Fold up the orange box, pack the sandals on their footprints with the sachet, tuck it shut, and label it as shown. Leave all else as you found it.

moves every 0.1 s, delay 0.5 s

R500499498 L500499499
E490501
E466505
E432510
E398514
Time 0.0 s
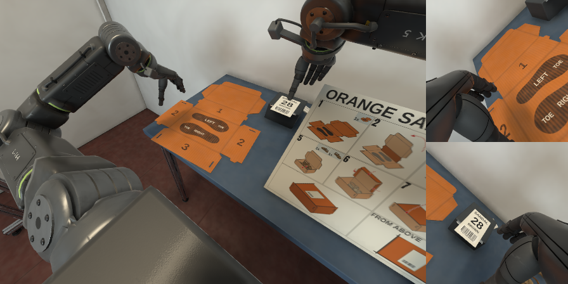C549 R558549340500600500561500579081t513490603i518589604m503590605r489590602l476588586e585509256 L469571364500600500439500421081t513510603i518411604m503410605r489410602l476412586e400559306 E537549

E375517
E368518
E378517
E405513
E441508
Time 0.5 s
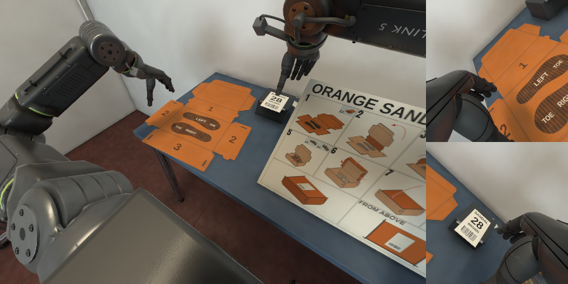C550 R541549347500600500548500588081t513490603i518589604m503590605r489590602l476588586e580509269 L449571357500600500452500412081t513510603i518411604m503410605r489410602l476412586e390559289 E529551

hold
hold
hold
hold
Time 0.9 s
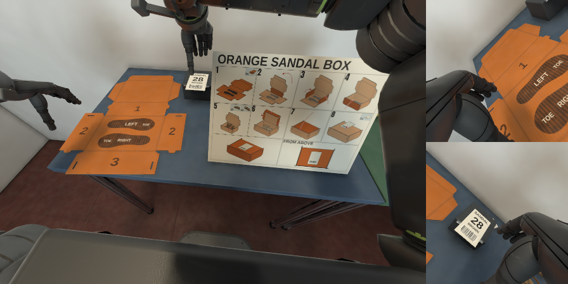C554 R477548351500600500498500600081t513490603i518589604m503590605r489590602l476588586e551507303 L393569314500600500502500400081t513510603i518411604m503410605r489410602l476412586e376557226 E499555

hold
hold
hold
Li499500500m500507500r500502500
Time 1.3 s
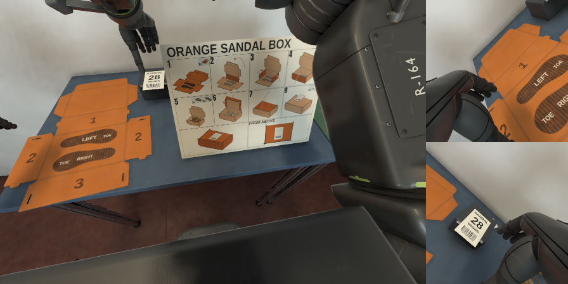C556 R460547346500600500483500599081t513490603i518589604m503590605r489590602l476588586e540507309 L382569297500600500517500401081t513510603i518411604m503410605r489410602l476412586e378557207 E490556

Li497500500m500525495r500521501l501508504
Li496500500m501544478r501546487l503534504
Li496500500m502542461r502549465l506552486
Lm501525465r502531455l505542464
Lm501508481l503519464
Lm500501493
Lr500500496l500500495
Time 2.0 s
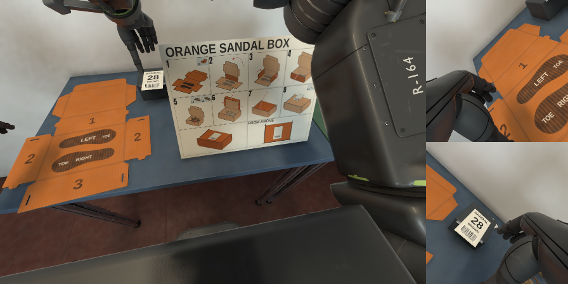C556 R460547346500600500483500598081t513490603i518589604m503590605r489590602l476588586e540507310 L382569297500600500517500401073t513510603i515411604m504439598r490435601l478425591e378557207 E490556

Lm500500499l500500498
Ri499500500m500493500r500498500
Ri497500500m500474495r500479500l501492504 Ll500500498
Ri496500500m501456478r501454487l503466504
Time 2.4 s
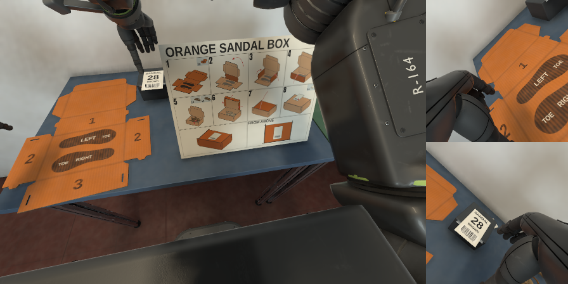C556 R460547346500600500483500598081t513490603i518589604m503590605r489590602l476588586e540507310 L382569297500600500517500402060t513511603i513412604m505463564r492466557l482468554e378557207 E490556

Ri496500500m502458461r502451465l506448486 Ll500500498
Rm501476465r502469455l505457463
Rr501491470l502481464
Rr500499487l500499480
Rm500500498r500500496l500501493
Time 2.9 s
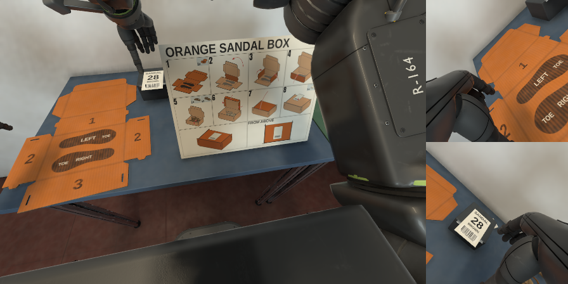C556 R460547346500600500483500598077t513490603i516589604m503570603r489575603l477582589e540507310 L382569297500600500517500401060t513511603i513412604m505463563r492466555l482468552e378557207 E490556

Rm500500499l500500496
R501497499l500500498 L502496499
R501492499e499493500 L502491499e500492500
R501485499l501500500e499486500 L502485499e500485500
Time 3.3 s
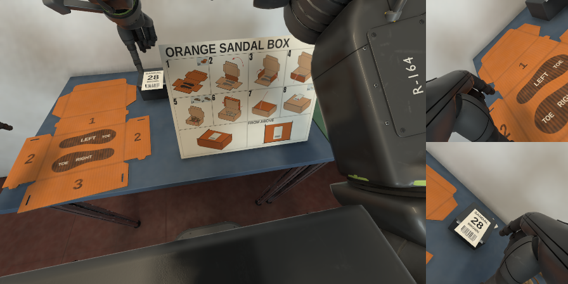C556 R460547346500600500483500598061t513489603i513589604m505537565r491534559l482532558e540507310 L382569297500600500517500401060t513511603i513412604m505463563r492466555l482468550e378557207 E490556

R501478499e499479501 L501478499e500478500
R502473499e499474500 L501473499e500473500
R502467499e498471499 L501466499e499470502
R502466500e498471499 L501466499e499469502
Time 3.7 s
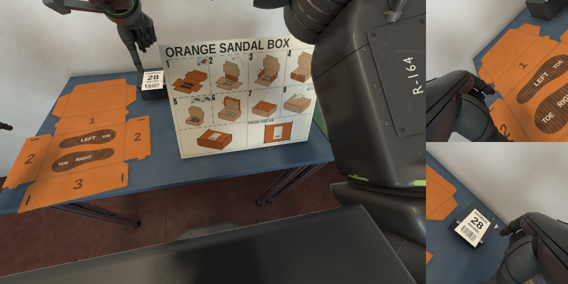C556 R460547346500600500483500598061t513489603i513589604m505537563r491534555l482533550e539507309 L382569297500600500517500401060t513511603i513412604m505463563r492466555l482468550e378557207 E490556

R501466499e498471499 L501466499e499470502
R501468499e498472500 L501468499e500470501
R501469499e498471500 L501469499e500470501
R501470499e499471500 L501469499e500470501
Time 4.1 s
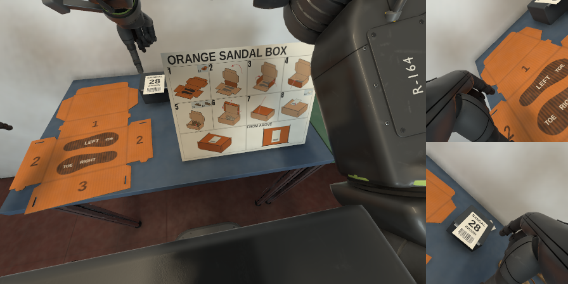C556 R460547346500600500483500598061t513489603i513589604m505537563r492534555l482533550e539507310 L382569297500600500517500402060t513511603i513412604m505463563r492466555l482468550e378557207 E490556

R501471499e499471500 L502471499e500470500
R501471499e499471500 L502470499e500470500
R502470499e499471500 L502470499e500470500
R502470499e499472500 L501470499e500471500
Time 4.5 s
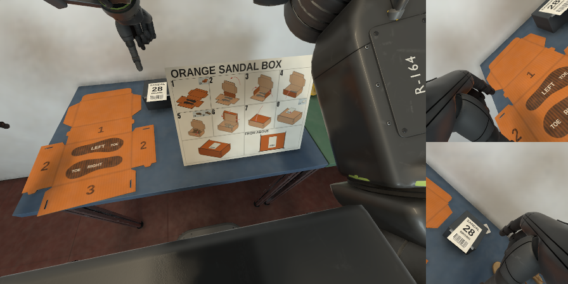C556 R460545346500600500483500598061t513489603i513589604m505537563r492534555l482533550e539505309 L382567297500600500517500401060t513511603i513412604m505463563r492466555l482468550e378555208 E490556

R502470499e499472500 L501470499e500471501
R501471499e499473500 L501471499e500471500
R501471499e498472500 L501471499e500471501
R501472499e498472500 L501471499e500471500
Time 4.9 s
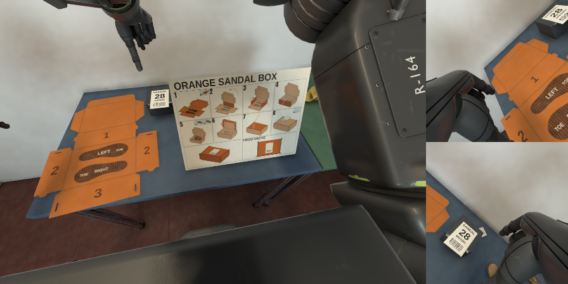C556 R460546346500600500483500598061t513489603i513589604m505537563r492534555l482533550e539507309 L382567297500600500517500401060t513511603i513412604m505463563r492466555l482468550e378556207 E490556

R502470499e499472500 L501470499e500471501
R502471499e499472500 L502471499e500471501
R502471499e499473500 L502471499e500471501
R501472499e498473500 L502472499e500472500
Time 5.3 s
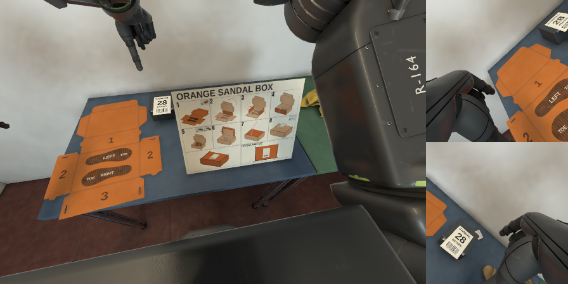C556 R460545346500600500483500598061t513489603i513589604m505537563r492534555l482533550e539505309 L382567297500600500517500401060t513511603i513412604m505463563r492466555l482468550e378555207 E490556

R501472499e498473500 L501471499e500472500
R501472499e498473501 L501472499e500472500
R502475499e499473501 L501474499e500472499
R502479499e499477502 L502479499e501475498
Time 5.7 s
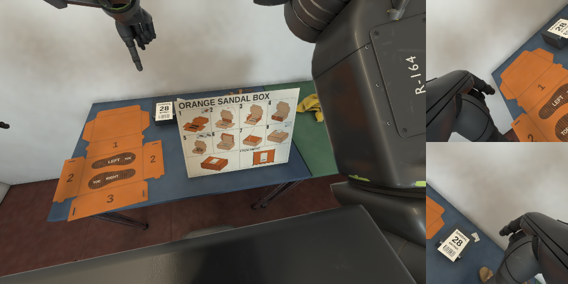C556 R460545346500600500483500598061t513489603i513589604m505537563r492534555l482533550e540505309 L382567297500600500517500401060t513511603i513412604m505463563r492466555l482468550e378555207 E490556

R502486499e499484501 L502486499e501482499
hold
hold
hold
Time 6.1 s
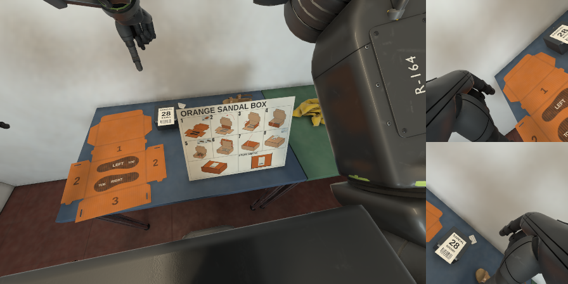C556 R460546347500600500483500598061t513489603i513589604m505537563r492534555l482533550e539506309 L382567297500600500517500401060t513511603i513412604m505463563r492466555l482468550e378555207 E490556

hold
E505500
E525500
E557500
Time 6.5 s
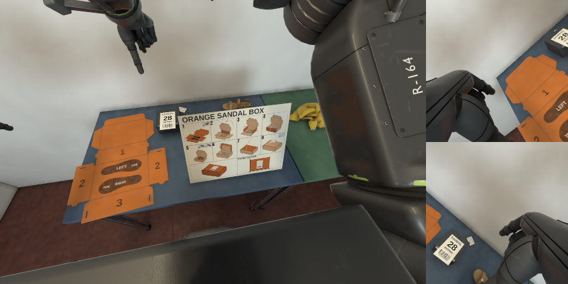C556 R460547347500600500483500598061t513489603i513589604m505537563r492534555l482533550e540507310 L382569297500600500517500401060t513511603i513412604m505463563r492466555l482468550e378557207 E490556

L501498499 E592500
E620500
E634500
E630500
E611500
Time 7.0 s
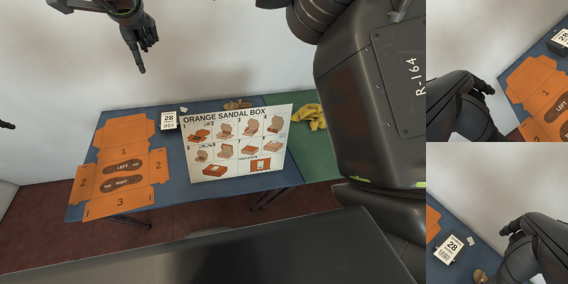C556 R462547347500600500485500599061t513489603i513589604m505537563r492534555l482533550e541507309 L384569300500600500515500401060t513511603i513412604m505463563r492466555l482468550e378557210 E491556

E577500
hold
hold
hold
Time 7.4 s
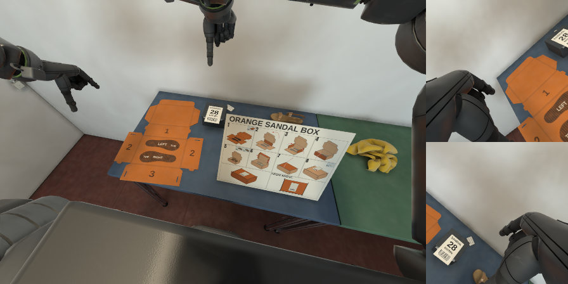C556 R522547353500600500534500594061t513489603i513589604m505537563r492534555l482533550e573507281 L430569349500600500466500406060t513511603i513412604m505463563r492466555l482468550e382557272 E520556

hold
hold
hold
hold
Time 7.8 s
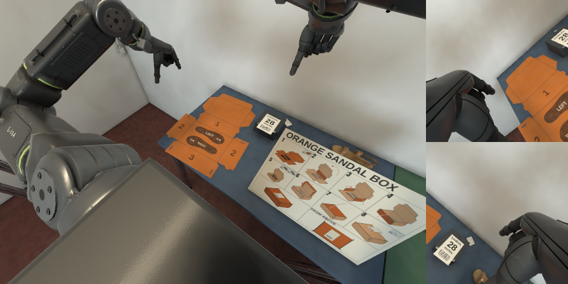C556 R560547341500600500562500578061t513489603i513589604m505537563r492534555l482533550e585507256 L472569366500600500438500422060t513511603i513412604m505463563r492466555l482468550e402557309 E538556

B500502500
B500507500
B499515500
B499523500
B499531501
B499538501
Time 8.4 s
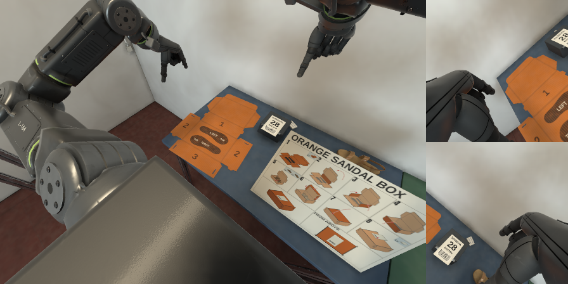C556 R561547340500600500563500578061t513489603i513589604m505537563r492534555l482533550e586507256 L473569367500600500437500423060t513511603i513412604m505463563r492466555l482468550e402557311 E539556

B499544501
B498549500
B498553500
B498557500
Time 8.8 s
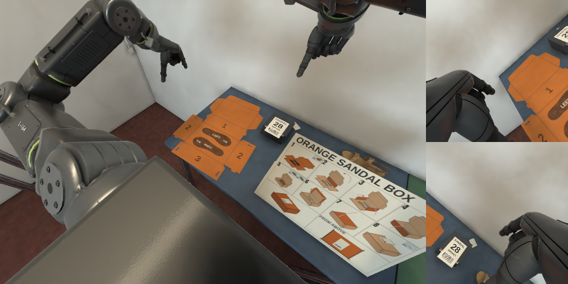C555 R561547340500600500563500578061t513489603i513589604m505537563r492534555l482533550e586507256 L473568367500600500437500422060t513511603i513412604m505463563r492466555l482468550e403557310 E539556

B498560501
B498561501
B498562501
B498561501
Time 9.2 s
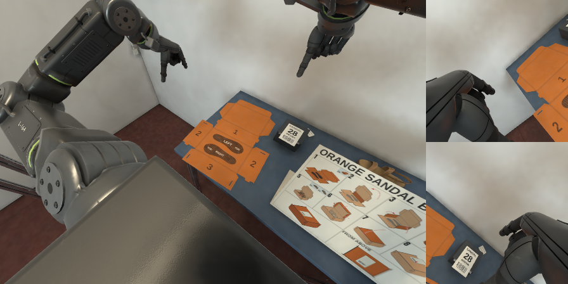C556 R561547340500600500563500578061t513489603i513589604m505537563r492534555l482533550e587507254 L473569367500600500437500422060t513511603i513412604m505463563r492466555l482468550e404557309 E539556

B498560501
B498556501
B498553500
B499548500
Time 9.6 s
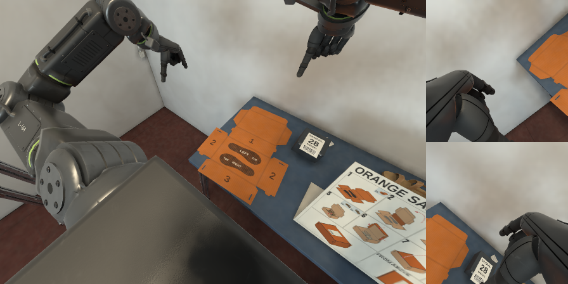C556 R561547340500600500563500578061t513489603i513589604m505537563r492534555l482533550e586507255 L473569367500600500437500422060t513511603i513412604m505463563r492466555l482468550e403557310 E539556

B499543500
B499537501
B499530501
B499522501
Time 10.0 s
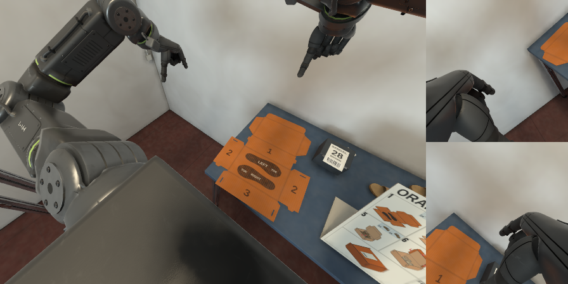C556 R562547340500600500563500578061t513489603i513589604m505537563r492534555l482533550e586507255 L474569366500600500437500423060t513511603i513412604m505463563r492466555l482468550e403557310 E539556

B499514500
hold
hold
hold
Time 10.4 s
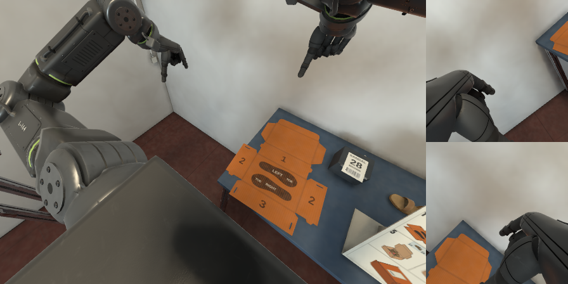C556 R562547340500600500563500578061t513489603i513589604m505537563r492534555l482533550e588507254 L474569366500600500437500423060t513511603i513412604m505463563r492466555l482468550e404557309 E539556

hold
hold
hold
hold
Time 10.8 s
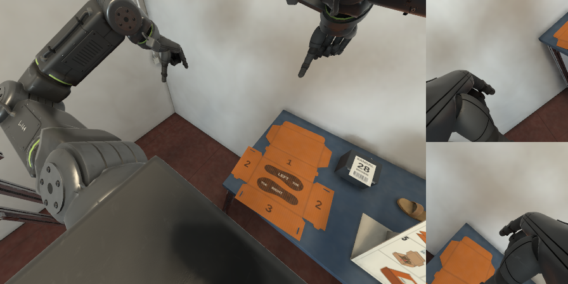C556 R562547340500600500563500578061t513489603i513589604m505537563r492534555l482533550e587507255 L474569366500600500437500423060t513511603i513412604m505463563r492466555l482468550e403557310 E539556

hold
hold
E493500
E472500
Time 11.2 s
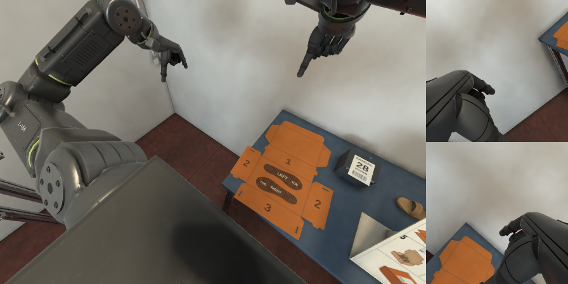C556 R561547340500600500563500578061t513489603i513589604m505537563r492534555l482533550e586507256 L473569367500600500437500422060t513511603i513412604m505463563r492466555l482468550e403557310 E539556

E439500
E404500
E378500
E365500
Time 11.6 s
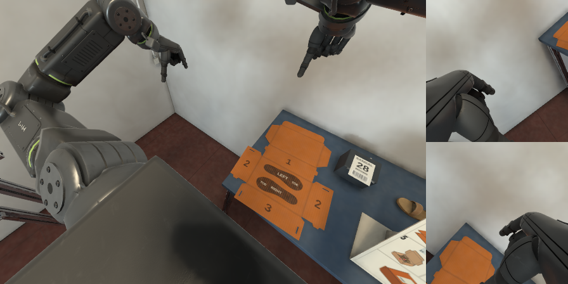C556 R561547340500600500563500578061t513489603i513589604m505537563r492534555l482533550e586507256 L473569366500600500437500422060t513511603i513412604m505463563r492466555l482468550e402557310 E539556

E369500
E389500
E423500
hold
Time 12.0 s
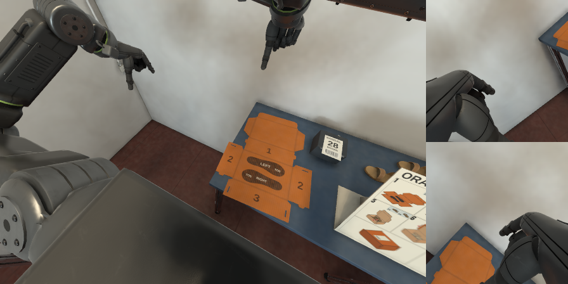C556 R533547351500600500542500591061t513489603i513589604m505537563r492534555l482533550e577507275 L441569355500600500458500409060t513511603i513412604m505463563r492466555l482468550e386557283 E525556

hold
hold
hold
hold
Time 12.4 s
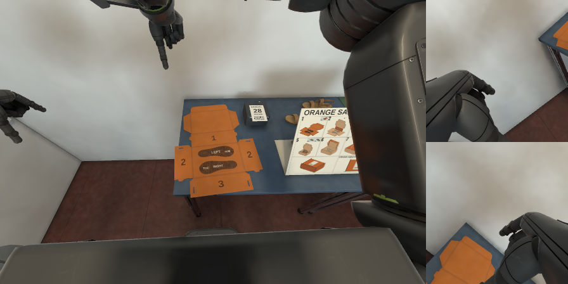C556 R465547348500600500487500599061t513489603i513589604m505537563r492534555l482533550e543507308 L385569303500600500513500401060t513511603i513412604m505463563r492466555l482468550e377557213 E493556

hold
hold
R501500498499500501500
R498504494495499504500
R492509486488498509500
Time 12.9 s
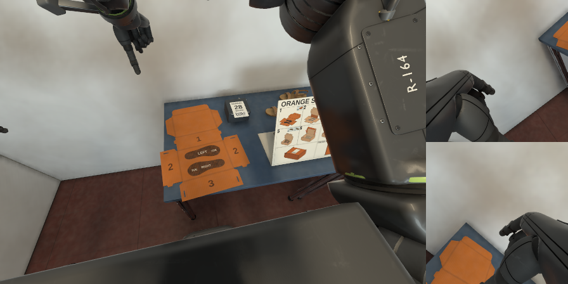C556 R458547346500600500481500598061t513489603i513589604m505537563r492534555l482533550e538507310 L381569295500600500519500402060t513511603i513412604m505463563r492466555l482468550e379557205 E489556

R486515475479498517500
R479516463468498525500e514527517
R475512452457498534500e519537522
R471500441446499541500e523547524
R471482434435501547500e526558524
R476459435424504550500e525567522
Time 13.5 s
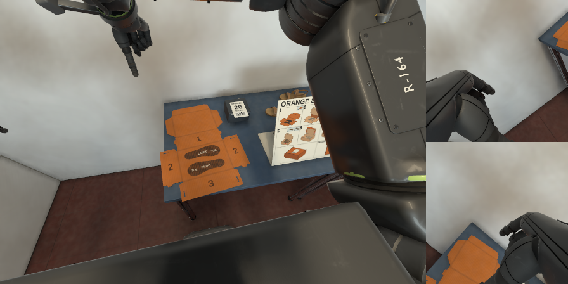C556 R455550342493599490479508597061t513489603i513589604m505537563r492534555l482533550e539510312 L381569295500600500519500402060t513511603i513412604m505463563r492466555l482468550e379557205 E489556

R486436446414507551500e525576518
R501418468405510550500e525580513
R518410500398512547500e525586505
R537416538391513543500e525589497
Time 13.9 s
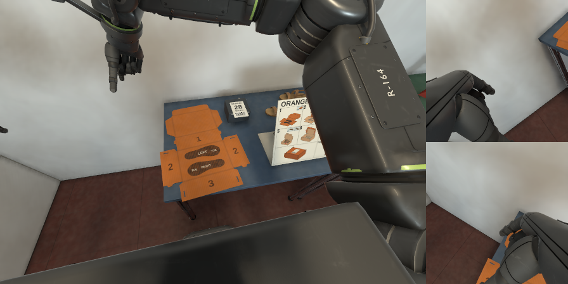C556 R445551324459572445467545583061t513489603i513589604m505537563r492534555l482533550e546522319 L381569295500600500519500402060t513511603i513412604m505463563r492466555l482468550e379557205 E489556

R555436575386513537500e525591489
R568472604382512531500e527593479
R577517619379510525500e529592470
R581564618378507520500
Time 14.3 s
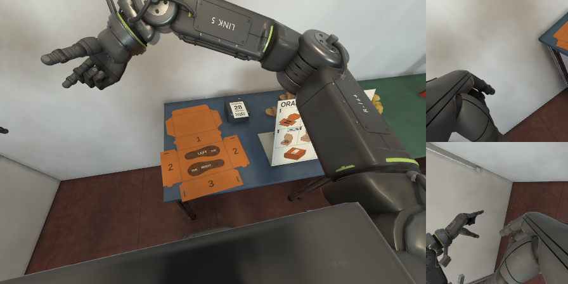C556 R441526309438474426438574526061t513489603i513589604m505537563r492534555l482533550e554544323 L381569295500600500519500402060t513511603i513412604m505463563r492466555l482468550e379557204 E489556

R581609600379504514500e534585450
R577642570382501510500e536578442
R573659533388498506500e537568436
R569662496396498503500e538556433
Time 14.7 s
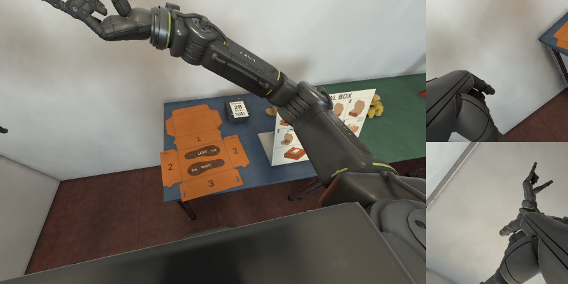C556 R459509339457412518414535462061t513489603i513589604m505537563r492534555l482533550e563571319 L381569295500600500519500402060t513511603i513412604m505463563r492466555l482468550e379557204 E489556

R566653467406498499500e539544432
R565638447416500495500e538531435
R563619436426501492500e537520440
R561600432435503490500e534512446
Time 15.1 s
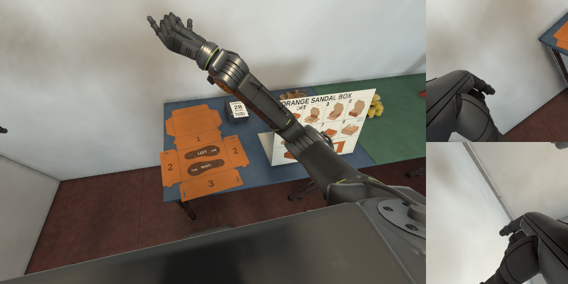C556 R483548369466488593413468464061t513489603i513589604m505537563r492534555l482533550e575595303 L381569295500600500519500402060t513511603i513412604m505463563r492466555l482468550e378557204 E489556

R556581434445503488500e530505454
R550563440454504488500e526501463
R541546449464503489500e521498472
R531531461474503491500e515497480
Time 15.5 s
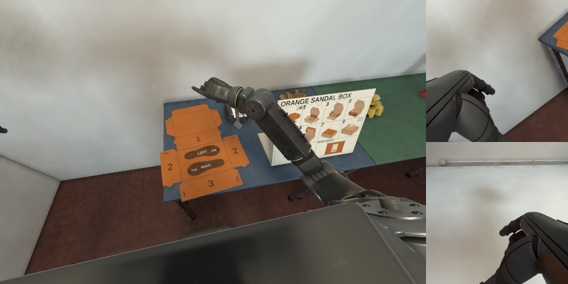C556 R503596356466569564412453504061t513489603i513589604m505537563r492534555l482533550e587607283 L381569295500600500519500402060t513511603i513412604m505463563r492466555l482468550e378557205 E489556

R520518475483502494500e509497488
R511509486e504498495
R505504494496500498500
hold
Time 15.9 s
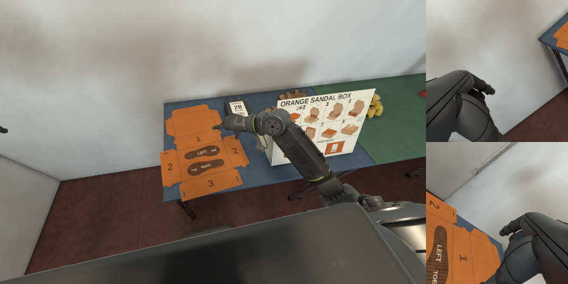C556 R519619336477595520408471528061t513489603i513589604m505537563r492534555l482533550e596608269 L381569295500600500519500402060t513511603i513412604m505463563r492466555l482468550e378557205 E489556

hold
hold
hold
hold
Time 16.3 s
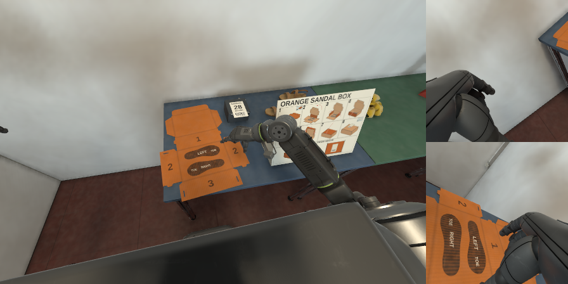C556 R524624330482598507408480533061t513489603i513589604m505537563r492534555l482533550e598608266 L381569295500600500519500402060t513511603i513412604m505463563r492466555l482468550e378557205 E489556

R501499498
R502499498
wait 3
R499504508e501497508 L511518498504496496500
R497508517e500494516 L521536497509493491500
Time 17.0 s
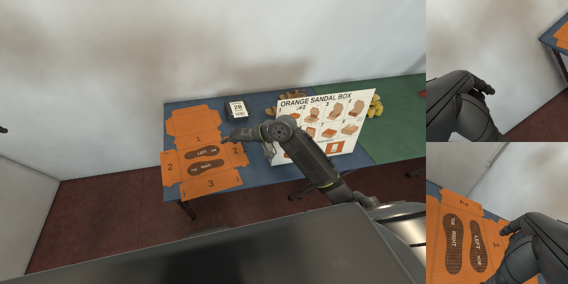C556 R524624329482598506407481533061t513489603i513589604m505537563r492534555l482533550e598607266 L381569295500600500519500402060t513511603i513412604m505463563r492466555l482468550e378557205 E489556

R496512524e496495520 L531552496512489486500
R496513527 L535557496513489484500e522537467
R495513527 L537558498513488482500e525541472
R495513528 L538559501512489481500
R495514528 L539558505510490480500
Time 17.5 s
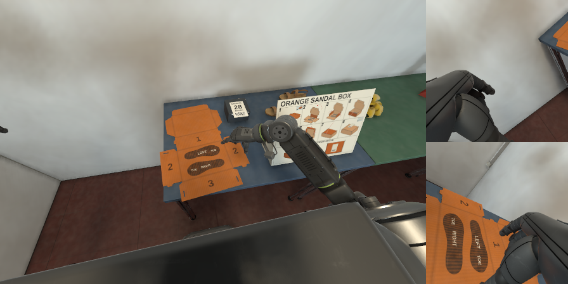C556 R524625330482598506407481533061t513489603i513589604m505537563r492534555l482533550e599607268 L382571295502600502521501402060t513511603i513412604m505463563r492466555l482468550e379559203 E489556

R495514528 L540557509507492479500
R495514528 L541554515503494478500
R495513528 L542551521499496478500
R495514527 L542547528495499478500
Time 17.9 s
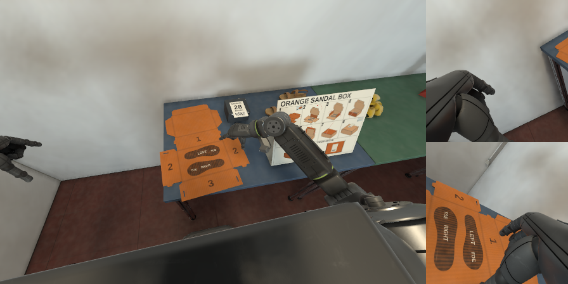C556 R523629339482598506407481533061t513489603i513589604m505537563r492534555l482533550e595606274 L392589295517597516534509406060t513511603i513412604m505463563r492466555l482468550e386571193 E489556

R495514527 L542543534491502479500
R495514527 L540539538487504481500e481506564
R495514528 L538536541484504484500e493522568
R495513528 L536533543482505486500e507538571
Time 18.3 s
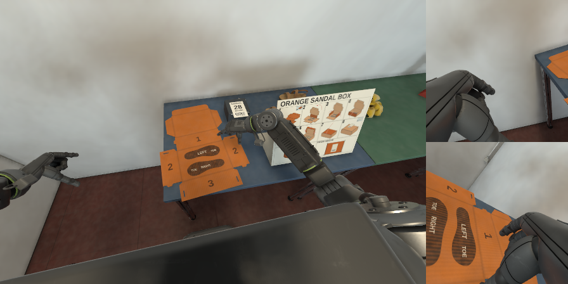C555 R521633348482598506407481533061t513489603i513589604m505537563r492534555l482533550e590607280 L405606299536590525544507410060t513511603i513412604m505463563r492466555l482468550e389578194 E489556

R495513527 L538531545481506488500e518543574
R496513527 L540530547480507489500e526542578
R495513527 L541529548479507491500
R495513528 L542529549478507492500
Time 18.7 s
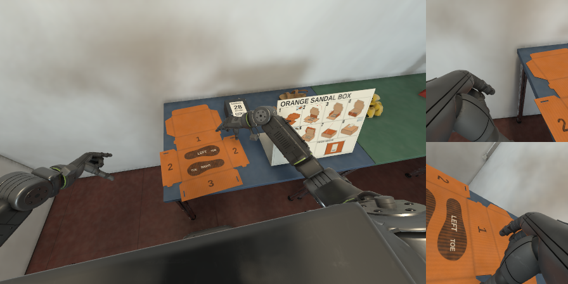C556 R519638357482598506407481532061t513489603i513589604m505537563r492534555l482533550e584607285 L419620309556581515542488410060t513511603i513412604m505463563r492466555l482468550e384580211 E489556

R495513528 L542529549478507493500e538513584
R495513528 L543530549478506493500e537498585
R496512526 L540529546479505495500e536486582
R497509518 L528521533484503497500e528486561
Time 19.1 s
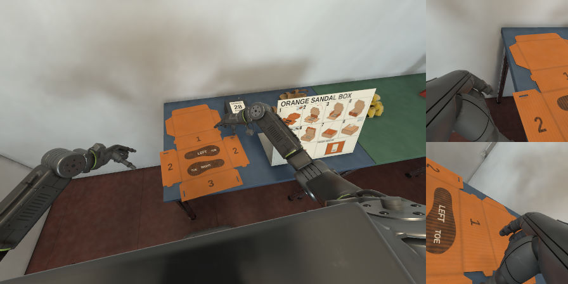C556 R518642364482598506407481533061t513489603i513589604m505537563r492534555l482533550e579606290 L429629321567574499534467412060t513511603i513412604m505463563r492466555l482468550e388591227 E489556

L515511519
hold
hold
hold
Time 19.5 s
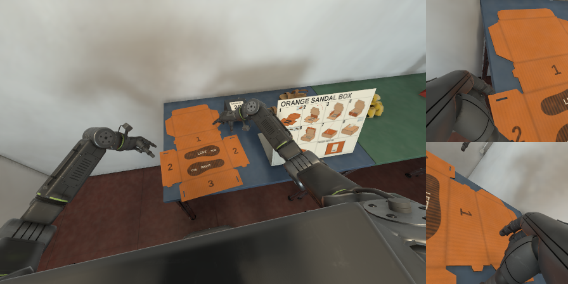C556 R516647374482598506407481532061t513489603i513589604m505537563r492534555l482533550e570602298 L444640337573563473522441422060t513511603i513412604m505463563r492466555l482468550e402596259 E489556

hold
R500508500 L501506500
R500516499 L501512499
R500520498 L501515498
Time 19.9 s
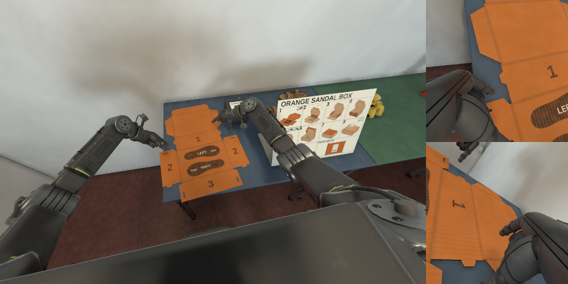C556 R515649378482598506407481533061t513489603i513589604m505537563r492534555l482533550e567601299 L450644343574558465520433429060t513511603i513412604m505463563r492466555l482468550e406594267 E489556

R501518496 L500515497
R503512491 L500513496
R504507485 L501510494
R506503480 L503507491
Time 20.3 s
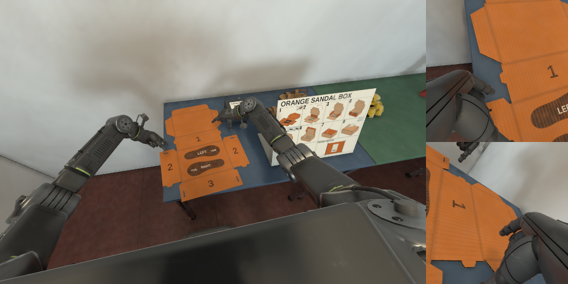C556 R515650378482598506407481533061t513489603i513589604m505537563r492534555l482533550e566601300 L450644343573558465520433429060t513511603i513412604m505463563r492466555l482468550e407594267 E489556

R506500477 L504503488
R507500475 L504501485
R507499475 L504499484
R507499475 L504497485
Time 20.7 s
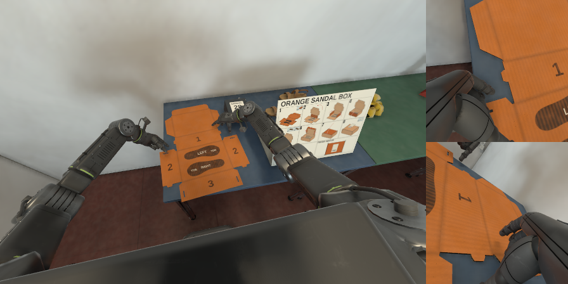C556 R515655377482598506407481533061t513489603i513589604m505537563r492534555l482533550e565601299 L450649343574558465520433429060t513511603i513412604m505463563r492466555l482468550e408595267 E489556

R506497477 L503495488i500498499
R505492484 L502491492
R502487491 L501489496
R501488497 L501490499
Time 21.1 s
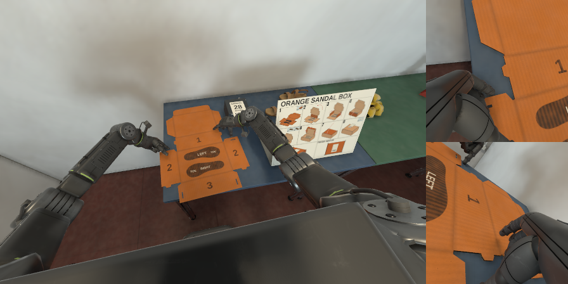C556 R517656370482598507407481533061t512490603i513589604m505537563r492534555l482533550e572606292 L451651340573559466520433428060t513511603i513412604m505463563r492466555l482468550e406597264 E489556

R500492499 Li500497499
hold
hold
hold
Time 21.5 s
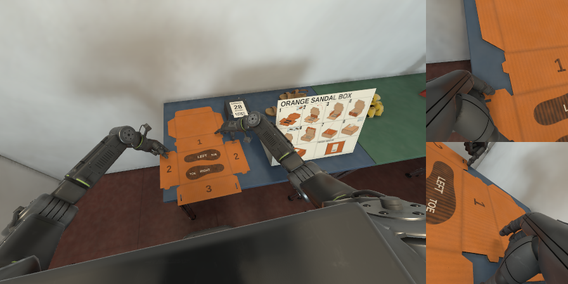C556 R519655364482598507407481533061t512490603i513589604m505537563r492534555l482533550e576608287 L452649336573559466520433429060t513511603i513414605m505463563r492466555l482468550e404597261 E489556

hold
hold
hold
L500499498
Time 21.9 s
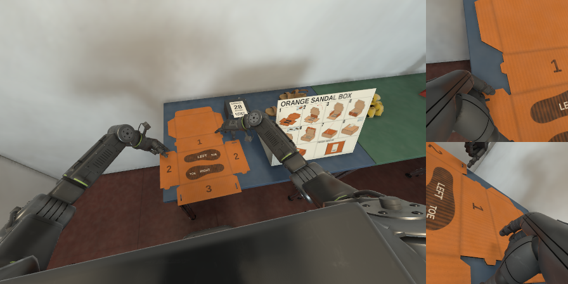C556 R519652364482598506407481533061t513490603i513589604m505537563r492534555l482533550e577608287 L452647336573558466520433429060t513511603i513413604m505463563r492466555l482468550e404596261 E489556

R499499499
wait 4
R491496479 L497497503498496495500
R481493459500501500500 L494496508495492490500
R472491441 L492494511493489486500
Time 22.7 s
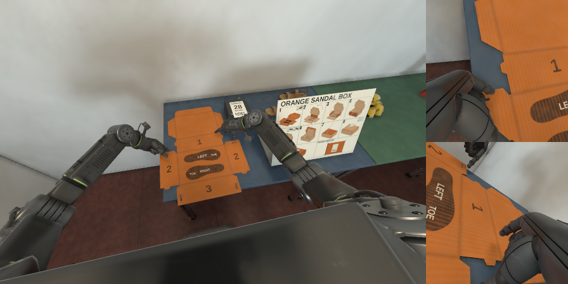C556 R519652364482598506407481533061t513490603i513589604m505537563r492534555l482533550e577608288 L452647336573558466520433429060t513511603i513412604m505463563r492466555l482468550e404596261 E489556

R469490434500502500500 L491493512492487484500
R468489432500502501500 L491494512492487484500
R467490432 L491494513492487484500
R467489432500502501500 L491494513492487484500
R467489433 L492494513492487484500
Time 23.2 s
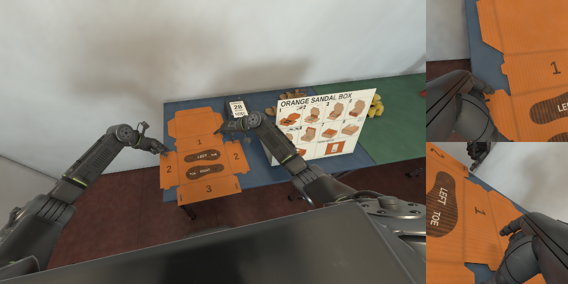C556 R515651357483598507407481533061t513490603i513589604m505537563r492534555l482533550e580611281 L451646338578553467519430432060t513511603i513412604m505463563r492466555l482468550e405597262 E489556

R467489432e489514459 L492494513492486484500
R468489432499501500500 L492495512492486484500e507497510
R468489432499502501500 L493495512492486484500e505495511
R469491434 L493495512492487484500e505495511
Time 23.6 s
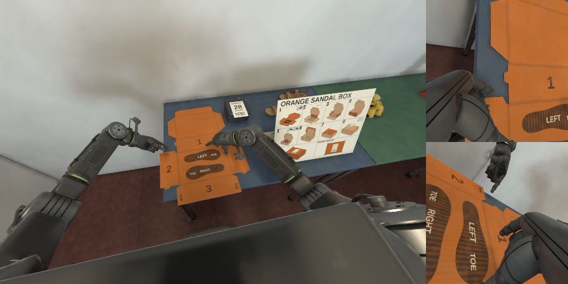C556 R505648337483598507408481535061t513490603i513589604m505537563r492534555l482533550e582615269 L448644342590536475515421441061t513511603i513412604m505463563r492466555l482468550e407597265 E489556

R472498441500502500500 L496497511492487484500
R477508451500501500500 L499501510493488486500
R485519468 L507507509495492490500
R492527482 L513513508
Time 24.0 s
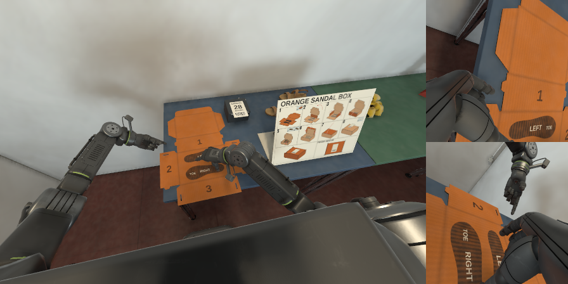C556 R495645316483598508409481536061t513490603i513589604m505537563r492534555l482533550e578620255 L446642347598517486508414450061t513511603i513412604m505463563r492466555l482468550e409597267 E489556

R498524493 L514512506499498498500
hold
hold
hold
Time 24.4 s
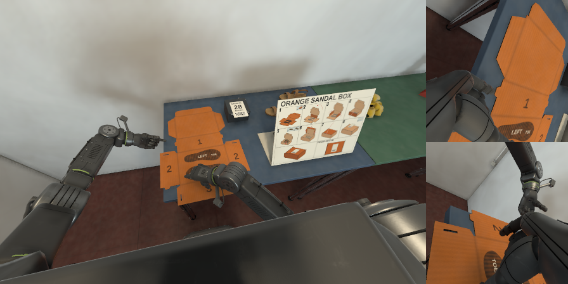C556 R487644300483598508410481538061t513490603i513589604m505537563r492534555l482533550e574621245 L445641351600501497500410457061t513511603i513412604m505463563r492466555l482468550e411597270 E489556

hold
L500499499
hold
hold
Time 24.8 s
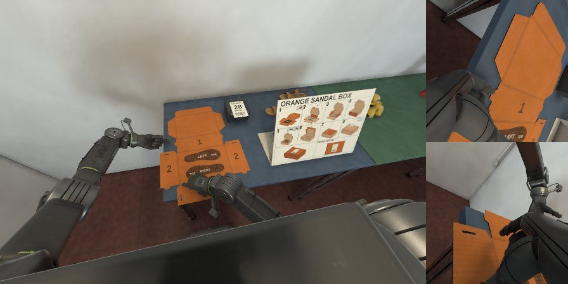C556 R485652295482598508410481538061t513490603i513589604m505537563r492534555l482533550e574621241 L448644353600496501497409459061t513511603i513412604m505463563r492466555l482468550e416597273 E489556

R501505499 L502499499
R501510499 L502499499
R501514499 L503499500
R501514500
R501513500 L503499500
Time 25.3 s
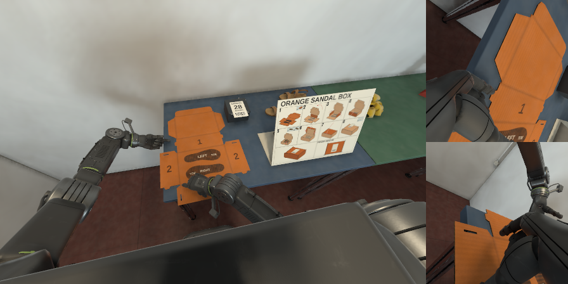C556 R485652296482598508410481538061t513490603i513589604m505537563r492534555l482533550e574621241 L448644353600497502498409459061t513511603i513412604m505463563r492466555l482468550e416597273 E489556

R501511500 L504499500
L512499501
L520500504
R502507500 L527500505
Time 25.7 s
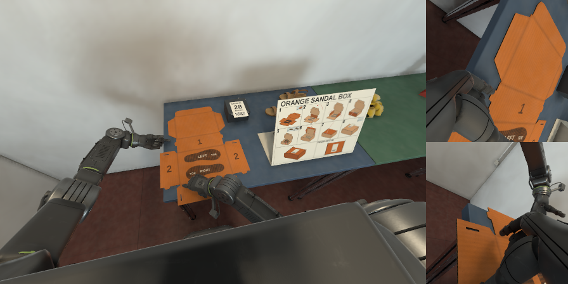C556 R485655296482598508410481538061t513490603i513589604m505537563r492534555l482533550e574621241 L448644354600497502498409459061t513511603i513412604m505463563r492466555l482468550e416597273 E489556

R502505500 L528500506
R502500500t500502501 L522499504
R501493501
R499484507
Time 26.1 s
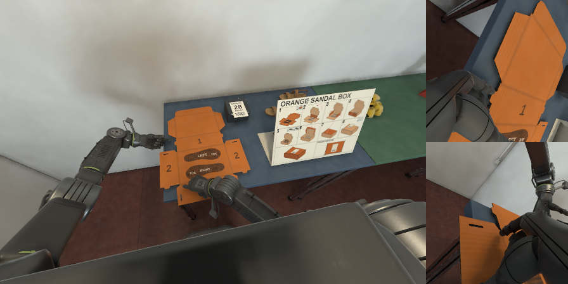C555 R485657296483598507409482538062t512488603i513589604m505537563r492534555l482533550e574622242 L450644354600497502497409459061t513511603i513412604m505463563r492466555l482468550e418598274 E489556

R498476515
R501476525500495499500
R504482533499489496500
R508492540499483493500t500499500e501493561
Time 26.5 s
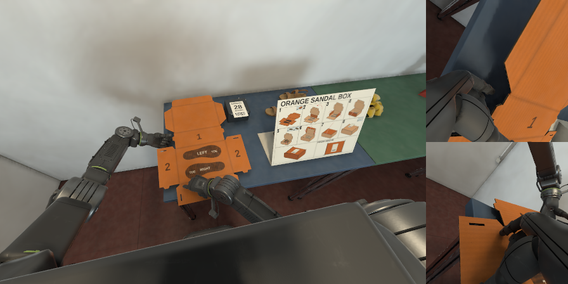C556 R485657296484598507409482539061t513489603i513589604m505537563r492534555l482533550e574622242 L458644356600497502498409459061t513511603i513412604m505463563r492466555l482468550e420599274 E489556

R511498544498479491500e500489566
R513501546498477490500
R514502545498477490500
R512505540498479491500e497480557
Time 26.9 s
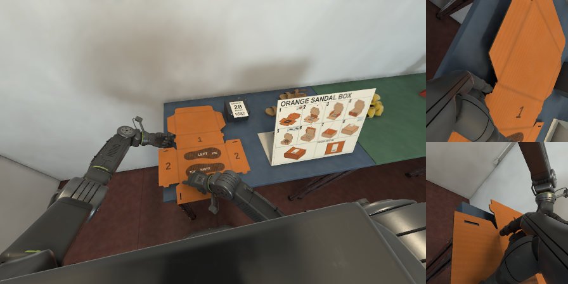C556 R485651301483598507409482537060t513490603i513589604m505537563r492534555l482533550e573622250 L458644356600497502498409459061t513511603i513411604m505463563r492466555l482468550e420599274 E489556

R511508534499483493500e498479549
R507514523499489495500e498485533
R504518514500494498500
R502521506 Li500499500
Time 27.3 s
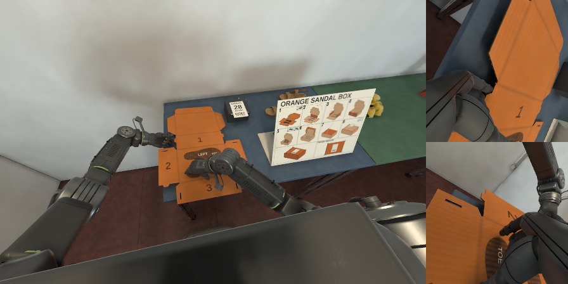C556 R488651314492600502402492516061t513489603i513589604m505537563r492534555l482533550e573618269 L458644356600497502498409459061t513511603i513411604m505463563r492466555l482468550e420599273 E489556

R501521503
R500516501
Li501504501
R501509500 Li501506503
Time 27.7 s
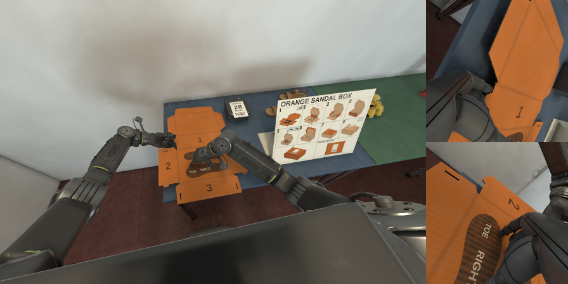C556 R491653323499600500400499499061t513489603i513589604m505537563r492534555l482533550e573613280 L458644356600497502498409459061t513511603i513411604m505463563r492466555l482468550e420599273 E489556

Rt499502501 Li501509504
Ri500498501 Li501510504
Rt498503501 Li501512505
Li502512505
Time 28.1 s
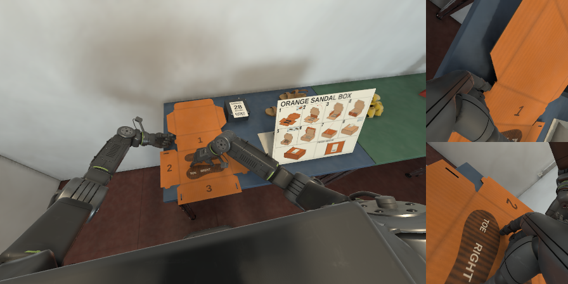C556 R491658326499600500400499496063t513488603i513590603m505537563r492534555l482533550e572613282 L458645356600497502498409459064t513511603i512405601m505463563r492466555l482468550e420599274 E489556

Ri499498500 Li502512504
Rt498504501 L501499498503501502500i502512504
Rt497504501 L503500495508503506500
L504501492514505510500i502510503
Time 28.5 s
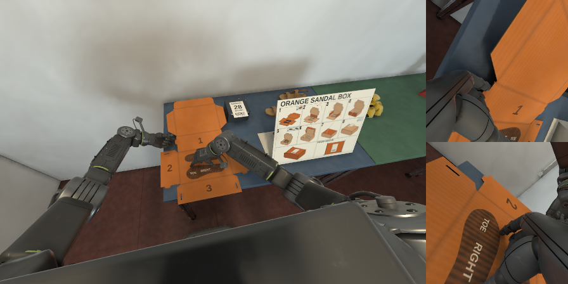C556 R491659326500600500400500496063t514488603i513590604m505537563r492534555l482533550e571613282 L458645356600497502497409460063t513511603i512406602m505463563r492466555l482468550e420599274 E489556

Rt497505501 L505502489517507513500
L505502487519508515500
Rt497506502 L506502487519508516500i500509503
Ri499500500 L506502486520508516500
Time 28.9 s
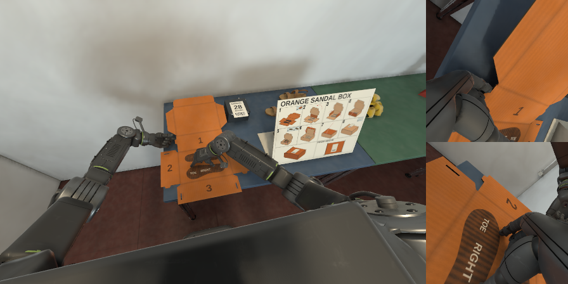C556 R491659326500600500400500497062t514488603i513588604m505537563r492534555l482533550e571613282 L458645356600497501498409459061t513511603i513410603m505463563r492466555l482468550e420599273 E489556

Rt497507502 L507503485519508515500
L508503484519508515500e486503481
Rt496507502 L508503484519509515500i498512503
Rt496508502i498499500 L508504483520508514500i497513504
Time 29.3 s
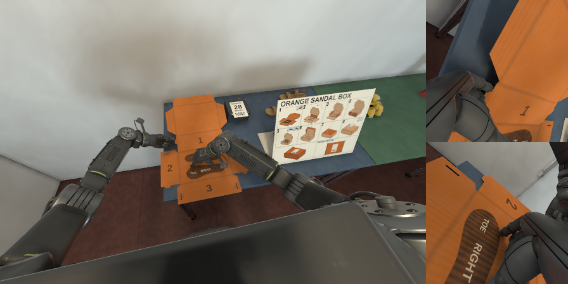C556 R491659326499600500400499497063t514487602i513588604m505537563r492534555l482533550e572613282 L459646353599512495507418443061t513511603i515411604m505463563r492466555l482468550e416602267 E489556

L508504483521505510500
L507505482523502506500i496517505
Rt495509502 L508505482524501503500i496519505
Ri497499500 L508506482524500503500i496520506
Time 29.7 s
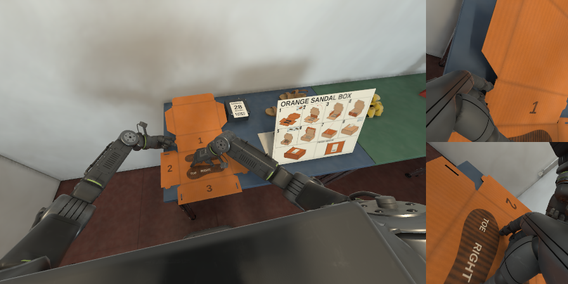C556 R491659326500600500400500496063t514488603i514589604m505537563r492534555l482533550e572613282 L460647349595530492515434426062t513511603i517408603m505463563r492466555l482468550e411603261 E489556

L508506482524500504500i495521506
Rt495510502 L508507483524501505500i495523506
Ri497499500 L509508483523501506500i495524506
L510510483522501507500i495524506
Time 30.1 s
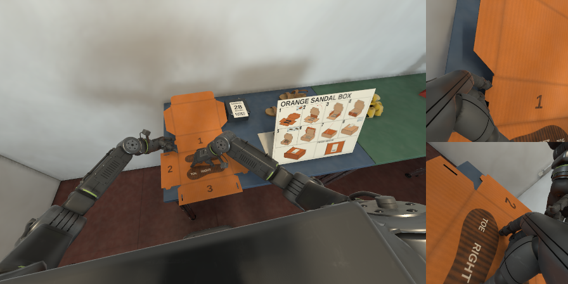C556 R491659326500600500400500496063t514488603i514589604m505537563r492534555l482533550e572613282 L461648346590543497518457412064t513511603i516405602m505463563r492466555l482468550e408605253 E489556

Rt495511503i497499500 L511511484521501509500
L511512485520501511500
Ri497499500 L511512488519500513500i495522505
Rt495512502 L511512491518500514500
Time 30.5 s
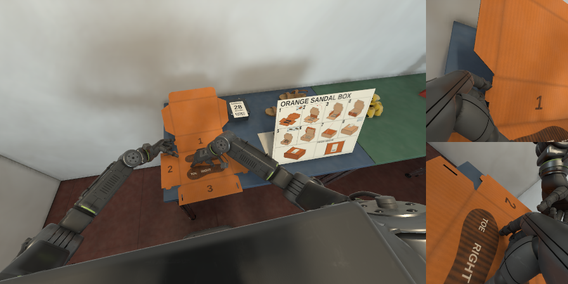C555 R492659326500600500400500496063t513488603i513589604m505537563r492534555l482533550e572613283 L462648343588546511520484403063t513511603i515407602m505463563r492466555l482468550e409609244 E489556

L511512495517499515500
L511514497515499515500i498522505
L510516499511499512500
Rt496511502 L510519500506500508500
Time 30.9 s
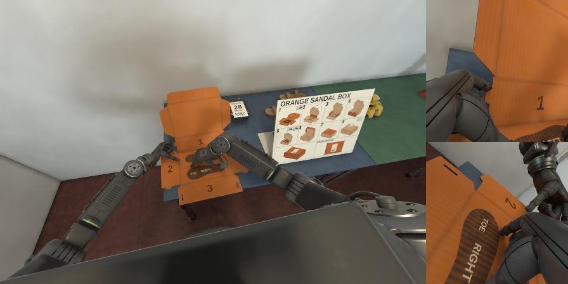C555 R492659327500600500400500496062t513488603i513589604m505537563r492534555l482533550e572613283 L463649340583550524521512403062t513511603i513408603m505463563r492466555l482468550e413613237 E489556

Rt496510502i498498500 L510521501502501504500i502521505
Rt496508501 L510522501
Rt496507501 Li503524506
L509516499
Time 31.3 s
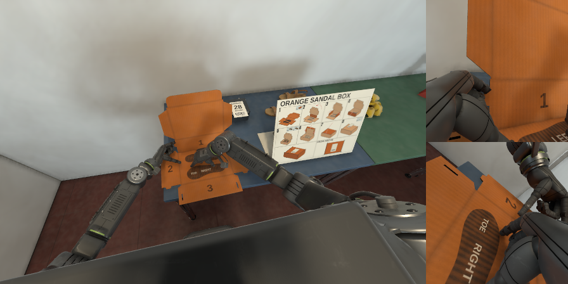C555 R492659327500600500400500496062t512488603i512589604m505537563r492534555l482533550e572613284 L463650340573556538520536409062t513511603i509410603m505463563r492466555l482468550e421618232 E489556

Ri498497501
Li502528509
Rt496506500 Lt497500500
Ri498496501 Li502528509
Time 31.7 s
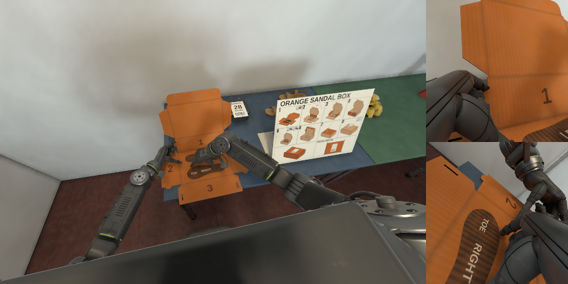C555 R492659327500600500400500496062t512489603i512590603m505537563r492534555l482533550e572613284 L464653341570557543519542411065t513511603i510403600m505463563r492466555l482468550e428620232 E489556

Rt497507502i499494502 Lt496500500i502528509
R503500502t500511501i500488499
R507489502t500515497i500483491 Li502529509
R522484503500502501500t501518491i500483489 Lt494500500
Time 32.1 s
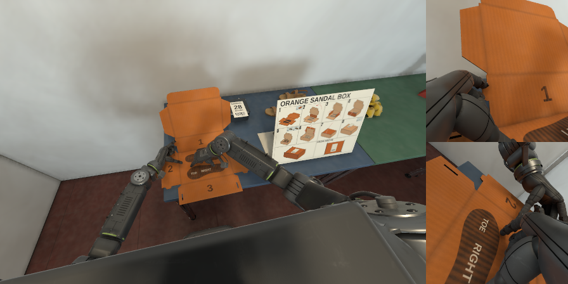C555 R492659327500600500400500496062t512489603i512590603m505537563r492534555l482533550e572613284 L464653341570557542519542411066t515511603i511402599m505463563r492466555l482468550e428620232 E489556

R540484503500504503500t500514488i500493492 Lt491499500
R557488502500505504500t501506492i500498496
R566493502500506505500t501511501i502487494m500500498r500500499l500500499 Lt487495501
R570496502500506505500t500499501i500499498m500500499r500499500l500500499 Lt486494501i499519504
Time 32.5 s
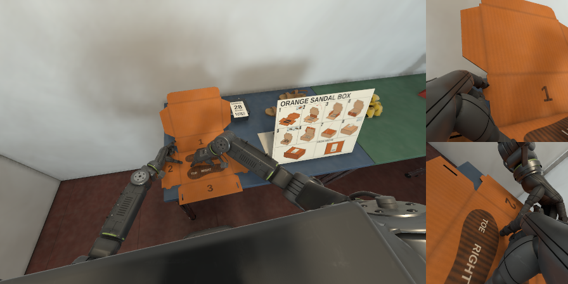C555 R492658327500600500400500496057t512491603i513585603m505537563r492534555l482533550e573613283 L464653341570557542519542411066t516511603i513402600m505463563r492466555l482468550e428620232 E489556

R571498503500506506500t501505498i501496498r500500499 Lt485493501i499516503
R571499504500506506500t499496496i499506501m500500501r500500501l500500501 Lt481492501
R571499504500506506500 Lt480492501i499514503
R564504503500506505500t500496499 Lt479492501
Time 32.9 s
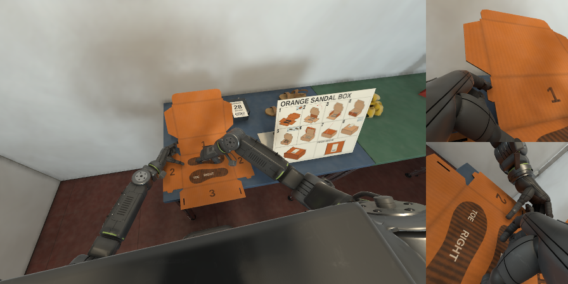C556 R503654327497600500400497500031t513509592i513570593m505537563r492534555l482533550e585610278 L465654340571558540518540410065t522515602i514410604m505463563r492466555l482468550e427620231 E489556

R553513503500505503500 Lt478492500i499513502
R536516502500503502500 Lt478492500i499513503
Lt478492500
R508506500 Lt476492499
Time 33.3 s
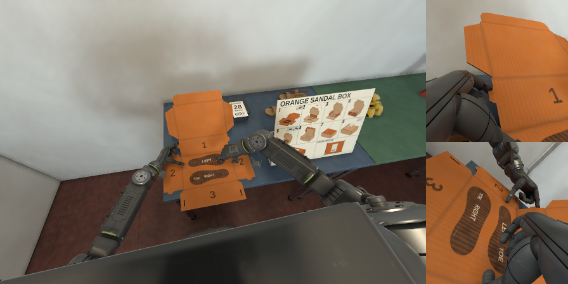C556 R525653328490600501401490507028t513512591i513567591m505537562r492534555l482533550e600604271 L465654340571558539518539410063t521513602i514413604m505463563r492466555l482468550e426620232 E489556

Lt475492499
hold
Lt474491499
hold
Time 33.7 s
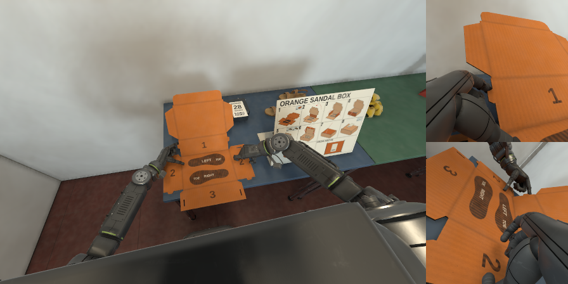C555 R540657329486599502402486512031t513509591i513569591m505537562r492534556l482533551e606601266 L465654340571558539518538409061t519511603i513412604m505463563r492466555l482468550e425620232 E489556

Lt473491498
Lt472491498
R498501501
Lt472491497
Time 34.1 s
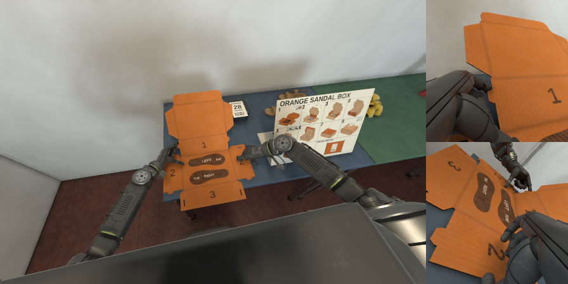C555 R542658329486599502402486512031t513509591i513569591m505537562r492534556l482533551e606601266 L465654340571558539518538409062t519511603i513411604m505463563r492466555l482468550e425620232 E489556

hold
R498500501
hold
hold
Lt473491497
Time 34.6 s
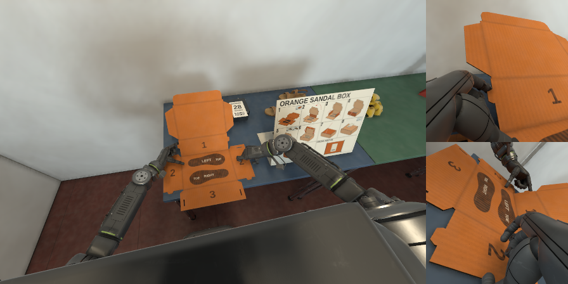C555 R542658330486599502402486512031t513509591i513569591m505537562r492534556l482533551e606601267 L465654340572558539519538409061t518511603i513411604m505463563r492466555l482468550e425619233 E489556

R497498500t500498503i500504504
R488490498t500493508i500509510 Lt474491498
R477482496500500499500t500489512i500514513 Lt475492498
R463482492500498497500t499485509i500512508
R453486490500497496500t501488504i501506502e482512510
R446492487500495495500t500493500i500503499
R443495487500495494500i500503499
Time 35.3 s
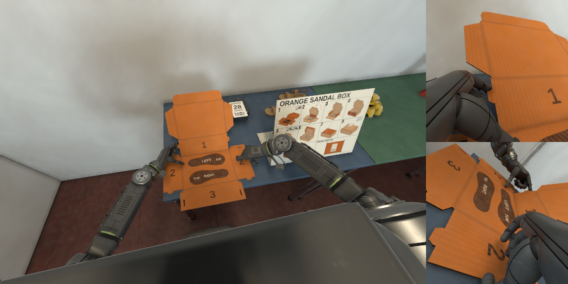C555 R541658330486599502402486512034t513508593i513572594m505537562r492534556l482533551e605601267 L465654340572558539519538409061t518511603i512411604m505463563r492466555l482468550e425619233 E489556

R441496486500494494500
R441496486499495494500t500499500
R442497487499495494500 Lt475492498i500513503
R444500488500495494500
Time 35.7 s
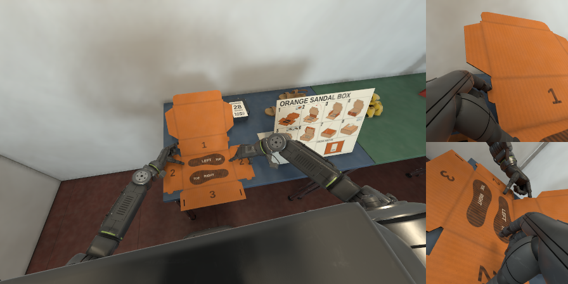C555 R531653327489599501401489510057t513491604i513585605m505537562r492534556l482533551e601603270 L465654340571558539518538409061t518511603i513411604m505463563r492466555l482468550e425619233 E489556

R451507491500496496500
R461513495 Li500513503
R474518498 Lt476492498
R484520500 Li500513503
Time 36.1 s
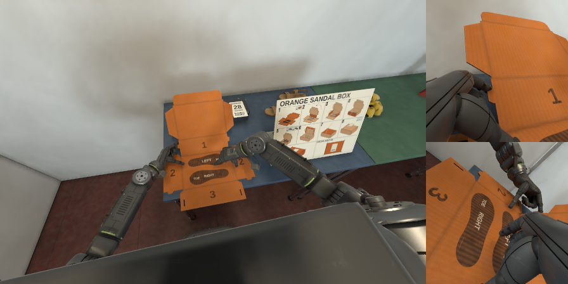C555 R513652323496600500400495504061t513489603i513588604m505537562r492534556l482533551e590609275 L465654340571558539518538409061t518511603i513411604m505463563r492466555l482468550e425620233 E489556

R492520500 Lt476493499
R496519500 L501506498501501501500t477493499
R499513500 L502502498496502497500
L502498498491503493500t475493499
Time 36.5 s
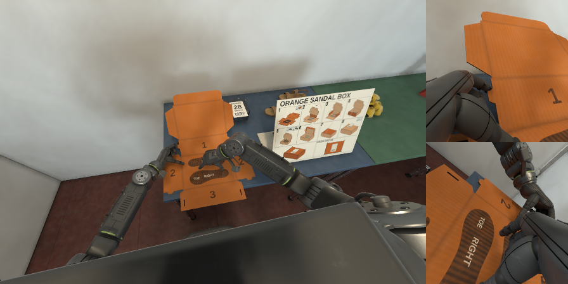C555 R499654320500600500400500500061t513489603i513589604m505537562r492534556l482533551e580613279 L465654340572558539519538409061t519511603i513412604m505463563r492466555l482468550e425619233 E489556

R501509500t500502501 L502496498486504490500t476494498e469486513
Rt500503501 L503495496483505488500e467483514
Ri501501500 L504495493481504488500t486498497e468482513
Rt500504502 L505496489482503488500t497502499e473484509
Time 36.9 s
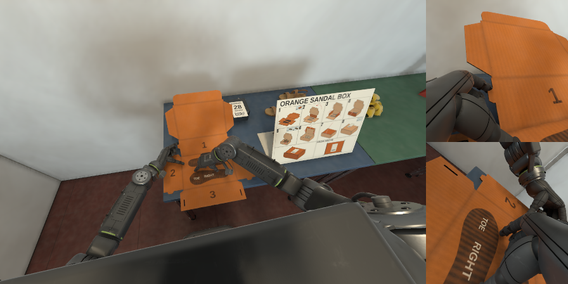C555 R496659320500600500400500500062t513488603i513589604m505537562r492534556l482533551e577614278 L465655340572558539518538409061t519511603i513412604m505463563r492466555l482468550e425619233 E489556

L506498484486502491500t513506501e481489500
Rt499505502 L508500480493502494500t517506502e489495492
Rt499506502 L509503480502501500500t514505501e499502484
L510504482510500505500t508502500
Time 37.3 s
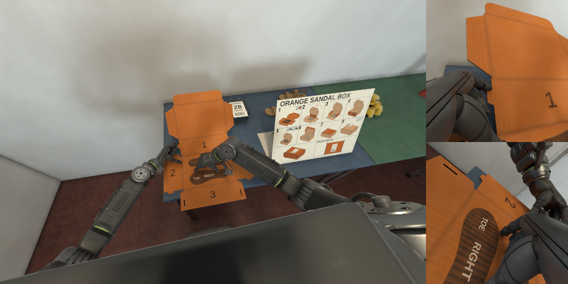C555 R496659320499600500400499500063t513487602i513588604m505537562r492534556l482533551e578614278 L466652340579555528518522404053t496504602i513413604m505463563r492466555l482468550e415614237 E489556

L508505488515499510500
Rt499507502 L507504493517498513500
R501509499t498507502 L507504497518498515500
Rt498508502i500502499 L506504499517497515500
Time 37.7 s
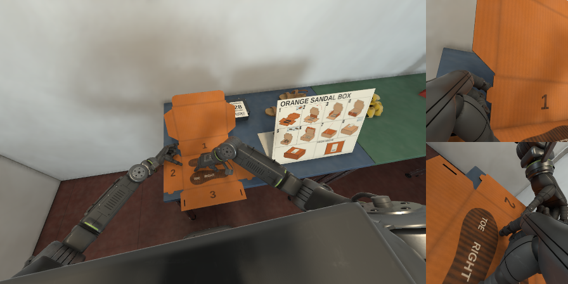C555 R496659321499600500400499500063t514487602i513589604m505537562r492534556l482533551e578614278 L467650336584550520518508402059t507509603i514412604m505463563r492466555l482468550e410612236 E489556

L506507501512498511500
Rt498509502 L504510502507499507500
Rt498509503 L504513503i502503501
Rt499510503 L505515502501500502500
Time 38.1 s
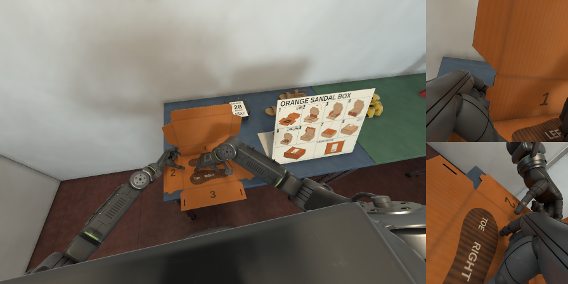C555 R496659321499600500400499500063t513487602i513589604m505537562r492534556l482533551e578614278 L469651333579554529518525405056t513510603i512420606m505463563r492466555l482468550e415615230 E489556

hold
Rt500511503 Li500503500
Rt500511503 L505510500t495501500
hold
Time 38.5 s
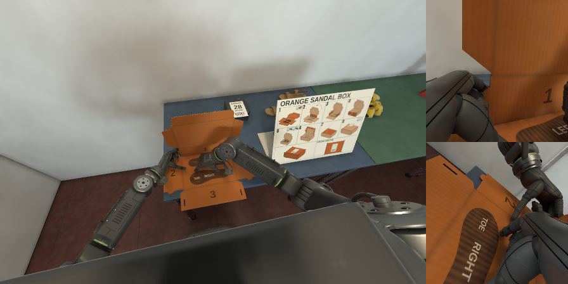C555 R496659321499600500400499500063t512487602i512588604m505537562r492534556l482533551e578614278 L469652334572558538517539409056t513510603i512421606m505463563r492466555l482468550e423619228 E489556

Lt491503499i500502501
Rt500512503 Lt488503498i499503501
Ri502503499 Lt487504498
Lt486504498
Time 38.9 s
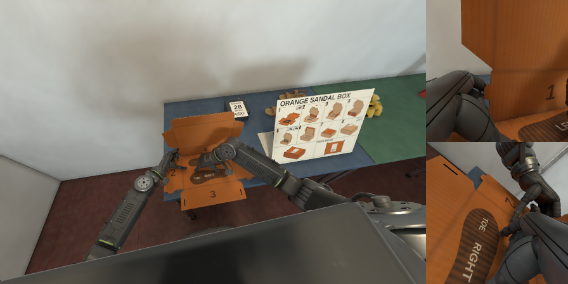C555 R496659321500600501400500500062t512488603i512588604m505537562r492534556l482533551e578614279 L469654334571559539516539410054t519509604i514420606m505463563r492466555l482468550e425619228 E489556

Lt483504497
Rt500512503
Rt500513503 L505506500502500501500t482504497i501502501
Lt481503497
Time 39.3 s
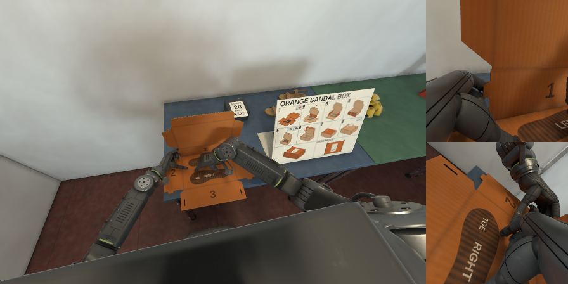C555 R496659321500600501400500500062t512488603i512589604m505537562r492534556l482533551e578614279 L469655334572559538516539409054t521508604i513419606m505463563r492466555l482468550e424619229 E489556

Lt480502497
Rt501513503 Li501503500
Lt481501497i501502500
R500508500t501512503i502501499 Lt480501497i501501500
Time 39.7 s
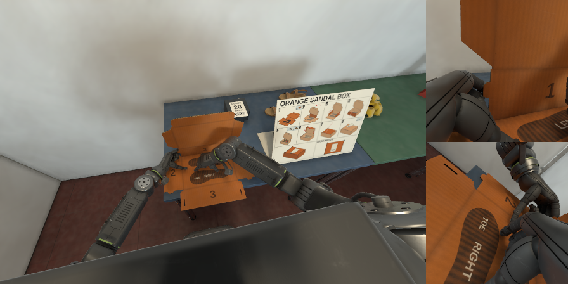C555 R496659321500600501400500500062t512488603i513589604m505537562r492534556l482533551e577614279 L469655334572559538516538409055t520509603i512420606m505463563r492466555l482468550e424619229 E489556

R501503500t501511503 Li501500500
R503497500t501510503 Lt477501497m500500499
R504491501t500509502 Lt478501497
R504486501 Lt481501497i501502501m500501499
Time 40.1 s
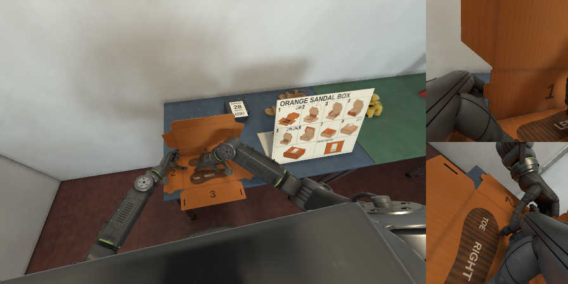C555 R496659321500600501400500500062t512489603i513590604m505537562r492534556l482533551e577614279 L469655334572558538517538409055t520508603i513420606m505463563r492466555l482468550e424619228 E489556

Rt500503500i499502499 Lt482500498
R502492500t500495499i499502499 Lt482499498i501503501m500500501
Rt500492498i499502499 Lt482498499i501504501
R501499500 Lt483497499
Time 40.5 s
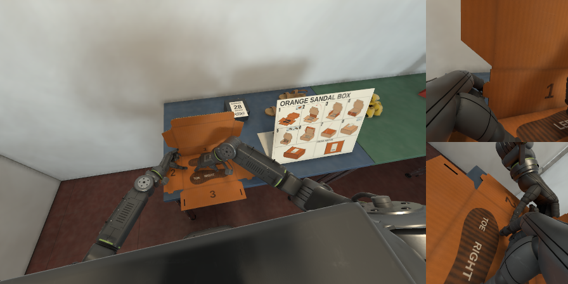C555 R496658321500600500400500500059t513492604i514589604m505537562r492534556l482533551e578613278 L469655334572558537517538409055t520508604i513418605m505463562r492466555l482468550e424619228 E489556

Lt484496499
hold
Lt485497500
Lt486497500i500504501
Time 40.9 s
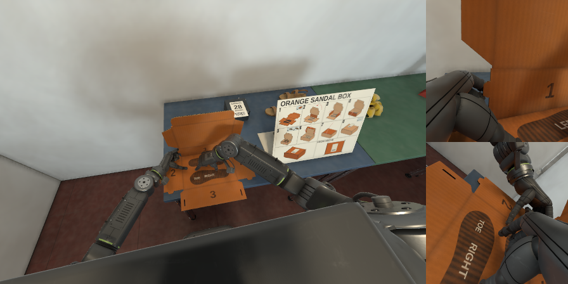C555 R497655321500600500400500500055t513494604i513587605m505537562r492534556l482533551e579613279 L469655334572558537516538409056t521509603i513418606m505464562r492466555l482468550e424619228 E489556

R502500500
R503500500 Lt488498500
Lt489498500
Lt488498499
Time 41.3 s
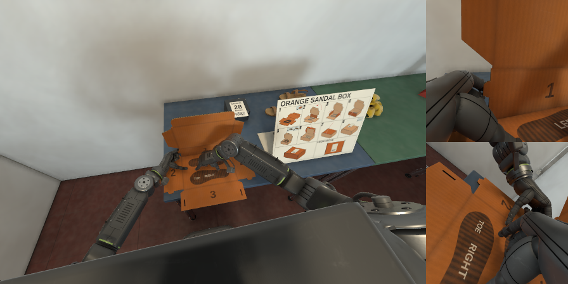C555 R497655321500600500400500500059t513490603i513586605m505537562r492534556l482533551e580613279 L470655334572558537516538409055t521508603i514418606m505463563r492466555l482468550e424619228 E489556

Lt486497500i500502500
Lt485497500
Lt484496501
Lt483496501
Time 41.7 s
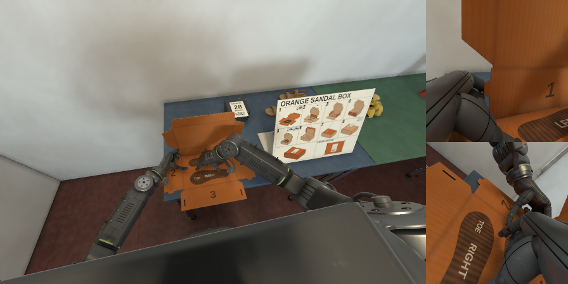C555 R497655320500600500400500500059t513490603i513586605m505537562r492534556l482533551e580613279 L470655334572559537516538409054t522508603i513419606m505463563r492466555l482468550e425619228 E489556

hold
Lt482497500
Lt481497499
Lt480497499
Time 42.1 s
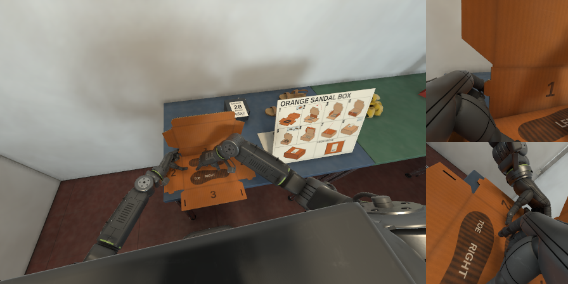C555 R498655320500600500400500500059t513490603i513587605m505537562r492534556l482533551e580613279 L470655334572558537516538409054t523508603i513420606m505463563r492466555l482468550e425619227 E489556

Lt480497499
Li500502501
Lt479497499i500503501
R503501501t500506502i499497501
R520500504500502501500t500510499i499492499 Lt478496499
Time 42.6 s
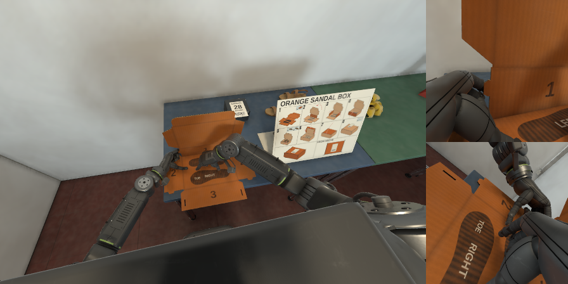C555 R498655320500600500400500500059t513490603i513587605m505537562r492534556l482533551e580613279 L470655334572558537516538409053t522507603i513420606m505463563r492466555l482468550e425619228 E489556

R541499508500503503500t500514493i500488491 Lt477496499
R559498511500505505500t500512488i500489488
R567498512500505506500t500510492i500493493l500500499e548482480 Lt476496498i501502500
R570498513501506506500t500513498i501488498m500500498r500500498l500500498 Lt475496498
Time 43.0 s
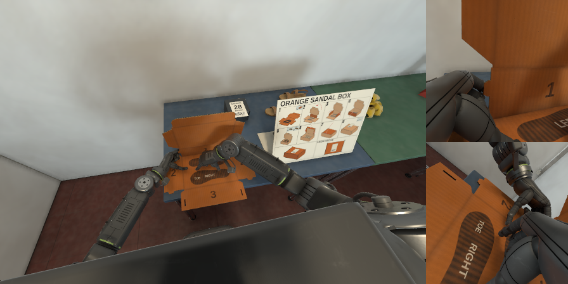C555 R498655321500600500400500500058t513491603i513586605m505537562r492534556l482533551e580613279 L470655334572558537516538409053t521507603i512419606m505463563r492466555l482468550e425619228 E489556

R570498514501506505500t500501497i500498496m500499500r500500499l501500500 Lt476497498
R570499514501506505500t501504498i501496498l501500500 Lt476497498i502501501
R569500514500506505500t501514496i502487497m500500498r500500498l500500498 Lt475497498
R560507512500505505500t500497498i500503498m500501500r500500501l500500501
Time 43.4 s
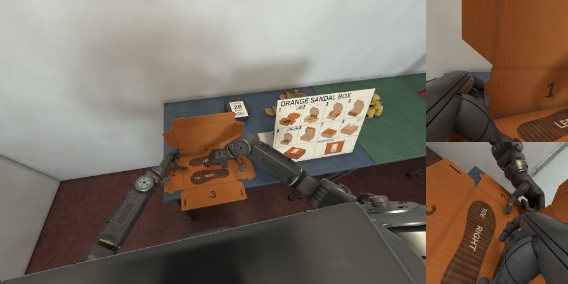C555 R509654323497600500400497503035t513506595i513572596m505537562r492534556l482533551e587610276 L470655334572558537516538409053t521507603i512420606m505463563r492466555l482468550e425619228 E489556

R548514509r500500501l500500501
R531515506500502502500m500500502 Lt473496497
Ri499504500
hold
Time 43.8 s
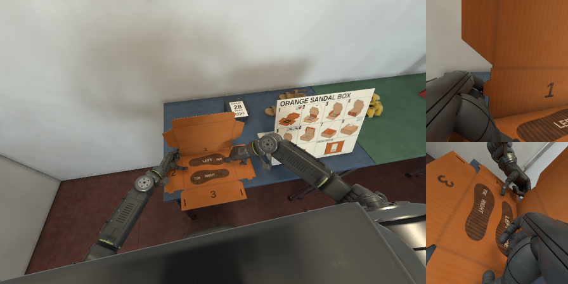C555 R533654327489599502401489510020t513516592i514562593m505536562r492534554l482533549e604602268 L470655334572558537517538409053t521507603i513419606m505463563r492466555l482468550e424619228 E489556

Lt473495497i501502500
hold
Li501501500
hold
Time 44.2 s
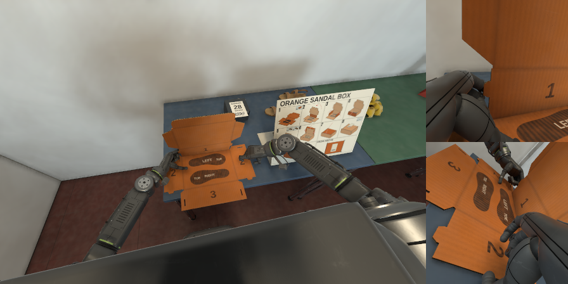C555 R546657330486599502402486513031t513510591i513569591m505537562r492534555l482533550e608599266 L470655334573558537517537409053t520507603i513419606m505463563r492466555l482468550e424619228 E489556

Lt472496496
R499501501
R498501501 Li501502501
Lt473496497
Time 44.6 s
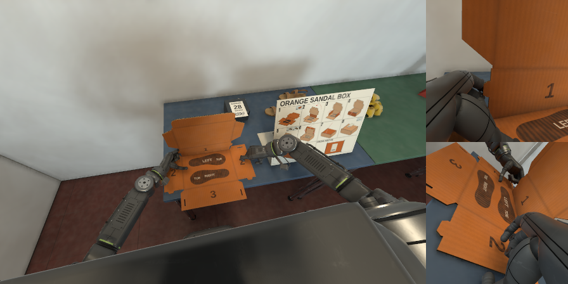C555 R546658330486599502402486514031t513509591i513570591m505537563r492534555l482533550e608599266 L470655334573558537517537409052t520506603i513420606m505463563r492466555l482468550e424619228 E489556

Lt473495497
R499500501
Lt473496496
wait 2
Li501502500
Lt473495497
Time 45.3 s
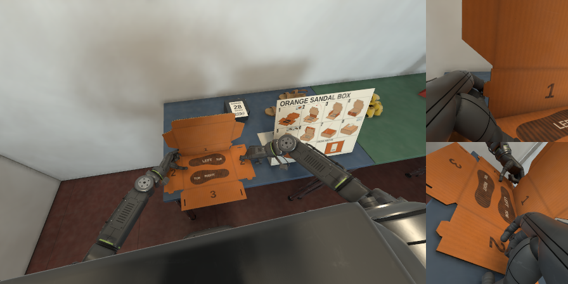C555 R546658330486599502402486514031t513509591i513570591m505537563r492534555l482533550e608599266 L470655334573558537517537409053t520507604i513419606m505463563r492466555l482468550e424619228 E489556

Li501501500
Lt474496497
hold
Lt475497497
Lt477497498i501502501
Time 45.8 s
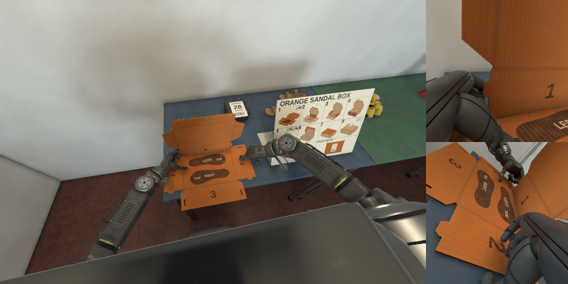C555 R546658330486599502402486514031t513509591i513570591m505537563r492534555l482533550e608599266 L470655334573558537517537409052t520507604i513420606m505463563r492466555l482468550e424619228 E489556

Lt477496498
hold
hold
R499506500 L502504501502500502500t478497499
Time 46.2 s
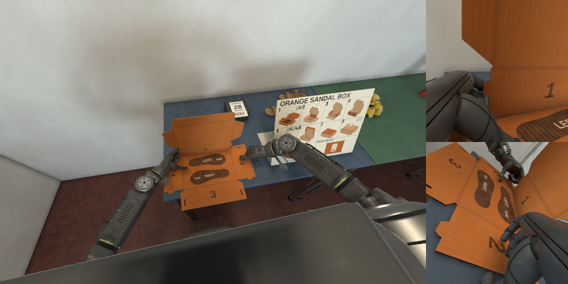C555 R546658330486599502402486514031t513509591i513570591m505537563r492534555l482533550e608599266 L470655334573558537517537409053t520507603i513420606m505463563r492466555l482468550e424619228 E489556

R497512500 L502505501501500502500t478496499
R494513500 Lt477496498
R491509499 Lt476496498
R489504499
R489502498500500501500 Lt475496498i500501500
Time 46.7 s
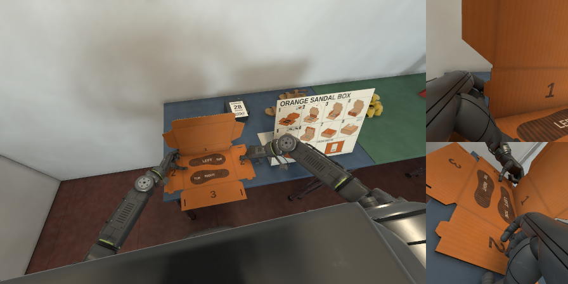C555 R546658330486599502402486514031t513509591i513570591m505537563r492534555l482533550e608599266 L470655334572558537517538409053t521507603i513419606m505463563r492466555l482468550e424619228 E489556

R490500498500501505500
R493497498501500510500
R495495498502500517500 Lt475496497
R497493499503500522500 Lt474496497
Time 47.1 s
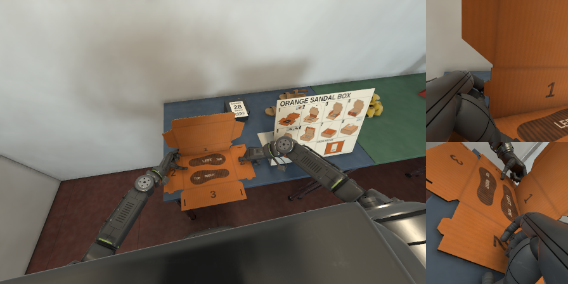C555 R544661330486599502402486514031t513509591i513570591m505537563r492534555l482533550e606601266 L469655334572559537517537408053t521507603i513420606m505463563r492466555l482468550e423619228 E489556

R499491499503500525500 Lt473496497
R500490499503501526500t503504499 Lt474496497i501502501
R500488499504501525500
R499487499504501524500t503505498
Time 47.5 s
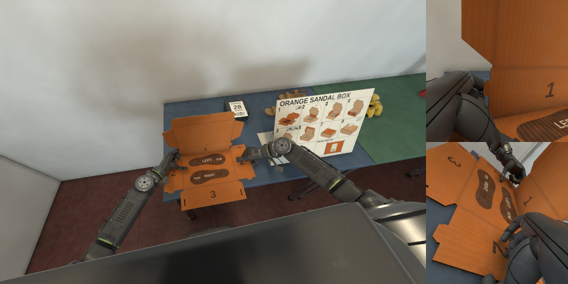C555 R541660329481598503403481514033t511507591i513570591m505537563r492534555l482533550e605602265 L469655334572559536517536408053t520507603i513419606m505463563r492466555l482468550e422619229 E489556

R496485499503500519500t502506498 Lt476496497
R492483499t502506498 Li502503501
R487482501500500504500
R482482502499499498500 Lt477496498
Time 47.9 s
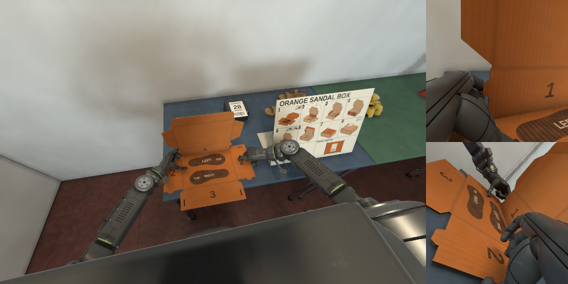C555 R541657329457590506411457512035t512506592i513570591m505537563r492534555l482533550e602606260 L469655334572559536517536408054t520507603i512418606m505463563r492466555l482468550e422619229 E489556

R477484504499499493500t501504499 Li501502500
R473487506498498488500 Lt478497498
R470490507498497483500 Lt480498497i502501500
R468494507497497480500t500503499
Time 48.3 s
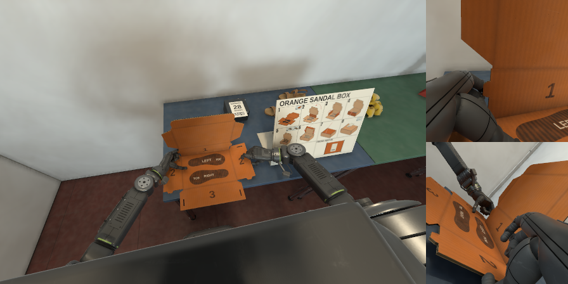C555 R541652329441581509420441511031t513509591i513570591m505537563r492534555l482533550e600607258 L469655334572559536517536408053t519507603i513418606m505463563r492466555l482468550e422619229 E489556

R468495507497497478500t499501499 Lt482499498
R474492506498498478500t499499500
R482494504499499483500 Lt481498499i500502501
Rt499498500 Lt482498499i500503501
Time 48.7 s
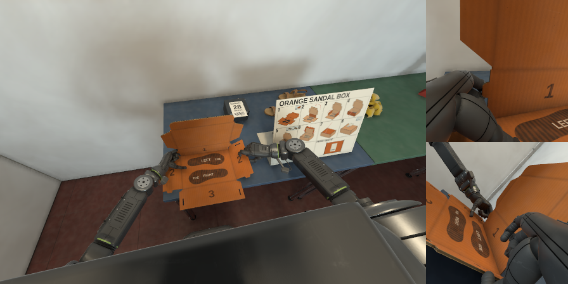C555 R537646330449586507415449510030t514510590i513570591m505537563r492534555l482533550e603605262 L468655334572559536517536408051t518505604i513419605m505463563r492466555l482468550e422619229 E489556

hold
Rt498499500 Lt480498499
Li500503501
Lt480498498
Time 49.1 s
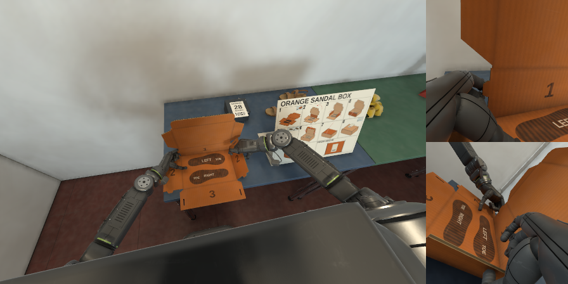C555 R528645331470595502405470508029t514512590i513570591m505537563r492534555l482533550e603602271 L469655334572559536516536408052t520506604i514418605m505463563r492466555l482468550e422618229 E489556

Rt499500500
Lt480498498i500502500
Lt479498498
Lt478498498i499500500
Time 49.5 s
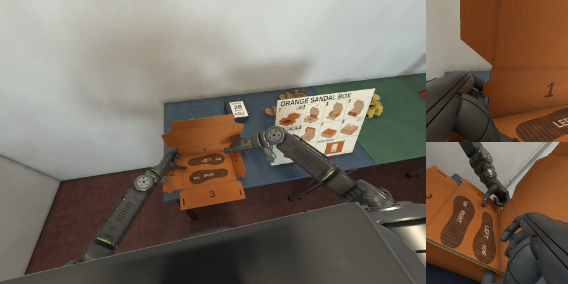C555 R527645332476597502403476509031t513510591i513570591m505537563r492534555l482533550e603601272 L469655334572559536516537408052t520506604i514419606m505463563r492466555l482468550e422619229 E489556

Rt500500499
Lt477498498
Li501502500
R497499501t501500500 Lt477497497i501502500
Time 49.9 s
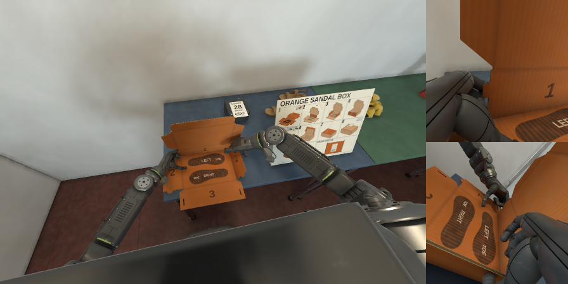C555 R527645332476597502403476508032t512509591i513570591m505537563r492534555l482533550e603601272 L469655334572559536516537408052t519506603i513420606m505463563r492466555l482468550e422619229 E489556

R494498501 Li501501500
R491498501 Lt476498496m500500499
R490498501 Lt477498497
R492498501 L505506501500499502500t479498498i502502501
L505508502498499501500
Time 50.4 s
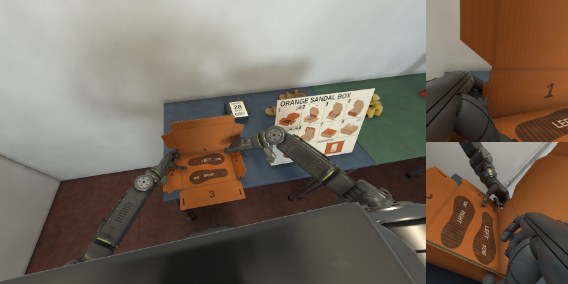C555 R527645332476597502403476508031t512509591i513570591m505537563r492534555l482533550e603601272 L469655334572559536516536408052t518506604i512418606m505463563r492466555l482468550e422618229 E489556

L505508502496500501500t480499498i501503501
Rt499501499 L505509502495500500500t481498498
L505509502494500500500e496497508
Rt499502499 L505508502494500500500e502501505
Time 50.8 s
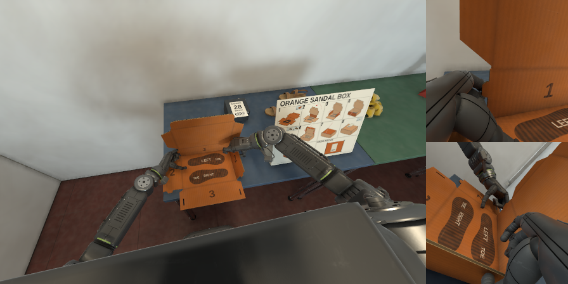C555 R524644332476597502403476508032t513509591i513570591m505537563r492534555l482533550e602602273 L469655334573559536516536408052t518505604i512418605m505463562r492466555l482468550e422618229 E489556

L506507502494499500500e509504502
L506508501495499500500t479497499e510505500
Rt499502499 L505509501495499500500t479497499
L504510500495499500500t480496498
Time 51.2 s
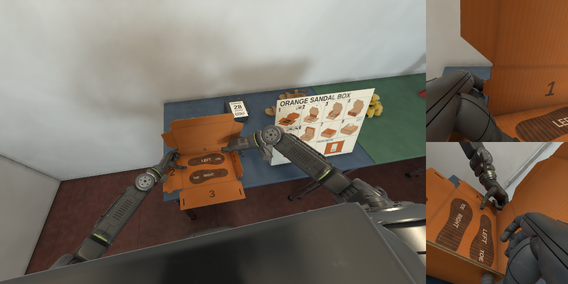C555 R524644332476597502403476508032t513508591i513570591m505537563r492534555l482533550e601602274 L469656335573560532517530406052t520506604i514419606m505463562r492466555l482468550e416615233 E489556

L504510500496499501500t480496498i499500500
Lt479496498i499496499
L503508499i499495498
Lt479496498i500495498
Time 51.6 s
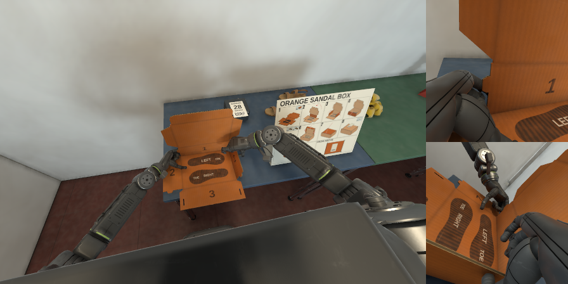C555 R523644332476597502403476508032t513509591i513570591m505537563r492534555l482533550e601602273 L469657335574562526517521404053t517507603i513420606m505463562r492466555l482468550e418616233 E489556

Li500496499
Lt478496497i500496499
hold
L503508498502500501500t478496497
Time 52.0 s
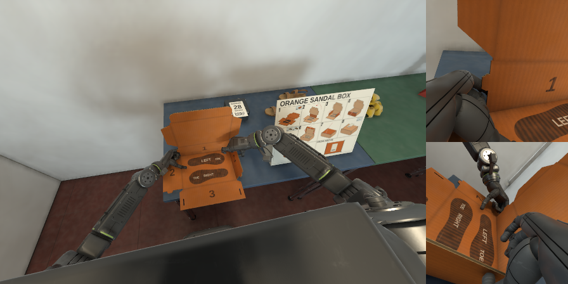C555 R523644332476597502403475508031t513510591i513570591m505537563r492534555l482533550e601602273 L469657335574563523517515403054t516507603i513417605m505463562r492466555l482468550e420617234 E489556

R498500500t499500500
R496500500t500499500 Lt481497497
R493500499 Lt483498497
R491499499 Lt481497497
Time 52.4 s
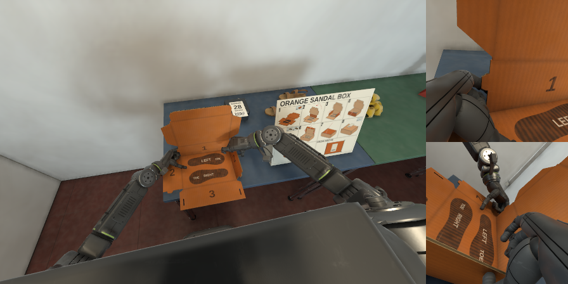C555 R523644332476597502403475508031t513510591i513570591m505537563r492534555l482533550e601602273 L469657335574563523517515403057t516507604i512412604m505463562r492466555l482468550e420617233 E489556

R490499498 Lt482498498
R490500498 Lt482498498
R490500498 Lt484498498
R490500498 Lt485498498
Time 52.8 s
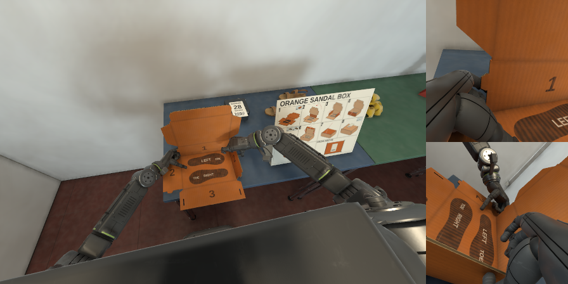C555 R523644332476597502403475508032t512509591i513570591m505537563r492534555l482533550e601602273 L469657335574563522517514403056t516506604i512412603m505463562r492466555l482468550e420617233 E489556

R490500498 Lt486499498
Rt500502499 Lt487499498
Rt500504499 Lt488499499
Rt501505499 Lt490499499
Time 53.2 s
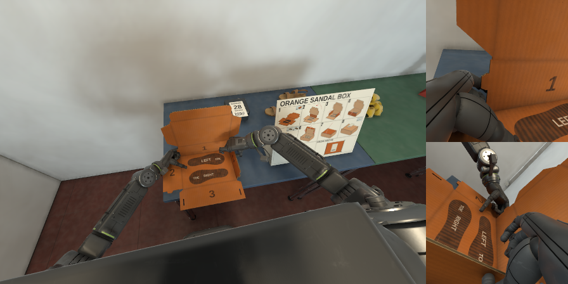C555 R520643331476597502403476509032t513508591i513570591m505537563r492534555l482533550e600603274 L469657335574563522517514403056t517506604i512411603m505463562r492466555l482468550e420617233 E489556

Lt491499499
Rt501506499 Lt492499499
L502507498t493499499
Rt502506498
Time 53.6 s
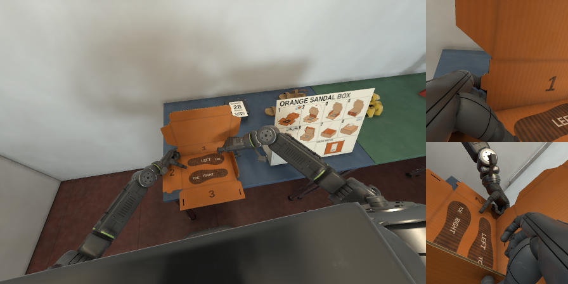C555 R519643331476597502403476508034t512506591i513570591m505537563r492534555l482533550e598603274 L469657335574563522517515403057t517507604i512411603m505463562r492466555l482468550e419617233 E489556

Rt502506498
Rt502506498 Lm500500501
Rt501506498
Li501500500
hold
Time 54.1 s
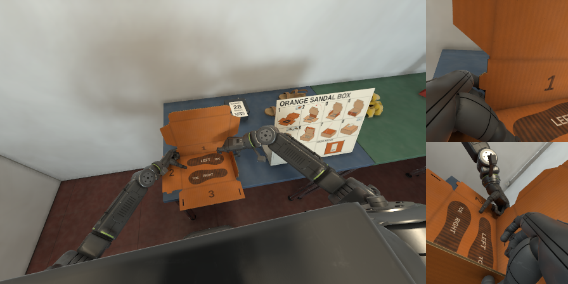C555 R518643331476597502403476508033t512507591i513570591m505537563r492534555l482533550e598603274 L469657335574563522517515403057t519507603i512411603m505463562r492466555l482468550e419617233 E489556

hold
Rt500506497
Li500502501
Li500504501
Li500505502
Li500505502
Li500505501
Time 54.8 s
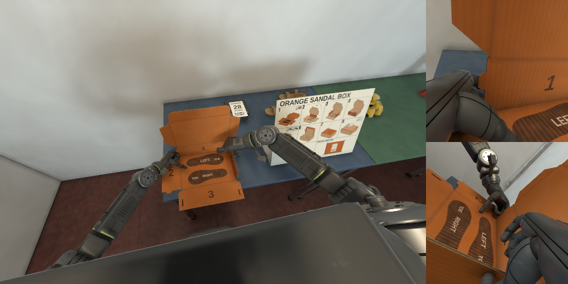C555 R519643331476597502403476508032t513509591i513570591m505537563r492534555l482533550e598603274 L469658335574563523517515403057t519507603i513411603m505464562r492466555l482468550e419617233 E489556

Li500505501
Lt492498500
Li501502501
Li501503501
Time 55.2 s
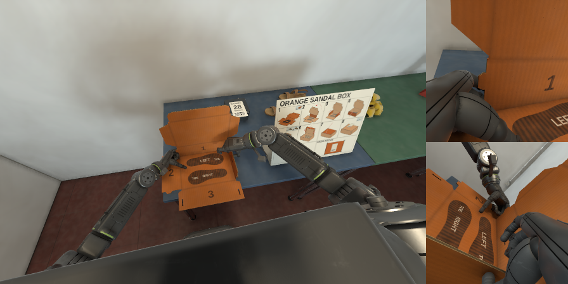C555 R519643331476597502403476508031t513510591i513570591m505537563r492534555l482533550e599603274 L469658335574563523517515403056t519508603i513415605m505464562r492466555l482468550e419617233 E489556

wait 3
Li500502500
hold
Rt500504498
Li500502501
Rt500504497
Lt492497500i500503501
hold
hold
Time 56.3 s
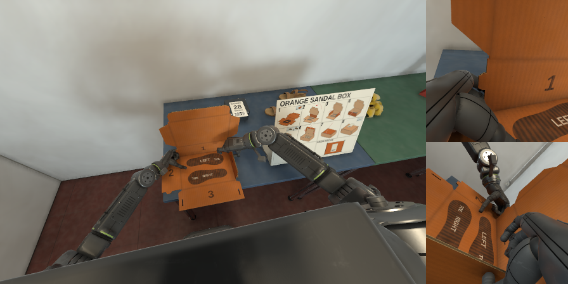C555 R519643331476597502403476508031t513509591i513570591m505537563r492534555l482533550e599603274 L469658335574563523517515403055t519509603i513418606m505463562r492466555l482468550e419617233 E489556

Lt492497500
Lt492497501
Rt500503498 Lt493497500i501502500
Lt491496500
hold
Lt491497501
R498498500t501500503i500505506 L502503499t493495501i500502501
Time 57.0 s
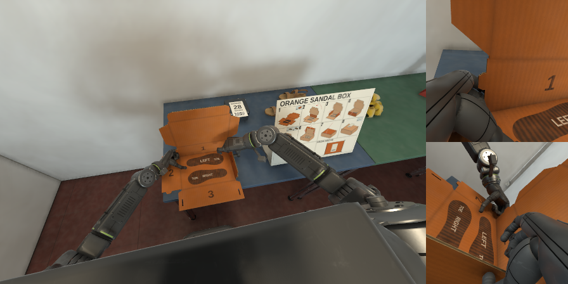C556 R519643331476597502403476508031t513510591i513570591m505537563r492534555l482533550e599603274 L469658335574563523517515403055t519509603i513419606m505464562r492466555l482468550e419617233 E489556

R504495501t501494510i500510512 L499497502t494489497i499500500
R508486501t499488514i500514512 L492491503t494483489
R507473500t496486508i501513505 L481485502t496476493i501515501m500500499r500500499
R496467498500499497500t501488502 L469481499t500473499i503534493m500500497r500500497l501500498
R478472497499496491500t501493499i500502499 L460480494t502469496i505544481
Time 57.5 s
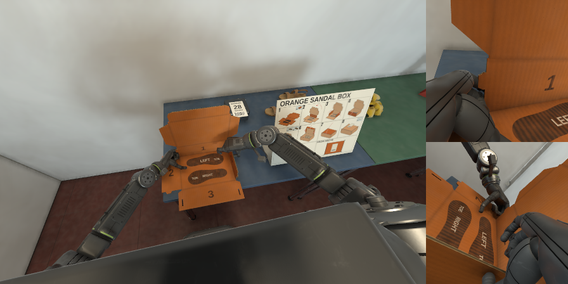C555 R519643331476597502403476508032t513509591i513570592m505537563r492534555l482533550e599603274 L469658335574563523517515403054t519508603i513419605m505463563r492466555l482468550e419617233 E489556

R462484497499494485500 L459483492501502501500t498512498i499487494m500500501r500500501l500500501
R451495497499493480500e460499547 L466488490503506504500t498514495i497482502l500500501
R452509497500493481500e459498543 L477493490504510508500t500500495i499497496l500500501
R462528497e465503527 L487496490506514511500t501493495i501508491r500500501
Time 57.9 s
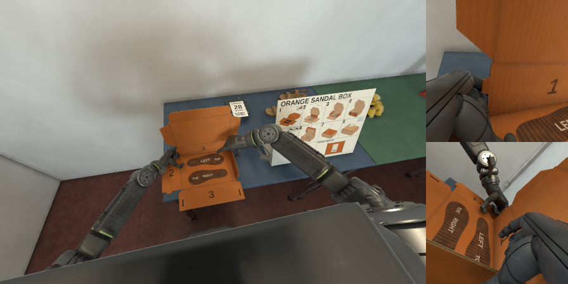C556 R521638331476597502403476509055t511495604i513587604m505537563r492534555l482533550e602601274 L466655335574563523517516403028t514486596i513428606m505463562r492466555l482468550e416615232 E489556

R474546497500498493500 L494498490506517514500t500500497i500500493
R484558496 L498500490506519514500t499511499i499487498
R489558496 L499500490506519515500t497514501i498486500
R494547497 L499501490507519515500
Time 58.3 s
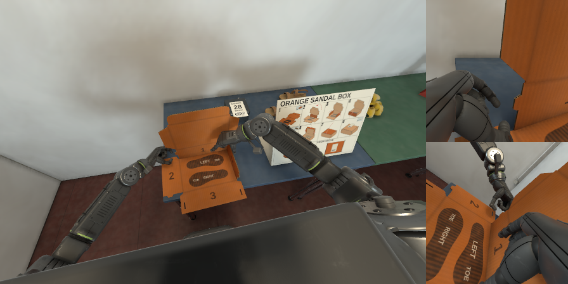C556 R512634330488599500401488504058t513490603i513585605m505537563r492534555l482533550e595601283 L455650334573564523515517403021t513483595i514436600m505463562r492466555l482468550e409611231 E489556

R497535498 L499501490507519515500t499505500
R499526499 L500501490507519515500
R500520499 L500501490506519515500t501500500
L500501490506519515500t501500500
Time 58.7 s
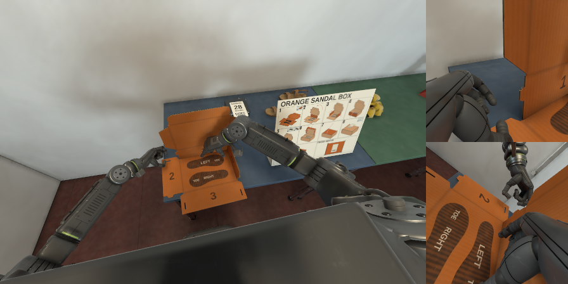C556 R502647330500600499400500500059t513490603i513585605m505537563r492534555l482533550e584605288 L452650330566573514494525403021t513484591i513437592m505463562r492466555l482468550e404607232 E489556

Ri500504498 L500502490506519515500
Ri501505498 L499502491507519515500
L499503491506519515500
Ri501506498 L499502491506519515500
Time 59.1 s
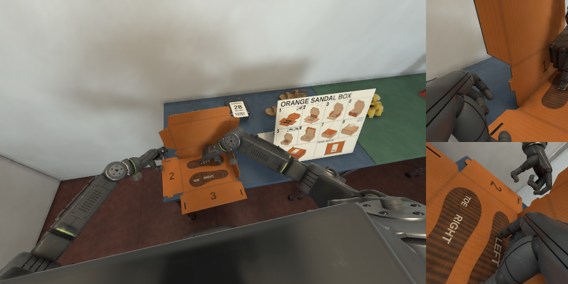C556 R500658329500600500400500500059t513489603i512586605m505537563r492534555l482533550e581607286 L451651327556583508470529409032t512491591i513430592m505463562r492466555l482468550e402605233 E489556

L500502490506518514500
Rt500502501i501507498 L500502490506518514500
L500502490507518515500
Rt500503501 L500503490506519515500
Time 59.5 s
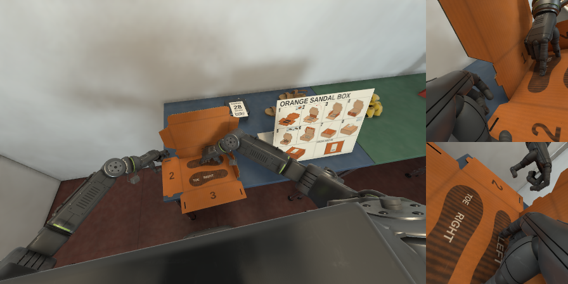C555 R500659330499600500400499500060t512488603i512586605m505537563r492534555l482533550e581607287 L451652325543590504448528420031t513491591i513430592m505463562r492466555l482468550e399603236 E489556

L499506491506518514500
Rt500504501 L498512492505515512500
L497514494504511508500
Rt500505502i501501500 L497512495502506505500
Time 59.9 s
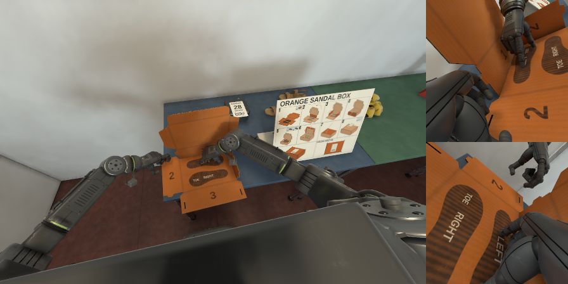C555 R500659330499600500400499500062t513488603i512589604m505537563r492534555l482533550e581607287 L450653322530595504431525432031t513491591i513430592m505463562r492466555l482468550e398602237 E489556

hold
Ri501500500
Rt500506502
Ri501499501
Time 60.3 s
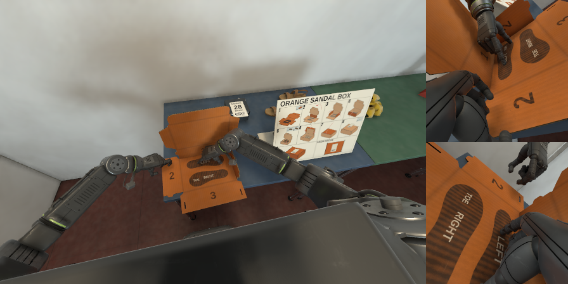C555 R500659330500600500400500500064t513488603i513591603m505537563r492534555l482533550e581607287 L449655319515599506415516450031t513491591i513430592m505463562r492466555l482468550e397600239 E489556

hold
Rt500507502i501498501
hold
Ri501498501 L501500501
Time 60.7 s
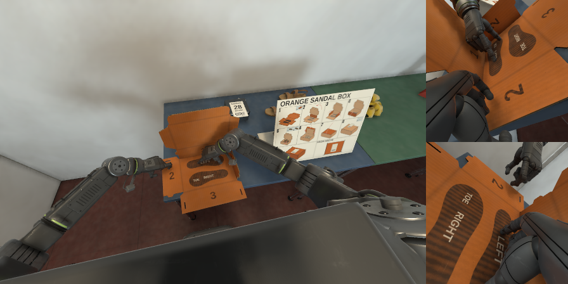C555 R500659330500600500400500500064t513488603i513591603m505537563r492534555l482533550e581607287 L448658318512599507413514453031t513491591i513430592m505463562r492466555l482468550e397600239 E489556

L501500502
Rt500508502
Ri501497501
hold
Rt500509503
Ri501496502
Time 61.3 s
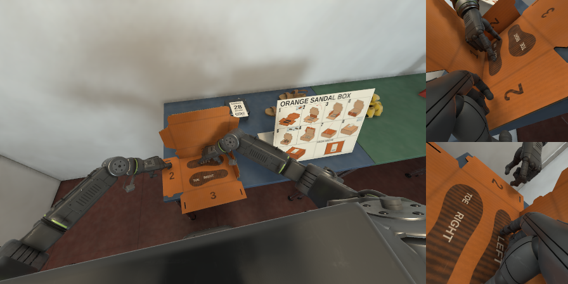C555 R500659330500600500400500500063t513488603i513591603m505537563r492534555l482533550e581607287 L448658318512599507413514453031t513491591i513430592m505463562r492466555l482468550e397600239 E489556

Ri501495502
Rt500509503 L501501500501499498500
Rt500510503i501495502 L504503499505497492500
Ri501494502 L506506499508496485500
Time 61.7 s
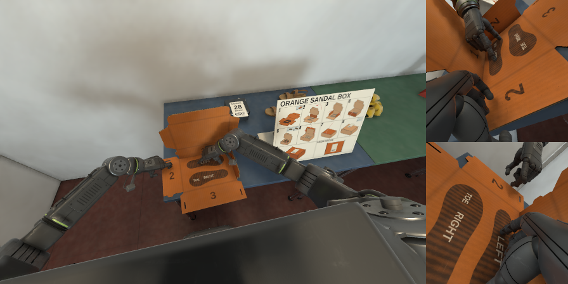C555 R500659330500600500400500500063t513488603i513591603m505537563r492534555l482533550e581607287 L448658318512599507413514453031t513491591i513430592m505463562r492466555l482468550e397601239 E489556

L506508499511496481500
L505509500511497481500
Ri501494502 L506507500509498485500
Rt500510503i501493502 L508504501506499490500
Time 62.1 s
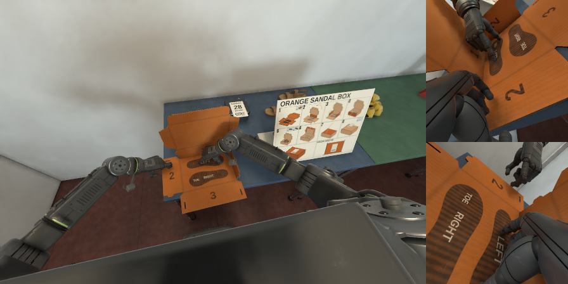C555 R500659330500600500400500500063t513488603i513591603m505537563r492534555l482533550e581607287 L449658318513599507413515453031t513491591i513430592m505463562r492466555l482468550e397601238 E489556

L510500502504499494500
Rt500511503 L509497502503500495500
Ri501492502 L507493501503500495500
Ri501491503 L505490500504500494500
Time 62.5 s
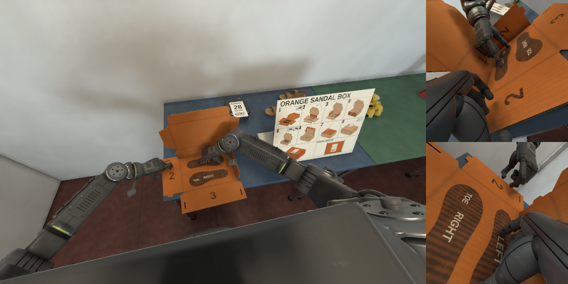C555 R500659330500600500400500500062t513489603i513591603m505537563r492534555l482533550e581607287 L451660318531593518420536452031t513491591i513430592m505463562r492466555l482468550e402606233 E489556

Ri501490503 L504487499505500491500
Rt500512503i501488503 L504485498507500489500t501497498
Ri501487503 L505484496507500488500t501496498
Rt500513504i501486504 L505483495506500490500t501497499
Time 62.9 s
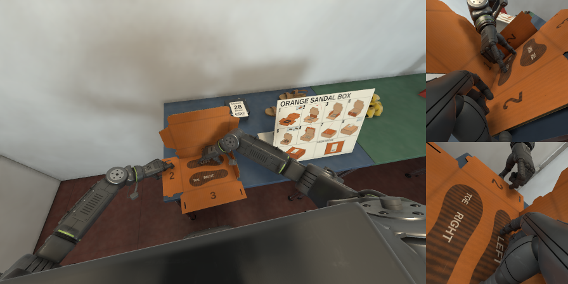C555 R500659330500600500400500500063t513488603i513590603m505537563r492534555l482533550e581607287 L453660319537590523423544454032t512492591i513430592m505463562r492466555l482468550e404608232 E489556

L508482494t501498499
L511481495501500499500
Ri501486503 L516481496498501504500
Rt500514503 L520482499495502509500
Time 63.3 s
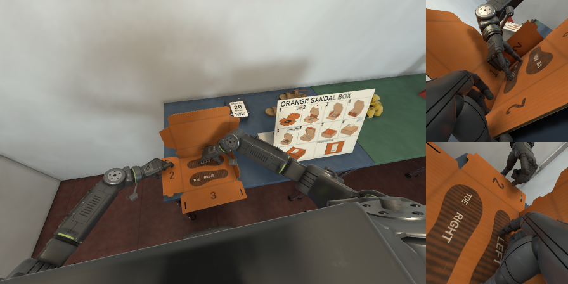C555 R500659330499600500400499500063t513488603i513590603m505537563r492534555l482533550e581607287 L455656319546584528428554457032t512491591i513430592m505463562r492466555l482468550e406609229 E489556

L522485502491503514500t501501500e476480521
L523488504489503518500
Rt501515504 L522491505488503520500t501501500
L521493505489502520500
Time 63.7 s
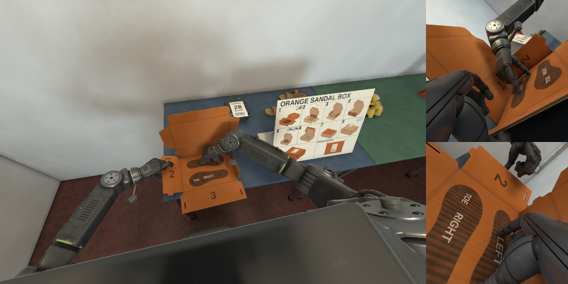C555 R500659330499600500400499500062t513488603i513589604m505537563r492534555l482533550e581607287 L457650317551580531431560459030t512489590i513430592m505463562r492466555l482468550e406609226 E489556

L521493505491501517500t501501500
L520494505493501513500
Rt500515504 L518494505
L516495504t501500499
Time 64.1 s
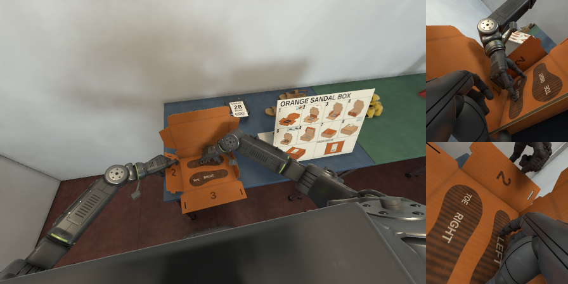C555 R500659330499600500400499500062t513488603i513589603m505537563r492534555l482533550e581607287 L463646317539589522422545457031t512490591i513430592m505463562r492466555l482468550e399603234 E489556

Rt500516504 L514496504
L513497503
L512498503
L511498503
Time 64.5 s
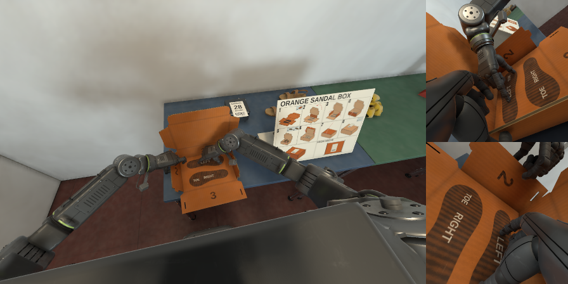C555 R500659330499600500400499500062t513488603i513589603m505537563r492534555l482533550e581607287 L469644318523596512415526455032t513491591i513430592m505463562r492466555l482468550e400602243 E489556

L512498503t500499499
L512499503
L510499502
Lt500496499
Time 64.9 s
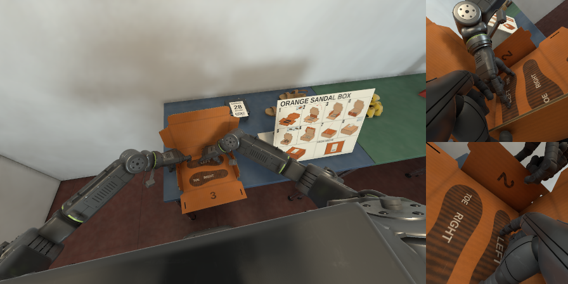C555 R500659330499600500400499500062t513489603i513589603m505537563r492534555l482533550e581607287 L473643319521597511414524455032t513491591i513430592m505463562r492466555l482468550e402603245 E489556

Rt502515503 Lt500495498
Rt503514503
Lt500493498
hold
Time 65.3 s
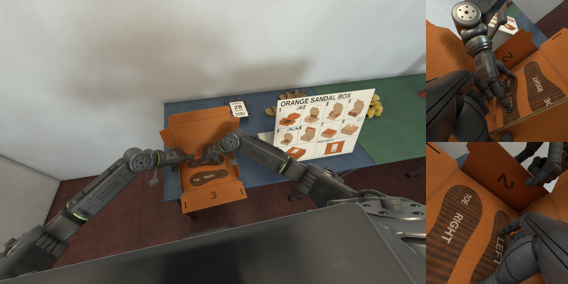C555 R500659331499600500400499500060t512490603i513588604m505537563r492534555l482533550e582607288 L475643320521597511414524455034t513494591i513430592m505463562r492466555l482468550e403604246 E489556

Rt503514503i502489503 Lt500493497
Lt500492497
hold
Rt504513503 Lt500493496
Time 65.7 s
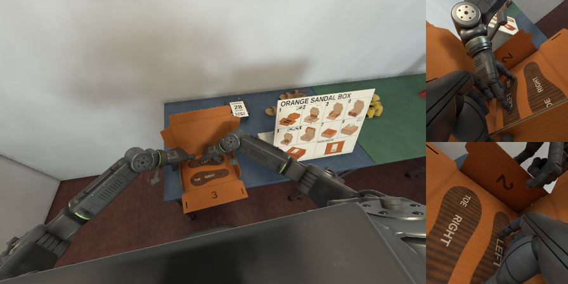C555 R500659331499600500400499500059t511490603i512586604m505537563r492534555l482533550e582607288 L476643320521597511414524455035t513494592i513430592m505463562r492466555l482468550e404604247 E489556

Ri503492502 Lt500493496
Rt504512503
Rt504511503 Lt499494496
hold
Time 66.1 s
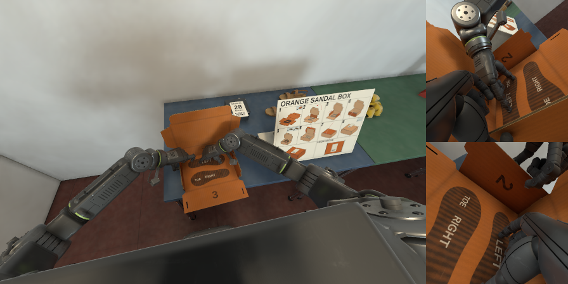C555 R500658331499600501400499500057t511491604i512584605m505537563r492534555l482533550e582607288 L476643320521597511414524455033t513492592i513430592m505463562r492466555l482468550e404604247 E489556

Rt504510502i503493501
Ri503494501
Rt504509502
hold
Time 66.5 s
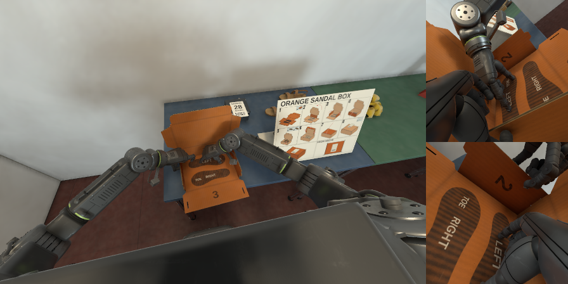C555 R500658331498600501400498500056t512491604i512583606m505537563r492534555l482533550e582607287 L476643320521597511414524455031t514491591i513430592m505463562r492466555l482468550e404604247 E489556

Ri504493502 Lt498495495
Rt505509502
Rt505508502
Ri504492502
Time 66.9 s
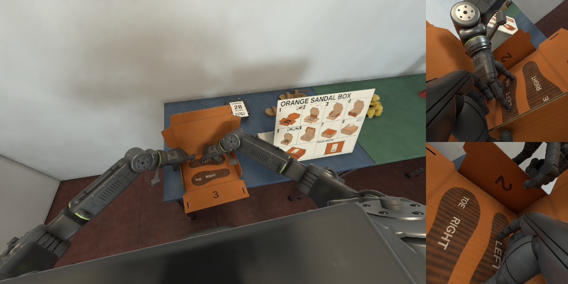C555 R500658331498600501400498500056t512491604i513583605m505537563r492534555l482533550e582607287 L476643320521597511414524455031t513491591i513430592m505463562r492466555l482468550e404604247 E489556

hold
hold
Rt504507502
Ri503493501
hold
Lt498496496
hold
hold
Rt504507502 Lt497497496
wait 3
Rt505506502
hold
hold
Rt504506501
Lt498498497
hold
hold
Rt504506501i504493502
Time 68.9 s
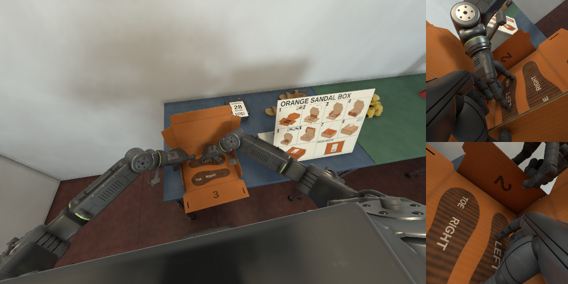C555 R500658331498600501400498500057t513490603i513582605m505537563r492534555l482533550e582607287 L476643320521597511414524455031t512490591i513430592m505463562r492466555l482468550e404604246 E489556

Rt504504501
Rt504503500
hold
L503498501
L497495499
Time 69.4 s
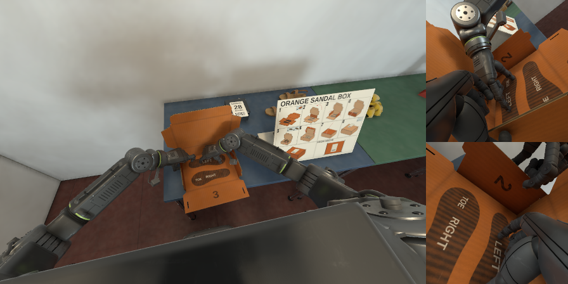C555 R500658331498600501400498500057t513490603i513583605m505537563r492534555l482533550e582607287 L476643320521597511414524455032t512491591i513430592m505463562r492466555l482468550e404604246 E489556

L492490494t499497497
L494483483
L501479470500498500500
Rt503503501 L516486457501492500500t501503500
Ri502492502 L530497449501485499500t501504501
Rt502503501 L540507445501479498500t501504501
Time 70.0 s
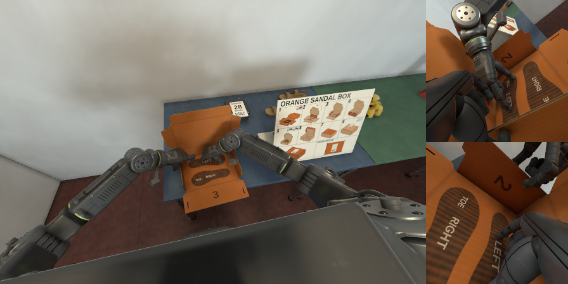C555 R500658331498600500400498500057t514490602i514583605m505537563r492534555l482533550e581607287 L475642319522597511414524455029t511488590i513430592m505463562r492466555l482468550e402604246 E489556

Rt502503500 L546512445502476497500
L548517452503476496500
Ri503493501 L551523459503478496500
Rt504503501 L553529467504481497500
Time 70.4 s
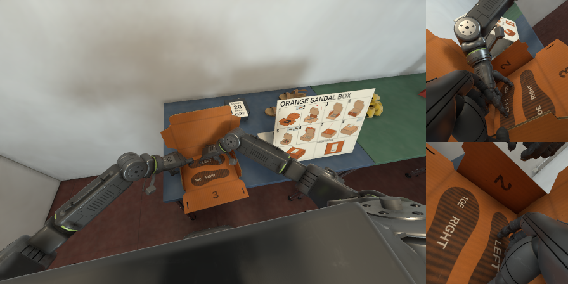C555 R500658331498600500400498500057t514490603i514583605m505537563r492534555l482533550e581607287 L476638310521597513416524451028t512488590i513430592m505463562r492466555l482468550e399602240 E489556

Rt503503501i503493501 L553534472504484497500
L546537478504488498500
L536539484503491499500
Ri503492502 L522539493
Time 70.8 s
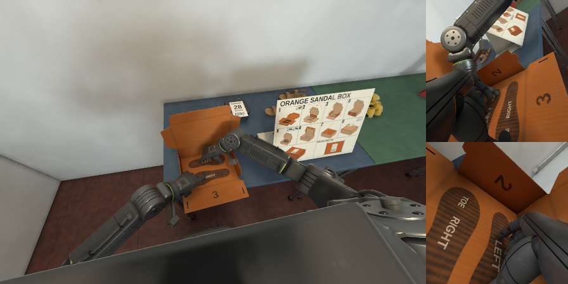C555 R500658331498600500400498500057t513491602i513583605m505537563r492534555l482533550e581607287 L492643293520596520433529431031t512491591i513430592m505463562r492466555l482468550e415614217 E489556

L510536501501497500500
L501527509
L496515516
L495500517502500498500
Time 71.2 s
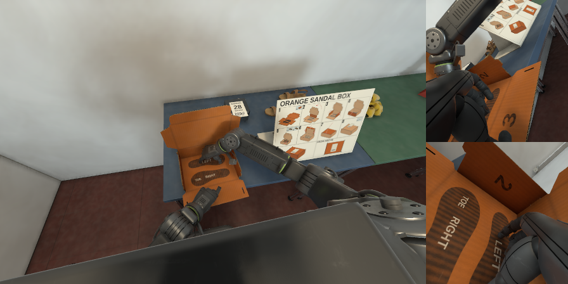C555 R500658331499600501400499500057t513491603i513584605m505537563r492534555l482533550e580607288 L507653286519594527446533423031t512491591i513430592m505463562r492466555l482468550e436618201 E489556

L495488515504500497500
L496479511505500496500
L496474509506500496500
L496471509
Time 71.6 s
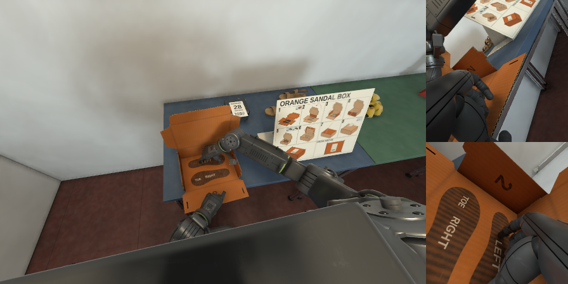C555 R500658331499600501400499500057t513491603i513584605m505537563r492534555l482533550e580607288 L509663287519594529448534422031t512491591i513430592m505463562r492466555l482468550e441619201 E489556

L496470512
L496471517498500501500
L495473521493500504500t497498499
L495477526489501507500t496497499
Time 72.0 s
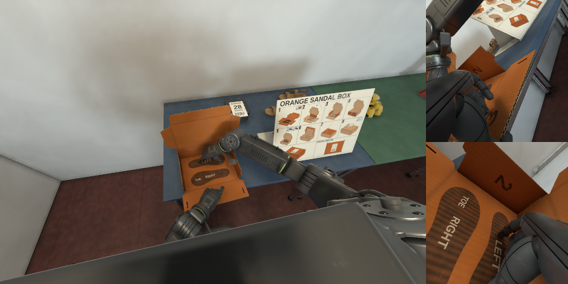C555 R500658331499600501400499500057t513491603i513584605m505537563r492534555l482533550e581607288 L508658291522592533449539423033t514492591i513430592m505463562r492466555l482468550e439619203 E489556

L494480528487501509500
L494485529488501509500t496497499
L494488527490501507500t496497499
L495492523
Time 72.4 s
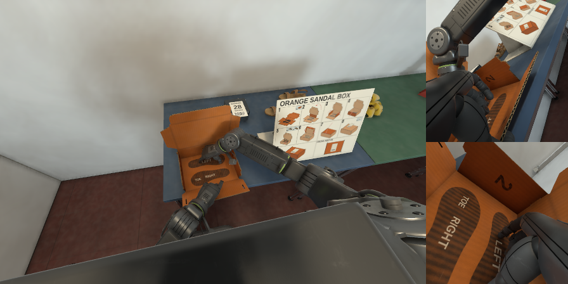C555 R500658331499600501400499500057t513491603i513584605m505537563r492534555l482533550e580607288 L507650294522591534450541424033t515493592i513430592m505463562r492466555l482468550e438619204 E489556

L495495518e498502526
L496497514498500501500t497498499e496500519
L496498513t497499499
L496498512
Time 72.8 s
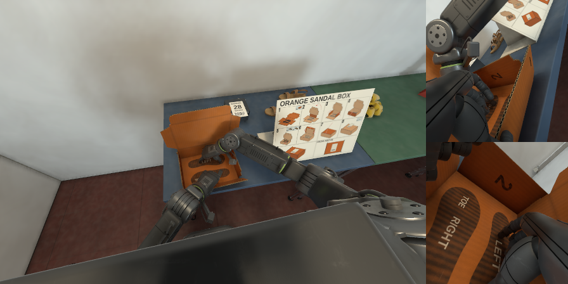C555 R500658331499600501400499500057t513491603i513584605m505537563r492534555l482533550e580607288 L505644303514597521446525419032t513491591i513430592m505463562r492466555l482468550e440623219 E489556

L496498512t498499499
hold
Lt495497498
L499500502t494496498
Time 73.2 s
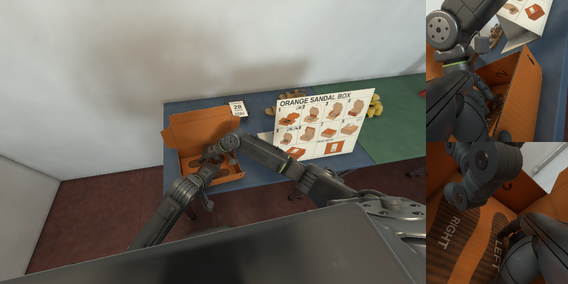C555 R500658331499600501400499500057t513491603i513584605m505537563r492534555l482533550e581607287 L504643307512598517446521419031t512490591i513430592m505463562r492466555l482468550e439623226 E489556

L501500497t493495497
L502500492t492495497
L502500490
L502500491
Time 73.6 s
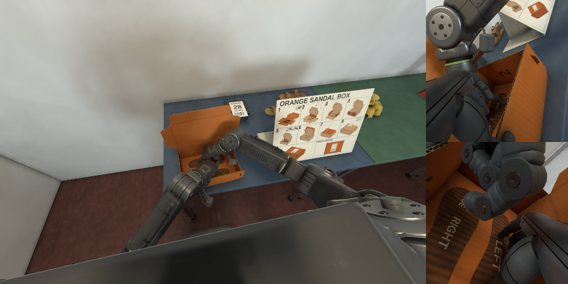C555 R500658331499600501400499500056t513491603i512584605m505537563r492534555l482533550e580607288 L504643310512598517446521418034t516493592i513430592m505463562r492466555l482468550e439623228 E489556

hold
Lt501501500
Lt504503501
Lt504503501
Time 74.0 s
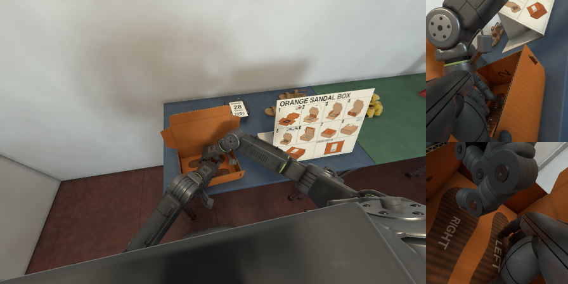C555 R500658331499600501400499500057t513491603i513584605m505537563r492534555l482533550e580607288 L504643308512598517446521418030t511490591i513430592m505463562r492466555l482468550e439623227 E489556

hold
hold
hold
L499501500
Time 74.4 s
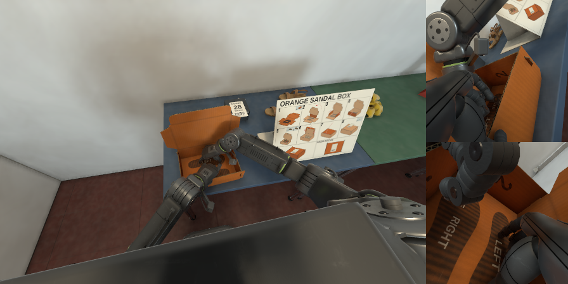C555 R500658331499600500400499500057t513491603i513584605m505537563r492534555l482533550e581607287 L505643306512598517446521419029t509488590i513430592m505463562r492466555l482468550e439623224 E489556

L498501500
hold
hold
hold
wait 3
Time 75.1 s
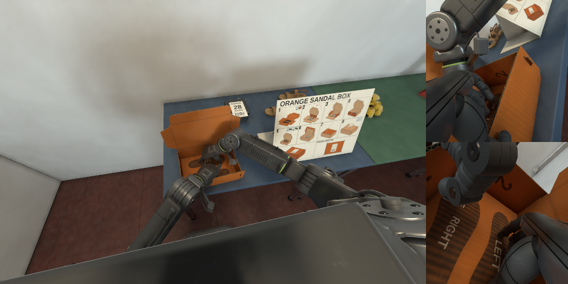C555 R500658331499600500400499500057t513491603i513584605m505537563r492534555l482533550e581607287 L504643306512598517446521419031t512490591i513430592m505463562r492466555l482468550e439623224 E489556

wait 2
L500500501
R501506498 L499499504
R501502500 L498499508
R500501505 L497499512500501500500
R500500510500501499500 L496499514
R499501516i501492502 L495499518500502500500
R499501522500502499500 L495499523500503500500t499500500
R499501526500503499500t498497500 L494500527500503500500
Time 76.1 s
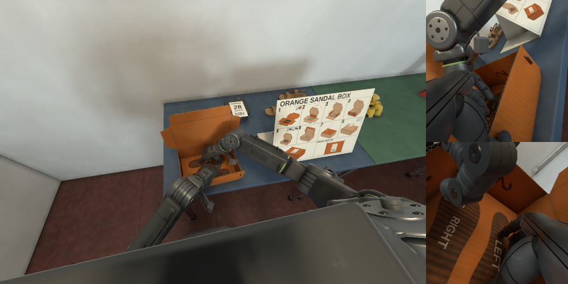C555 R500658331499600500400499500056t513491603i513584605m505537563r492534555l482533550e581607287 L504643306512598517446521419031t512490591i513430592m505463562r492466555l482468550e439623225 E489556

R498501528500503499500t497496500i500494501 L494499529501504500500
R498502527500504499500i499495500 L494499528t498499500
R498499525i499496500 L494499525501503499500t497499500
R500488516t499500500 L495498513505502497500
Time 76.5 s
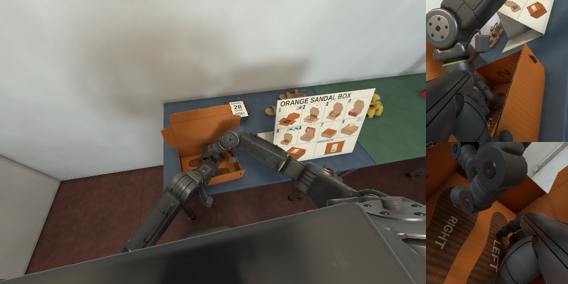C555 R499658333499600500400499501053t516493603i515582606m505537563r492534555l482533550e579607289 L504643310512598517445521419032t514491591i513430592m505463562r492466555l482468550e439623228 E489556

R501474507i499497501 L495496499509502494500t497499499
R501459499501501499500i499503500 L490490488509502493500
R501449495i499509498 L483483482507502494500t501500500
R501444495i500509498 L476478482505503496500
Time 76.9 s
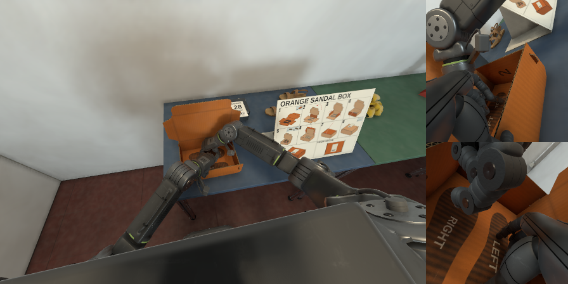C556 R499658342499600500400499504057t513489603i514580606m505537563r492534555l482533550e574605293 L502643319512598517442521421032t514492591i513430592m505463562r492466555l482468550e437622238 E489556

R500445496500500500500i500507498e512483513 L474478484503503497500
R500460497e509485512 L479483490
R500477497
hold
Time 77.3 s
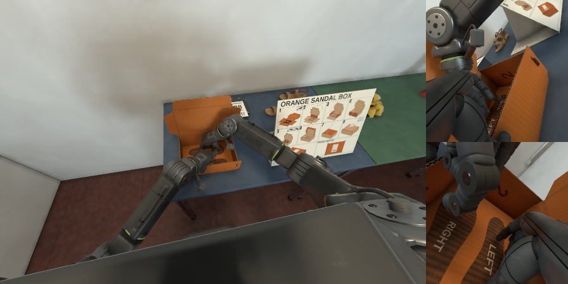C556 R499650344500600500400500506056t513489603i513580606m505537563r492534555l482533550e576602295 L500641319518596523441530425031t511490591i513430592m505463562r492466555l482468550e432621233 E489556

hold
hold
hold
hold
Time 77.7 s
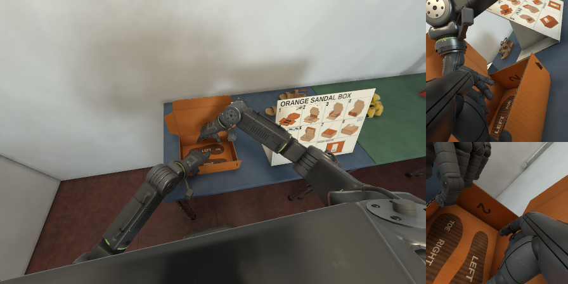C556 R499635344500600501400500506061t513489603i513589604m505537563r492534555l482533550e580598298 L493635315522594526441534427031t513491591i513430592m505463562r492466555l482468550e424619230 E489556

hold
R500499499
R500499498 L500500498
hold
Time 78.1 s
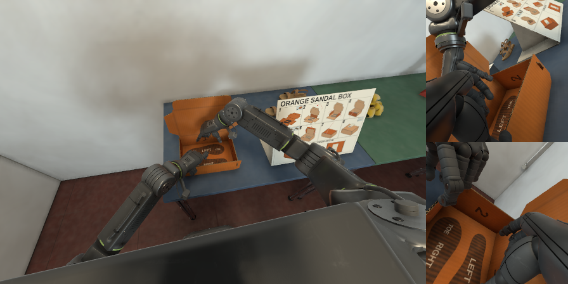C556 R499633343500600500400500506061t513490603i513589604m505537563r492534555l482533550e580597299 L492634315522594526440534427031t513491591i513430592m505463562r492466555l482468550e424619230 E489556

R500499498
hold
L500499499
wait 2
R516484496501496496500t500509500i500495501e516481508 L486481500
R531469493503492492500t500513496i500490498e532462515 L472463501500501501500
R544455491505488488500t500515490i500488493e542443520 L460447502499501501500
R547449491505486486500t500512488i500489489e542435519 L457442503498501501500
R547445494506486486500t501511491i500490489e537433515 L456439504498501501500
R547444499506487487500t501509495i501490493e532431511 L457437506498502502500
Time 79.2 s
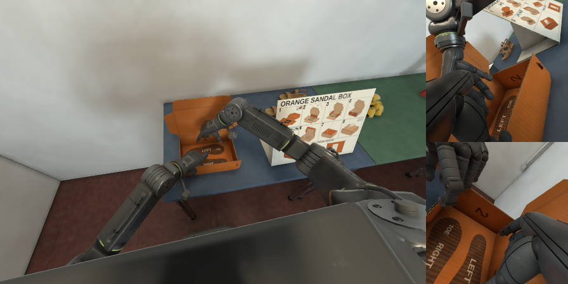C556 R499633343500600500400500506060t513490603i513589604m505537563r492534555l482533550e581597299 L492634315522594526440534427031t513491591i513430592m505463562r492466555l482468550e423619230 E489556

R549449507508490488500t500502498i500495496e531435503 L459436509497502502500e456459536
R549457514508492490500t500503499i500498499e528442497 L461435512497502502500e450445540
R538471513507495494500i500498500e520460495 L464434516496502502500e448432541
R522483508t501510498i502490497m500500498r500500498l500500499 L468437518496502502500e455429537
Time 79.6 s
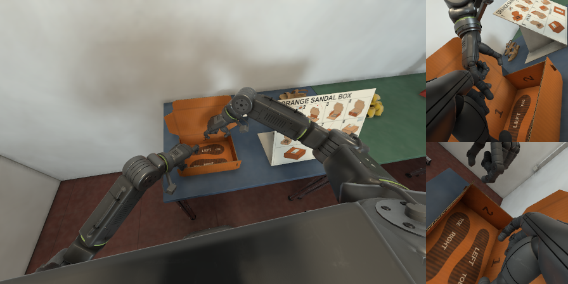C556 R512620341511599507401512494033t513509593i513572596m505537563r492534555l482533550e594579304 L481619316521594525440533427031t513491591i513430592m505463562r492466555l482468550e412612236 E489556

R509493503t500501500i500499500m500500499r500500501l501500500 L477453514e471446526
R502497500500500499500t500508499i501491498m500500499r500500499l500500499 L486472508e485468514
R501499499t500496501i499504501m500500501r500500501l500500501
Ri499504501 L498496499500500500500
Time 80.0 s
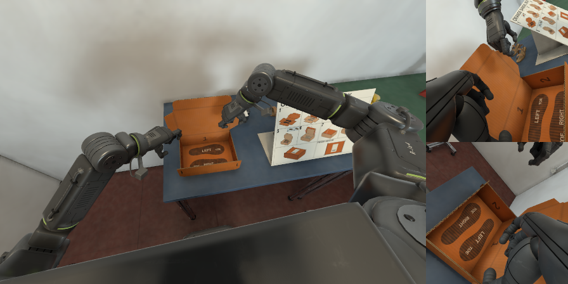C556 R527605344522596517404525485024t513515590i513565591m505537563r492534555l482533550e603560304 L468600319520596522437530428031t513491591i513430592m505463562r492466555l482468550e397598247 E489556

L500499499
hold
R500499499
R500494499e499495501 L500495499e501495501
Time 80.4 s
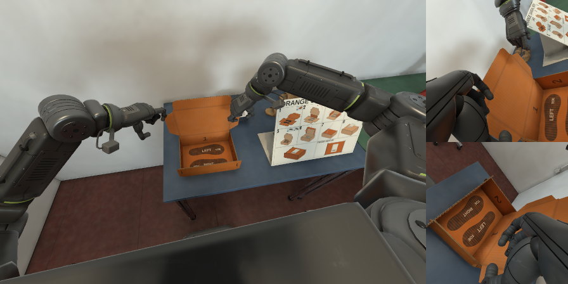C556 R531602346523595520405527484013t513521590i514557590m505537561r492534555l482533549e604558304 L461586323519597519436526428031t513491591i513430592m505463562r492466555l482468550e390584253 E489556

R500486499e499486501 L500486499e500486501
R500476499e499478501 L500476498e500478502
R500470499e499473501 L500470498e501473503
R500468499e499472501 L500469498e501472503
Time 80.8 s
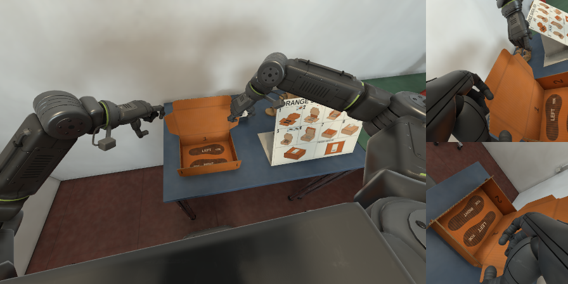C556 R531602346524595519405527484021t514516590i514563591m505537562r492534556l482533550e604558304 L461585324519597518436526428031t513491591i513430592m505463562r492466555l482468550e389584254 E489556

R500473499e499474501 L500473499e501473501
R500482499e499480500 L500482499e501480499
hold
hold
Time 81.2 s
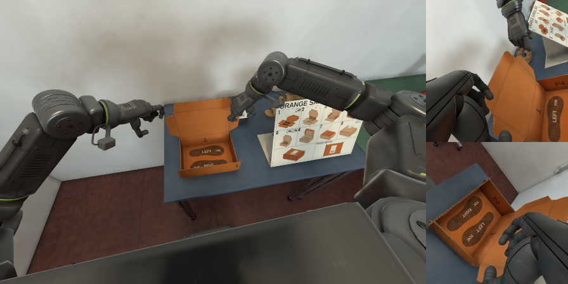C556 R531601346524595519405527484021t514516590i514563591m505537562r492534556l482533550e604557304 L461584323519597518436526428031t513491591i513430592m505463562r492466555l482468550e389583254 E489556

hold
hold
hold
B501496502
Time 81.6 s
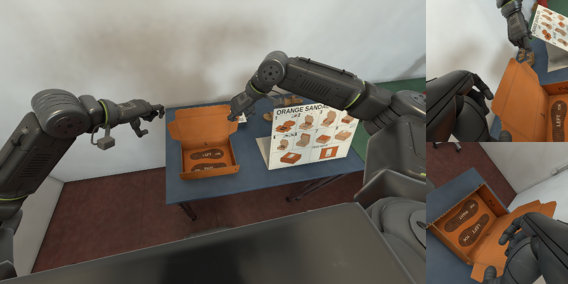C556 R531602346524595519405527484021t514516590i514563591m505537562r492534556l482533550e604558304 L461585323518597518436526428031t513491591i513430592m505463562r492466555l482468550e389584254 E489556

B504489505
B507479509
B511469513
B514460517
L505499501 B517452520
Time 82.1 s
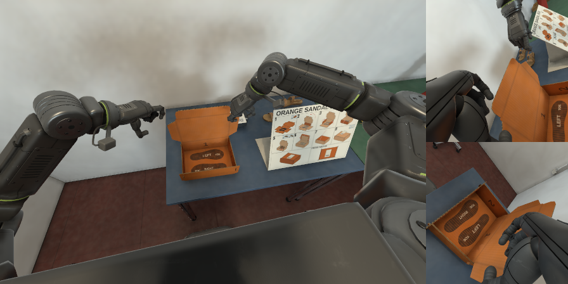C556 R531602346524595519405527484021t514516590i514563591m505537562r492534556l482533550e605558304 L461585323519596518436526428031t513491591i513430592m505463562r492466555l482468550e390584254 E489556

B519446523
B522441526
B523437528
B524434528
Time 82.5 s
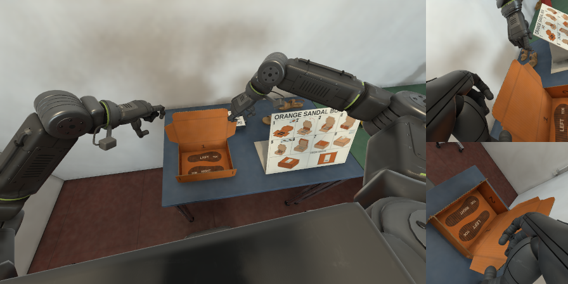C555 R531602346524595520405527484021t514516590i513563591m505537562r492534556l482533550e604558303 L461585324519596519436526428031t513491591i513430592m505463562r492466555l482468550e389584254 E489556

B524433529
B524434529
B523436528
B522440525
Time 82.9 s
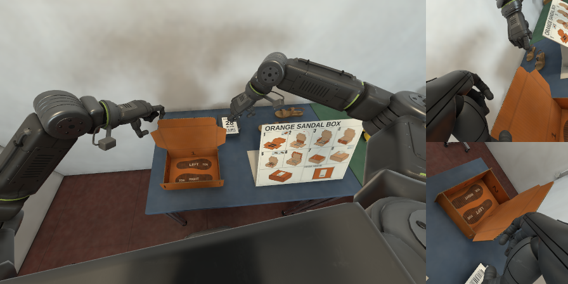C556 R531602346524595519405527484021t514516590i514563591m505537562r492534556l482533550e604558304 L461585324519596519436526428031t513491591i513430592m505463562r492466555l482468550e390584254 E489556

B520445523
B517451521
B514459518
B512468514
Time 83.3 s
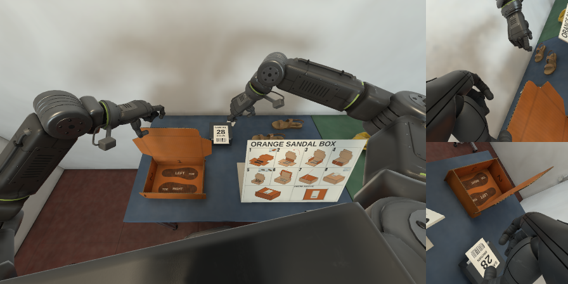C556 R531602346524595519405527484021t514516590i514563591m505537562r492534556l482533550e603558304 L461585324518597518436526428031t513491591i513430592m505463562r492466555l482468550e389584254 E489556

B508477510
B505486506
hold
hold
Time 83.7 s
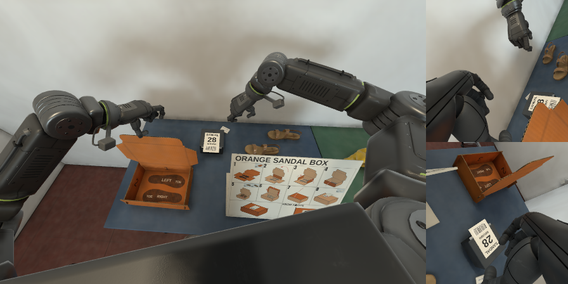C556 R530602345524595519405527484021t514516590i514563591m505537562r492534556l482533550e603558303 L460585323518597518436526428031t513491591i513430592m505463562r492466555l482468550e388584253 E489556

hold
hold
hold
hold
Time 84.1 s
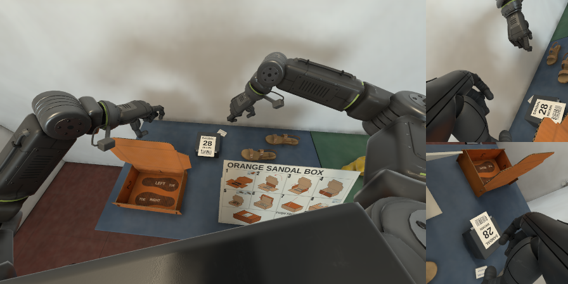C556 R530602345524595519405527484021t514516590i514563591m505537562r492534556l482533550e603558303 L460585323518597518436526428031t513491591i513430592m505463562r492466555l482468550e388584252 E489556

R518511505501502501500
R534523511502505502500
R549533516504507504500
R556537518504508504500
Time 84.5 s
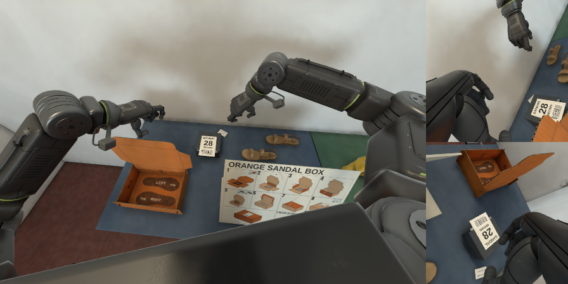C556 R531602346524595519405527484021t514516590i514563591m505537562r492534556l482533550e605558304 L461585324519596519436526428031t513491591i513430592m505463562r492466555l482468550e390584254 E489556

R558538519505509505500
R558539519505510505500
R557539519506510505500
R557538519506510504500
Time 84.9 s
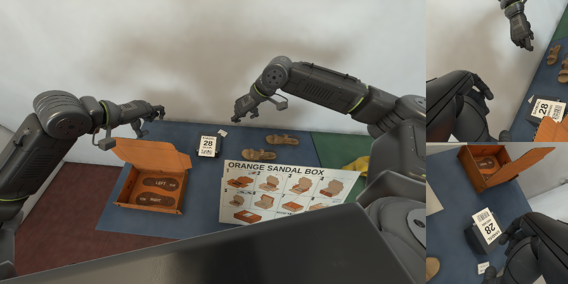C556 R538607349523595520404525488021t514516590i513563591m505537562r492534556l482533550e609559299 L461585323519596519436526428031t513491591i513430592m505463562r492466555l482468550e390584254 E489556

R557538519505509504500
R557538518505509504500
R557539519504508503500
R557538519504507503500e498510498
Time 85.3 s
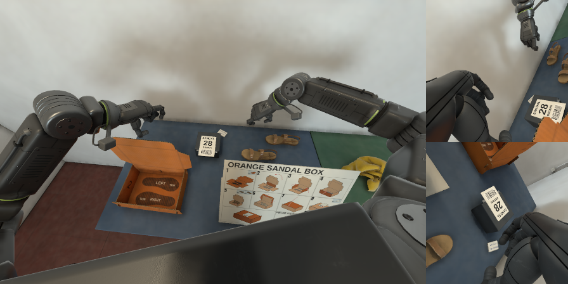C556 R556620355519596522402520499021t514516590i513563591m505537562r492534556l482533550e615561291 L461585324519597518436526428031t513491591i513430592m505463562r492466555l482468550e389584254 E489556

R557538519504506502500
R556538519504506502500
R556538519503505502500
R553536519503505502500
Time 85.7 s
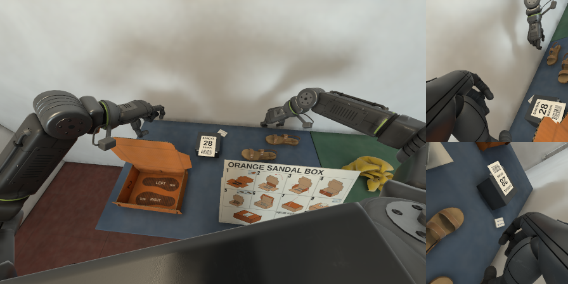C556 R571630361517595525402515508021t514516590i513563591m505537562r492534556l482533550e618563287 L461585324519597519436526428031t513491591i513430592m505463562r492466555l482468550e389584254 E489556

R538527513
R521515506
hold
hold
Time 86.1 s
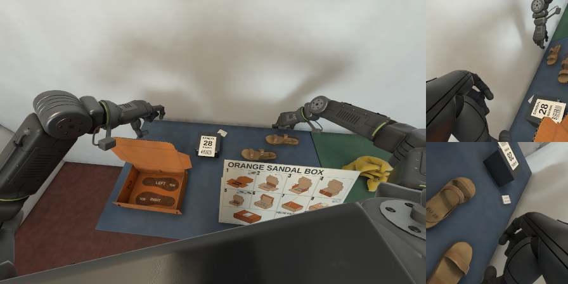C556 R591644368516595527402512516021t514516590i513563591m505537562r492534556l482533550e615569288 L461585324518597519436526428031t513491591i513430592m505463562r492466555l482468550e389584254 E489556

hold
R499499499
hold
R499501499
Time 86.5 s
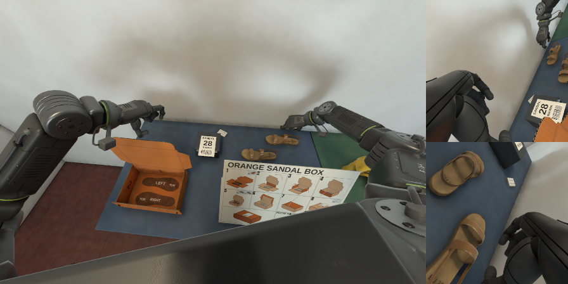C556 R601651371515595528402510519021t514516590i513563591m505537562r492534556l482533550e610574291 L461585323518597518436526428031t513491591i513430592m505463562r492466555l482468550e389584253 E489556

R498510499500498500500
R497519499500496500500
R497524499
R497524499
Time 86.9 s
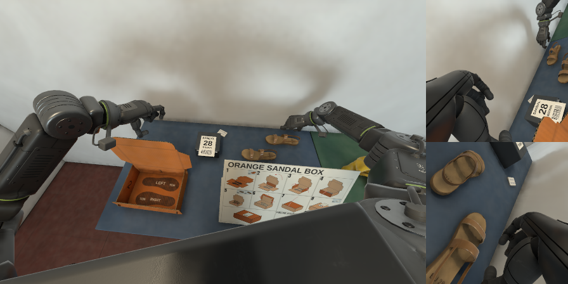C556 R601651371515595528402510519021t514516590i513563591m505537562r492534556l482533550e610575291 L461585324518597518436526428031t513491591i513430592m505463562r492466555l482468550e389584254 E489556

R498522499
R499521498
R499515498
hold
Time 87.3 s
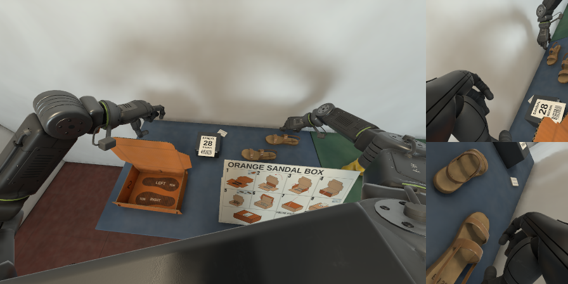C556 R601656371514595529402510516021t514516590i513563591m505537562r492534556l482533550e607578293 L461585324518597519436526428031t513491591i513430592m505463562r492466555l482468550e389584254 E489556

hold
hold
hold
hold
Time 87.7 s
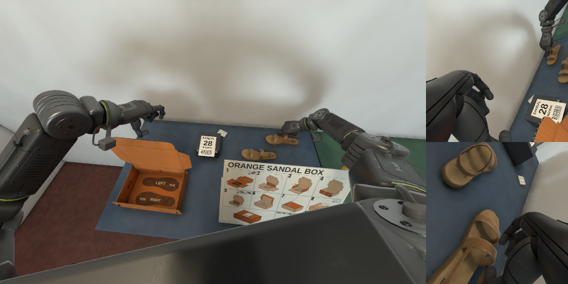C556 R601663371514595529402510515021t514516590i513563591m505537562r492534556l482533550e602582295 L461585323518597518436526428031t513491591i513430592m505463562r492466555l482468550e389584254 E489556

hold
hold
R499497499
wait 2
R500499498
R500499498
hold
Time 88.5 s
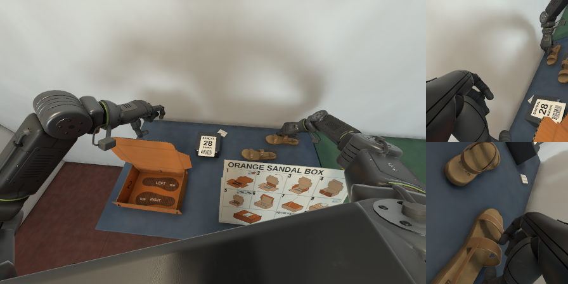C556 R601664371514595529402510515021t514516590i513563591m505537562r492534556l482533550e601583296 L461585324518597518436526428031t513491591i513430592m505463562r492466555l482468550e389584254 E489556

hold
Rt500505500i500495500
hold
Ri500495500
Ri500495500
Rt500501500i500495500
Rt501502500i501495500
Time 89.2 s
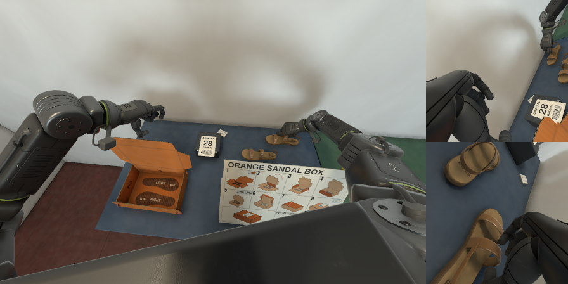C556 R601663371514595529402510515020t514517590i514562591m505537562r492534556l482533550e601583295 L461585324518597518436526428031t513491591i513430592m505463562r492466555l482468550e389584254 E489556

Rt501503500i501495500
Rt501504500i501495500
Rt500504500i500499500
hold
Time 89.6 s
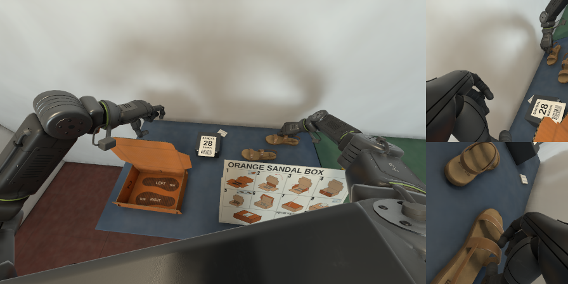C556 R601663371514595529402510515012t514521590i514555592m505537562r492534556l482533550e601583295 L461585324518597518436526428031t513491591i513430592m505463562r492466555l482468550e389584254 E489556

Rt500502499i501496498r500500499l500500499
Rt500505497i501492496m500500497r500500498l501500498
Rt501508496i502489494r500500497
Rl501500498
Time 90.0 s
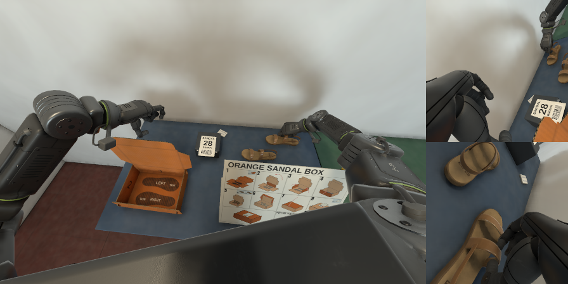C556 R601663371514595529402510515007t515525591i515552592m505537562r492534556l482533550e601583296 L461585324518597518436526428031t513491591i513430592m505463562r492466555l482468550e389584254 E489556

R499495499t501510496i502489495m500500497r500500498l501500498
R499488498r500500498l500500498
R500477499m500500497r500500498l500500498
R500466498t500509496i501489494m500500497r500500498l500500498e523477491
R500465498
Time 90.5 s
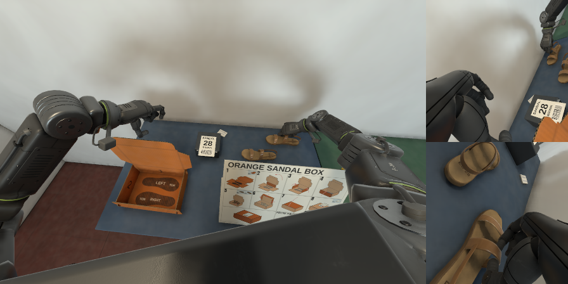C556 R601663371514595529402510515006t515525590i516550591m505537559r492534553l483533548e601583295 L461585324518597518436526428031t513491591i513430592m505463562r492466555l482468550e389584254 E489556

R499474498i501489493m500500498r500500498l500501498
hold
hold
Rm500501499r500501499l500501499
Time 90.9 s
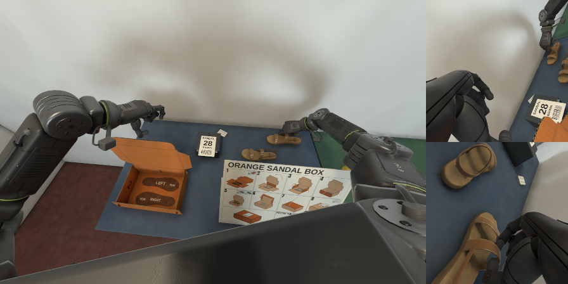C556 R601658371515595529402511515005t515526590i516550593m505537556r492533551l482533546e606579293 L461585323519597518436526428031t513491591i513430592m505463562r492466555l482468550e389584253 E489556

hold
hold
R481488490500500499500
R462477481499501498500r499501499
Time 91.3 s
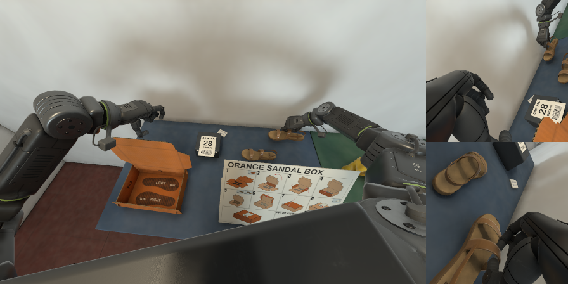C556 R601652371515595529402510515005t515526590i515550593m505537554r492533549l482534544e609575292 L461585324518597518436526428031t513491591i513430592m505463562r492466555l482468550e389584254 E489556

R446468473499501497500
R439463469498501497500
R437462468498501498500
R436462468498501498500
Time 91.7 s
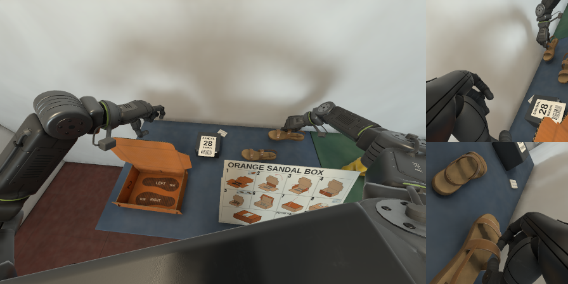C556 R600652371514595529402510515006t515526590i515550593m505538553r492534548l482535543e609575292 L461585323518597518436526428031t513491591i513430592m505463562r492466555l482468550e389584254 E489556

R437463468498502498500
R438462468498502498500
R438462467498502498500
R439461467498502497500e496492510
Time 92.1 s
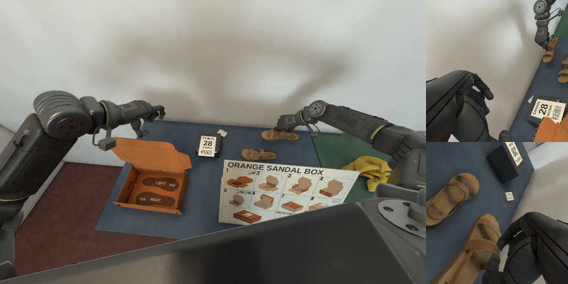C556 R583642363519594527402515516006t515526590i515550593m505538553r491535547l482535543e618566285 L461585324518597518436526428031t513491591i513430592m505463562r492466555l482468550e389584254 E489556

R440461467
R440461467498501497500
R441461466498501497500
R441461466498502497500
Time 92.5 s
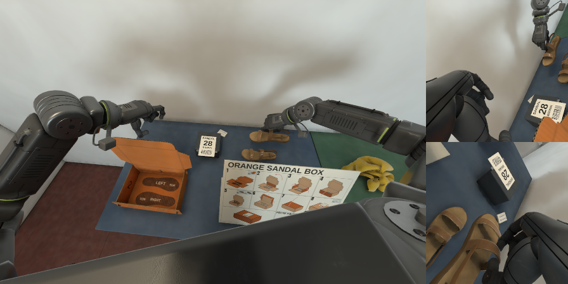C556 R566632355521594525403517518006t515526590i515550593m505538553r491535547l482535543e619562284 L461585324518597518436526428031t513491591i513430592m505463562r492466555l482468550e389584254 E489556

R442460465498502497500
R443460465498502497500
R443460464498501497500e462490541
R444461463498501497500e456475544
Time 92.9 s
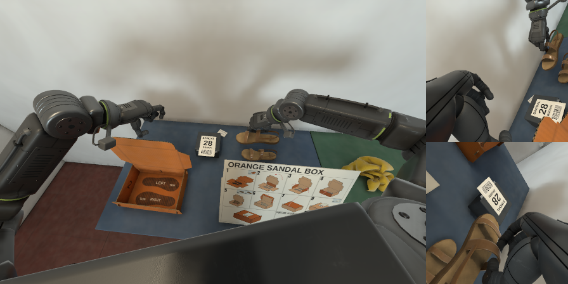C556 R545618343525594523404521519006t515526590i515550593m505538553r491535547l482535543e617560289 L461585324518597518436526428031t513491591i513430592m505463562r492466555l482468550e389584254 E489556

R445461461498501497500e453461544
R446462460498501497500e447450542
R446463458498500497500e442441536
R447466456498500497500e438437530
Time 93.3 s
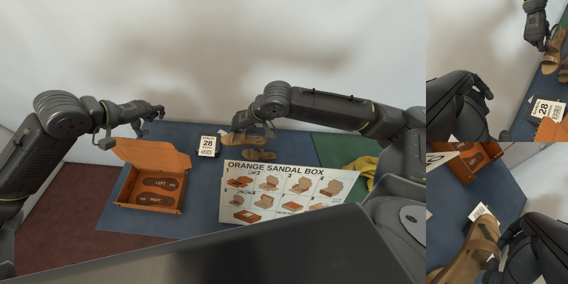C556 R527606333529594520405525521006t515526590i515550592m505538553r491535547l482535543e608561300 L461585324518597518436526428031t513491591i513430592m505463562r492466555l482468550e389584254 E489556

R447473453e433443523
R447483452499499499500t500508497i503488492r500501499e430459518
R447503454500497502500e431483515
R448522459500495504500e435505513
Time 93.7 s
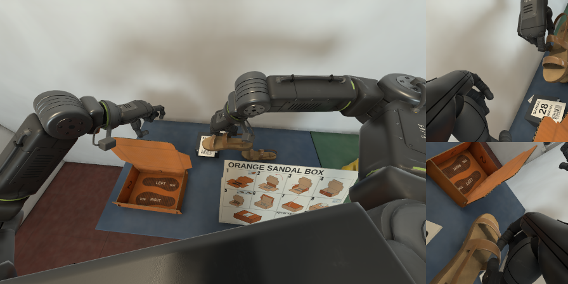C556 R512596322532593519406528521006t515526590i515550592m505538553r491535547l482535543e597552310 L461585324518597518436526428031t513491591i513430592m505463562r492466555l482468550e390584254 E489556

R449538468501494506500
R450548476502493507500
R451553482503493508500
R451555486503494508500
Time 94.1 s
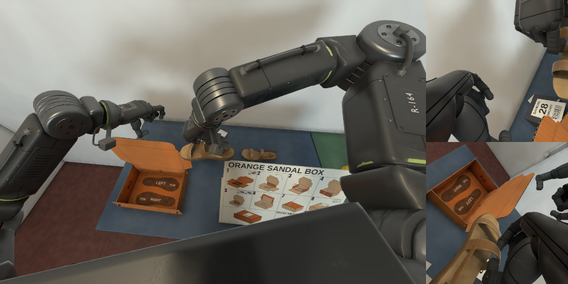C556 R494588307534592518407530520006t515525590i515550592m505538553r491536547l482535543e571532320 L461585324519597518436526428031t513491591i513430592m505463562r492466555l482468550e390584254 E489556

R450555488503494508500
R448554490503494507500
R447554491503494507500
R446552493503495507500e463555483
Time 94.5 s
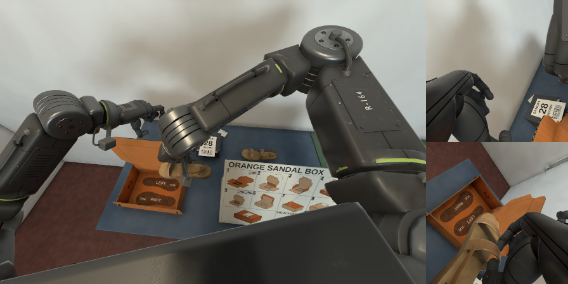C556 R479599299529593521405526515006t515525590i515550592m505538553r491536547l482535543e556537322 L461585324518597518436526428031t513491591i513430592m505463562r492466555l482468550e390584254 E489556

R445551493503495508500e468567476
R448548494503495507500e475572471
R462535495e483556475
R479521497
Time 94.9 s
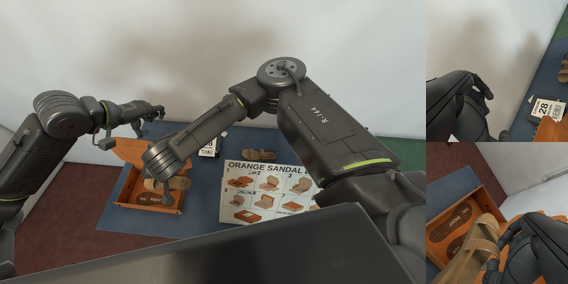C556 R463616296521594525402519510006t515525590i515550592m505538553r491536547l482535543e541550322 L461585323518597518436526428031t513491591i513430592m505463562r492466555l482468550e390584254 E489556

hold
hold
hold
hold
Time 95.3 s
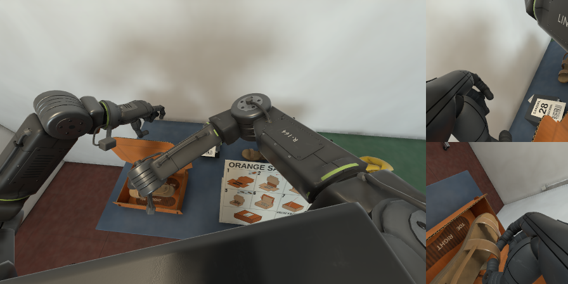C556 R446632294514595529401513505006t515525590i515549592m505538553r491536547l482535543e529568315 L461585323519597518436526428031t513491591i513430592m505463562r492466555l482468550e390584254 E489556

R502500500500500501500
hold
R502505500500501501500
R502515501500502500500e503519492
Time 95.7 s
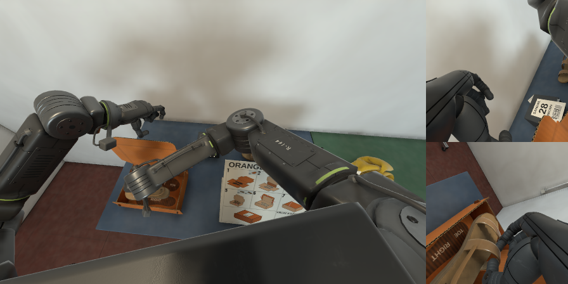C556 R442636294512595530401511504006t515525590i515549592m505538553r491536547l482535543e527577311 L461585324519596519436526428031t513491591i513430592m505463562r492466555l482468550e390584254 E489556

R502527501500503500500e506533485
R502535500e508543479
R502539500e510546474
R501540499e510545471
R502540499e509542469
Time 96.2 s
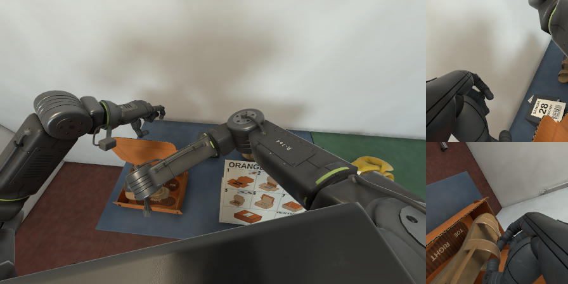C556 R442637294511595530401510505006t515525590i515549592m505538553r491536547l482535543e528578311 L461585324519596519436526428031t513491591i513430592m505463562r492466555l482468550e390584254 E489556

R502540499e507537469
R502537499e505530473
R502530499e503523478
R502521499e502515484
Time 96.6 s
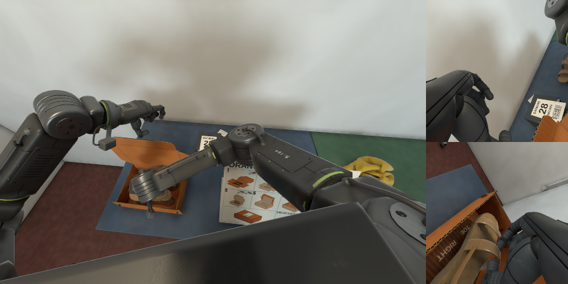C556 R442647295512595529401511507006t515525590i515549592m505538553r491536547l482535543e530591304 L461585324519596518436526428031t513491591i513430592m505463562r492466555l482468550e390584254 E489556

hold
hold
hold
hold
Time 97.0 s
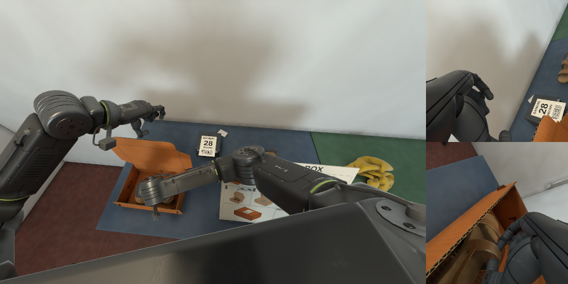C556 R442658295512595529401511507006t515525590i515549592m505538553r491536547l482535543e532600297 L461585324519596519436526428031t513491591i513430592m505463562r492466555l482468550e390584254 E489556

Rt499507497i502492496
R501502499t500503499i501497499
Rt500499500i500501500
Rt500498500
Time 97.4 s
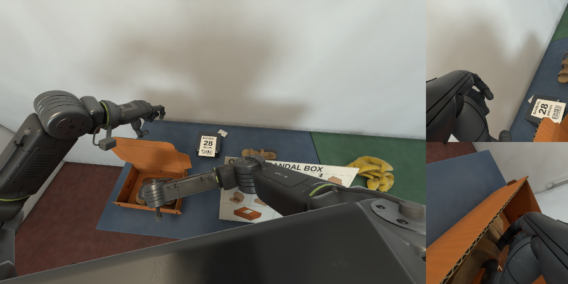C556 R442663295512595530401510507006t516524591i515549591m505538553r491536547l482535543e532604293 L461585324519596519436526428031t513491591i513430592m505463562r492466555l482468550e390584254 E489556

Rt499498500i499502500
Rt499497500i499503500
Rt499494500i499508500m500500501r500499501l500500501
Rt498490501i498513500m500499505l500499503
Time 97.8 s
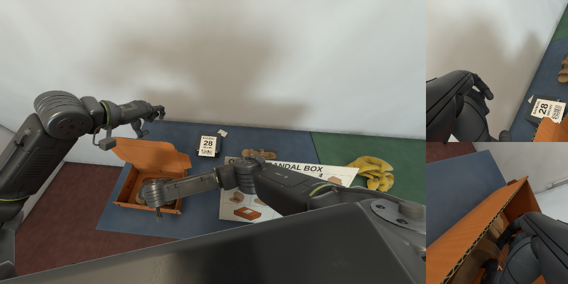C556 R442663295512595530401510507007t516524591i516549591m505538553r491536547l482535543e532604293 L461585324519596519436526428031t513491591i513430592m505463562r492466555l482468550e390584254 E489556

Rt498492499i498512500m500500505r500499505
Rt499496499m500500505r500499504l501499505
Rm500500505
Rr500500504l501499503
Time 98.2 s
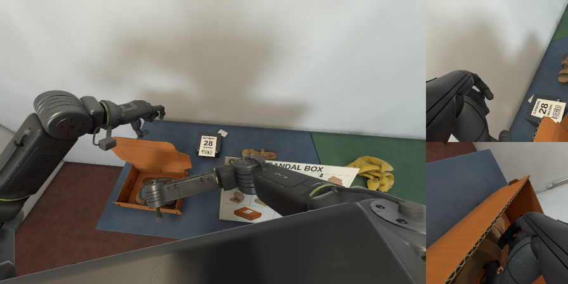C556 R442664294512595530401510507013t515520591i515553591m505538553r491536547l482535543e533604293 L461585324519596518436526428031t513491591i513430592m505463562r492466555l482468550e390584254 E489556

Rt500501500r500500504l500500501
R502499499r500500502l500500501
R503499499r500500501e503504497
Re503505496
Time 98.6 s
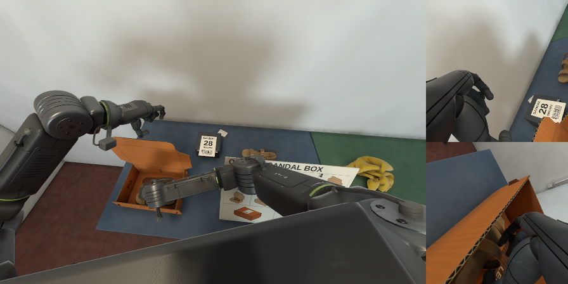C556 R442664295512595530401510507026t514512590i513565591m505537559r491534551l482533548e533604293 L461585324519596519436526428031t513491591i513430592m505463562r492466555l482468550e390584254 E489556

hold
R502499500
hold
hold
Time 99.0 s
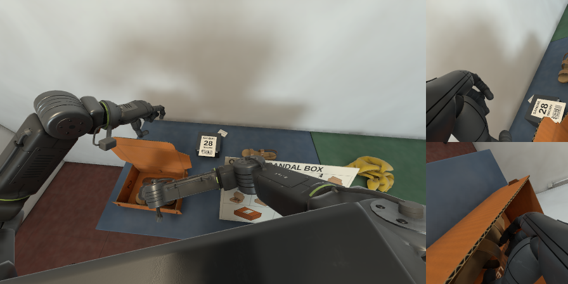C556 R442663294512595530401510507025t514513590i513565591m505537562r492534555l482533550e533604293 L461585324519596519436526428031t513491591i513430592m505463562r492466555l482468550e390584254 E489556

hold
hold
R503500500
hold
hold
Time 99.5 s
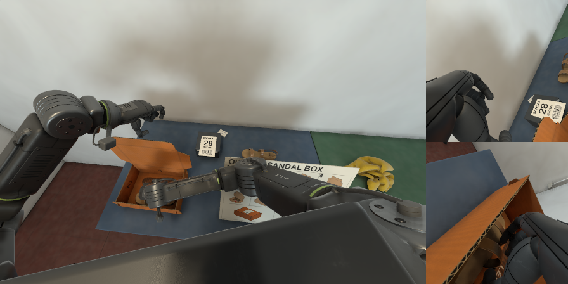C556 R443663295512595530401510507025t514513590i513565591m505537562r492534555l482533550e534605292 L461585324519596519436526428031t513491591i513430592m505463562r492466555l482468550e390584254 E489556

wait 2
R501497499 L502497499
R501491499e499491500 L501490499e500491500
R501481499e499482500 L501481499e500482500
R501473499e499474500 L501473499e500474500
R501471499e499471500 L501471499e500471500
R501474499e499473499 L502474498e500474499
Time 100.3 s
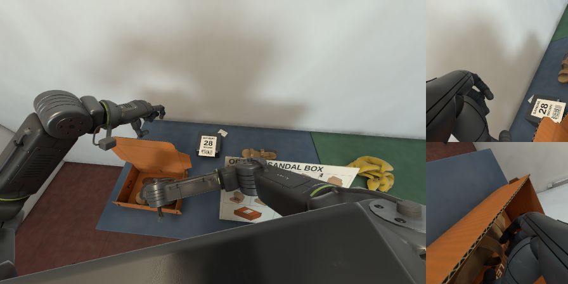C556 R443663295512595530401510507025t514513590i513565591m505537562r492534555l482533550e534605292 L461585324519596519436526428031t513491591i513430592m505463562r492466555l482468550e390584254 E489556

R501483499e499481499 L502483499e500482499
R501491499
hold
hold
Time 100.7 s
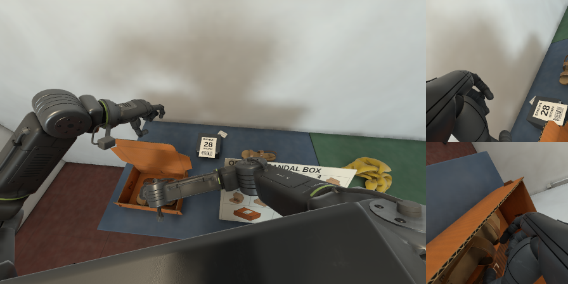C556 R443663295512595530401510507025t514513590i513565591m505537562r492534555l482533550e534604292 L461585324519596518436526428031t513491591i513430592m505463562r492466555l482468550e390583254 E489556

hold
hold
R499476501501498500500 Lt500499500i500502500
R497454504501494499500 Lt501496500i501505500
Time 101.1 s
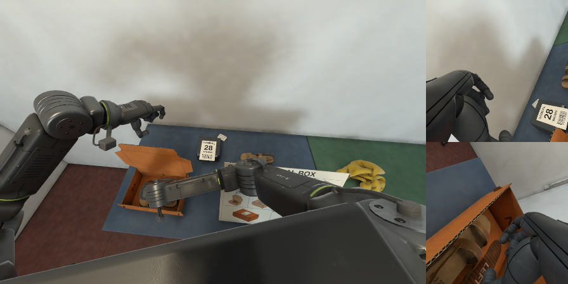C556 R443664295512595530401510507025t514513590i513565591m505537562r492534555l482533550e534605292 L461586324519596519436526428031t513491591i513430592m505463562r492466555l482468550e390584254 E489556

R499434509501489498500
R504429512501484497500e503465536 Lt501496500i501505500
R515429514502480497500 Lt500497499i500503499
R527432515502478497500 Lt500489497i501511496m500500498r500500498l500499499
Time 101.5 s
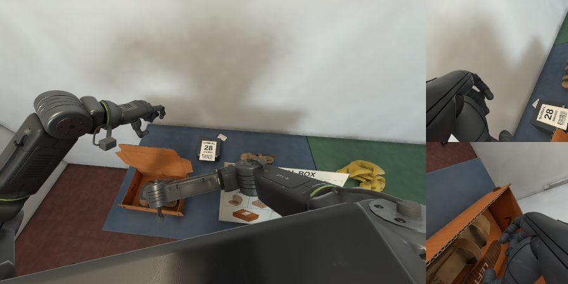C556 R443663295512595530401511507025t514513590i513565591m505537562r492534555l482533550e534605292 L461585324519596519436526428031t513490591i513431592m505463562r492466555l482468550e390584254 E489556

R540437514502478496500 Lt500498500i500501500m500501500r499500500l500500501
R550443514502478496500e544452539 Lt500494499i501507498m500500499r500500499l500500499
R558450513502479496500e552451535 Lt500504501i499495502m500500501r500500501l500500501
R563455512502480497500e559452528
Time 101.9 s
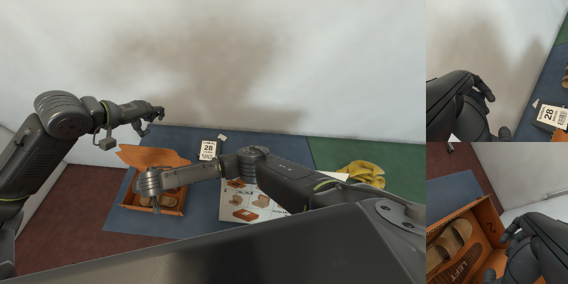C556 R443642298510594533401513493025t514513590i513565591m505537562r492534555l482533550e535596302 L461585324519596519436526428023t514486591i514437592m505463562r492466555l482468550e390584254 E489556

R567460511502481497500 L501499499
R569463511502482497500
R570465510502483497500
R567468509502484497500
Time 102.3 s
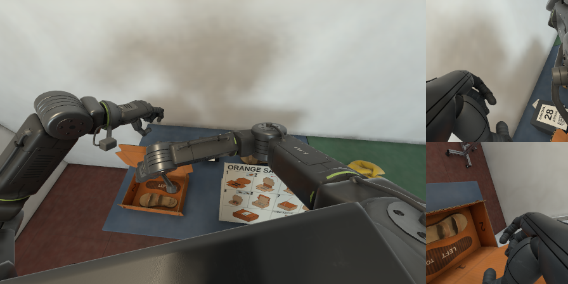C556 R454626302505593537405516473025t514513590i513565591m505537562r492534555l482533550e544588311 L461586324519596519436526428014t513480590i514443590m505464561r491466555l482467549e390584254 E489556

R550477506501488498500
R530487503
hold
hold
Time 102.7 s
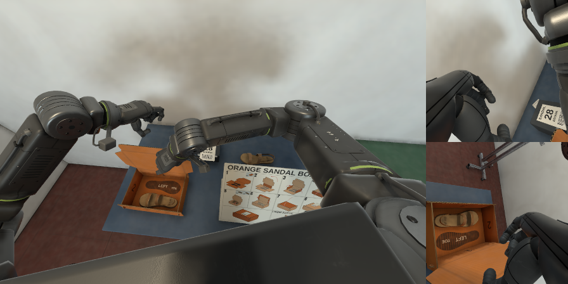C556 R477612306499592540414519453025t514513590i513565591m505537562r492534555l482533550e568572318 L461585323519596519436526428021t513484590i513437592m505463562r492466555l482467550e390584253 E489556

hold
hold
hold
hold
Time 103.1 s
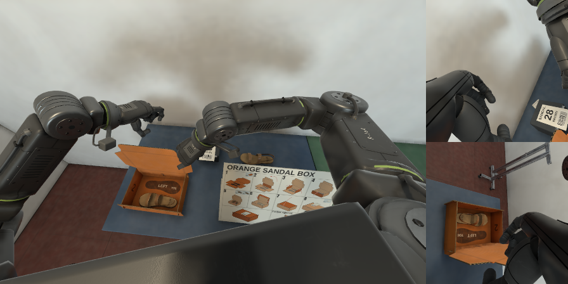C556 R489606308495591541420521444025t514513590i513565591m505537562r492534555l482533550e580566316 L461585324519596519436526428021t513484590i513437592m505463562r492466555l482467550e389584254 E489556

L502499498
L502499498
hold
hold
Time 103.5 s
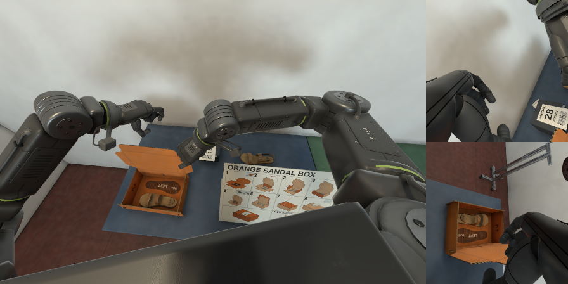C556 R489606308496591541420521444025t514513590i513565591m505537562r492534555l482533550e581566316 L461585324519596518436526428021t513484590i513437592m505463562r492466555l482467550e390584254 E489556

hold
B500498495
B500495486
L502499499 B501492474
B501489463
B501486453
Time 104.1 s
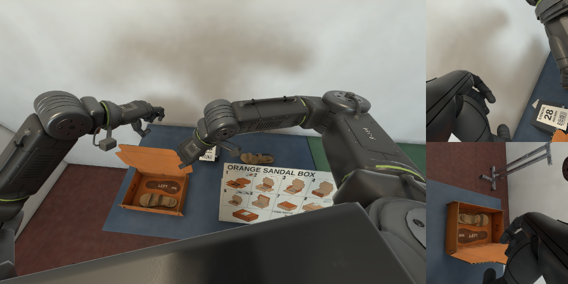C556 R489606308496591541420521444025t514513590i513565591m505537562r492534555l482533550e581566316 L461585323519597518436526428021t513484590i513437592m505463562r492466555l482467550e390584254 E489556

B500482444
B501480436
B501477429
B501476423
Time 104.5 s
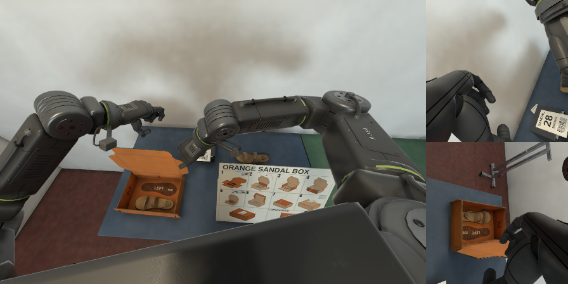C556 R489606309496591541420522444025t514513590i513565591m505537562r492534555l482533550e582566316 L462585323519596519436526428021t513484590i513437592m505463562r492466555l482467550e391584254 E489556

B500474419
B500474416
B500473415
R501499498 B500473415
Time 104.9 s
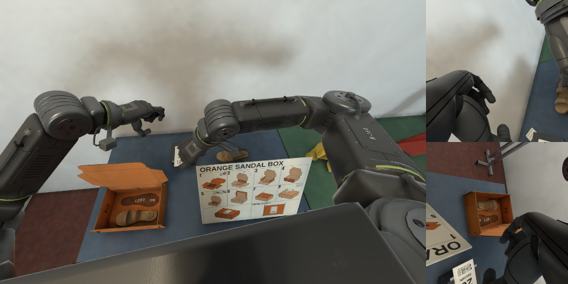C556 R489606308496591541420521444025t514513590i513565591m505537562r492534555l482533550e581566316 L461585323519596519436526428021t513484590i513437592m505463562r492466555l482467550e390584254 E489556

B500474417
B501475420
B501476424
B501478430
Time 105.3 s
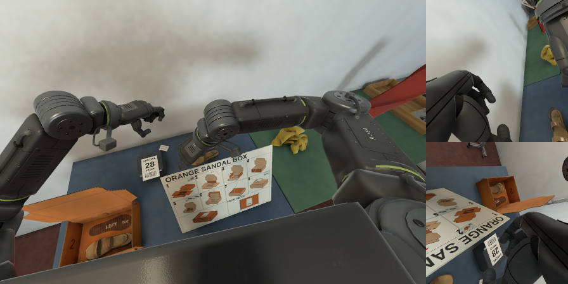C556 R489606308496591540420521444025t514513590i513565591m505537562r492534555l482533550e581566316 L461585323519597518436526428021t513484590i513437592m505463562r492466555l482467550e390584253 E489556

B500481438
B500483447
B500486456
B501489465
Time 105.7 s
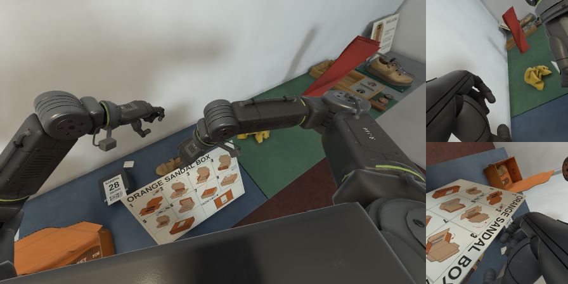C556 R489606308496591541420521444025t514513590i513565591m505537562r492534555l482533550e576566317 L461585323518597518436526428021t513484590i513437592m505463562r492466555l482467550e387584250 E489556

B501493476
B501496488
hold
hold
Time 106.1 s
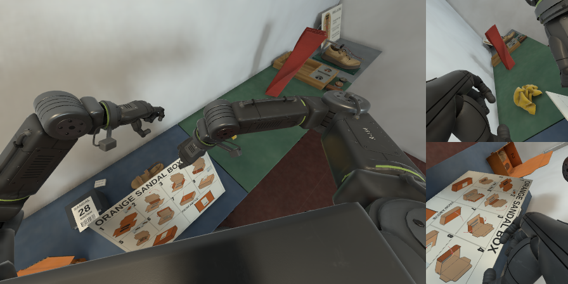C556 R489606308496591541420521444025t514513590i513565591m505537562r492534555l482533550e580566316 L461585323518597518436526428021t513484590i513437592m505463562r492466555l482467550e389584254 E489556

hold
hold
hold
hold
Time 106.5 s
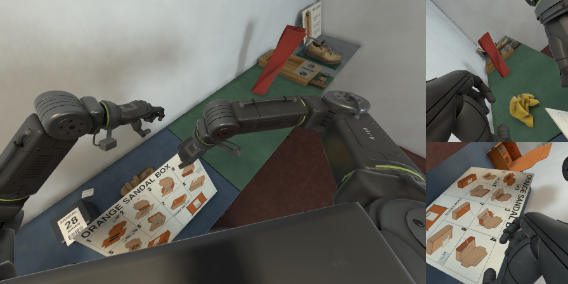C556 R489606308496591540420521444025t514513590i513565591m505537562r492534555l482533550e580566316 L461585323518597518436526428021t513484590i513437592m505463562r492466555l482467550e389584253 E489556

E508500
E529500
E561500
E595500
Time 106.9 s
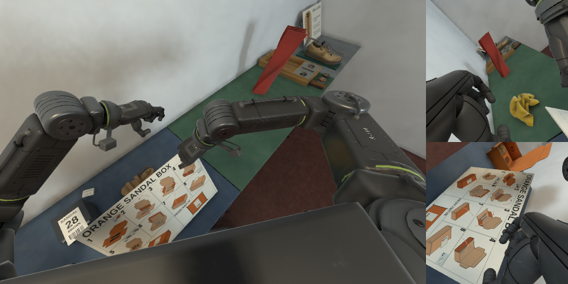C556 R489606308496591541420521444025t514513590i513565591m505537562r492534555l482533550e581566316 L461585323519596519436526428021t513484590i513437592m505463562r492466555l482467550e390584254 E489556

E625500
E645500
E655500
E653500
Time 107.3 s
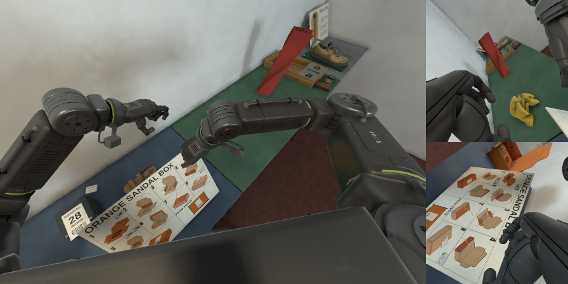C556 R493606309498591541417521449025t514513590i513565591m505537562r492534555l482533550e585566312 L466585326520597517432526431021t513484590i513437592m505463562r492466555l482467550e391584260 E492556

E640500
E615500
E582500
hold
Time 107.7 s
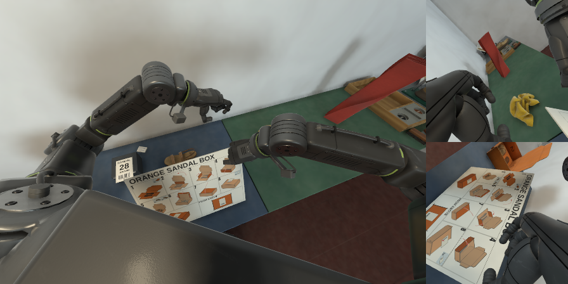C556 R531606305518591537402521495025t514513590i513565591m505537562r492534555l482533550e613566263 L516585332526597506407526473021t513484590i513437592m505463562r492466555l482467550e418584311 E521556

hold
hold
hold
hold
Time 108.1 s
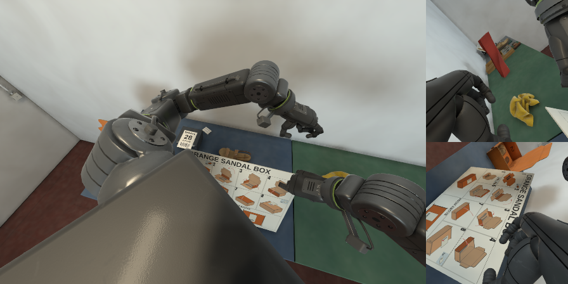C556 R568606276536591520417521551025t514513590i513565591m505537562r492534555l482533550e611566195 L571585307524596490408526530021t513484590i513437592m505463562r492466555l482467550e479584345 E556556

hold
hold
L496517512498504505500
L492535525496509509500
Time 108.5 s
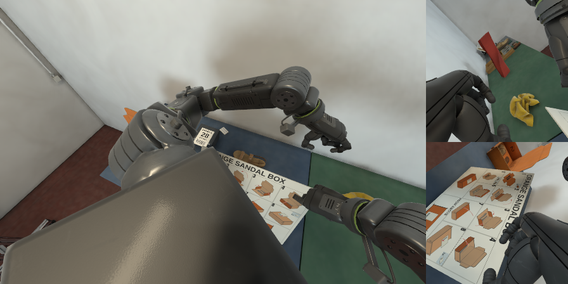C556 R571606271537591517421521557025t514513590i513565591m505537562r492534555l482533550e608566187 L576585302524596488411526537021t513484590i513437592m505463562r492466555l482467550e487584347 E560556

L489551536494512514500
L488556541493514516500
L488557542492514517500e495500500
L488557541492514518500e504494503
L489556540492514518500e512488506
L488556540492513519500e520485507
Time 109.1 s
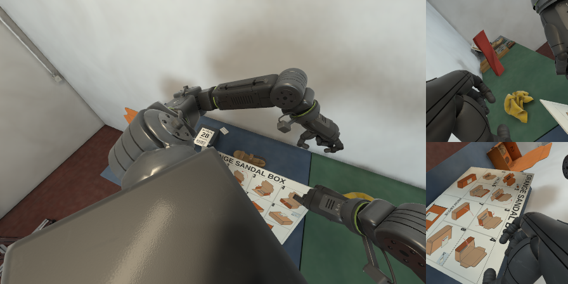C556 R571606271537591517421521557025t514513590i513565591m505537562r492534555l482533550e608566187 L574594308515598484412521543021t513484590i513437592m505463562r492466555l482467550e483584347 E560556

L487556540491512519500e527487505
L486557539491509518500e531490502
L484559536492502512500e522494501
L481562531494495506500e509501498
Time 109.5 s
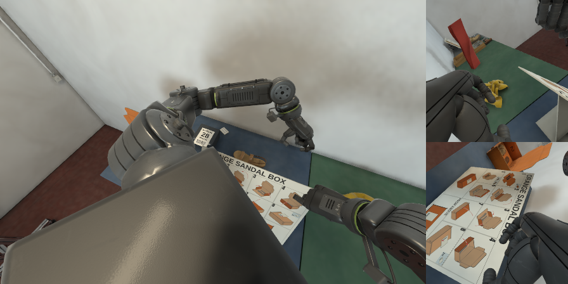C556 R571606271537591517421521557025t514513590i513565591m505537562r492534555l482533550e608566187 L570612320493596474417509555021t513484590i513437592m505463562r492466555l482467550e482583348 E560556

L478564526496487498500e492510496
L476565522498483492500e481521491
L476566520500481488500
L477564518501481487500
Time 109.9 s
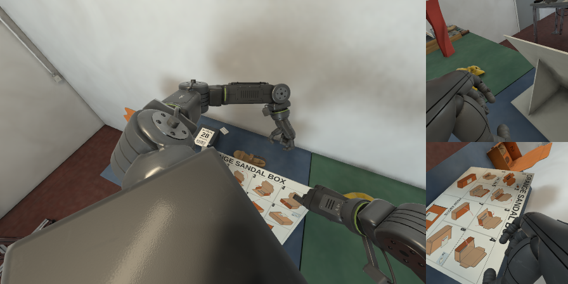C556 R571606271537591517421521557025t514513590i513565591m505537562r492534555l482533550e608566187 L566630332472590466423500563021t513484590i513437592m505463562r492466555l482467550e490579349 E560556

L483548513502485490500
hold
L496511502
hold
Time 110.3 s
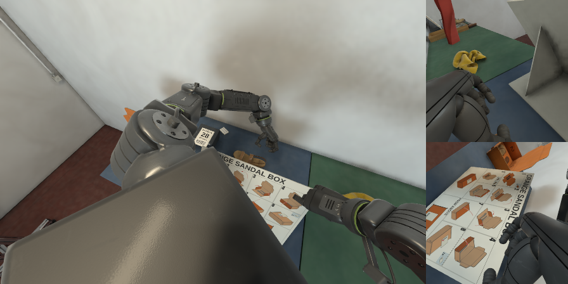C556 R571606271537591517421521557025t514513590i513565591m505537562r492534555l482533550e608566186 L560650340482589458414506551021t513484590i513437592m505463562r492466555l482467550e486584347 E560556

hold
hold
hold
hold
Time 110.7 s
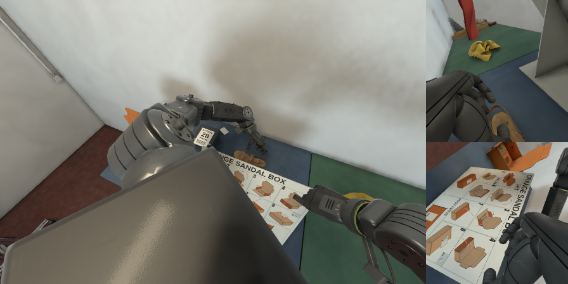C556 R571607271537591517421521557025t514513590i513565591m505537562r492534555l482533550e608566186 L556662344495590458409513540021t513484590i513437592m505463562r492466555l482467550e482590343 E560556

L500498498
L501498498
hold
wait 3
L497510500500501499500
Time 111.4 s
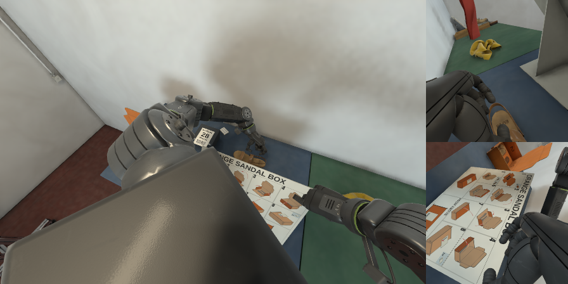C556 R571607271537591517421521557025t514513590i513565591m505537562r492534555l482533550e608566187 L556663344495591458409513540021t513484590i513437592m505463562r492466555l482467550e482590343 E560556

L495520501
L495526501
L497525501500501500500
L498523500
L499521499
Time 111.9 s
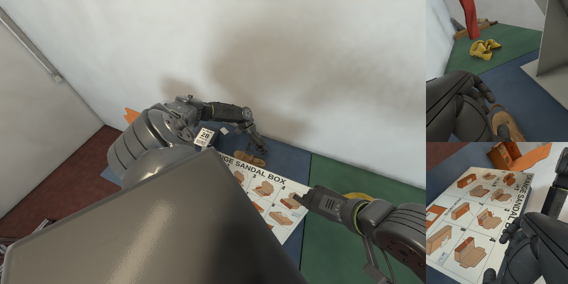C556 R571607271537591517421521557025t514513590i513565591m505537562r492534555l482533550e608566187 L556662344495591458409513540021t513484590i513437592m505463562r492466555l482467550e482590343 E560556

L499515498
hold
hold
hold
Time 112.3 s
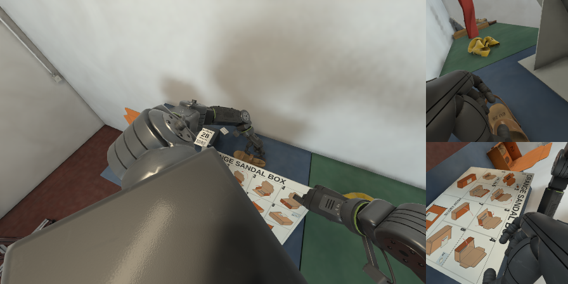C556 R571607271537591517421521557025t514513590i513565591m505537562r492534555l482533550e608566187 L555669344495590457410514540021t513484590i513437592m505463562r492466555l482467550e485594340 E560556

hold
hold
hold
L499499499
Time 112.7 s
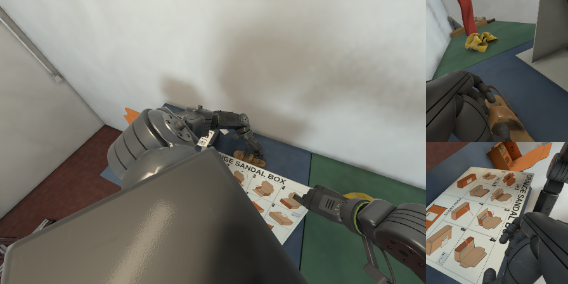C556 R571607271537591517421521557025t514513590i513565591m505537562r492534555l482533550e608566187 L555675344495590457410514541021t513484590i513437592m505463562r492466555l482467550e490597338 E560556

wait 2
Lt501495500i501505500
hold
Li501505500
Lt500498500i500505500
Li500505500
Lt500498500i500505500
Lt501497500i501505500
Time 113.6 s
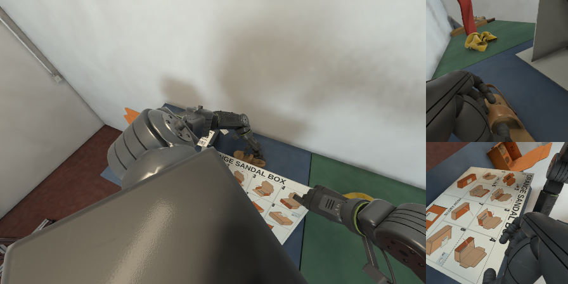C556 R571607271537591517421521557025t514513590i513565591m505537562r492534555l482533550e608566187 L555675344495590458410514541016t514481590i514441592m505463562r492466555l482467550e490597338 E560556

Lt501496500i501505500
Lt500502500i501505500
L500499499i500505500
Lt500498499i500502499
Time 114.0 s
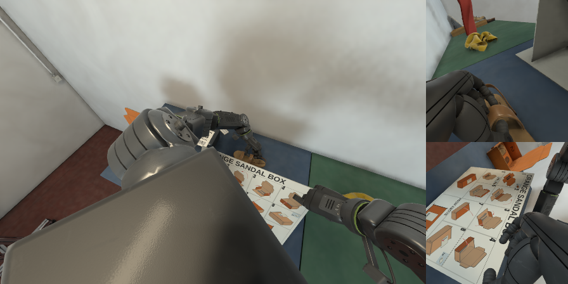C556 R571607271537591517421521557025t514513590i513565591m505537562r492534555l482533550e608566187 L555675344495590458410514541011t514478591i515447592m505463562r492466555l482467550e490597338 E560556

Lt500494498i500503497m500500498r500500498l501500498
L499499499m500500497
Lr500500497
L499495499t500496499i501505498m500500497l501500498
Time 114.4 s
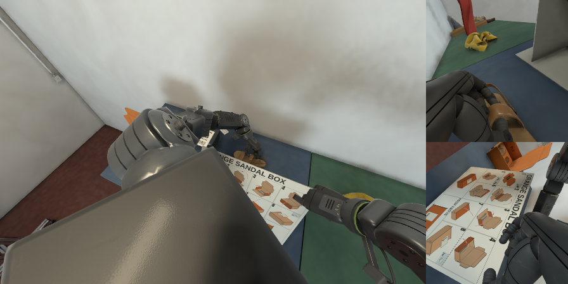C556 R571607271537591517421521557025t514513590i513565591m505537562r492534555l482533550e608566187 L555675344495590458410514541008t515478591i515452592m505463562r492466555l482467550e490597338 E560556

L499488498r500500498
L499477498m500500497r500500498l500500498
L500466498r500500498l500500498
L499465499
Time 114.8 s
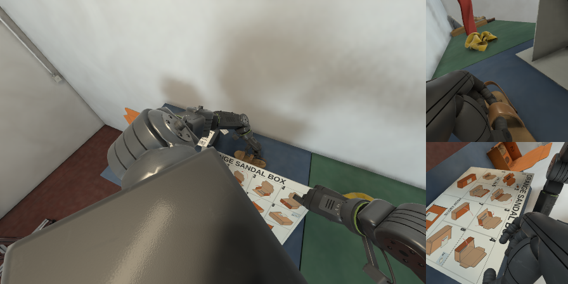C556 R571607271537591517421521557025t514513590i513565591m505537562r492534555l482533550e608566187 L555675344495590458410514541005t515475590i515452591m505463560r492466554l482467549e490597337 E560556

L499474499t501495498m500500498r500500498l500500498
Lt501494497i501505497m500500498r500500498l500499498
Lt501493497i501506497m500500498r500499498
Lt501492496i501507496m500499498
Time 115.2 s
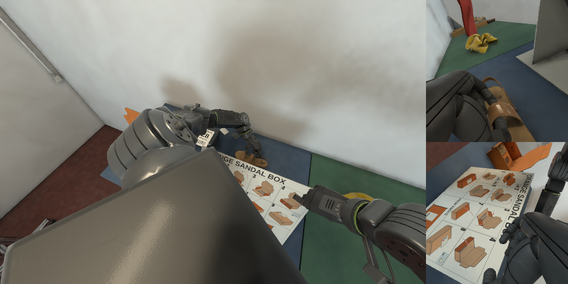C556 R571607271537591517421521557025t514513590i513565591m505537562r492534555l482533550e608566187 L555670344495591458410514541004t514474591i516453591m505463556r492466551l482467546e486594340 E560556

Lt501492497l500499499
Li501506497r500499499
L493492502500496499500t501492497i502508496e489493505
L482480507500488497500e464482510
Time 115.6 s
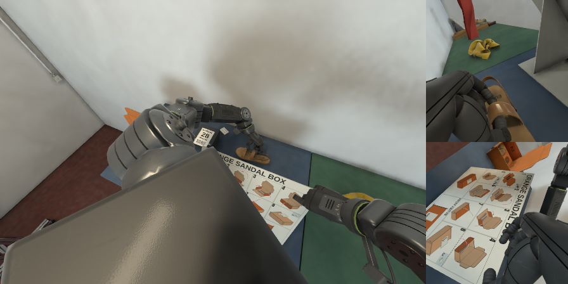C556 R571607271537591517421521557025t514513590i513565591m505537562r492534555l482533550e608566187 L555664344495591458410514541001t515473590i516455590m505463554r492466549l482466544e482591342 E560556

L470468511501481495500t500492497i501508496r499499499
L463461513500477494500t500492497i502508496
L460458513500475493500
L460457513499475493500
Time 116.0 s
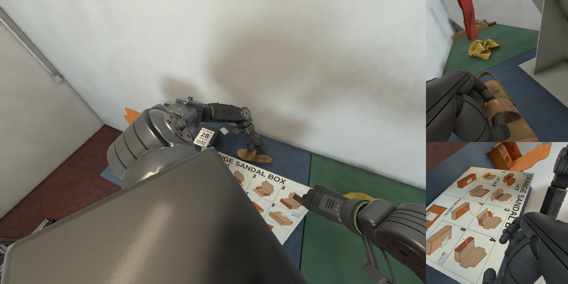C556 R571607271537591517421521557025t514513590i513565591m505537562r492534555l482533550e608566187 L555663345495590458410514540000t515470589i516456590m505462553r492465547l482465543e481591343 E560556

L464462511499477493500t501492497i502508496
L471469508499482495500
L478477506499486496500
L482482504499488497500t500491496i502509495
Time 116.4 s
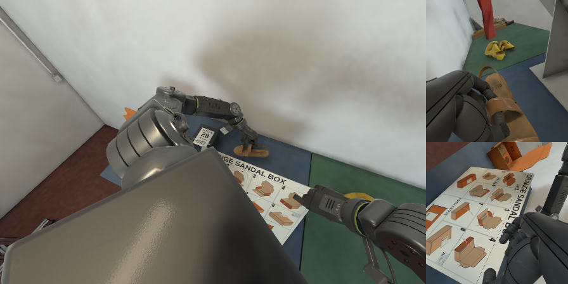C556 R571606271537591517421521557025t514513590i513565591m505537562r492534555l482533550e608566186 L547655348507591459404518523000t515468589i517458590m505462553r491464547l482465543e468584346 E560556

L483483504499489497500
L482483503499489497500
L480481503499488496500
L478479504499487496500e466499478
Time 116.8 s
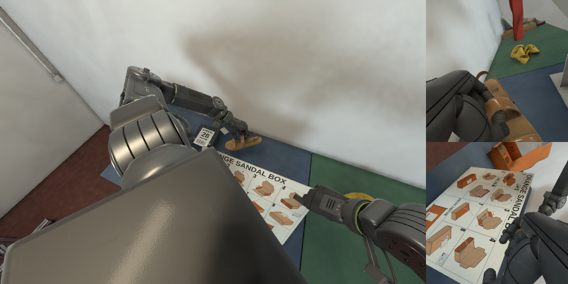C556 R571606271537591517421521557025t514513590i513565591m505537562r492534555l482533550e609566187 L536643352524589462403525498000t516468589i516458591m505462553r491464547l482465543e449566347 E560556

L475477506499486496500e461503471
L470473508499482495500e455508461
L464469510499479494500e450513449
L460466510498476494500e449519438
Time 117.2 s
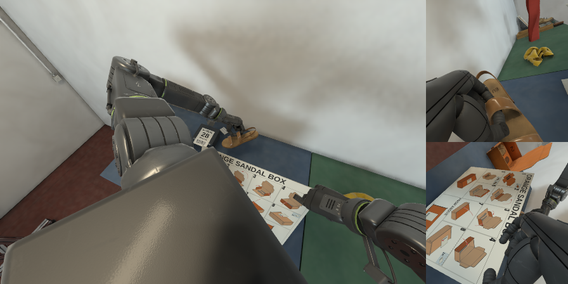C556 R571606271537591517421521557025t514513590i513565591m505537562r492534555l482533550e608566186 L531638354532588465405528486000t515468589i516458591m505462553r491464547l482465543e442561344 E560556

L458465510498475493500e455524432
L458466509497474493500e462526429
L459467508497474492500e471525431
L460468507496475492500e478522434
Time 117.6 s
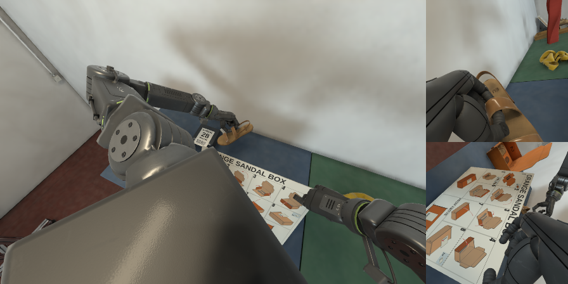C556 R571607271537591517421521557025t514513590i513565591m505537562r492534555l482533550e608566186 L524630356542586470411533469000t515468589i516458591m505462553r491464547l482465543e429563333 E560556

L460469506496475492500e484519437
L460470506495475492500e489517440
L460471505495475492500e492514443
L460472504495475492500e496512447
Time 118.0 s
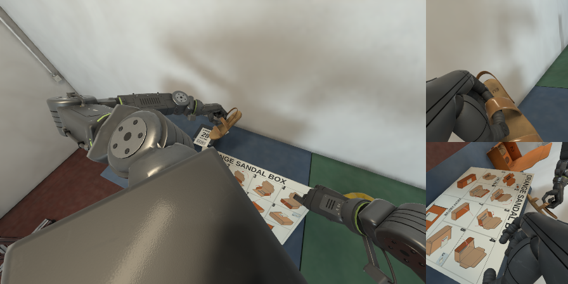C556 R571606271537591517421521557025t514513590i513565591m505537562r492534555l482533550e609566187 L513621360553582479423537449000t515468589i516458591m505462553r491464547l482465543e418568318 E560556

L459472503495476492500e498509450
L459473503495476492500e501509453
L460474502495476492500e503508456
L460476502494476492500e506509458
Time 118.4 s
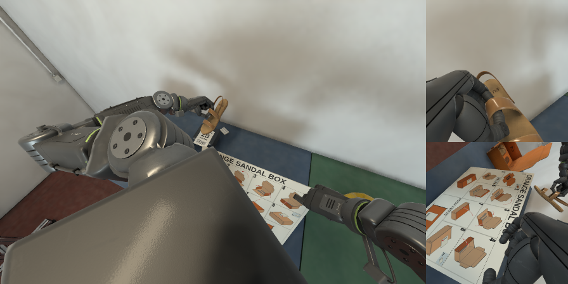C556 R571607271537591517421521557025t514513590i513565591m505537562r492534555l482533550e609566187 L499610363565576493446540426000t515468589i516458591m505462553r491464547l482465543e411575294 E560556

L461477501494476491500e509512461
L460478501494476491500e513516463
L463481500494477492500e515519468
L473486499496483494500e513516478
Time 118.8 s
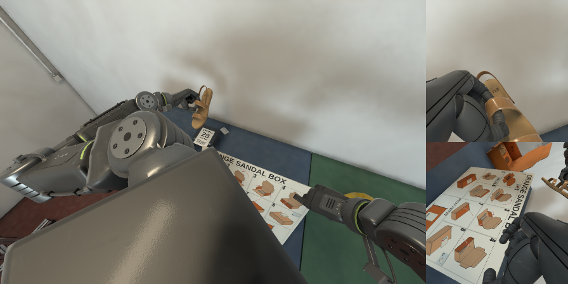C556 R571606271537591517421521557025t514513590i513565591m505537562r492534555l482533550e609566187 L487601365571570507470539413000t515468589i516458591m505462553r491464547l482465543e411577278 E560556

Le508510488
L494497499
hold
hold
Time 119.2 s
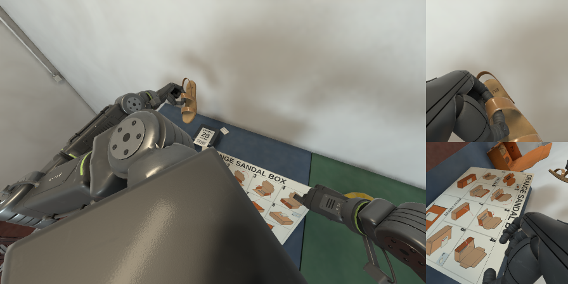C556 R571606271537591517421521557025t514513590i513565591m505537562r492534555l482533550e609566187 L475594367573565521497534406000t515468589i516458591m505462553r491464547l482465543e414582267 E560556

hold
L488494499498493498500e508510493
L476488498495486495500e516520488
L465485498493480493500e523529485
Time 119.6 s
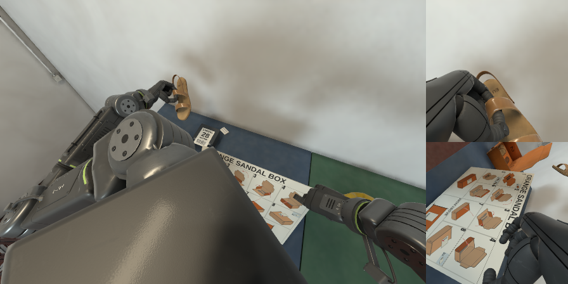C556 R571606271537591517421521557025t514513590i513565591m505537562r492534555l482533550e609566187 L471592367573563526506532405000t515468589i516458591m505462553r491464547l482465543e416584264 E560556

L460485497492477492500e522525486
L459486496492476491500
L459488496491476491500
L459490495491476492500
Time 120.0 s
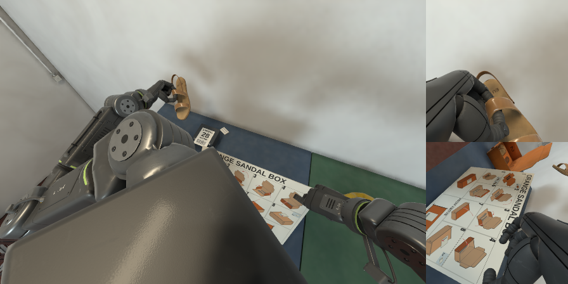C556 R571606271537591517421521557025t514513590i513565591m505537562r492534555l482533550e609566187 L468591367573562529512530405000t515468589i516458591m505462553r491464547l482465543e418586262 E560556

L459491495491476492500
L459493494491476492500
L459494493490477492500
L459497492490477492500
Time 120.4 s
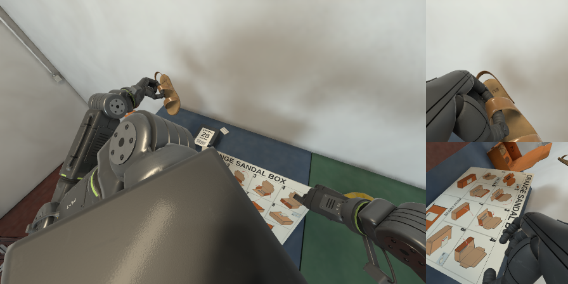C556 R571607271537591517421521557025t514513590i513565591m505537562r492534555l482533550e609566187 L456587367570559541537519409000t515468589i516458591m505462553r491464547l482465543e423592258 E560556

L459500490489477493500
L459504489489477493500
L459507488488477494500
L459512487488477494500
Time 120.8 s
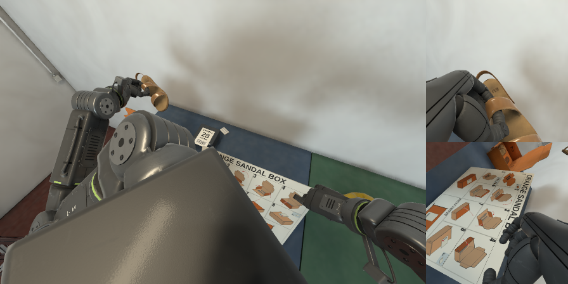C555 R571607271537591517421521557025t514513590i513565591m505537562r492534555l482533550e609566187 L443585366563558552560506420000t515468589i516458591m505462553r491464547l482465543e424592255 E560556

L459517485487477495500
L461524483486477496500
L462532482485478498500
L466543480485480501500
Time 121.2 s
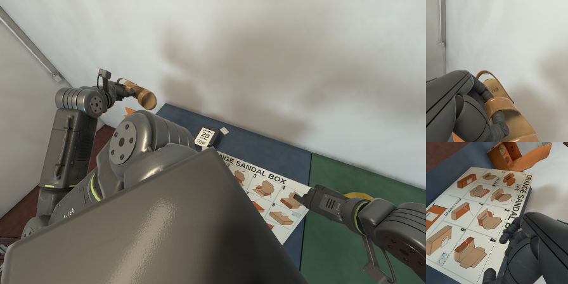C555 R571607271537591517421521557025t514513590i513565591m505537562r492534555l482533550e609566187 L430586363554560559577492437000t515468589i516458591m505462553r491464547l482465543e424590254 E560556

L471553479484482504500
L481562480485486508500e513511491
L492567482486491512500e509504489
L504570486488497515500e504497488
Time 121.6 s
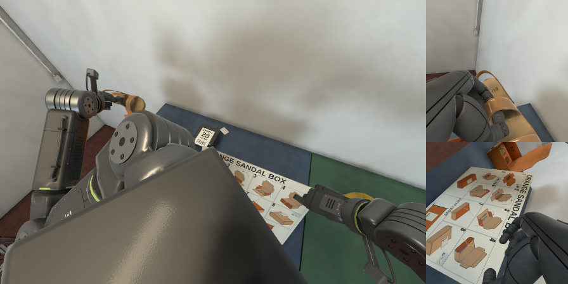C555 R571607271537591517421521557025t514513590i513565591m505537562r492534555l482533550e609566187 L417592359543566562589480460000t515468589i516458591m505462553r491464547l482465543e424589252 E560556

L515570490490502517500e498492492
L524569495492506519500e494492500
L532566499493510520500e491495509
L538561504494513521500e494503516
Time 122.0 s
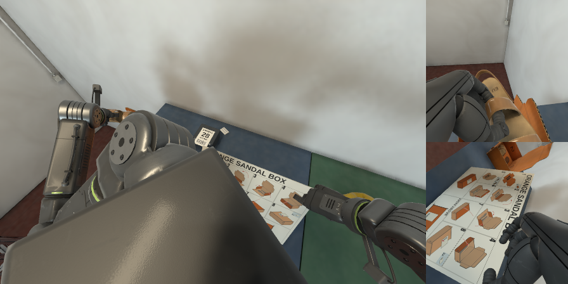C555 R571606271537591517421521557025t514513590i513565591m505537562r492534555l482533550e609566187 L409611353528578556596481478000t515468589i516458591m505462553r491464547l482465543e427592249 E560556

L539554506495515519500e502514517
L530537505497512514500e506515513
L518520503
hold
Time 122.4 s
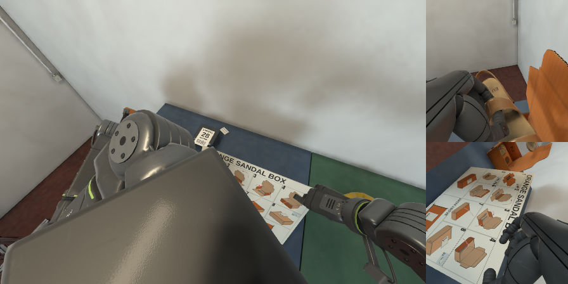C555 R571606271537591517421521557025t514513590i513565591m505537562r492534555l482533550e609566187 L413630351515586549597495477000t515468590i516458591m505462553r491464547l482465543e427590248 E560556

hold
hold
hold
L503511498500503500500
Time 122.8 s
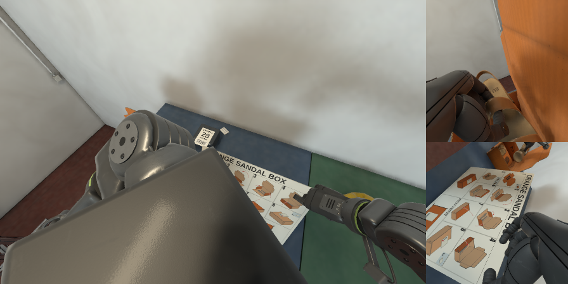C556 R571606271537591517421521557025t514513590i513565591m505537562r492534555l482533550e609566187 L424647352504590543592513463000t515468589i516458591m505462553r491464547l482465543e427594252 E560556

L507522497500506500500e500501500
L509533495500507500500e500502503
L509537495500506500500e501504505
L507540495e507510506
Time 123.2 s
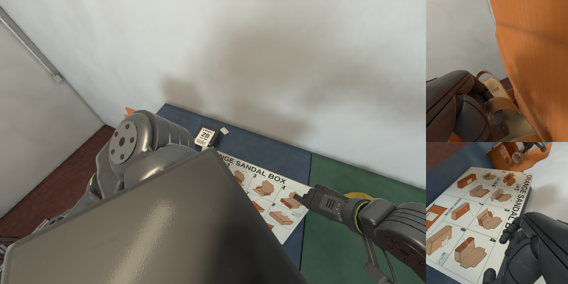C555 R571606271537591517421521557025t514513590i513565591m505537562r492534555l482533550e609566187 L425648352504590542592514462000t515468589i516458591m505462553r491464547l482465543e427594253 E560556

L506540496e512515505
L504537497e514517505
L502532498e513515506
L498526500e509512506
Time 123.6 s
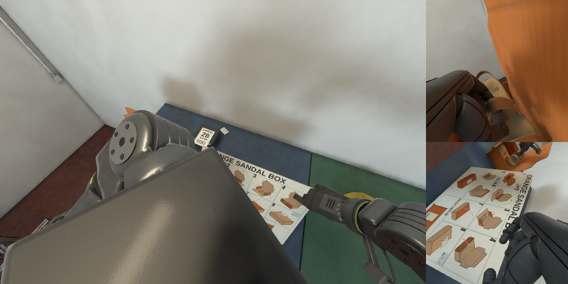C555 R571606271537591517421521557025t514513590i513565591m505537562r492534555l482533550e609566187 L427656351506590542589514457000t515468589i516458591m505462553r491464547l482465543e427595253 E560556

L495521501e506509507
L494518502
L494516502
L496512501
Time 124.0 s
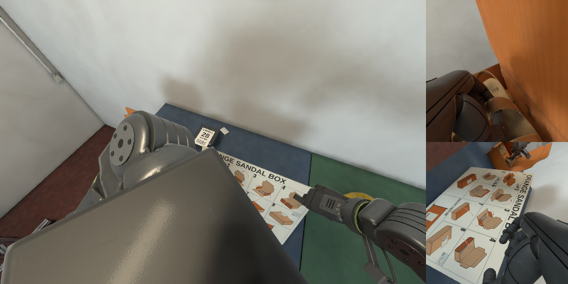C556 R571606271537591517421521557025t514513590i513565591m505537562r492534555l482533550e609566187 L429668351507590542589514456000t515468589i516458591m505462553r491464547l482465543e431600255 E560556

hold
Lt500494498i501507496
Lt500497499i501505498
Li501505497
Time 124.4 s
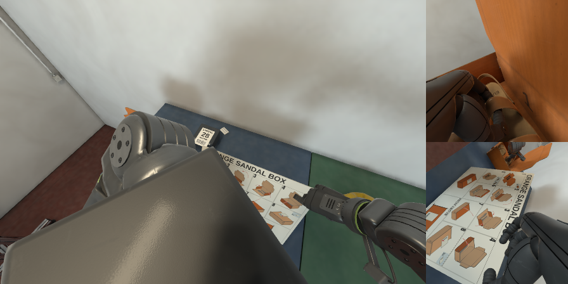C555 R571606271537591517421521557025t514513590i513565591m505537562r492534555l482533550e609566187 L427674351507590542589514456000t515467589i516458591m505462553r491464547l482465543e433602257 E560556

Lt499496498
Lt500497498i500504497
Lt500499499i498501499
Lt501500500i498499501
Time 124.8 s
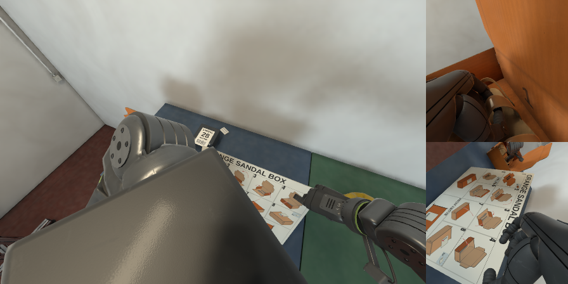C555 R571606271537591517421521557025t514513590i513565591m505537562r492534555l482533550e609566187 L427676352507590542589514456000t516467590i517459591m505462553r491464547l482465543e434603258 E560556

Lt500501500i499498501
Lt500502500i500498501
Lt500503500i500497501
Lt500506500i500492500m500500501r500501501l500500501
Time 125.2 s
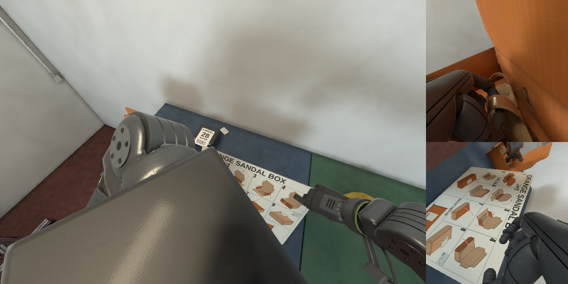C556 R571606271537591517421521557025t514513590i513565591m505537562r492534555l482533550e609566187 L427676352507591542589514456000t515468590i519459591m505462553r491464547l482465543e434603258 E560556

Lt498513500i499484499m500501505l501502502
Lt497518500i497478497m500500505r500501505l500502504
Lt495522500i497483499m500500505r500501504l500501503
Lt497518498i497491500m500500505
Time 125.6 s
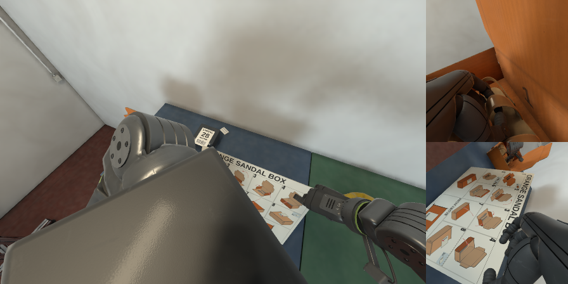C555 R571606271537591517421521557025t514513590i513565591m505537562r492534555l482533550e609566187 L427676352507590542589514456000t516470590i517457592m505462553r491464547l482465543e434603258 E560556

Lr500500502l501500501
Lt501500500i499500501l501500501
L498500500t502496500m500500501r500500502l501500501
L496498501t502494499l500500501
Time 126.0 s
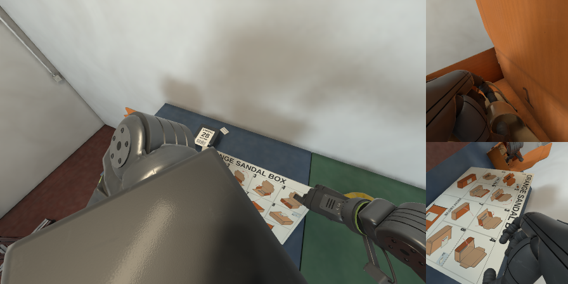C555 R571606271537591517421521557025t514513590i513565591m505537562r492534555l482533550e609566187 L427676352507590542589514456026t513488591i515435590m505463558r491466551l481467546e434603258 E560556

L496492501r500500502l500500501
L497483500t500496499l500500501
L497473498t500497500l500500501
L497464496r500500501l500500501e484480491
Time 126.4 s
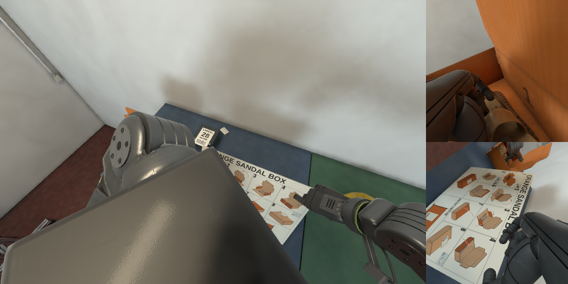C555 R571606271537591517421521557025t514513590i513565591m505537562r492534555l482533550e609566187 L427676352507590542589514456034t512495591i513433592m505463562r491466553l482467548e434603258 E560556

L497458494e482476489
L497456493l501500501e482474488
L498467494e487480491
Le493488494
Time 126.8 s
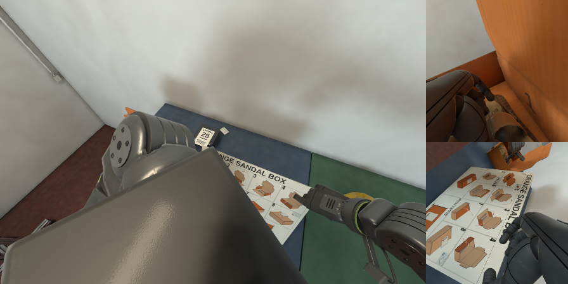C556 R571606271537591517421521557025t514513590i513565591m505537562r492534555l482533550e609566187 L426672352507591542589514456029t513489591i513433592m505463562r491466555l482467549e432601257 E560556

L499492498
hold
hold
hold
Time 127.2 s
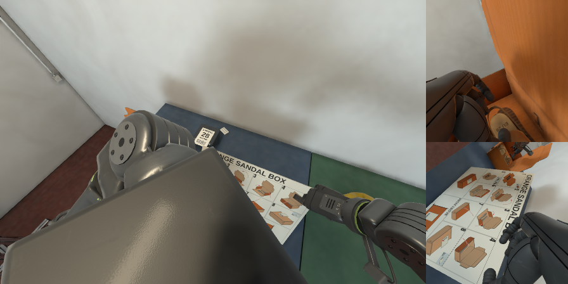C555 R571607271537591517421521557025t514513590i513565591m505537562r492534555l482533550e609566187 L425660350507591542589514456027t513488591i513433592m505463562r491466555l482467550e427594254 E560556

L506513502501494500500t501497500i501503500
L511525503501489499500t501497499i501504499
L513534504502488499500t501488497i502512496m500500498r500500498l500500498
L511534503501491500500t500498500i500501500m500500501r500501500l500500501e525529510
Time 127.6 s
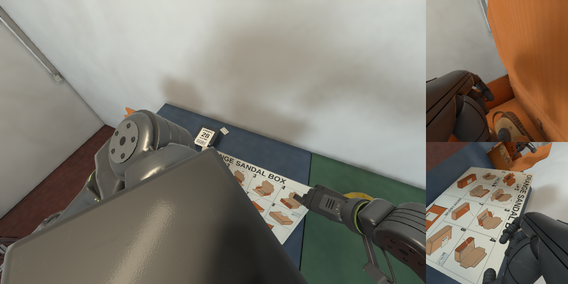C555 R571607271537591517421521557025t514513590i513565591m505537562r492534555l482533550e609566187 L425658350507591542589514456027t513488591i513433592m505463562r491466555l482467550e426593253 E560556

L507531501501495500500t500492499i501508498m500500499r500500499l500500499e518521509
L503527500t500504501i499496502m500500501r500500501l500500501e512514508
L501519499
hold
L500504499
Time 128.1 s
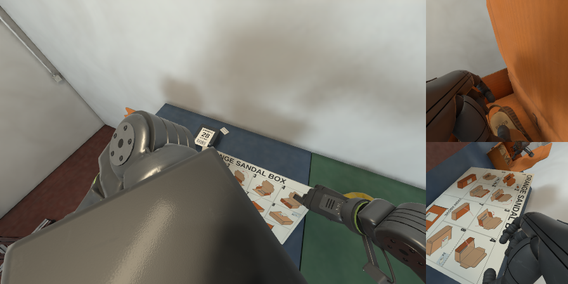C555 R571607271537591517421521557025t514513590i513565591m505537562r492534555l482533550e609566187 L427665351504590544592514464016t514481589i515441590m505463561r491466555l482467549e433602255 E560556

hold
hold
Lt500497500i500503500
Lt501492500i501508500
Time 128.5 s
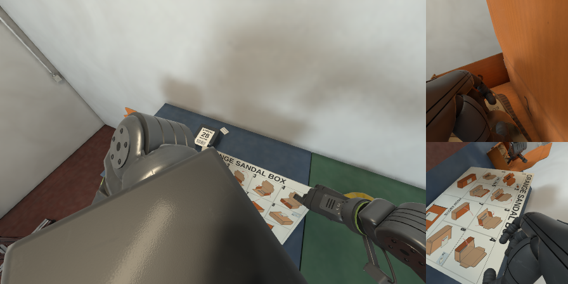C555 R571606271537591517421521557025t514513590i513565591m505537562r492534555l482533550e609566187 L428673351502590544593514467020t514483590i514438591m505463562r491466555l482467550e436605257 E560556

Lt501488500i502512500
Li501505500
Li500505500
Lt499505499i500501499
Lt500503498i501504497m500500498r500500498l500500498
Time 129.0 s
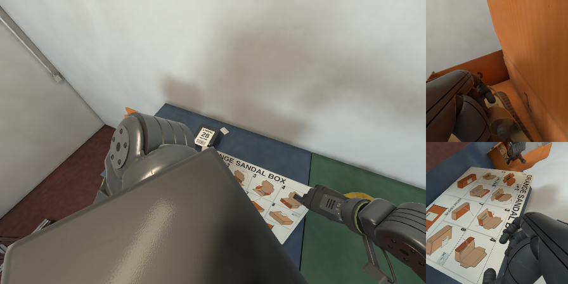C555 R571607271537591517421521557025t514513590i513565591m505537562r492534555l482533550e609566187 L428674351502590544594514467019t514483590i514439592m505463562r491466555l482467550e436605257 E560556

Lt500500498i501505497m500500497l501500498
Lr500500497
L500497500t500495499i500506499m500500497l501499498
L499495500500501500500i501506499r500500498
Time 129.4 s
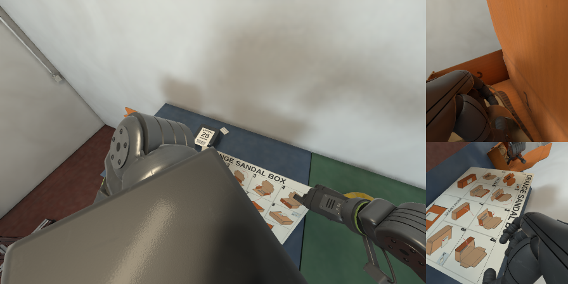C555 R571607271537591517421521557025t514513590i513565591m505537562r492534555l482533550e609566187 L429674351502590544594514467006t515474591i515447592m505463562r491466555l482467550e436605257 E560556

L497495502499505500500t500495499i501507498m500500497r500500498l500500498
L494497505499511501500t501494497i501507497r500500498l500500498
L492499508499516501500t501493497i501507497m500500498r500500498
L491500508499518501500m500500498r500500498l500500498
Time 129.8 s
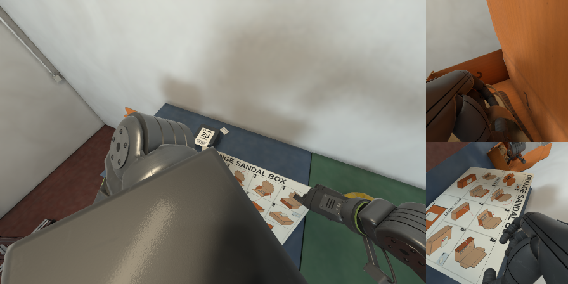C556 R571606271537591517421521557025t514513590i513565591m505537562r492534555l482533550e609566187 L429674351502590544594514467007t514476589i515450590m506463559r492466553l482467548e437605257 E560556

L493502506499513500500
L496503503m500499498r500499498l500499498
L498504500500503500500
hold
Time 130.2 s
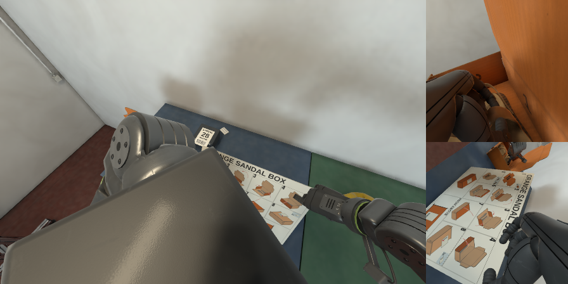C555 R571606271537591517421521557025t514513590i513565591m505537562r492534555l482533550e609566187 L428673352504590543592514463006t514476591i515451591m506463556r492466551l482467546e435604257 E560556

hold
Lt499494497r500499499l500499500
hold
hold
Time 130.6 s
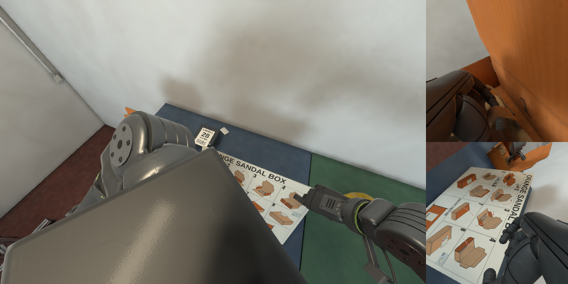C555 R571606271537591517421521557025t514513590i513565591m505537562r492534555l482533550e609566187 L426673354510591541585514449006t515475591i515451592m506463553r492466548l482466543e430600260 E560556

L500503499t500497499i501504498
L500504499t500500501i500501500r500501500l500501500
Lt500501500i500499500
L500504500t500502500i500499500
Lt500503500i500498500
Lt500503500i500497500
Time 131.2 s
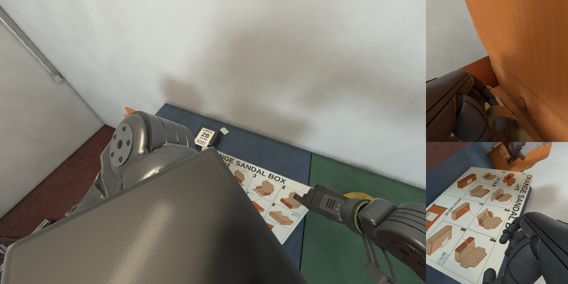C555 R571607271537591517421521557025t514513590i513565591m505537562r492534555l482533550e609566187 L426674354510590541585514449006t515475590i515451592m506462553r492465547l482465543e430600260 E560556

Lt499508501i499490500m500501503r500500503l500500502
L500498499t497511501i498486500m500500505r500501503l501501503
L500493499t497513501i498487499m500500505r500501505l501502503
L500486499t497513500m500500505r500500504l501501504e491490498
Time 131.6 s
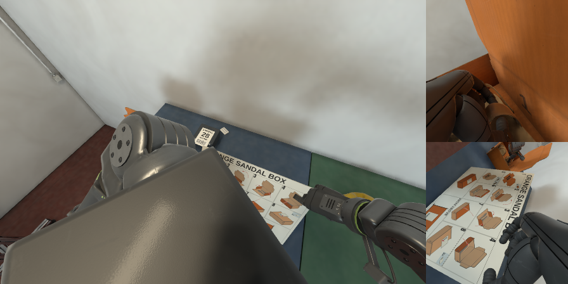C556 R571606271537591517421521557025t514513590i513565591m505537562r492534555l482533550e609566187 L426675354510590541585514449009t515477591i515448592m506462553r492466547l481466543e430601260 E560556

L499477497t499507500m500501504r500500503
L498470496t500499499m500501503
L496462493t501496499m500500502r500500502l500500502
L496458492
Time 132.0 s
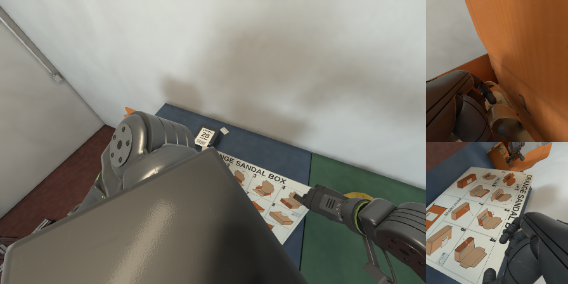C555 R571606271537591517421521557025t514513590i513565591m505537562r492534555l482533550e609566187 L426675354510590541585514449024t514486592i514437592m506463557r492466550l482466545e430601260 E560556

L496466492t500498499e485477490
Lt500499500e490485495
hold
hold
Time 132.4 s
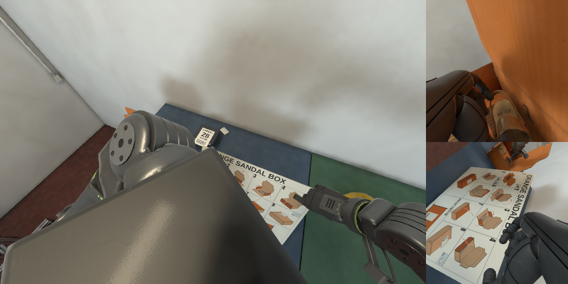C556 R571607271537591517421521557025t514513590i513565591m505537562r492534555l482533550e609566187 L426666353510590541585514449032t513492591i513432591m506464562r492466554l482467549e426596258 E560556

L500499500
hold
L501501500t500499499i500503500
L505511504500501500500t500496499i500505500
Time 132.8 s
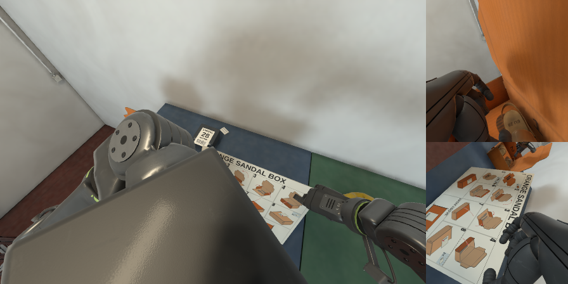C555 R571606271537591517421521557025t514513590i513565591m505537562r492534555l482533550e609566187 L425658352510590541585514449030t513490591i513432591m506463562r492466555l482467550e423590255 E560556

L509522508500503500500t500494499
L511530510t500495500i500505500
L509532509500503500500
L506530505i500502500
L503526502t501499500
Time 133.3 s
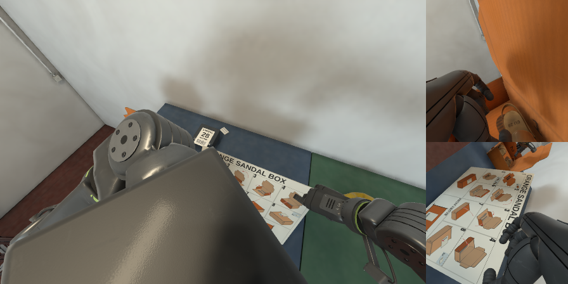C555 R571606271537591517421521557025t514513590i513565591m505537562r492534555l482533550e609566187 L425658352510590541585514449029t513489591i513433591m506463562r492466555l482467550e423590255 E560556

L501518500t501499500
Lt500499500i500503500
Lt500494499i501508498m500500498r500500498l500500498
Lt500499500i500499500m499500500r500500501l501500500
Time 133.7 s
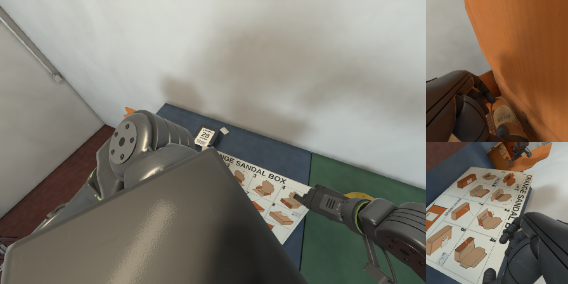C555 R571606271537591517421521557025t514513590i513565591m505537562r492534555l482533550e609566187 L428666354511590541583514447021t513484590i514438591m506463562r492466555l482467550e426596258 E560556

Lm500500501r500500501l500500501
Li499496501l500500501
Lt500499500i500503500
Lt501496500i501508500
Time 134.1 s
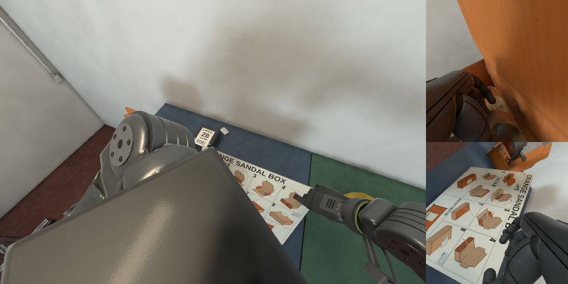C555 R571606271537591517421521557025t514513590i513565591m505537562r492534555l482533550e609566187 L428673355512590541583514446018t514482590i514441591m506463562r492466555l482467550e429600260 E560556

Lt501495500i501505500
Li500505500
Lt500498500i500504500
Lt499501499i500501499
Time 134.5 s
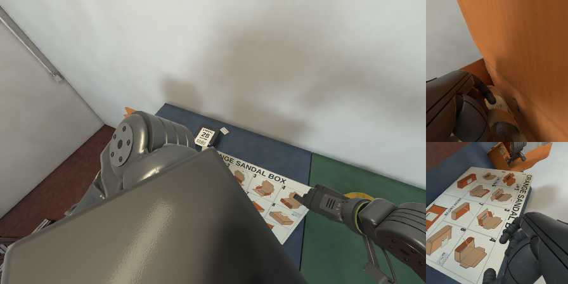C555 R571606271537591517421521557025t514513590i513565591m505537562r492534555l482533550e609566187 L429673355512590541583514446017t514481590i514439591m505463562r492466556l482467550e429600260 E560556

Lt500499499i501502499m500500498r500500498l500500498
Lt500494498i501506498m500500497l501500498
Lr500500497l501500498
Lt501494498i501506498m500500497l501500498
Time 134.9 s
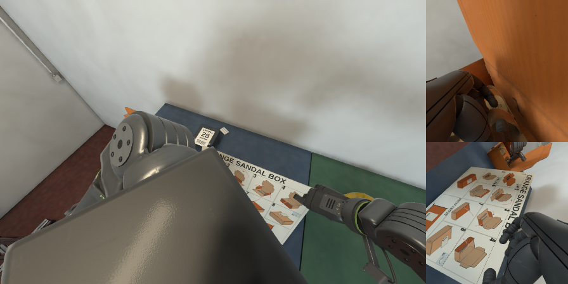C555 R571606271537591517421521557025t514513590i513565591m505537562r492534555l482533550e609566187 L429673355512590541583514446009t515477591i515447591m506463563r492466556l482467550e429600260 E560556

L499500499500499500500t501494498r500500498l500500498e498498502
L497500499500495500500t501493498i501506498m500500497r500500498l500500498
L495500498500491500500r500500498l500500498
L493500498500487500500m500500497r500500498
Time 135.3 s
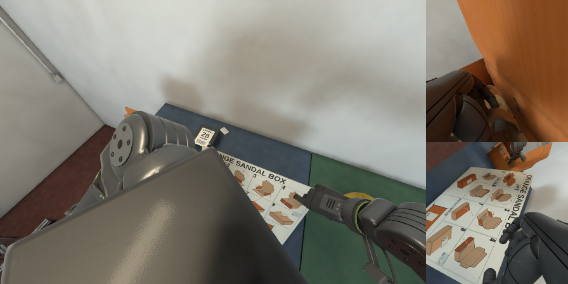C555 R571606271537591517421521557025t514513590i513565591m505537562r492534555l482533550e609566187 L428673355512590541583514446006t514475590i515450591m506463560r492466553l483467548e429600260 E560556

L492500498500486500500
Li501506497m500500498r500500498l500499498
L496501499500494500500
Lm500499498r499499498
Lt500494497l500499499
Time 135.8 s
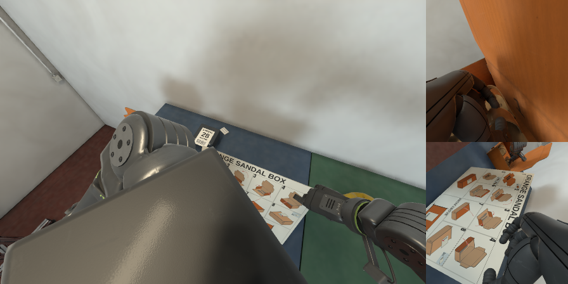C555 R571607271537591517421521557025t514513590i513565591m505537562r492534555l482533550e609566187 L428673355509591541586514450006t514475591i516450591m506463556r492466551l482467545e430601260 E560556

hold
Lr500499499
hold
hold
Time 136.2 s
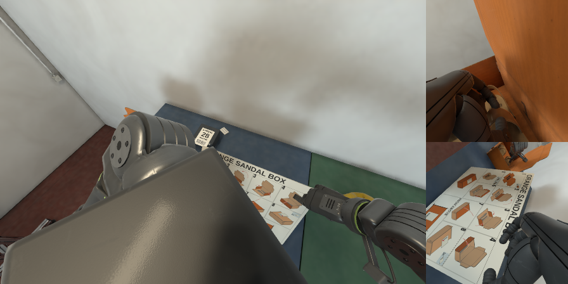C555 R571607271537591517421521557025t514513590i513565591m505537562r492534555l482533550e609566187 L426673355505591542590514460006t515475591i516450591m506463554r492466548l482466543e432603260 E560556

Lt500497499i500503499
Lt500501500i500501500
Li500499500
Lt500502500i500498500
Lt500502500i500497500
Lt500503500i500497500
L500500499t499508500i499490500m500501504r500502502l500501501
Lm500502506r500501505l500501504
Lt499503500i498494500m500502506
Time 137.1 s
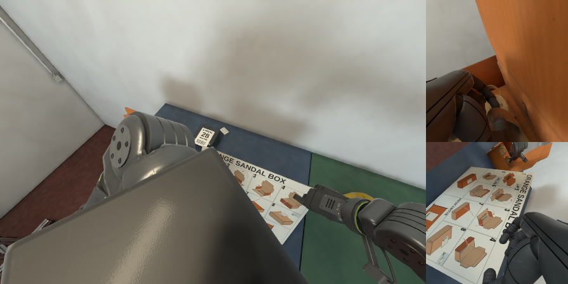C555 R571607271537591517421521557025t514513590i513565591m505537562r492534555l482533550e609566187 L426673355505591542591514460008t515477591i516449592m506462553r492465547l482465543e432603260 E560556

Li499498500m500500505r500500503
Lm500499504r500499503l501501503
Lt500499500r500499503
Lr500500502
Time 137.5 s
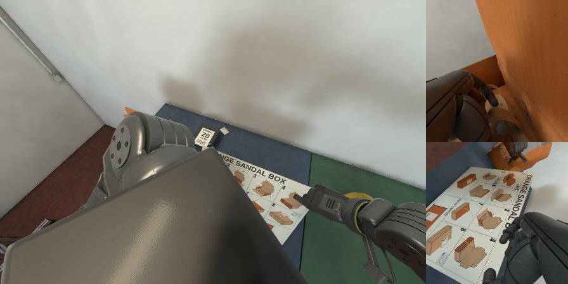C555 R571607271537591517421521557025t514513590i513565591m505537562r492534555l482533550e609566187 L426673354505591542591514460019t514484591i515440592m506463556r492467549l482466544e432603260 E560556

Lr500500501l500500501
Lr500501501l500500501
hold
Lr500500501
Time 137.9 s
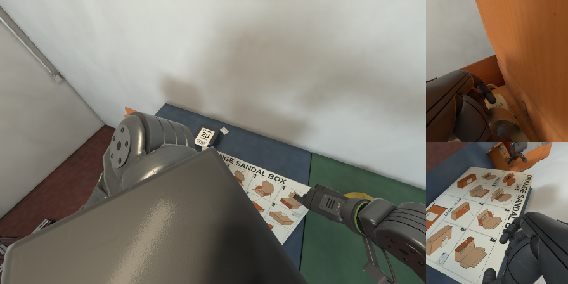C555 R571607271537591517421521557025t514513590i513565591m505537562r492534555l482533550e609566187 L426673354505591542591514460020t514483591i514439592m506463562r492466554l482467548e432603260 E560556

L499488498t499505500i499494500
L498466495t499507500i499493500e486483490
L495446493501502500500e477470483
L491433491503504499500e471459479
L488429492505507498500e469451478
L487426493506509497500e473448476
L489426496506512497500e486459471
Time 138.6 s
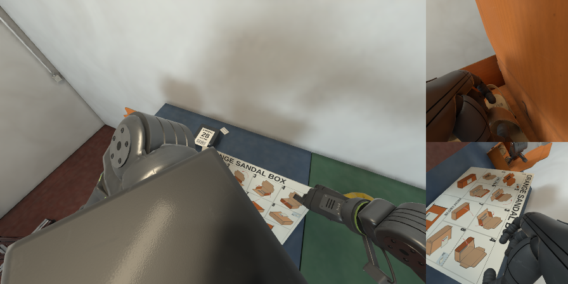C556 R571607271537591517421521557025t514513590i513565591m505537562r492534555l482533550e609566187 L426673354505591542591514460021t513484591i514437592m506463562r492466556l482467550e432603260 E560556

L492425499506513498500e500473468
L496425502507515499500e508485470
L500425506508517499500e509491476
L507428511508520500500e505494487
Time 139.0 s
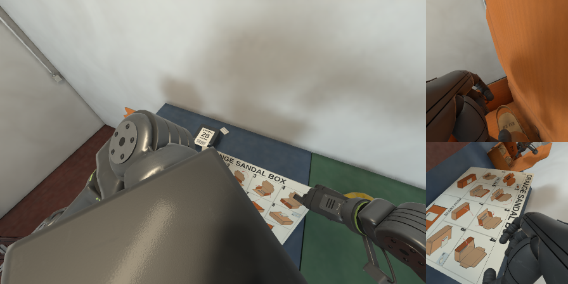C555 R571606271537591517421521557025t514513590i513565591m505537562r492534555l482533550e609566187 L423652352507589545589514457030t513490591i513432592m506463562r492466556l482467550e422588253 E560556

L515434517508522501500e499496499
L523444524507524503500e492498511
L531456529507525504500e488500522
L539470533506525506500e489510531
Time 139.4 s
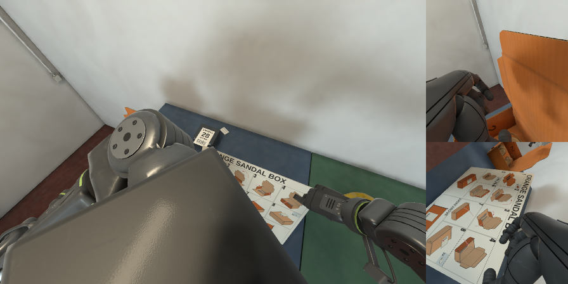C555 R571606271537591517421521557025t514513590i513565591m505537562r492534555l482533550e609566187 L421629352516586548583515446030t513490591i513432592m506463562r492466556l482467550e422581244 E560556

L545483535505525507500e495523538
L549495537504524508500e503536544
L552504538503524509500e510542549
L554512538502524510500e508535551
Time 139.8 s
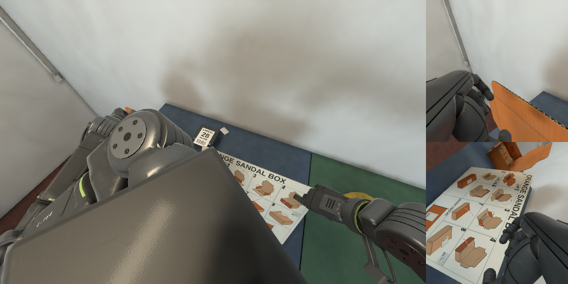C555 R571606271537591517421521557025t514513590i513565591m505537562r492534555l482533550e609566187 L426609358526583549568520430030t513490591i513432592m506463562r492466556l482467550e421579246 E560556

L556519537501524510500e506526552
L556524535501523511500e509524552
L557529534500523511500e509519552
L557533532500522512500e508513552
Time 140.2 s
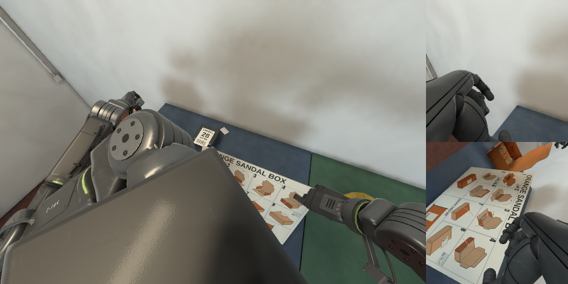C555 R571606271537591517421521557025t514513590i513565591m505537562r492534555l482533550e609566187 L438603367532583546548527417030t513490591i513432592m506463562r492466556l482467550e420585254 E560556

L557536530499522512500e506506553
L556539527499522513500
L554541525498523513500
L553542522498523513500
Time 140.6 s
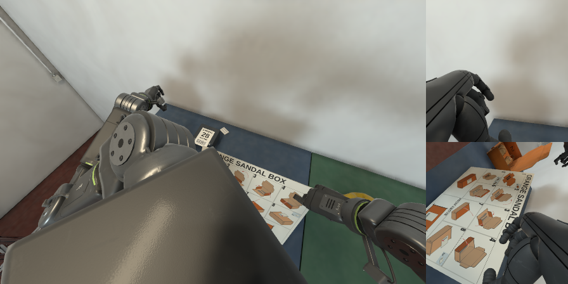C556 R571607271537591517421521557025t514513590i513565591m505537562r492534555l482533550e609566187 L457610380534586538519533408030t513490591i513432592m506463562r492466556l482467550e423597274 E560556

L551543520497523513500
L550543517497522512500
L548544514497522512500
L546544511497522512500
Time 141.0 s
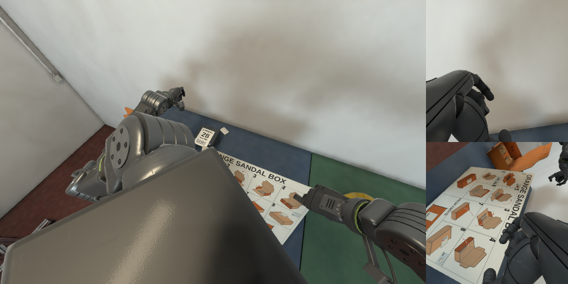C556 R571606271537591517421521557025t514513590i513565591m505537562r492534555l482533550e609566187 L475621390530591529492533406030t513490591i513432592m506463562r492466556l482467550e425598291 E560556

L544544509497523512500
L542543506496523512500
L540542503496523511500
L536541500495522511500
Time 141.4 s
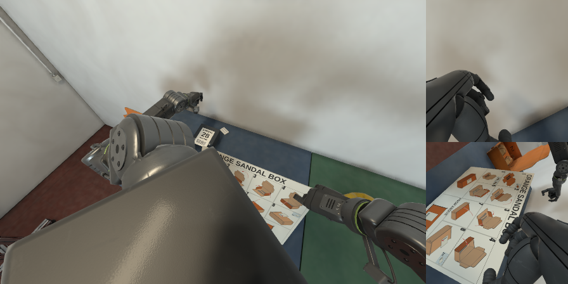C556 R571606271537591517421521557025t514513590i513565591m505537562r492534555l482533550e609566187 L492635396523595520465527410030t513490591i513432592m506463562r492466556l482467550e429596308 E560556

L533539497495522510500
L530537495495522510500
L528536491495523510500
L524529491496520508500
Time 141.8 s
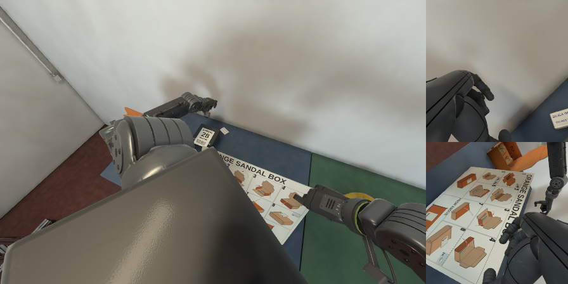C556 R571606271537591517421521557025t514513590i513565591m505537562r492534555l482533550e609566187 L506649399515598511441518422030t513490591i513432592m506463562r492466556l482467550e437591325 E560556

L516518492
hold
hold
L500499498500501500500
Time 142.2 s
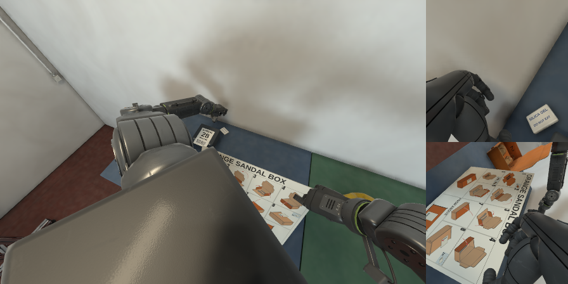C556 R571606271537591517421521557025t514513590i513565591m505537562r492534555l482533550e608566186 L516662398505600504422506438030t513490591i513432592m506463562r492466556l482467550e450590335 E560556

hold
hold
hold
hold
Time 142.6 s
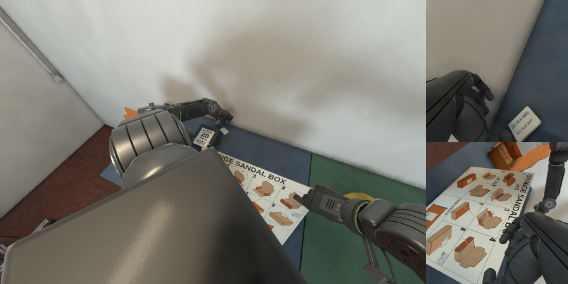C556 R571606271537591517421521557025t514513590i513565591m505537562r492534555l482533550e608566186 L521668396500600500414500449030t513490591i513432592m506463562r492466556l482467550e455592336 E560556

L500511498500501500500
L501523498
L501530498500502500500
L502529499
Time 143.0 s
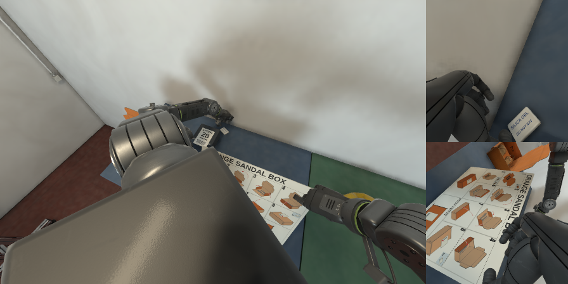C556 R571606271537591517421521557025t514513590i513565591m505537562r492534555l482533550e608566186 L521668396500600500413500450030t513490591i513432592m506463562r492466556l482467550e456592336 E560556

L501525499
L500523499
L499522499
L499521499
L500515499
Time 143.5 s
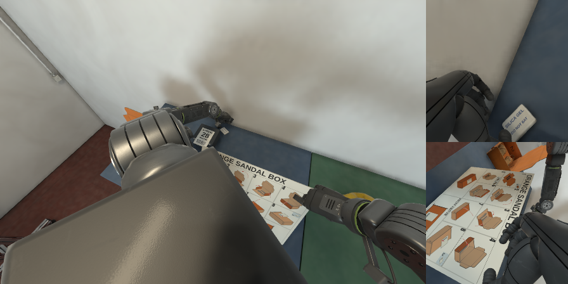C556 R571606271537591517421521557025t514513590i513565591m505537562r492534555l482533550e609566187 L522675396500600500413500451030t513490591i513432592m506463562r492466556l482467550e461597334 E560556

hold
hold
hold
hold
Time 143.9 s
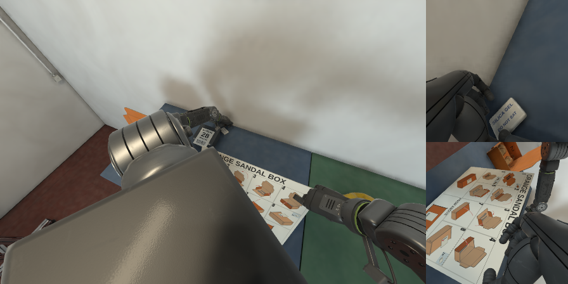C556 R571606271537591517421521557025t514513590i513565591m505537562r492534555l482533550e608566186 L522682396500600500412500452030t513490591i513432592m506463562r492466556l482467550e466600333 E560556

Li500499500
Lt500498500i500503500
Lt501492500i501508500
Lt502488500i502512501
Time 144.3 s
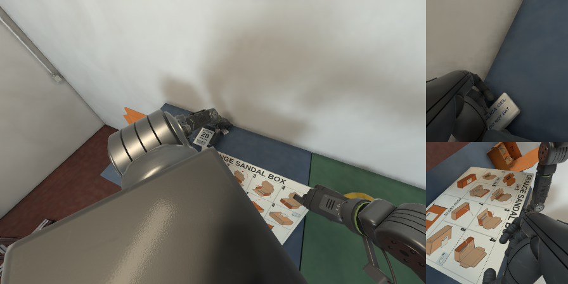C556 R571606271537591517421521557025t514513590i513565591m505537562r492534555l482533550e608566187 L522685397500600500412500452030t513490591i513432591m506463562r492466556l482467550e471602333 E560556

Lt502488500i501512501
Lt501495500i500501500
Lt499502499i500502499r500500499
Lt500499498i501505497m500500497r500500497l500500498
Lt500497499i501507498
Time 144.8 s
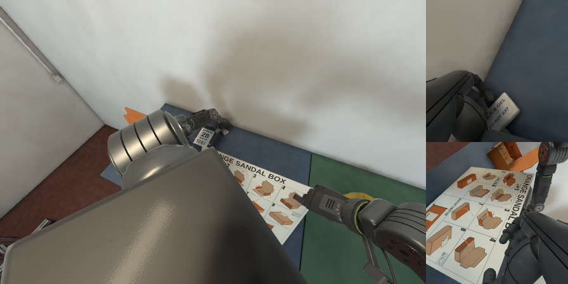C556 R571606271537591517421521557025t514513590i513565591m505537562r492534555l482533550e608566187 L522685397500600500412500452024t513486591i514437591m506463562r492466556l482467550e471602333 E560556

L499499498i501505499l501500498
L499492498t501494499i501507499m500500497r500500498l501499498
L499484498t501494499r500500498
L499471499t501493498i501508498m500500497r500500498l500500498
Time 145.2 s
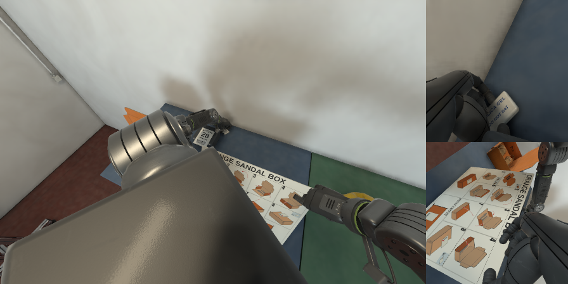C556 R571606271537591517421521557025t514513590i513565591m505537562r492534555l482533550e608566187 L522686397500600500412500452020t513484591i514439591m506463562r492466555l482467550e471602333 E560556

L499464498
L500469498t500493498m500500498r500500498l500500498
hold
Lm500500498r500500498
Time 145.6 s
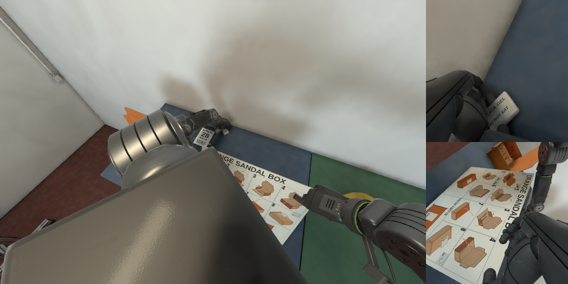C556 R571606271537591517421521557025t514513590i513565591m505537562r492534555l482533550e608566187 L522685397500600500412500452019t513484591i514440591m506463558r492466552l483467547e469601333 E560556

hold
hold
Lm500499499r500499499l500499499
R499499498 L500494498
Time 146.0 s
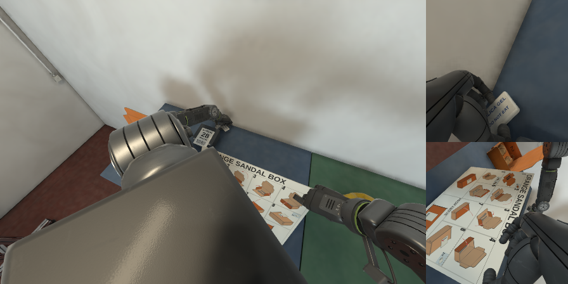C556 R571606271537591517421521557025t514513590i513565591m505537562r492534555l482533550e609566187 L522676397500600501413500452019t514483591i514440591m506463555r492466550l482467545e461597334 E560556

R499495498 L503476498
R499490498 L508455497
R499486498 L516442489r499499499l500499499
R499485498 L525439478499501500500
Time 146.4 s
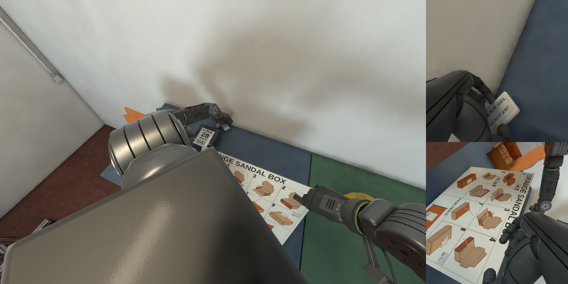C556 R571606271537591517421521557025t514513590i513565591m505537562r492534555l482533550e608566186 L522675396500600500412500452019t513483591i514440591m506463554r492466549l482467544e461597334 E560556

R500488498 L532442468499502501500
L536443463498502501500
L537445460
R500499499 L537446459498502501500
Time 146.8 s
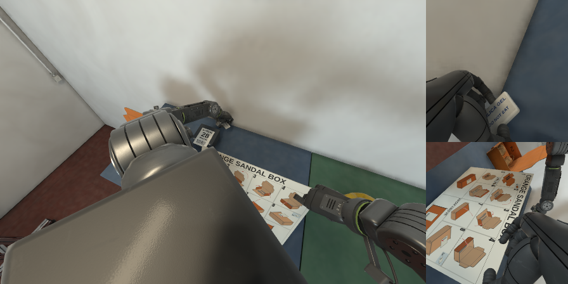C556 R571605271537591517421521557025t514513590i513565591m505537562r492534555l482533550e609565187 L523667396500600500413500452020t513483591i514440591m506462553r492465548l482466543e455591337 E560556

L536447459499502501500
L536447458499503501500
L536448457499503501500
L537449455499503501500
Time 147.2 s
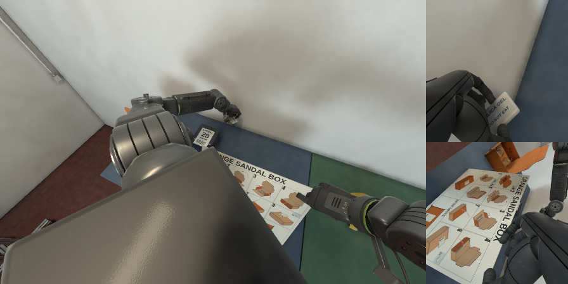C556 R571602271537591517421521557025t514513590i513565591m505537562r492534555l482533550e609563187 L531651389499600500412499453020t513483591i514440591m506462553r491465547l482465542e452585339 E560556

L537451453498503501500
L537453451498503501500e534499511
L537455450498503501500e537491515
L536457448499503501500e541485517
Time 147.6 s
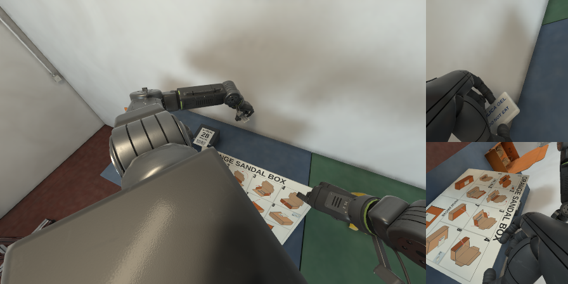C556 R571601271537591517421521557025t514513590i513565591m505537562r492534555l482533550e609563187 L544633375497600499411497455020t513483591i514440591m506462553r491465547l482465542e454582342 E560556

L535461445499504502500e544484516
L535466443499504501500e548485513
L535472439498505501500e552482511
L533478440498505501500e551477510
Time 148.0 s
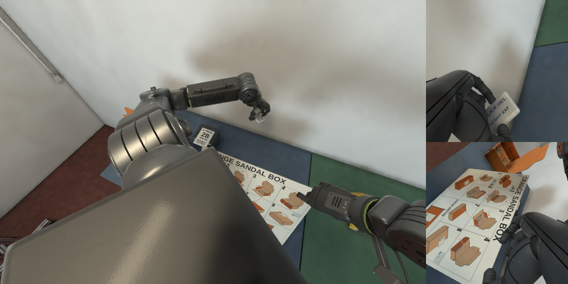C556 R571601271537591517421521557025t514513590i513565591m505537562r492534555l482533550e609563187 L554620363496600498410495457020t513483591i514440591m506462553r491465547l482465542e461583344 E560556

L523485454e537479508
L512492473
hold
hold
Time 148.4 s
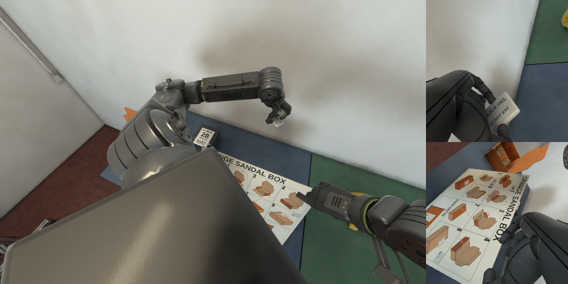C556 R571601271537591517421521557025t514513590i513565591m505537562r492534555l482533550e609563187 L567607344494600497408493461020t513483591i514440591m506462553r491465547l482465542e477577350 E560556

hold
hold
hold
B498504505
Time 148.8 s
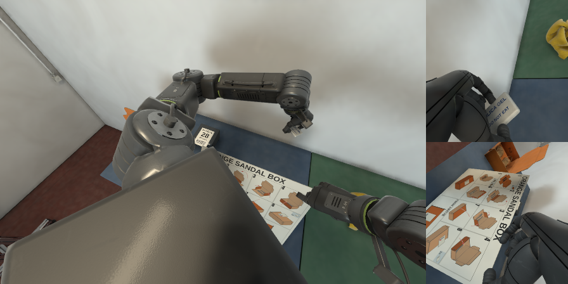C556 R571601271537591517421521557025t514513590i513565591m505537562r492534555l482533550e608563188 L574602331493600496407492464020t513483591i514440591m506462553r491465547l482465542e486572352 E560556

B493511513
B487519523
B481527533
B477535542
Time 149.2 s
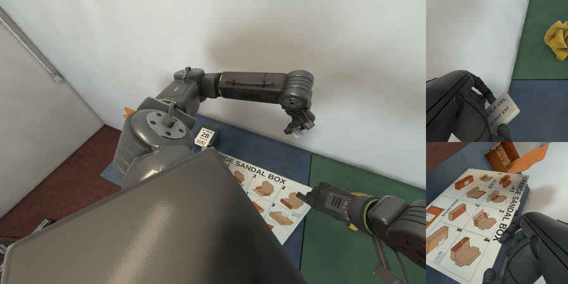C556 R571601271537591517421521557025t514513590i513565591m505537562r492534555l482533550e609563187 L574602331493600495407492465020t513483591i514440591m506462553r491465547l482465542e486572352 E560556

B472541550
B467547557
B463551564
B461555568
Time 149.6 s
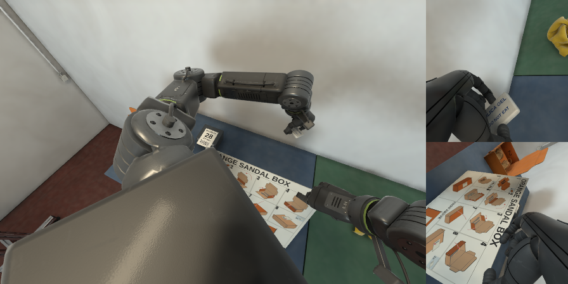C555 R570602271537591517421521558025t514513590i513565591m505537562r492534555l482533550e605563191 L573602331493600496407492465020t513483591i514440591m506462553r491465547l482465542e480572354 E560556

B459557572
B457559574
B456560575
B457559574
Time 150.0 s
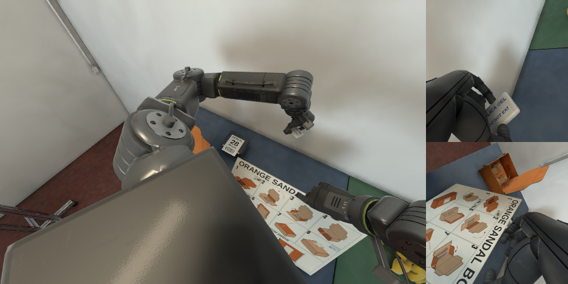C556 R570601271537591517421521557025t514513590i513565591m505537562r492534555l482533550e606563191 L573602331493600495407492465020t513483591i514440591m506462553r491465547l482465542e479572353 E560556

B458558572
B460555569
L501499496501500500500 B463551564
L501499497 B467546558
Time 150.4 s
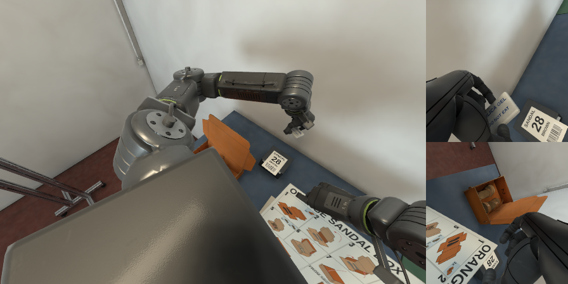C556 R570601271537591517421521557025t514513590i513565591m505537562r492534555l482533550e606563192 L574602330493600495407492465020t513483591i514440591m506462553r491465547l482465542e478572353 E560556

B472541550
B477535542
B482528534
B487520525
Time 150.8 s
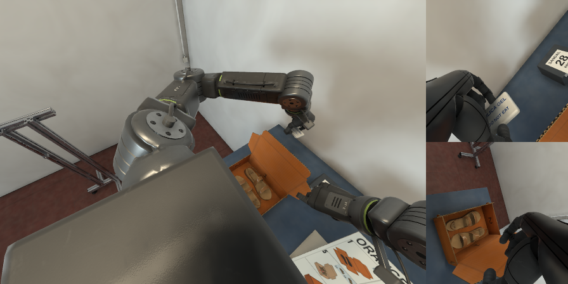C556 R571601270537591517421522557025t514513590i513565591m505537562r492534555l482533550e607563190 L574602330493600495407492465020t513483591i514440591m506462553r491465547l482465542e481572352 E560556

B492512514
hold
hold
hold
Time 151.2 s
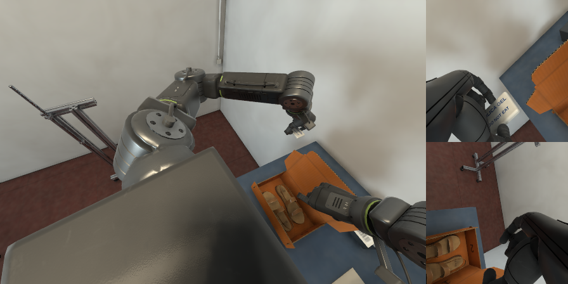C556 R572601270537591517421522557025t514513590i513565591m505537562r492534555l482533550e609563188 L575602330493600496407492465020t513483591i514440591m506462553r491465547l482465542e485572352 E560556

hold
hold
hold
hold
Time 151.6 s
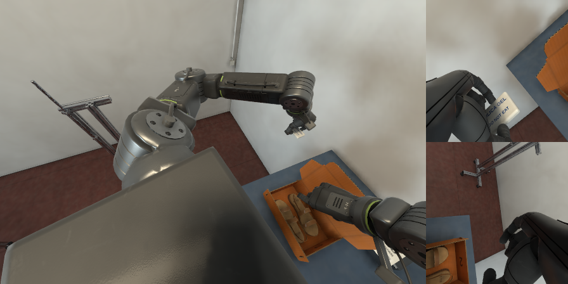C556 R572601270537591517421522557025t514513590i513565591m505537562r492534555l482533550e610563186 L575602330493600496407492465020t513483591i514440591m506462553r491465547l482465542e488572351 E560556

hold
hold
E496501
E478501
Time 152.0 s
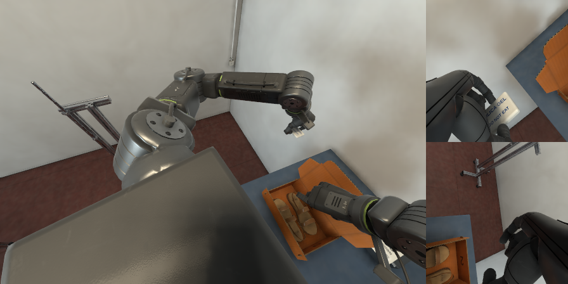C556 R571601271537591517421521557025t514513590i513565591m505537562r492534555l482533550e608563188 L574602331493600496407492465020t513483591i514440591m506462553r491465547l482465542e486572352 E560556

E448502
E413502
E382503
E359504
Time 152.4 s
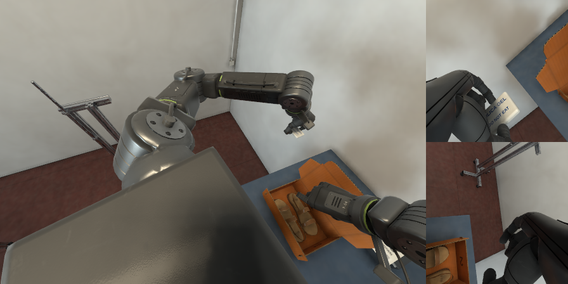C556 R571601271537591517421521557025t514513590i513565591m505537562r492534555l482533550e609563187 L574602331493600496407492465020t513483591i514440591m506462553r491465547l482465542e486572352 E560556

E347505
E348505
E361504
E386503
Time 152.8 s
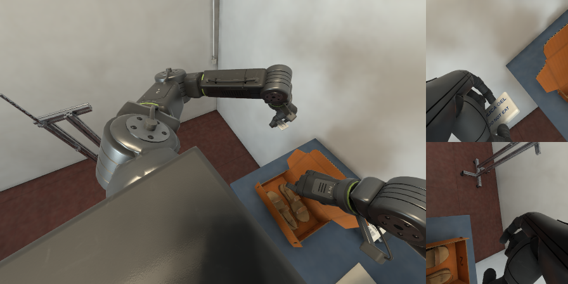C556 R561601285532591525410521539025t514513590i513565591m505537562r492534555l482533550e616563211 L551602344494600495417492445020t513483591i514440591m506462553r491465547l482465542e461572346 E547556

E420502
hold
hold
hold
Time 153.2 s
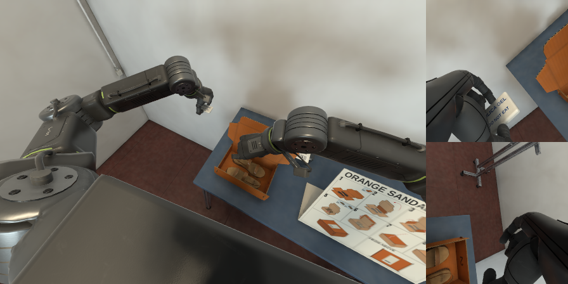C557 R526601307515591538403521487025t514513590i513565591m505537562r492534555l482533550e611563272 L487602353498600492457492410020t513483591i514440591m506462553r491465547l482465542e408571307 E516557

hold
hold
hold
hold
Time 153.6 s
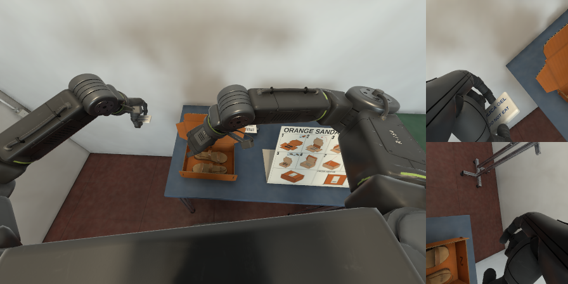C558 R494601310499591541416521449025t514513590i513565591m505537562r492534555l482533550e586563312 L440602336501600492497492400020t513483591i514440591m506462553r491465547l482465542e386571263 E493558

R511513510507502503500t499495501i499505501 L510507501496500501500e504493513
R522526522514504507500t499490507i499511508 L520516503492500503500e509486526
R530536529520506509500t499487512i499515514 L528523505489500504500e514481536
R533536530523506510500t499484511i500515510 L532525505488499505500e518480539
R531533526524506510500t502486505i501511503 L532525503488500506500e521481539
R528529521524505510500t501492501 L531526500488500506500e524483538
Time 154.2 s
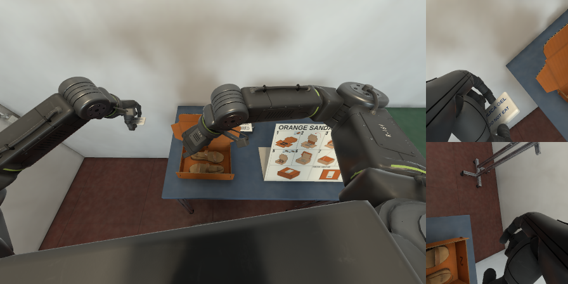C558 R493601310498591542417522449027t513512591i513567591m505537562r492534555l482533550e585563313 L439602335501600491498492400020t513483591i514440591m506462553r491465547l482465542e386571262 E492558

R525525516524505510500t500496500 L530526497489502506500e525486535
R522521512525505510500 L529527495491502506500e526488532
R521517508525505510500 L528528492494504507500e524488528
R520514505525505510500 L526529488497505507500e522488524
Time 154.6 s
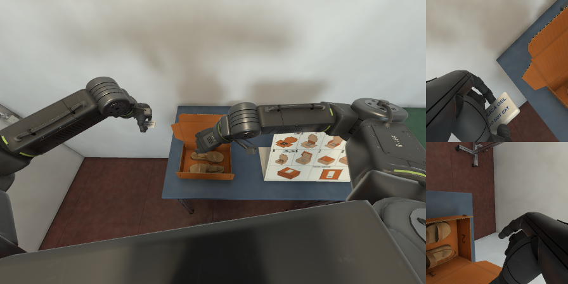C558 R502612320493579561412523459055t513494603i512586604m505537562r492534555l482533550e598569303 L447610336497598479499479402020t513483591i514440591m506462553r491465547l482465542e390565273 E492558

R519511503525505510500 L523530486500506507500e520487521
R517509500525504509500 L521531485503507506500e520489519
R516507498526504509500 L518533485506508505500e519490517
R516506496526504509500 L516534486509508504500e518492515
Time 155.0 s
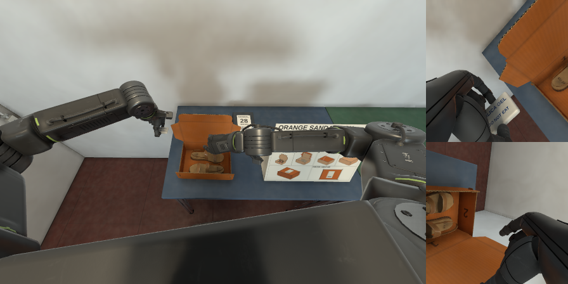C558 R509619326489560579407522470061t513490603i513589604m505537562r492534555l482533550e608576292 L457618335490594469499468405020t513483591i514440591m506462553r491465547l482465542e398561283 E492558

R517505495526505509500 L515535488510508503500e518503512
R517504494525505509500 L515536489511507503500e517513509
R518504493525505509500 L515537490512506503500
R519504493525505509500 L515538491512506502500
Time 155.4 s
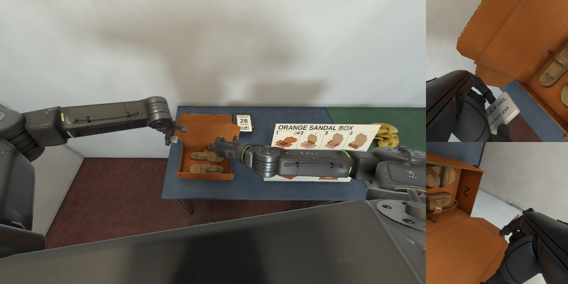C558 R514621328488536592404519481061t513490603i513589604m505537562r492534555l482533550e612583280 L463628331480594471494470405020t513483591i514440591m506462553r491465547l482465542e404557290 E492558

R521505493525506509500 L514538493512506502500
R524506494525506509500 L514537494512506502500
R527508496525506509500 L514537495513505502500
R527508498524506509500 L514536496512504501500
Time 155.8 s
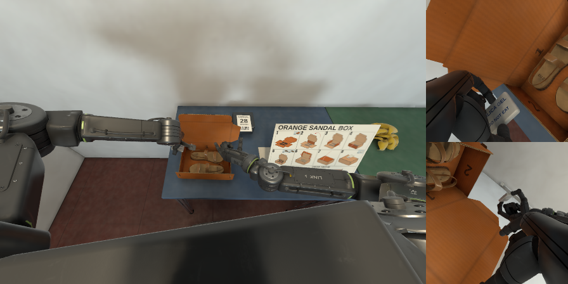C558 R520622327491510599401513490061t513490603i513589604m505537562r492534555l482533550e614589268 L468640329475595484488480403020t513483591i514440591m506462553r491465547l482465542e410560293 E492558

R520507498517504506500 L510526497509503501500
R511504498510503504500 L506515497
R504501498
hold
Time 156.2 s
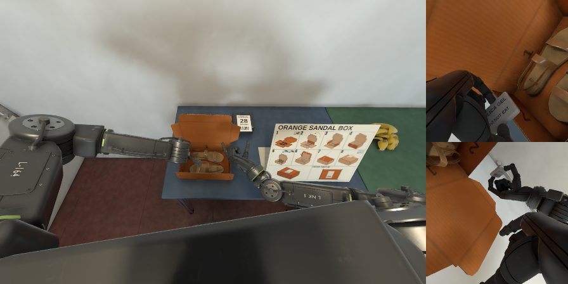C558 R528623326498483598400506499061t513490603i513589604m505537562r492534555l482533550e614593261 L472652328472596497482492402020t513483591i514440591m506462553r491465547l482465542e415570294 E492558

L499500499
hold
hold
hold
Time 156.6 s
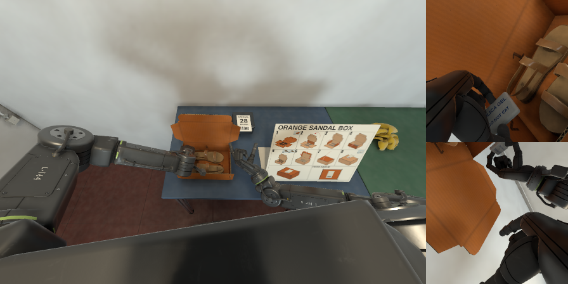C558 R533625326503469595400500503061t513490603i513589604m505537562r492534555l482533550e613595260 L475658327471596505479499402020t513483591i514440591m506462553r491465547l482465542e418576293 E492558

R499499499 L498500499
R498499499
hold
hold
L499499499
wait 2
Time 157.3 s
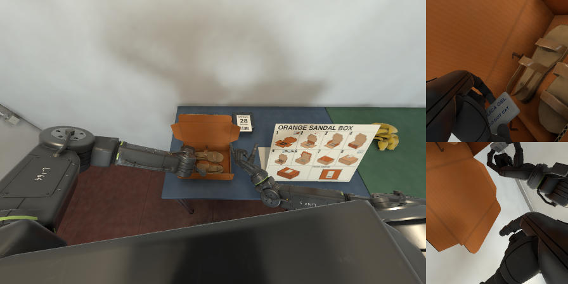C558 R533624326504468595400499504061t513490603i513589604m505537562r492534555l482533550e612595260 L475659327471596506479500402020t513483591i514440591m506462553r491465547l482465542e418576293 E492558

L498511499
L497522499
L497534499
L497538499
L499540499
L499539499e514522494
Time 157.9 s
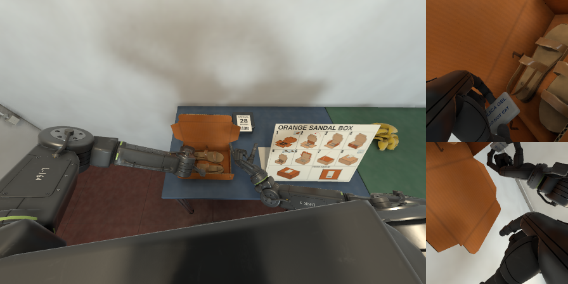C558 R533624326504468595400499504061t513490603i513589604m505537562r492534555l482533550e612595260 L474659327471596506479500402020t513483591i514440591m506462553r491465547l482465542e418576293 E492558

L499533498e513518495
L500525498e511513497
L499515499
hold
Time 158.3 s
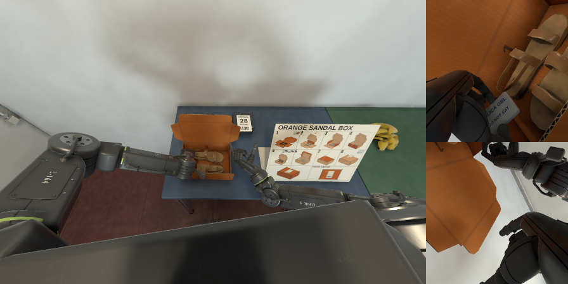C558 R533624326504468595400499504061t513490603i513589604m505537562r492534555l482533550e612595260 L474669327471596505480499402020t513483591i514440591m506462553r491465547l482465542e421583290 E492558

hold
L500500499
hold
hold
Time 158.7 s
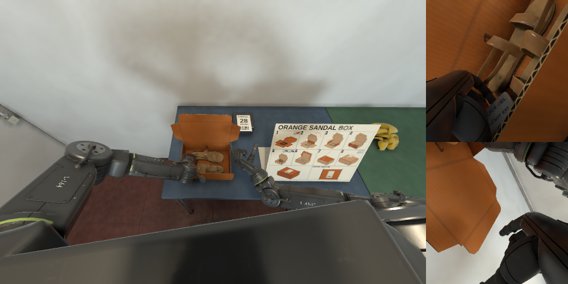C558 R533624326504468595400499504061t513490603i513589604m505537562r492534555l482533550e613595260 L473679327471596505480499402020t513483591i514440591m506462553r491465547l482465542e425588289 E492558

hold
Lt500495498i501506499r500499500
Lt500498500i500502500r500499500
Lt500501500i500499500r500501500
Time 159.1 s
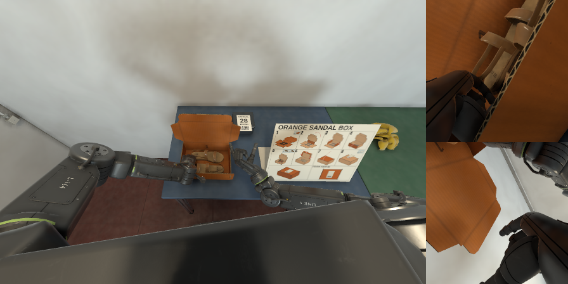C558 R533624326504468595400499504061t513490603i513589604m505537562r492534555l482533550e613595260 L473680327471596506479499402020t513483591i514440591m506462553r491465547l482465542e425588289 E492558

Lt500502500r500501500
Lt500502500i500499500
Lt500503500i500498500
Lt498504500i499496500
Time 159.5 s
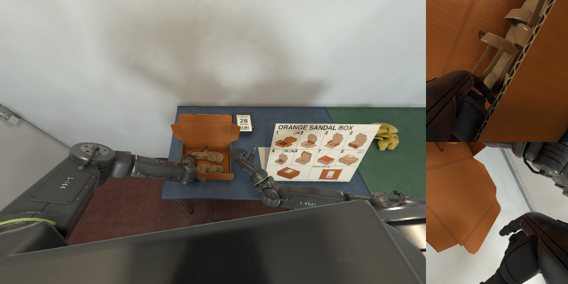C558 R533624326504468595400499504061t513490603i513589604m505537562r492534555l482533550e613595260 L474680327471596506479500402020t513483591i514440592m506462553r491464547l482465542e425588289 E492558

Lt499503500m500500501r500500501l500500501
Lt500501500m500501502
Lr500500501
L499498499r500500501
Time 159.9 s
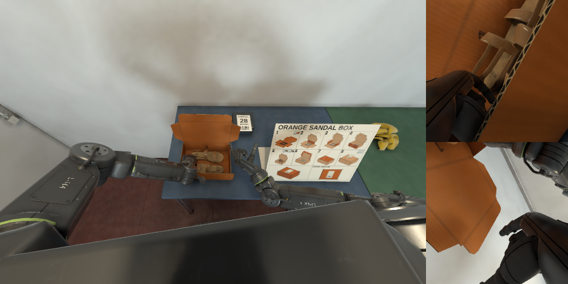C558 R533624326504468595400499504061t513490603i513589604m505537562r492534555l482533550e613595260 L474680327471596506479500402023t513486591i514438592m506462553r491465547l482465542e425588289 E492558

L499491499l500501501
L499480499
L500466499m500500503r500501502l500500502
L500454499m500500505r500502503l501501504e484474508
L500446499t501499499m500500505r500501505e482469509
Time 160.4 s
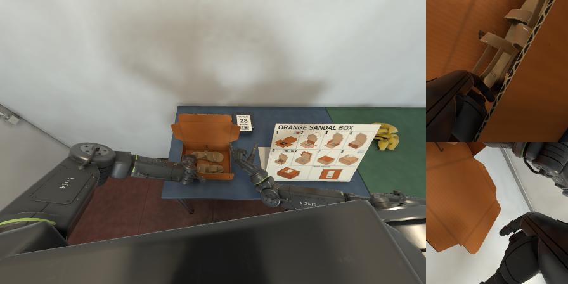C558 R533624326504468595400499504061t513490603i513589604m505537562r492534555l482533550e613595260 L473680327471596506479500402027t512488591i513435592m506463555r492465548l482465543e425588289 E492558

L500445499m500500504l500500502e483467509
L499459499500500500500i500499500r500499503l500500501
L499476499r500500502l500500501
Lm500500501
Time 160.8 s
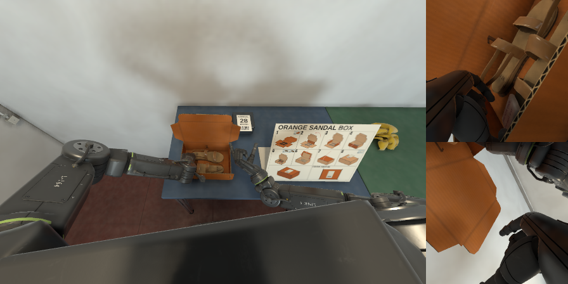C558 R533624326504468595400499504061t513490603i513589604m505537562r492534555l482533550e613595260 L474673327471596506479500402027t513488591i513435592m506463557r492466550l481466545e423586290 E492558

Ll500500501
hold
hold
R493500501 L508480504499507502500t499503501i500497500l501501501
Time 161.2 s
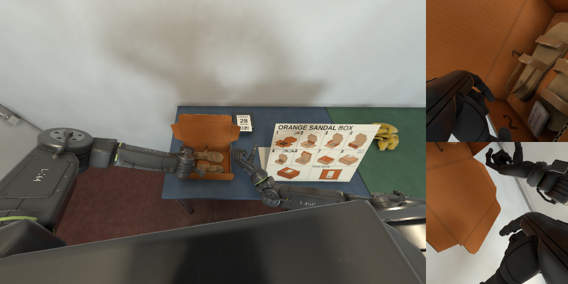C558 R533624326504468595400499504061t513490603i513589604m505537562r492534555l482533550e613595260 L473658327471596506479500402026t514488590i513434592m506463561r492466555l482466548e417576292 E492558

R486500504 L516462509498514504500
R480500507 L522447513497520505500e505459517
R478501508 L524443514497523506500e507452518
R478501508 L523444514497524506500
R478501508 L522447514497524505500
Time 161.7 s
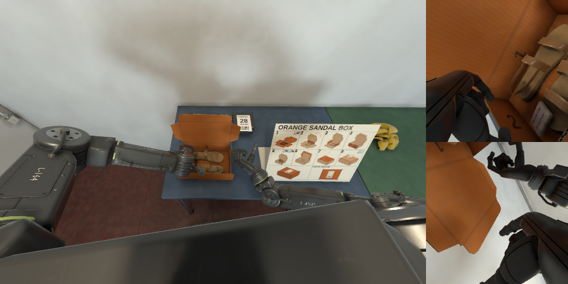C558 R533624326504468595400499504061t513490603i513589604m505537562r492534555l482533550e612595260 L474656328471596506478499402027t513488591i513433592m506463562r492467555l482467549e417575293 E492558

R478501508 L521450514498524505500
R477501508 L519453514499524504500
R477500508 L518456514499525503500
R477500508 L516460514500525502500e501464501
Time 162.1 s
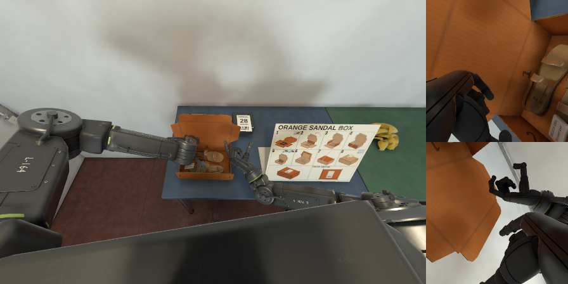C558 R526625328504468595400499504061t513490603i513589604m505537562r492534555l482533550e608599261 L481640332467594510457495410031t513490591i513431592m506463562r492467555l482467550e418562298 E492558

R478501508 L514464514501525501500e502466500
R478500508 L513468514502524501500e501470499
R478501508 L511472513502524501500
R478501508 L509476513503524500500
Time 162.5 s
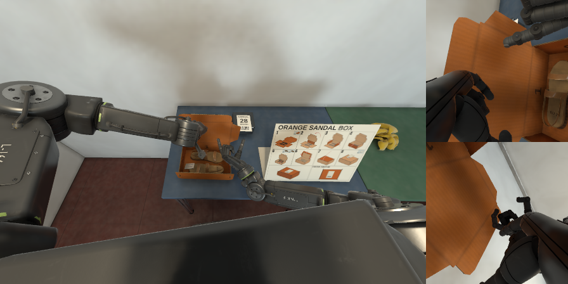C558 R519625331504468595400499504061t513490603i513589604m505537562r492534555l482533550e603604263 L487625337466592517435490424031t513490591i513431592m506463562r492467555l482467550e419549300 E492558

R477501508 L507480512504524499500
R477500508 L505483512505524498500
R477500508 L504487510506524498500
R478501508 L503491509507524498500
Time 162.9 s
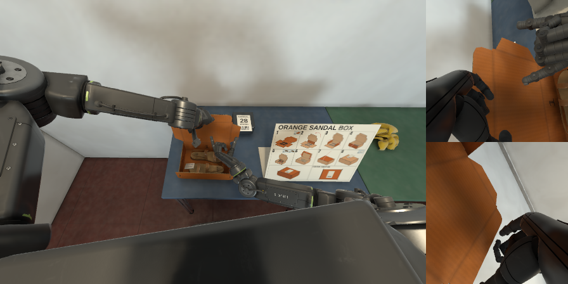C558 R513626334504468595400499504061t513490603i513589604m505537562r492534555l482533550e597607265 L492614342470592527418490444031t513490591i513431592m506463562r492467555l482467550e420539300 E492558

R478501508 L502495507508523498500
R478501508 L500498506510523497500
R478500508 L499500504511522496500
R479501508 L498500502512520496500
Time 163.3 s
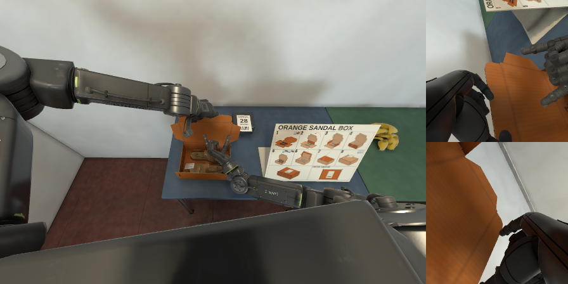C558 R507626337504468595400499504061t513490603i513589604m505537562r492534555l482533550e593610266 L494609346478591536407492464031t513490591i513431592m506463562r492467555l482467550e419535299 E492558

R485500505 L498500499510514497500
R491500503 L499500498
hold
hold
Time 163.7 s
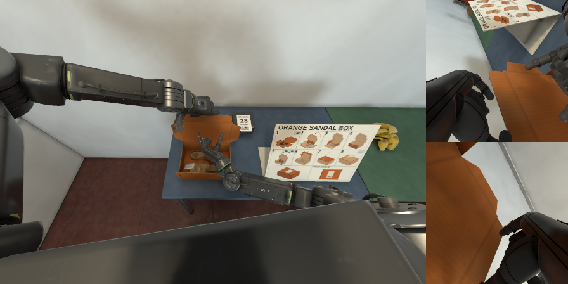C558 R499627340504468595400499504061t513490603i513589604m505537562r492534555l482533550e585613269 L495608349493586550400497491031t513490591i513431592m506463562r492467555l482467550e417533297 E492558

hold
R501499499501500500500
hold
hold
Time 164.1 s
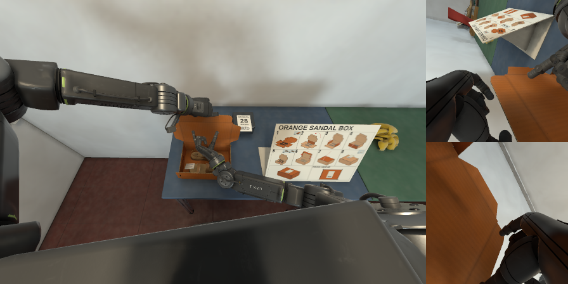C558 R495627342504468595400499504061t513490603i513589604m505537562r492534555l482533550e582614270 L495608350502582557400500503031t513490591i513431592m506463562r492467555l482467550e415535296 E492558

hold
hold
hold
L501499498
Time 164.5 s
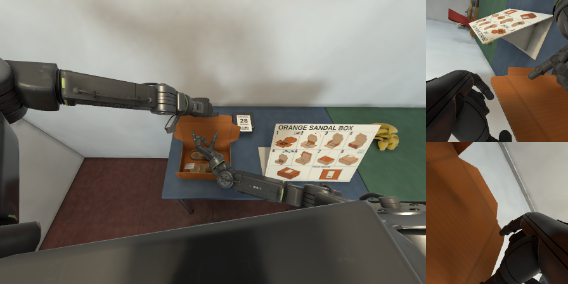C558 R495627342504468595400499504061t513490603i513589604m505537562r492534555l482533550e581614270 L495608350502582557400500503031t513490591i513431592m506463562r492467555l482467550e414535296 E492558

hold
R501500498
L501500498
hold
R500499499
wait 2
R501499504 L501504514
R502499508500499500500 L502508528
R502498511 L502513532
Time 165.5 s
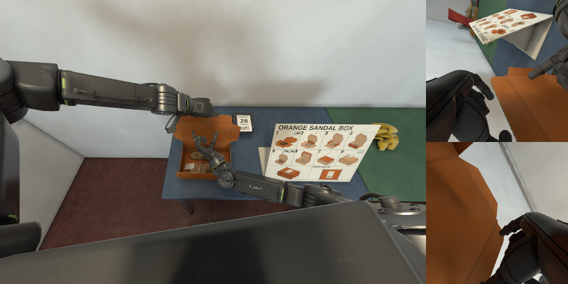C558 R495627341504467594400499504061t513490603i513589604m505537562r492534555l482533550e582614270 L496608350502582557400500503031t513490591i513431592m506463562r492467555l482467550e414535296 E492558

R502499512 L502516524
R501498510 L501516510
R500499507 L500514498
R499499504 L499509489
R499499501 L499505483
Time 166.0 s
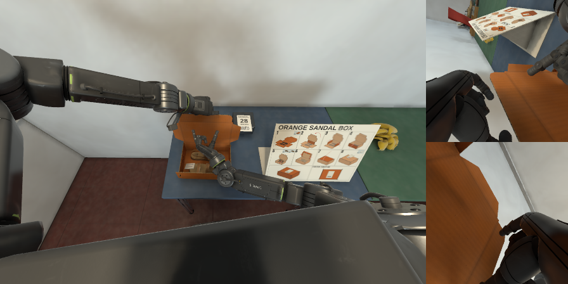C558 R496627344503467594400499503061t513490603i513589604m505537562r492534555l482533550e582613272 L496610356502582557400500503031t513490591i513431592m506463562r492467555l482467550e421532299 E492558

L499503480
L499503478
L499504478
L499506479
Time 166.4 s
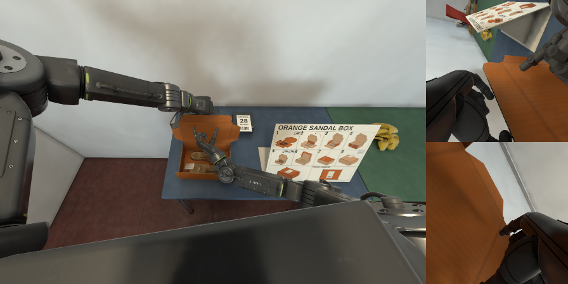C558 R496626346503467595400499503061t513490603i513589604m505537562r492534555l482533550e581613273 L496615358502582557400500503031t513490591i513431592m506463562r492467555l482467550e421536300 E492558

L499507481
L500508483t500501500
L500510485i500500499
L500511487
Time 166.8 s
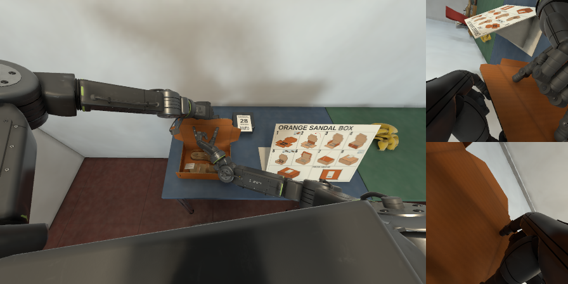C558 R496626347503467595400499503061t513490603i513589604m505537562r492534555l482533550e581613273 L496616352502582557400500503031t513490591i513431592m506463562r492467555l482467550e415543298 E492558

R501500503i501500500 L500513487
R501503503t501501500 L500514489t501500499
R501508501 L500515492
R500513500 L500517495t503500500i500501501
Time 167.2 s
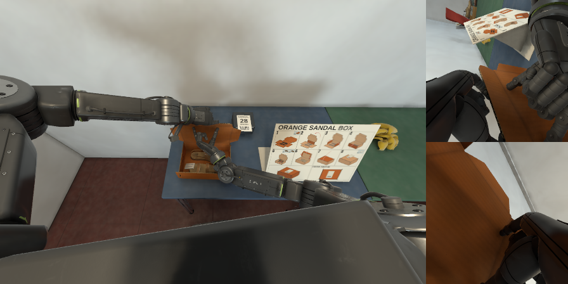C558 R496627346503468595400499503061t512489603i512589604m505537562r492534555l482533550e581613274 L496617348502582558400501503032t512491591i513430592m506463562r492467555l482467550e412546297 E492558

R500518498t504501501 L500518498t504500499
R500519496t505501501i502499500 L500519502t505501500
R500519494 L500519504i500501502
R500517493t501501500 L500517506t506501500
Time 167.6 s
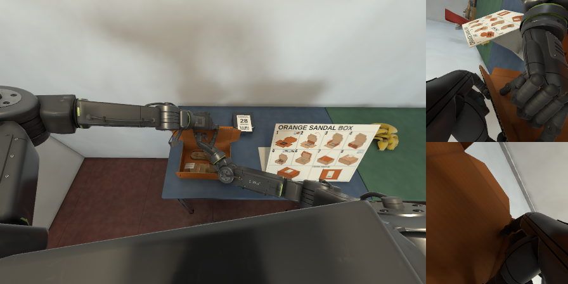C558 R496627347503467594400499503062t510489603i512590603m505537562r492534555l482533550e581613274 L496620345502582558400501503032t510491591i513430590m506463562r492467555l482467550e410552295 E492558

R500515492t499500500i499500501 L500514506
R500512492i499500501 L500509504t506501500
R500510491 L500499501t504502500
R500509491 L500488501i500499502
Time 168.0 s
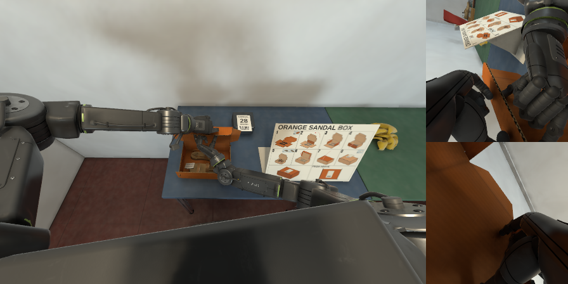C557 R496633346503467594400499503061t514489603i514589603m505537562r492534555l482533550e579614274 L496624344502582558400500503031t511490591i513431591m506463562r492467555l482467550e411555295 E492558

R499508490 L500478505t501501500i500499501
R500508489 L500473509
R500507489 L500470501t499501500
R500507490 L500470491i500500499e496475498
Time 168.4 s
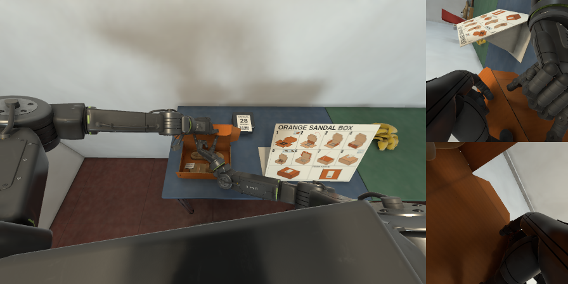C558 R496637343503467594400499503061t513489603i513589604m505537562r492534555l482533550e578614273 L496627345502582558400500503031t515490591i513431591m506463562r492467555l482467550e412556296 E492558

R500505492 L500477486t498500500
hold
Lt498499500
hold
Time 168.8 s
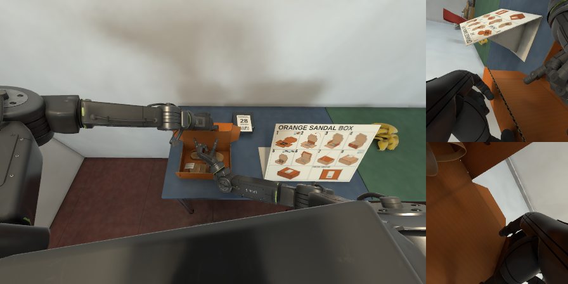C558 R496640340503467594400499503060t513489603i513588604m505537562r492534555l482533550e577615271 L496619347502582557400500503032t515491591i513430592m506463562r492467555l482467550e412549296 E492558

hold
hold
R500496503494498497500t500502501i500497501 L491502489504504499500
R500493507488496494500t500508501i500492500 L481506481508508497500
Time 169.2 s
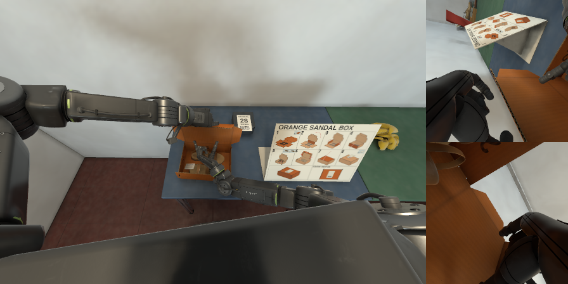C558 R496641338503467594400500503060t513489603i513588604m505537562r492534555l482533550e577615270 L496613344502582558400500503032t513491591i513431592m506463562r492467555l482467550e410545295 E492558

R503491508482493492500t500510498i500488494 L473512478511511496500
R507491506480492492500t500511494i500488489e529486502 L469518482513513496500
R513492503479491493500t500508494i500492488 L468525489514513496500
R520493502479491494500i500497494 L469530495514513496500
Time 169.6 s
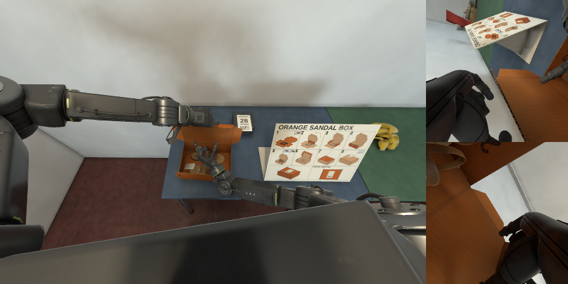C558 R496641338503468595400500503060t513490603i513588604m505537562r492534555l482533550e577616270 L496613344502582558400500503031t512491591i513431592m506463562r492467555l482467550e410544295 E492558

R526495500479490495500i500499496 L469534500513513496500
R532496498479490496500t499496489 L468535504513514497500
R538498497479490497500t499499490 L467536507513514497500
R544501496479489498500t500502493 L466537510513514497500
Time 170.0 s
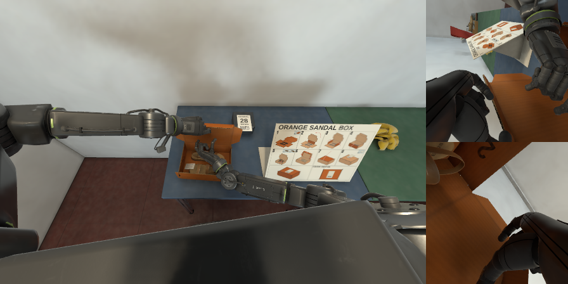C558 R497639341494488599400508495034t517508603i513571595m505537562r492534555l482533550e586612270 L487618338514573567401503517031t512491591i513431592m506463562r492467555l482467550e399553286 E492558

R549505498479489499500t500502499i500497500 L466537512513513496500
R554508500480488500500t500509501i501491499m500500498r500500499l500500499 L466536513513513496500
R559512504480487501500t500502497i499500500m500500501r500500501l501500500 L465535515513514496500
R560514505481487502500t500500497m500500501r500500501 L466531515513513496500
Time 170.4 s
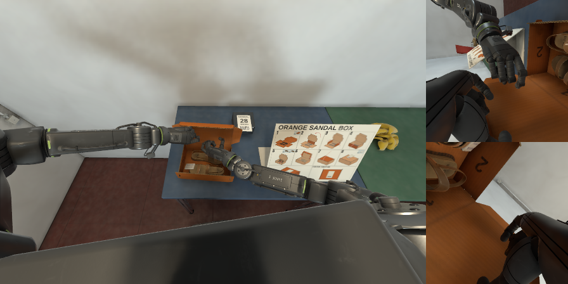C558 R506639341484512598402511482035t513506596i513570591m505537562r492534555l482533550e598604271 L478628340527562574405504532031t512491591i513431592m506463562r492467555l482467550e394560279 E492558

R547511505486491502500i499505501l500500501 L475522511509510498500
hold
Rt500499499 L495504502502502500500
R504501500
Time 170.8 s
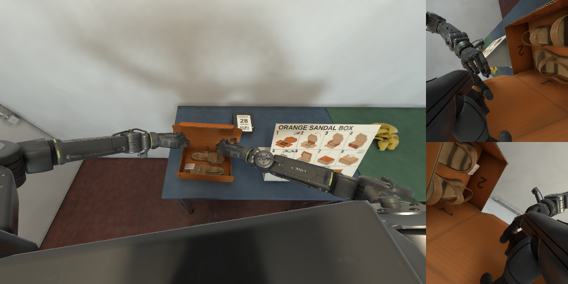C558 R521642341471533590406506468026t513512594i513565591m505537561r492534555l482533549e609597266 L467640344541550577411502546031t512491591i513431592m506463562r492467555l482467550e395568277 E492558

L499500499
hold
R500500499
hold
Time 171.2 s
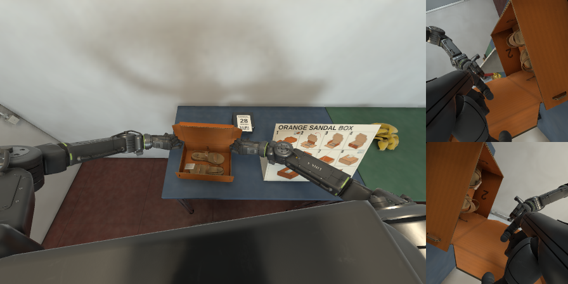C558 R532645342463543583408500460031t513509592i513570592m505537563r492534556l482533550e610598261 L461645347548543576415500553031t512491591i513431592m506463562r492467555l482467550e398573278 E492558

hold
hold
R499500499
hold
hold
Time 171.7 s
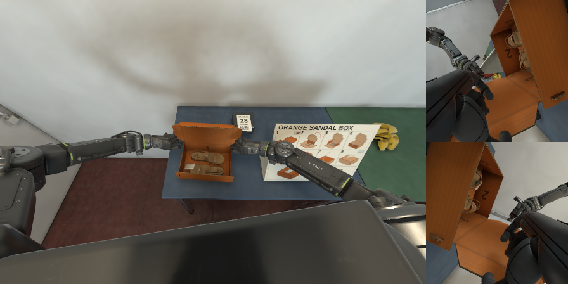C558 R532645342464543583408500460032t513509591i513570592m505537563r492534556l482533550e610598260 L461645347548543576415500553031t512491591i513431592m506463562r492467555l482467550e398574278 E492558

hold
R500499511 L501499510
R500499520499500500500 L503499520499500500500
R494499522499502500500 L509499521499498500500
R488499516499505500500 L516500515499495500500
R483499509500508500500 L519500506500492500500
R482499503500510500500 L519499500500489500500
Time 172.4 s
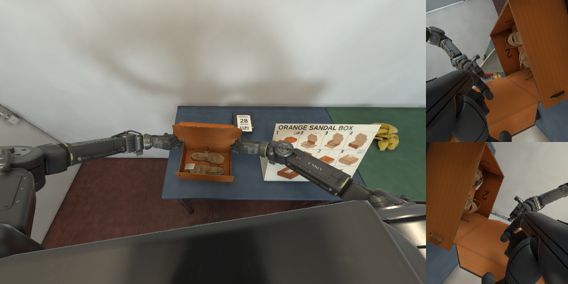C558 R532646343464543583408500460032t513509591i513570592m505537563r492534556l482533550e610598261 L461645348548543576415500553031t512491591i513431592m506463562r492467555l482467550e398574279 E492558

R484498500500514500500 L514498498500486500500
R488497499500517500500 L509498498500482500500
R494497499500521501500t499500500e508464543 L505499498500479500500
R500499498500524500500 L503499498501476500500
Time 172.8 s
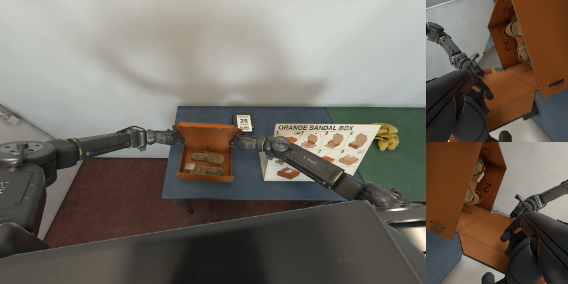C558 R530646348466544583407499462032t513509591i513570592m505537563r492534556l482533550e607599265 L464645353547544577414501551031t512491591i513431592m506463562r492467555l482467550e402574282 E492558

R502501496500525499500 L503499496501475501500
R500502494500526498500 L503499493501475501500
R498501492500525498500 L504499491500475501500t501500499
R495501492499526499500 L505499491500475501500
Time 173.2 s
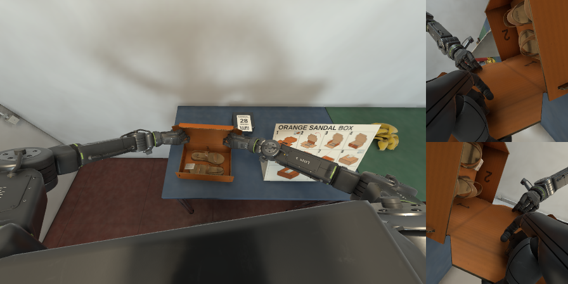C558 R525645350481543588402499479032t513509591i513570592m505537563r492534556l482533550e609592276 L468645354531544584406501535031t512491591i513431591m506463562r492467555l482467550e400578278 E492558

R492501492499524499500t502501499 L506499491500476501500
R488501491499522499500 L507500490501477501500t501499499i499498501
R484500491500516499500 L509500489501482500500i499497501e544547457
R482500491500510500500i499503501 L511500490501488500500i499496501
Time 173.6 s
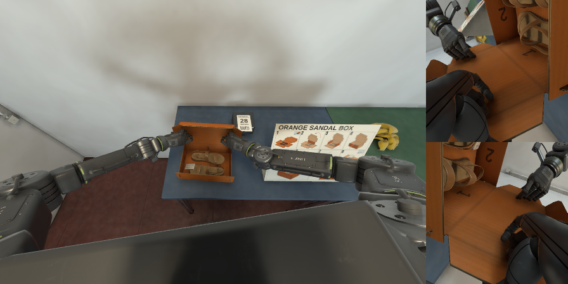C558 R526645349505543590400499506032t511508591i513569591m505537563r492534556l482533550e607589281 L469645353509544589400500510032t512491591i513431591m506463562r492467555l482467550e400591266 E492558

R485499493500505500500t502502499 L510499492i499496501
Rt502502499 L508499495
hold
Ri500499500 Lt500498498
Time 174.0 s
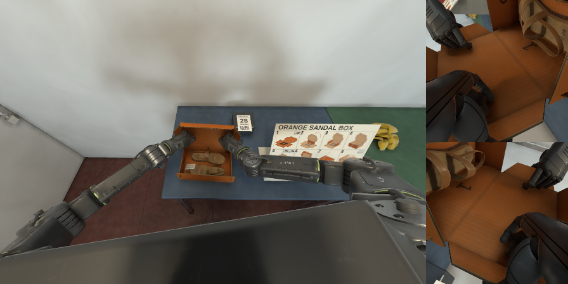C558 R524645347526544586404500529031t511508591i513568591m505537563r492534556l482533550e601595282 L471645351488544589401499487031t513492591i513432591m506463562r492467555l482467550e410608251 E492558

hold
Rt501501499
Lt499499499i499500500
Li500501500
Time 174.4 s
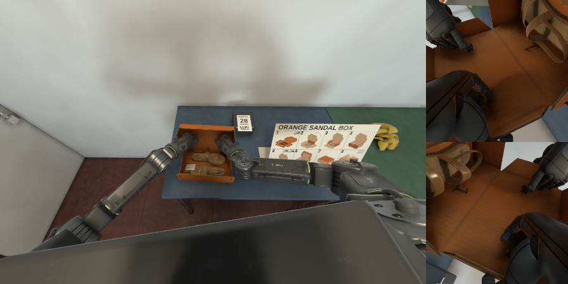C558 R521645345530544585406501533032t513509591i513570592m505537563r492534556l482533550e598598282 L473645349483544588402500482033t513492591i512429592m506463562r492467555l482467550e415613247 E492558

hold
R496500496502499500500e497501502 L507499495502499500500
R493500493504499500500 L512500491504499500500
R490500494 L516500490
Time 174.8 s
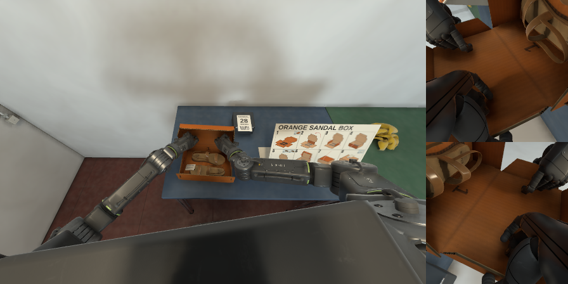C558 R521645345530544585406501533031t513509591i513569592m505537563r492534556l482533550e597598282 L473645349483544588402499481032t513490591i512429592m506463562r492467555l482467550e416613246 E492558

R488500496 L516499493
R489500499 L513499496t499500499
Rt500500499 L508499499
R501500498 L498499499
R512499496 L488499498
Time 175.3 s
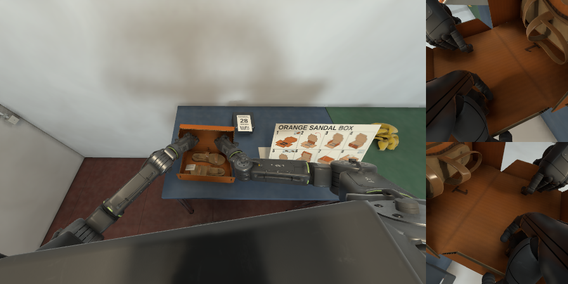C558 R520645344530542586406500533031t513509591i513569592m505537563r492534556l482533550e597598283 L474645348483542589402500481031t513490591i513430592m506463562r492467555l482467550e419615244 E492558

R522499497 L478499500
R528499500 L473499503
R530499501501496500500 L472499505501504500500
R528499501501491500500 L473499504500508500500
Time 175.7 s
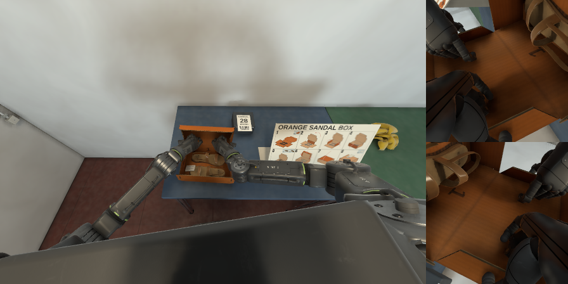C558 R518645344530541586405500533031t513509591i513569592m505537563r492534556l482533550e595600283 L477645347482541589402500481032t512491591i513430592m506463562r492467555l482467550e421616243 E492558

R521500499500491500500t500499500 L479500502500509500500t500501500
L486500500
R505500498500497500500 Lt501501500
hold
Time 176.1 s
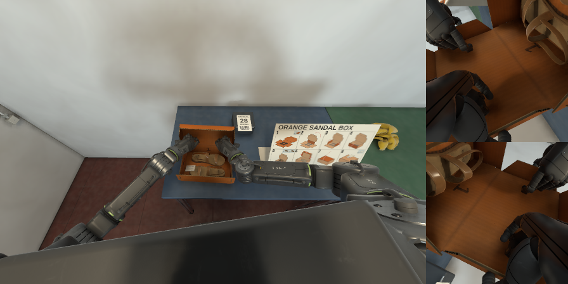C558 R523645344529541586405500532031t513510591i513569592m505537563r492534556l482533550e599598281 L472645347482541590402500481031t512490591i513430592m506463562r492467555l482467550e417614243 E492558

R501499499
hold
hold
hold
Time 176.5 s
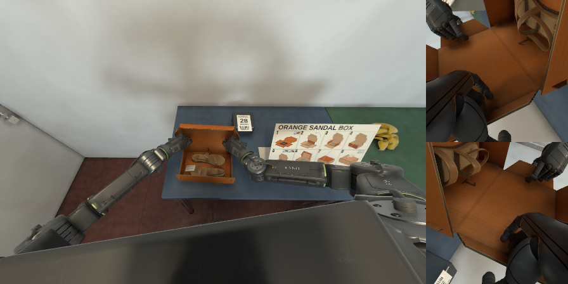C558 R530645344522541588403500525031t513509591i513569592m505537563r492534556l482533550e606592279 L466645348490541591401500489031t512491591i513430592m506463562r492467555l482467550e406606247 E492558

R504486485498500501500 L495488485498500499500
R509472472495499502500 L490478473495500497500
R515459468489498505500e532462492 L486471470490500495500
R519454473483497507500 L485472475484500492500
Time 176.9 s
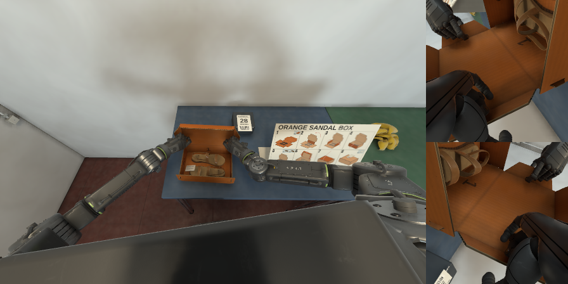C558 R530645344522541589403500524031t513509591i513569592m505537563r492534556l482533550e607592279 L465645348490541591401500489032t513491591i513430592m506463562r492467556l482467550e406606248 E492558

R520455484479497509500 L485475484480500490500
R518458492477497510500 L485478490478500489500
R514462498476498511500 L485480494477500488500
R511465501476498512500 L486480496477499488500
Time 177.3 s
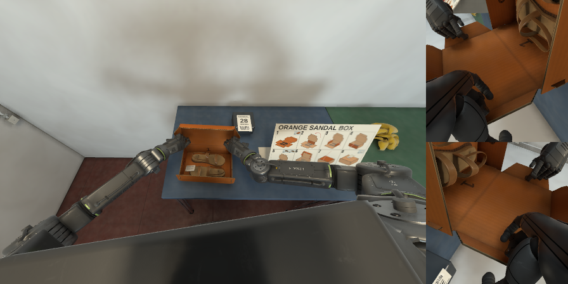C558 R532641339521544588403499523031t513509591i513569592m505537563r492534556l482533550e612587276 L463642344491544589401501489032t513491591i513430592m506463562r492467556l482467550e400603243 E492558

R507469504476499512500 L487481498477499487500e481454523
R505473507477499513500 L488482500477499487500e486458522
R502478510478500514500 L490483503477500487500
R500483513478501514500 L492484506477500487500
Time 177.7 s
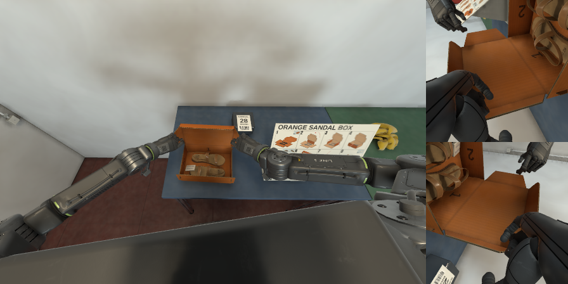C558 R537629334514563577402495521031t513509591i513569592m505537563r492534556l482533550e621571275 L459635339496561579401509488032t513491591i513430592m506463562r492467556l482467550e390589249 E492558

R498488516478502515500 L495486510478500486500
R497492517478502515500 L497487512478500485500
R495496518479502516500 L500489514479500485500
R493499518480503517500 L501489516479500485500
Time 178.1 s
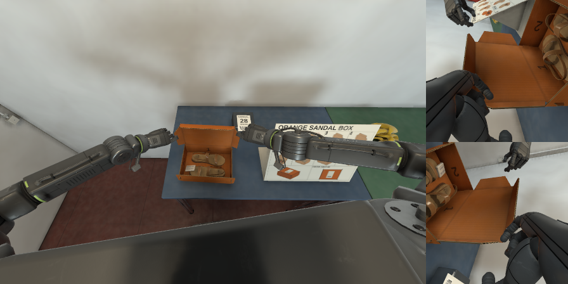C558 R540621335505579561403490522031t513509591i513569592m505537563r492534556l482533550e624563275 L456631337503577564403517484032t513491591i513430592m506463562r492467556l482467550e385579253 E492558

R492504518481504518500 L504492519479500485500
R491508518481504519500 L507494522479500485500
R491512518482504519500 L510497524480501485500
R491515517483504520500 L514499526480501484500
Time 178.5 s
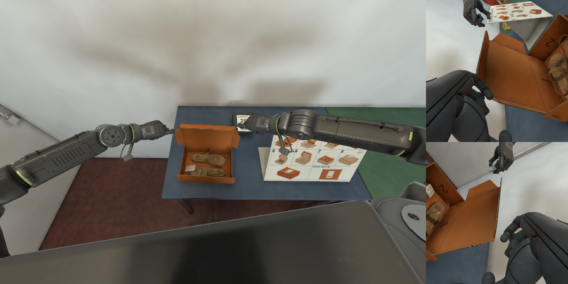C558 R539617339491592537406480527031t513509591i513569592m505537563r492534556l482533550e623557279 L454627340517590541407528478032t513491591i513430592m506463562r492467556l482467550e386574260 E492558

R490519515485504521500 L521503525480502485500
R491521512486504521500 L526506521481502486500e540511538
R493516508490503516500 L522505514486501490500
hold
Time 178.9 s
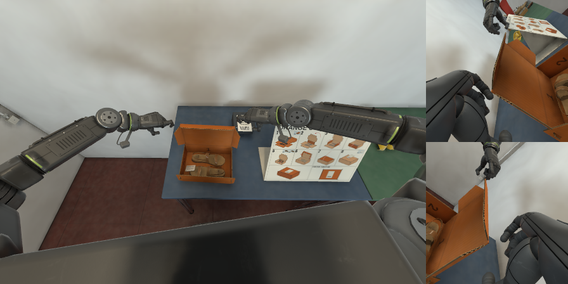C558 R536619345474595518412469536031t513509591i513569592m505537563r492534556l482533550e620560284 L456624346532593520412536471032t513491591i513430592m506463562r492467556l482467550e392578268 E492558

R498503500 L505500501497500498500
hold
hold
hold
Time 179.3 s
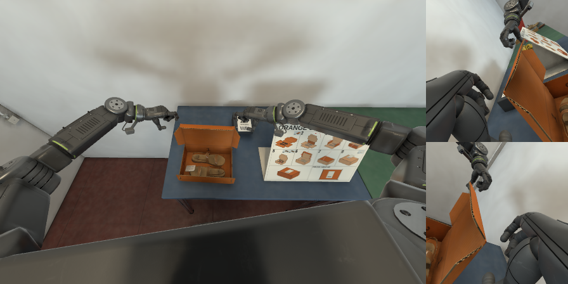C558 R532625349455589503421458545031t513509591i513569592m505537563r492534556l482533550e615571285 L463625352547588499417543464032t513491591i513430592m506463562r492467556l482467550e403581278 E492558

hold
hold
R500499499
L499500499
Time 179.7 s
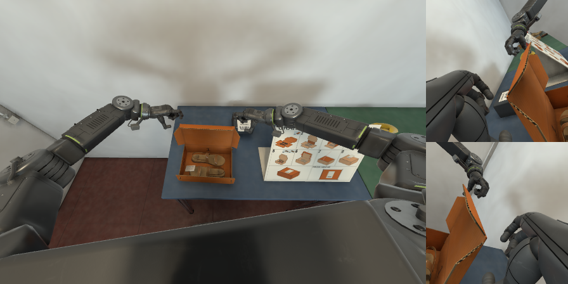C558 R532626350450586501424455548031t513509591i513569592m505537563r492534556l482533550e614573285 L465626354550587495419544462032t513491591i513430592m506463562r492467556l482467550e405582280 E492558

hold
hold
hold
R496506496 L503506495
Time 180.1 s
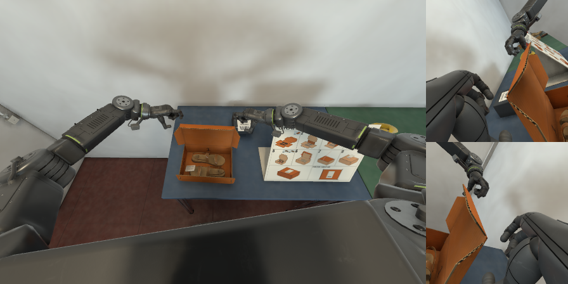C558 R532626350450586501424455548031t513509591i513569592m505537563r492534556l482533550e614573285 L465626354549587495419544462032t513491591i513430592m506463562r492467556l482467550e405582280 E492558

R492512492501500500500 L506512490501500500500
R490517486503500500500 L507516485504500500500
R490517482507500499500 L506516481507500499500
R493515479511500499500 L504515477511500499500
R495513476515500499500 L502514475514500499500
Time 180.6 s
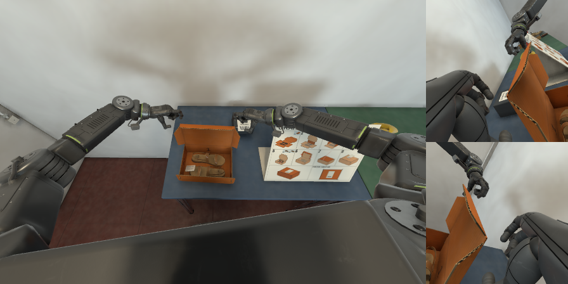C558 R532626350450587501424455548031t513509591i513569592m505537563r492534556l482533550e614573285 L465626354549587495419544462032t513491591i513430592m506463562r492467556l482467550e405582280 E492558

R497514476518500499500 L500514475518500499500
R497515476520500499500 L499515476520500499500
R498518477521500499500 L499517477521500499500i500501499e493518469
R498519478522500499500 L498519479521500499500e497519470
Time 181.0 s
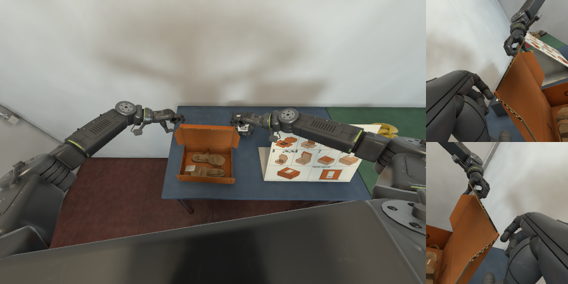C558 R529631346450587505424454546031t513509591i513569592m505537563r492534556l482533550e614577283 L467631350550587499419546464032t513491591i513430592m506463562r492467556l482467550e403585275 E492558

R499522480521500499500i500500499 L499522480520500499500e501520472
R500523483518500499500 L499523483518500499500i500501500e505521475
R500519489512500499500 L499519488513500499500
R500511494507501499500
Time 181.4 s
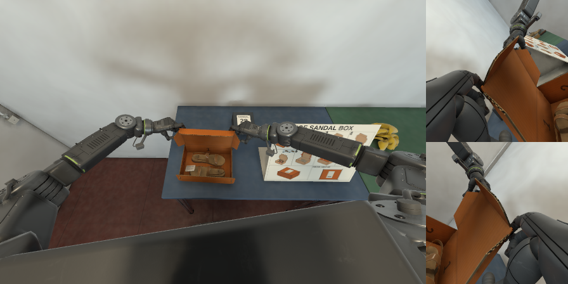C558 R528636340451585521423447536031t513509591i513570592m505537563r492534556l482533550e616583274 L467635343550585515419553473032t513491591i513430592m506463562r492467556l482467550e399591265 E492558

hold
hold
hold
Ri500500501 Li500500501
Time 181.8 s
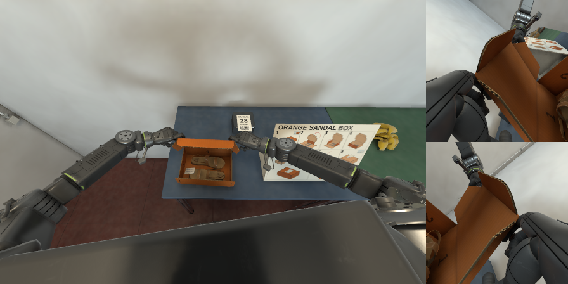C558 R527642335452579538423441524031t513509591i513570591m505537563r492534556l482533550e613594263 L467642339551579533420558485031t513491591i513430591m506463562r492467556l482467550e400597258 E492558

R499500497 L501500497500500500500
R495501490497500500500 L505501491497500500500
R490502484493500501500e501498501 L510502484493501501500
R485503484488500501500e502494511 L514504483488501501500
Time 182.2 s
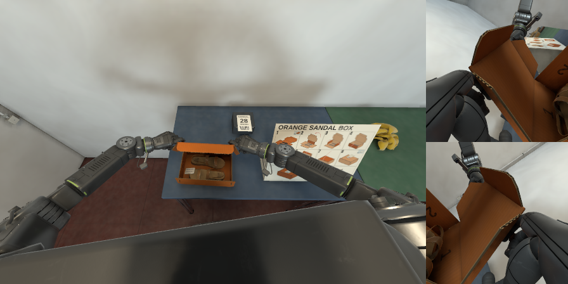C558 R528644334452577542423441522031t513509591i513570591m505537563r492534556l482533550e612595261 L466644338552578536420559487031t513491591i513431591m506463562r492467556l482467550e400598256 E492558

R483504487485500501500e501491521 L516504486485501501500
R482504492485500501500e500489526 L515504490485500501500
R484504494487500500500e498490525 L515503493487500501500
R486503495e497494518 L514503493
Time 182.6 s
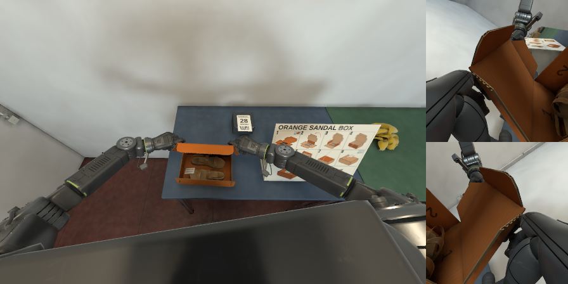C558 R526644332452578540423441524031t513509591i513570592m505537563r492534556l482533550e612595261 L468644336552579534420559485031t513491591i513431592m506463562r492467556l482467550e400598256 E492558

R488503494497500500500 L512504493497500500500
R491506493504500500500 L508506492505500500500
R493510491511500500500 L506510490511500499500
R493514490517500500500 L505515489517500498500
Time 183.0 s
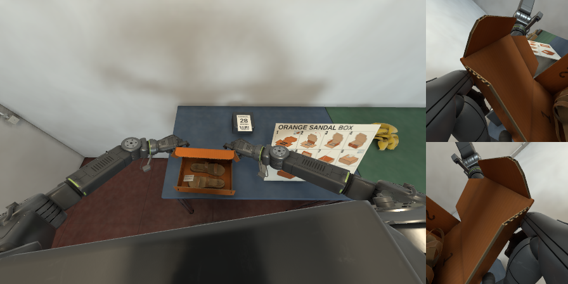C558 R521646329451583527424445533032t512509591i513570592m505537563r492534556l482533550e612592267 L472646332551583521420555477031t512491591i513431592m506463562r492467556l482467550e399596258 E492558

R494517490520500500500t505502500 L504518489520500498500t504498500
R496516491521500500500t506503500 L503517491521500497500t505497500
R497515493520501500500t507504500 L503515493519500497500t507497500
R498513495519501500500t508504500 L502513494518500497500e515519481
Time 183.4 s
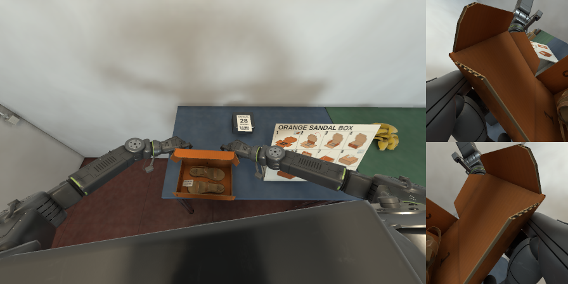C558 R519647328452584526423446533033t510508591i513570592m505537563r492534556l482533550e612592269 L474646331550584520419554477033t510492591i513431592m506463562r492467556l482467550e399595259 E492558

R498513495518501500500 L502512495518500497500
R500512496519501500500t508503499 L500512496519500497500t508497499
R502512496520501500500t508503499e466523464 L498512496520500497500
R504512496521501500500t509502499 L497511496521500497500
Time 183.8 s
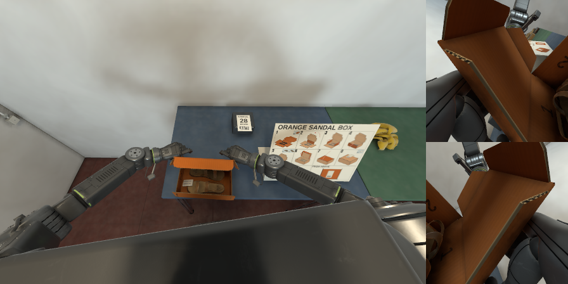C557 R519651325453577544422441520033t508508591i513570592m505537563r492534556l482533550e606604254 L474651329551577538420559490033t509492591i513431592m506463562r492467556l482467550e402603251 E492558

R504511496520501500500t509501500 L496511496520499498500t508500500e525520482
R504509497515501500500t508499500 L497508497515499498500t507502500e521516486
hold
Rt506497500 Lt505504500
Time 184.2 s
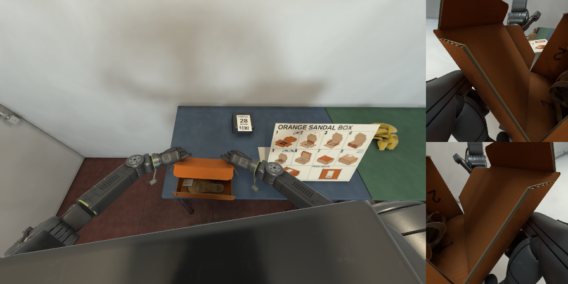C557 R519653325454567558421439508030t510511591i513570592m505537563r492534556l482533550e597611243 L473653328553567552421561502029t511489590i513431592m506463562r492467556l482467550e406607246 E492558

Rt505495500
Rt505494500 Lt505506500
Rt505493500
R501502499t505493500 L499502500t505506500
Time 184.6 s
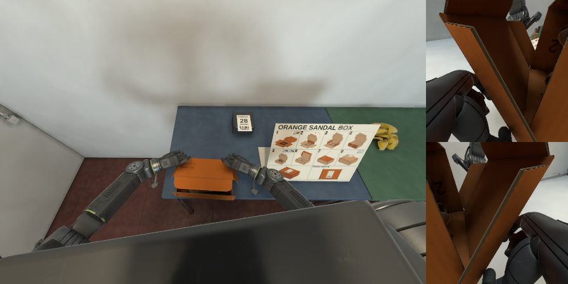C558 R521655324454556569421439497027t514514590i513570592m505537563r492534556l482533550e590615236 L472655327554556563422561513027t514487590i513431592m506463562r492467556l482467550e412612241 E492558

R502501503t505494500 L499500504t504504500
R504498508 L498498509
R505496513t502498499 L497496513t502501499
R507495515t498500499 L496495516t498499499
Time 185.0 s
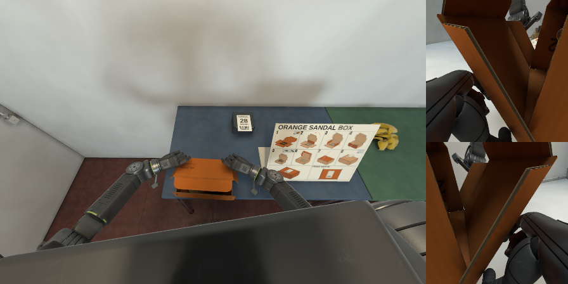C558 R521655324455555570421439497029t514512591i513570592m505537563r492534556l482533550e589615235 L472655327554555564422561513031t514490591i513431592m506463562r492467556l482467550e412612240 E492558

R508495516t495502500 L495495517t496498500
R510495516 L493495517t496498500
R515496516t497502500 L488496518
R521497515 L482496518
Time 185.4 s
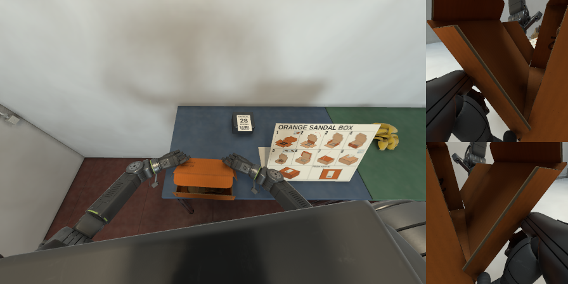C558 R522655326455555570421439497034t518506591i513570592m505537563r492534556l482533550e589615237 L472655329554555564422561513034t518494591i513431592m506463562r492467556l482467550e413612242 E492558

R529498511 L473498514
R536499505 L465498510
R542499498 L458499504
R544499494 L456499500
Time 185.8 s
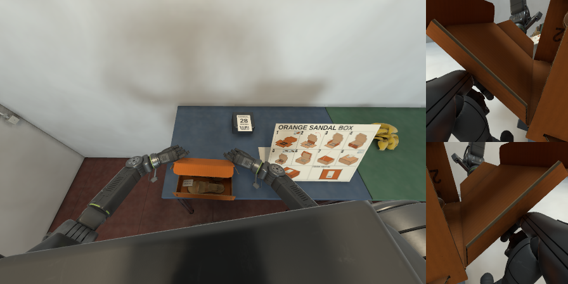C558 R524654331455555570421439497032t513508591i513570592m505537563r492534556l482533550e590615240 L470654335554555564422561513032t513491591i513431592m506463562r492467556l482467550e414612247 E492558

R533499494 L467499498
R519500496 L481499499
hold
hold
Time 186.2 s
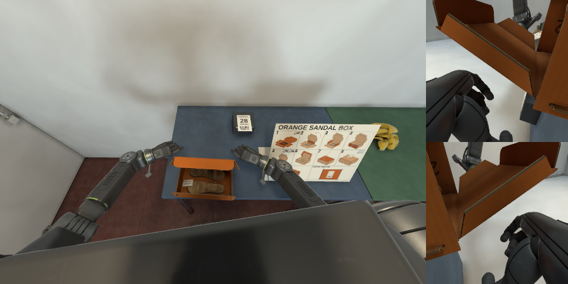C558 R534653334455555570421439497032t513509591i513570592m505537563r492534556l482533550e593613241 L460653339554555564422561513032t513491591i513431592m506463562r492467556l482467550e413610250 E492558

hold
hold
hold
R500499499
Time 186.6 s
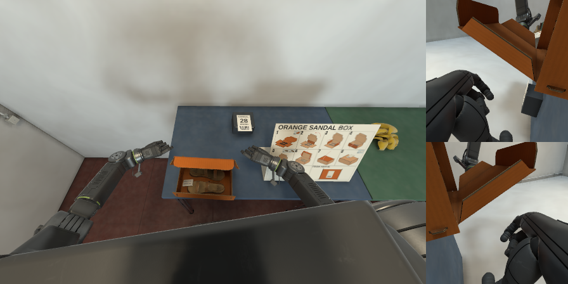C558 R543653333455555570421439497032t513509591i513570592m505537563r492534556l482533550e596612239 L452653339554555564422561513032t513491591i513431592m506463562r492467556l482467550e411609251 E492558

L500500498
R501499499
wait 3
R499506478497500500500 L498506478497500500500
R498513457494500501500 L496513457494500500500
R497519438492500501500 L495518439492500501500
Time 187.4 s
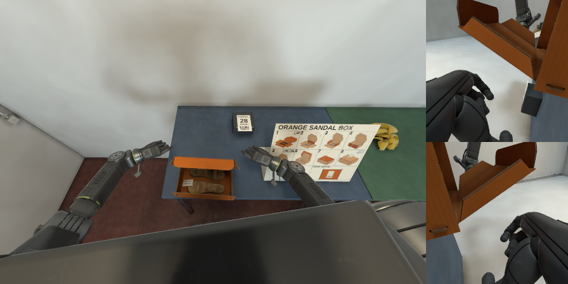C558 R543653333455555570421439497032t513509591i513570592m505537563r492534556l482533550e596611239 L452653339554555564422561513032t513491591i513431592m506463562r492467556l482467550e411609251 E492558

R497521430491500501500e492492449 L494519431491500501500
R496522428490499501500e490490449 L494521430491501500500
R496522429490499501500e490488451 L494521431491501500500e494497449
R494521430492499500500e490486453 L496521431492501500500e497496449
R492520429495500500500e487485454 L499520430e500495448
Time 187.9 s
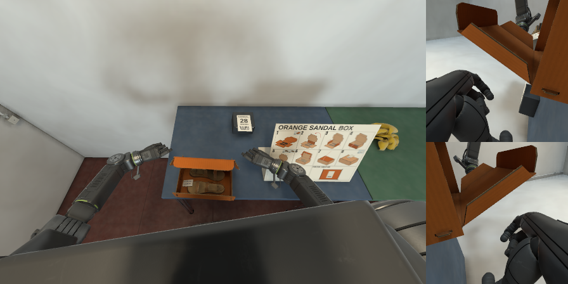C558 R543656325455558568421439499032t513509591i513570592m505537563r492534556l482533550e596610231 L451656331553558562422561510032t513491591i513431592m506463562r492467556l482467550e408609241 E492558

R488518429e477486454 L503518429497500500500e506495447
R482517433e469489456 L508516431
R469514452 L522514446
R455511473 L537512464
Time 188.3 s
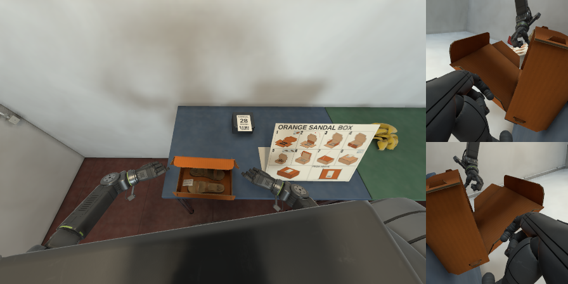C557 R542663304454564562422438505032t513509591i513570592m505537563r492534556l482533550e593607216 L449662311553564556421562505032t513491591i513431592m506463562r492467556l482467550e405608226 E492558

R445508493 L551509483
R443506506e477514506 L556507496
R450504514e484515513 L554505505
R461503519 L547503511
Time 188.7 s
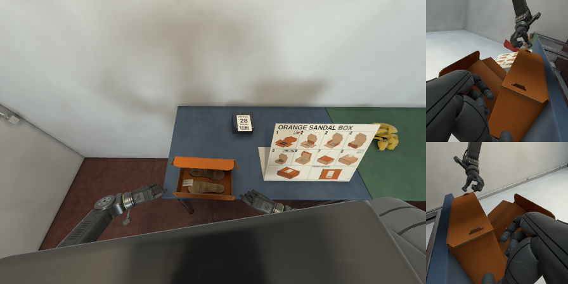C557 R537669282454565560422438507032t513509591i513570592m505537563r492534556l482533550e585604203 L450668289553566554421561502032t513491591i513431592m506463562r492467556l482467550e407606211 E492558

R476501522 L533501517
R488501526499499500500 L518500522
R497500528 L507500526
R500500531500498500500 L503500528500499500500
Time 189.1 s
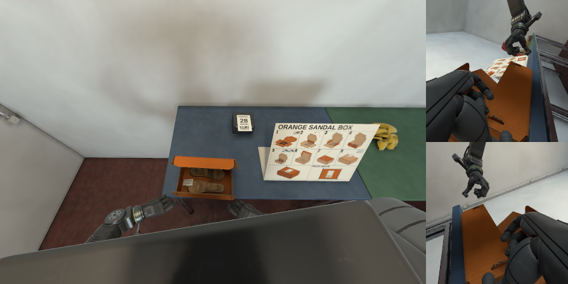C557 R521671279454565560422438507032t513509591i513570592m505537563r492534556l482533550e577607203 L465671283553566554421562502032t513491591i513431592m506463562r492467556l482467550e414609207 E492558

R501500531 L501500530
R501500532500498500500 L501500531500498500500e502506523
R501499531 L501500531
R502499529500498500500l501500500 L500499528500498500500
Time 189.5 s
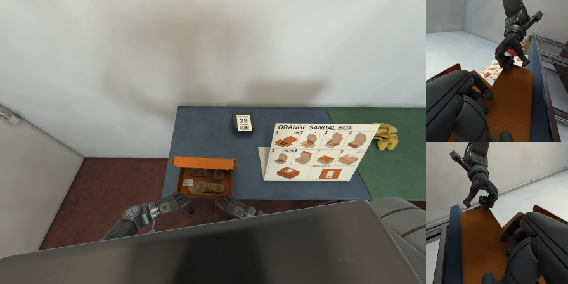C557 R513672286454566560422438507032t513509591i513570592m505537563r492534556l482533550e575611209 L474672288553566554421562503032t513491591i513431592m506463562r492467556l482467550e418613211 E492558

R506495514 L495495514
R509491499 L491491499
R508490491 L491490492
hold
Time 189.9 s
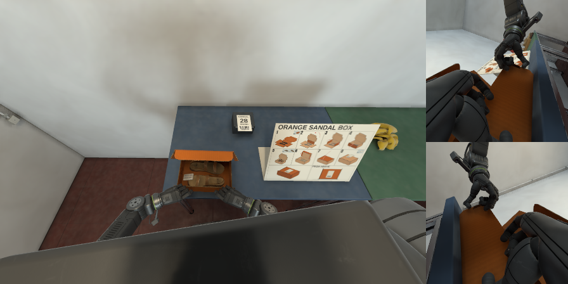C557 R513672296453566559422438506032t513509591i513570592m505537563r492534556l482533550e576615216 L475672297553566554421562502032t513491591i513431592m506463562r492467556l482467550e419615218 E492558

L498497495
R501499499
hold
hold
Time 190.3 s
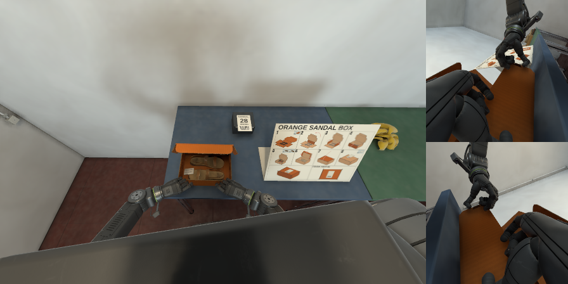C558 R514671300452566558422438505032t513509591i513570592m505537563r492534556l483533550e578615218 L474671301552566555421562500032t513491591i513431592m506463562r492467556l482467550e418615220 E492558

hold
hold
R513484496498500501500t500499500i500502502 L488484497498500499500t500501501i500498502
R526469495495500502500t500493507i500508509 L475468497495500498500t500506507i500492509
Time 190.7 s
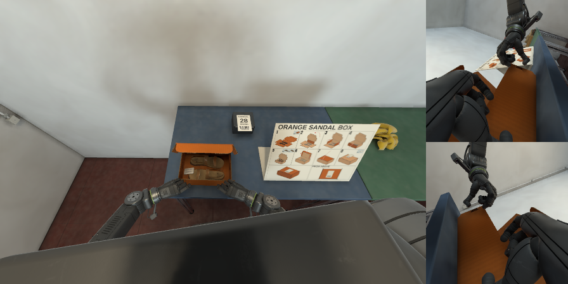C557 R516669299452566558421438505032t513509591i513570592m505537563r492534556l483533550e579614217 L472669300552566555421562500032t513491591i513431592m506463562r492467556l482467550e417614218 E492558

R539457501489499505500t500490512i500512513 L462456505489501496500t500510512i500487513
R546453511484498507500t500485511i500512509 L458453516484502494500t500515510i500488509e456472516
R546452522480497509500t501488505i501508503 L458452528480504493500t501513505i501492503
R543450530479497509500t500492500i500505499e558473536 L461451535478504492500t500508500i501495499
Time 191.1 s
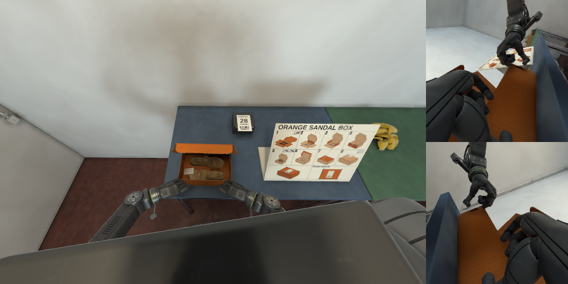C557 R516669298452566558422438505032t513509591i513570592m505537563r492534556l483533550e580614217 L472669300552566555421562500032t513491591i513431592m506463562r492467556l482467550e416614218 E492558

R536448537478496509500i500503499e555472545 L468449540477505492500t499504499i500497499
R529446540477496508500e550471552 L475447542477505493500
R519445544477495507500e543470561 L485446545477505495500
R508447547477495505500 L495448546477506496500
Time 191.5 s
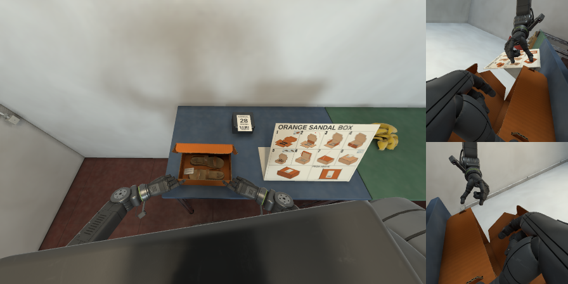C557 R527657299448570550424436511053t513495604i512585605m505537563r492534556l483533550e595606218 L462657302555569547424565494053t513505604i512415605m506463562r492467556l482467550e404606221 E492558

R493455550477494503500 L509455547477506499500
R479467549477494500500 L523467545477506502500
R466490541480494496500 L537489536479505506500
R459509531484494493500 L544509525483504509500
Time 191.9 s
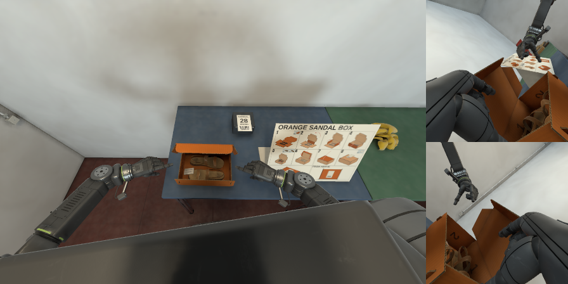C558 R538641309440574530430433525059t513490603i513586605m505537563r492534556l483533550e612597233 L452641313563574525428567481060t513511603i513413605m506463562r492467556l482467550e395599234 E492558

R467515517490496494500 L536515513489503508500
R479511507
hold
R496501498500500499500
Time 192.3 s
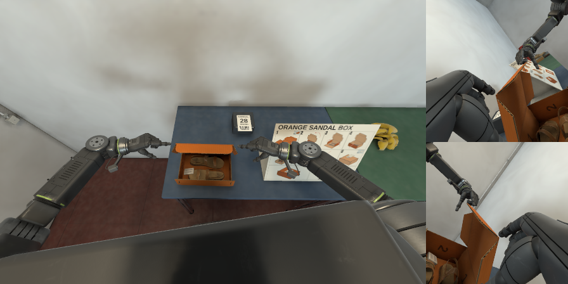C558 R535629324437577506429439536059t513490603i513587605m505537563r492534556l483533550e616592256 L455629327564577502427562470060t512511603i513413604m506463562r492467556l482467550e397596253 E492558

hold
R499500500
L500500500
hold
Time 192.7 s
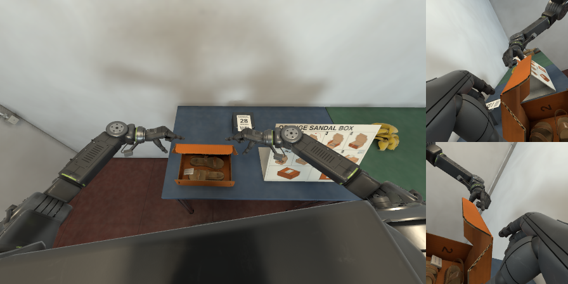C558 R526632329441580494425448540059t513490603i513587605m505537563r492534556l483533550e611595264 L465632331558581490422552465060t512511603i513412604m506463562r492467556l482467550e401597259 E492558

hold
hold
hold
hold
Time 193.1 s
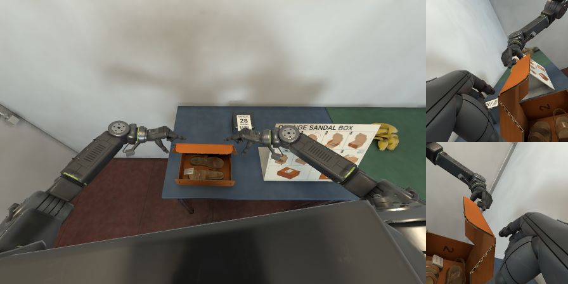C558 R526632329442581494424448540060t513490603i513587604m505537563r492534556l483533550e611595266 L465632331558581490422552465060t512511603i513412604m506463562r492467556l482467550e401597260 E492558

hold
hold
hold
hold
hold
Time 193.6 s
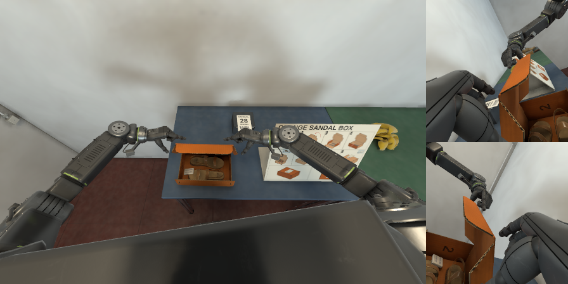C558 R526633329442581494424448539060t513490603i513588604m505537563r492534556l483533550e611595265 L465632331558581490422552465061t512511603i513412604m506463562r492467556l482467550e401597260 E492558

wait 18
R497501497501495497500 L503501497502505503500
R494502495503490494500 L507502495504509506500
R492504493505488492500 L509504493506512508500
R492506492507489492500 L509506492508511508500
R493509491509492494500 L507509491509508506500
R495511490511496496500 L505511490511505503500e499502496
R496514490512498498500 L504513490512503501500
R496514490512499498500 L503514490512501500500
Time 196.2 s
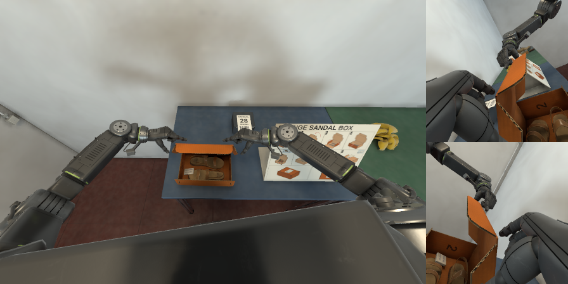C558 R524633328446584492419451532060t513490603i513588604m505537563r492534556l483533550e610595268 L467633330553584489417549472061t512511603i513412604m506463562r492467556l482467550e402597262 E492558

R497510493509499499500 L502510493509500500500
hold
L501502498
hold
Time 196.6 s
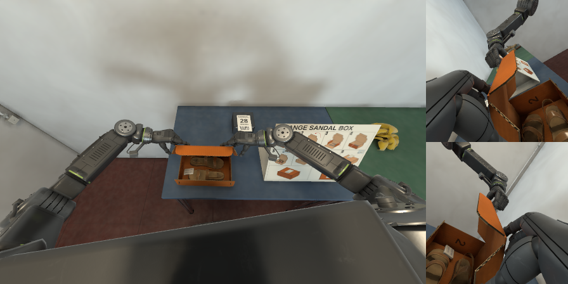C558 R523637326451587498415453522060t513490603i513588604m505537563r492534556l483533550e610596267 L468637328548587494413547484061t512511603i513412604m506463562r492467556l482467550e402597261 E492558

Ri501502499
hold
hold
hold
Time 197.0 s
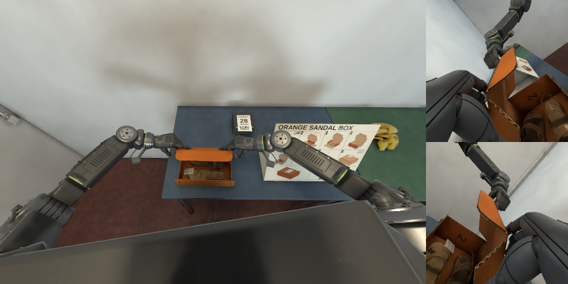C558 R522639325452587504414452517060t513490603i512588604m505537563r492534556l483533550e609597266 L469639327548587501413548488061t512511603i513412604m506463562r492467556l482467550e402598258 E492558

Ri500503499
hold
Ri500503499
Ri500501500
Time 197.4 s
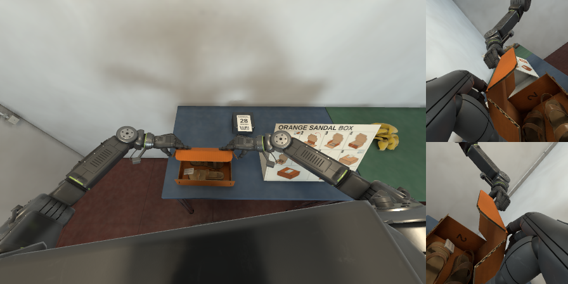C558 R522639325452587504414452518060t513490603i513587604m505537563r492534556l483533550e609597266 L469639327548587501413548488061t512511603i513412604m506463562r492467556l482467550e402598258 E492558

Ri500499500
hold
hold
Li500498499
Li501498499
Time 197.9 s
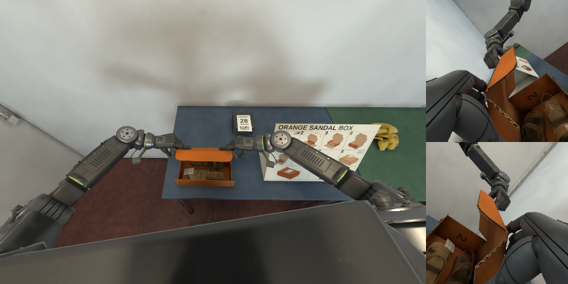C558 R522640325452587504414452518061t513490603i513590603m505537563r492534556l483533550e609597266 L469639327548587501413548488061t512511603i512412604m506463562r492467556l482467550e402598258 E492558

hold
Li501497499
hold
Li500496499
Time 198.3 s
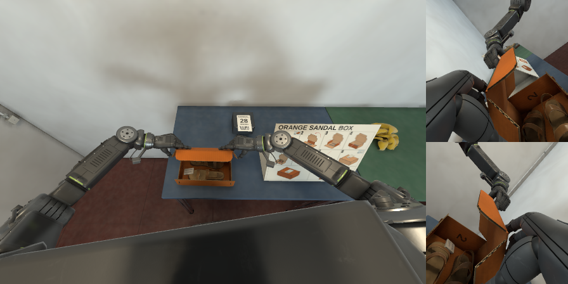C558 R522639325452587504414452518061t513490603i513589603m505537563r492534556l483533550e609597266 L469639327548587501413548488061t512511603i512412604m506463562r492467556l482467550e402598258 E492558

hold
hold
Li500501500
Li500502501
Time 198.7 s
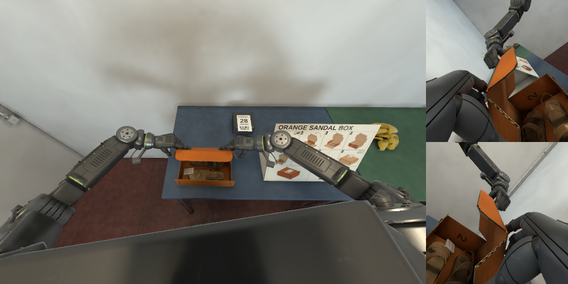C558 R522639325452587504414452518061t513490603i513589603m505537563r492534556l483533550e609597266 L469639327548587501413548488061t512511603i513412604m506463562r492467556l482467550e402598258 E492558

hold
hold
hold
hold
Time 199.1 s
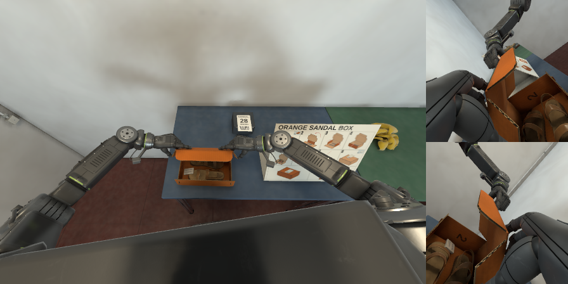C558 R522639325452587504414452518061t513490603i513589603m505537563r492534556l483533550e609597266 L469639327548587501413548488062t512511603i513409603m506463562r492467556l482467550e402598258 E492558

hold
hold
hold
R497500499 L502500499
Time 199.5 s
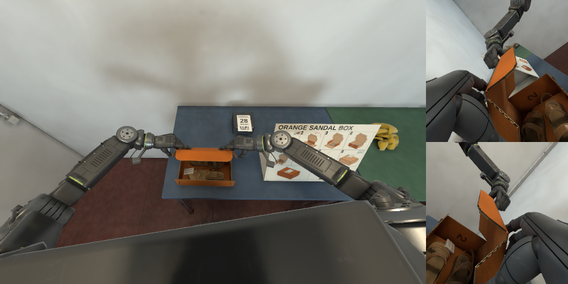C558 R522639325452587504414452518061t513490603i513589603m505537563r492534556l483533550e609597266 L469639327548587501413548488061t512511603i513411604m506463562r492467556l482467550e402598258 E492558

R495501499 L504501499
R493501499500501501500 L506501498500499499500
R493501498499502502500 L507501497499498498500
R492501497500503502500 L508501497
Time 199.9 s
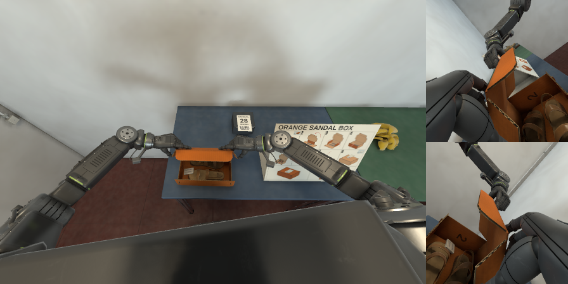C558 R522639325452587504414452518061t513490603i513589603m505537563r492534556l483533550e609597266 L469639327548587501413548488061t512511603i513411604m506463562r492467556l482467550e402598258 E492558

R490501497500502502500 L509501497500498498500t500499501
R489500498501501501500 L511501497501500499500t500498501m499500500
R488500499502499500500m500499500e496501507 L511500498502501500500
R489500499502499499500e496500507 L510500498503501501500t501496501
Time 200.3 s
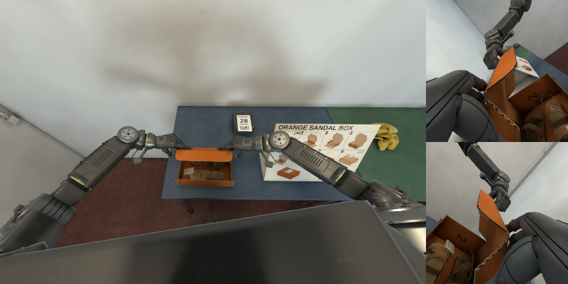C558 R520640325451587504415451518061t513489603i513589603m505537563r492534556l483533550e608598266 L471640326549587501414549487062t513512603i513411604m506463562r492467556l482467550e402599258 E492558

R491500498502499499500t500503501 L509500498
R494500498502499499500t499503501 L506500498502501501500t500496501
Rt499504501m500501500 L504499498t500495502
Lt499495502m501500501
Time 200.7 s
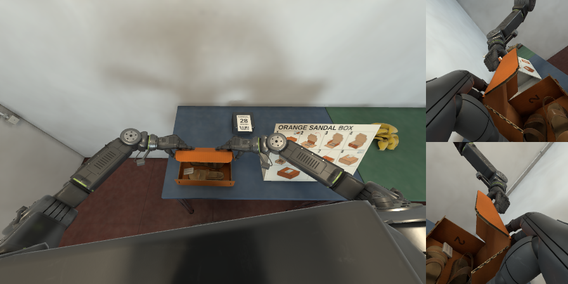C558 R517640325450586505416450519063t513488603i513589603m505537563r492534556l483533550e607599266 L474640326550587502414550486063t513513602i513411604m505463562r492467556l482467550e403600258 E492558

Rt499505501
Rt499505501m500500501 Lt499494501
hold
hold
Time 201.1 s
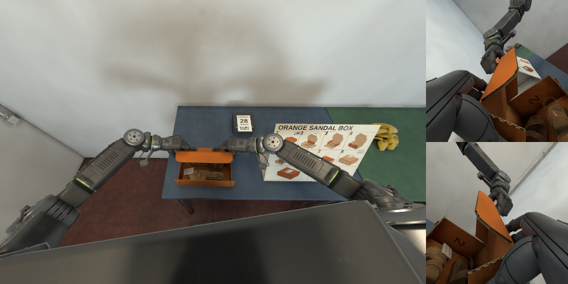C558 R515641324451587506415451517063t513487602i513589603m505536562r492534556l483533550e606599267 L476641326549587503414549488063t513512602i513411604m505463562r492467556l482467550e404600258 E492558

Rt500503500 Lt499494502
Lm500501500
hold
hold
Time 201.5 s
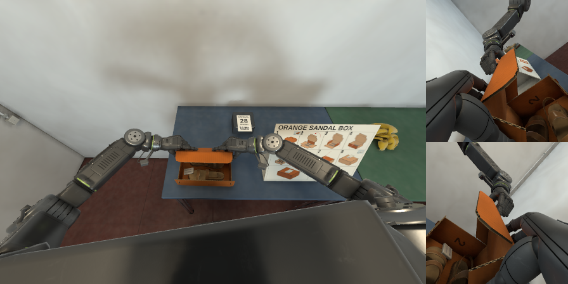C558 R515641324451587506415451517060t513490603i513589603m505537562r492534556l483533550e606599267 L476640326549587503414549488062t513511602i513411604m506463563r492467556l482467550e404600258 E492558

Rt499503501 Lm499500499
hold
Lt500497501
Rt499503500
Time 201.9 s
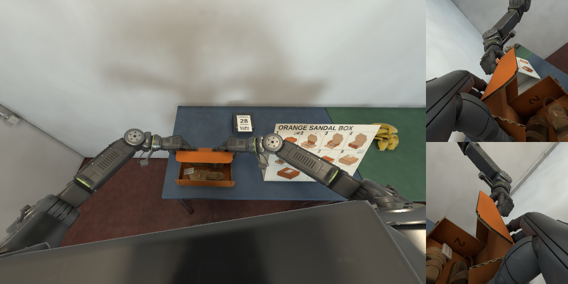C558 R515641324451587506415451517059t513491603i513589603m505537562r492534556l483533550e606599267 L476640326549587503414549488060t513510603i513411604m506463563r492467556l482467550e404600258 E492558

Rm501500501
hold
Rt500503501 Lt499498500
Lt499499500
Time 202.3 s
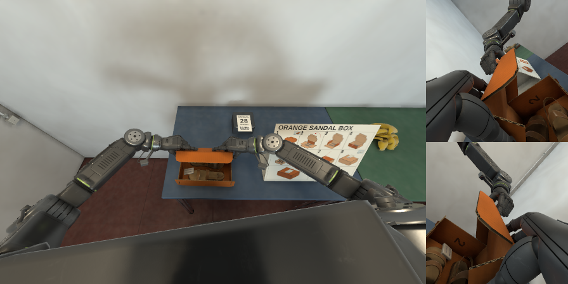C558 R515641324451587506415451517060t513491603i513589603m505537562r492534556l483533550e606599267 L476640326549587503414549488060t513509603i513411604m505463563r492467556l482467550e404600258 E492558

Lt499500499m501501500
Lt499501499
Rt500502500 Lt499502499
hold
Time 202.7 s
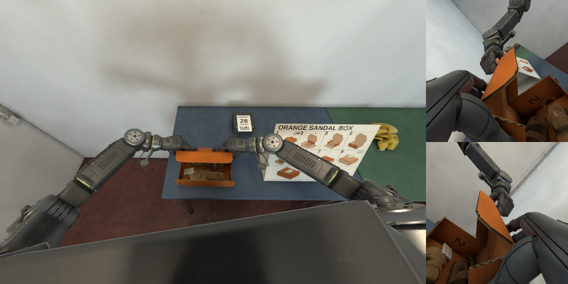C558 R515641324451587506415451517059t513492603i513589603m506537563r492534556l483533550e606599267 L476640326549587503414549488061t513510603i513411604m505463562r492467556l482467550e404600258 E492558

hold
Rt500503501 L500500499
Rm499499500 Lm500499499
Lt499499501
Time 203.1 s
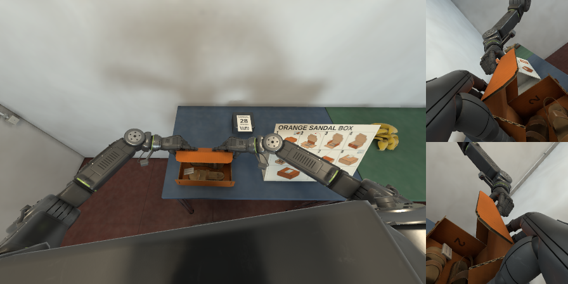C558 R515641324451587506415451517059t513491603i513589603m506537563r492534556l483533550e606599267 L476640326549587503414549488064t512514601i513411604m505464563r492467556l482467550e404600258 E492558

hold
Rt500503500 Lm500500501
Lt500498500
Rm500500499
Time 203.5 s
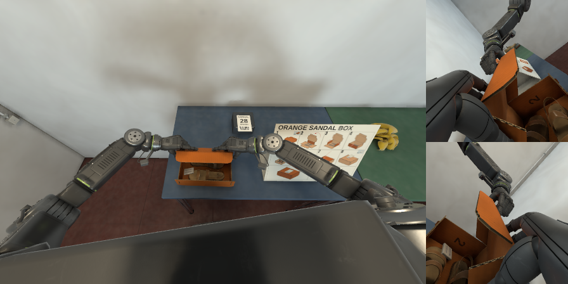C558 R515641324451587506415451517059t513491603i513589603m506537563r492534556l483533550e606599267 L476640326549587503414549488066t512516600i513411604m506464562r492467556l482467550e404600258 E492558

hold
hold
R500503495505500500500 L501503494505500500500
R500506490510500500500 L501507490510500500500
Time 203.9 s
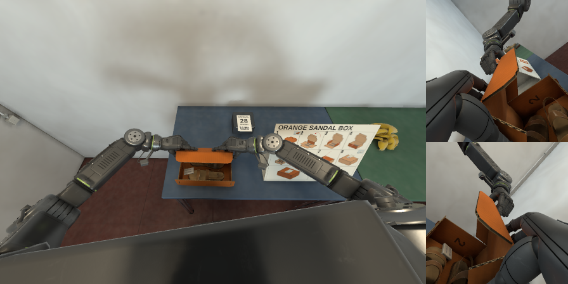C558 R515641324451587506415451517058t513492603i513589603m505536563r492534556l483533550e606599267 L476640326549587503414549488067t512517600i513411604m506463562r492467556l482467550e404600258 E492558

R500511486515500500500 L501511486515500499500
R499513485517500499500m500501500 L500514484517500499500
R499515485519500499500 L500515484519500499500
R499516485519500499500 L499517485519500499500
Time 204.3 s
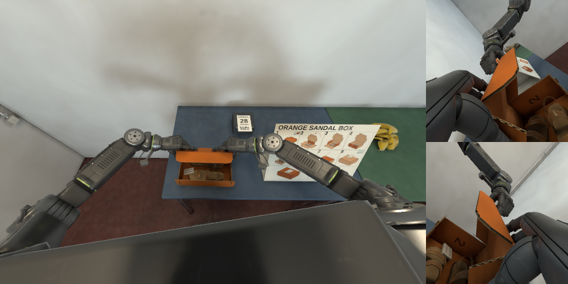C558 R515641324451587507415451517058t513492603i513589603m505536562r492534556l483533550e606599267 L476641326549587504414549489067t512517599i513411604m506463563r492467556l482467550e404600258 E492558

R501520485519500499500 L498521485519500500500
R502521486519500500500t498501501i500499501m500498502 L497522486519500499500
R504519488518500500500 L495519487518500500500t500498501m499502501
R506517489516500500500i501498501m500498501 L493517489516500500500e503507480
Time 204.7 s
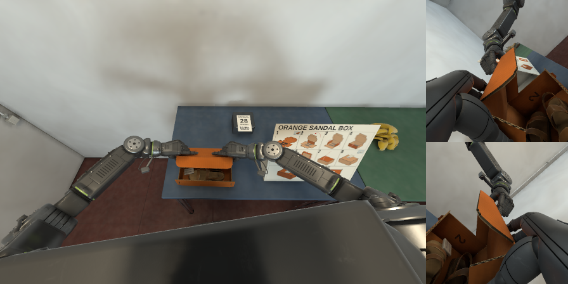C558 R515644321451585521414449508059t514493603i513590603m505538561r492534556l483533550e607601261 L476644323550585518414551497067t512517599i513411604m506463562r492467556l482467550e403603251 E492558

R505513492i500499500
Rt501500500 L496506496t500497502m500499500
Rt501497500m500501500 Lt501497503
Rt501496500 Lt501497502
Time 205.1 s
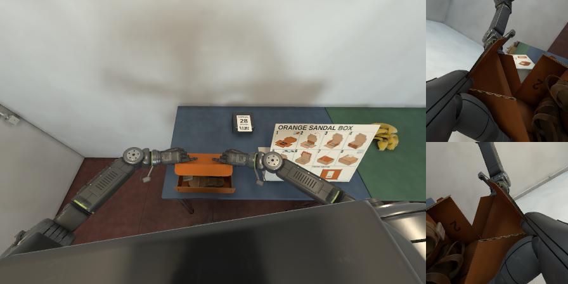C558 R516649318452579537414449498059t512491603i513590603m505537563r492534556l483533550e605604253 L475649319550579534414551507066t512515600i513410604m505463563r492467556l482467550e404606243 E492558

hold
Rt500499500
R500500499502500500500
hold
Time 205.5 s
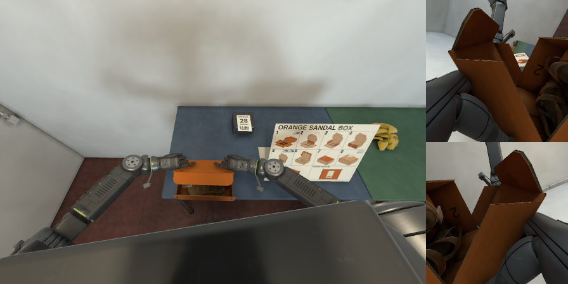C558 R517652317452576544414449494058t512492604i513589604m505536563r492534556l483533550e603606248 L473652318550576541414550512062t512512602i513411604m505463563r492467556l482467550e404607241 E492558

hold
hold
hold
hold
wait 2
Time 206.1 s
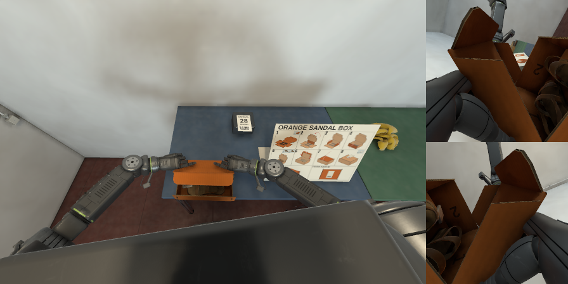C558 R517652317452576545414450494061t513489603i513589604m505537563r492534556l483533550e604606247 L473652318550576541414550512061t513511603i513411604m505463563r492467556l482467550e404607240 E492558

hold
hold
hold
hold
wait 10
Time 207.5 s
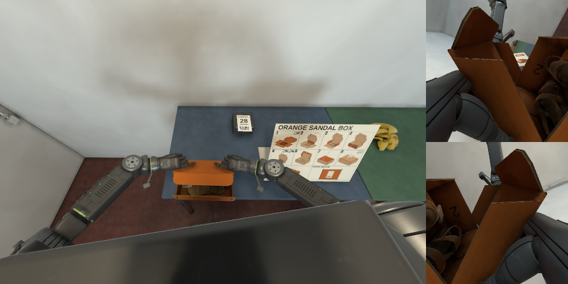C558 R517652317452576545414450493061t513489603i513589604m505537563r492534556l483533550e603606247 L473652318550576541414550512061t513511603i513411604m505463563r492467556l482467550e404607240 E492558

hold
hold
hold
hold
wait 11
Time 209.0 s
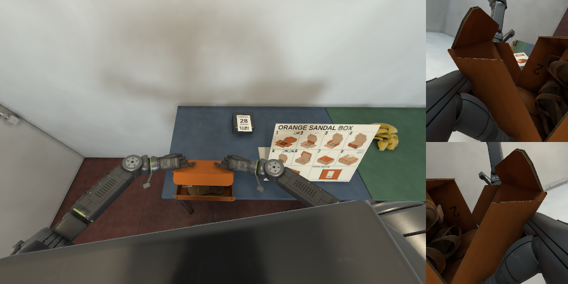C558 R517652317452576545414450493061t513489603i513589604m505537563r492534556l483533550e603606247 L473652318550576541414550512061t513511603i513411604m505463563r492467556l482467550e404607240 E492558

hold
hold
hold
hold
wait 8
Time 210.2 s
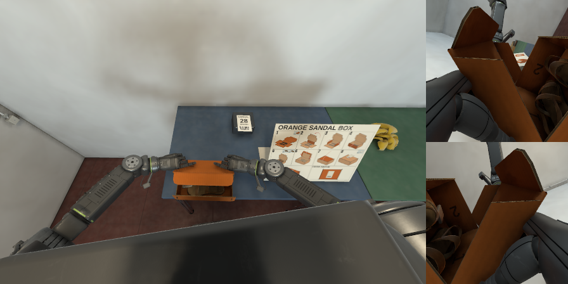C558 R517652317452576545414450493061t513489603i513589604m505537563r492534556l483533550e603606247 L473652318550576541414550512061t513511603i513411604m505463563r492467556l482467550e404607240 E492558

hold
hold
hold
hold
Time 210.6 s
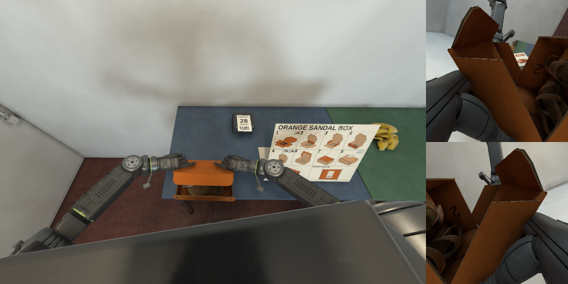C558 R517652317452576545414450493061t513489603i513589604m505537563r492534556l483533550e603606247 L473652318550576541414550512061t513511603i513411604m505463563r492467556l482467550e404607240 E492558

hold
hold
hold
hold
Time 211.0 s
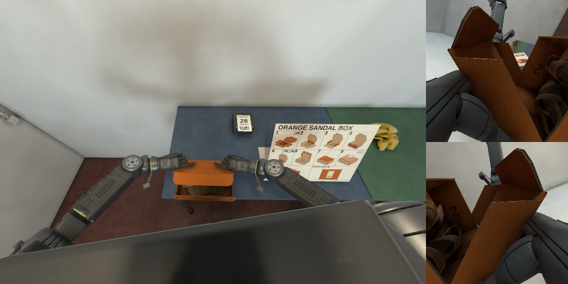C558 R517652317452576545414450493061t513489603i513589604m505537563r492534556l483533550e603606247 L473652318550576541414550512061t513511603i513411604m505463563r492467556l482467550e404607240 E492558

hold
hold
hold
hold
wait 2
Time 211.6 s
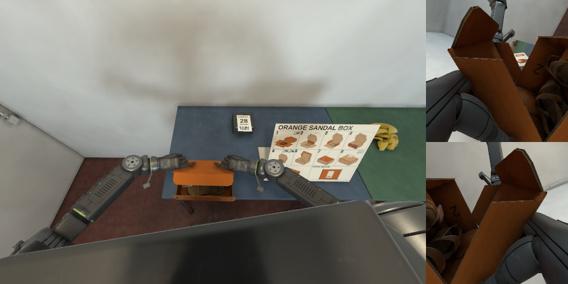C558 R517652317452576545414450493061t513489603i513589604m505537563r492534556l483533550e603606247 L473652318550576541414550512061t513511603i513411604m505463563r492467556l482467550e404607240 E492558

hold
hold
hold
hold
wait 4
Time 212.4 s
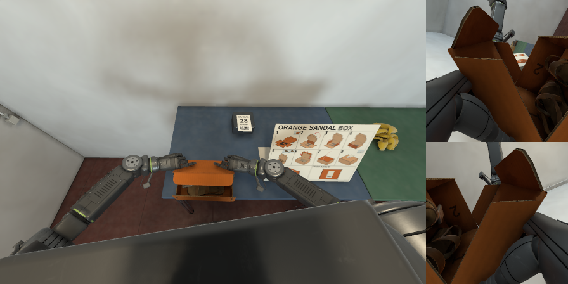C558 R517652317452575545414450493061t513489603i513589604m505537563r492534556l483533550e603606247 L473652318550576541414550512061t513511603i513411604m505463563r492467556l482467550e404607240 E492558

hold
hold
hold
hold
hold
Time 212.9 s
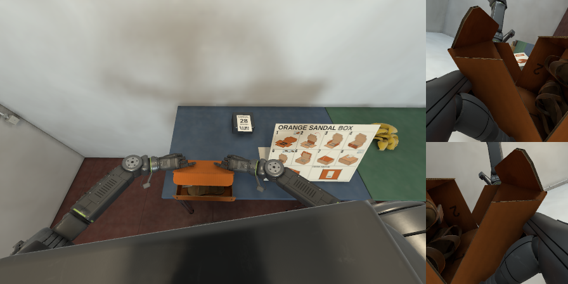C558 R517652317452575545414450493061t513489603i513589604m505537563r492534556l483533550e603606247 L473652318550576541414550512061t513511603i513411604m505463563r492467556l482467550e404607240 E492558

hold
hold
hold
R500502497494500500500 L502501496495500500500
R500503495488500501500 L503502494489500500500
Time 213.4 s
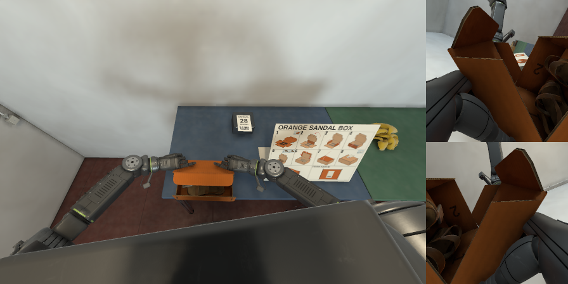C558 R517652317452575545414450493061t513489603i513589604m505537563r492534556l483533550e603606247 L473652318550576541414550512061t513511603i513411604m505463563r492467556l482467550e404607240 E492558

R497503495487500501500 L506502495488500500500
R494501497490500501500 L508501497490500500500
R492500499494500500500 L510500499494500500500
R491499500496500500500e500499512 L509499499496500500500
L508499499
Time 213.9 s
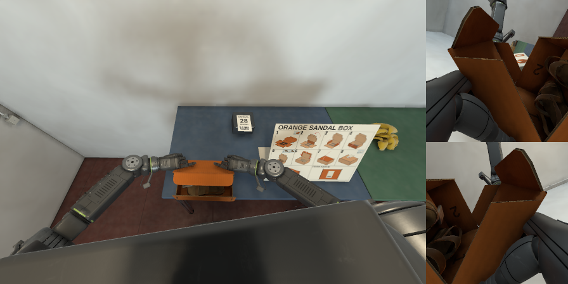C558 R517652316452577541414449496061t513489603i513589604m505537563r492534556l483533550e604606248 L474652317550578538414550510061t513511603i513411604m505463563r492467556l482467550e404606241 E492558

Rt501503501 L505499499t501496502
R498499499t501505502 Lt501495502
Lt501494502
Rt501507502 Lt501494502
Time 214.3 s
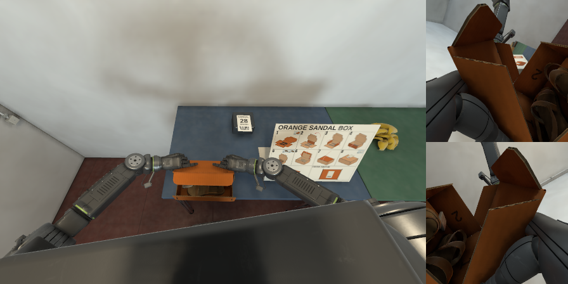C558 R515653315452581534414449501064t512487602i513589604m505537563r492534556l483533550e604605252 L476653316550581531414551505064t512514602i513411604m505463563r492467556l482467550e404606243 E492558

Rt501507502 Lt501493502
Rt501507502 Lt501493502
Rt501507502
Rt501507502 Lt501495501
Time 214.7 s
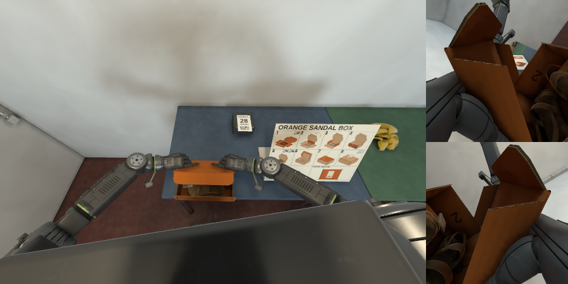C558 R514652315452581533414449501064t512486602i513589604m505537563r492534556l483533550e605605253 L477652316550582530414551504064t512514602i513411604m505463563r492467556l482467550e404606244 E492558

Rt501508502 Lt501497501
Rt501508502 Lt501499500
Rt501508502 Lt500501500
Rt501507502 Lt500501500
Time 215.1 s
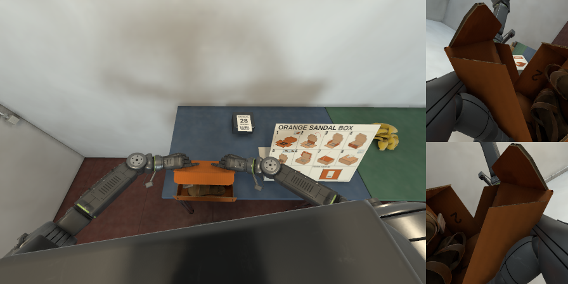C558 R514652315452581533414449501063t513487602i513589604m505537563r492534556l483533550e605605253 L477652316550581530414551504062t512512602i513411604m505463563r492467556l482467550e405606243 E492558

hold
hold
hold
hold
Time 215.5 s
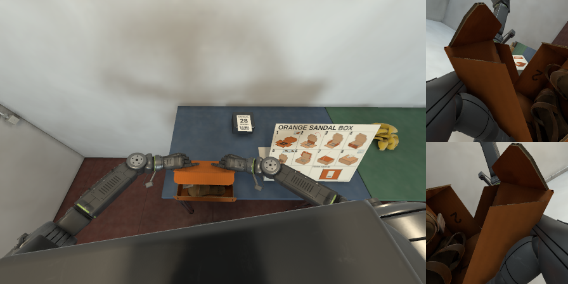C558 R514652315452581533414449501061t513490603i513589604m505537563r492534556l483533550e605605253 L477652316550582530414551504065t512515600i513411604m505463563r492467556l482467550e404606243 E492558

hold
Rt500506501
hold
Rt500505500
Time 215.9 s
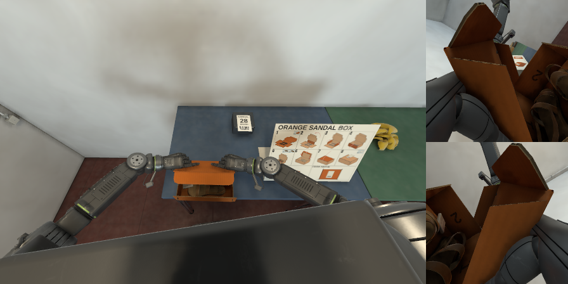C558 R514652315452581533414449501061t513490603i513589604m505537563r492534556l483533550e604605253 L477652316550582530414551504067t512517600i513411604m505463563r492467556l482467550e404606244 E492558

Rt500504500
Rt500502500
hold
Rt499503501
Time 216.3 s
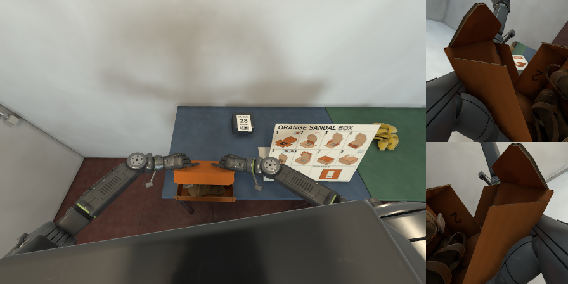C558 R514652315452581533414449501060t513490603i513589604m505537563r492534556l483533550e604605253 L477652316550582530414551504067t512517600i513411604m505463563r492467556l482467550e404606244 E492558

hold
hold
hold
hold
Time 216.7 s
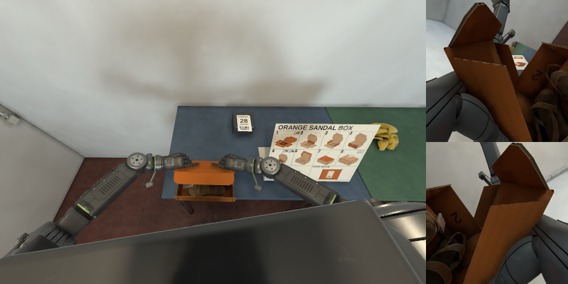C558 R514652315452581533414449501060t513490603i513589604m505537563r492534556l483533550e604605253 L477652316550582530414551504067t512517600i513411604m505463563r492467556l482467550e404606244 E492558

hold
hold
hold
hold
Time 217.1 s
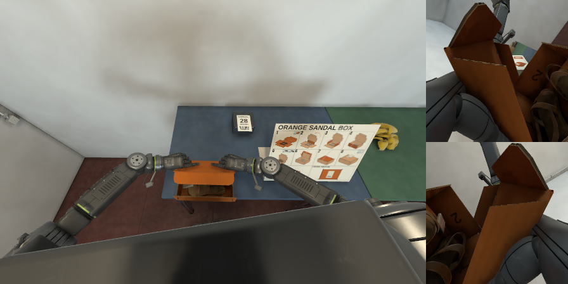C558 R514652315452581533414449501061t513490603i513589604m505537563r492534556l483533550e604605253 L477652316550582530414551504067t512517600i513411604m505463563r492467556l482467550e404606244 E492558

hold
R498500500 L502500499
R496500499501500500500 L503500499
R496501498504500500500 L503501498503500499500
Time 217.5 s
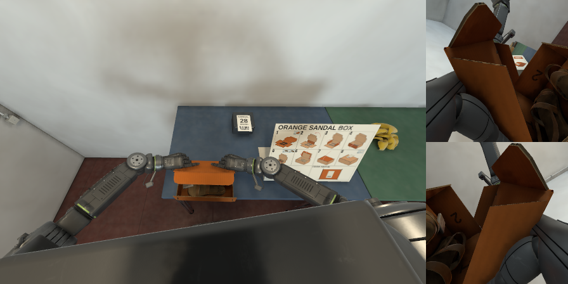C558 R514652315452581533414449501060t513490603i513589604m505537563r492534556l483533550e604605253 L477652316550582530414551504067t512517600i513411604m505463563r492467556l482467550e404606244 E492558

R497502497506500500500 L503502497506500499500
R497503495509500500500t499503500 L502504495510500499500
R497504494511501500500 L502505494512499500500
R497505494512501500500 L502506494512499500500
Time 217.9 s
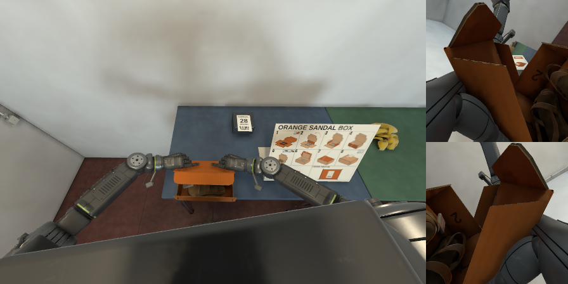C558 R514653315452581533414449501060t513490603i513589604m505537563r492534556l483533550e604605253 L477652316550582530414551504068t512517599i513411604m505463563r492467556l482467550e404606244 E492558

R498505495511501499500 L502505494511500500500
R498503496508501499500t499503501 L502504496
hold
hold
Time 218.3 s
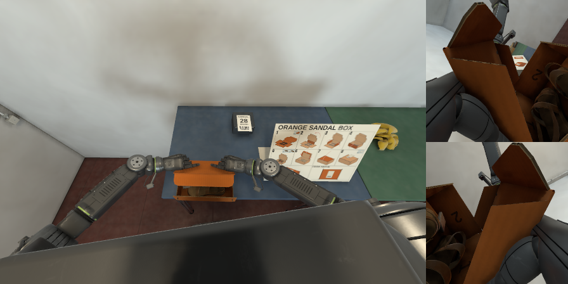C558 R514653315452579539414449497060t513491603i513589604m505537563r492534556l483533550e603606250 L477653316550579536414551508068t512518599i513411604m505463563r492467556l482467550e405607241 E492558

hold
hold
hold
hold
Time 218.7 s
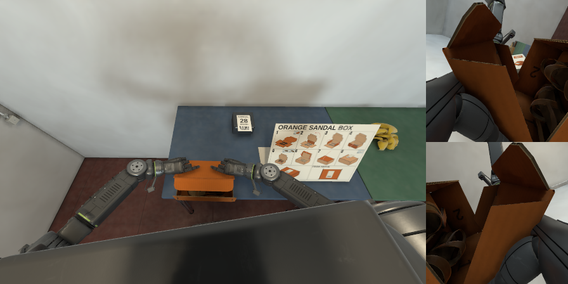C558 R514654314452575546414449493061t513489602i513589604m505537563r492534556l483533550e601608246 L477654315550575543414550513068t512518599i513411604m505463563r492467556l482467550e406609238 E492558

R504500499502500500500 L499500499502499499500
R510500498504500500500 L496501498504499499500
R513501497507500500500 L493502497506499499500
R513502496509500500500t498503500 L491503496509500500500
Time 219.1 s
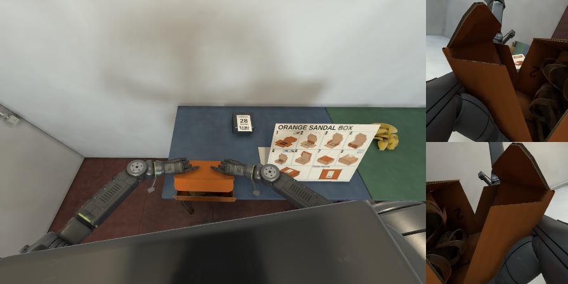C558 R514654314452575546414450493060t513490603i513589604m505537563r492534556l483533550e601608245 L477654315550575543414550513068t512518599i513411604m505463563r492467556l482467550e406609238 E492558

R509506494513500499500 L492506495513500500500
R505508493517500499500 L495508494517500500500t500497502
R501511492520501499500t500497500 L498510493520500499500t500496503e513509482
R499511492521501499500t501496500 L500511493521500499500e515510483
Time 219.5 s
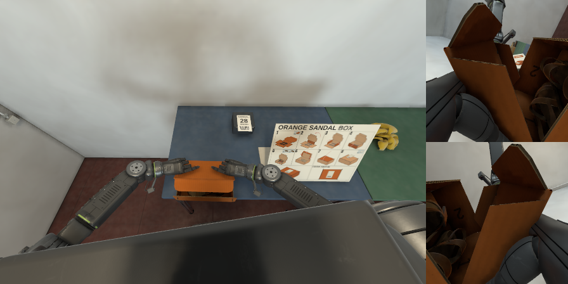C558 R516654313452573548414450491058t513492603i513589604m505537563r492534556l483533550e601608243 L476654315551573545415550514067t512516600i513411604m505463563r492467556l482467550e407609236 E492558

R499508494516501499500 L500508494516500499500
hold
hold
Lt501499500
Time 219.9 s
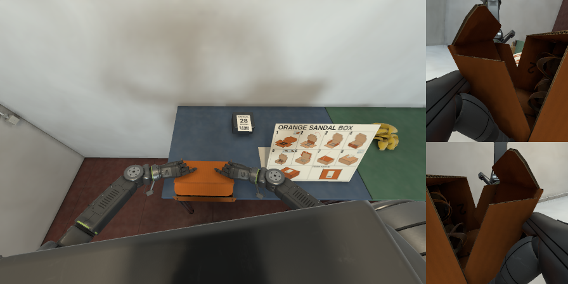C558 R518656312452565559414452483057t511493603i513589604m505537563r492534556l483533550e597610235 L474656314551565556415547522063t513512602i513411604m505463563r492467556l482467550e409611232 E492558

hold
hold
hold
L501500499
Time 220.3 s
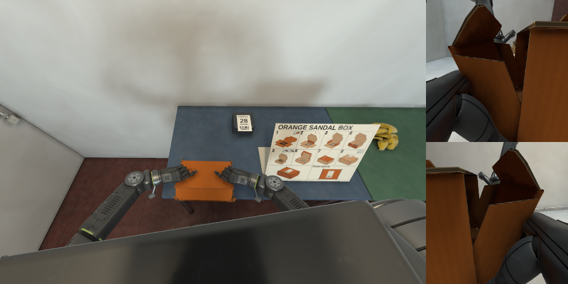C558 R518658312453557568413456477060t512490603i513589604m505537563r492534556l483533550e592613230 L474658313551557564415545528062t512511603i513411604m505463563r492467556l482467550e412613229 E492558

hold
R497500499 L504500499t500499500
R494500500 L507500499
R493500503 L507500502
R496500507 L505500506t500498500
R498500514 L504500514t501496501
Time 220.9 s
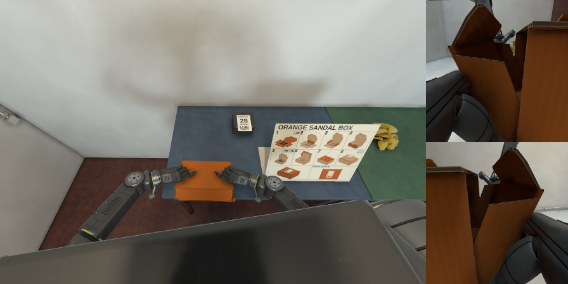C558 R518658311454557568413456478060t512490603i513589604m505537563r492534556l483533550e592613230 L474658313551557564415545528061t513511603i513411604m505463563r492467556l482467550e412613229 E492558

R499500520 L503500521t500495501
R498500526t501505502e497505524 L502499527t501494502
R498500529t501506502 L501500530t501492502
R499500530t502508503 L501499530t501493502
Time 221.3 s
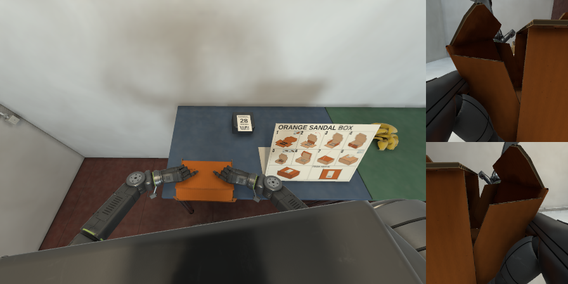C557 R516658313454557568413456478064t512486602i513589604m505537563r492534556l483533550e591613231 L476658314551557565415544528062t513512602i513411604m505463563r492467556l482467550e413613230 E492558

R500500529t502509503 L501499528
R502499521t502510503 L499499521t500494501
R505500512t502510503 L496499512t500495501
Rt503510503 L496499505
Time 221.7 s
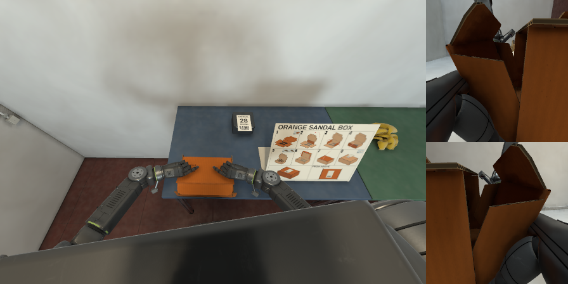C558 R516658319454557568413456478066t511485601i513589604m505537563r492534556l483533550e590615237 L476658321551557565415544528062t513512602i513411604m505463563r492467556l482467550e415614236 E492558

Rt502510503 L497499501
R501499499t502508502
hold
Rt501505501 Lt499498500
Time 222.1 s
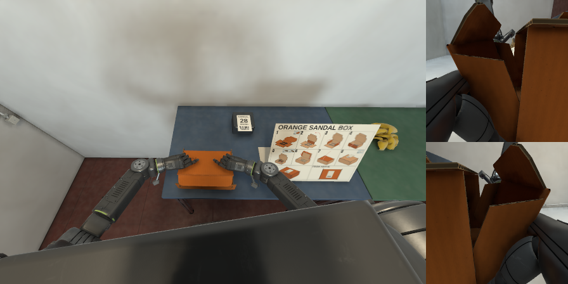C558 R517658326454557568413456478063t512487602i513589604m505537563r492534556l483533550e589616242 L475658328551557564415544528060t513509603i513411604m505463563r492467556l482467550e417614242 E492558

hold
Rt500503500
Rt500502500
hold
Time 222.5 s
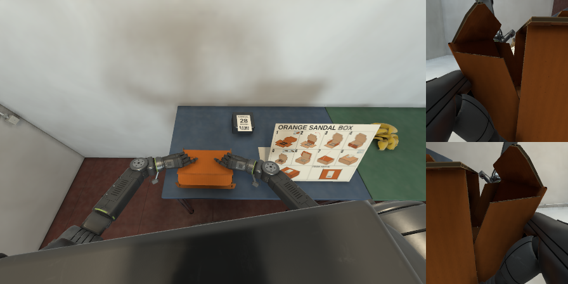C558 R518658327454557568413456478058t514492604i513589604m505537563r492534556l483533550e589615243 L474658328551557565415545528059t514508603i513411604m505463563r492467556l482467550e417614242 E492558

Rt500502500
hold
Rt499502500 Lt498498500
hold
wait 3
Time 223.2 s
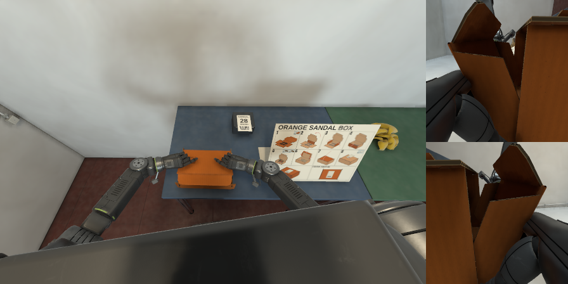C558 R518658327454557568413456478058t514492603i513589604m505537563r492534556l483533550e589615242 L474658328551557564415545528058t513508603i513411604m505463563r492467556l482467550e417614242 E492558

Rt499502500
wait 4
Rt498502500
hold
hold
Lt499499500
hold
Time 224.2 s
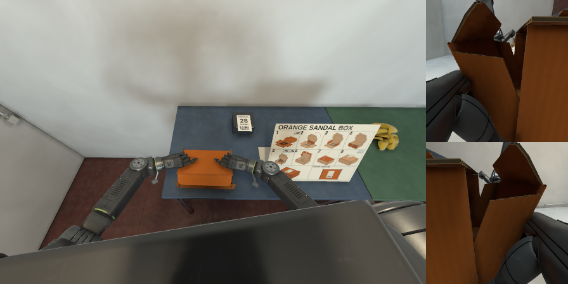C558 R518658327454557568413456478058t513492603i513589604m505537563r492534556l483533550e589615242 L474658328551557564415545528058t513508603i513411604m505463563r492467556l482467550e417614242 E492558

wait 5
L499498499t500497502
L493489499497498501500t500493502i500506501
Rt500501500 L487480499494495501500t500494501i500511498e478489495
L487477499488492502500t500496501i500511494e473485494
L492481499484489502500i500511487e473484497
L497485499481488502500t500493500i500507498m500500499e476485501
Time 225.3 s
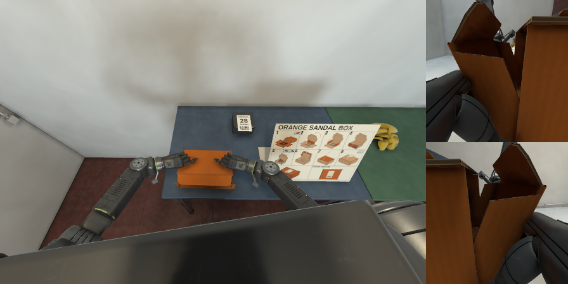C558 R518658327454557568413456478058t513492603i513589604m505537563r492534556l483533550e589616242 L474658328551557564415545528059t513508603i513411604m505463563r492467556l482467550e417614242 E492558

L500488500479487502500t501476496i501513502m501500497r500499498l500500498
L501489500479486501500t500498496i500502496m501500500r500499500l500499500
L502490501479486500500t499501491i499498494m500500501l500500501
L502490500479486499500t499504491i499495494r500500501l500500501
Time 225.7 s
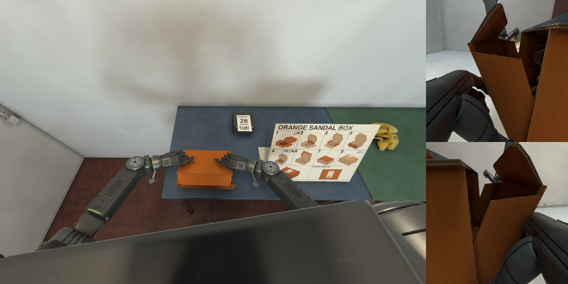C558 R518658327454557568413456478058t513492603i513589604m505537563r492534556l483533550e589615243 L471653328547563562413545520047t513503604i513424600m505463563r492467556l482467550e410611241 E492558

L503490499479486499500t500500493
L505491498479485499500t500497494
L507491497479484499500t500490499i501510497m500500499r500500499l500500499
Rt501501500 L510491495480484498500t500500499i500500499m500501500r500501500l501500500
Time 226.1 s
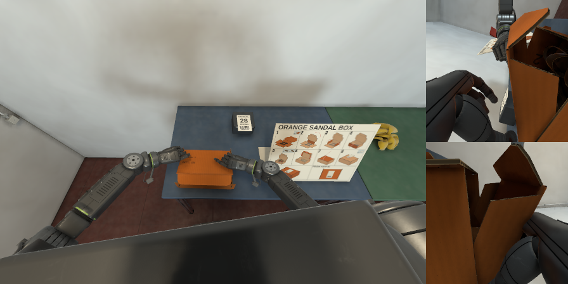C558 R518658327454557568413456478058t513492603i513589604m505537563r492534556l483533550e589615243 L471650328537577553411545497031t513492602i513434595m506463562r492466555l482467549e403605242 E492558

L512490493480484498500t500501499i500498500l500500501
L515490490481483498500l500500501
L518490488482482498500
L522490484483480499500m500499500r500499500
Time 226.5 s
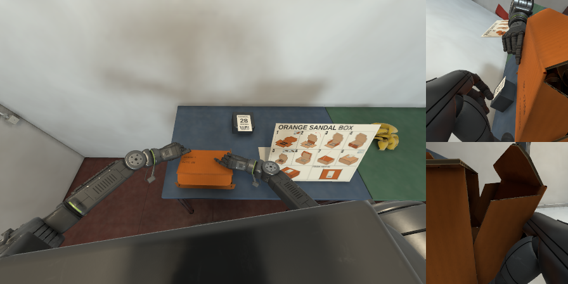C558 R518658327454557568413456478058t513492603i513589604m505537563r492534556l483533550e589615243 L471648328531586541413543477033t513493593i513430592m505463562r492466556l482467550e399601246 E492558

L525489480484479499500
L530488475486478500500
L535487471487477501500
L540486465489476502500
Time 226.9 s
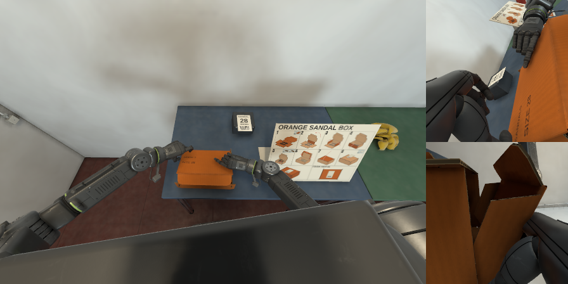C558 R518658327454557568413456478058t513492602i513589604m505537563r492534556l483533550e589615242 L475645325526593525420535451031t513491591i513431591m505464562r492467556l482467550e399600247 E492558

L542485463490477503500
L532488470493483503500
L519492482496490502500
hold
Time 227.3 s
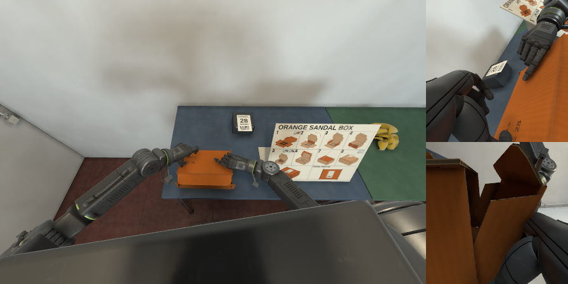C558 R518658327454557568413456478058t513492602i513589604m505537563r492534556l483533550e589615243 L483642318523596513434526430031t513491591i513431591m505463562r492466556l482467551e408609242 E492558

Rt500499501
Rt499497501
hold
Rt500499500
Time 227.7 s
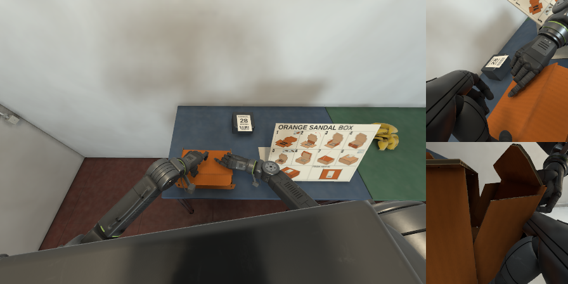C558 R517658327454557568413456478058t513493602i513589604m505537563r492534556l483533550e589615243 L494639308518598508451516415031t513491591i513431591m505463562r492466556l482467551e422618235 E492558

hold
hold
L499505496
L499511492
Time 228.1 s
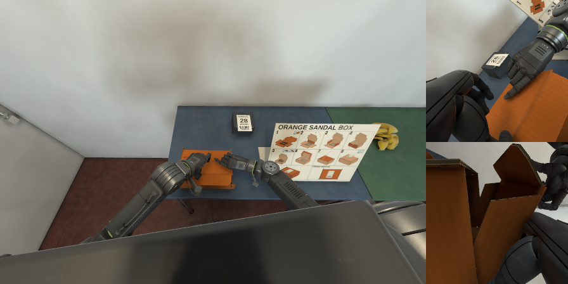C558 R518658327454557568413456478060t513490603i513589604m505537563r492534556l483533550e589615243 L496638307517598507452515413031t513491591i513431591m505463562r492466556l482467551e423618235 E492558

L499516489
R500498499 L499518488
R503489501 L499518489
R506479504 L499517489
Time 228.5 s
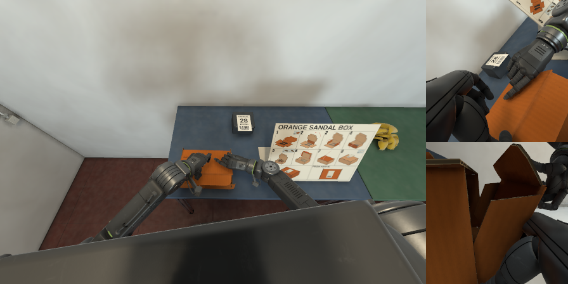C558 R518658327454557568413456478060t513490603i513589604m505537563r492534556l483533550e589615243 L496638307517598507452515413031t513491591i513431591m505463562r492466556l482467551e423618235 E492558

R507473507498500499500 L500512492
R503474510496500497500
R496482513491501493500e527480536 L500503497
R489491516486502489500e527476551
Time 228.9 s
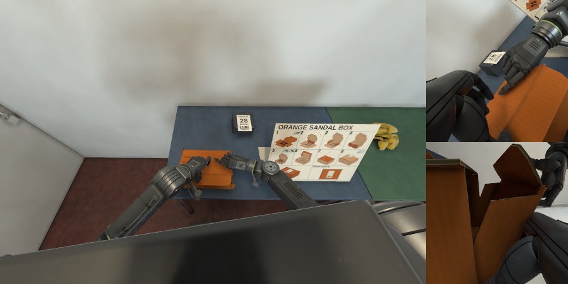C558 R518658327454557568413456478060t513490603i513589604m505537563r492534556l483533550e589615243 L495643305517598508452515413031t513491591i513431591m505463562r492466556l482467551e422618231 E492558

R485498518483503486500e522473562
R484501519482503485500e510477561
R483501520482503485500e496485553
R483501521481504485500e483495545
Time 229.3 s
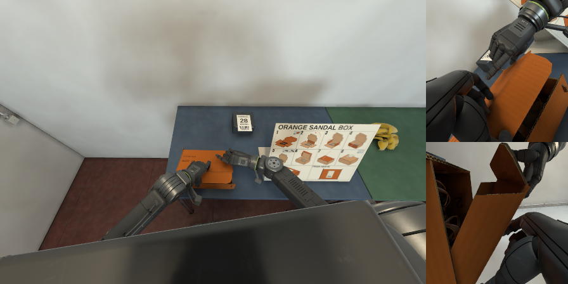C558 R519651329455560566412457479060t513490603i513589604m505537563r492534556l483533550e596611248 L495647303517598508452515413031t513491591i513430591m505463562r492466556l482467551e422618229 E492558

R482502521481504485500
R482503521480504484500
R481503521481504484500 Li500500501
R481503521481504484500
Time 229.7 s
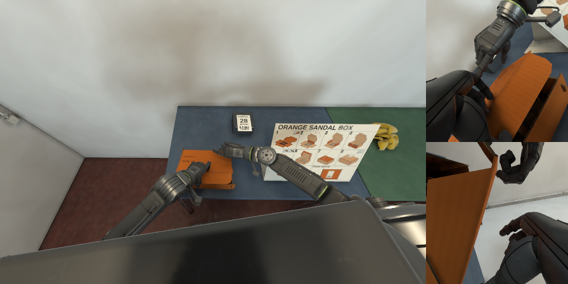C558 R515651335466576555406467488060t513490603i513589604m505537563r492534556l483533550e601605266 L495647303517598508452515413031t513491591i513430591m505463562r492466556l482467551e422618228 E492558

R481505520482504485500
R481508517484503487500
R480517512488502491500
R479526505
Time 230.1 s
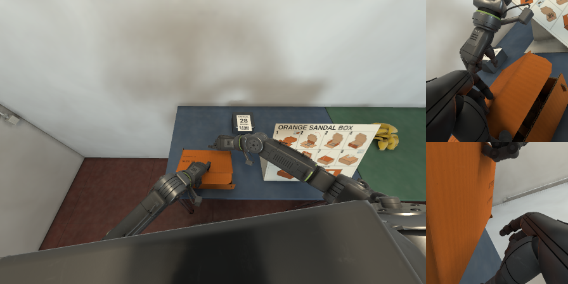C558 R510652341481590539402481496060t513490603i513589604m505537563r492534556l483533550e592605278 L495647302517598508452515413032t513491591i513430591m505463562r492466556l482467551e422618228 E492558

R479533501 Li499501500
R480535497500500499500 L500501499
R485527493 L500502503
R490517490 L500505508
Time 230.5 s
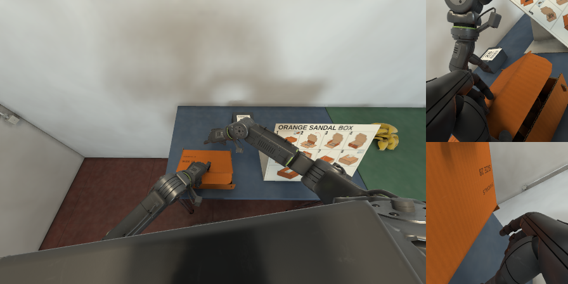C558 R505655347497598521400496502060t513490603i513589604m505537563r492534556l483533550e580605288 L495647302517598508452515413032t513491591i513430592m505463562r492466556l482467551e422618228 E492558

R495507491 L500506512
L501507513
L501507514
L501507514i500501499
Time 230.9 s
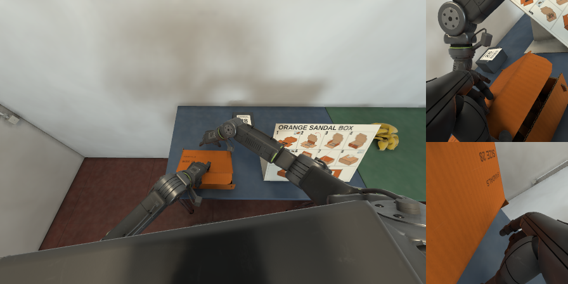C558 R498665347500599517400500503060t513490603i513589604m505537563r492534556l483533550e571607289 L495647302517598508452515413032t513491591i513430592m505463562r492466556l482467551e422618228 E492558

L500506510
Lt498499499
Ri501500500
Rt500499500 Lt497498499
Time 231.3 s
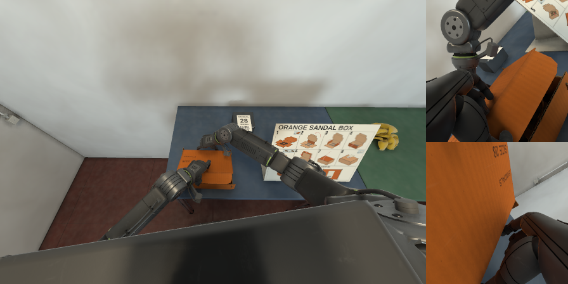C558 R496668345500598517400500503060t513490603i513589604m505537563r492534556l483533550e570608288 L495649306517598507452515413032t513491591i513431592m505463562r492466556l482467551e423618231 E492558

Li499499501m500501500
hold
Lt496497499
Rt501501500i501499500
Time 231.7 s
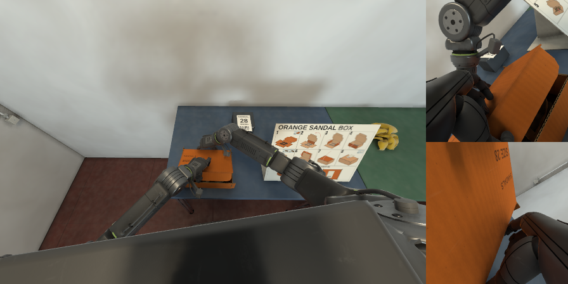C558 R496668345500599517400500503060t512490603i512589603m505537563r492534556l483533550e570608288 L496650309517598507452515413033t515492591i513431591m505463562r492466556l482467551e424618233 E492558

Ri502498500 Lm500500501
Rt502501500i502497501
Ri501497501 Lt497497498
Ri501496502
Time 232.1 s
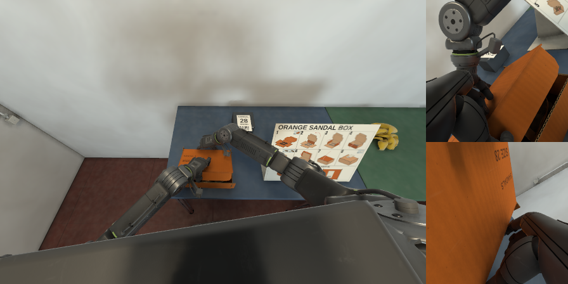C558 R496668345500599517400500503062t512489603i512589603m505537563r492534556l483533550e570608288 L496650309517598507452515413033t514492591i513430591m505464562r492466556l482467551e424618233 E492558

Ri501495502
Ri501494502 Lm501500501
Rt500500499
Ri501496501
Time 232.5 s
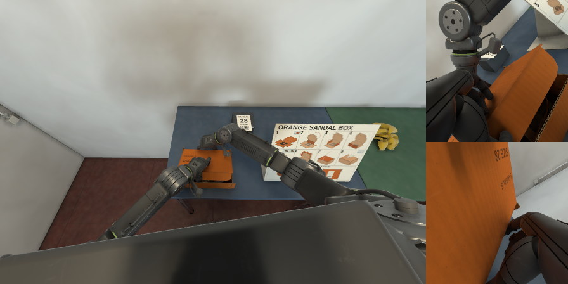C558 R496668345500599517400500503059t513490603i513586604m505537563r492534556l483533550e570608288 L496650309517598507452515413032t513491591i513430591m505464562r492466556l482467551e424618233 E492558

Lt497499499
Rt501499501
Ri501499500
Rt499500501
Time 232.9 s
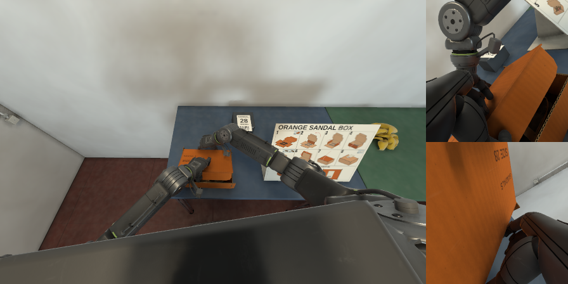C558 R496668345500599517400500503057t513490603i513582605m505537563r492534556l483533550e570608288 L496650309517598507452515413031t513490591i513430592m505463562r492466556l482467551e424618233 E492558

hold
Li500501499m499500501
Lt498500499
hold
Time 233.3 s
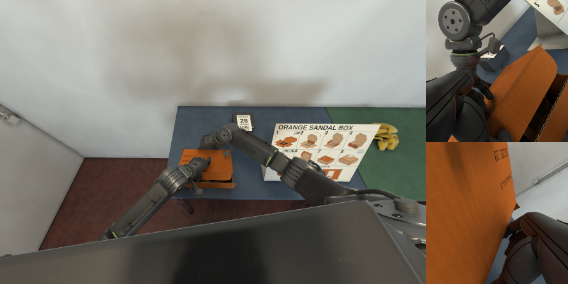C558 R496668345500599517400500503057t514489603i513580606m505537563r492534556l483533550e570608288 L496650309517598507452515413031t512490591i513430592m506463562r492466556l482467551e424618233 E492558

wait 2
Rt501501500 L500500500
hold
Rt501500500
hold
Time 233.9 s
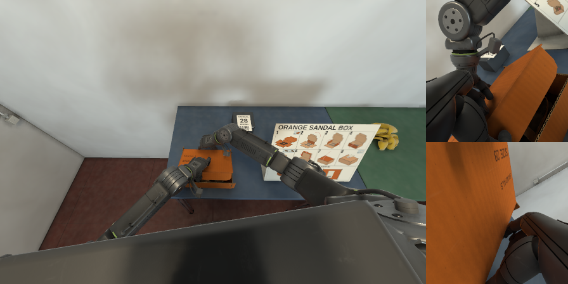C558 R496668345500599517400500503056t512489603i513580606m505537563r492534556l483533550e570608288 L496650309517598507452515413031t512490591i513431591m505464563r492466556l482467551e424618233 E492558

hold
Li500499501
hold
L500501500t498500499
L500503503502501499500m500501500
Rt501500499 L500507506504501499500m500500499
L500511506507501498500
L500513503509501497500
Rt500499500 L500513500510501497500
Rt501500501 L500512498509500497500m500500501
Rt500500501 L500508498507500498500t498499499
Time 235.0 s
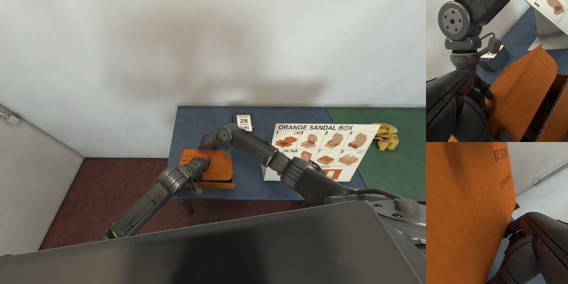C558 R496668345500599517400500503056t513490603i513580606m505537563r492534556l483533550e570608288 L496651310518598508452516414032t512491591i513430592m505464563r492466556l482467551e424618233 E492558

hold
Rt501502500
L500501500
Rt502502500 Lt499498499
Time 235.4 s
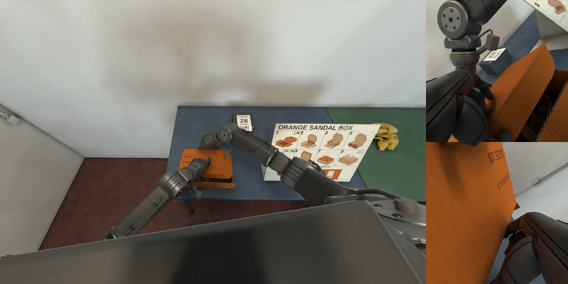C558 R497668346500599517400500503056t513489603i513580606m505537563r492534556l483533550e570608289 L496655311521596517452525416032t513492591i513430592m505464562r492466556l482467551e424618230 E492558

Ri501499500
Rt501501500
hold
Rt501501500i501499501
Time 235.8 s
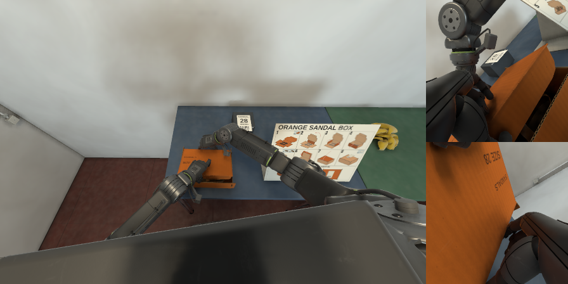C558 R497668346500599517400500503054t513492603i513580606m505537563r492534556l483533550e570608289 L496656310522596520453528417032t513492591i513430592m505464562r492466556l482467551e424618228 E492558

hold
Rt501501500i502499501
Rt501500500 L500501500501500500500t498498499
Ri502499500 L500504499504500500500
L500508499507500500500
Ri502500500 L500510498509501500500
L500510497509501499500
L500508496507501498500
Rt501500499 L500505494504500497500t498498499
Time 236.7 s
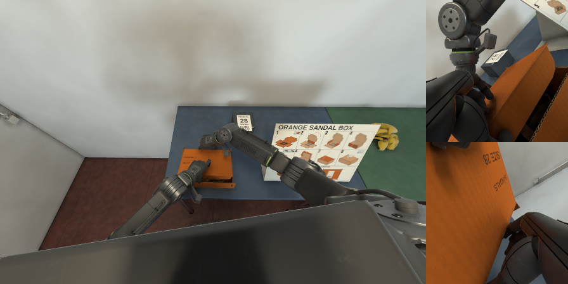C558 R496668346500599517400500503052t514493603i513580606m505537563r492534556l483533550e570608289 L496656310521595521453529417032t513491591i513430592m505463562r492466556l482467551e424618227 E492558

Rt502500499 L500501490m501500500
Rt502500500i501500500 L500499485501500498500
Rt500497501 L500497481t498498499
Rt499497501 L500497480m500501499
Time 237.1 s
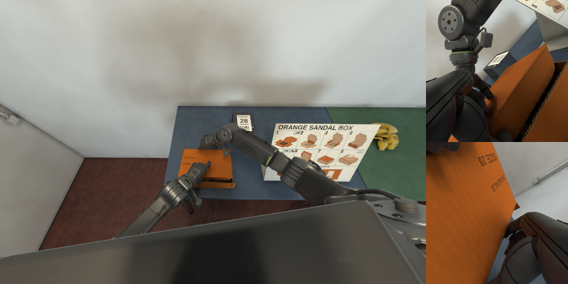C558 R496668346500599517400500503053t513493603i513580606m505537563r492534556l483533550e570608288 L496659310522593529452537420032t513491591i513430592m505463562r492466556l482467551e425619223 E492558

Rt498497500i500502500 L500497485
Ri500504499 Lt501502501
Lt502502501
hold
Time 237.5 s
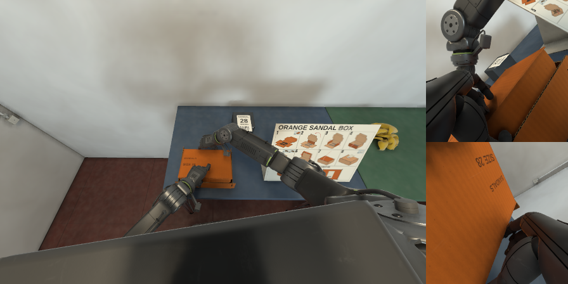C558 R496668345500599517400500503054t515492603i514580606m505537563r492534556l483533550e570608288 L496659306524592531453539420030t512489590i513430592m506463563r492466556l482467551e425618219 E492558

Ri499501500 Lt501501500
Ri499503499 Lm499501501
Ri499504499
Ri500504499
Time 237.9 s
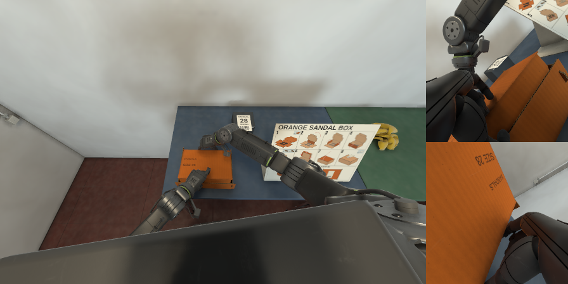C558 R497668345500599517400500503058t513490603i514583605m505537563r492534556l483533550e570608288 L496658303525592531453539421030t511490591i513430592m506463562r492466556l482467551e424617216 E492558

L500502498500500501500
L500506495m500499500
L501510492500500503500
L501513491500500503500
L501514491500500504500
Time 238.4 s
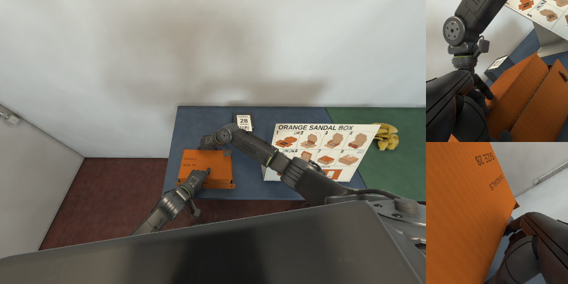C558 R496668345500598517400500503061t513489603i513589604m505537563r492534556l483533550e570608288 L496658303525592531453539421031t513491591i513430592m505464562r492466556l482467551e424617216 E492558

L501514493
L501512495499500503500i501503500
hold
Li501504500
L500502499
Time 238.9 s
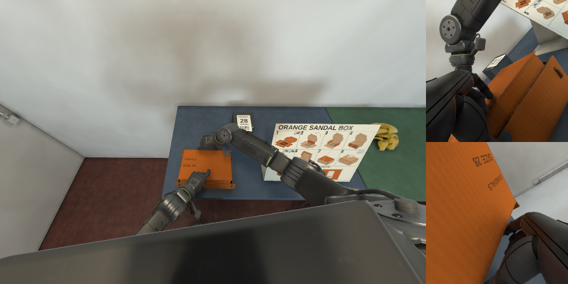C558 R497668345500598517400500503061t513489603i513589604m505537563r492534556l483533550e570608288 L496661301522592531453538421033t513491591i512428592m505463562r492466556l482467551e426617213 E492558

L500501499i500503499
Li500503499
hold
R502495501t500508501i500497501 L499497500500501501500
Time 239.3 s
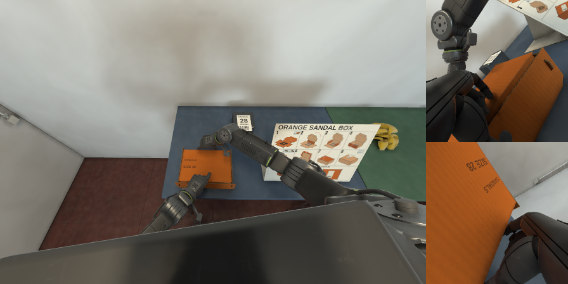C558 R496668345500598517400500503061t513489603i513589604m505537563r492534556l483533550e570608288 L496665300520593530452536420032t513491591i513429592m505463562r492466556l482467551e427618213 E492558

R508482508501497499500t500511498i500491501 L497488503500503501500
R516472515501493497500t500514492i500487494 L495480505500505502500
R528474520502487494500t500513487i500487488 L493476508499508502500i500499501
R535483521503482491500t500510489i500490487 L493478508498510503500i500498501
R538492519504479489500t500510494i500490493 L492484508497513504500
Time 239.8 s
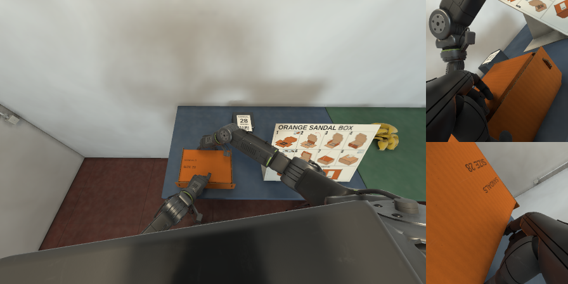C558 R496668345500598517400500503061t513489603i513589604m505537563r492534556l483533550e570608288 L496665300520593530451536420031t513491591i513431591m505463562r492466556l482467551e427618213 E492558

R536496516505478487500t500504499i500499499 L493489508497514505500
R532497514505478486500t500509498i501490497m500500498r500500498l500500499 L492493508497515505500
R527498512505478486500t500502499i500496499m500499500r500500499 L493495508496516505500
R523498510505479485500t500504499i501494498m500499500 L492496508496516506500
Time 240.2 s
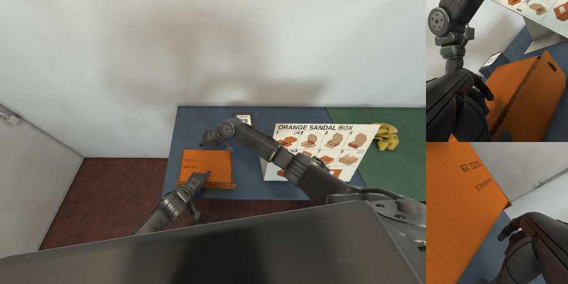C558 R502661350502598519400503495034t514508594i513572596m505537563r492534556l483533550e574603293 L494659302519594529446535423031t513491591i513432591m505463562r492466556l482467551e420616219 E492558

R520499508505479485500t500496500i500501501m500500501r500500501l500500501 L492496509496516506500
R517499506505479484500t500499500i500499500 L491496510496516506500
R516498506506479484500t501508498i502490497m500500498r500500499l500500499 L491496511496516505500
R514499504506479484500t500501500i500501500m501500500r500500499l500499500e496487512 L489496513496516505500
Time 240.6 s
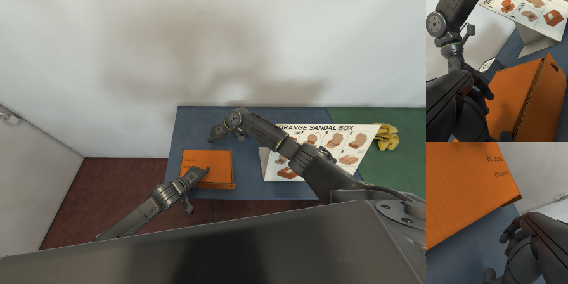C558 R512660355509597525404515475024t513515591i513565592m505537562r492534556l482533550e575599296 L492656304518595524435530430031t513491591i513431592m505463562r492466556l482467551e413613228 E492558

R515499504506480484500m500500501r500499500l500499500e498484513 L488495515496515505500
R515499505506480485500i499506502m500500501r500500501l500500501e498484513 L486494517497515506500
R516499506506480485500e499482513 L485494519497515506500e491472539
R518499506506479485500e499483512 L484493520497516506500e493473537
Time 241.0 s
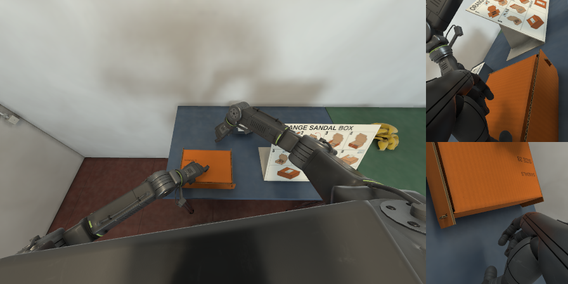C558 R520660358519592534418534453020t513516590i514560591m505537562r492534556l482533550e574595301 L490655307515598516421522442031t513491591i513431592m505463562r492466556l482467551e405606244 E492558

R520499507505479485500 L483493522496516505500
R523499508505479485500 L481493525496516505500
R526499509505479486500 L479492527497516505500
R531499511505478486500 L478491528497516505500
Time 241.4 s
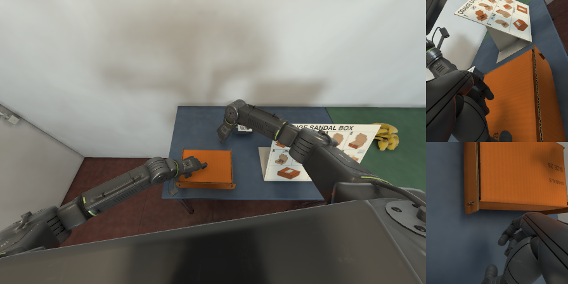C558 R525660360525586545437550440019t513517590i514562591m505536563r492533556l482532550e574590305 L486654311511599510412515456031t513491591i513431592m505463562r492466556l482467551e401598256 E492558

R535498514505477487500 L477490529497516505500
R541498516505477488500 L476489531497515505500
R541498516504479490500 L477490529498514504500
R530498512503485493500 L484492520498510503500
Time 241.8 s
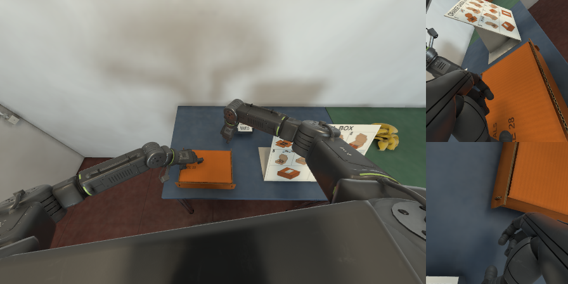C558 R531659363526579556462562431020t513517590i514562591m505536562r492534556l482533550e575586307 L480652318507600505405508471031t513491591i513431592m505463562r492466556l482467551e400591265 E492558

R517498506
hold
hold
hold
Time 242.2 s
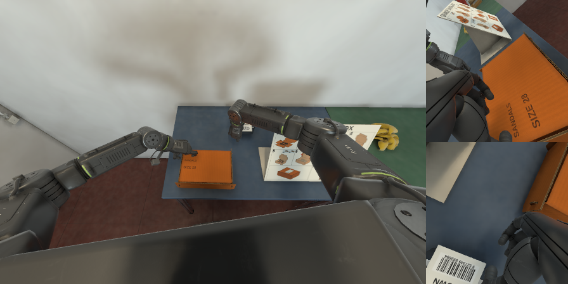C558 R542659368522572566488569429020t513517590i514562591m505536562r492534556l482533550e580584307 L472650328502600501401502488031t513491591i513431592m505463562r492466556l482467551e402587273 E492558

hold
R500507500
R500514501
R500520501
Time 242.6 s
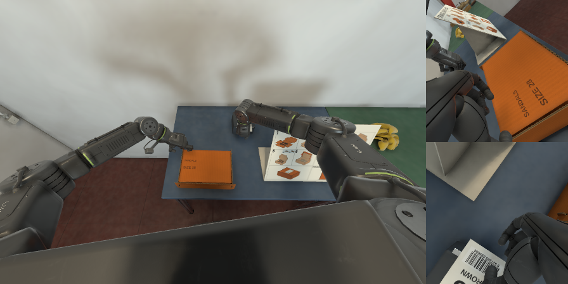C558 R547659371518570569498571429020t513517590i514562591m505536562r492534556l482533550e581583306 L469648331500600499400500495031t513491591i513431592m505463562r492466556l482467551e403586275 E492558

R500521502
R500517505
R500511509
R500505512
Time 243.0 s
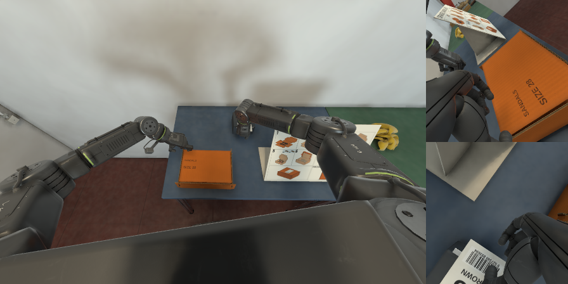C558 R547659371518570569498571429020t513517590i514562591m505536562r492534556l482533550e581583306 L469648332500600500400500495031t513491591i513431592m505463562r492466556l482467551e404586275 E492558

R500502514
R500500515
R500500514
R500499511
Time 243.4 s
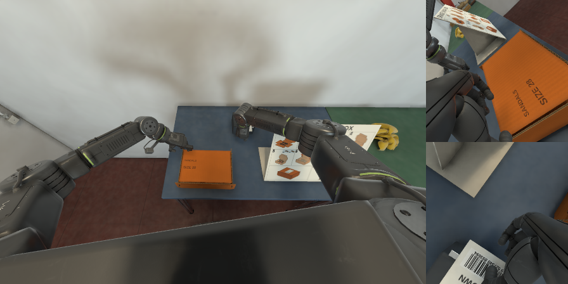C558 R547666372518570569498570429020t513517590i514562591m505536562r492534556l482533550e576586306 L469648332500600500400500494031t513491591i513431592m505463562r492466556l482467551e404586275 E492558

R501501510
hold
L500501503500500500500
Rm500498501
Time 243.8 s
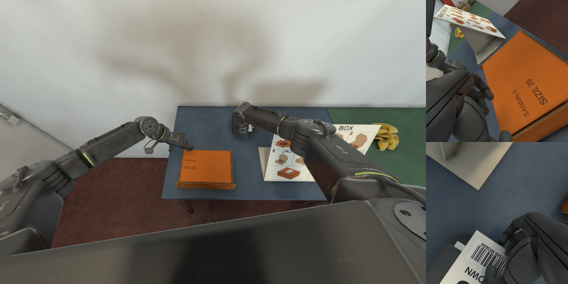C558 R547667376518570569498570429020t513517590i514562591m505537561r492534556l482533550e572586308 L469648332500600500400500494031t513491591i513431592m505463562r492466556l482467551e404586275 E492558

hold
Rt501502500i500497500
R501502507t501505500i500495500
R501502506i500495500
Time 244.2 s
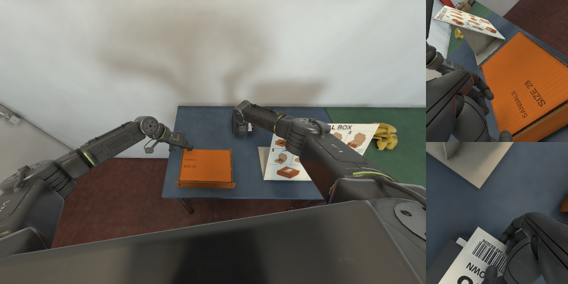C557 R547666379518570569499570429021t513517590i514562591m505538561r492534556l482533550e569586310 L469648333500600500400500495031t513491591i513431592m505463562r492466556l482467551e404587277 E492558

Ri500495500
R501501505t500502500i501495500 L501501502
R501501504i501495500
R501500504t500502500i500495500
R501500503t500503500i500495500
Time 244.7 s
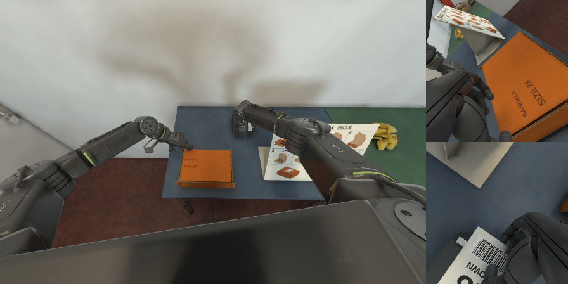C557 R547666379517570569499570429016t514520590i514558591m505538561r492534556l482533550e569586310 L469648333500600500400500495031t513491591i513431592m505463562r492466556l482467551e404587277 E492558

R501500502t500504500i500500499
R501499502t500504500i500501499m500499501
R501499501t500503500
R501499500t500503500
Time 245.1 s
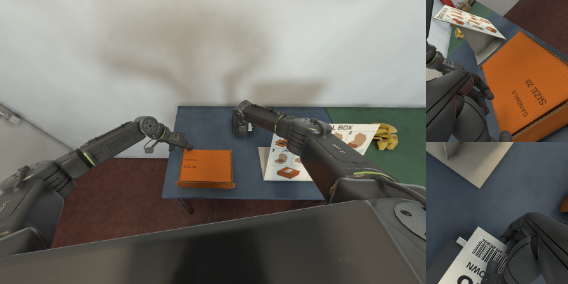C557 R547666378518570569499570429010t514523590i515553592m505538561r492534556l482533550e570586310 L469648333500600500400500495031t513491591i513431592m505463562r492466556l482467551e404587277 E492558

hold
R501499499t500503500
hold
Rt500502500
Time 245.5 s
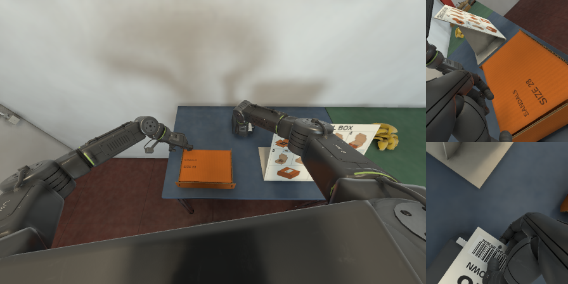C558 R547666378518570569499570429006t514527590i515553592m505538562r492534556l482533550e571586309 L469648332500600500400500495031t513491591i513431592m505463562r492466556l482467551e404586276 E492558

R501498500t500502500
R501494500t500502500
R501489501t500502500
R501485502t500503500
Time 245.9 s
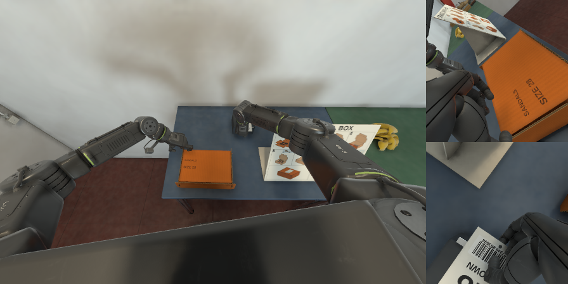C558 R547666377518570569499570429004t514529590i515554592m505538562r492534556l482533550e572586308 L469648332500600500400500495031t513491591i513431592m505463562r492466556l482467551e404586275 E492558

R501483503
R501482504t500503500
R501481505t500501500
R501480505t501504497i502492496m501500500r500500499l500500499
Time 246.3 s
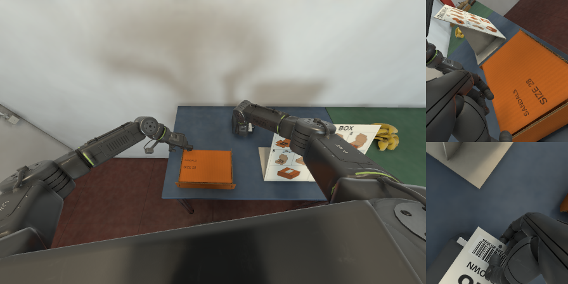C558 R547665377518570569498571429001t514532591i514555592m505537562r492534556l482533550e573585308 L469648332500600500400500495031t513491591i513431592m505463562r492466556l482467551e404586275 E492558

R501477506t502512491i503484491m500500498r500500497l501500498
R501472506t504518485i505478485m500500497
R501467506t504516487i505481485m500500497r500500497l501500498e505482508
R500462505t504518486i505479484l501500498e507476509
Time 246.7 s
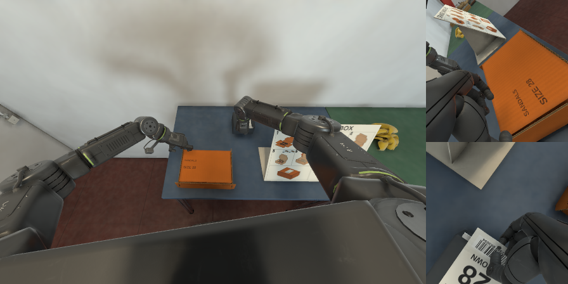C558 R547660378518570569498571429000t515535591i514555592m505537562r492534556l482533550e574584308 L469648332500600500400500495031t513491591i513431592m505463562r492466556l482467551e404586275 E492558

R500460504i505479485m500500497r500500498e508469511
R496458498r500500498l500500498e510465510
R490458489i505479483m500500497r500500498l500500498e512464508
R478468472500500501500e511465507
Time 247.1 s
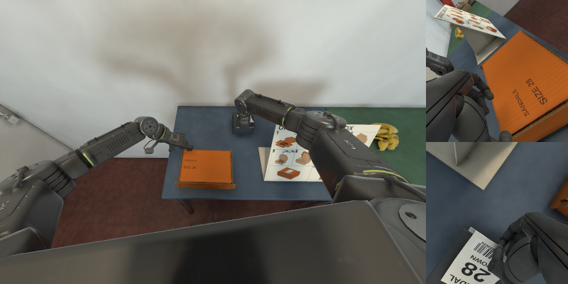C558 R548652381518570569498571429000t515540587i515549590m505536558r492534553l483533548e576580310 L469648332500600500400500495031t513491591i513431592m505463562r492466556l482467551e404586275 E492558

R467481458501500502500t504518485m500501498r500500498l500500498e506467507
R458493446500501503500e500470507
R455498441500501504500e494479507
R454500440500501504500e488481508
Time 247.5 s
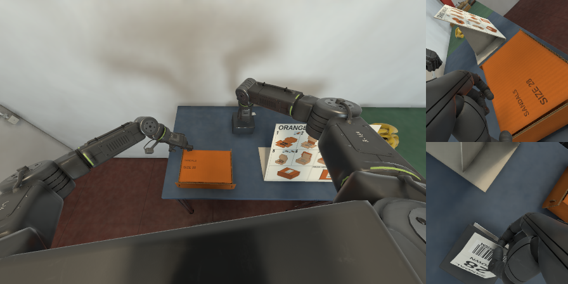C558 R546639381518569570499571430000t515540588i515549591m505536555r492534550l482533546e580569313 L469648332500600500400500495031t513491591i513431592m505463562r492466556l482467551e404586275 E492558

R454500440r500501499l500501499e485488507
R453500440500500503500e477489509
R453500439500500503500e473491509
R452500440500500504500e469494509
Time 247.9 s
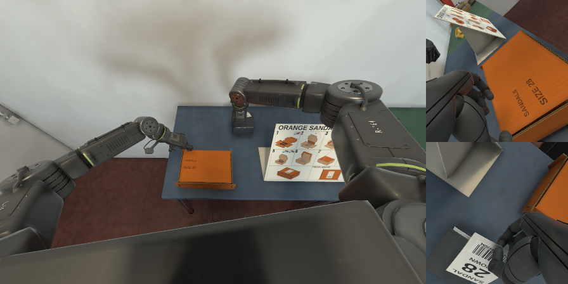C558 R535634367517569571497572431000t515540588i515549591m505537553r492533549l482533544e582560315 L469648332500600500400500495031t513491591i513431592m505463562r492466556l482467551e403586275 E492558

R452500439500500504500r499501499l500501500e463493509
R453500440500500504500e458495508
R454500441501500504500e455500506
R457507445
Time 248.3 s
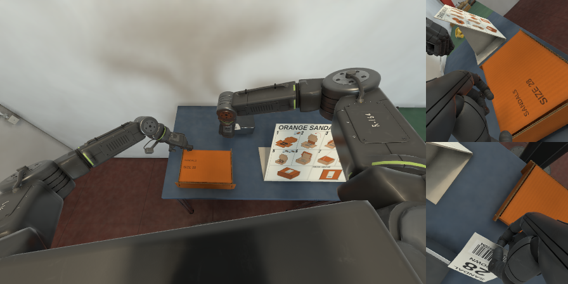C558 R520634349515569571494573431000t515540588i515549591m505537553r492534548l482534543e577555317 L469648332500600500400500495031t513491591i513431592m505463562r492466556l482467551e404586275 E492558

R463513451500501503500
R475513466
R486508481
R495503492500500501500
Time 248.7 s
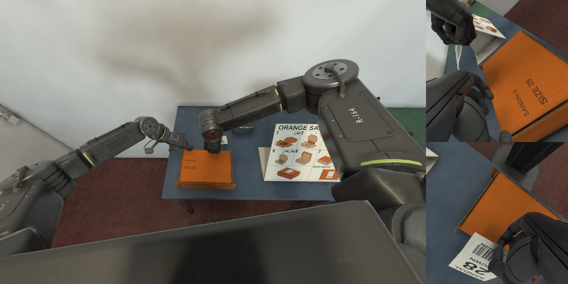C558 R506634331512568572491573432000t515540588i515549591m505537553r491535547l482535543e565554320 L469648332500600500400500495031t513491591i513431592m505463562r492466556l482467551e404586275 E492558

hold
hold
hold
hold
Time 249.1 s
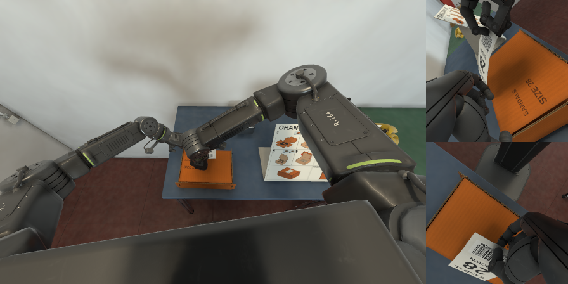C558 R496638319512569572489573432000t515540588i515549591m505537553r491535547l482535543e555558320 L469648332500600500400500495031t513491591i513431592m505463562r492466556l482467551e404586275 E492558

hold
hold
R502500499
hold
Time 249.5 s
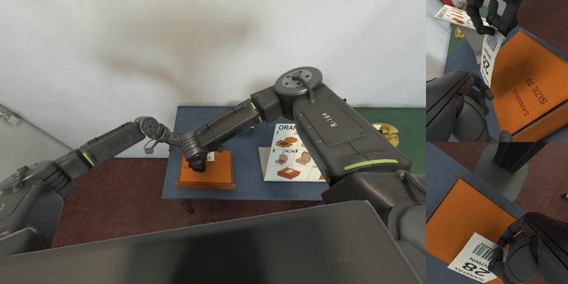C558 R495638319511568572489573432000t515540588i515549591m505537553r491535547l482535543e554558320 L469648332500600500400500495031t513491591i513431592m505463562r492466556l482467551e404586275 E492558

hold
hold
R501499499
hold
hold
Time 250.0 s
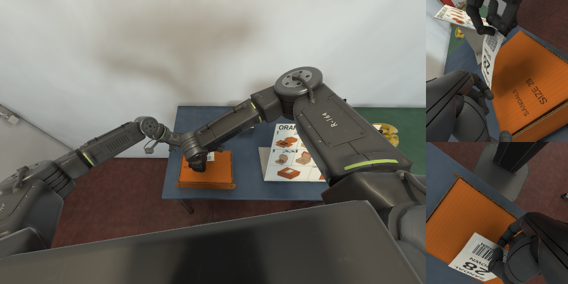C558 R495638319511569572489573432000t515540588i515549591m505537553r491535547l482535543e554558320 L469648332500600500400500495031t513491591i513431592m505463562r492466556l482467551e404586275 E492558

R500506499501503502500 Lt500494500i500505500
R500513498501505504500 Lt501491500i501507500
R500518498502506505500 Lt500493499i500506498m500500499r500500499l500500499
R500519497502505504500 Lt500500499i500502500m501500500r500501500
R500517496503504503500 Lt500499500i500503501
R500515495503502501500 L503500499i500503501
R500513495504501501500 L513504498r500499500
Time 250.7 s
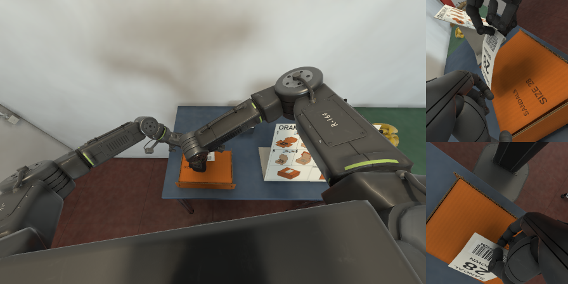C558 R496639319511568572487573433000t515540588i515549591m505537553r491535547l482535543e555560320 L469648332500600500400500495027t513488591i513433592m505463562r492466556l482467551e404586275 E492558

R501512494504500500500 L525509497t501496499i501506498
R501512492504500500500 L534513497t502486496i503514494m499500498r500500498l500500498
R501511491504500500500 L540515497t500498499i500501499m499500500r499500500l500500501
R501512491 L541516497t500503501i499494502r500500501l500500501
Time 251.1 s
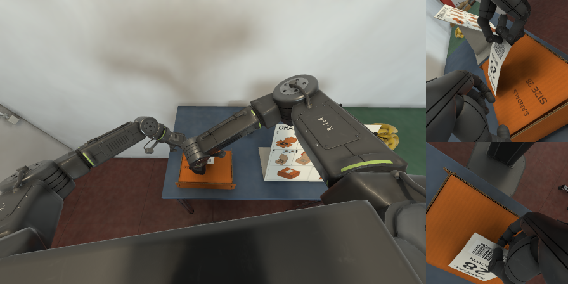C558 R495645318513567573481574435000t515540588i515549591m505537553r491535547l482535543e554564319 L469648332500600500400500495020t513484591i514438592m506463562r492467556l482467550e404586275 E492558

R501512491 L541516496m500500501r500500501e527510512
R501513492499500500500 L537516496
R500513492496500500500 L533516497
R500512493494499501500 L524516499
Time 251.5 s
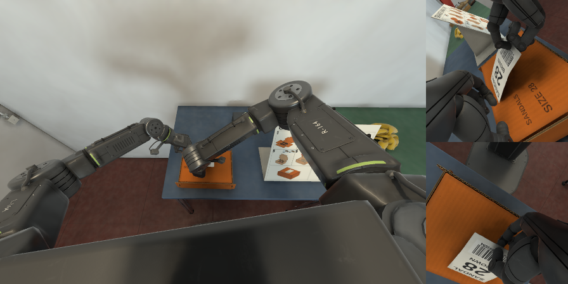C558 R495649317513564576481576439000t515540588i515549591m505537553r491535547l482535543e553567318 L476651331500600500400500495007t514475589i516449588m505463561r492466555l482467549e409589277 E492558

R500511494492500501500 L516515500
R500508495 L508515500
L505514501
hold
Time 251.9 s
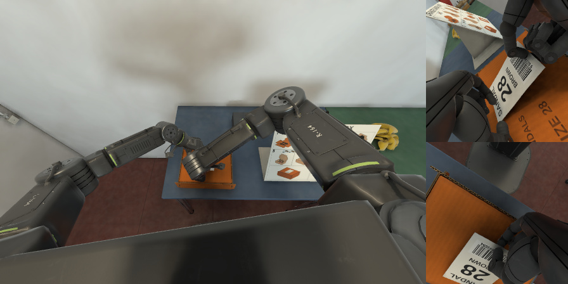C558 R495653314513563576480577440000t515540588i515549591m505537553r491535547l482535543e551571317 L488657331500600500400500495016t514481590i514441591m505463562r492466556l482467550e417592281 E492558

L502505500
hold
hold
hold
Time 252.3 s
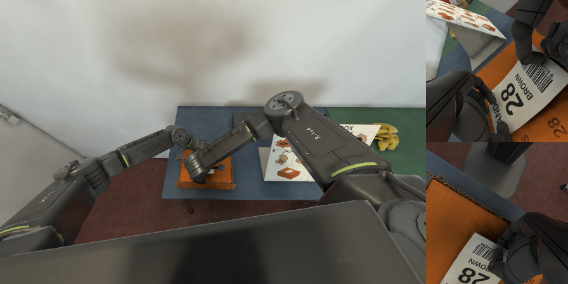C558 R495656312513568572480573434000t515540588i515549591m505537553r491535547l482535543e552572316 L493662331500600499400500495016t514481591i514440591m505463562r492466556l482467550e422595281 E492558

Rt503512491i503485489r500501500 Li499498502
Rt501503498i501496498r500501500
Rt500499500i500501500r500499500 Li499497502
Rt500498500r500499500 Lt499500501
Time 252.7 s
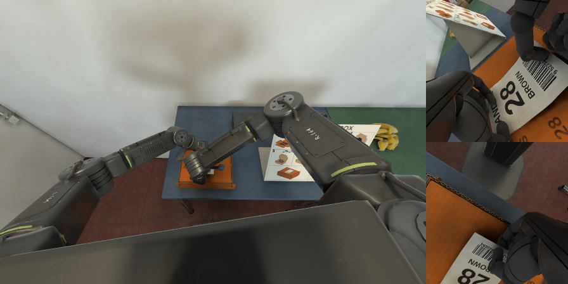C558 R495657313513569571480572434000t515540588i515549591m505537553r491535547l482535543e552572317 L494663331500600500400500495016t514481590i514441590m505463562r492466556l482467550e423595282 E492558

Rt500498500i500503500
Rt500497500i500503500 Li499496503
Rt500489503i499508500m500499502r500500501l500500501
Rt499487503i498510499m500500505l500499503
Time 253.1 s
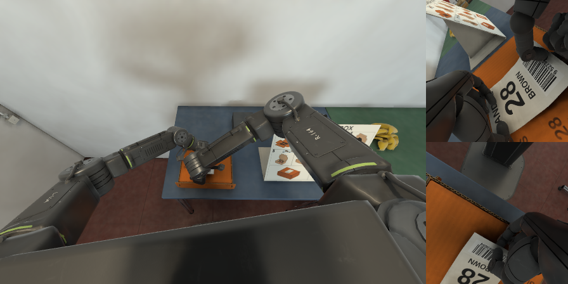C558 R495657313513569571480572434000t516539588i516549592m505537553r491535547l482535543e552572317 L494663331500600500400500495016t514481590i514442591m505463562r492466556l482467550e423595282 E492558

Rt499488503i498509499m500499506r500499505l500499502
Rt499493501i498507498m500500505r500499504l501499504 Li499495503
Rt499497500m500500504
R499499498m500500503r500500502
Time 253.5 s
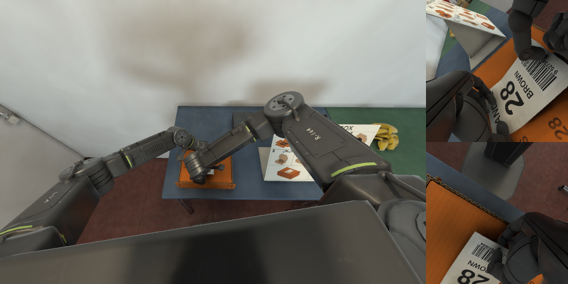C558 R495657313513569571480572434000t515536588i516552592m505537553r491535547l482535543e552572317 L494663331500600500400500495016t514481590i514442591m505463562r492466556l482467550e423595282 E492558

R499499497t500499499i499501499l500500501 Li499494503
R499498493i499500500r500500502l500500501 Li498494503
R500498490l500500501 Lt500501501
R500497486i499499500r500500502l500500501
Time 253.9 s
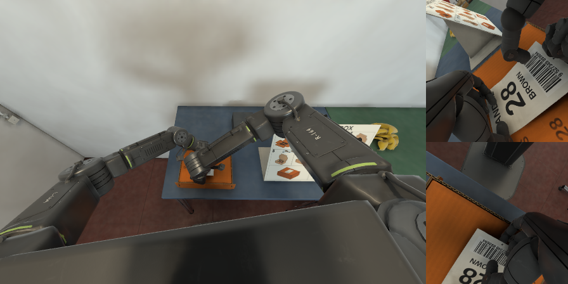C558 R495657313513569571480572434013t514523591i514562591m505536560r491534552l482533547e552572316 L494663331500600500400500495016t514481591i514442591m505463562r492466556l482467550e422595281 E492558

R500496484i500498500 Li498493503
R500495484i500496500 Lt500501500
R503493484i500496500
R513489484i500497500e506493503
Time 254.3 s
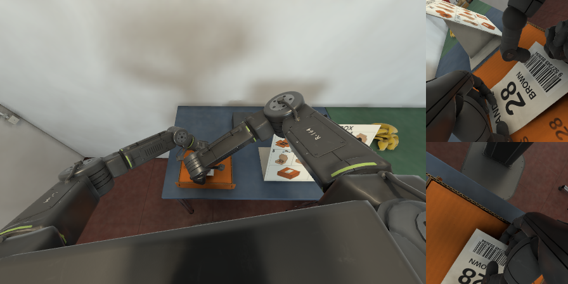C558 R495657312513569572480572434014t514522590i514562592m505536562r491534554l482533549e552572316 L494663331500600500400500495016t514481591i514441591m505463562r492466556l482467550e423595282 E492558

R524486485
R534484488
R543484491 Li499495502
R555486495
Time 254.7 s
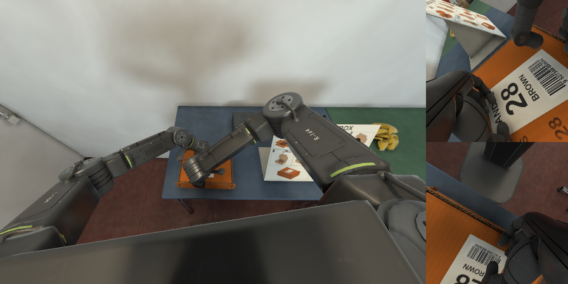C558 R495655307513569571480572434013t514522590i514558591m505536562r491534555l482533549e552573316 L494663332501600500400501495017t514481591i514440592m505463562r492466556l482467550e423595282 E492558

R565487498
R572488500 Li499496502
R575489501
R576489502e581479473
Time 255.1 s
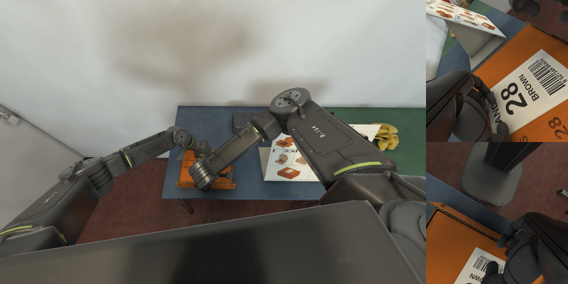C558 R504650303512569572480572434012t514522590i514557591m505536562r491534555l482533549e558569318 L494663332501600500400501495017t514481591i514439592m505463562r492466556l482467550e423595282 E492558

R569490501499500499500e579487463 Li499496502
R548493500e558493469
R526496499500500499500
hold
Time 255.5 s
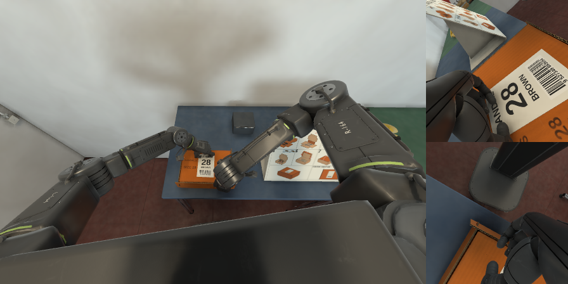C558 R524647303512569571480572434012t514522590i514557591m505536562r491534555l482533549e579563316 L494663331501600500400501495017t514482591i514440592m505463562r492466556l482467550e423595282 E492558

hold
hold
hold
hold
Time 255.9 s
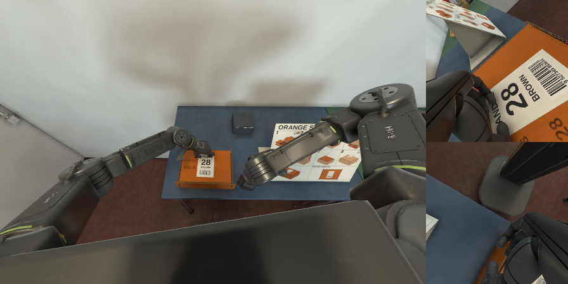C558 R541644303512570571480572433012t514522590i514557591m505536562r491534555l482533549e598560306 L493663332500600500400500494017t514482591i514440592m505463562r492466556l482467550e422595282 E492558

hold
L499502490
L499501481
L500501473
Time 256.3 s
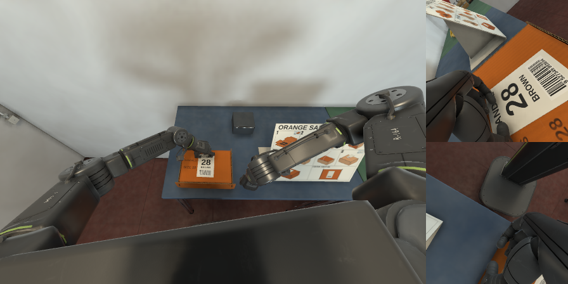C558 R542644303512569571480572434012t514522590i514557591m505536562r491534555l482533549e599560306 L494663332501600500400500495018t514482591i514440592m505463562r492466556l482467550e422595282 E492558

L500501469i499498501
L499501468i499499501
L499501468i499500501
L499501468i500501501
L498501468e486500489
L499501469i500501500
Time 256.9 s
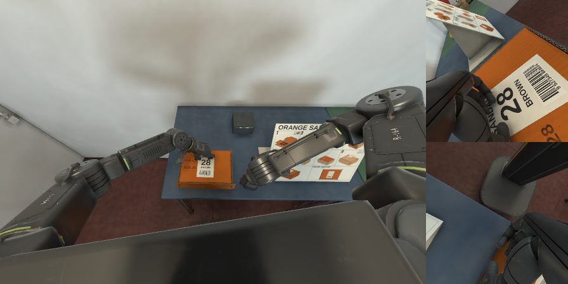C558 R542644303512569571480572433012t514522590i514557591m505536562r491534555l482533549e599560305 L494663327500600500400500494018t514482591i513438592m505463562r492466556l482467550e419596279 E492558

L500501470i500501500
L506501477i500501500
L511501486i500501500
L514501497
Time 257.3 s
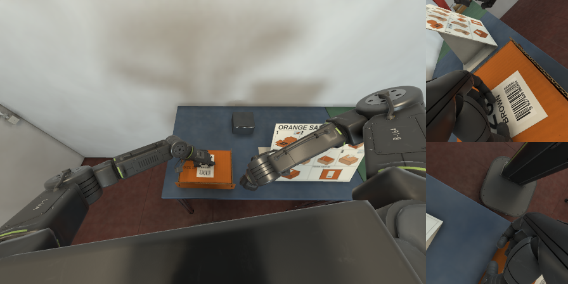C558 R542644303512569571480572433012t514522590i514557591m505536562r491534555l482533549e599560306 L494663317500600500400500494018t514482591i514438592m505463562r492466556l482467550e414597275 E492558

L513501507
L509501516
L505500523
L502500527i499498501
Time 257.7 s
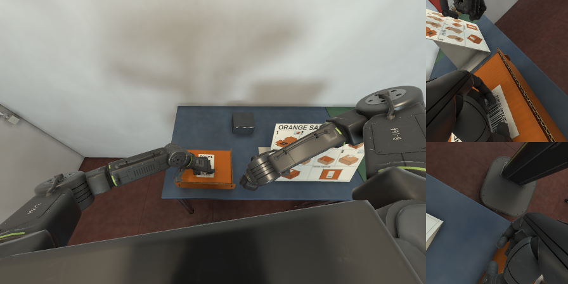C558 R542644303513569571480572433012t514522590i514557591m505536562r491534555l482533549e599560306 L494663310500600500400500494017t514481591i514440592m505463562r492466556l482467550e412597272 E492558

L501500528t500499500
L500500528
L500500528i499498501
L500501528
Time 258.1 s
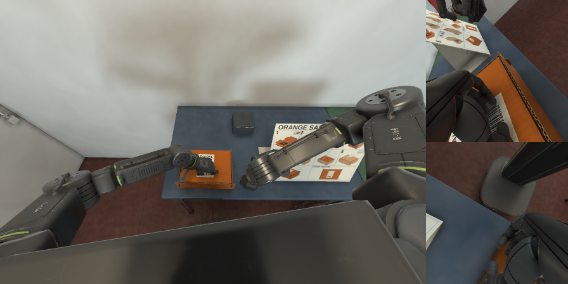C558 R542644303513569571480572433012t514522590i514557591m505536562r491534555l482533549e599560306 L498663312500600500400500495016t514481591i514442591m505463562r492466556l482467550e416598275 E492558

L501501528t500501500
L501501529
L500501528
L500501520i499498502
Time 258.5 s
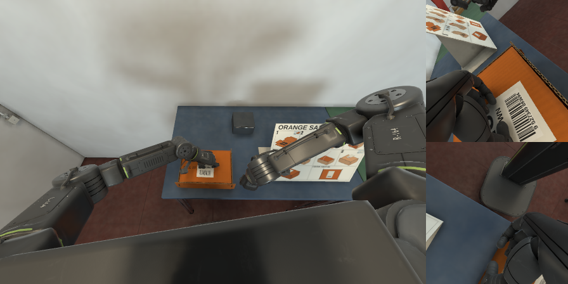C558 R542644303513569571480572433012t514522590i514557591m505536562r491534555l482533549e599560306 L499663321500600500400500495016t514480591i514441591m505463562r492466556l482467550e420597279 E492558

hold
hold
Li499497502
L499501500
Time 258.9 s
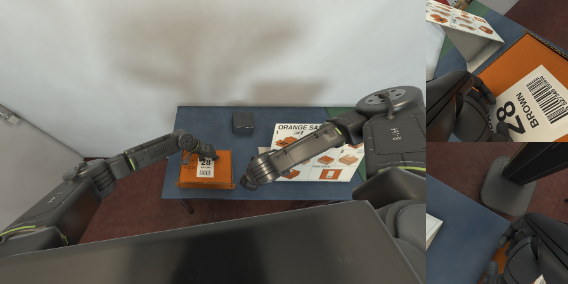C558 R542644303513569571480572434012t514522590i514557591m505536562r491534555l482533549e599560306 L499663330500600499400500495016t514481590i514441591m505463562r492466556l482467550e426596283 E492558

hold
Rt500496500i500503500 L499499500t500503500i499494502
Rt499491501i499509500 L499491499t499508500i498487501
Rt499487502i499514502 L498480499t499513504i498479504
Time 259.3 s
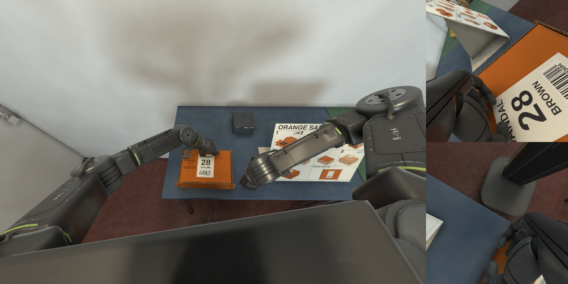C558 R542644303512569571480572434012t514522590i514557591m505536562r491534555l482533549e599560306 L499663334500600500400500495016t514481591i514441591m505463562r492466556l482467550e428596284 E492558

Rt499484508i499516508 L494471496t499515510i499475509
Rt499485512i499517513 L486467492t499515512i500485510e474484500
Rt501483510i500513510 L472470484t500516508i501495507
Rt501486505i500508504 L458474478i501499502
Rt500492501i501505499 L448479473t500505500
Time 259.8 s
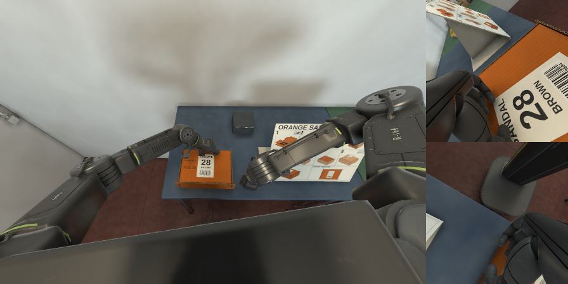C558 R542644303513569571480572433021t514516591i514563592m505536562r491534555l482533549e599560306 L499662334500600500400500495026t513486591i513432593m505463562r492466556l482467550e428596284 E492558

Rt499497500 L443481471t500502500
Rt499499500i500503499 L441482470
L441482470
L442482470
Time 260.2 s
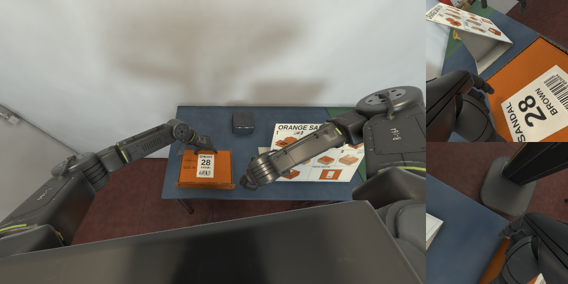C558 R542644303512569571480572433056t514493604i513586605m505536562r491534555l482533549e599560305 L492652330500600501400500494058t513509604i512412604m505463562r492466556l482467550e416591282 E492558

L442482470
L442482470e461473460
L445483471e466472462
L459487478
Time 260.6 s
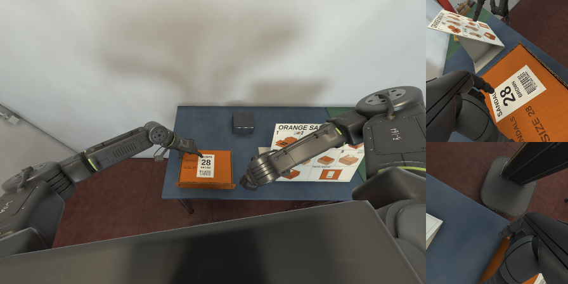C558 R542644303512569571480572433060t513489603i513587604m505536562r491534555l482533549e600560305 L475646322500600501400500494061t513511603i513411603m505463562r492466556l482467550e400586272 E492558

hold
hold
R501500500
hold
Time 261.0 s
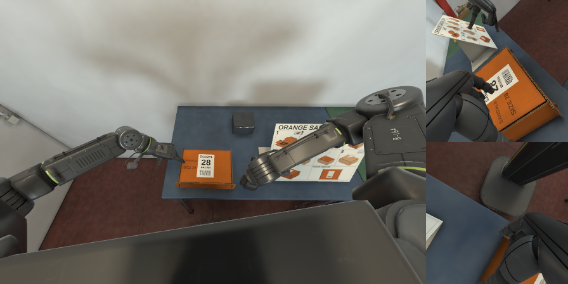C558 R542644303512569571480572433061t513489603i513589604m505536562r491534555l482533549e600560306 L459641314500600501400500494061t513510603i513411603m505463562r492466556l482467550e390581262 E492558

L500499499
hold
hold
hold
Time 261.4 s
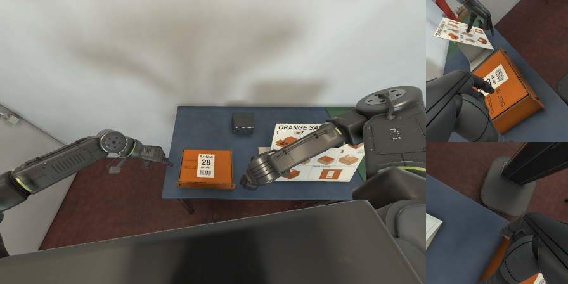C558 R542644303513569571480572433061t513489603i513589604m505536562r491534555l482533549e600560306 L451639310500600500400500494061t513510603i513411603m505463562r492466556l482467550e384575255 E492558

hold
hold
hold
hold
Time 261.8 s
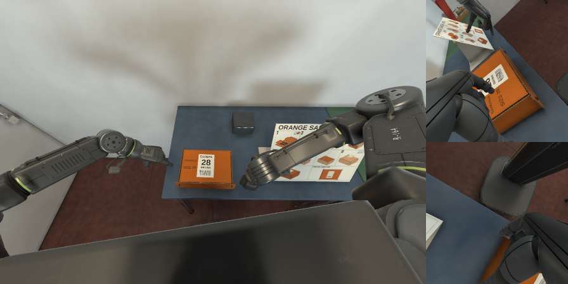C558 R542644303513569571480572433061t513489603i513589604m505536562r491534555l482533549e600560306 L451639310500600500400500495061t513510603i513411603m505463562r492466556l482467550e384575255 E492558

hold
hold
hold
hold
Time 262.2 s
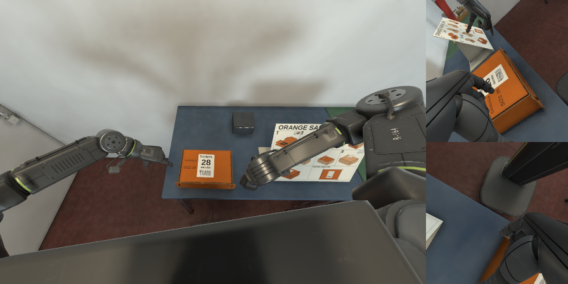C558 R542644303513569571480572433061t513489603i513589604m505536562r491534555l482533549e600560306 L451639310500600500400500495061t513510603i513411603m505463562r492466556l482467550e384575255 E492558

hold
hold
hold
hold
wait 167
done
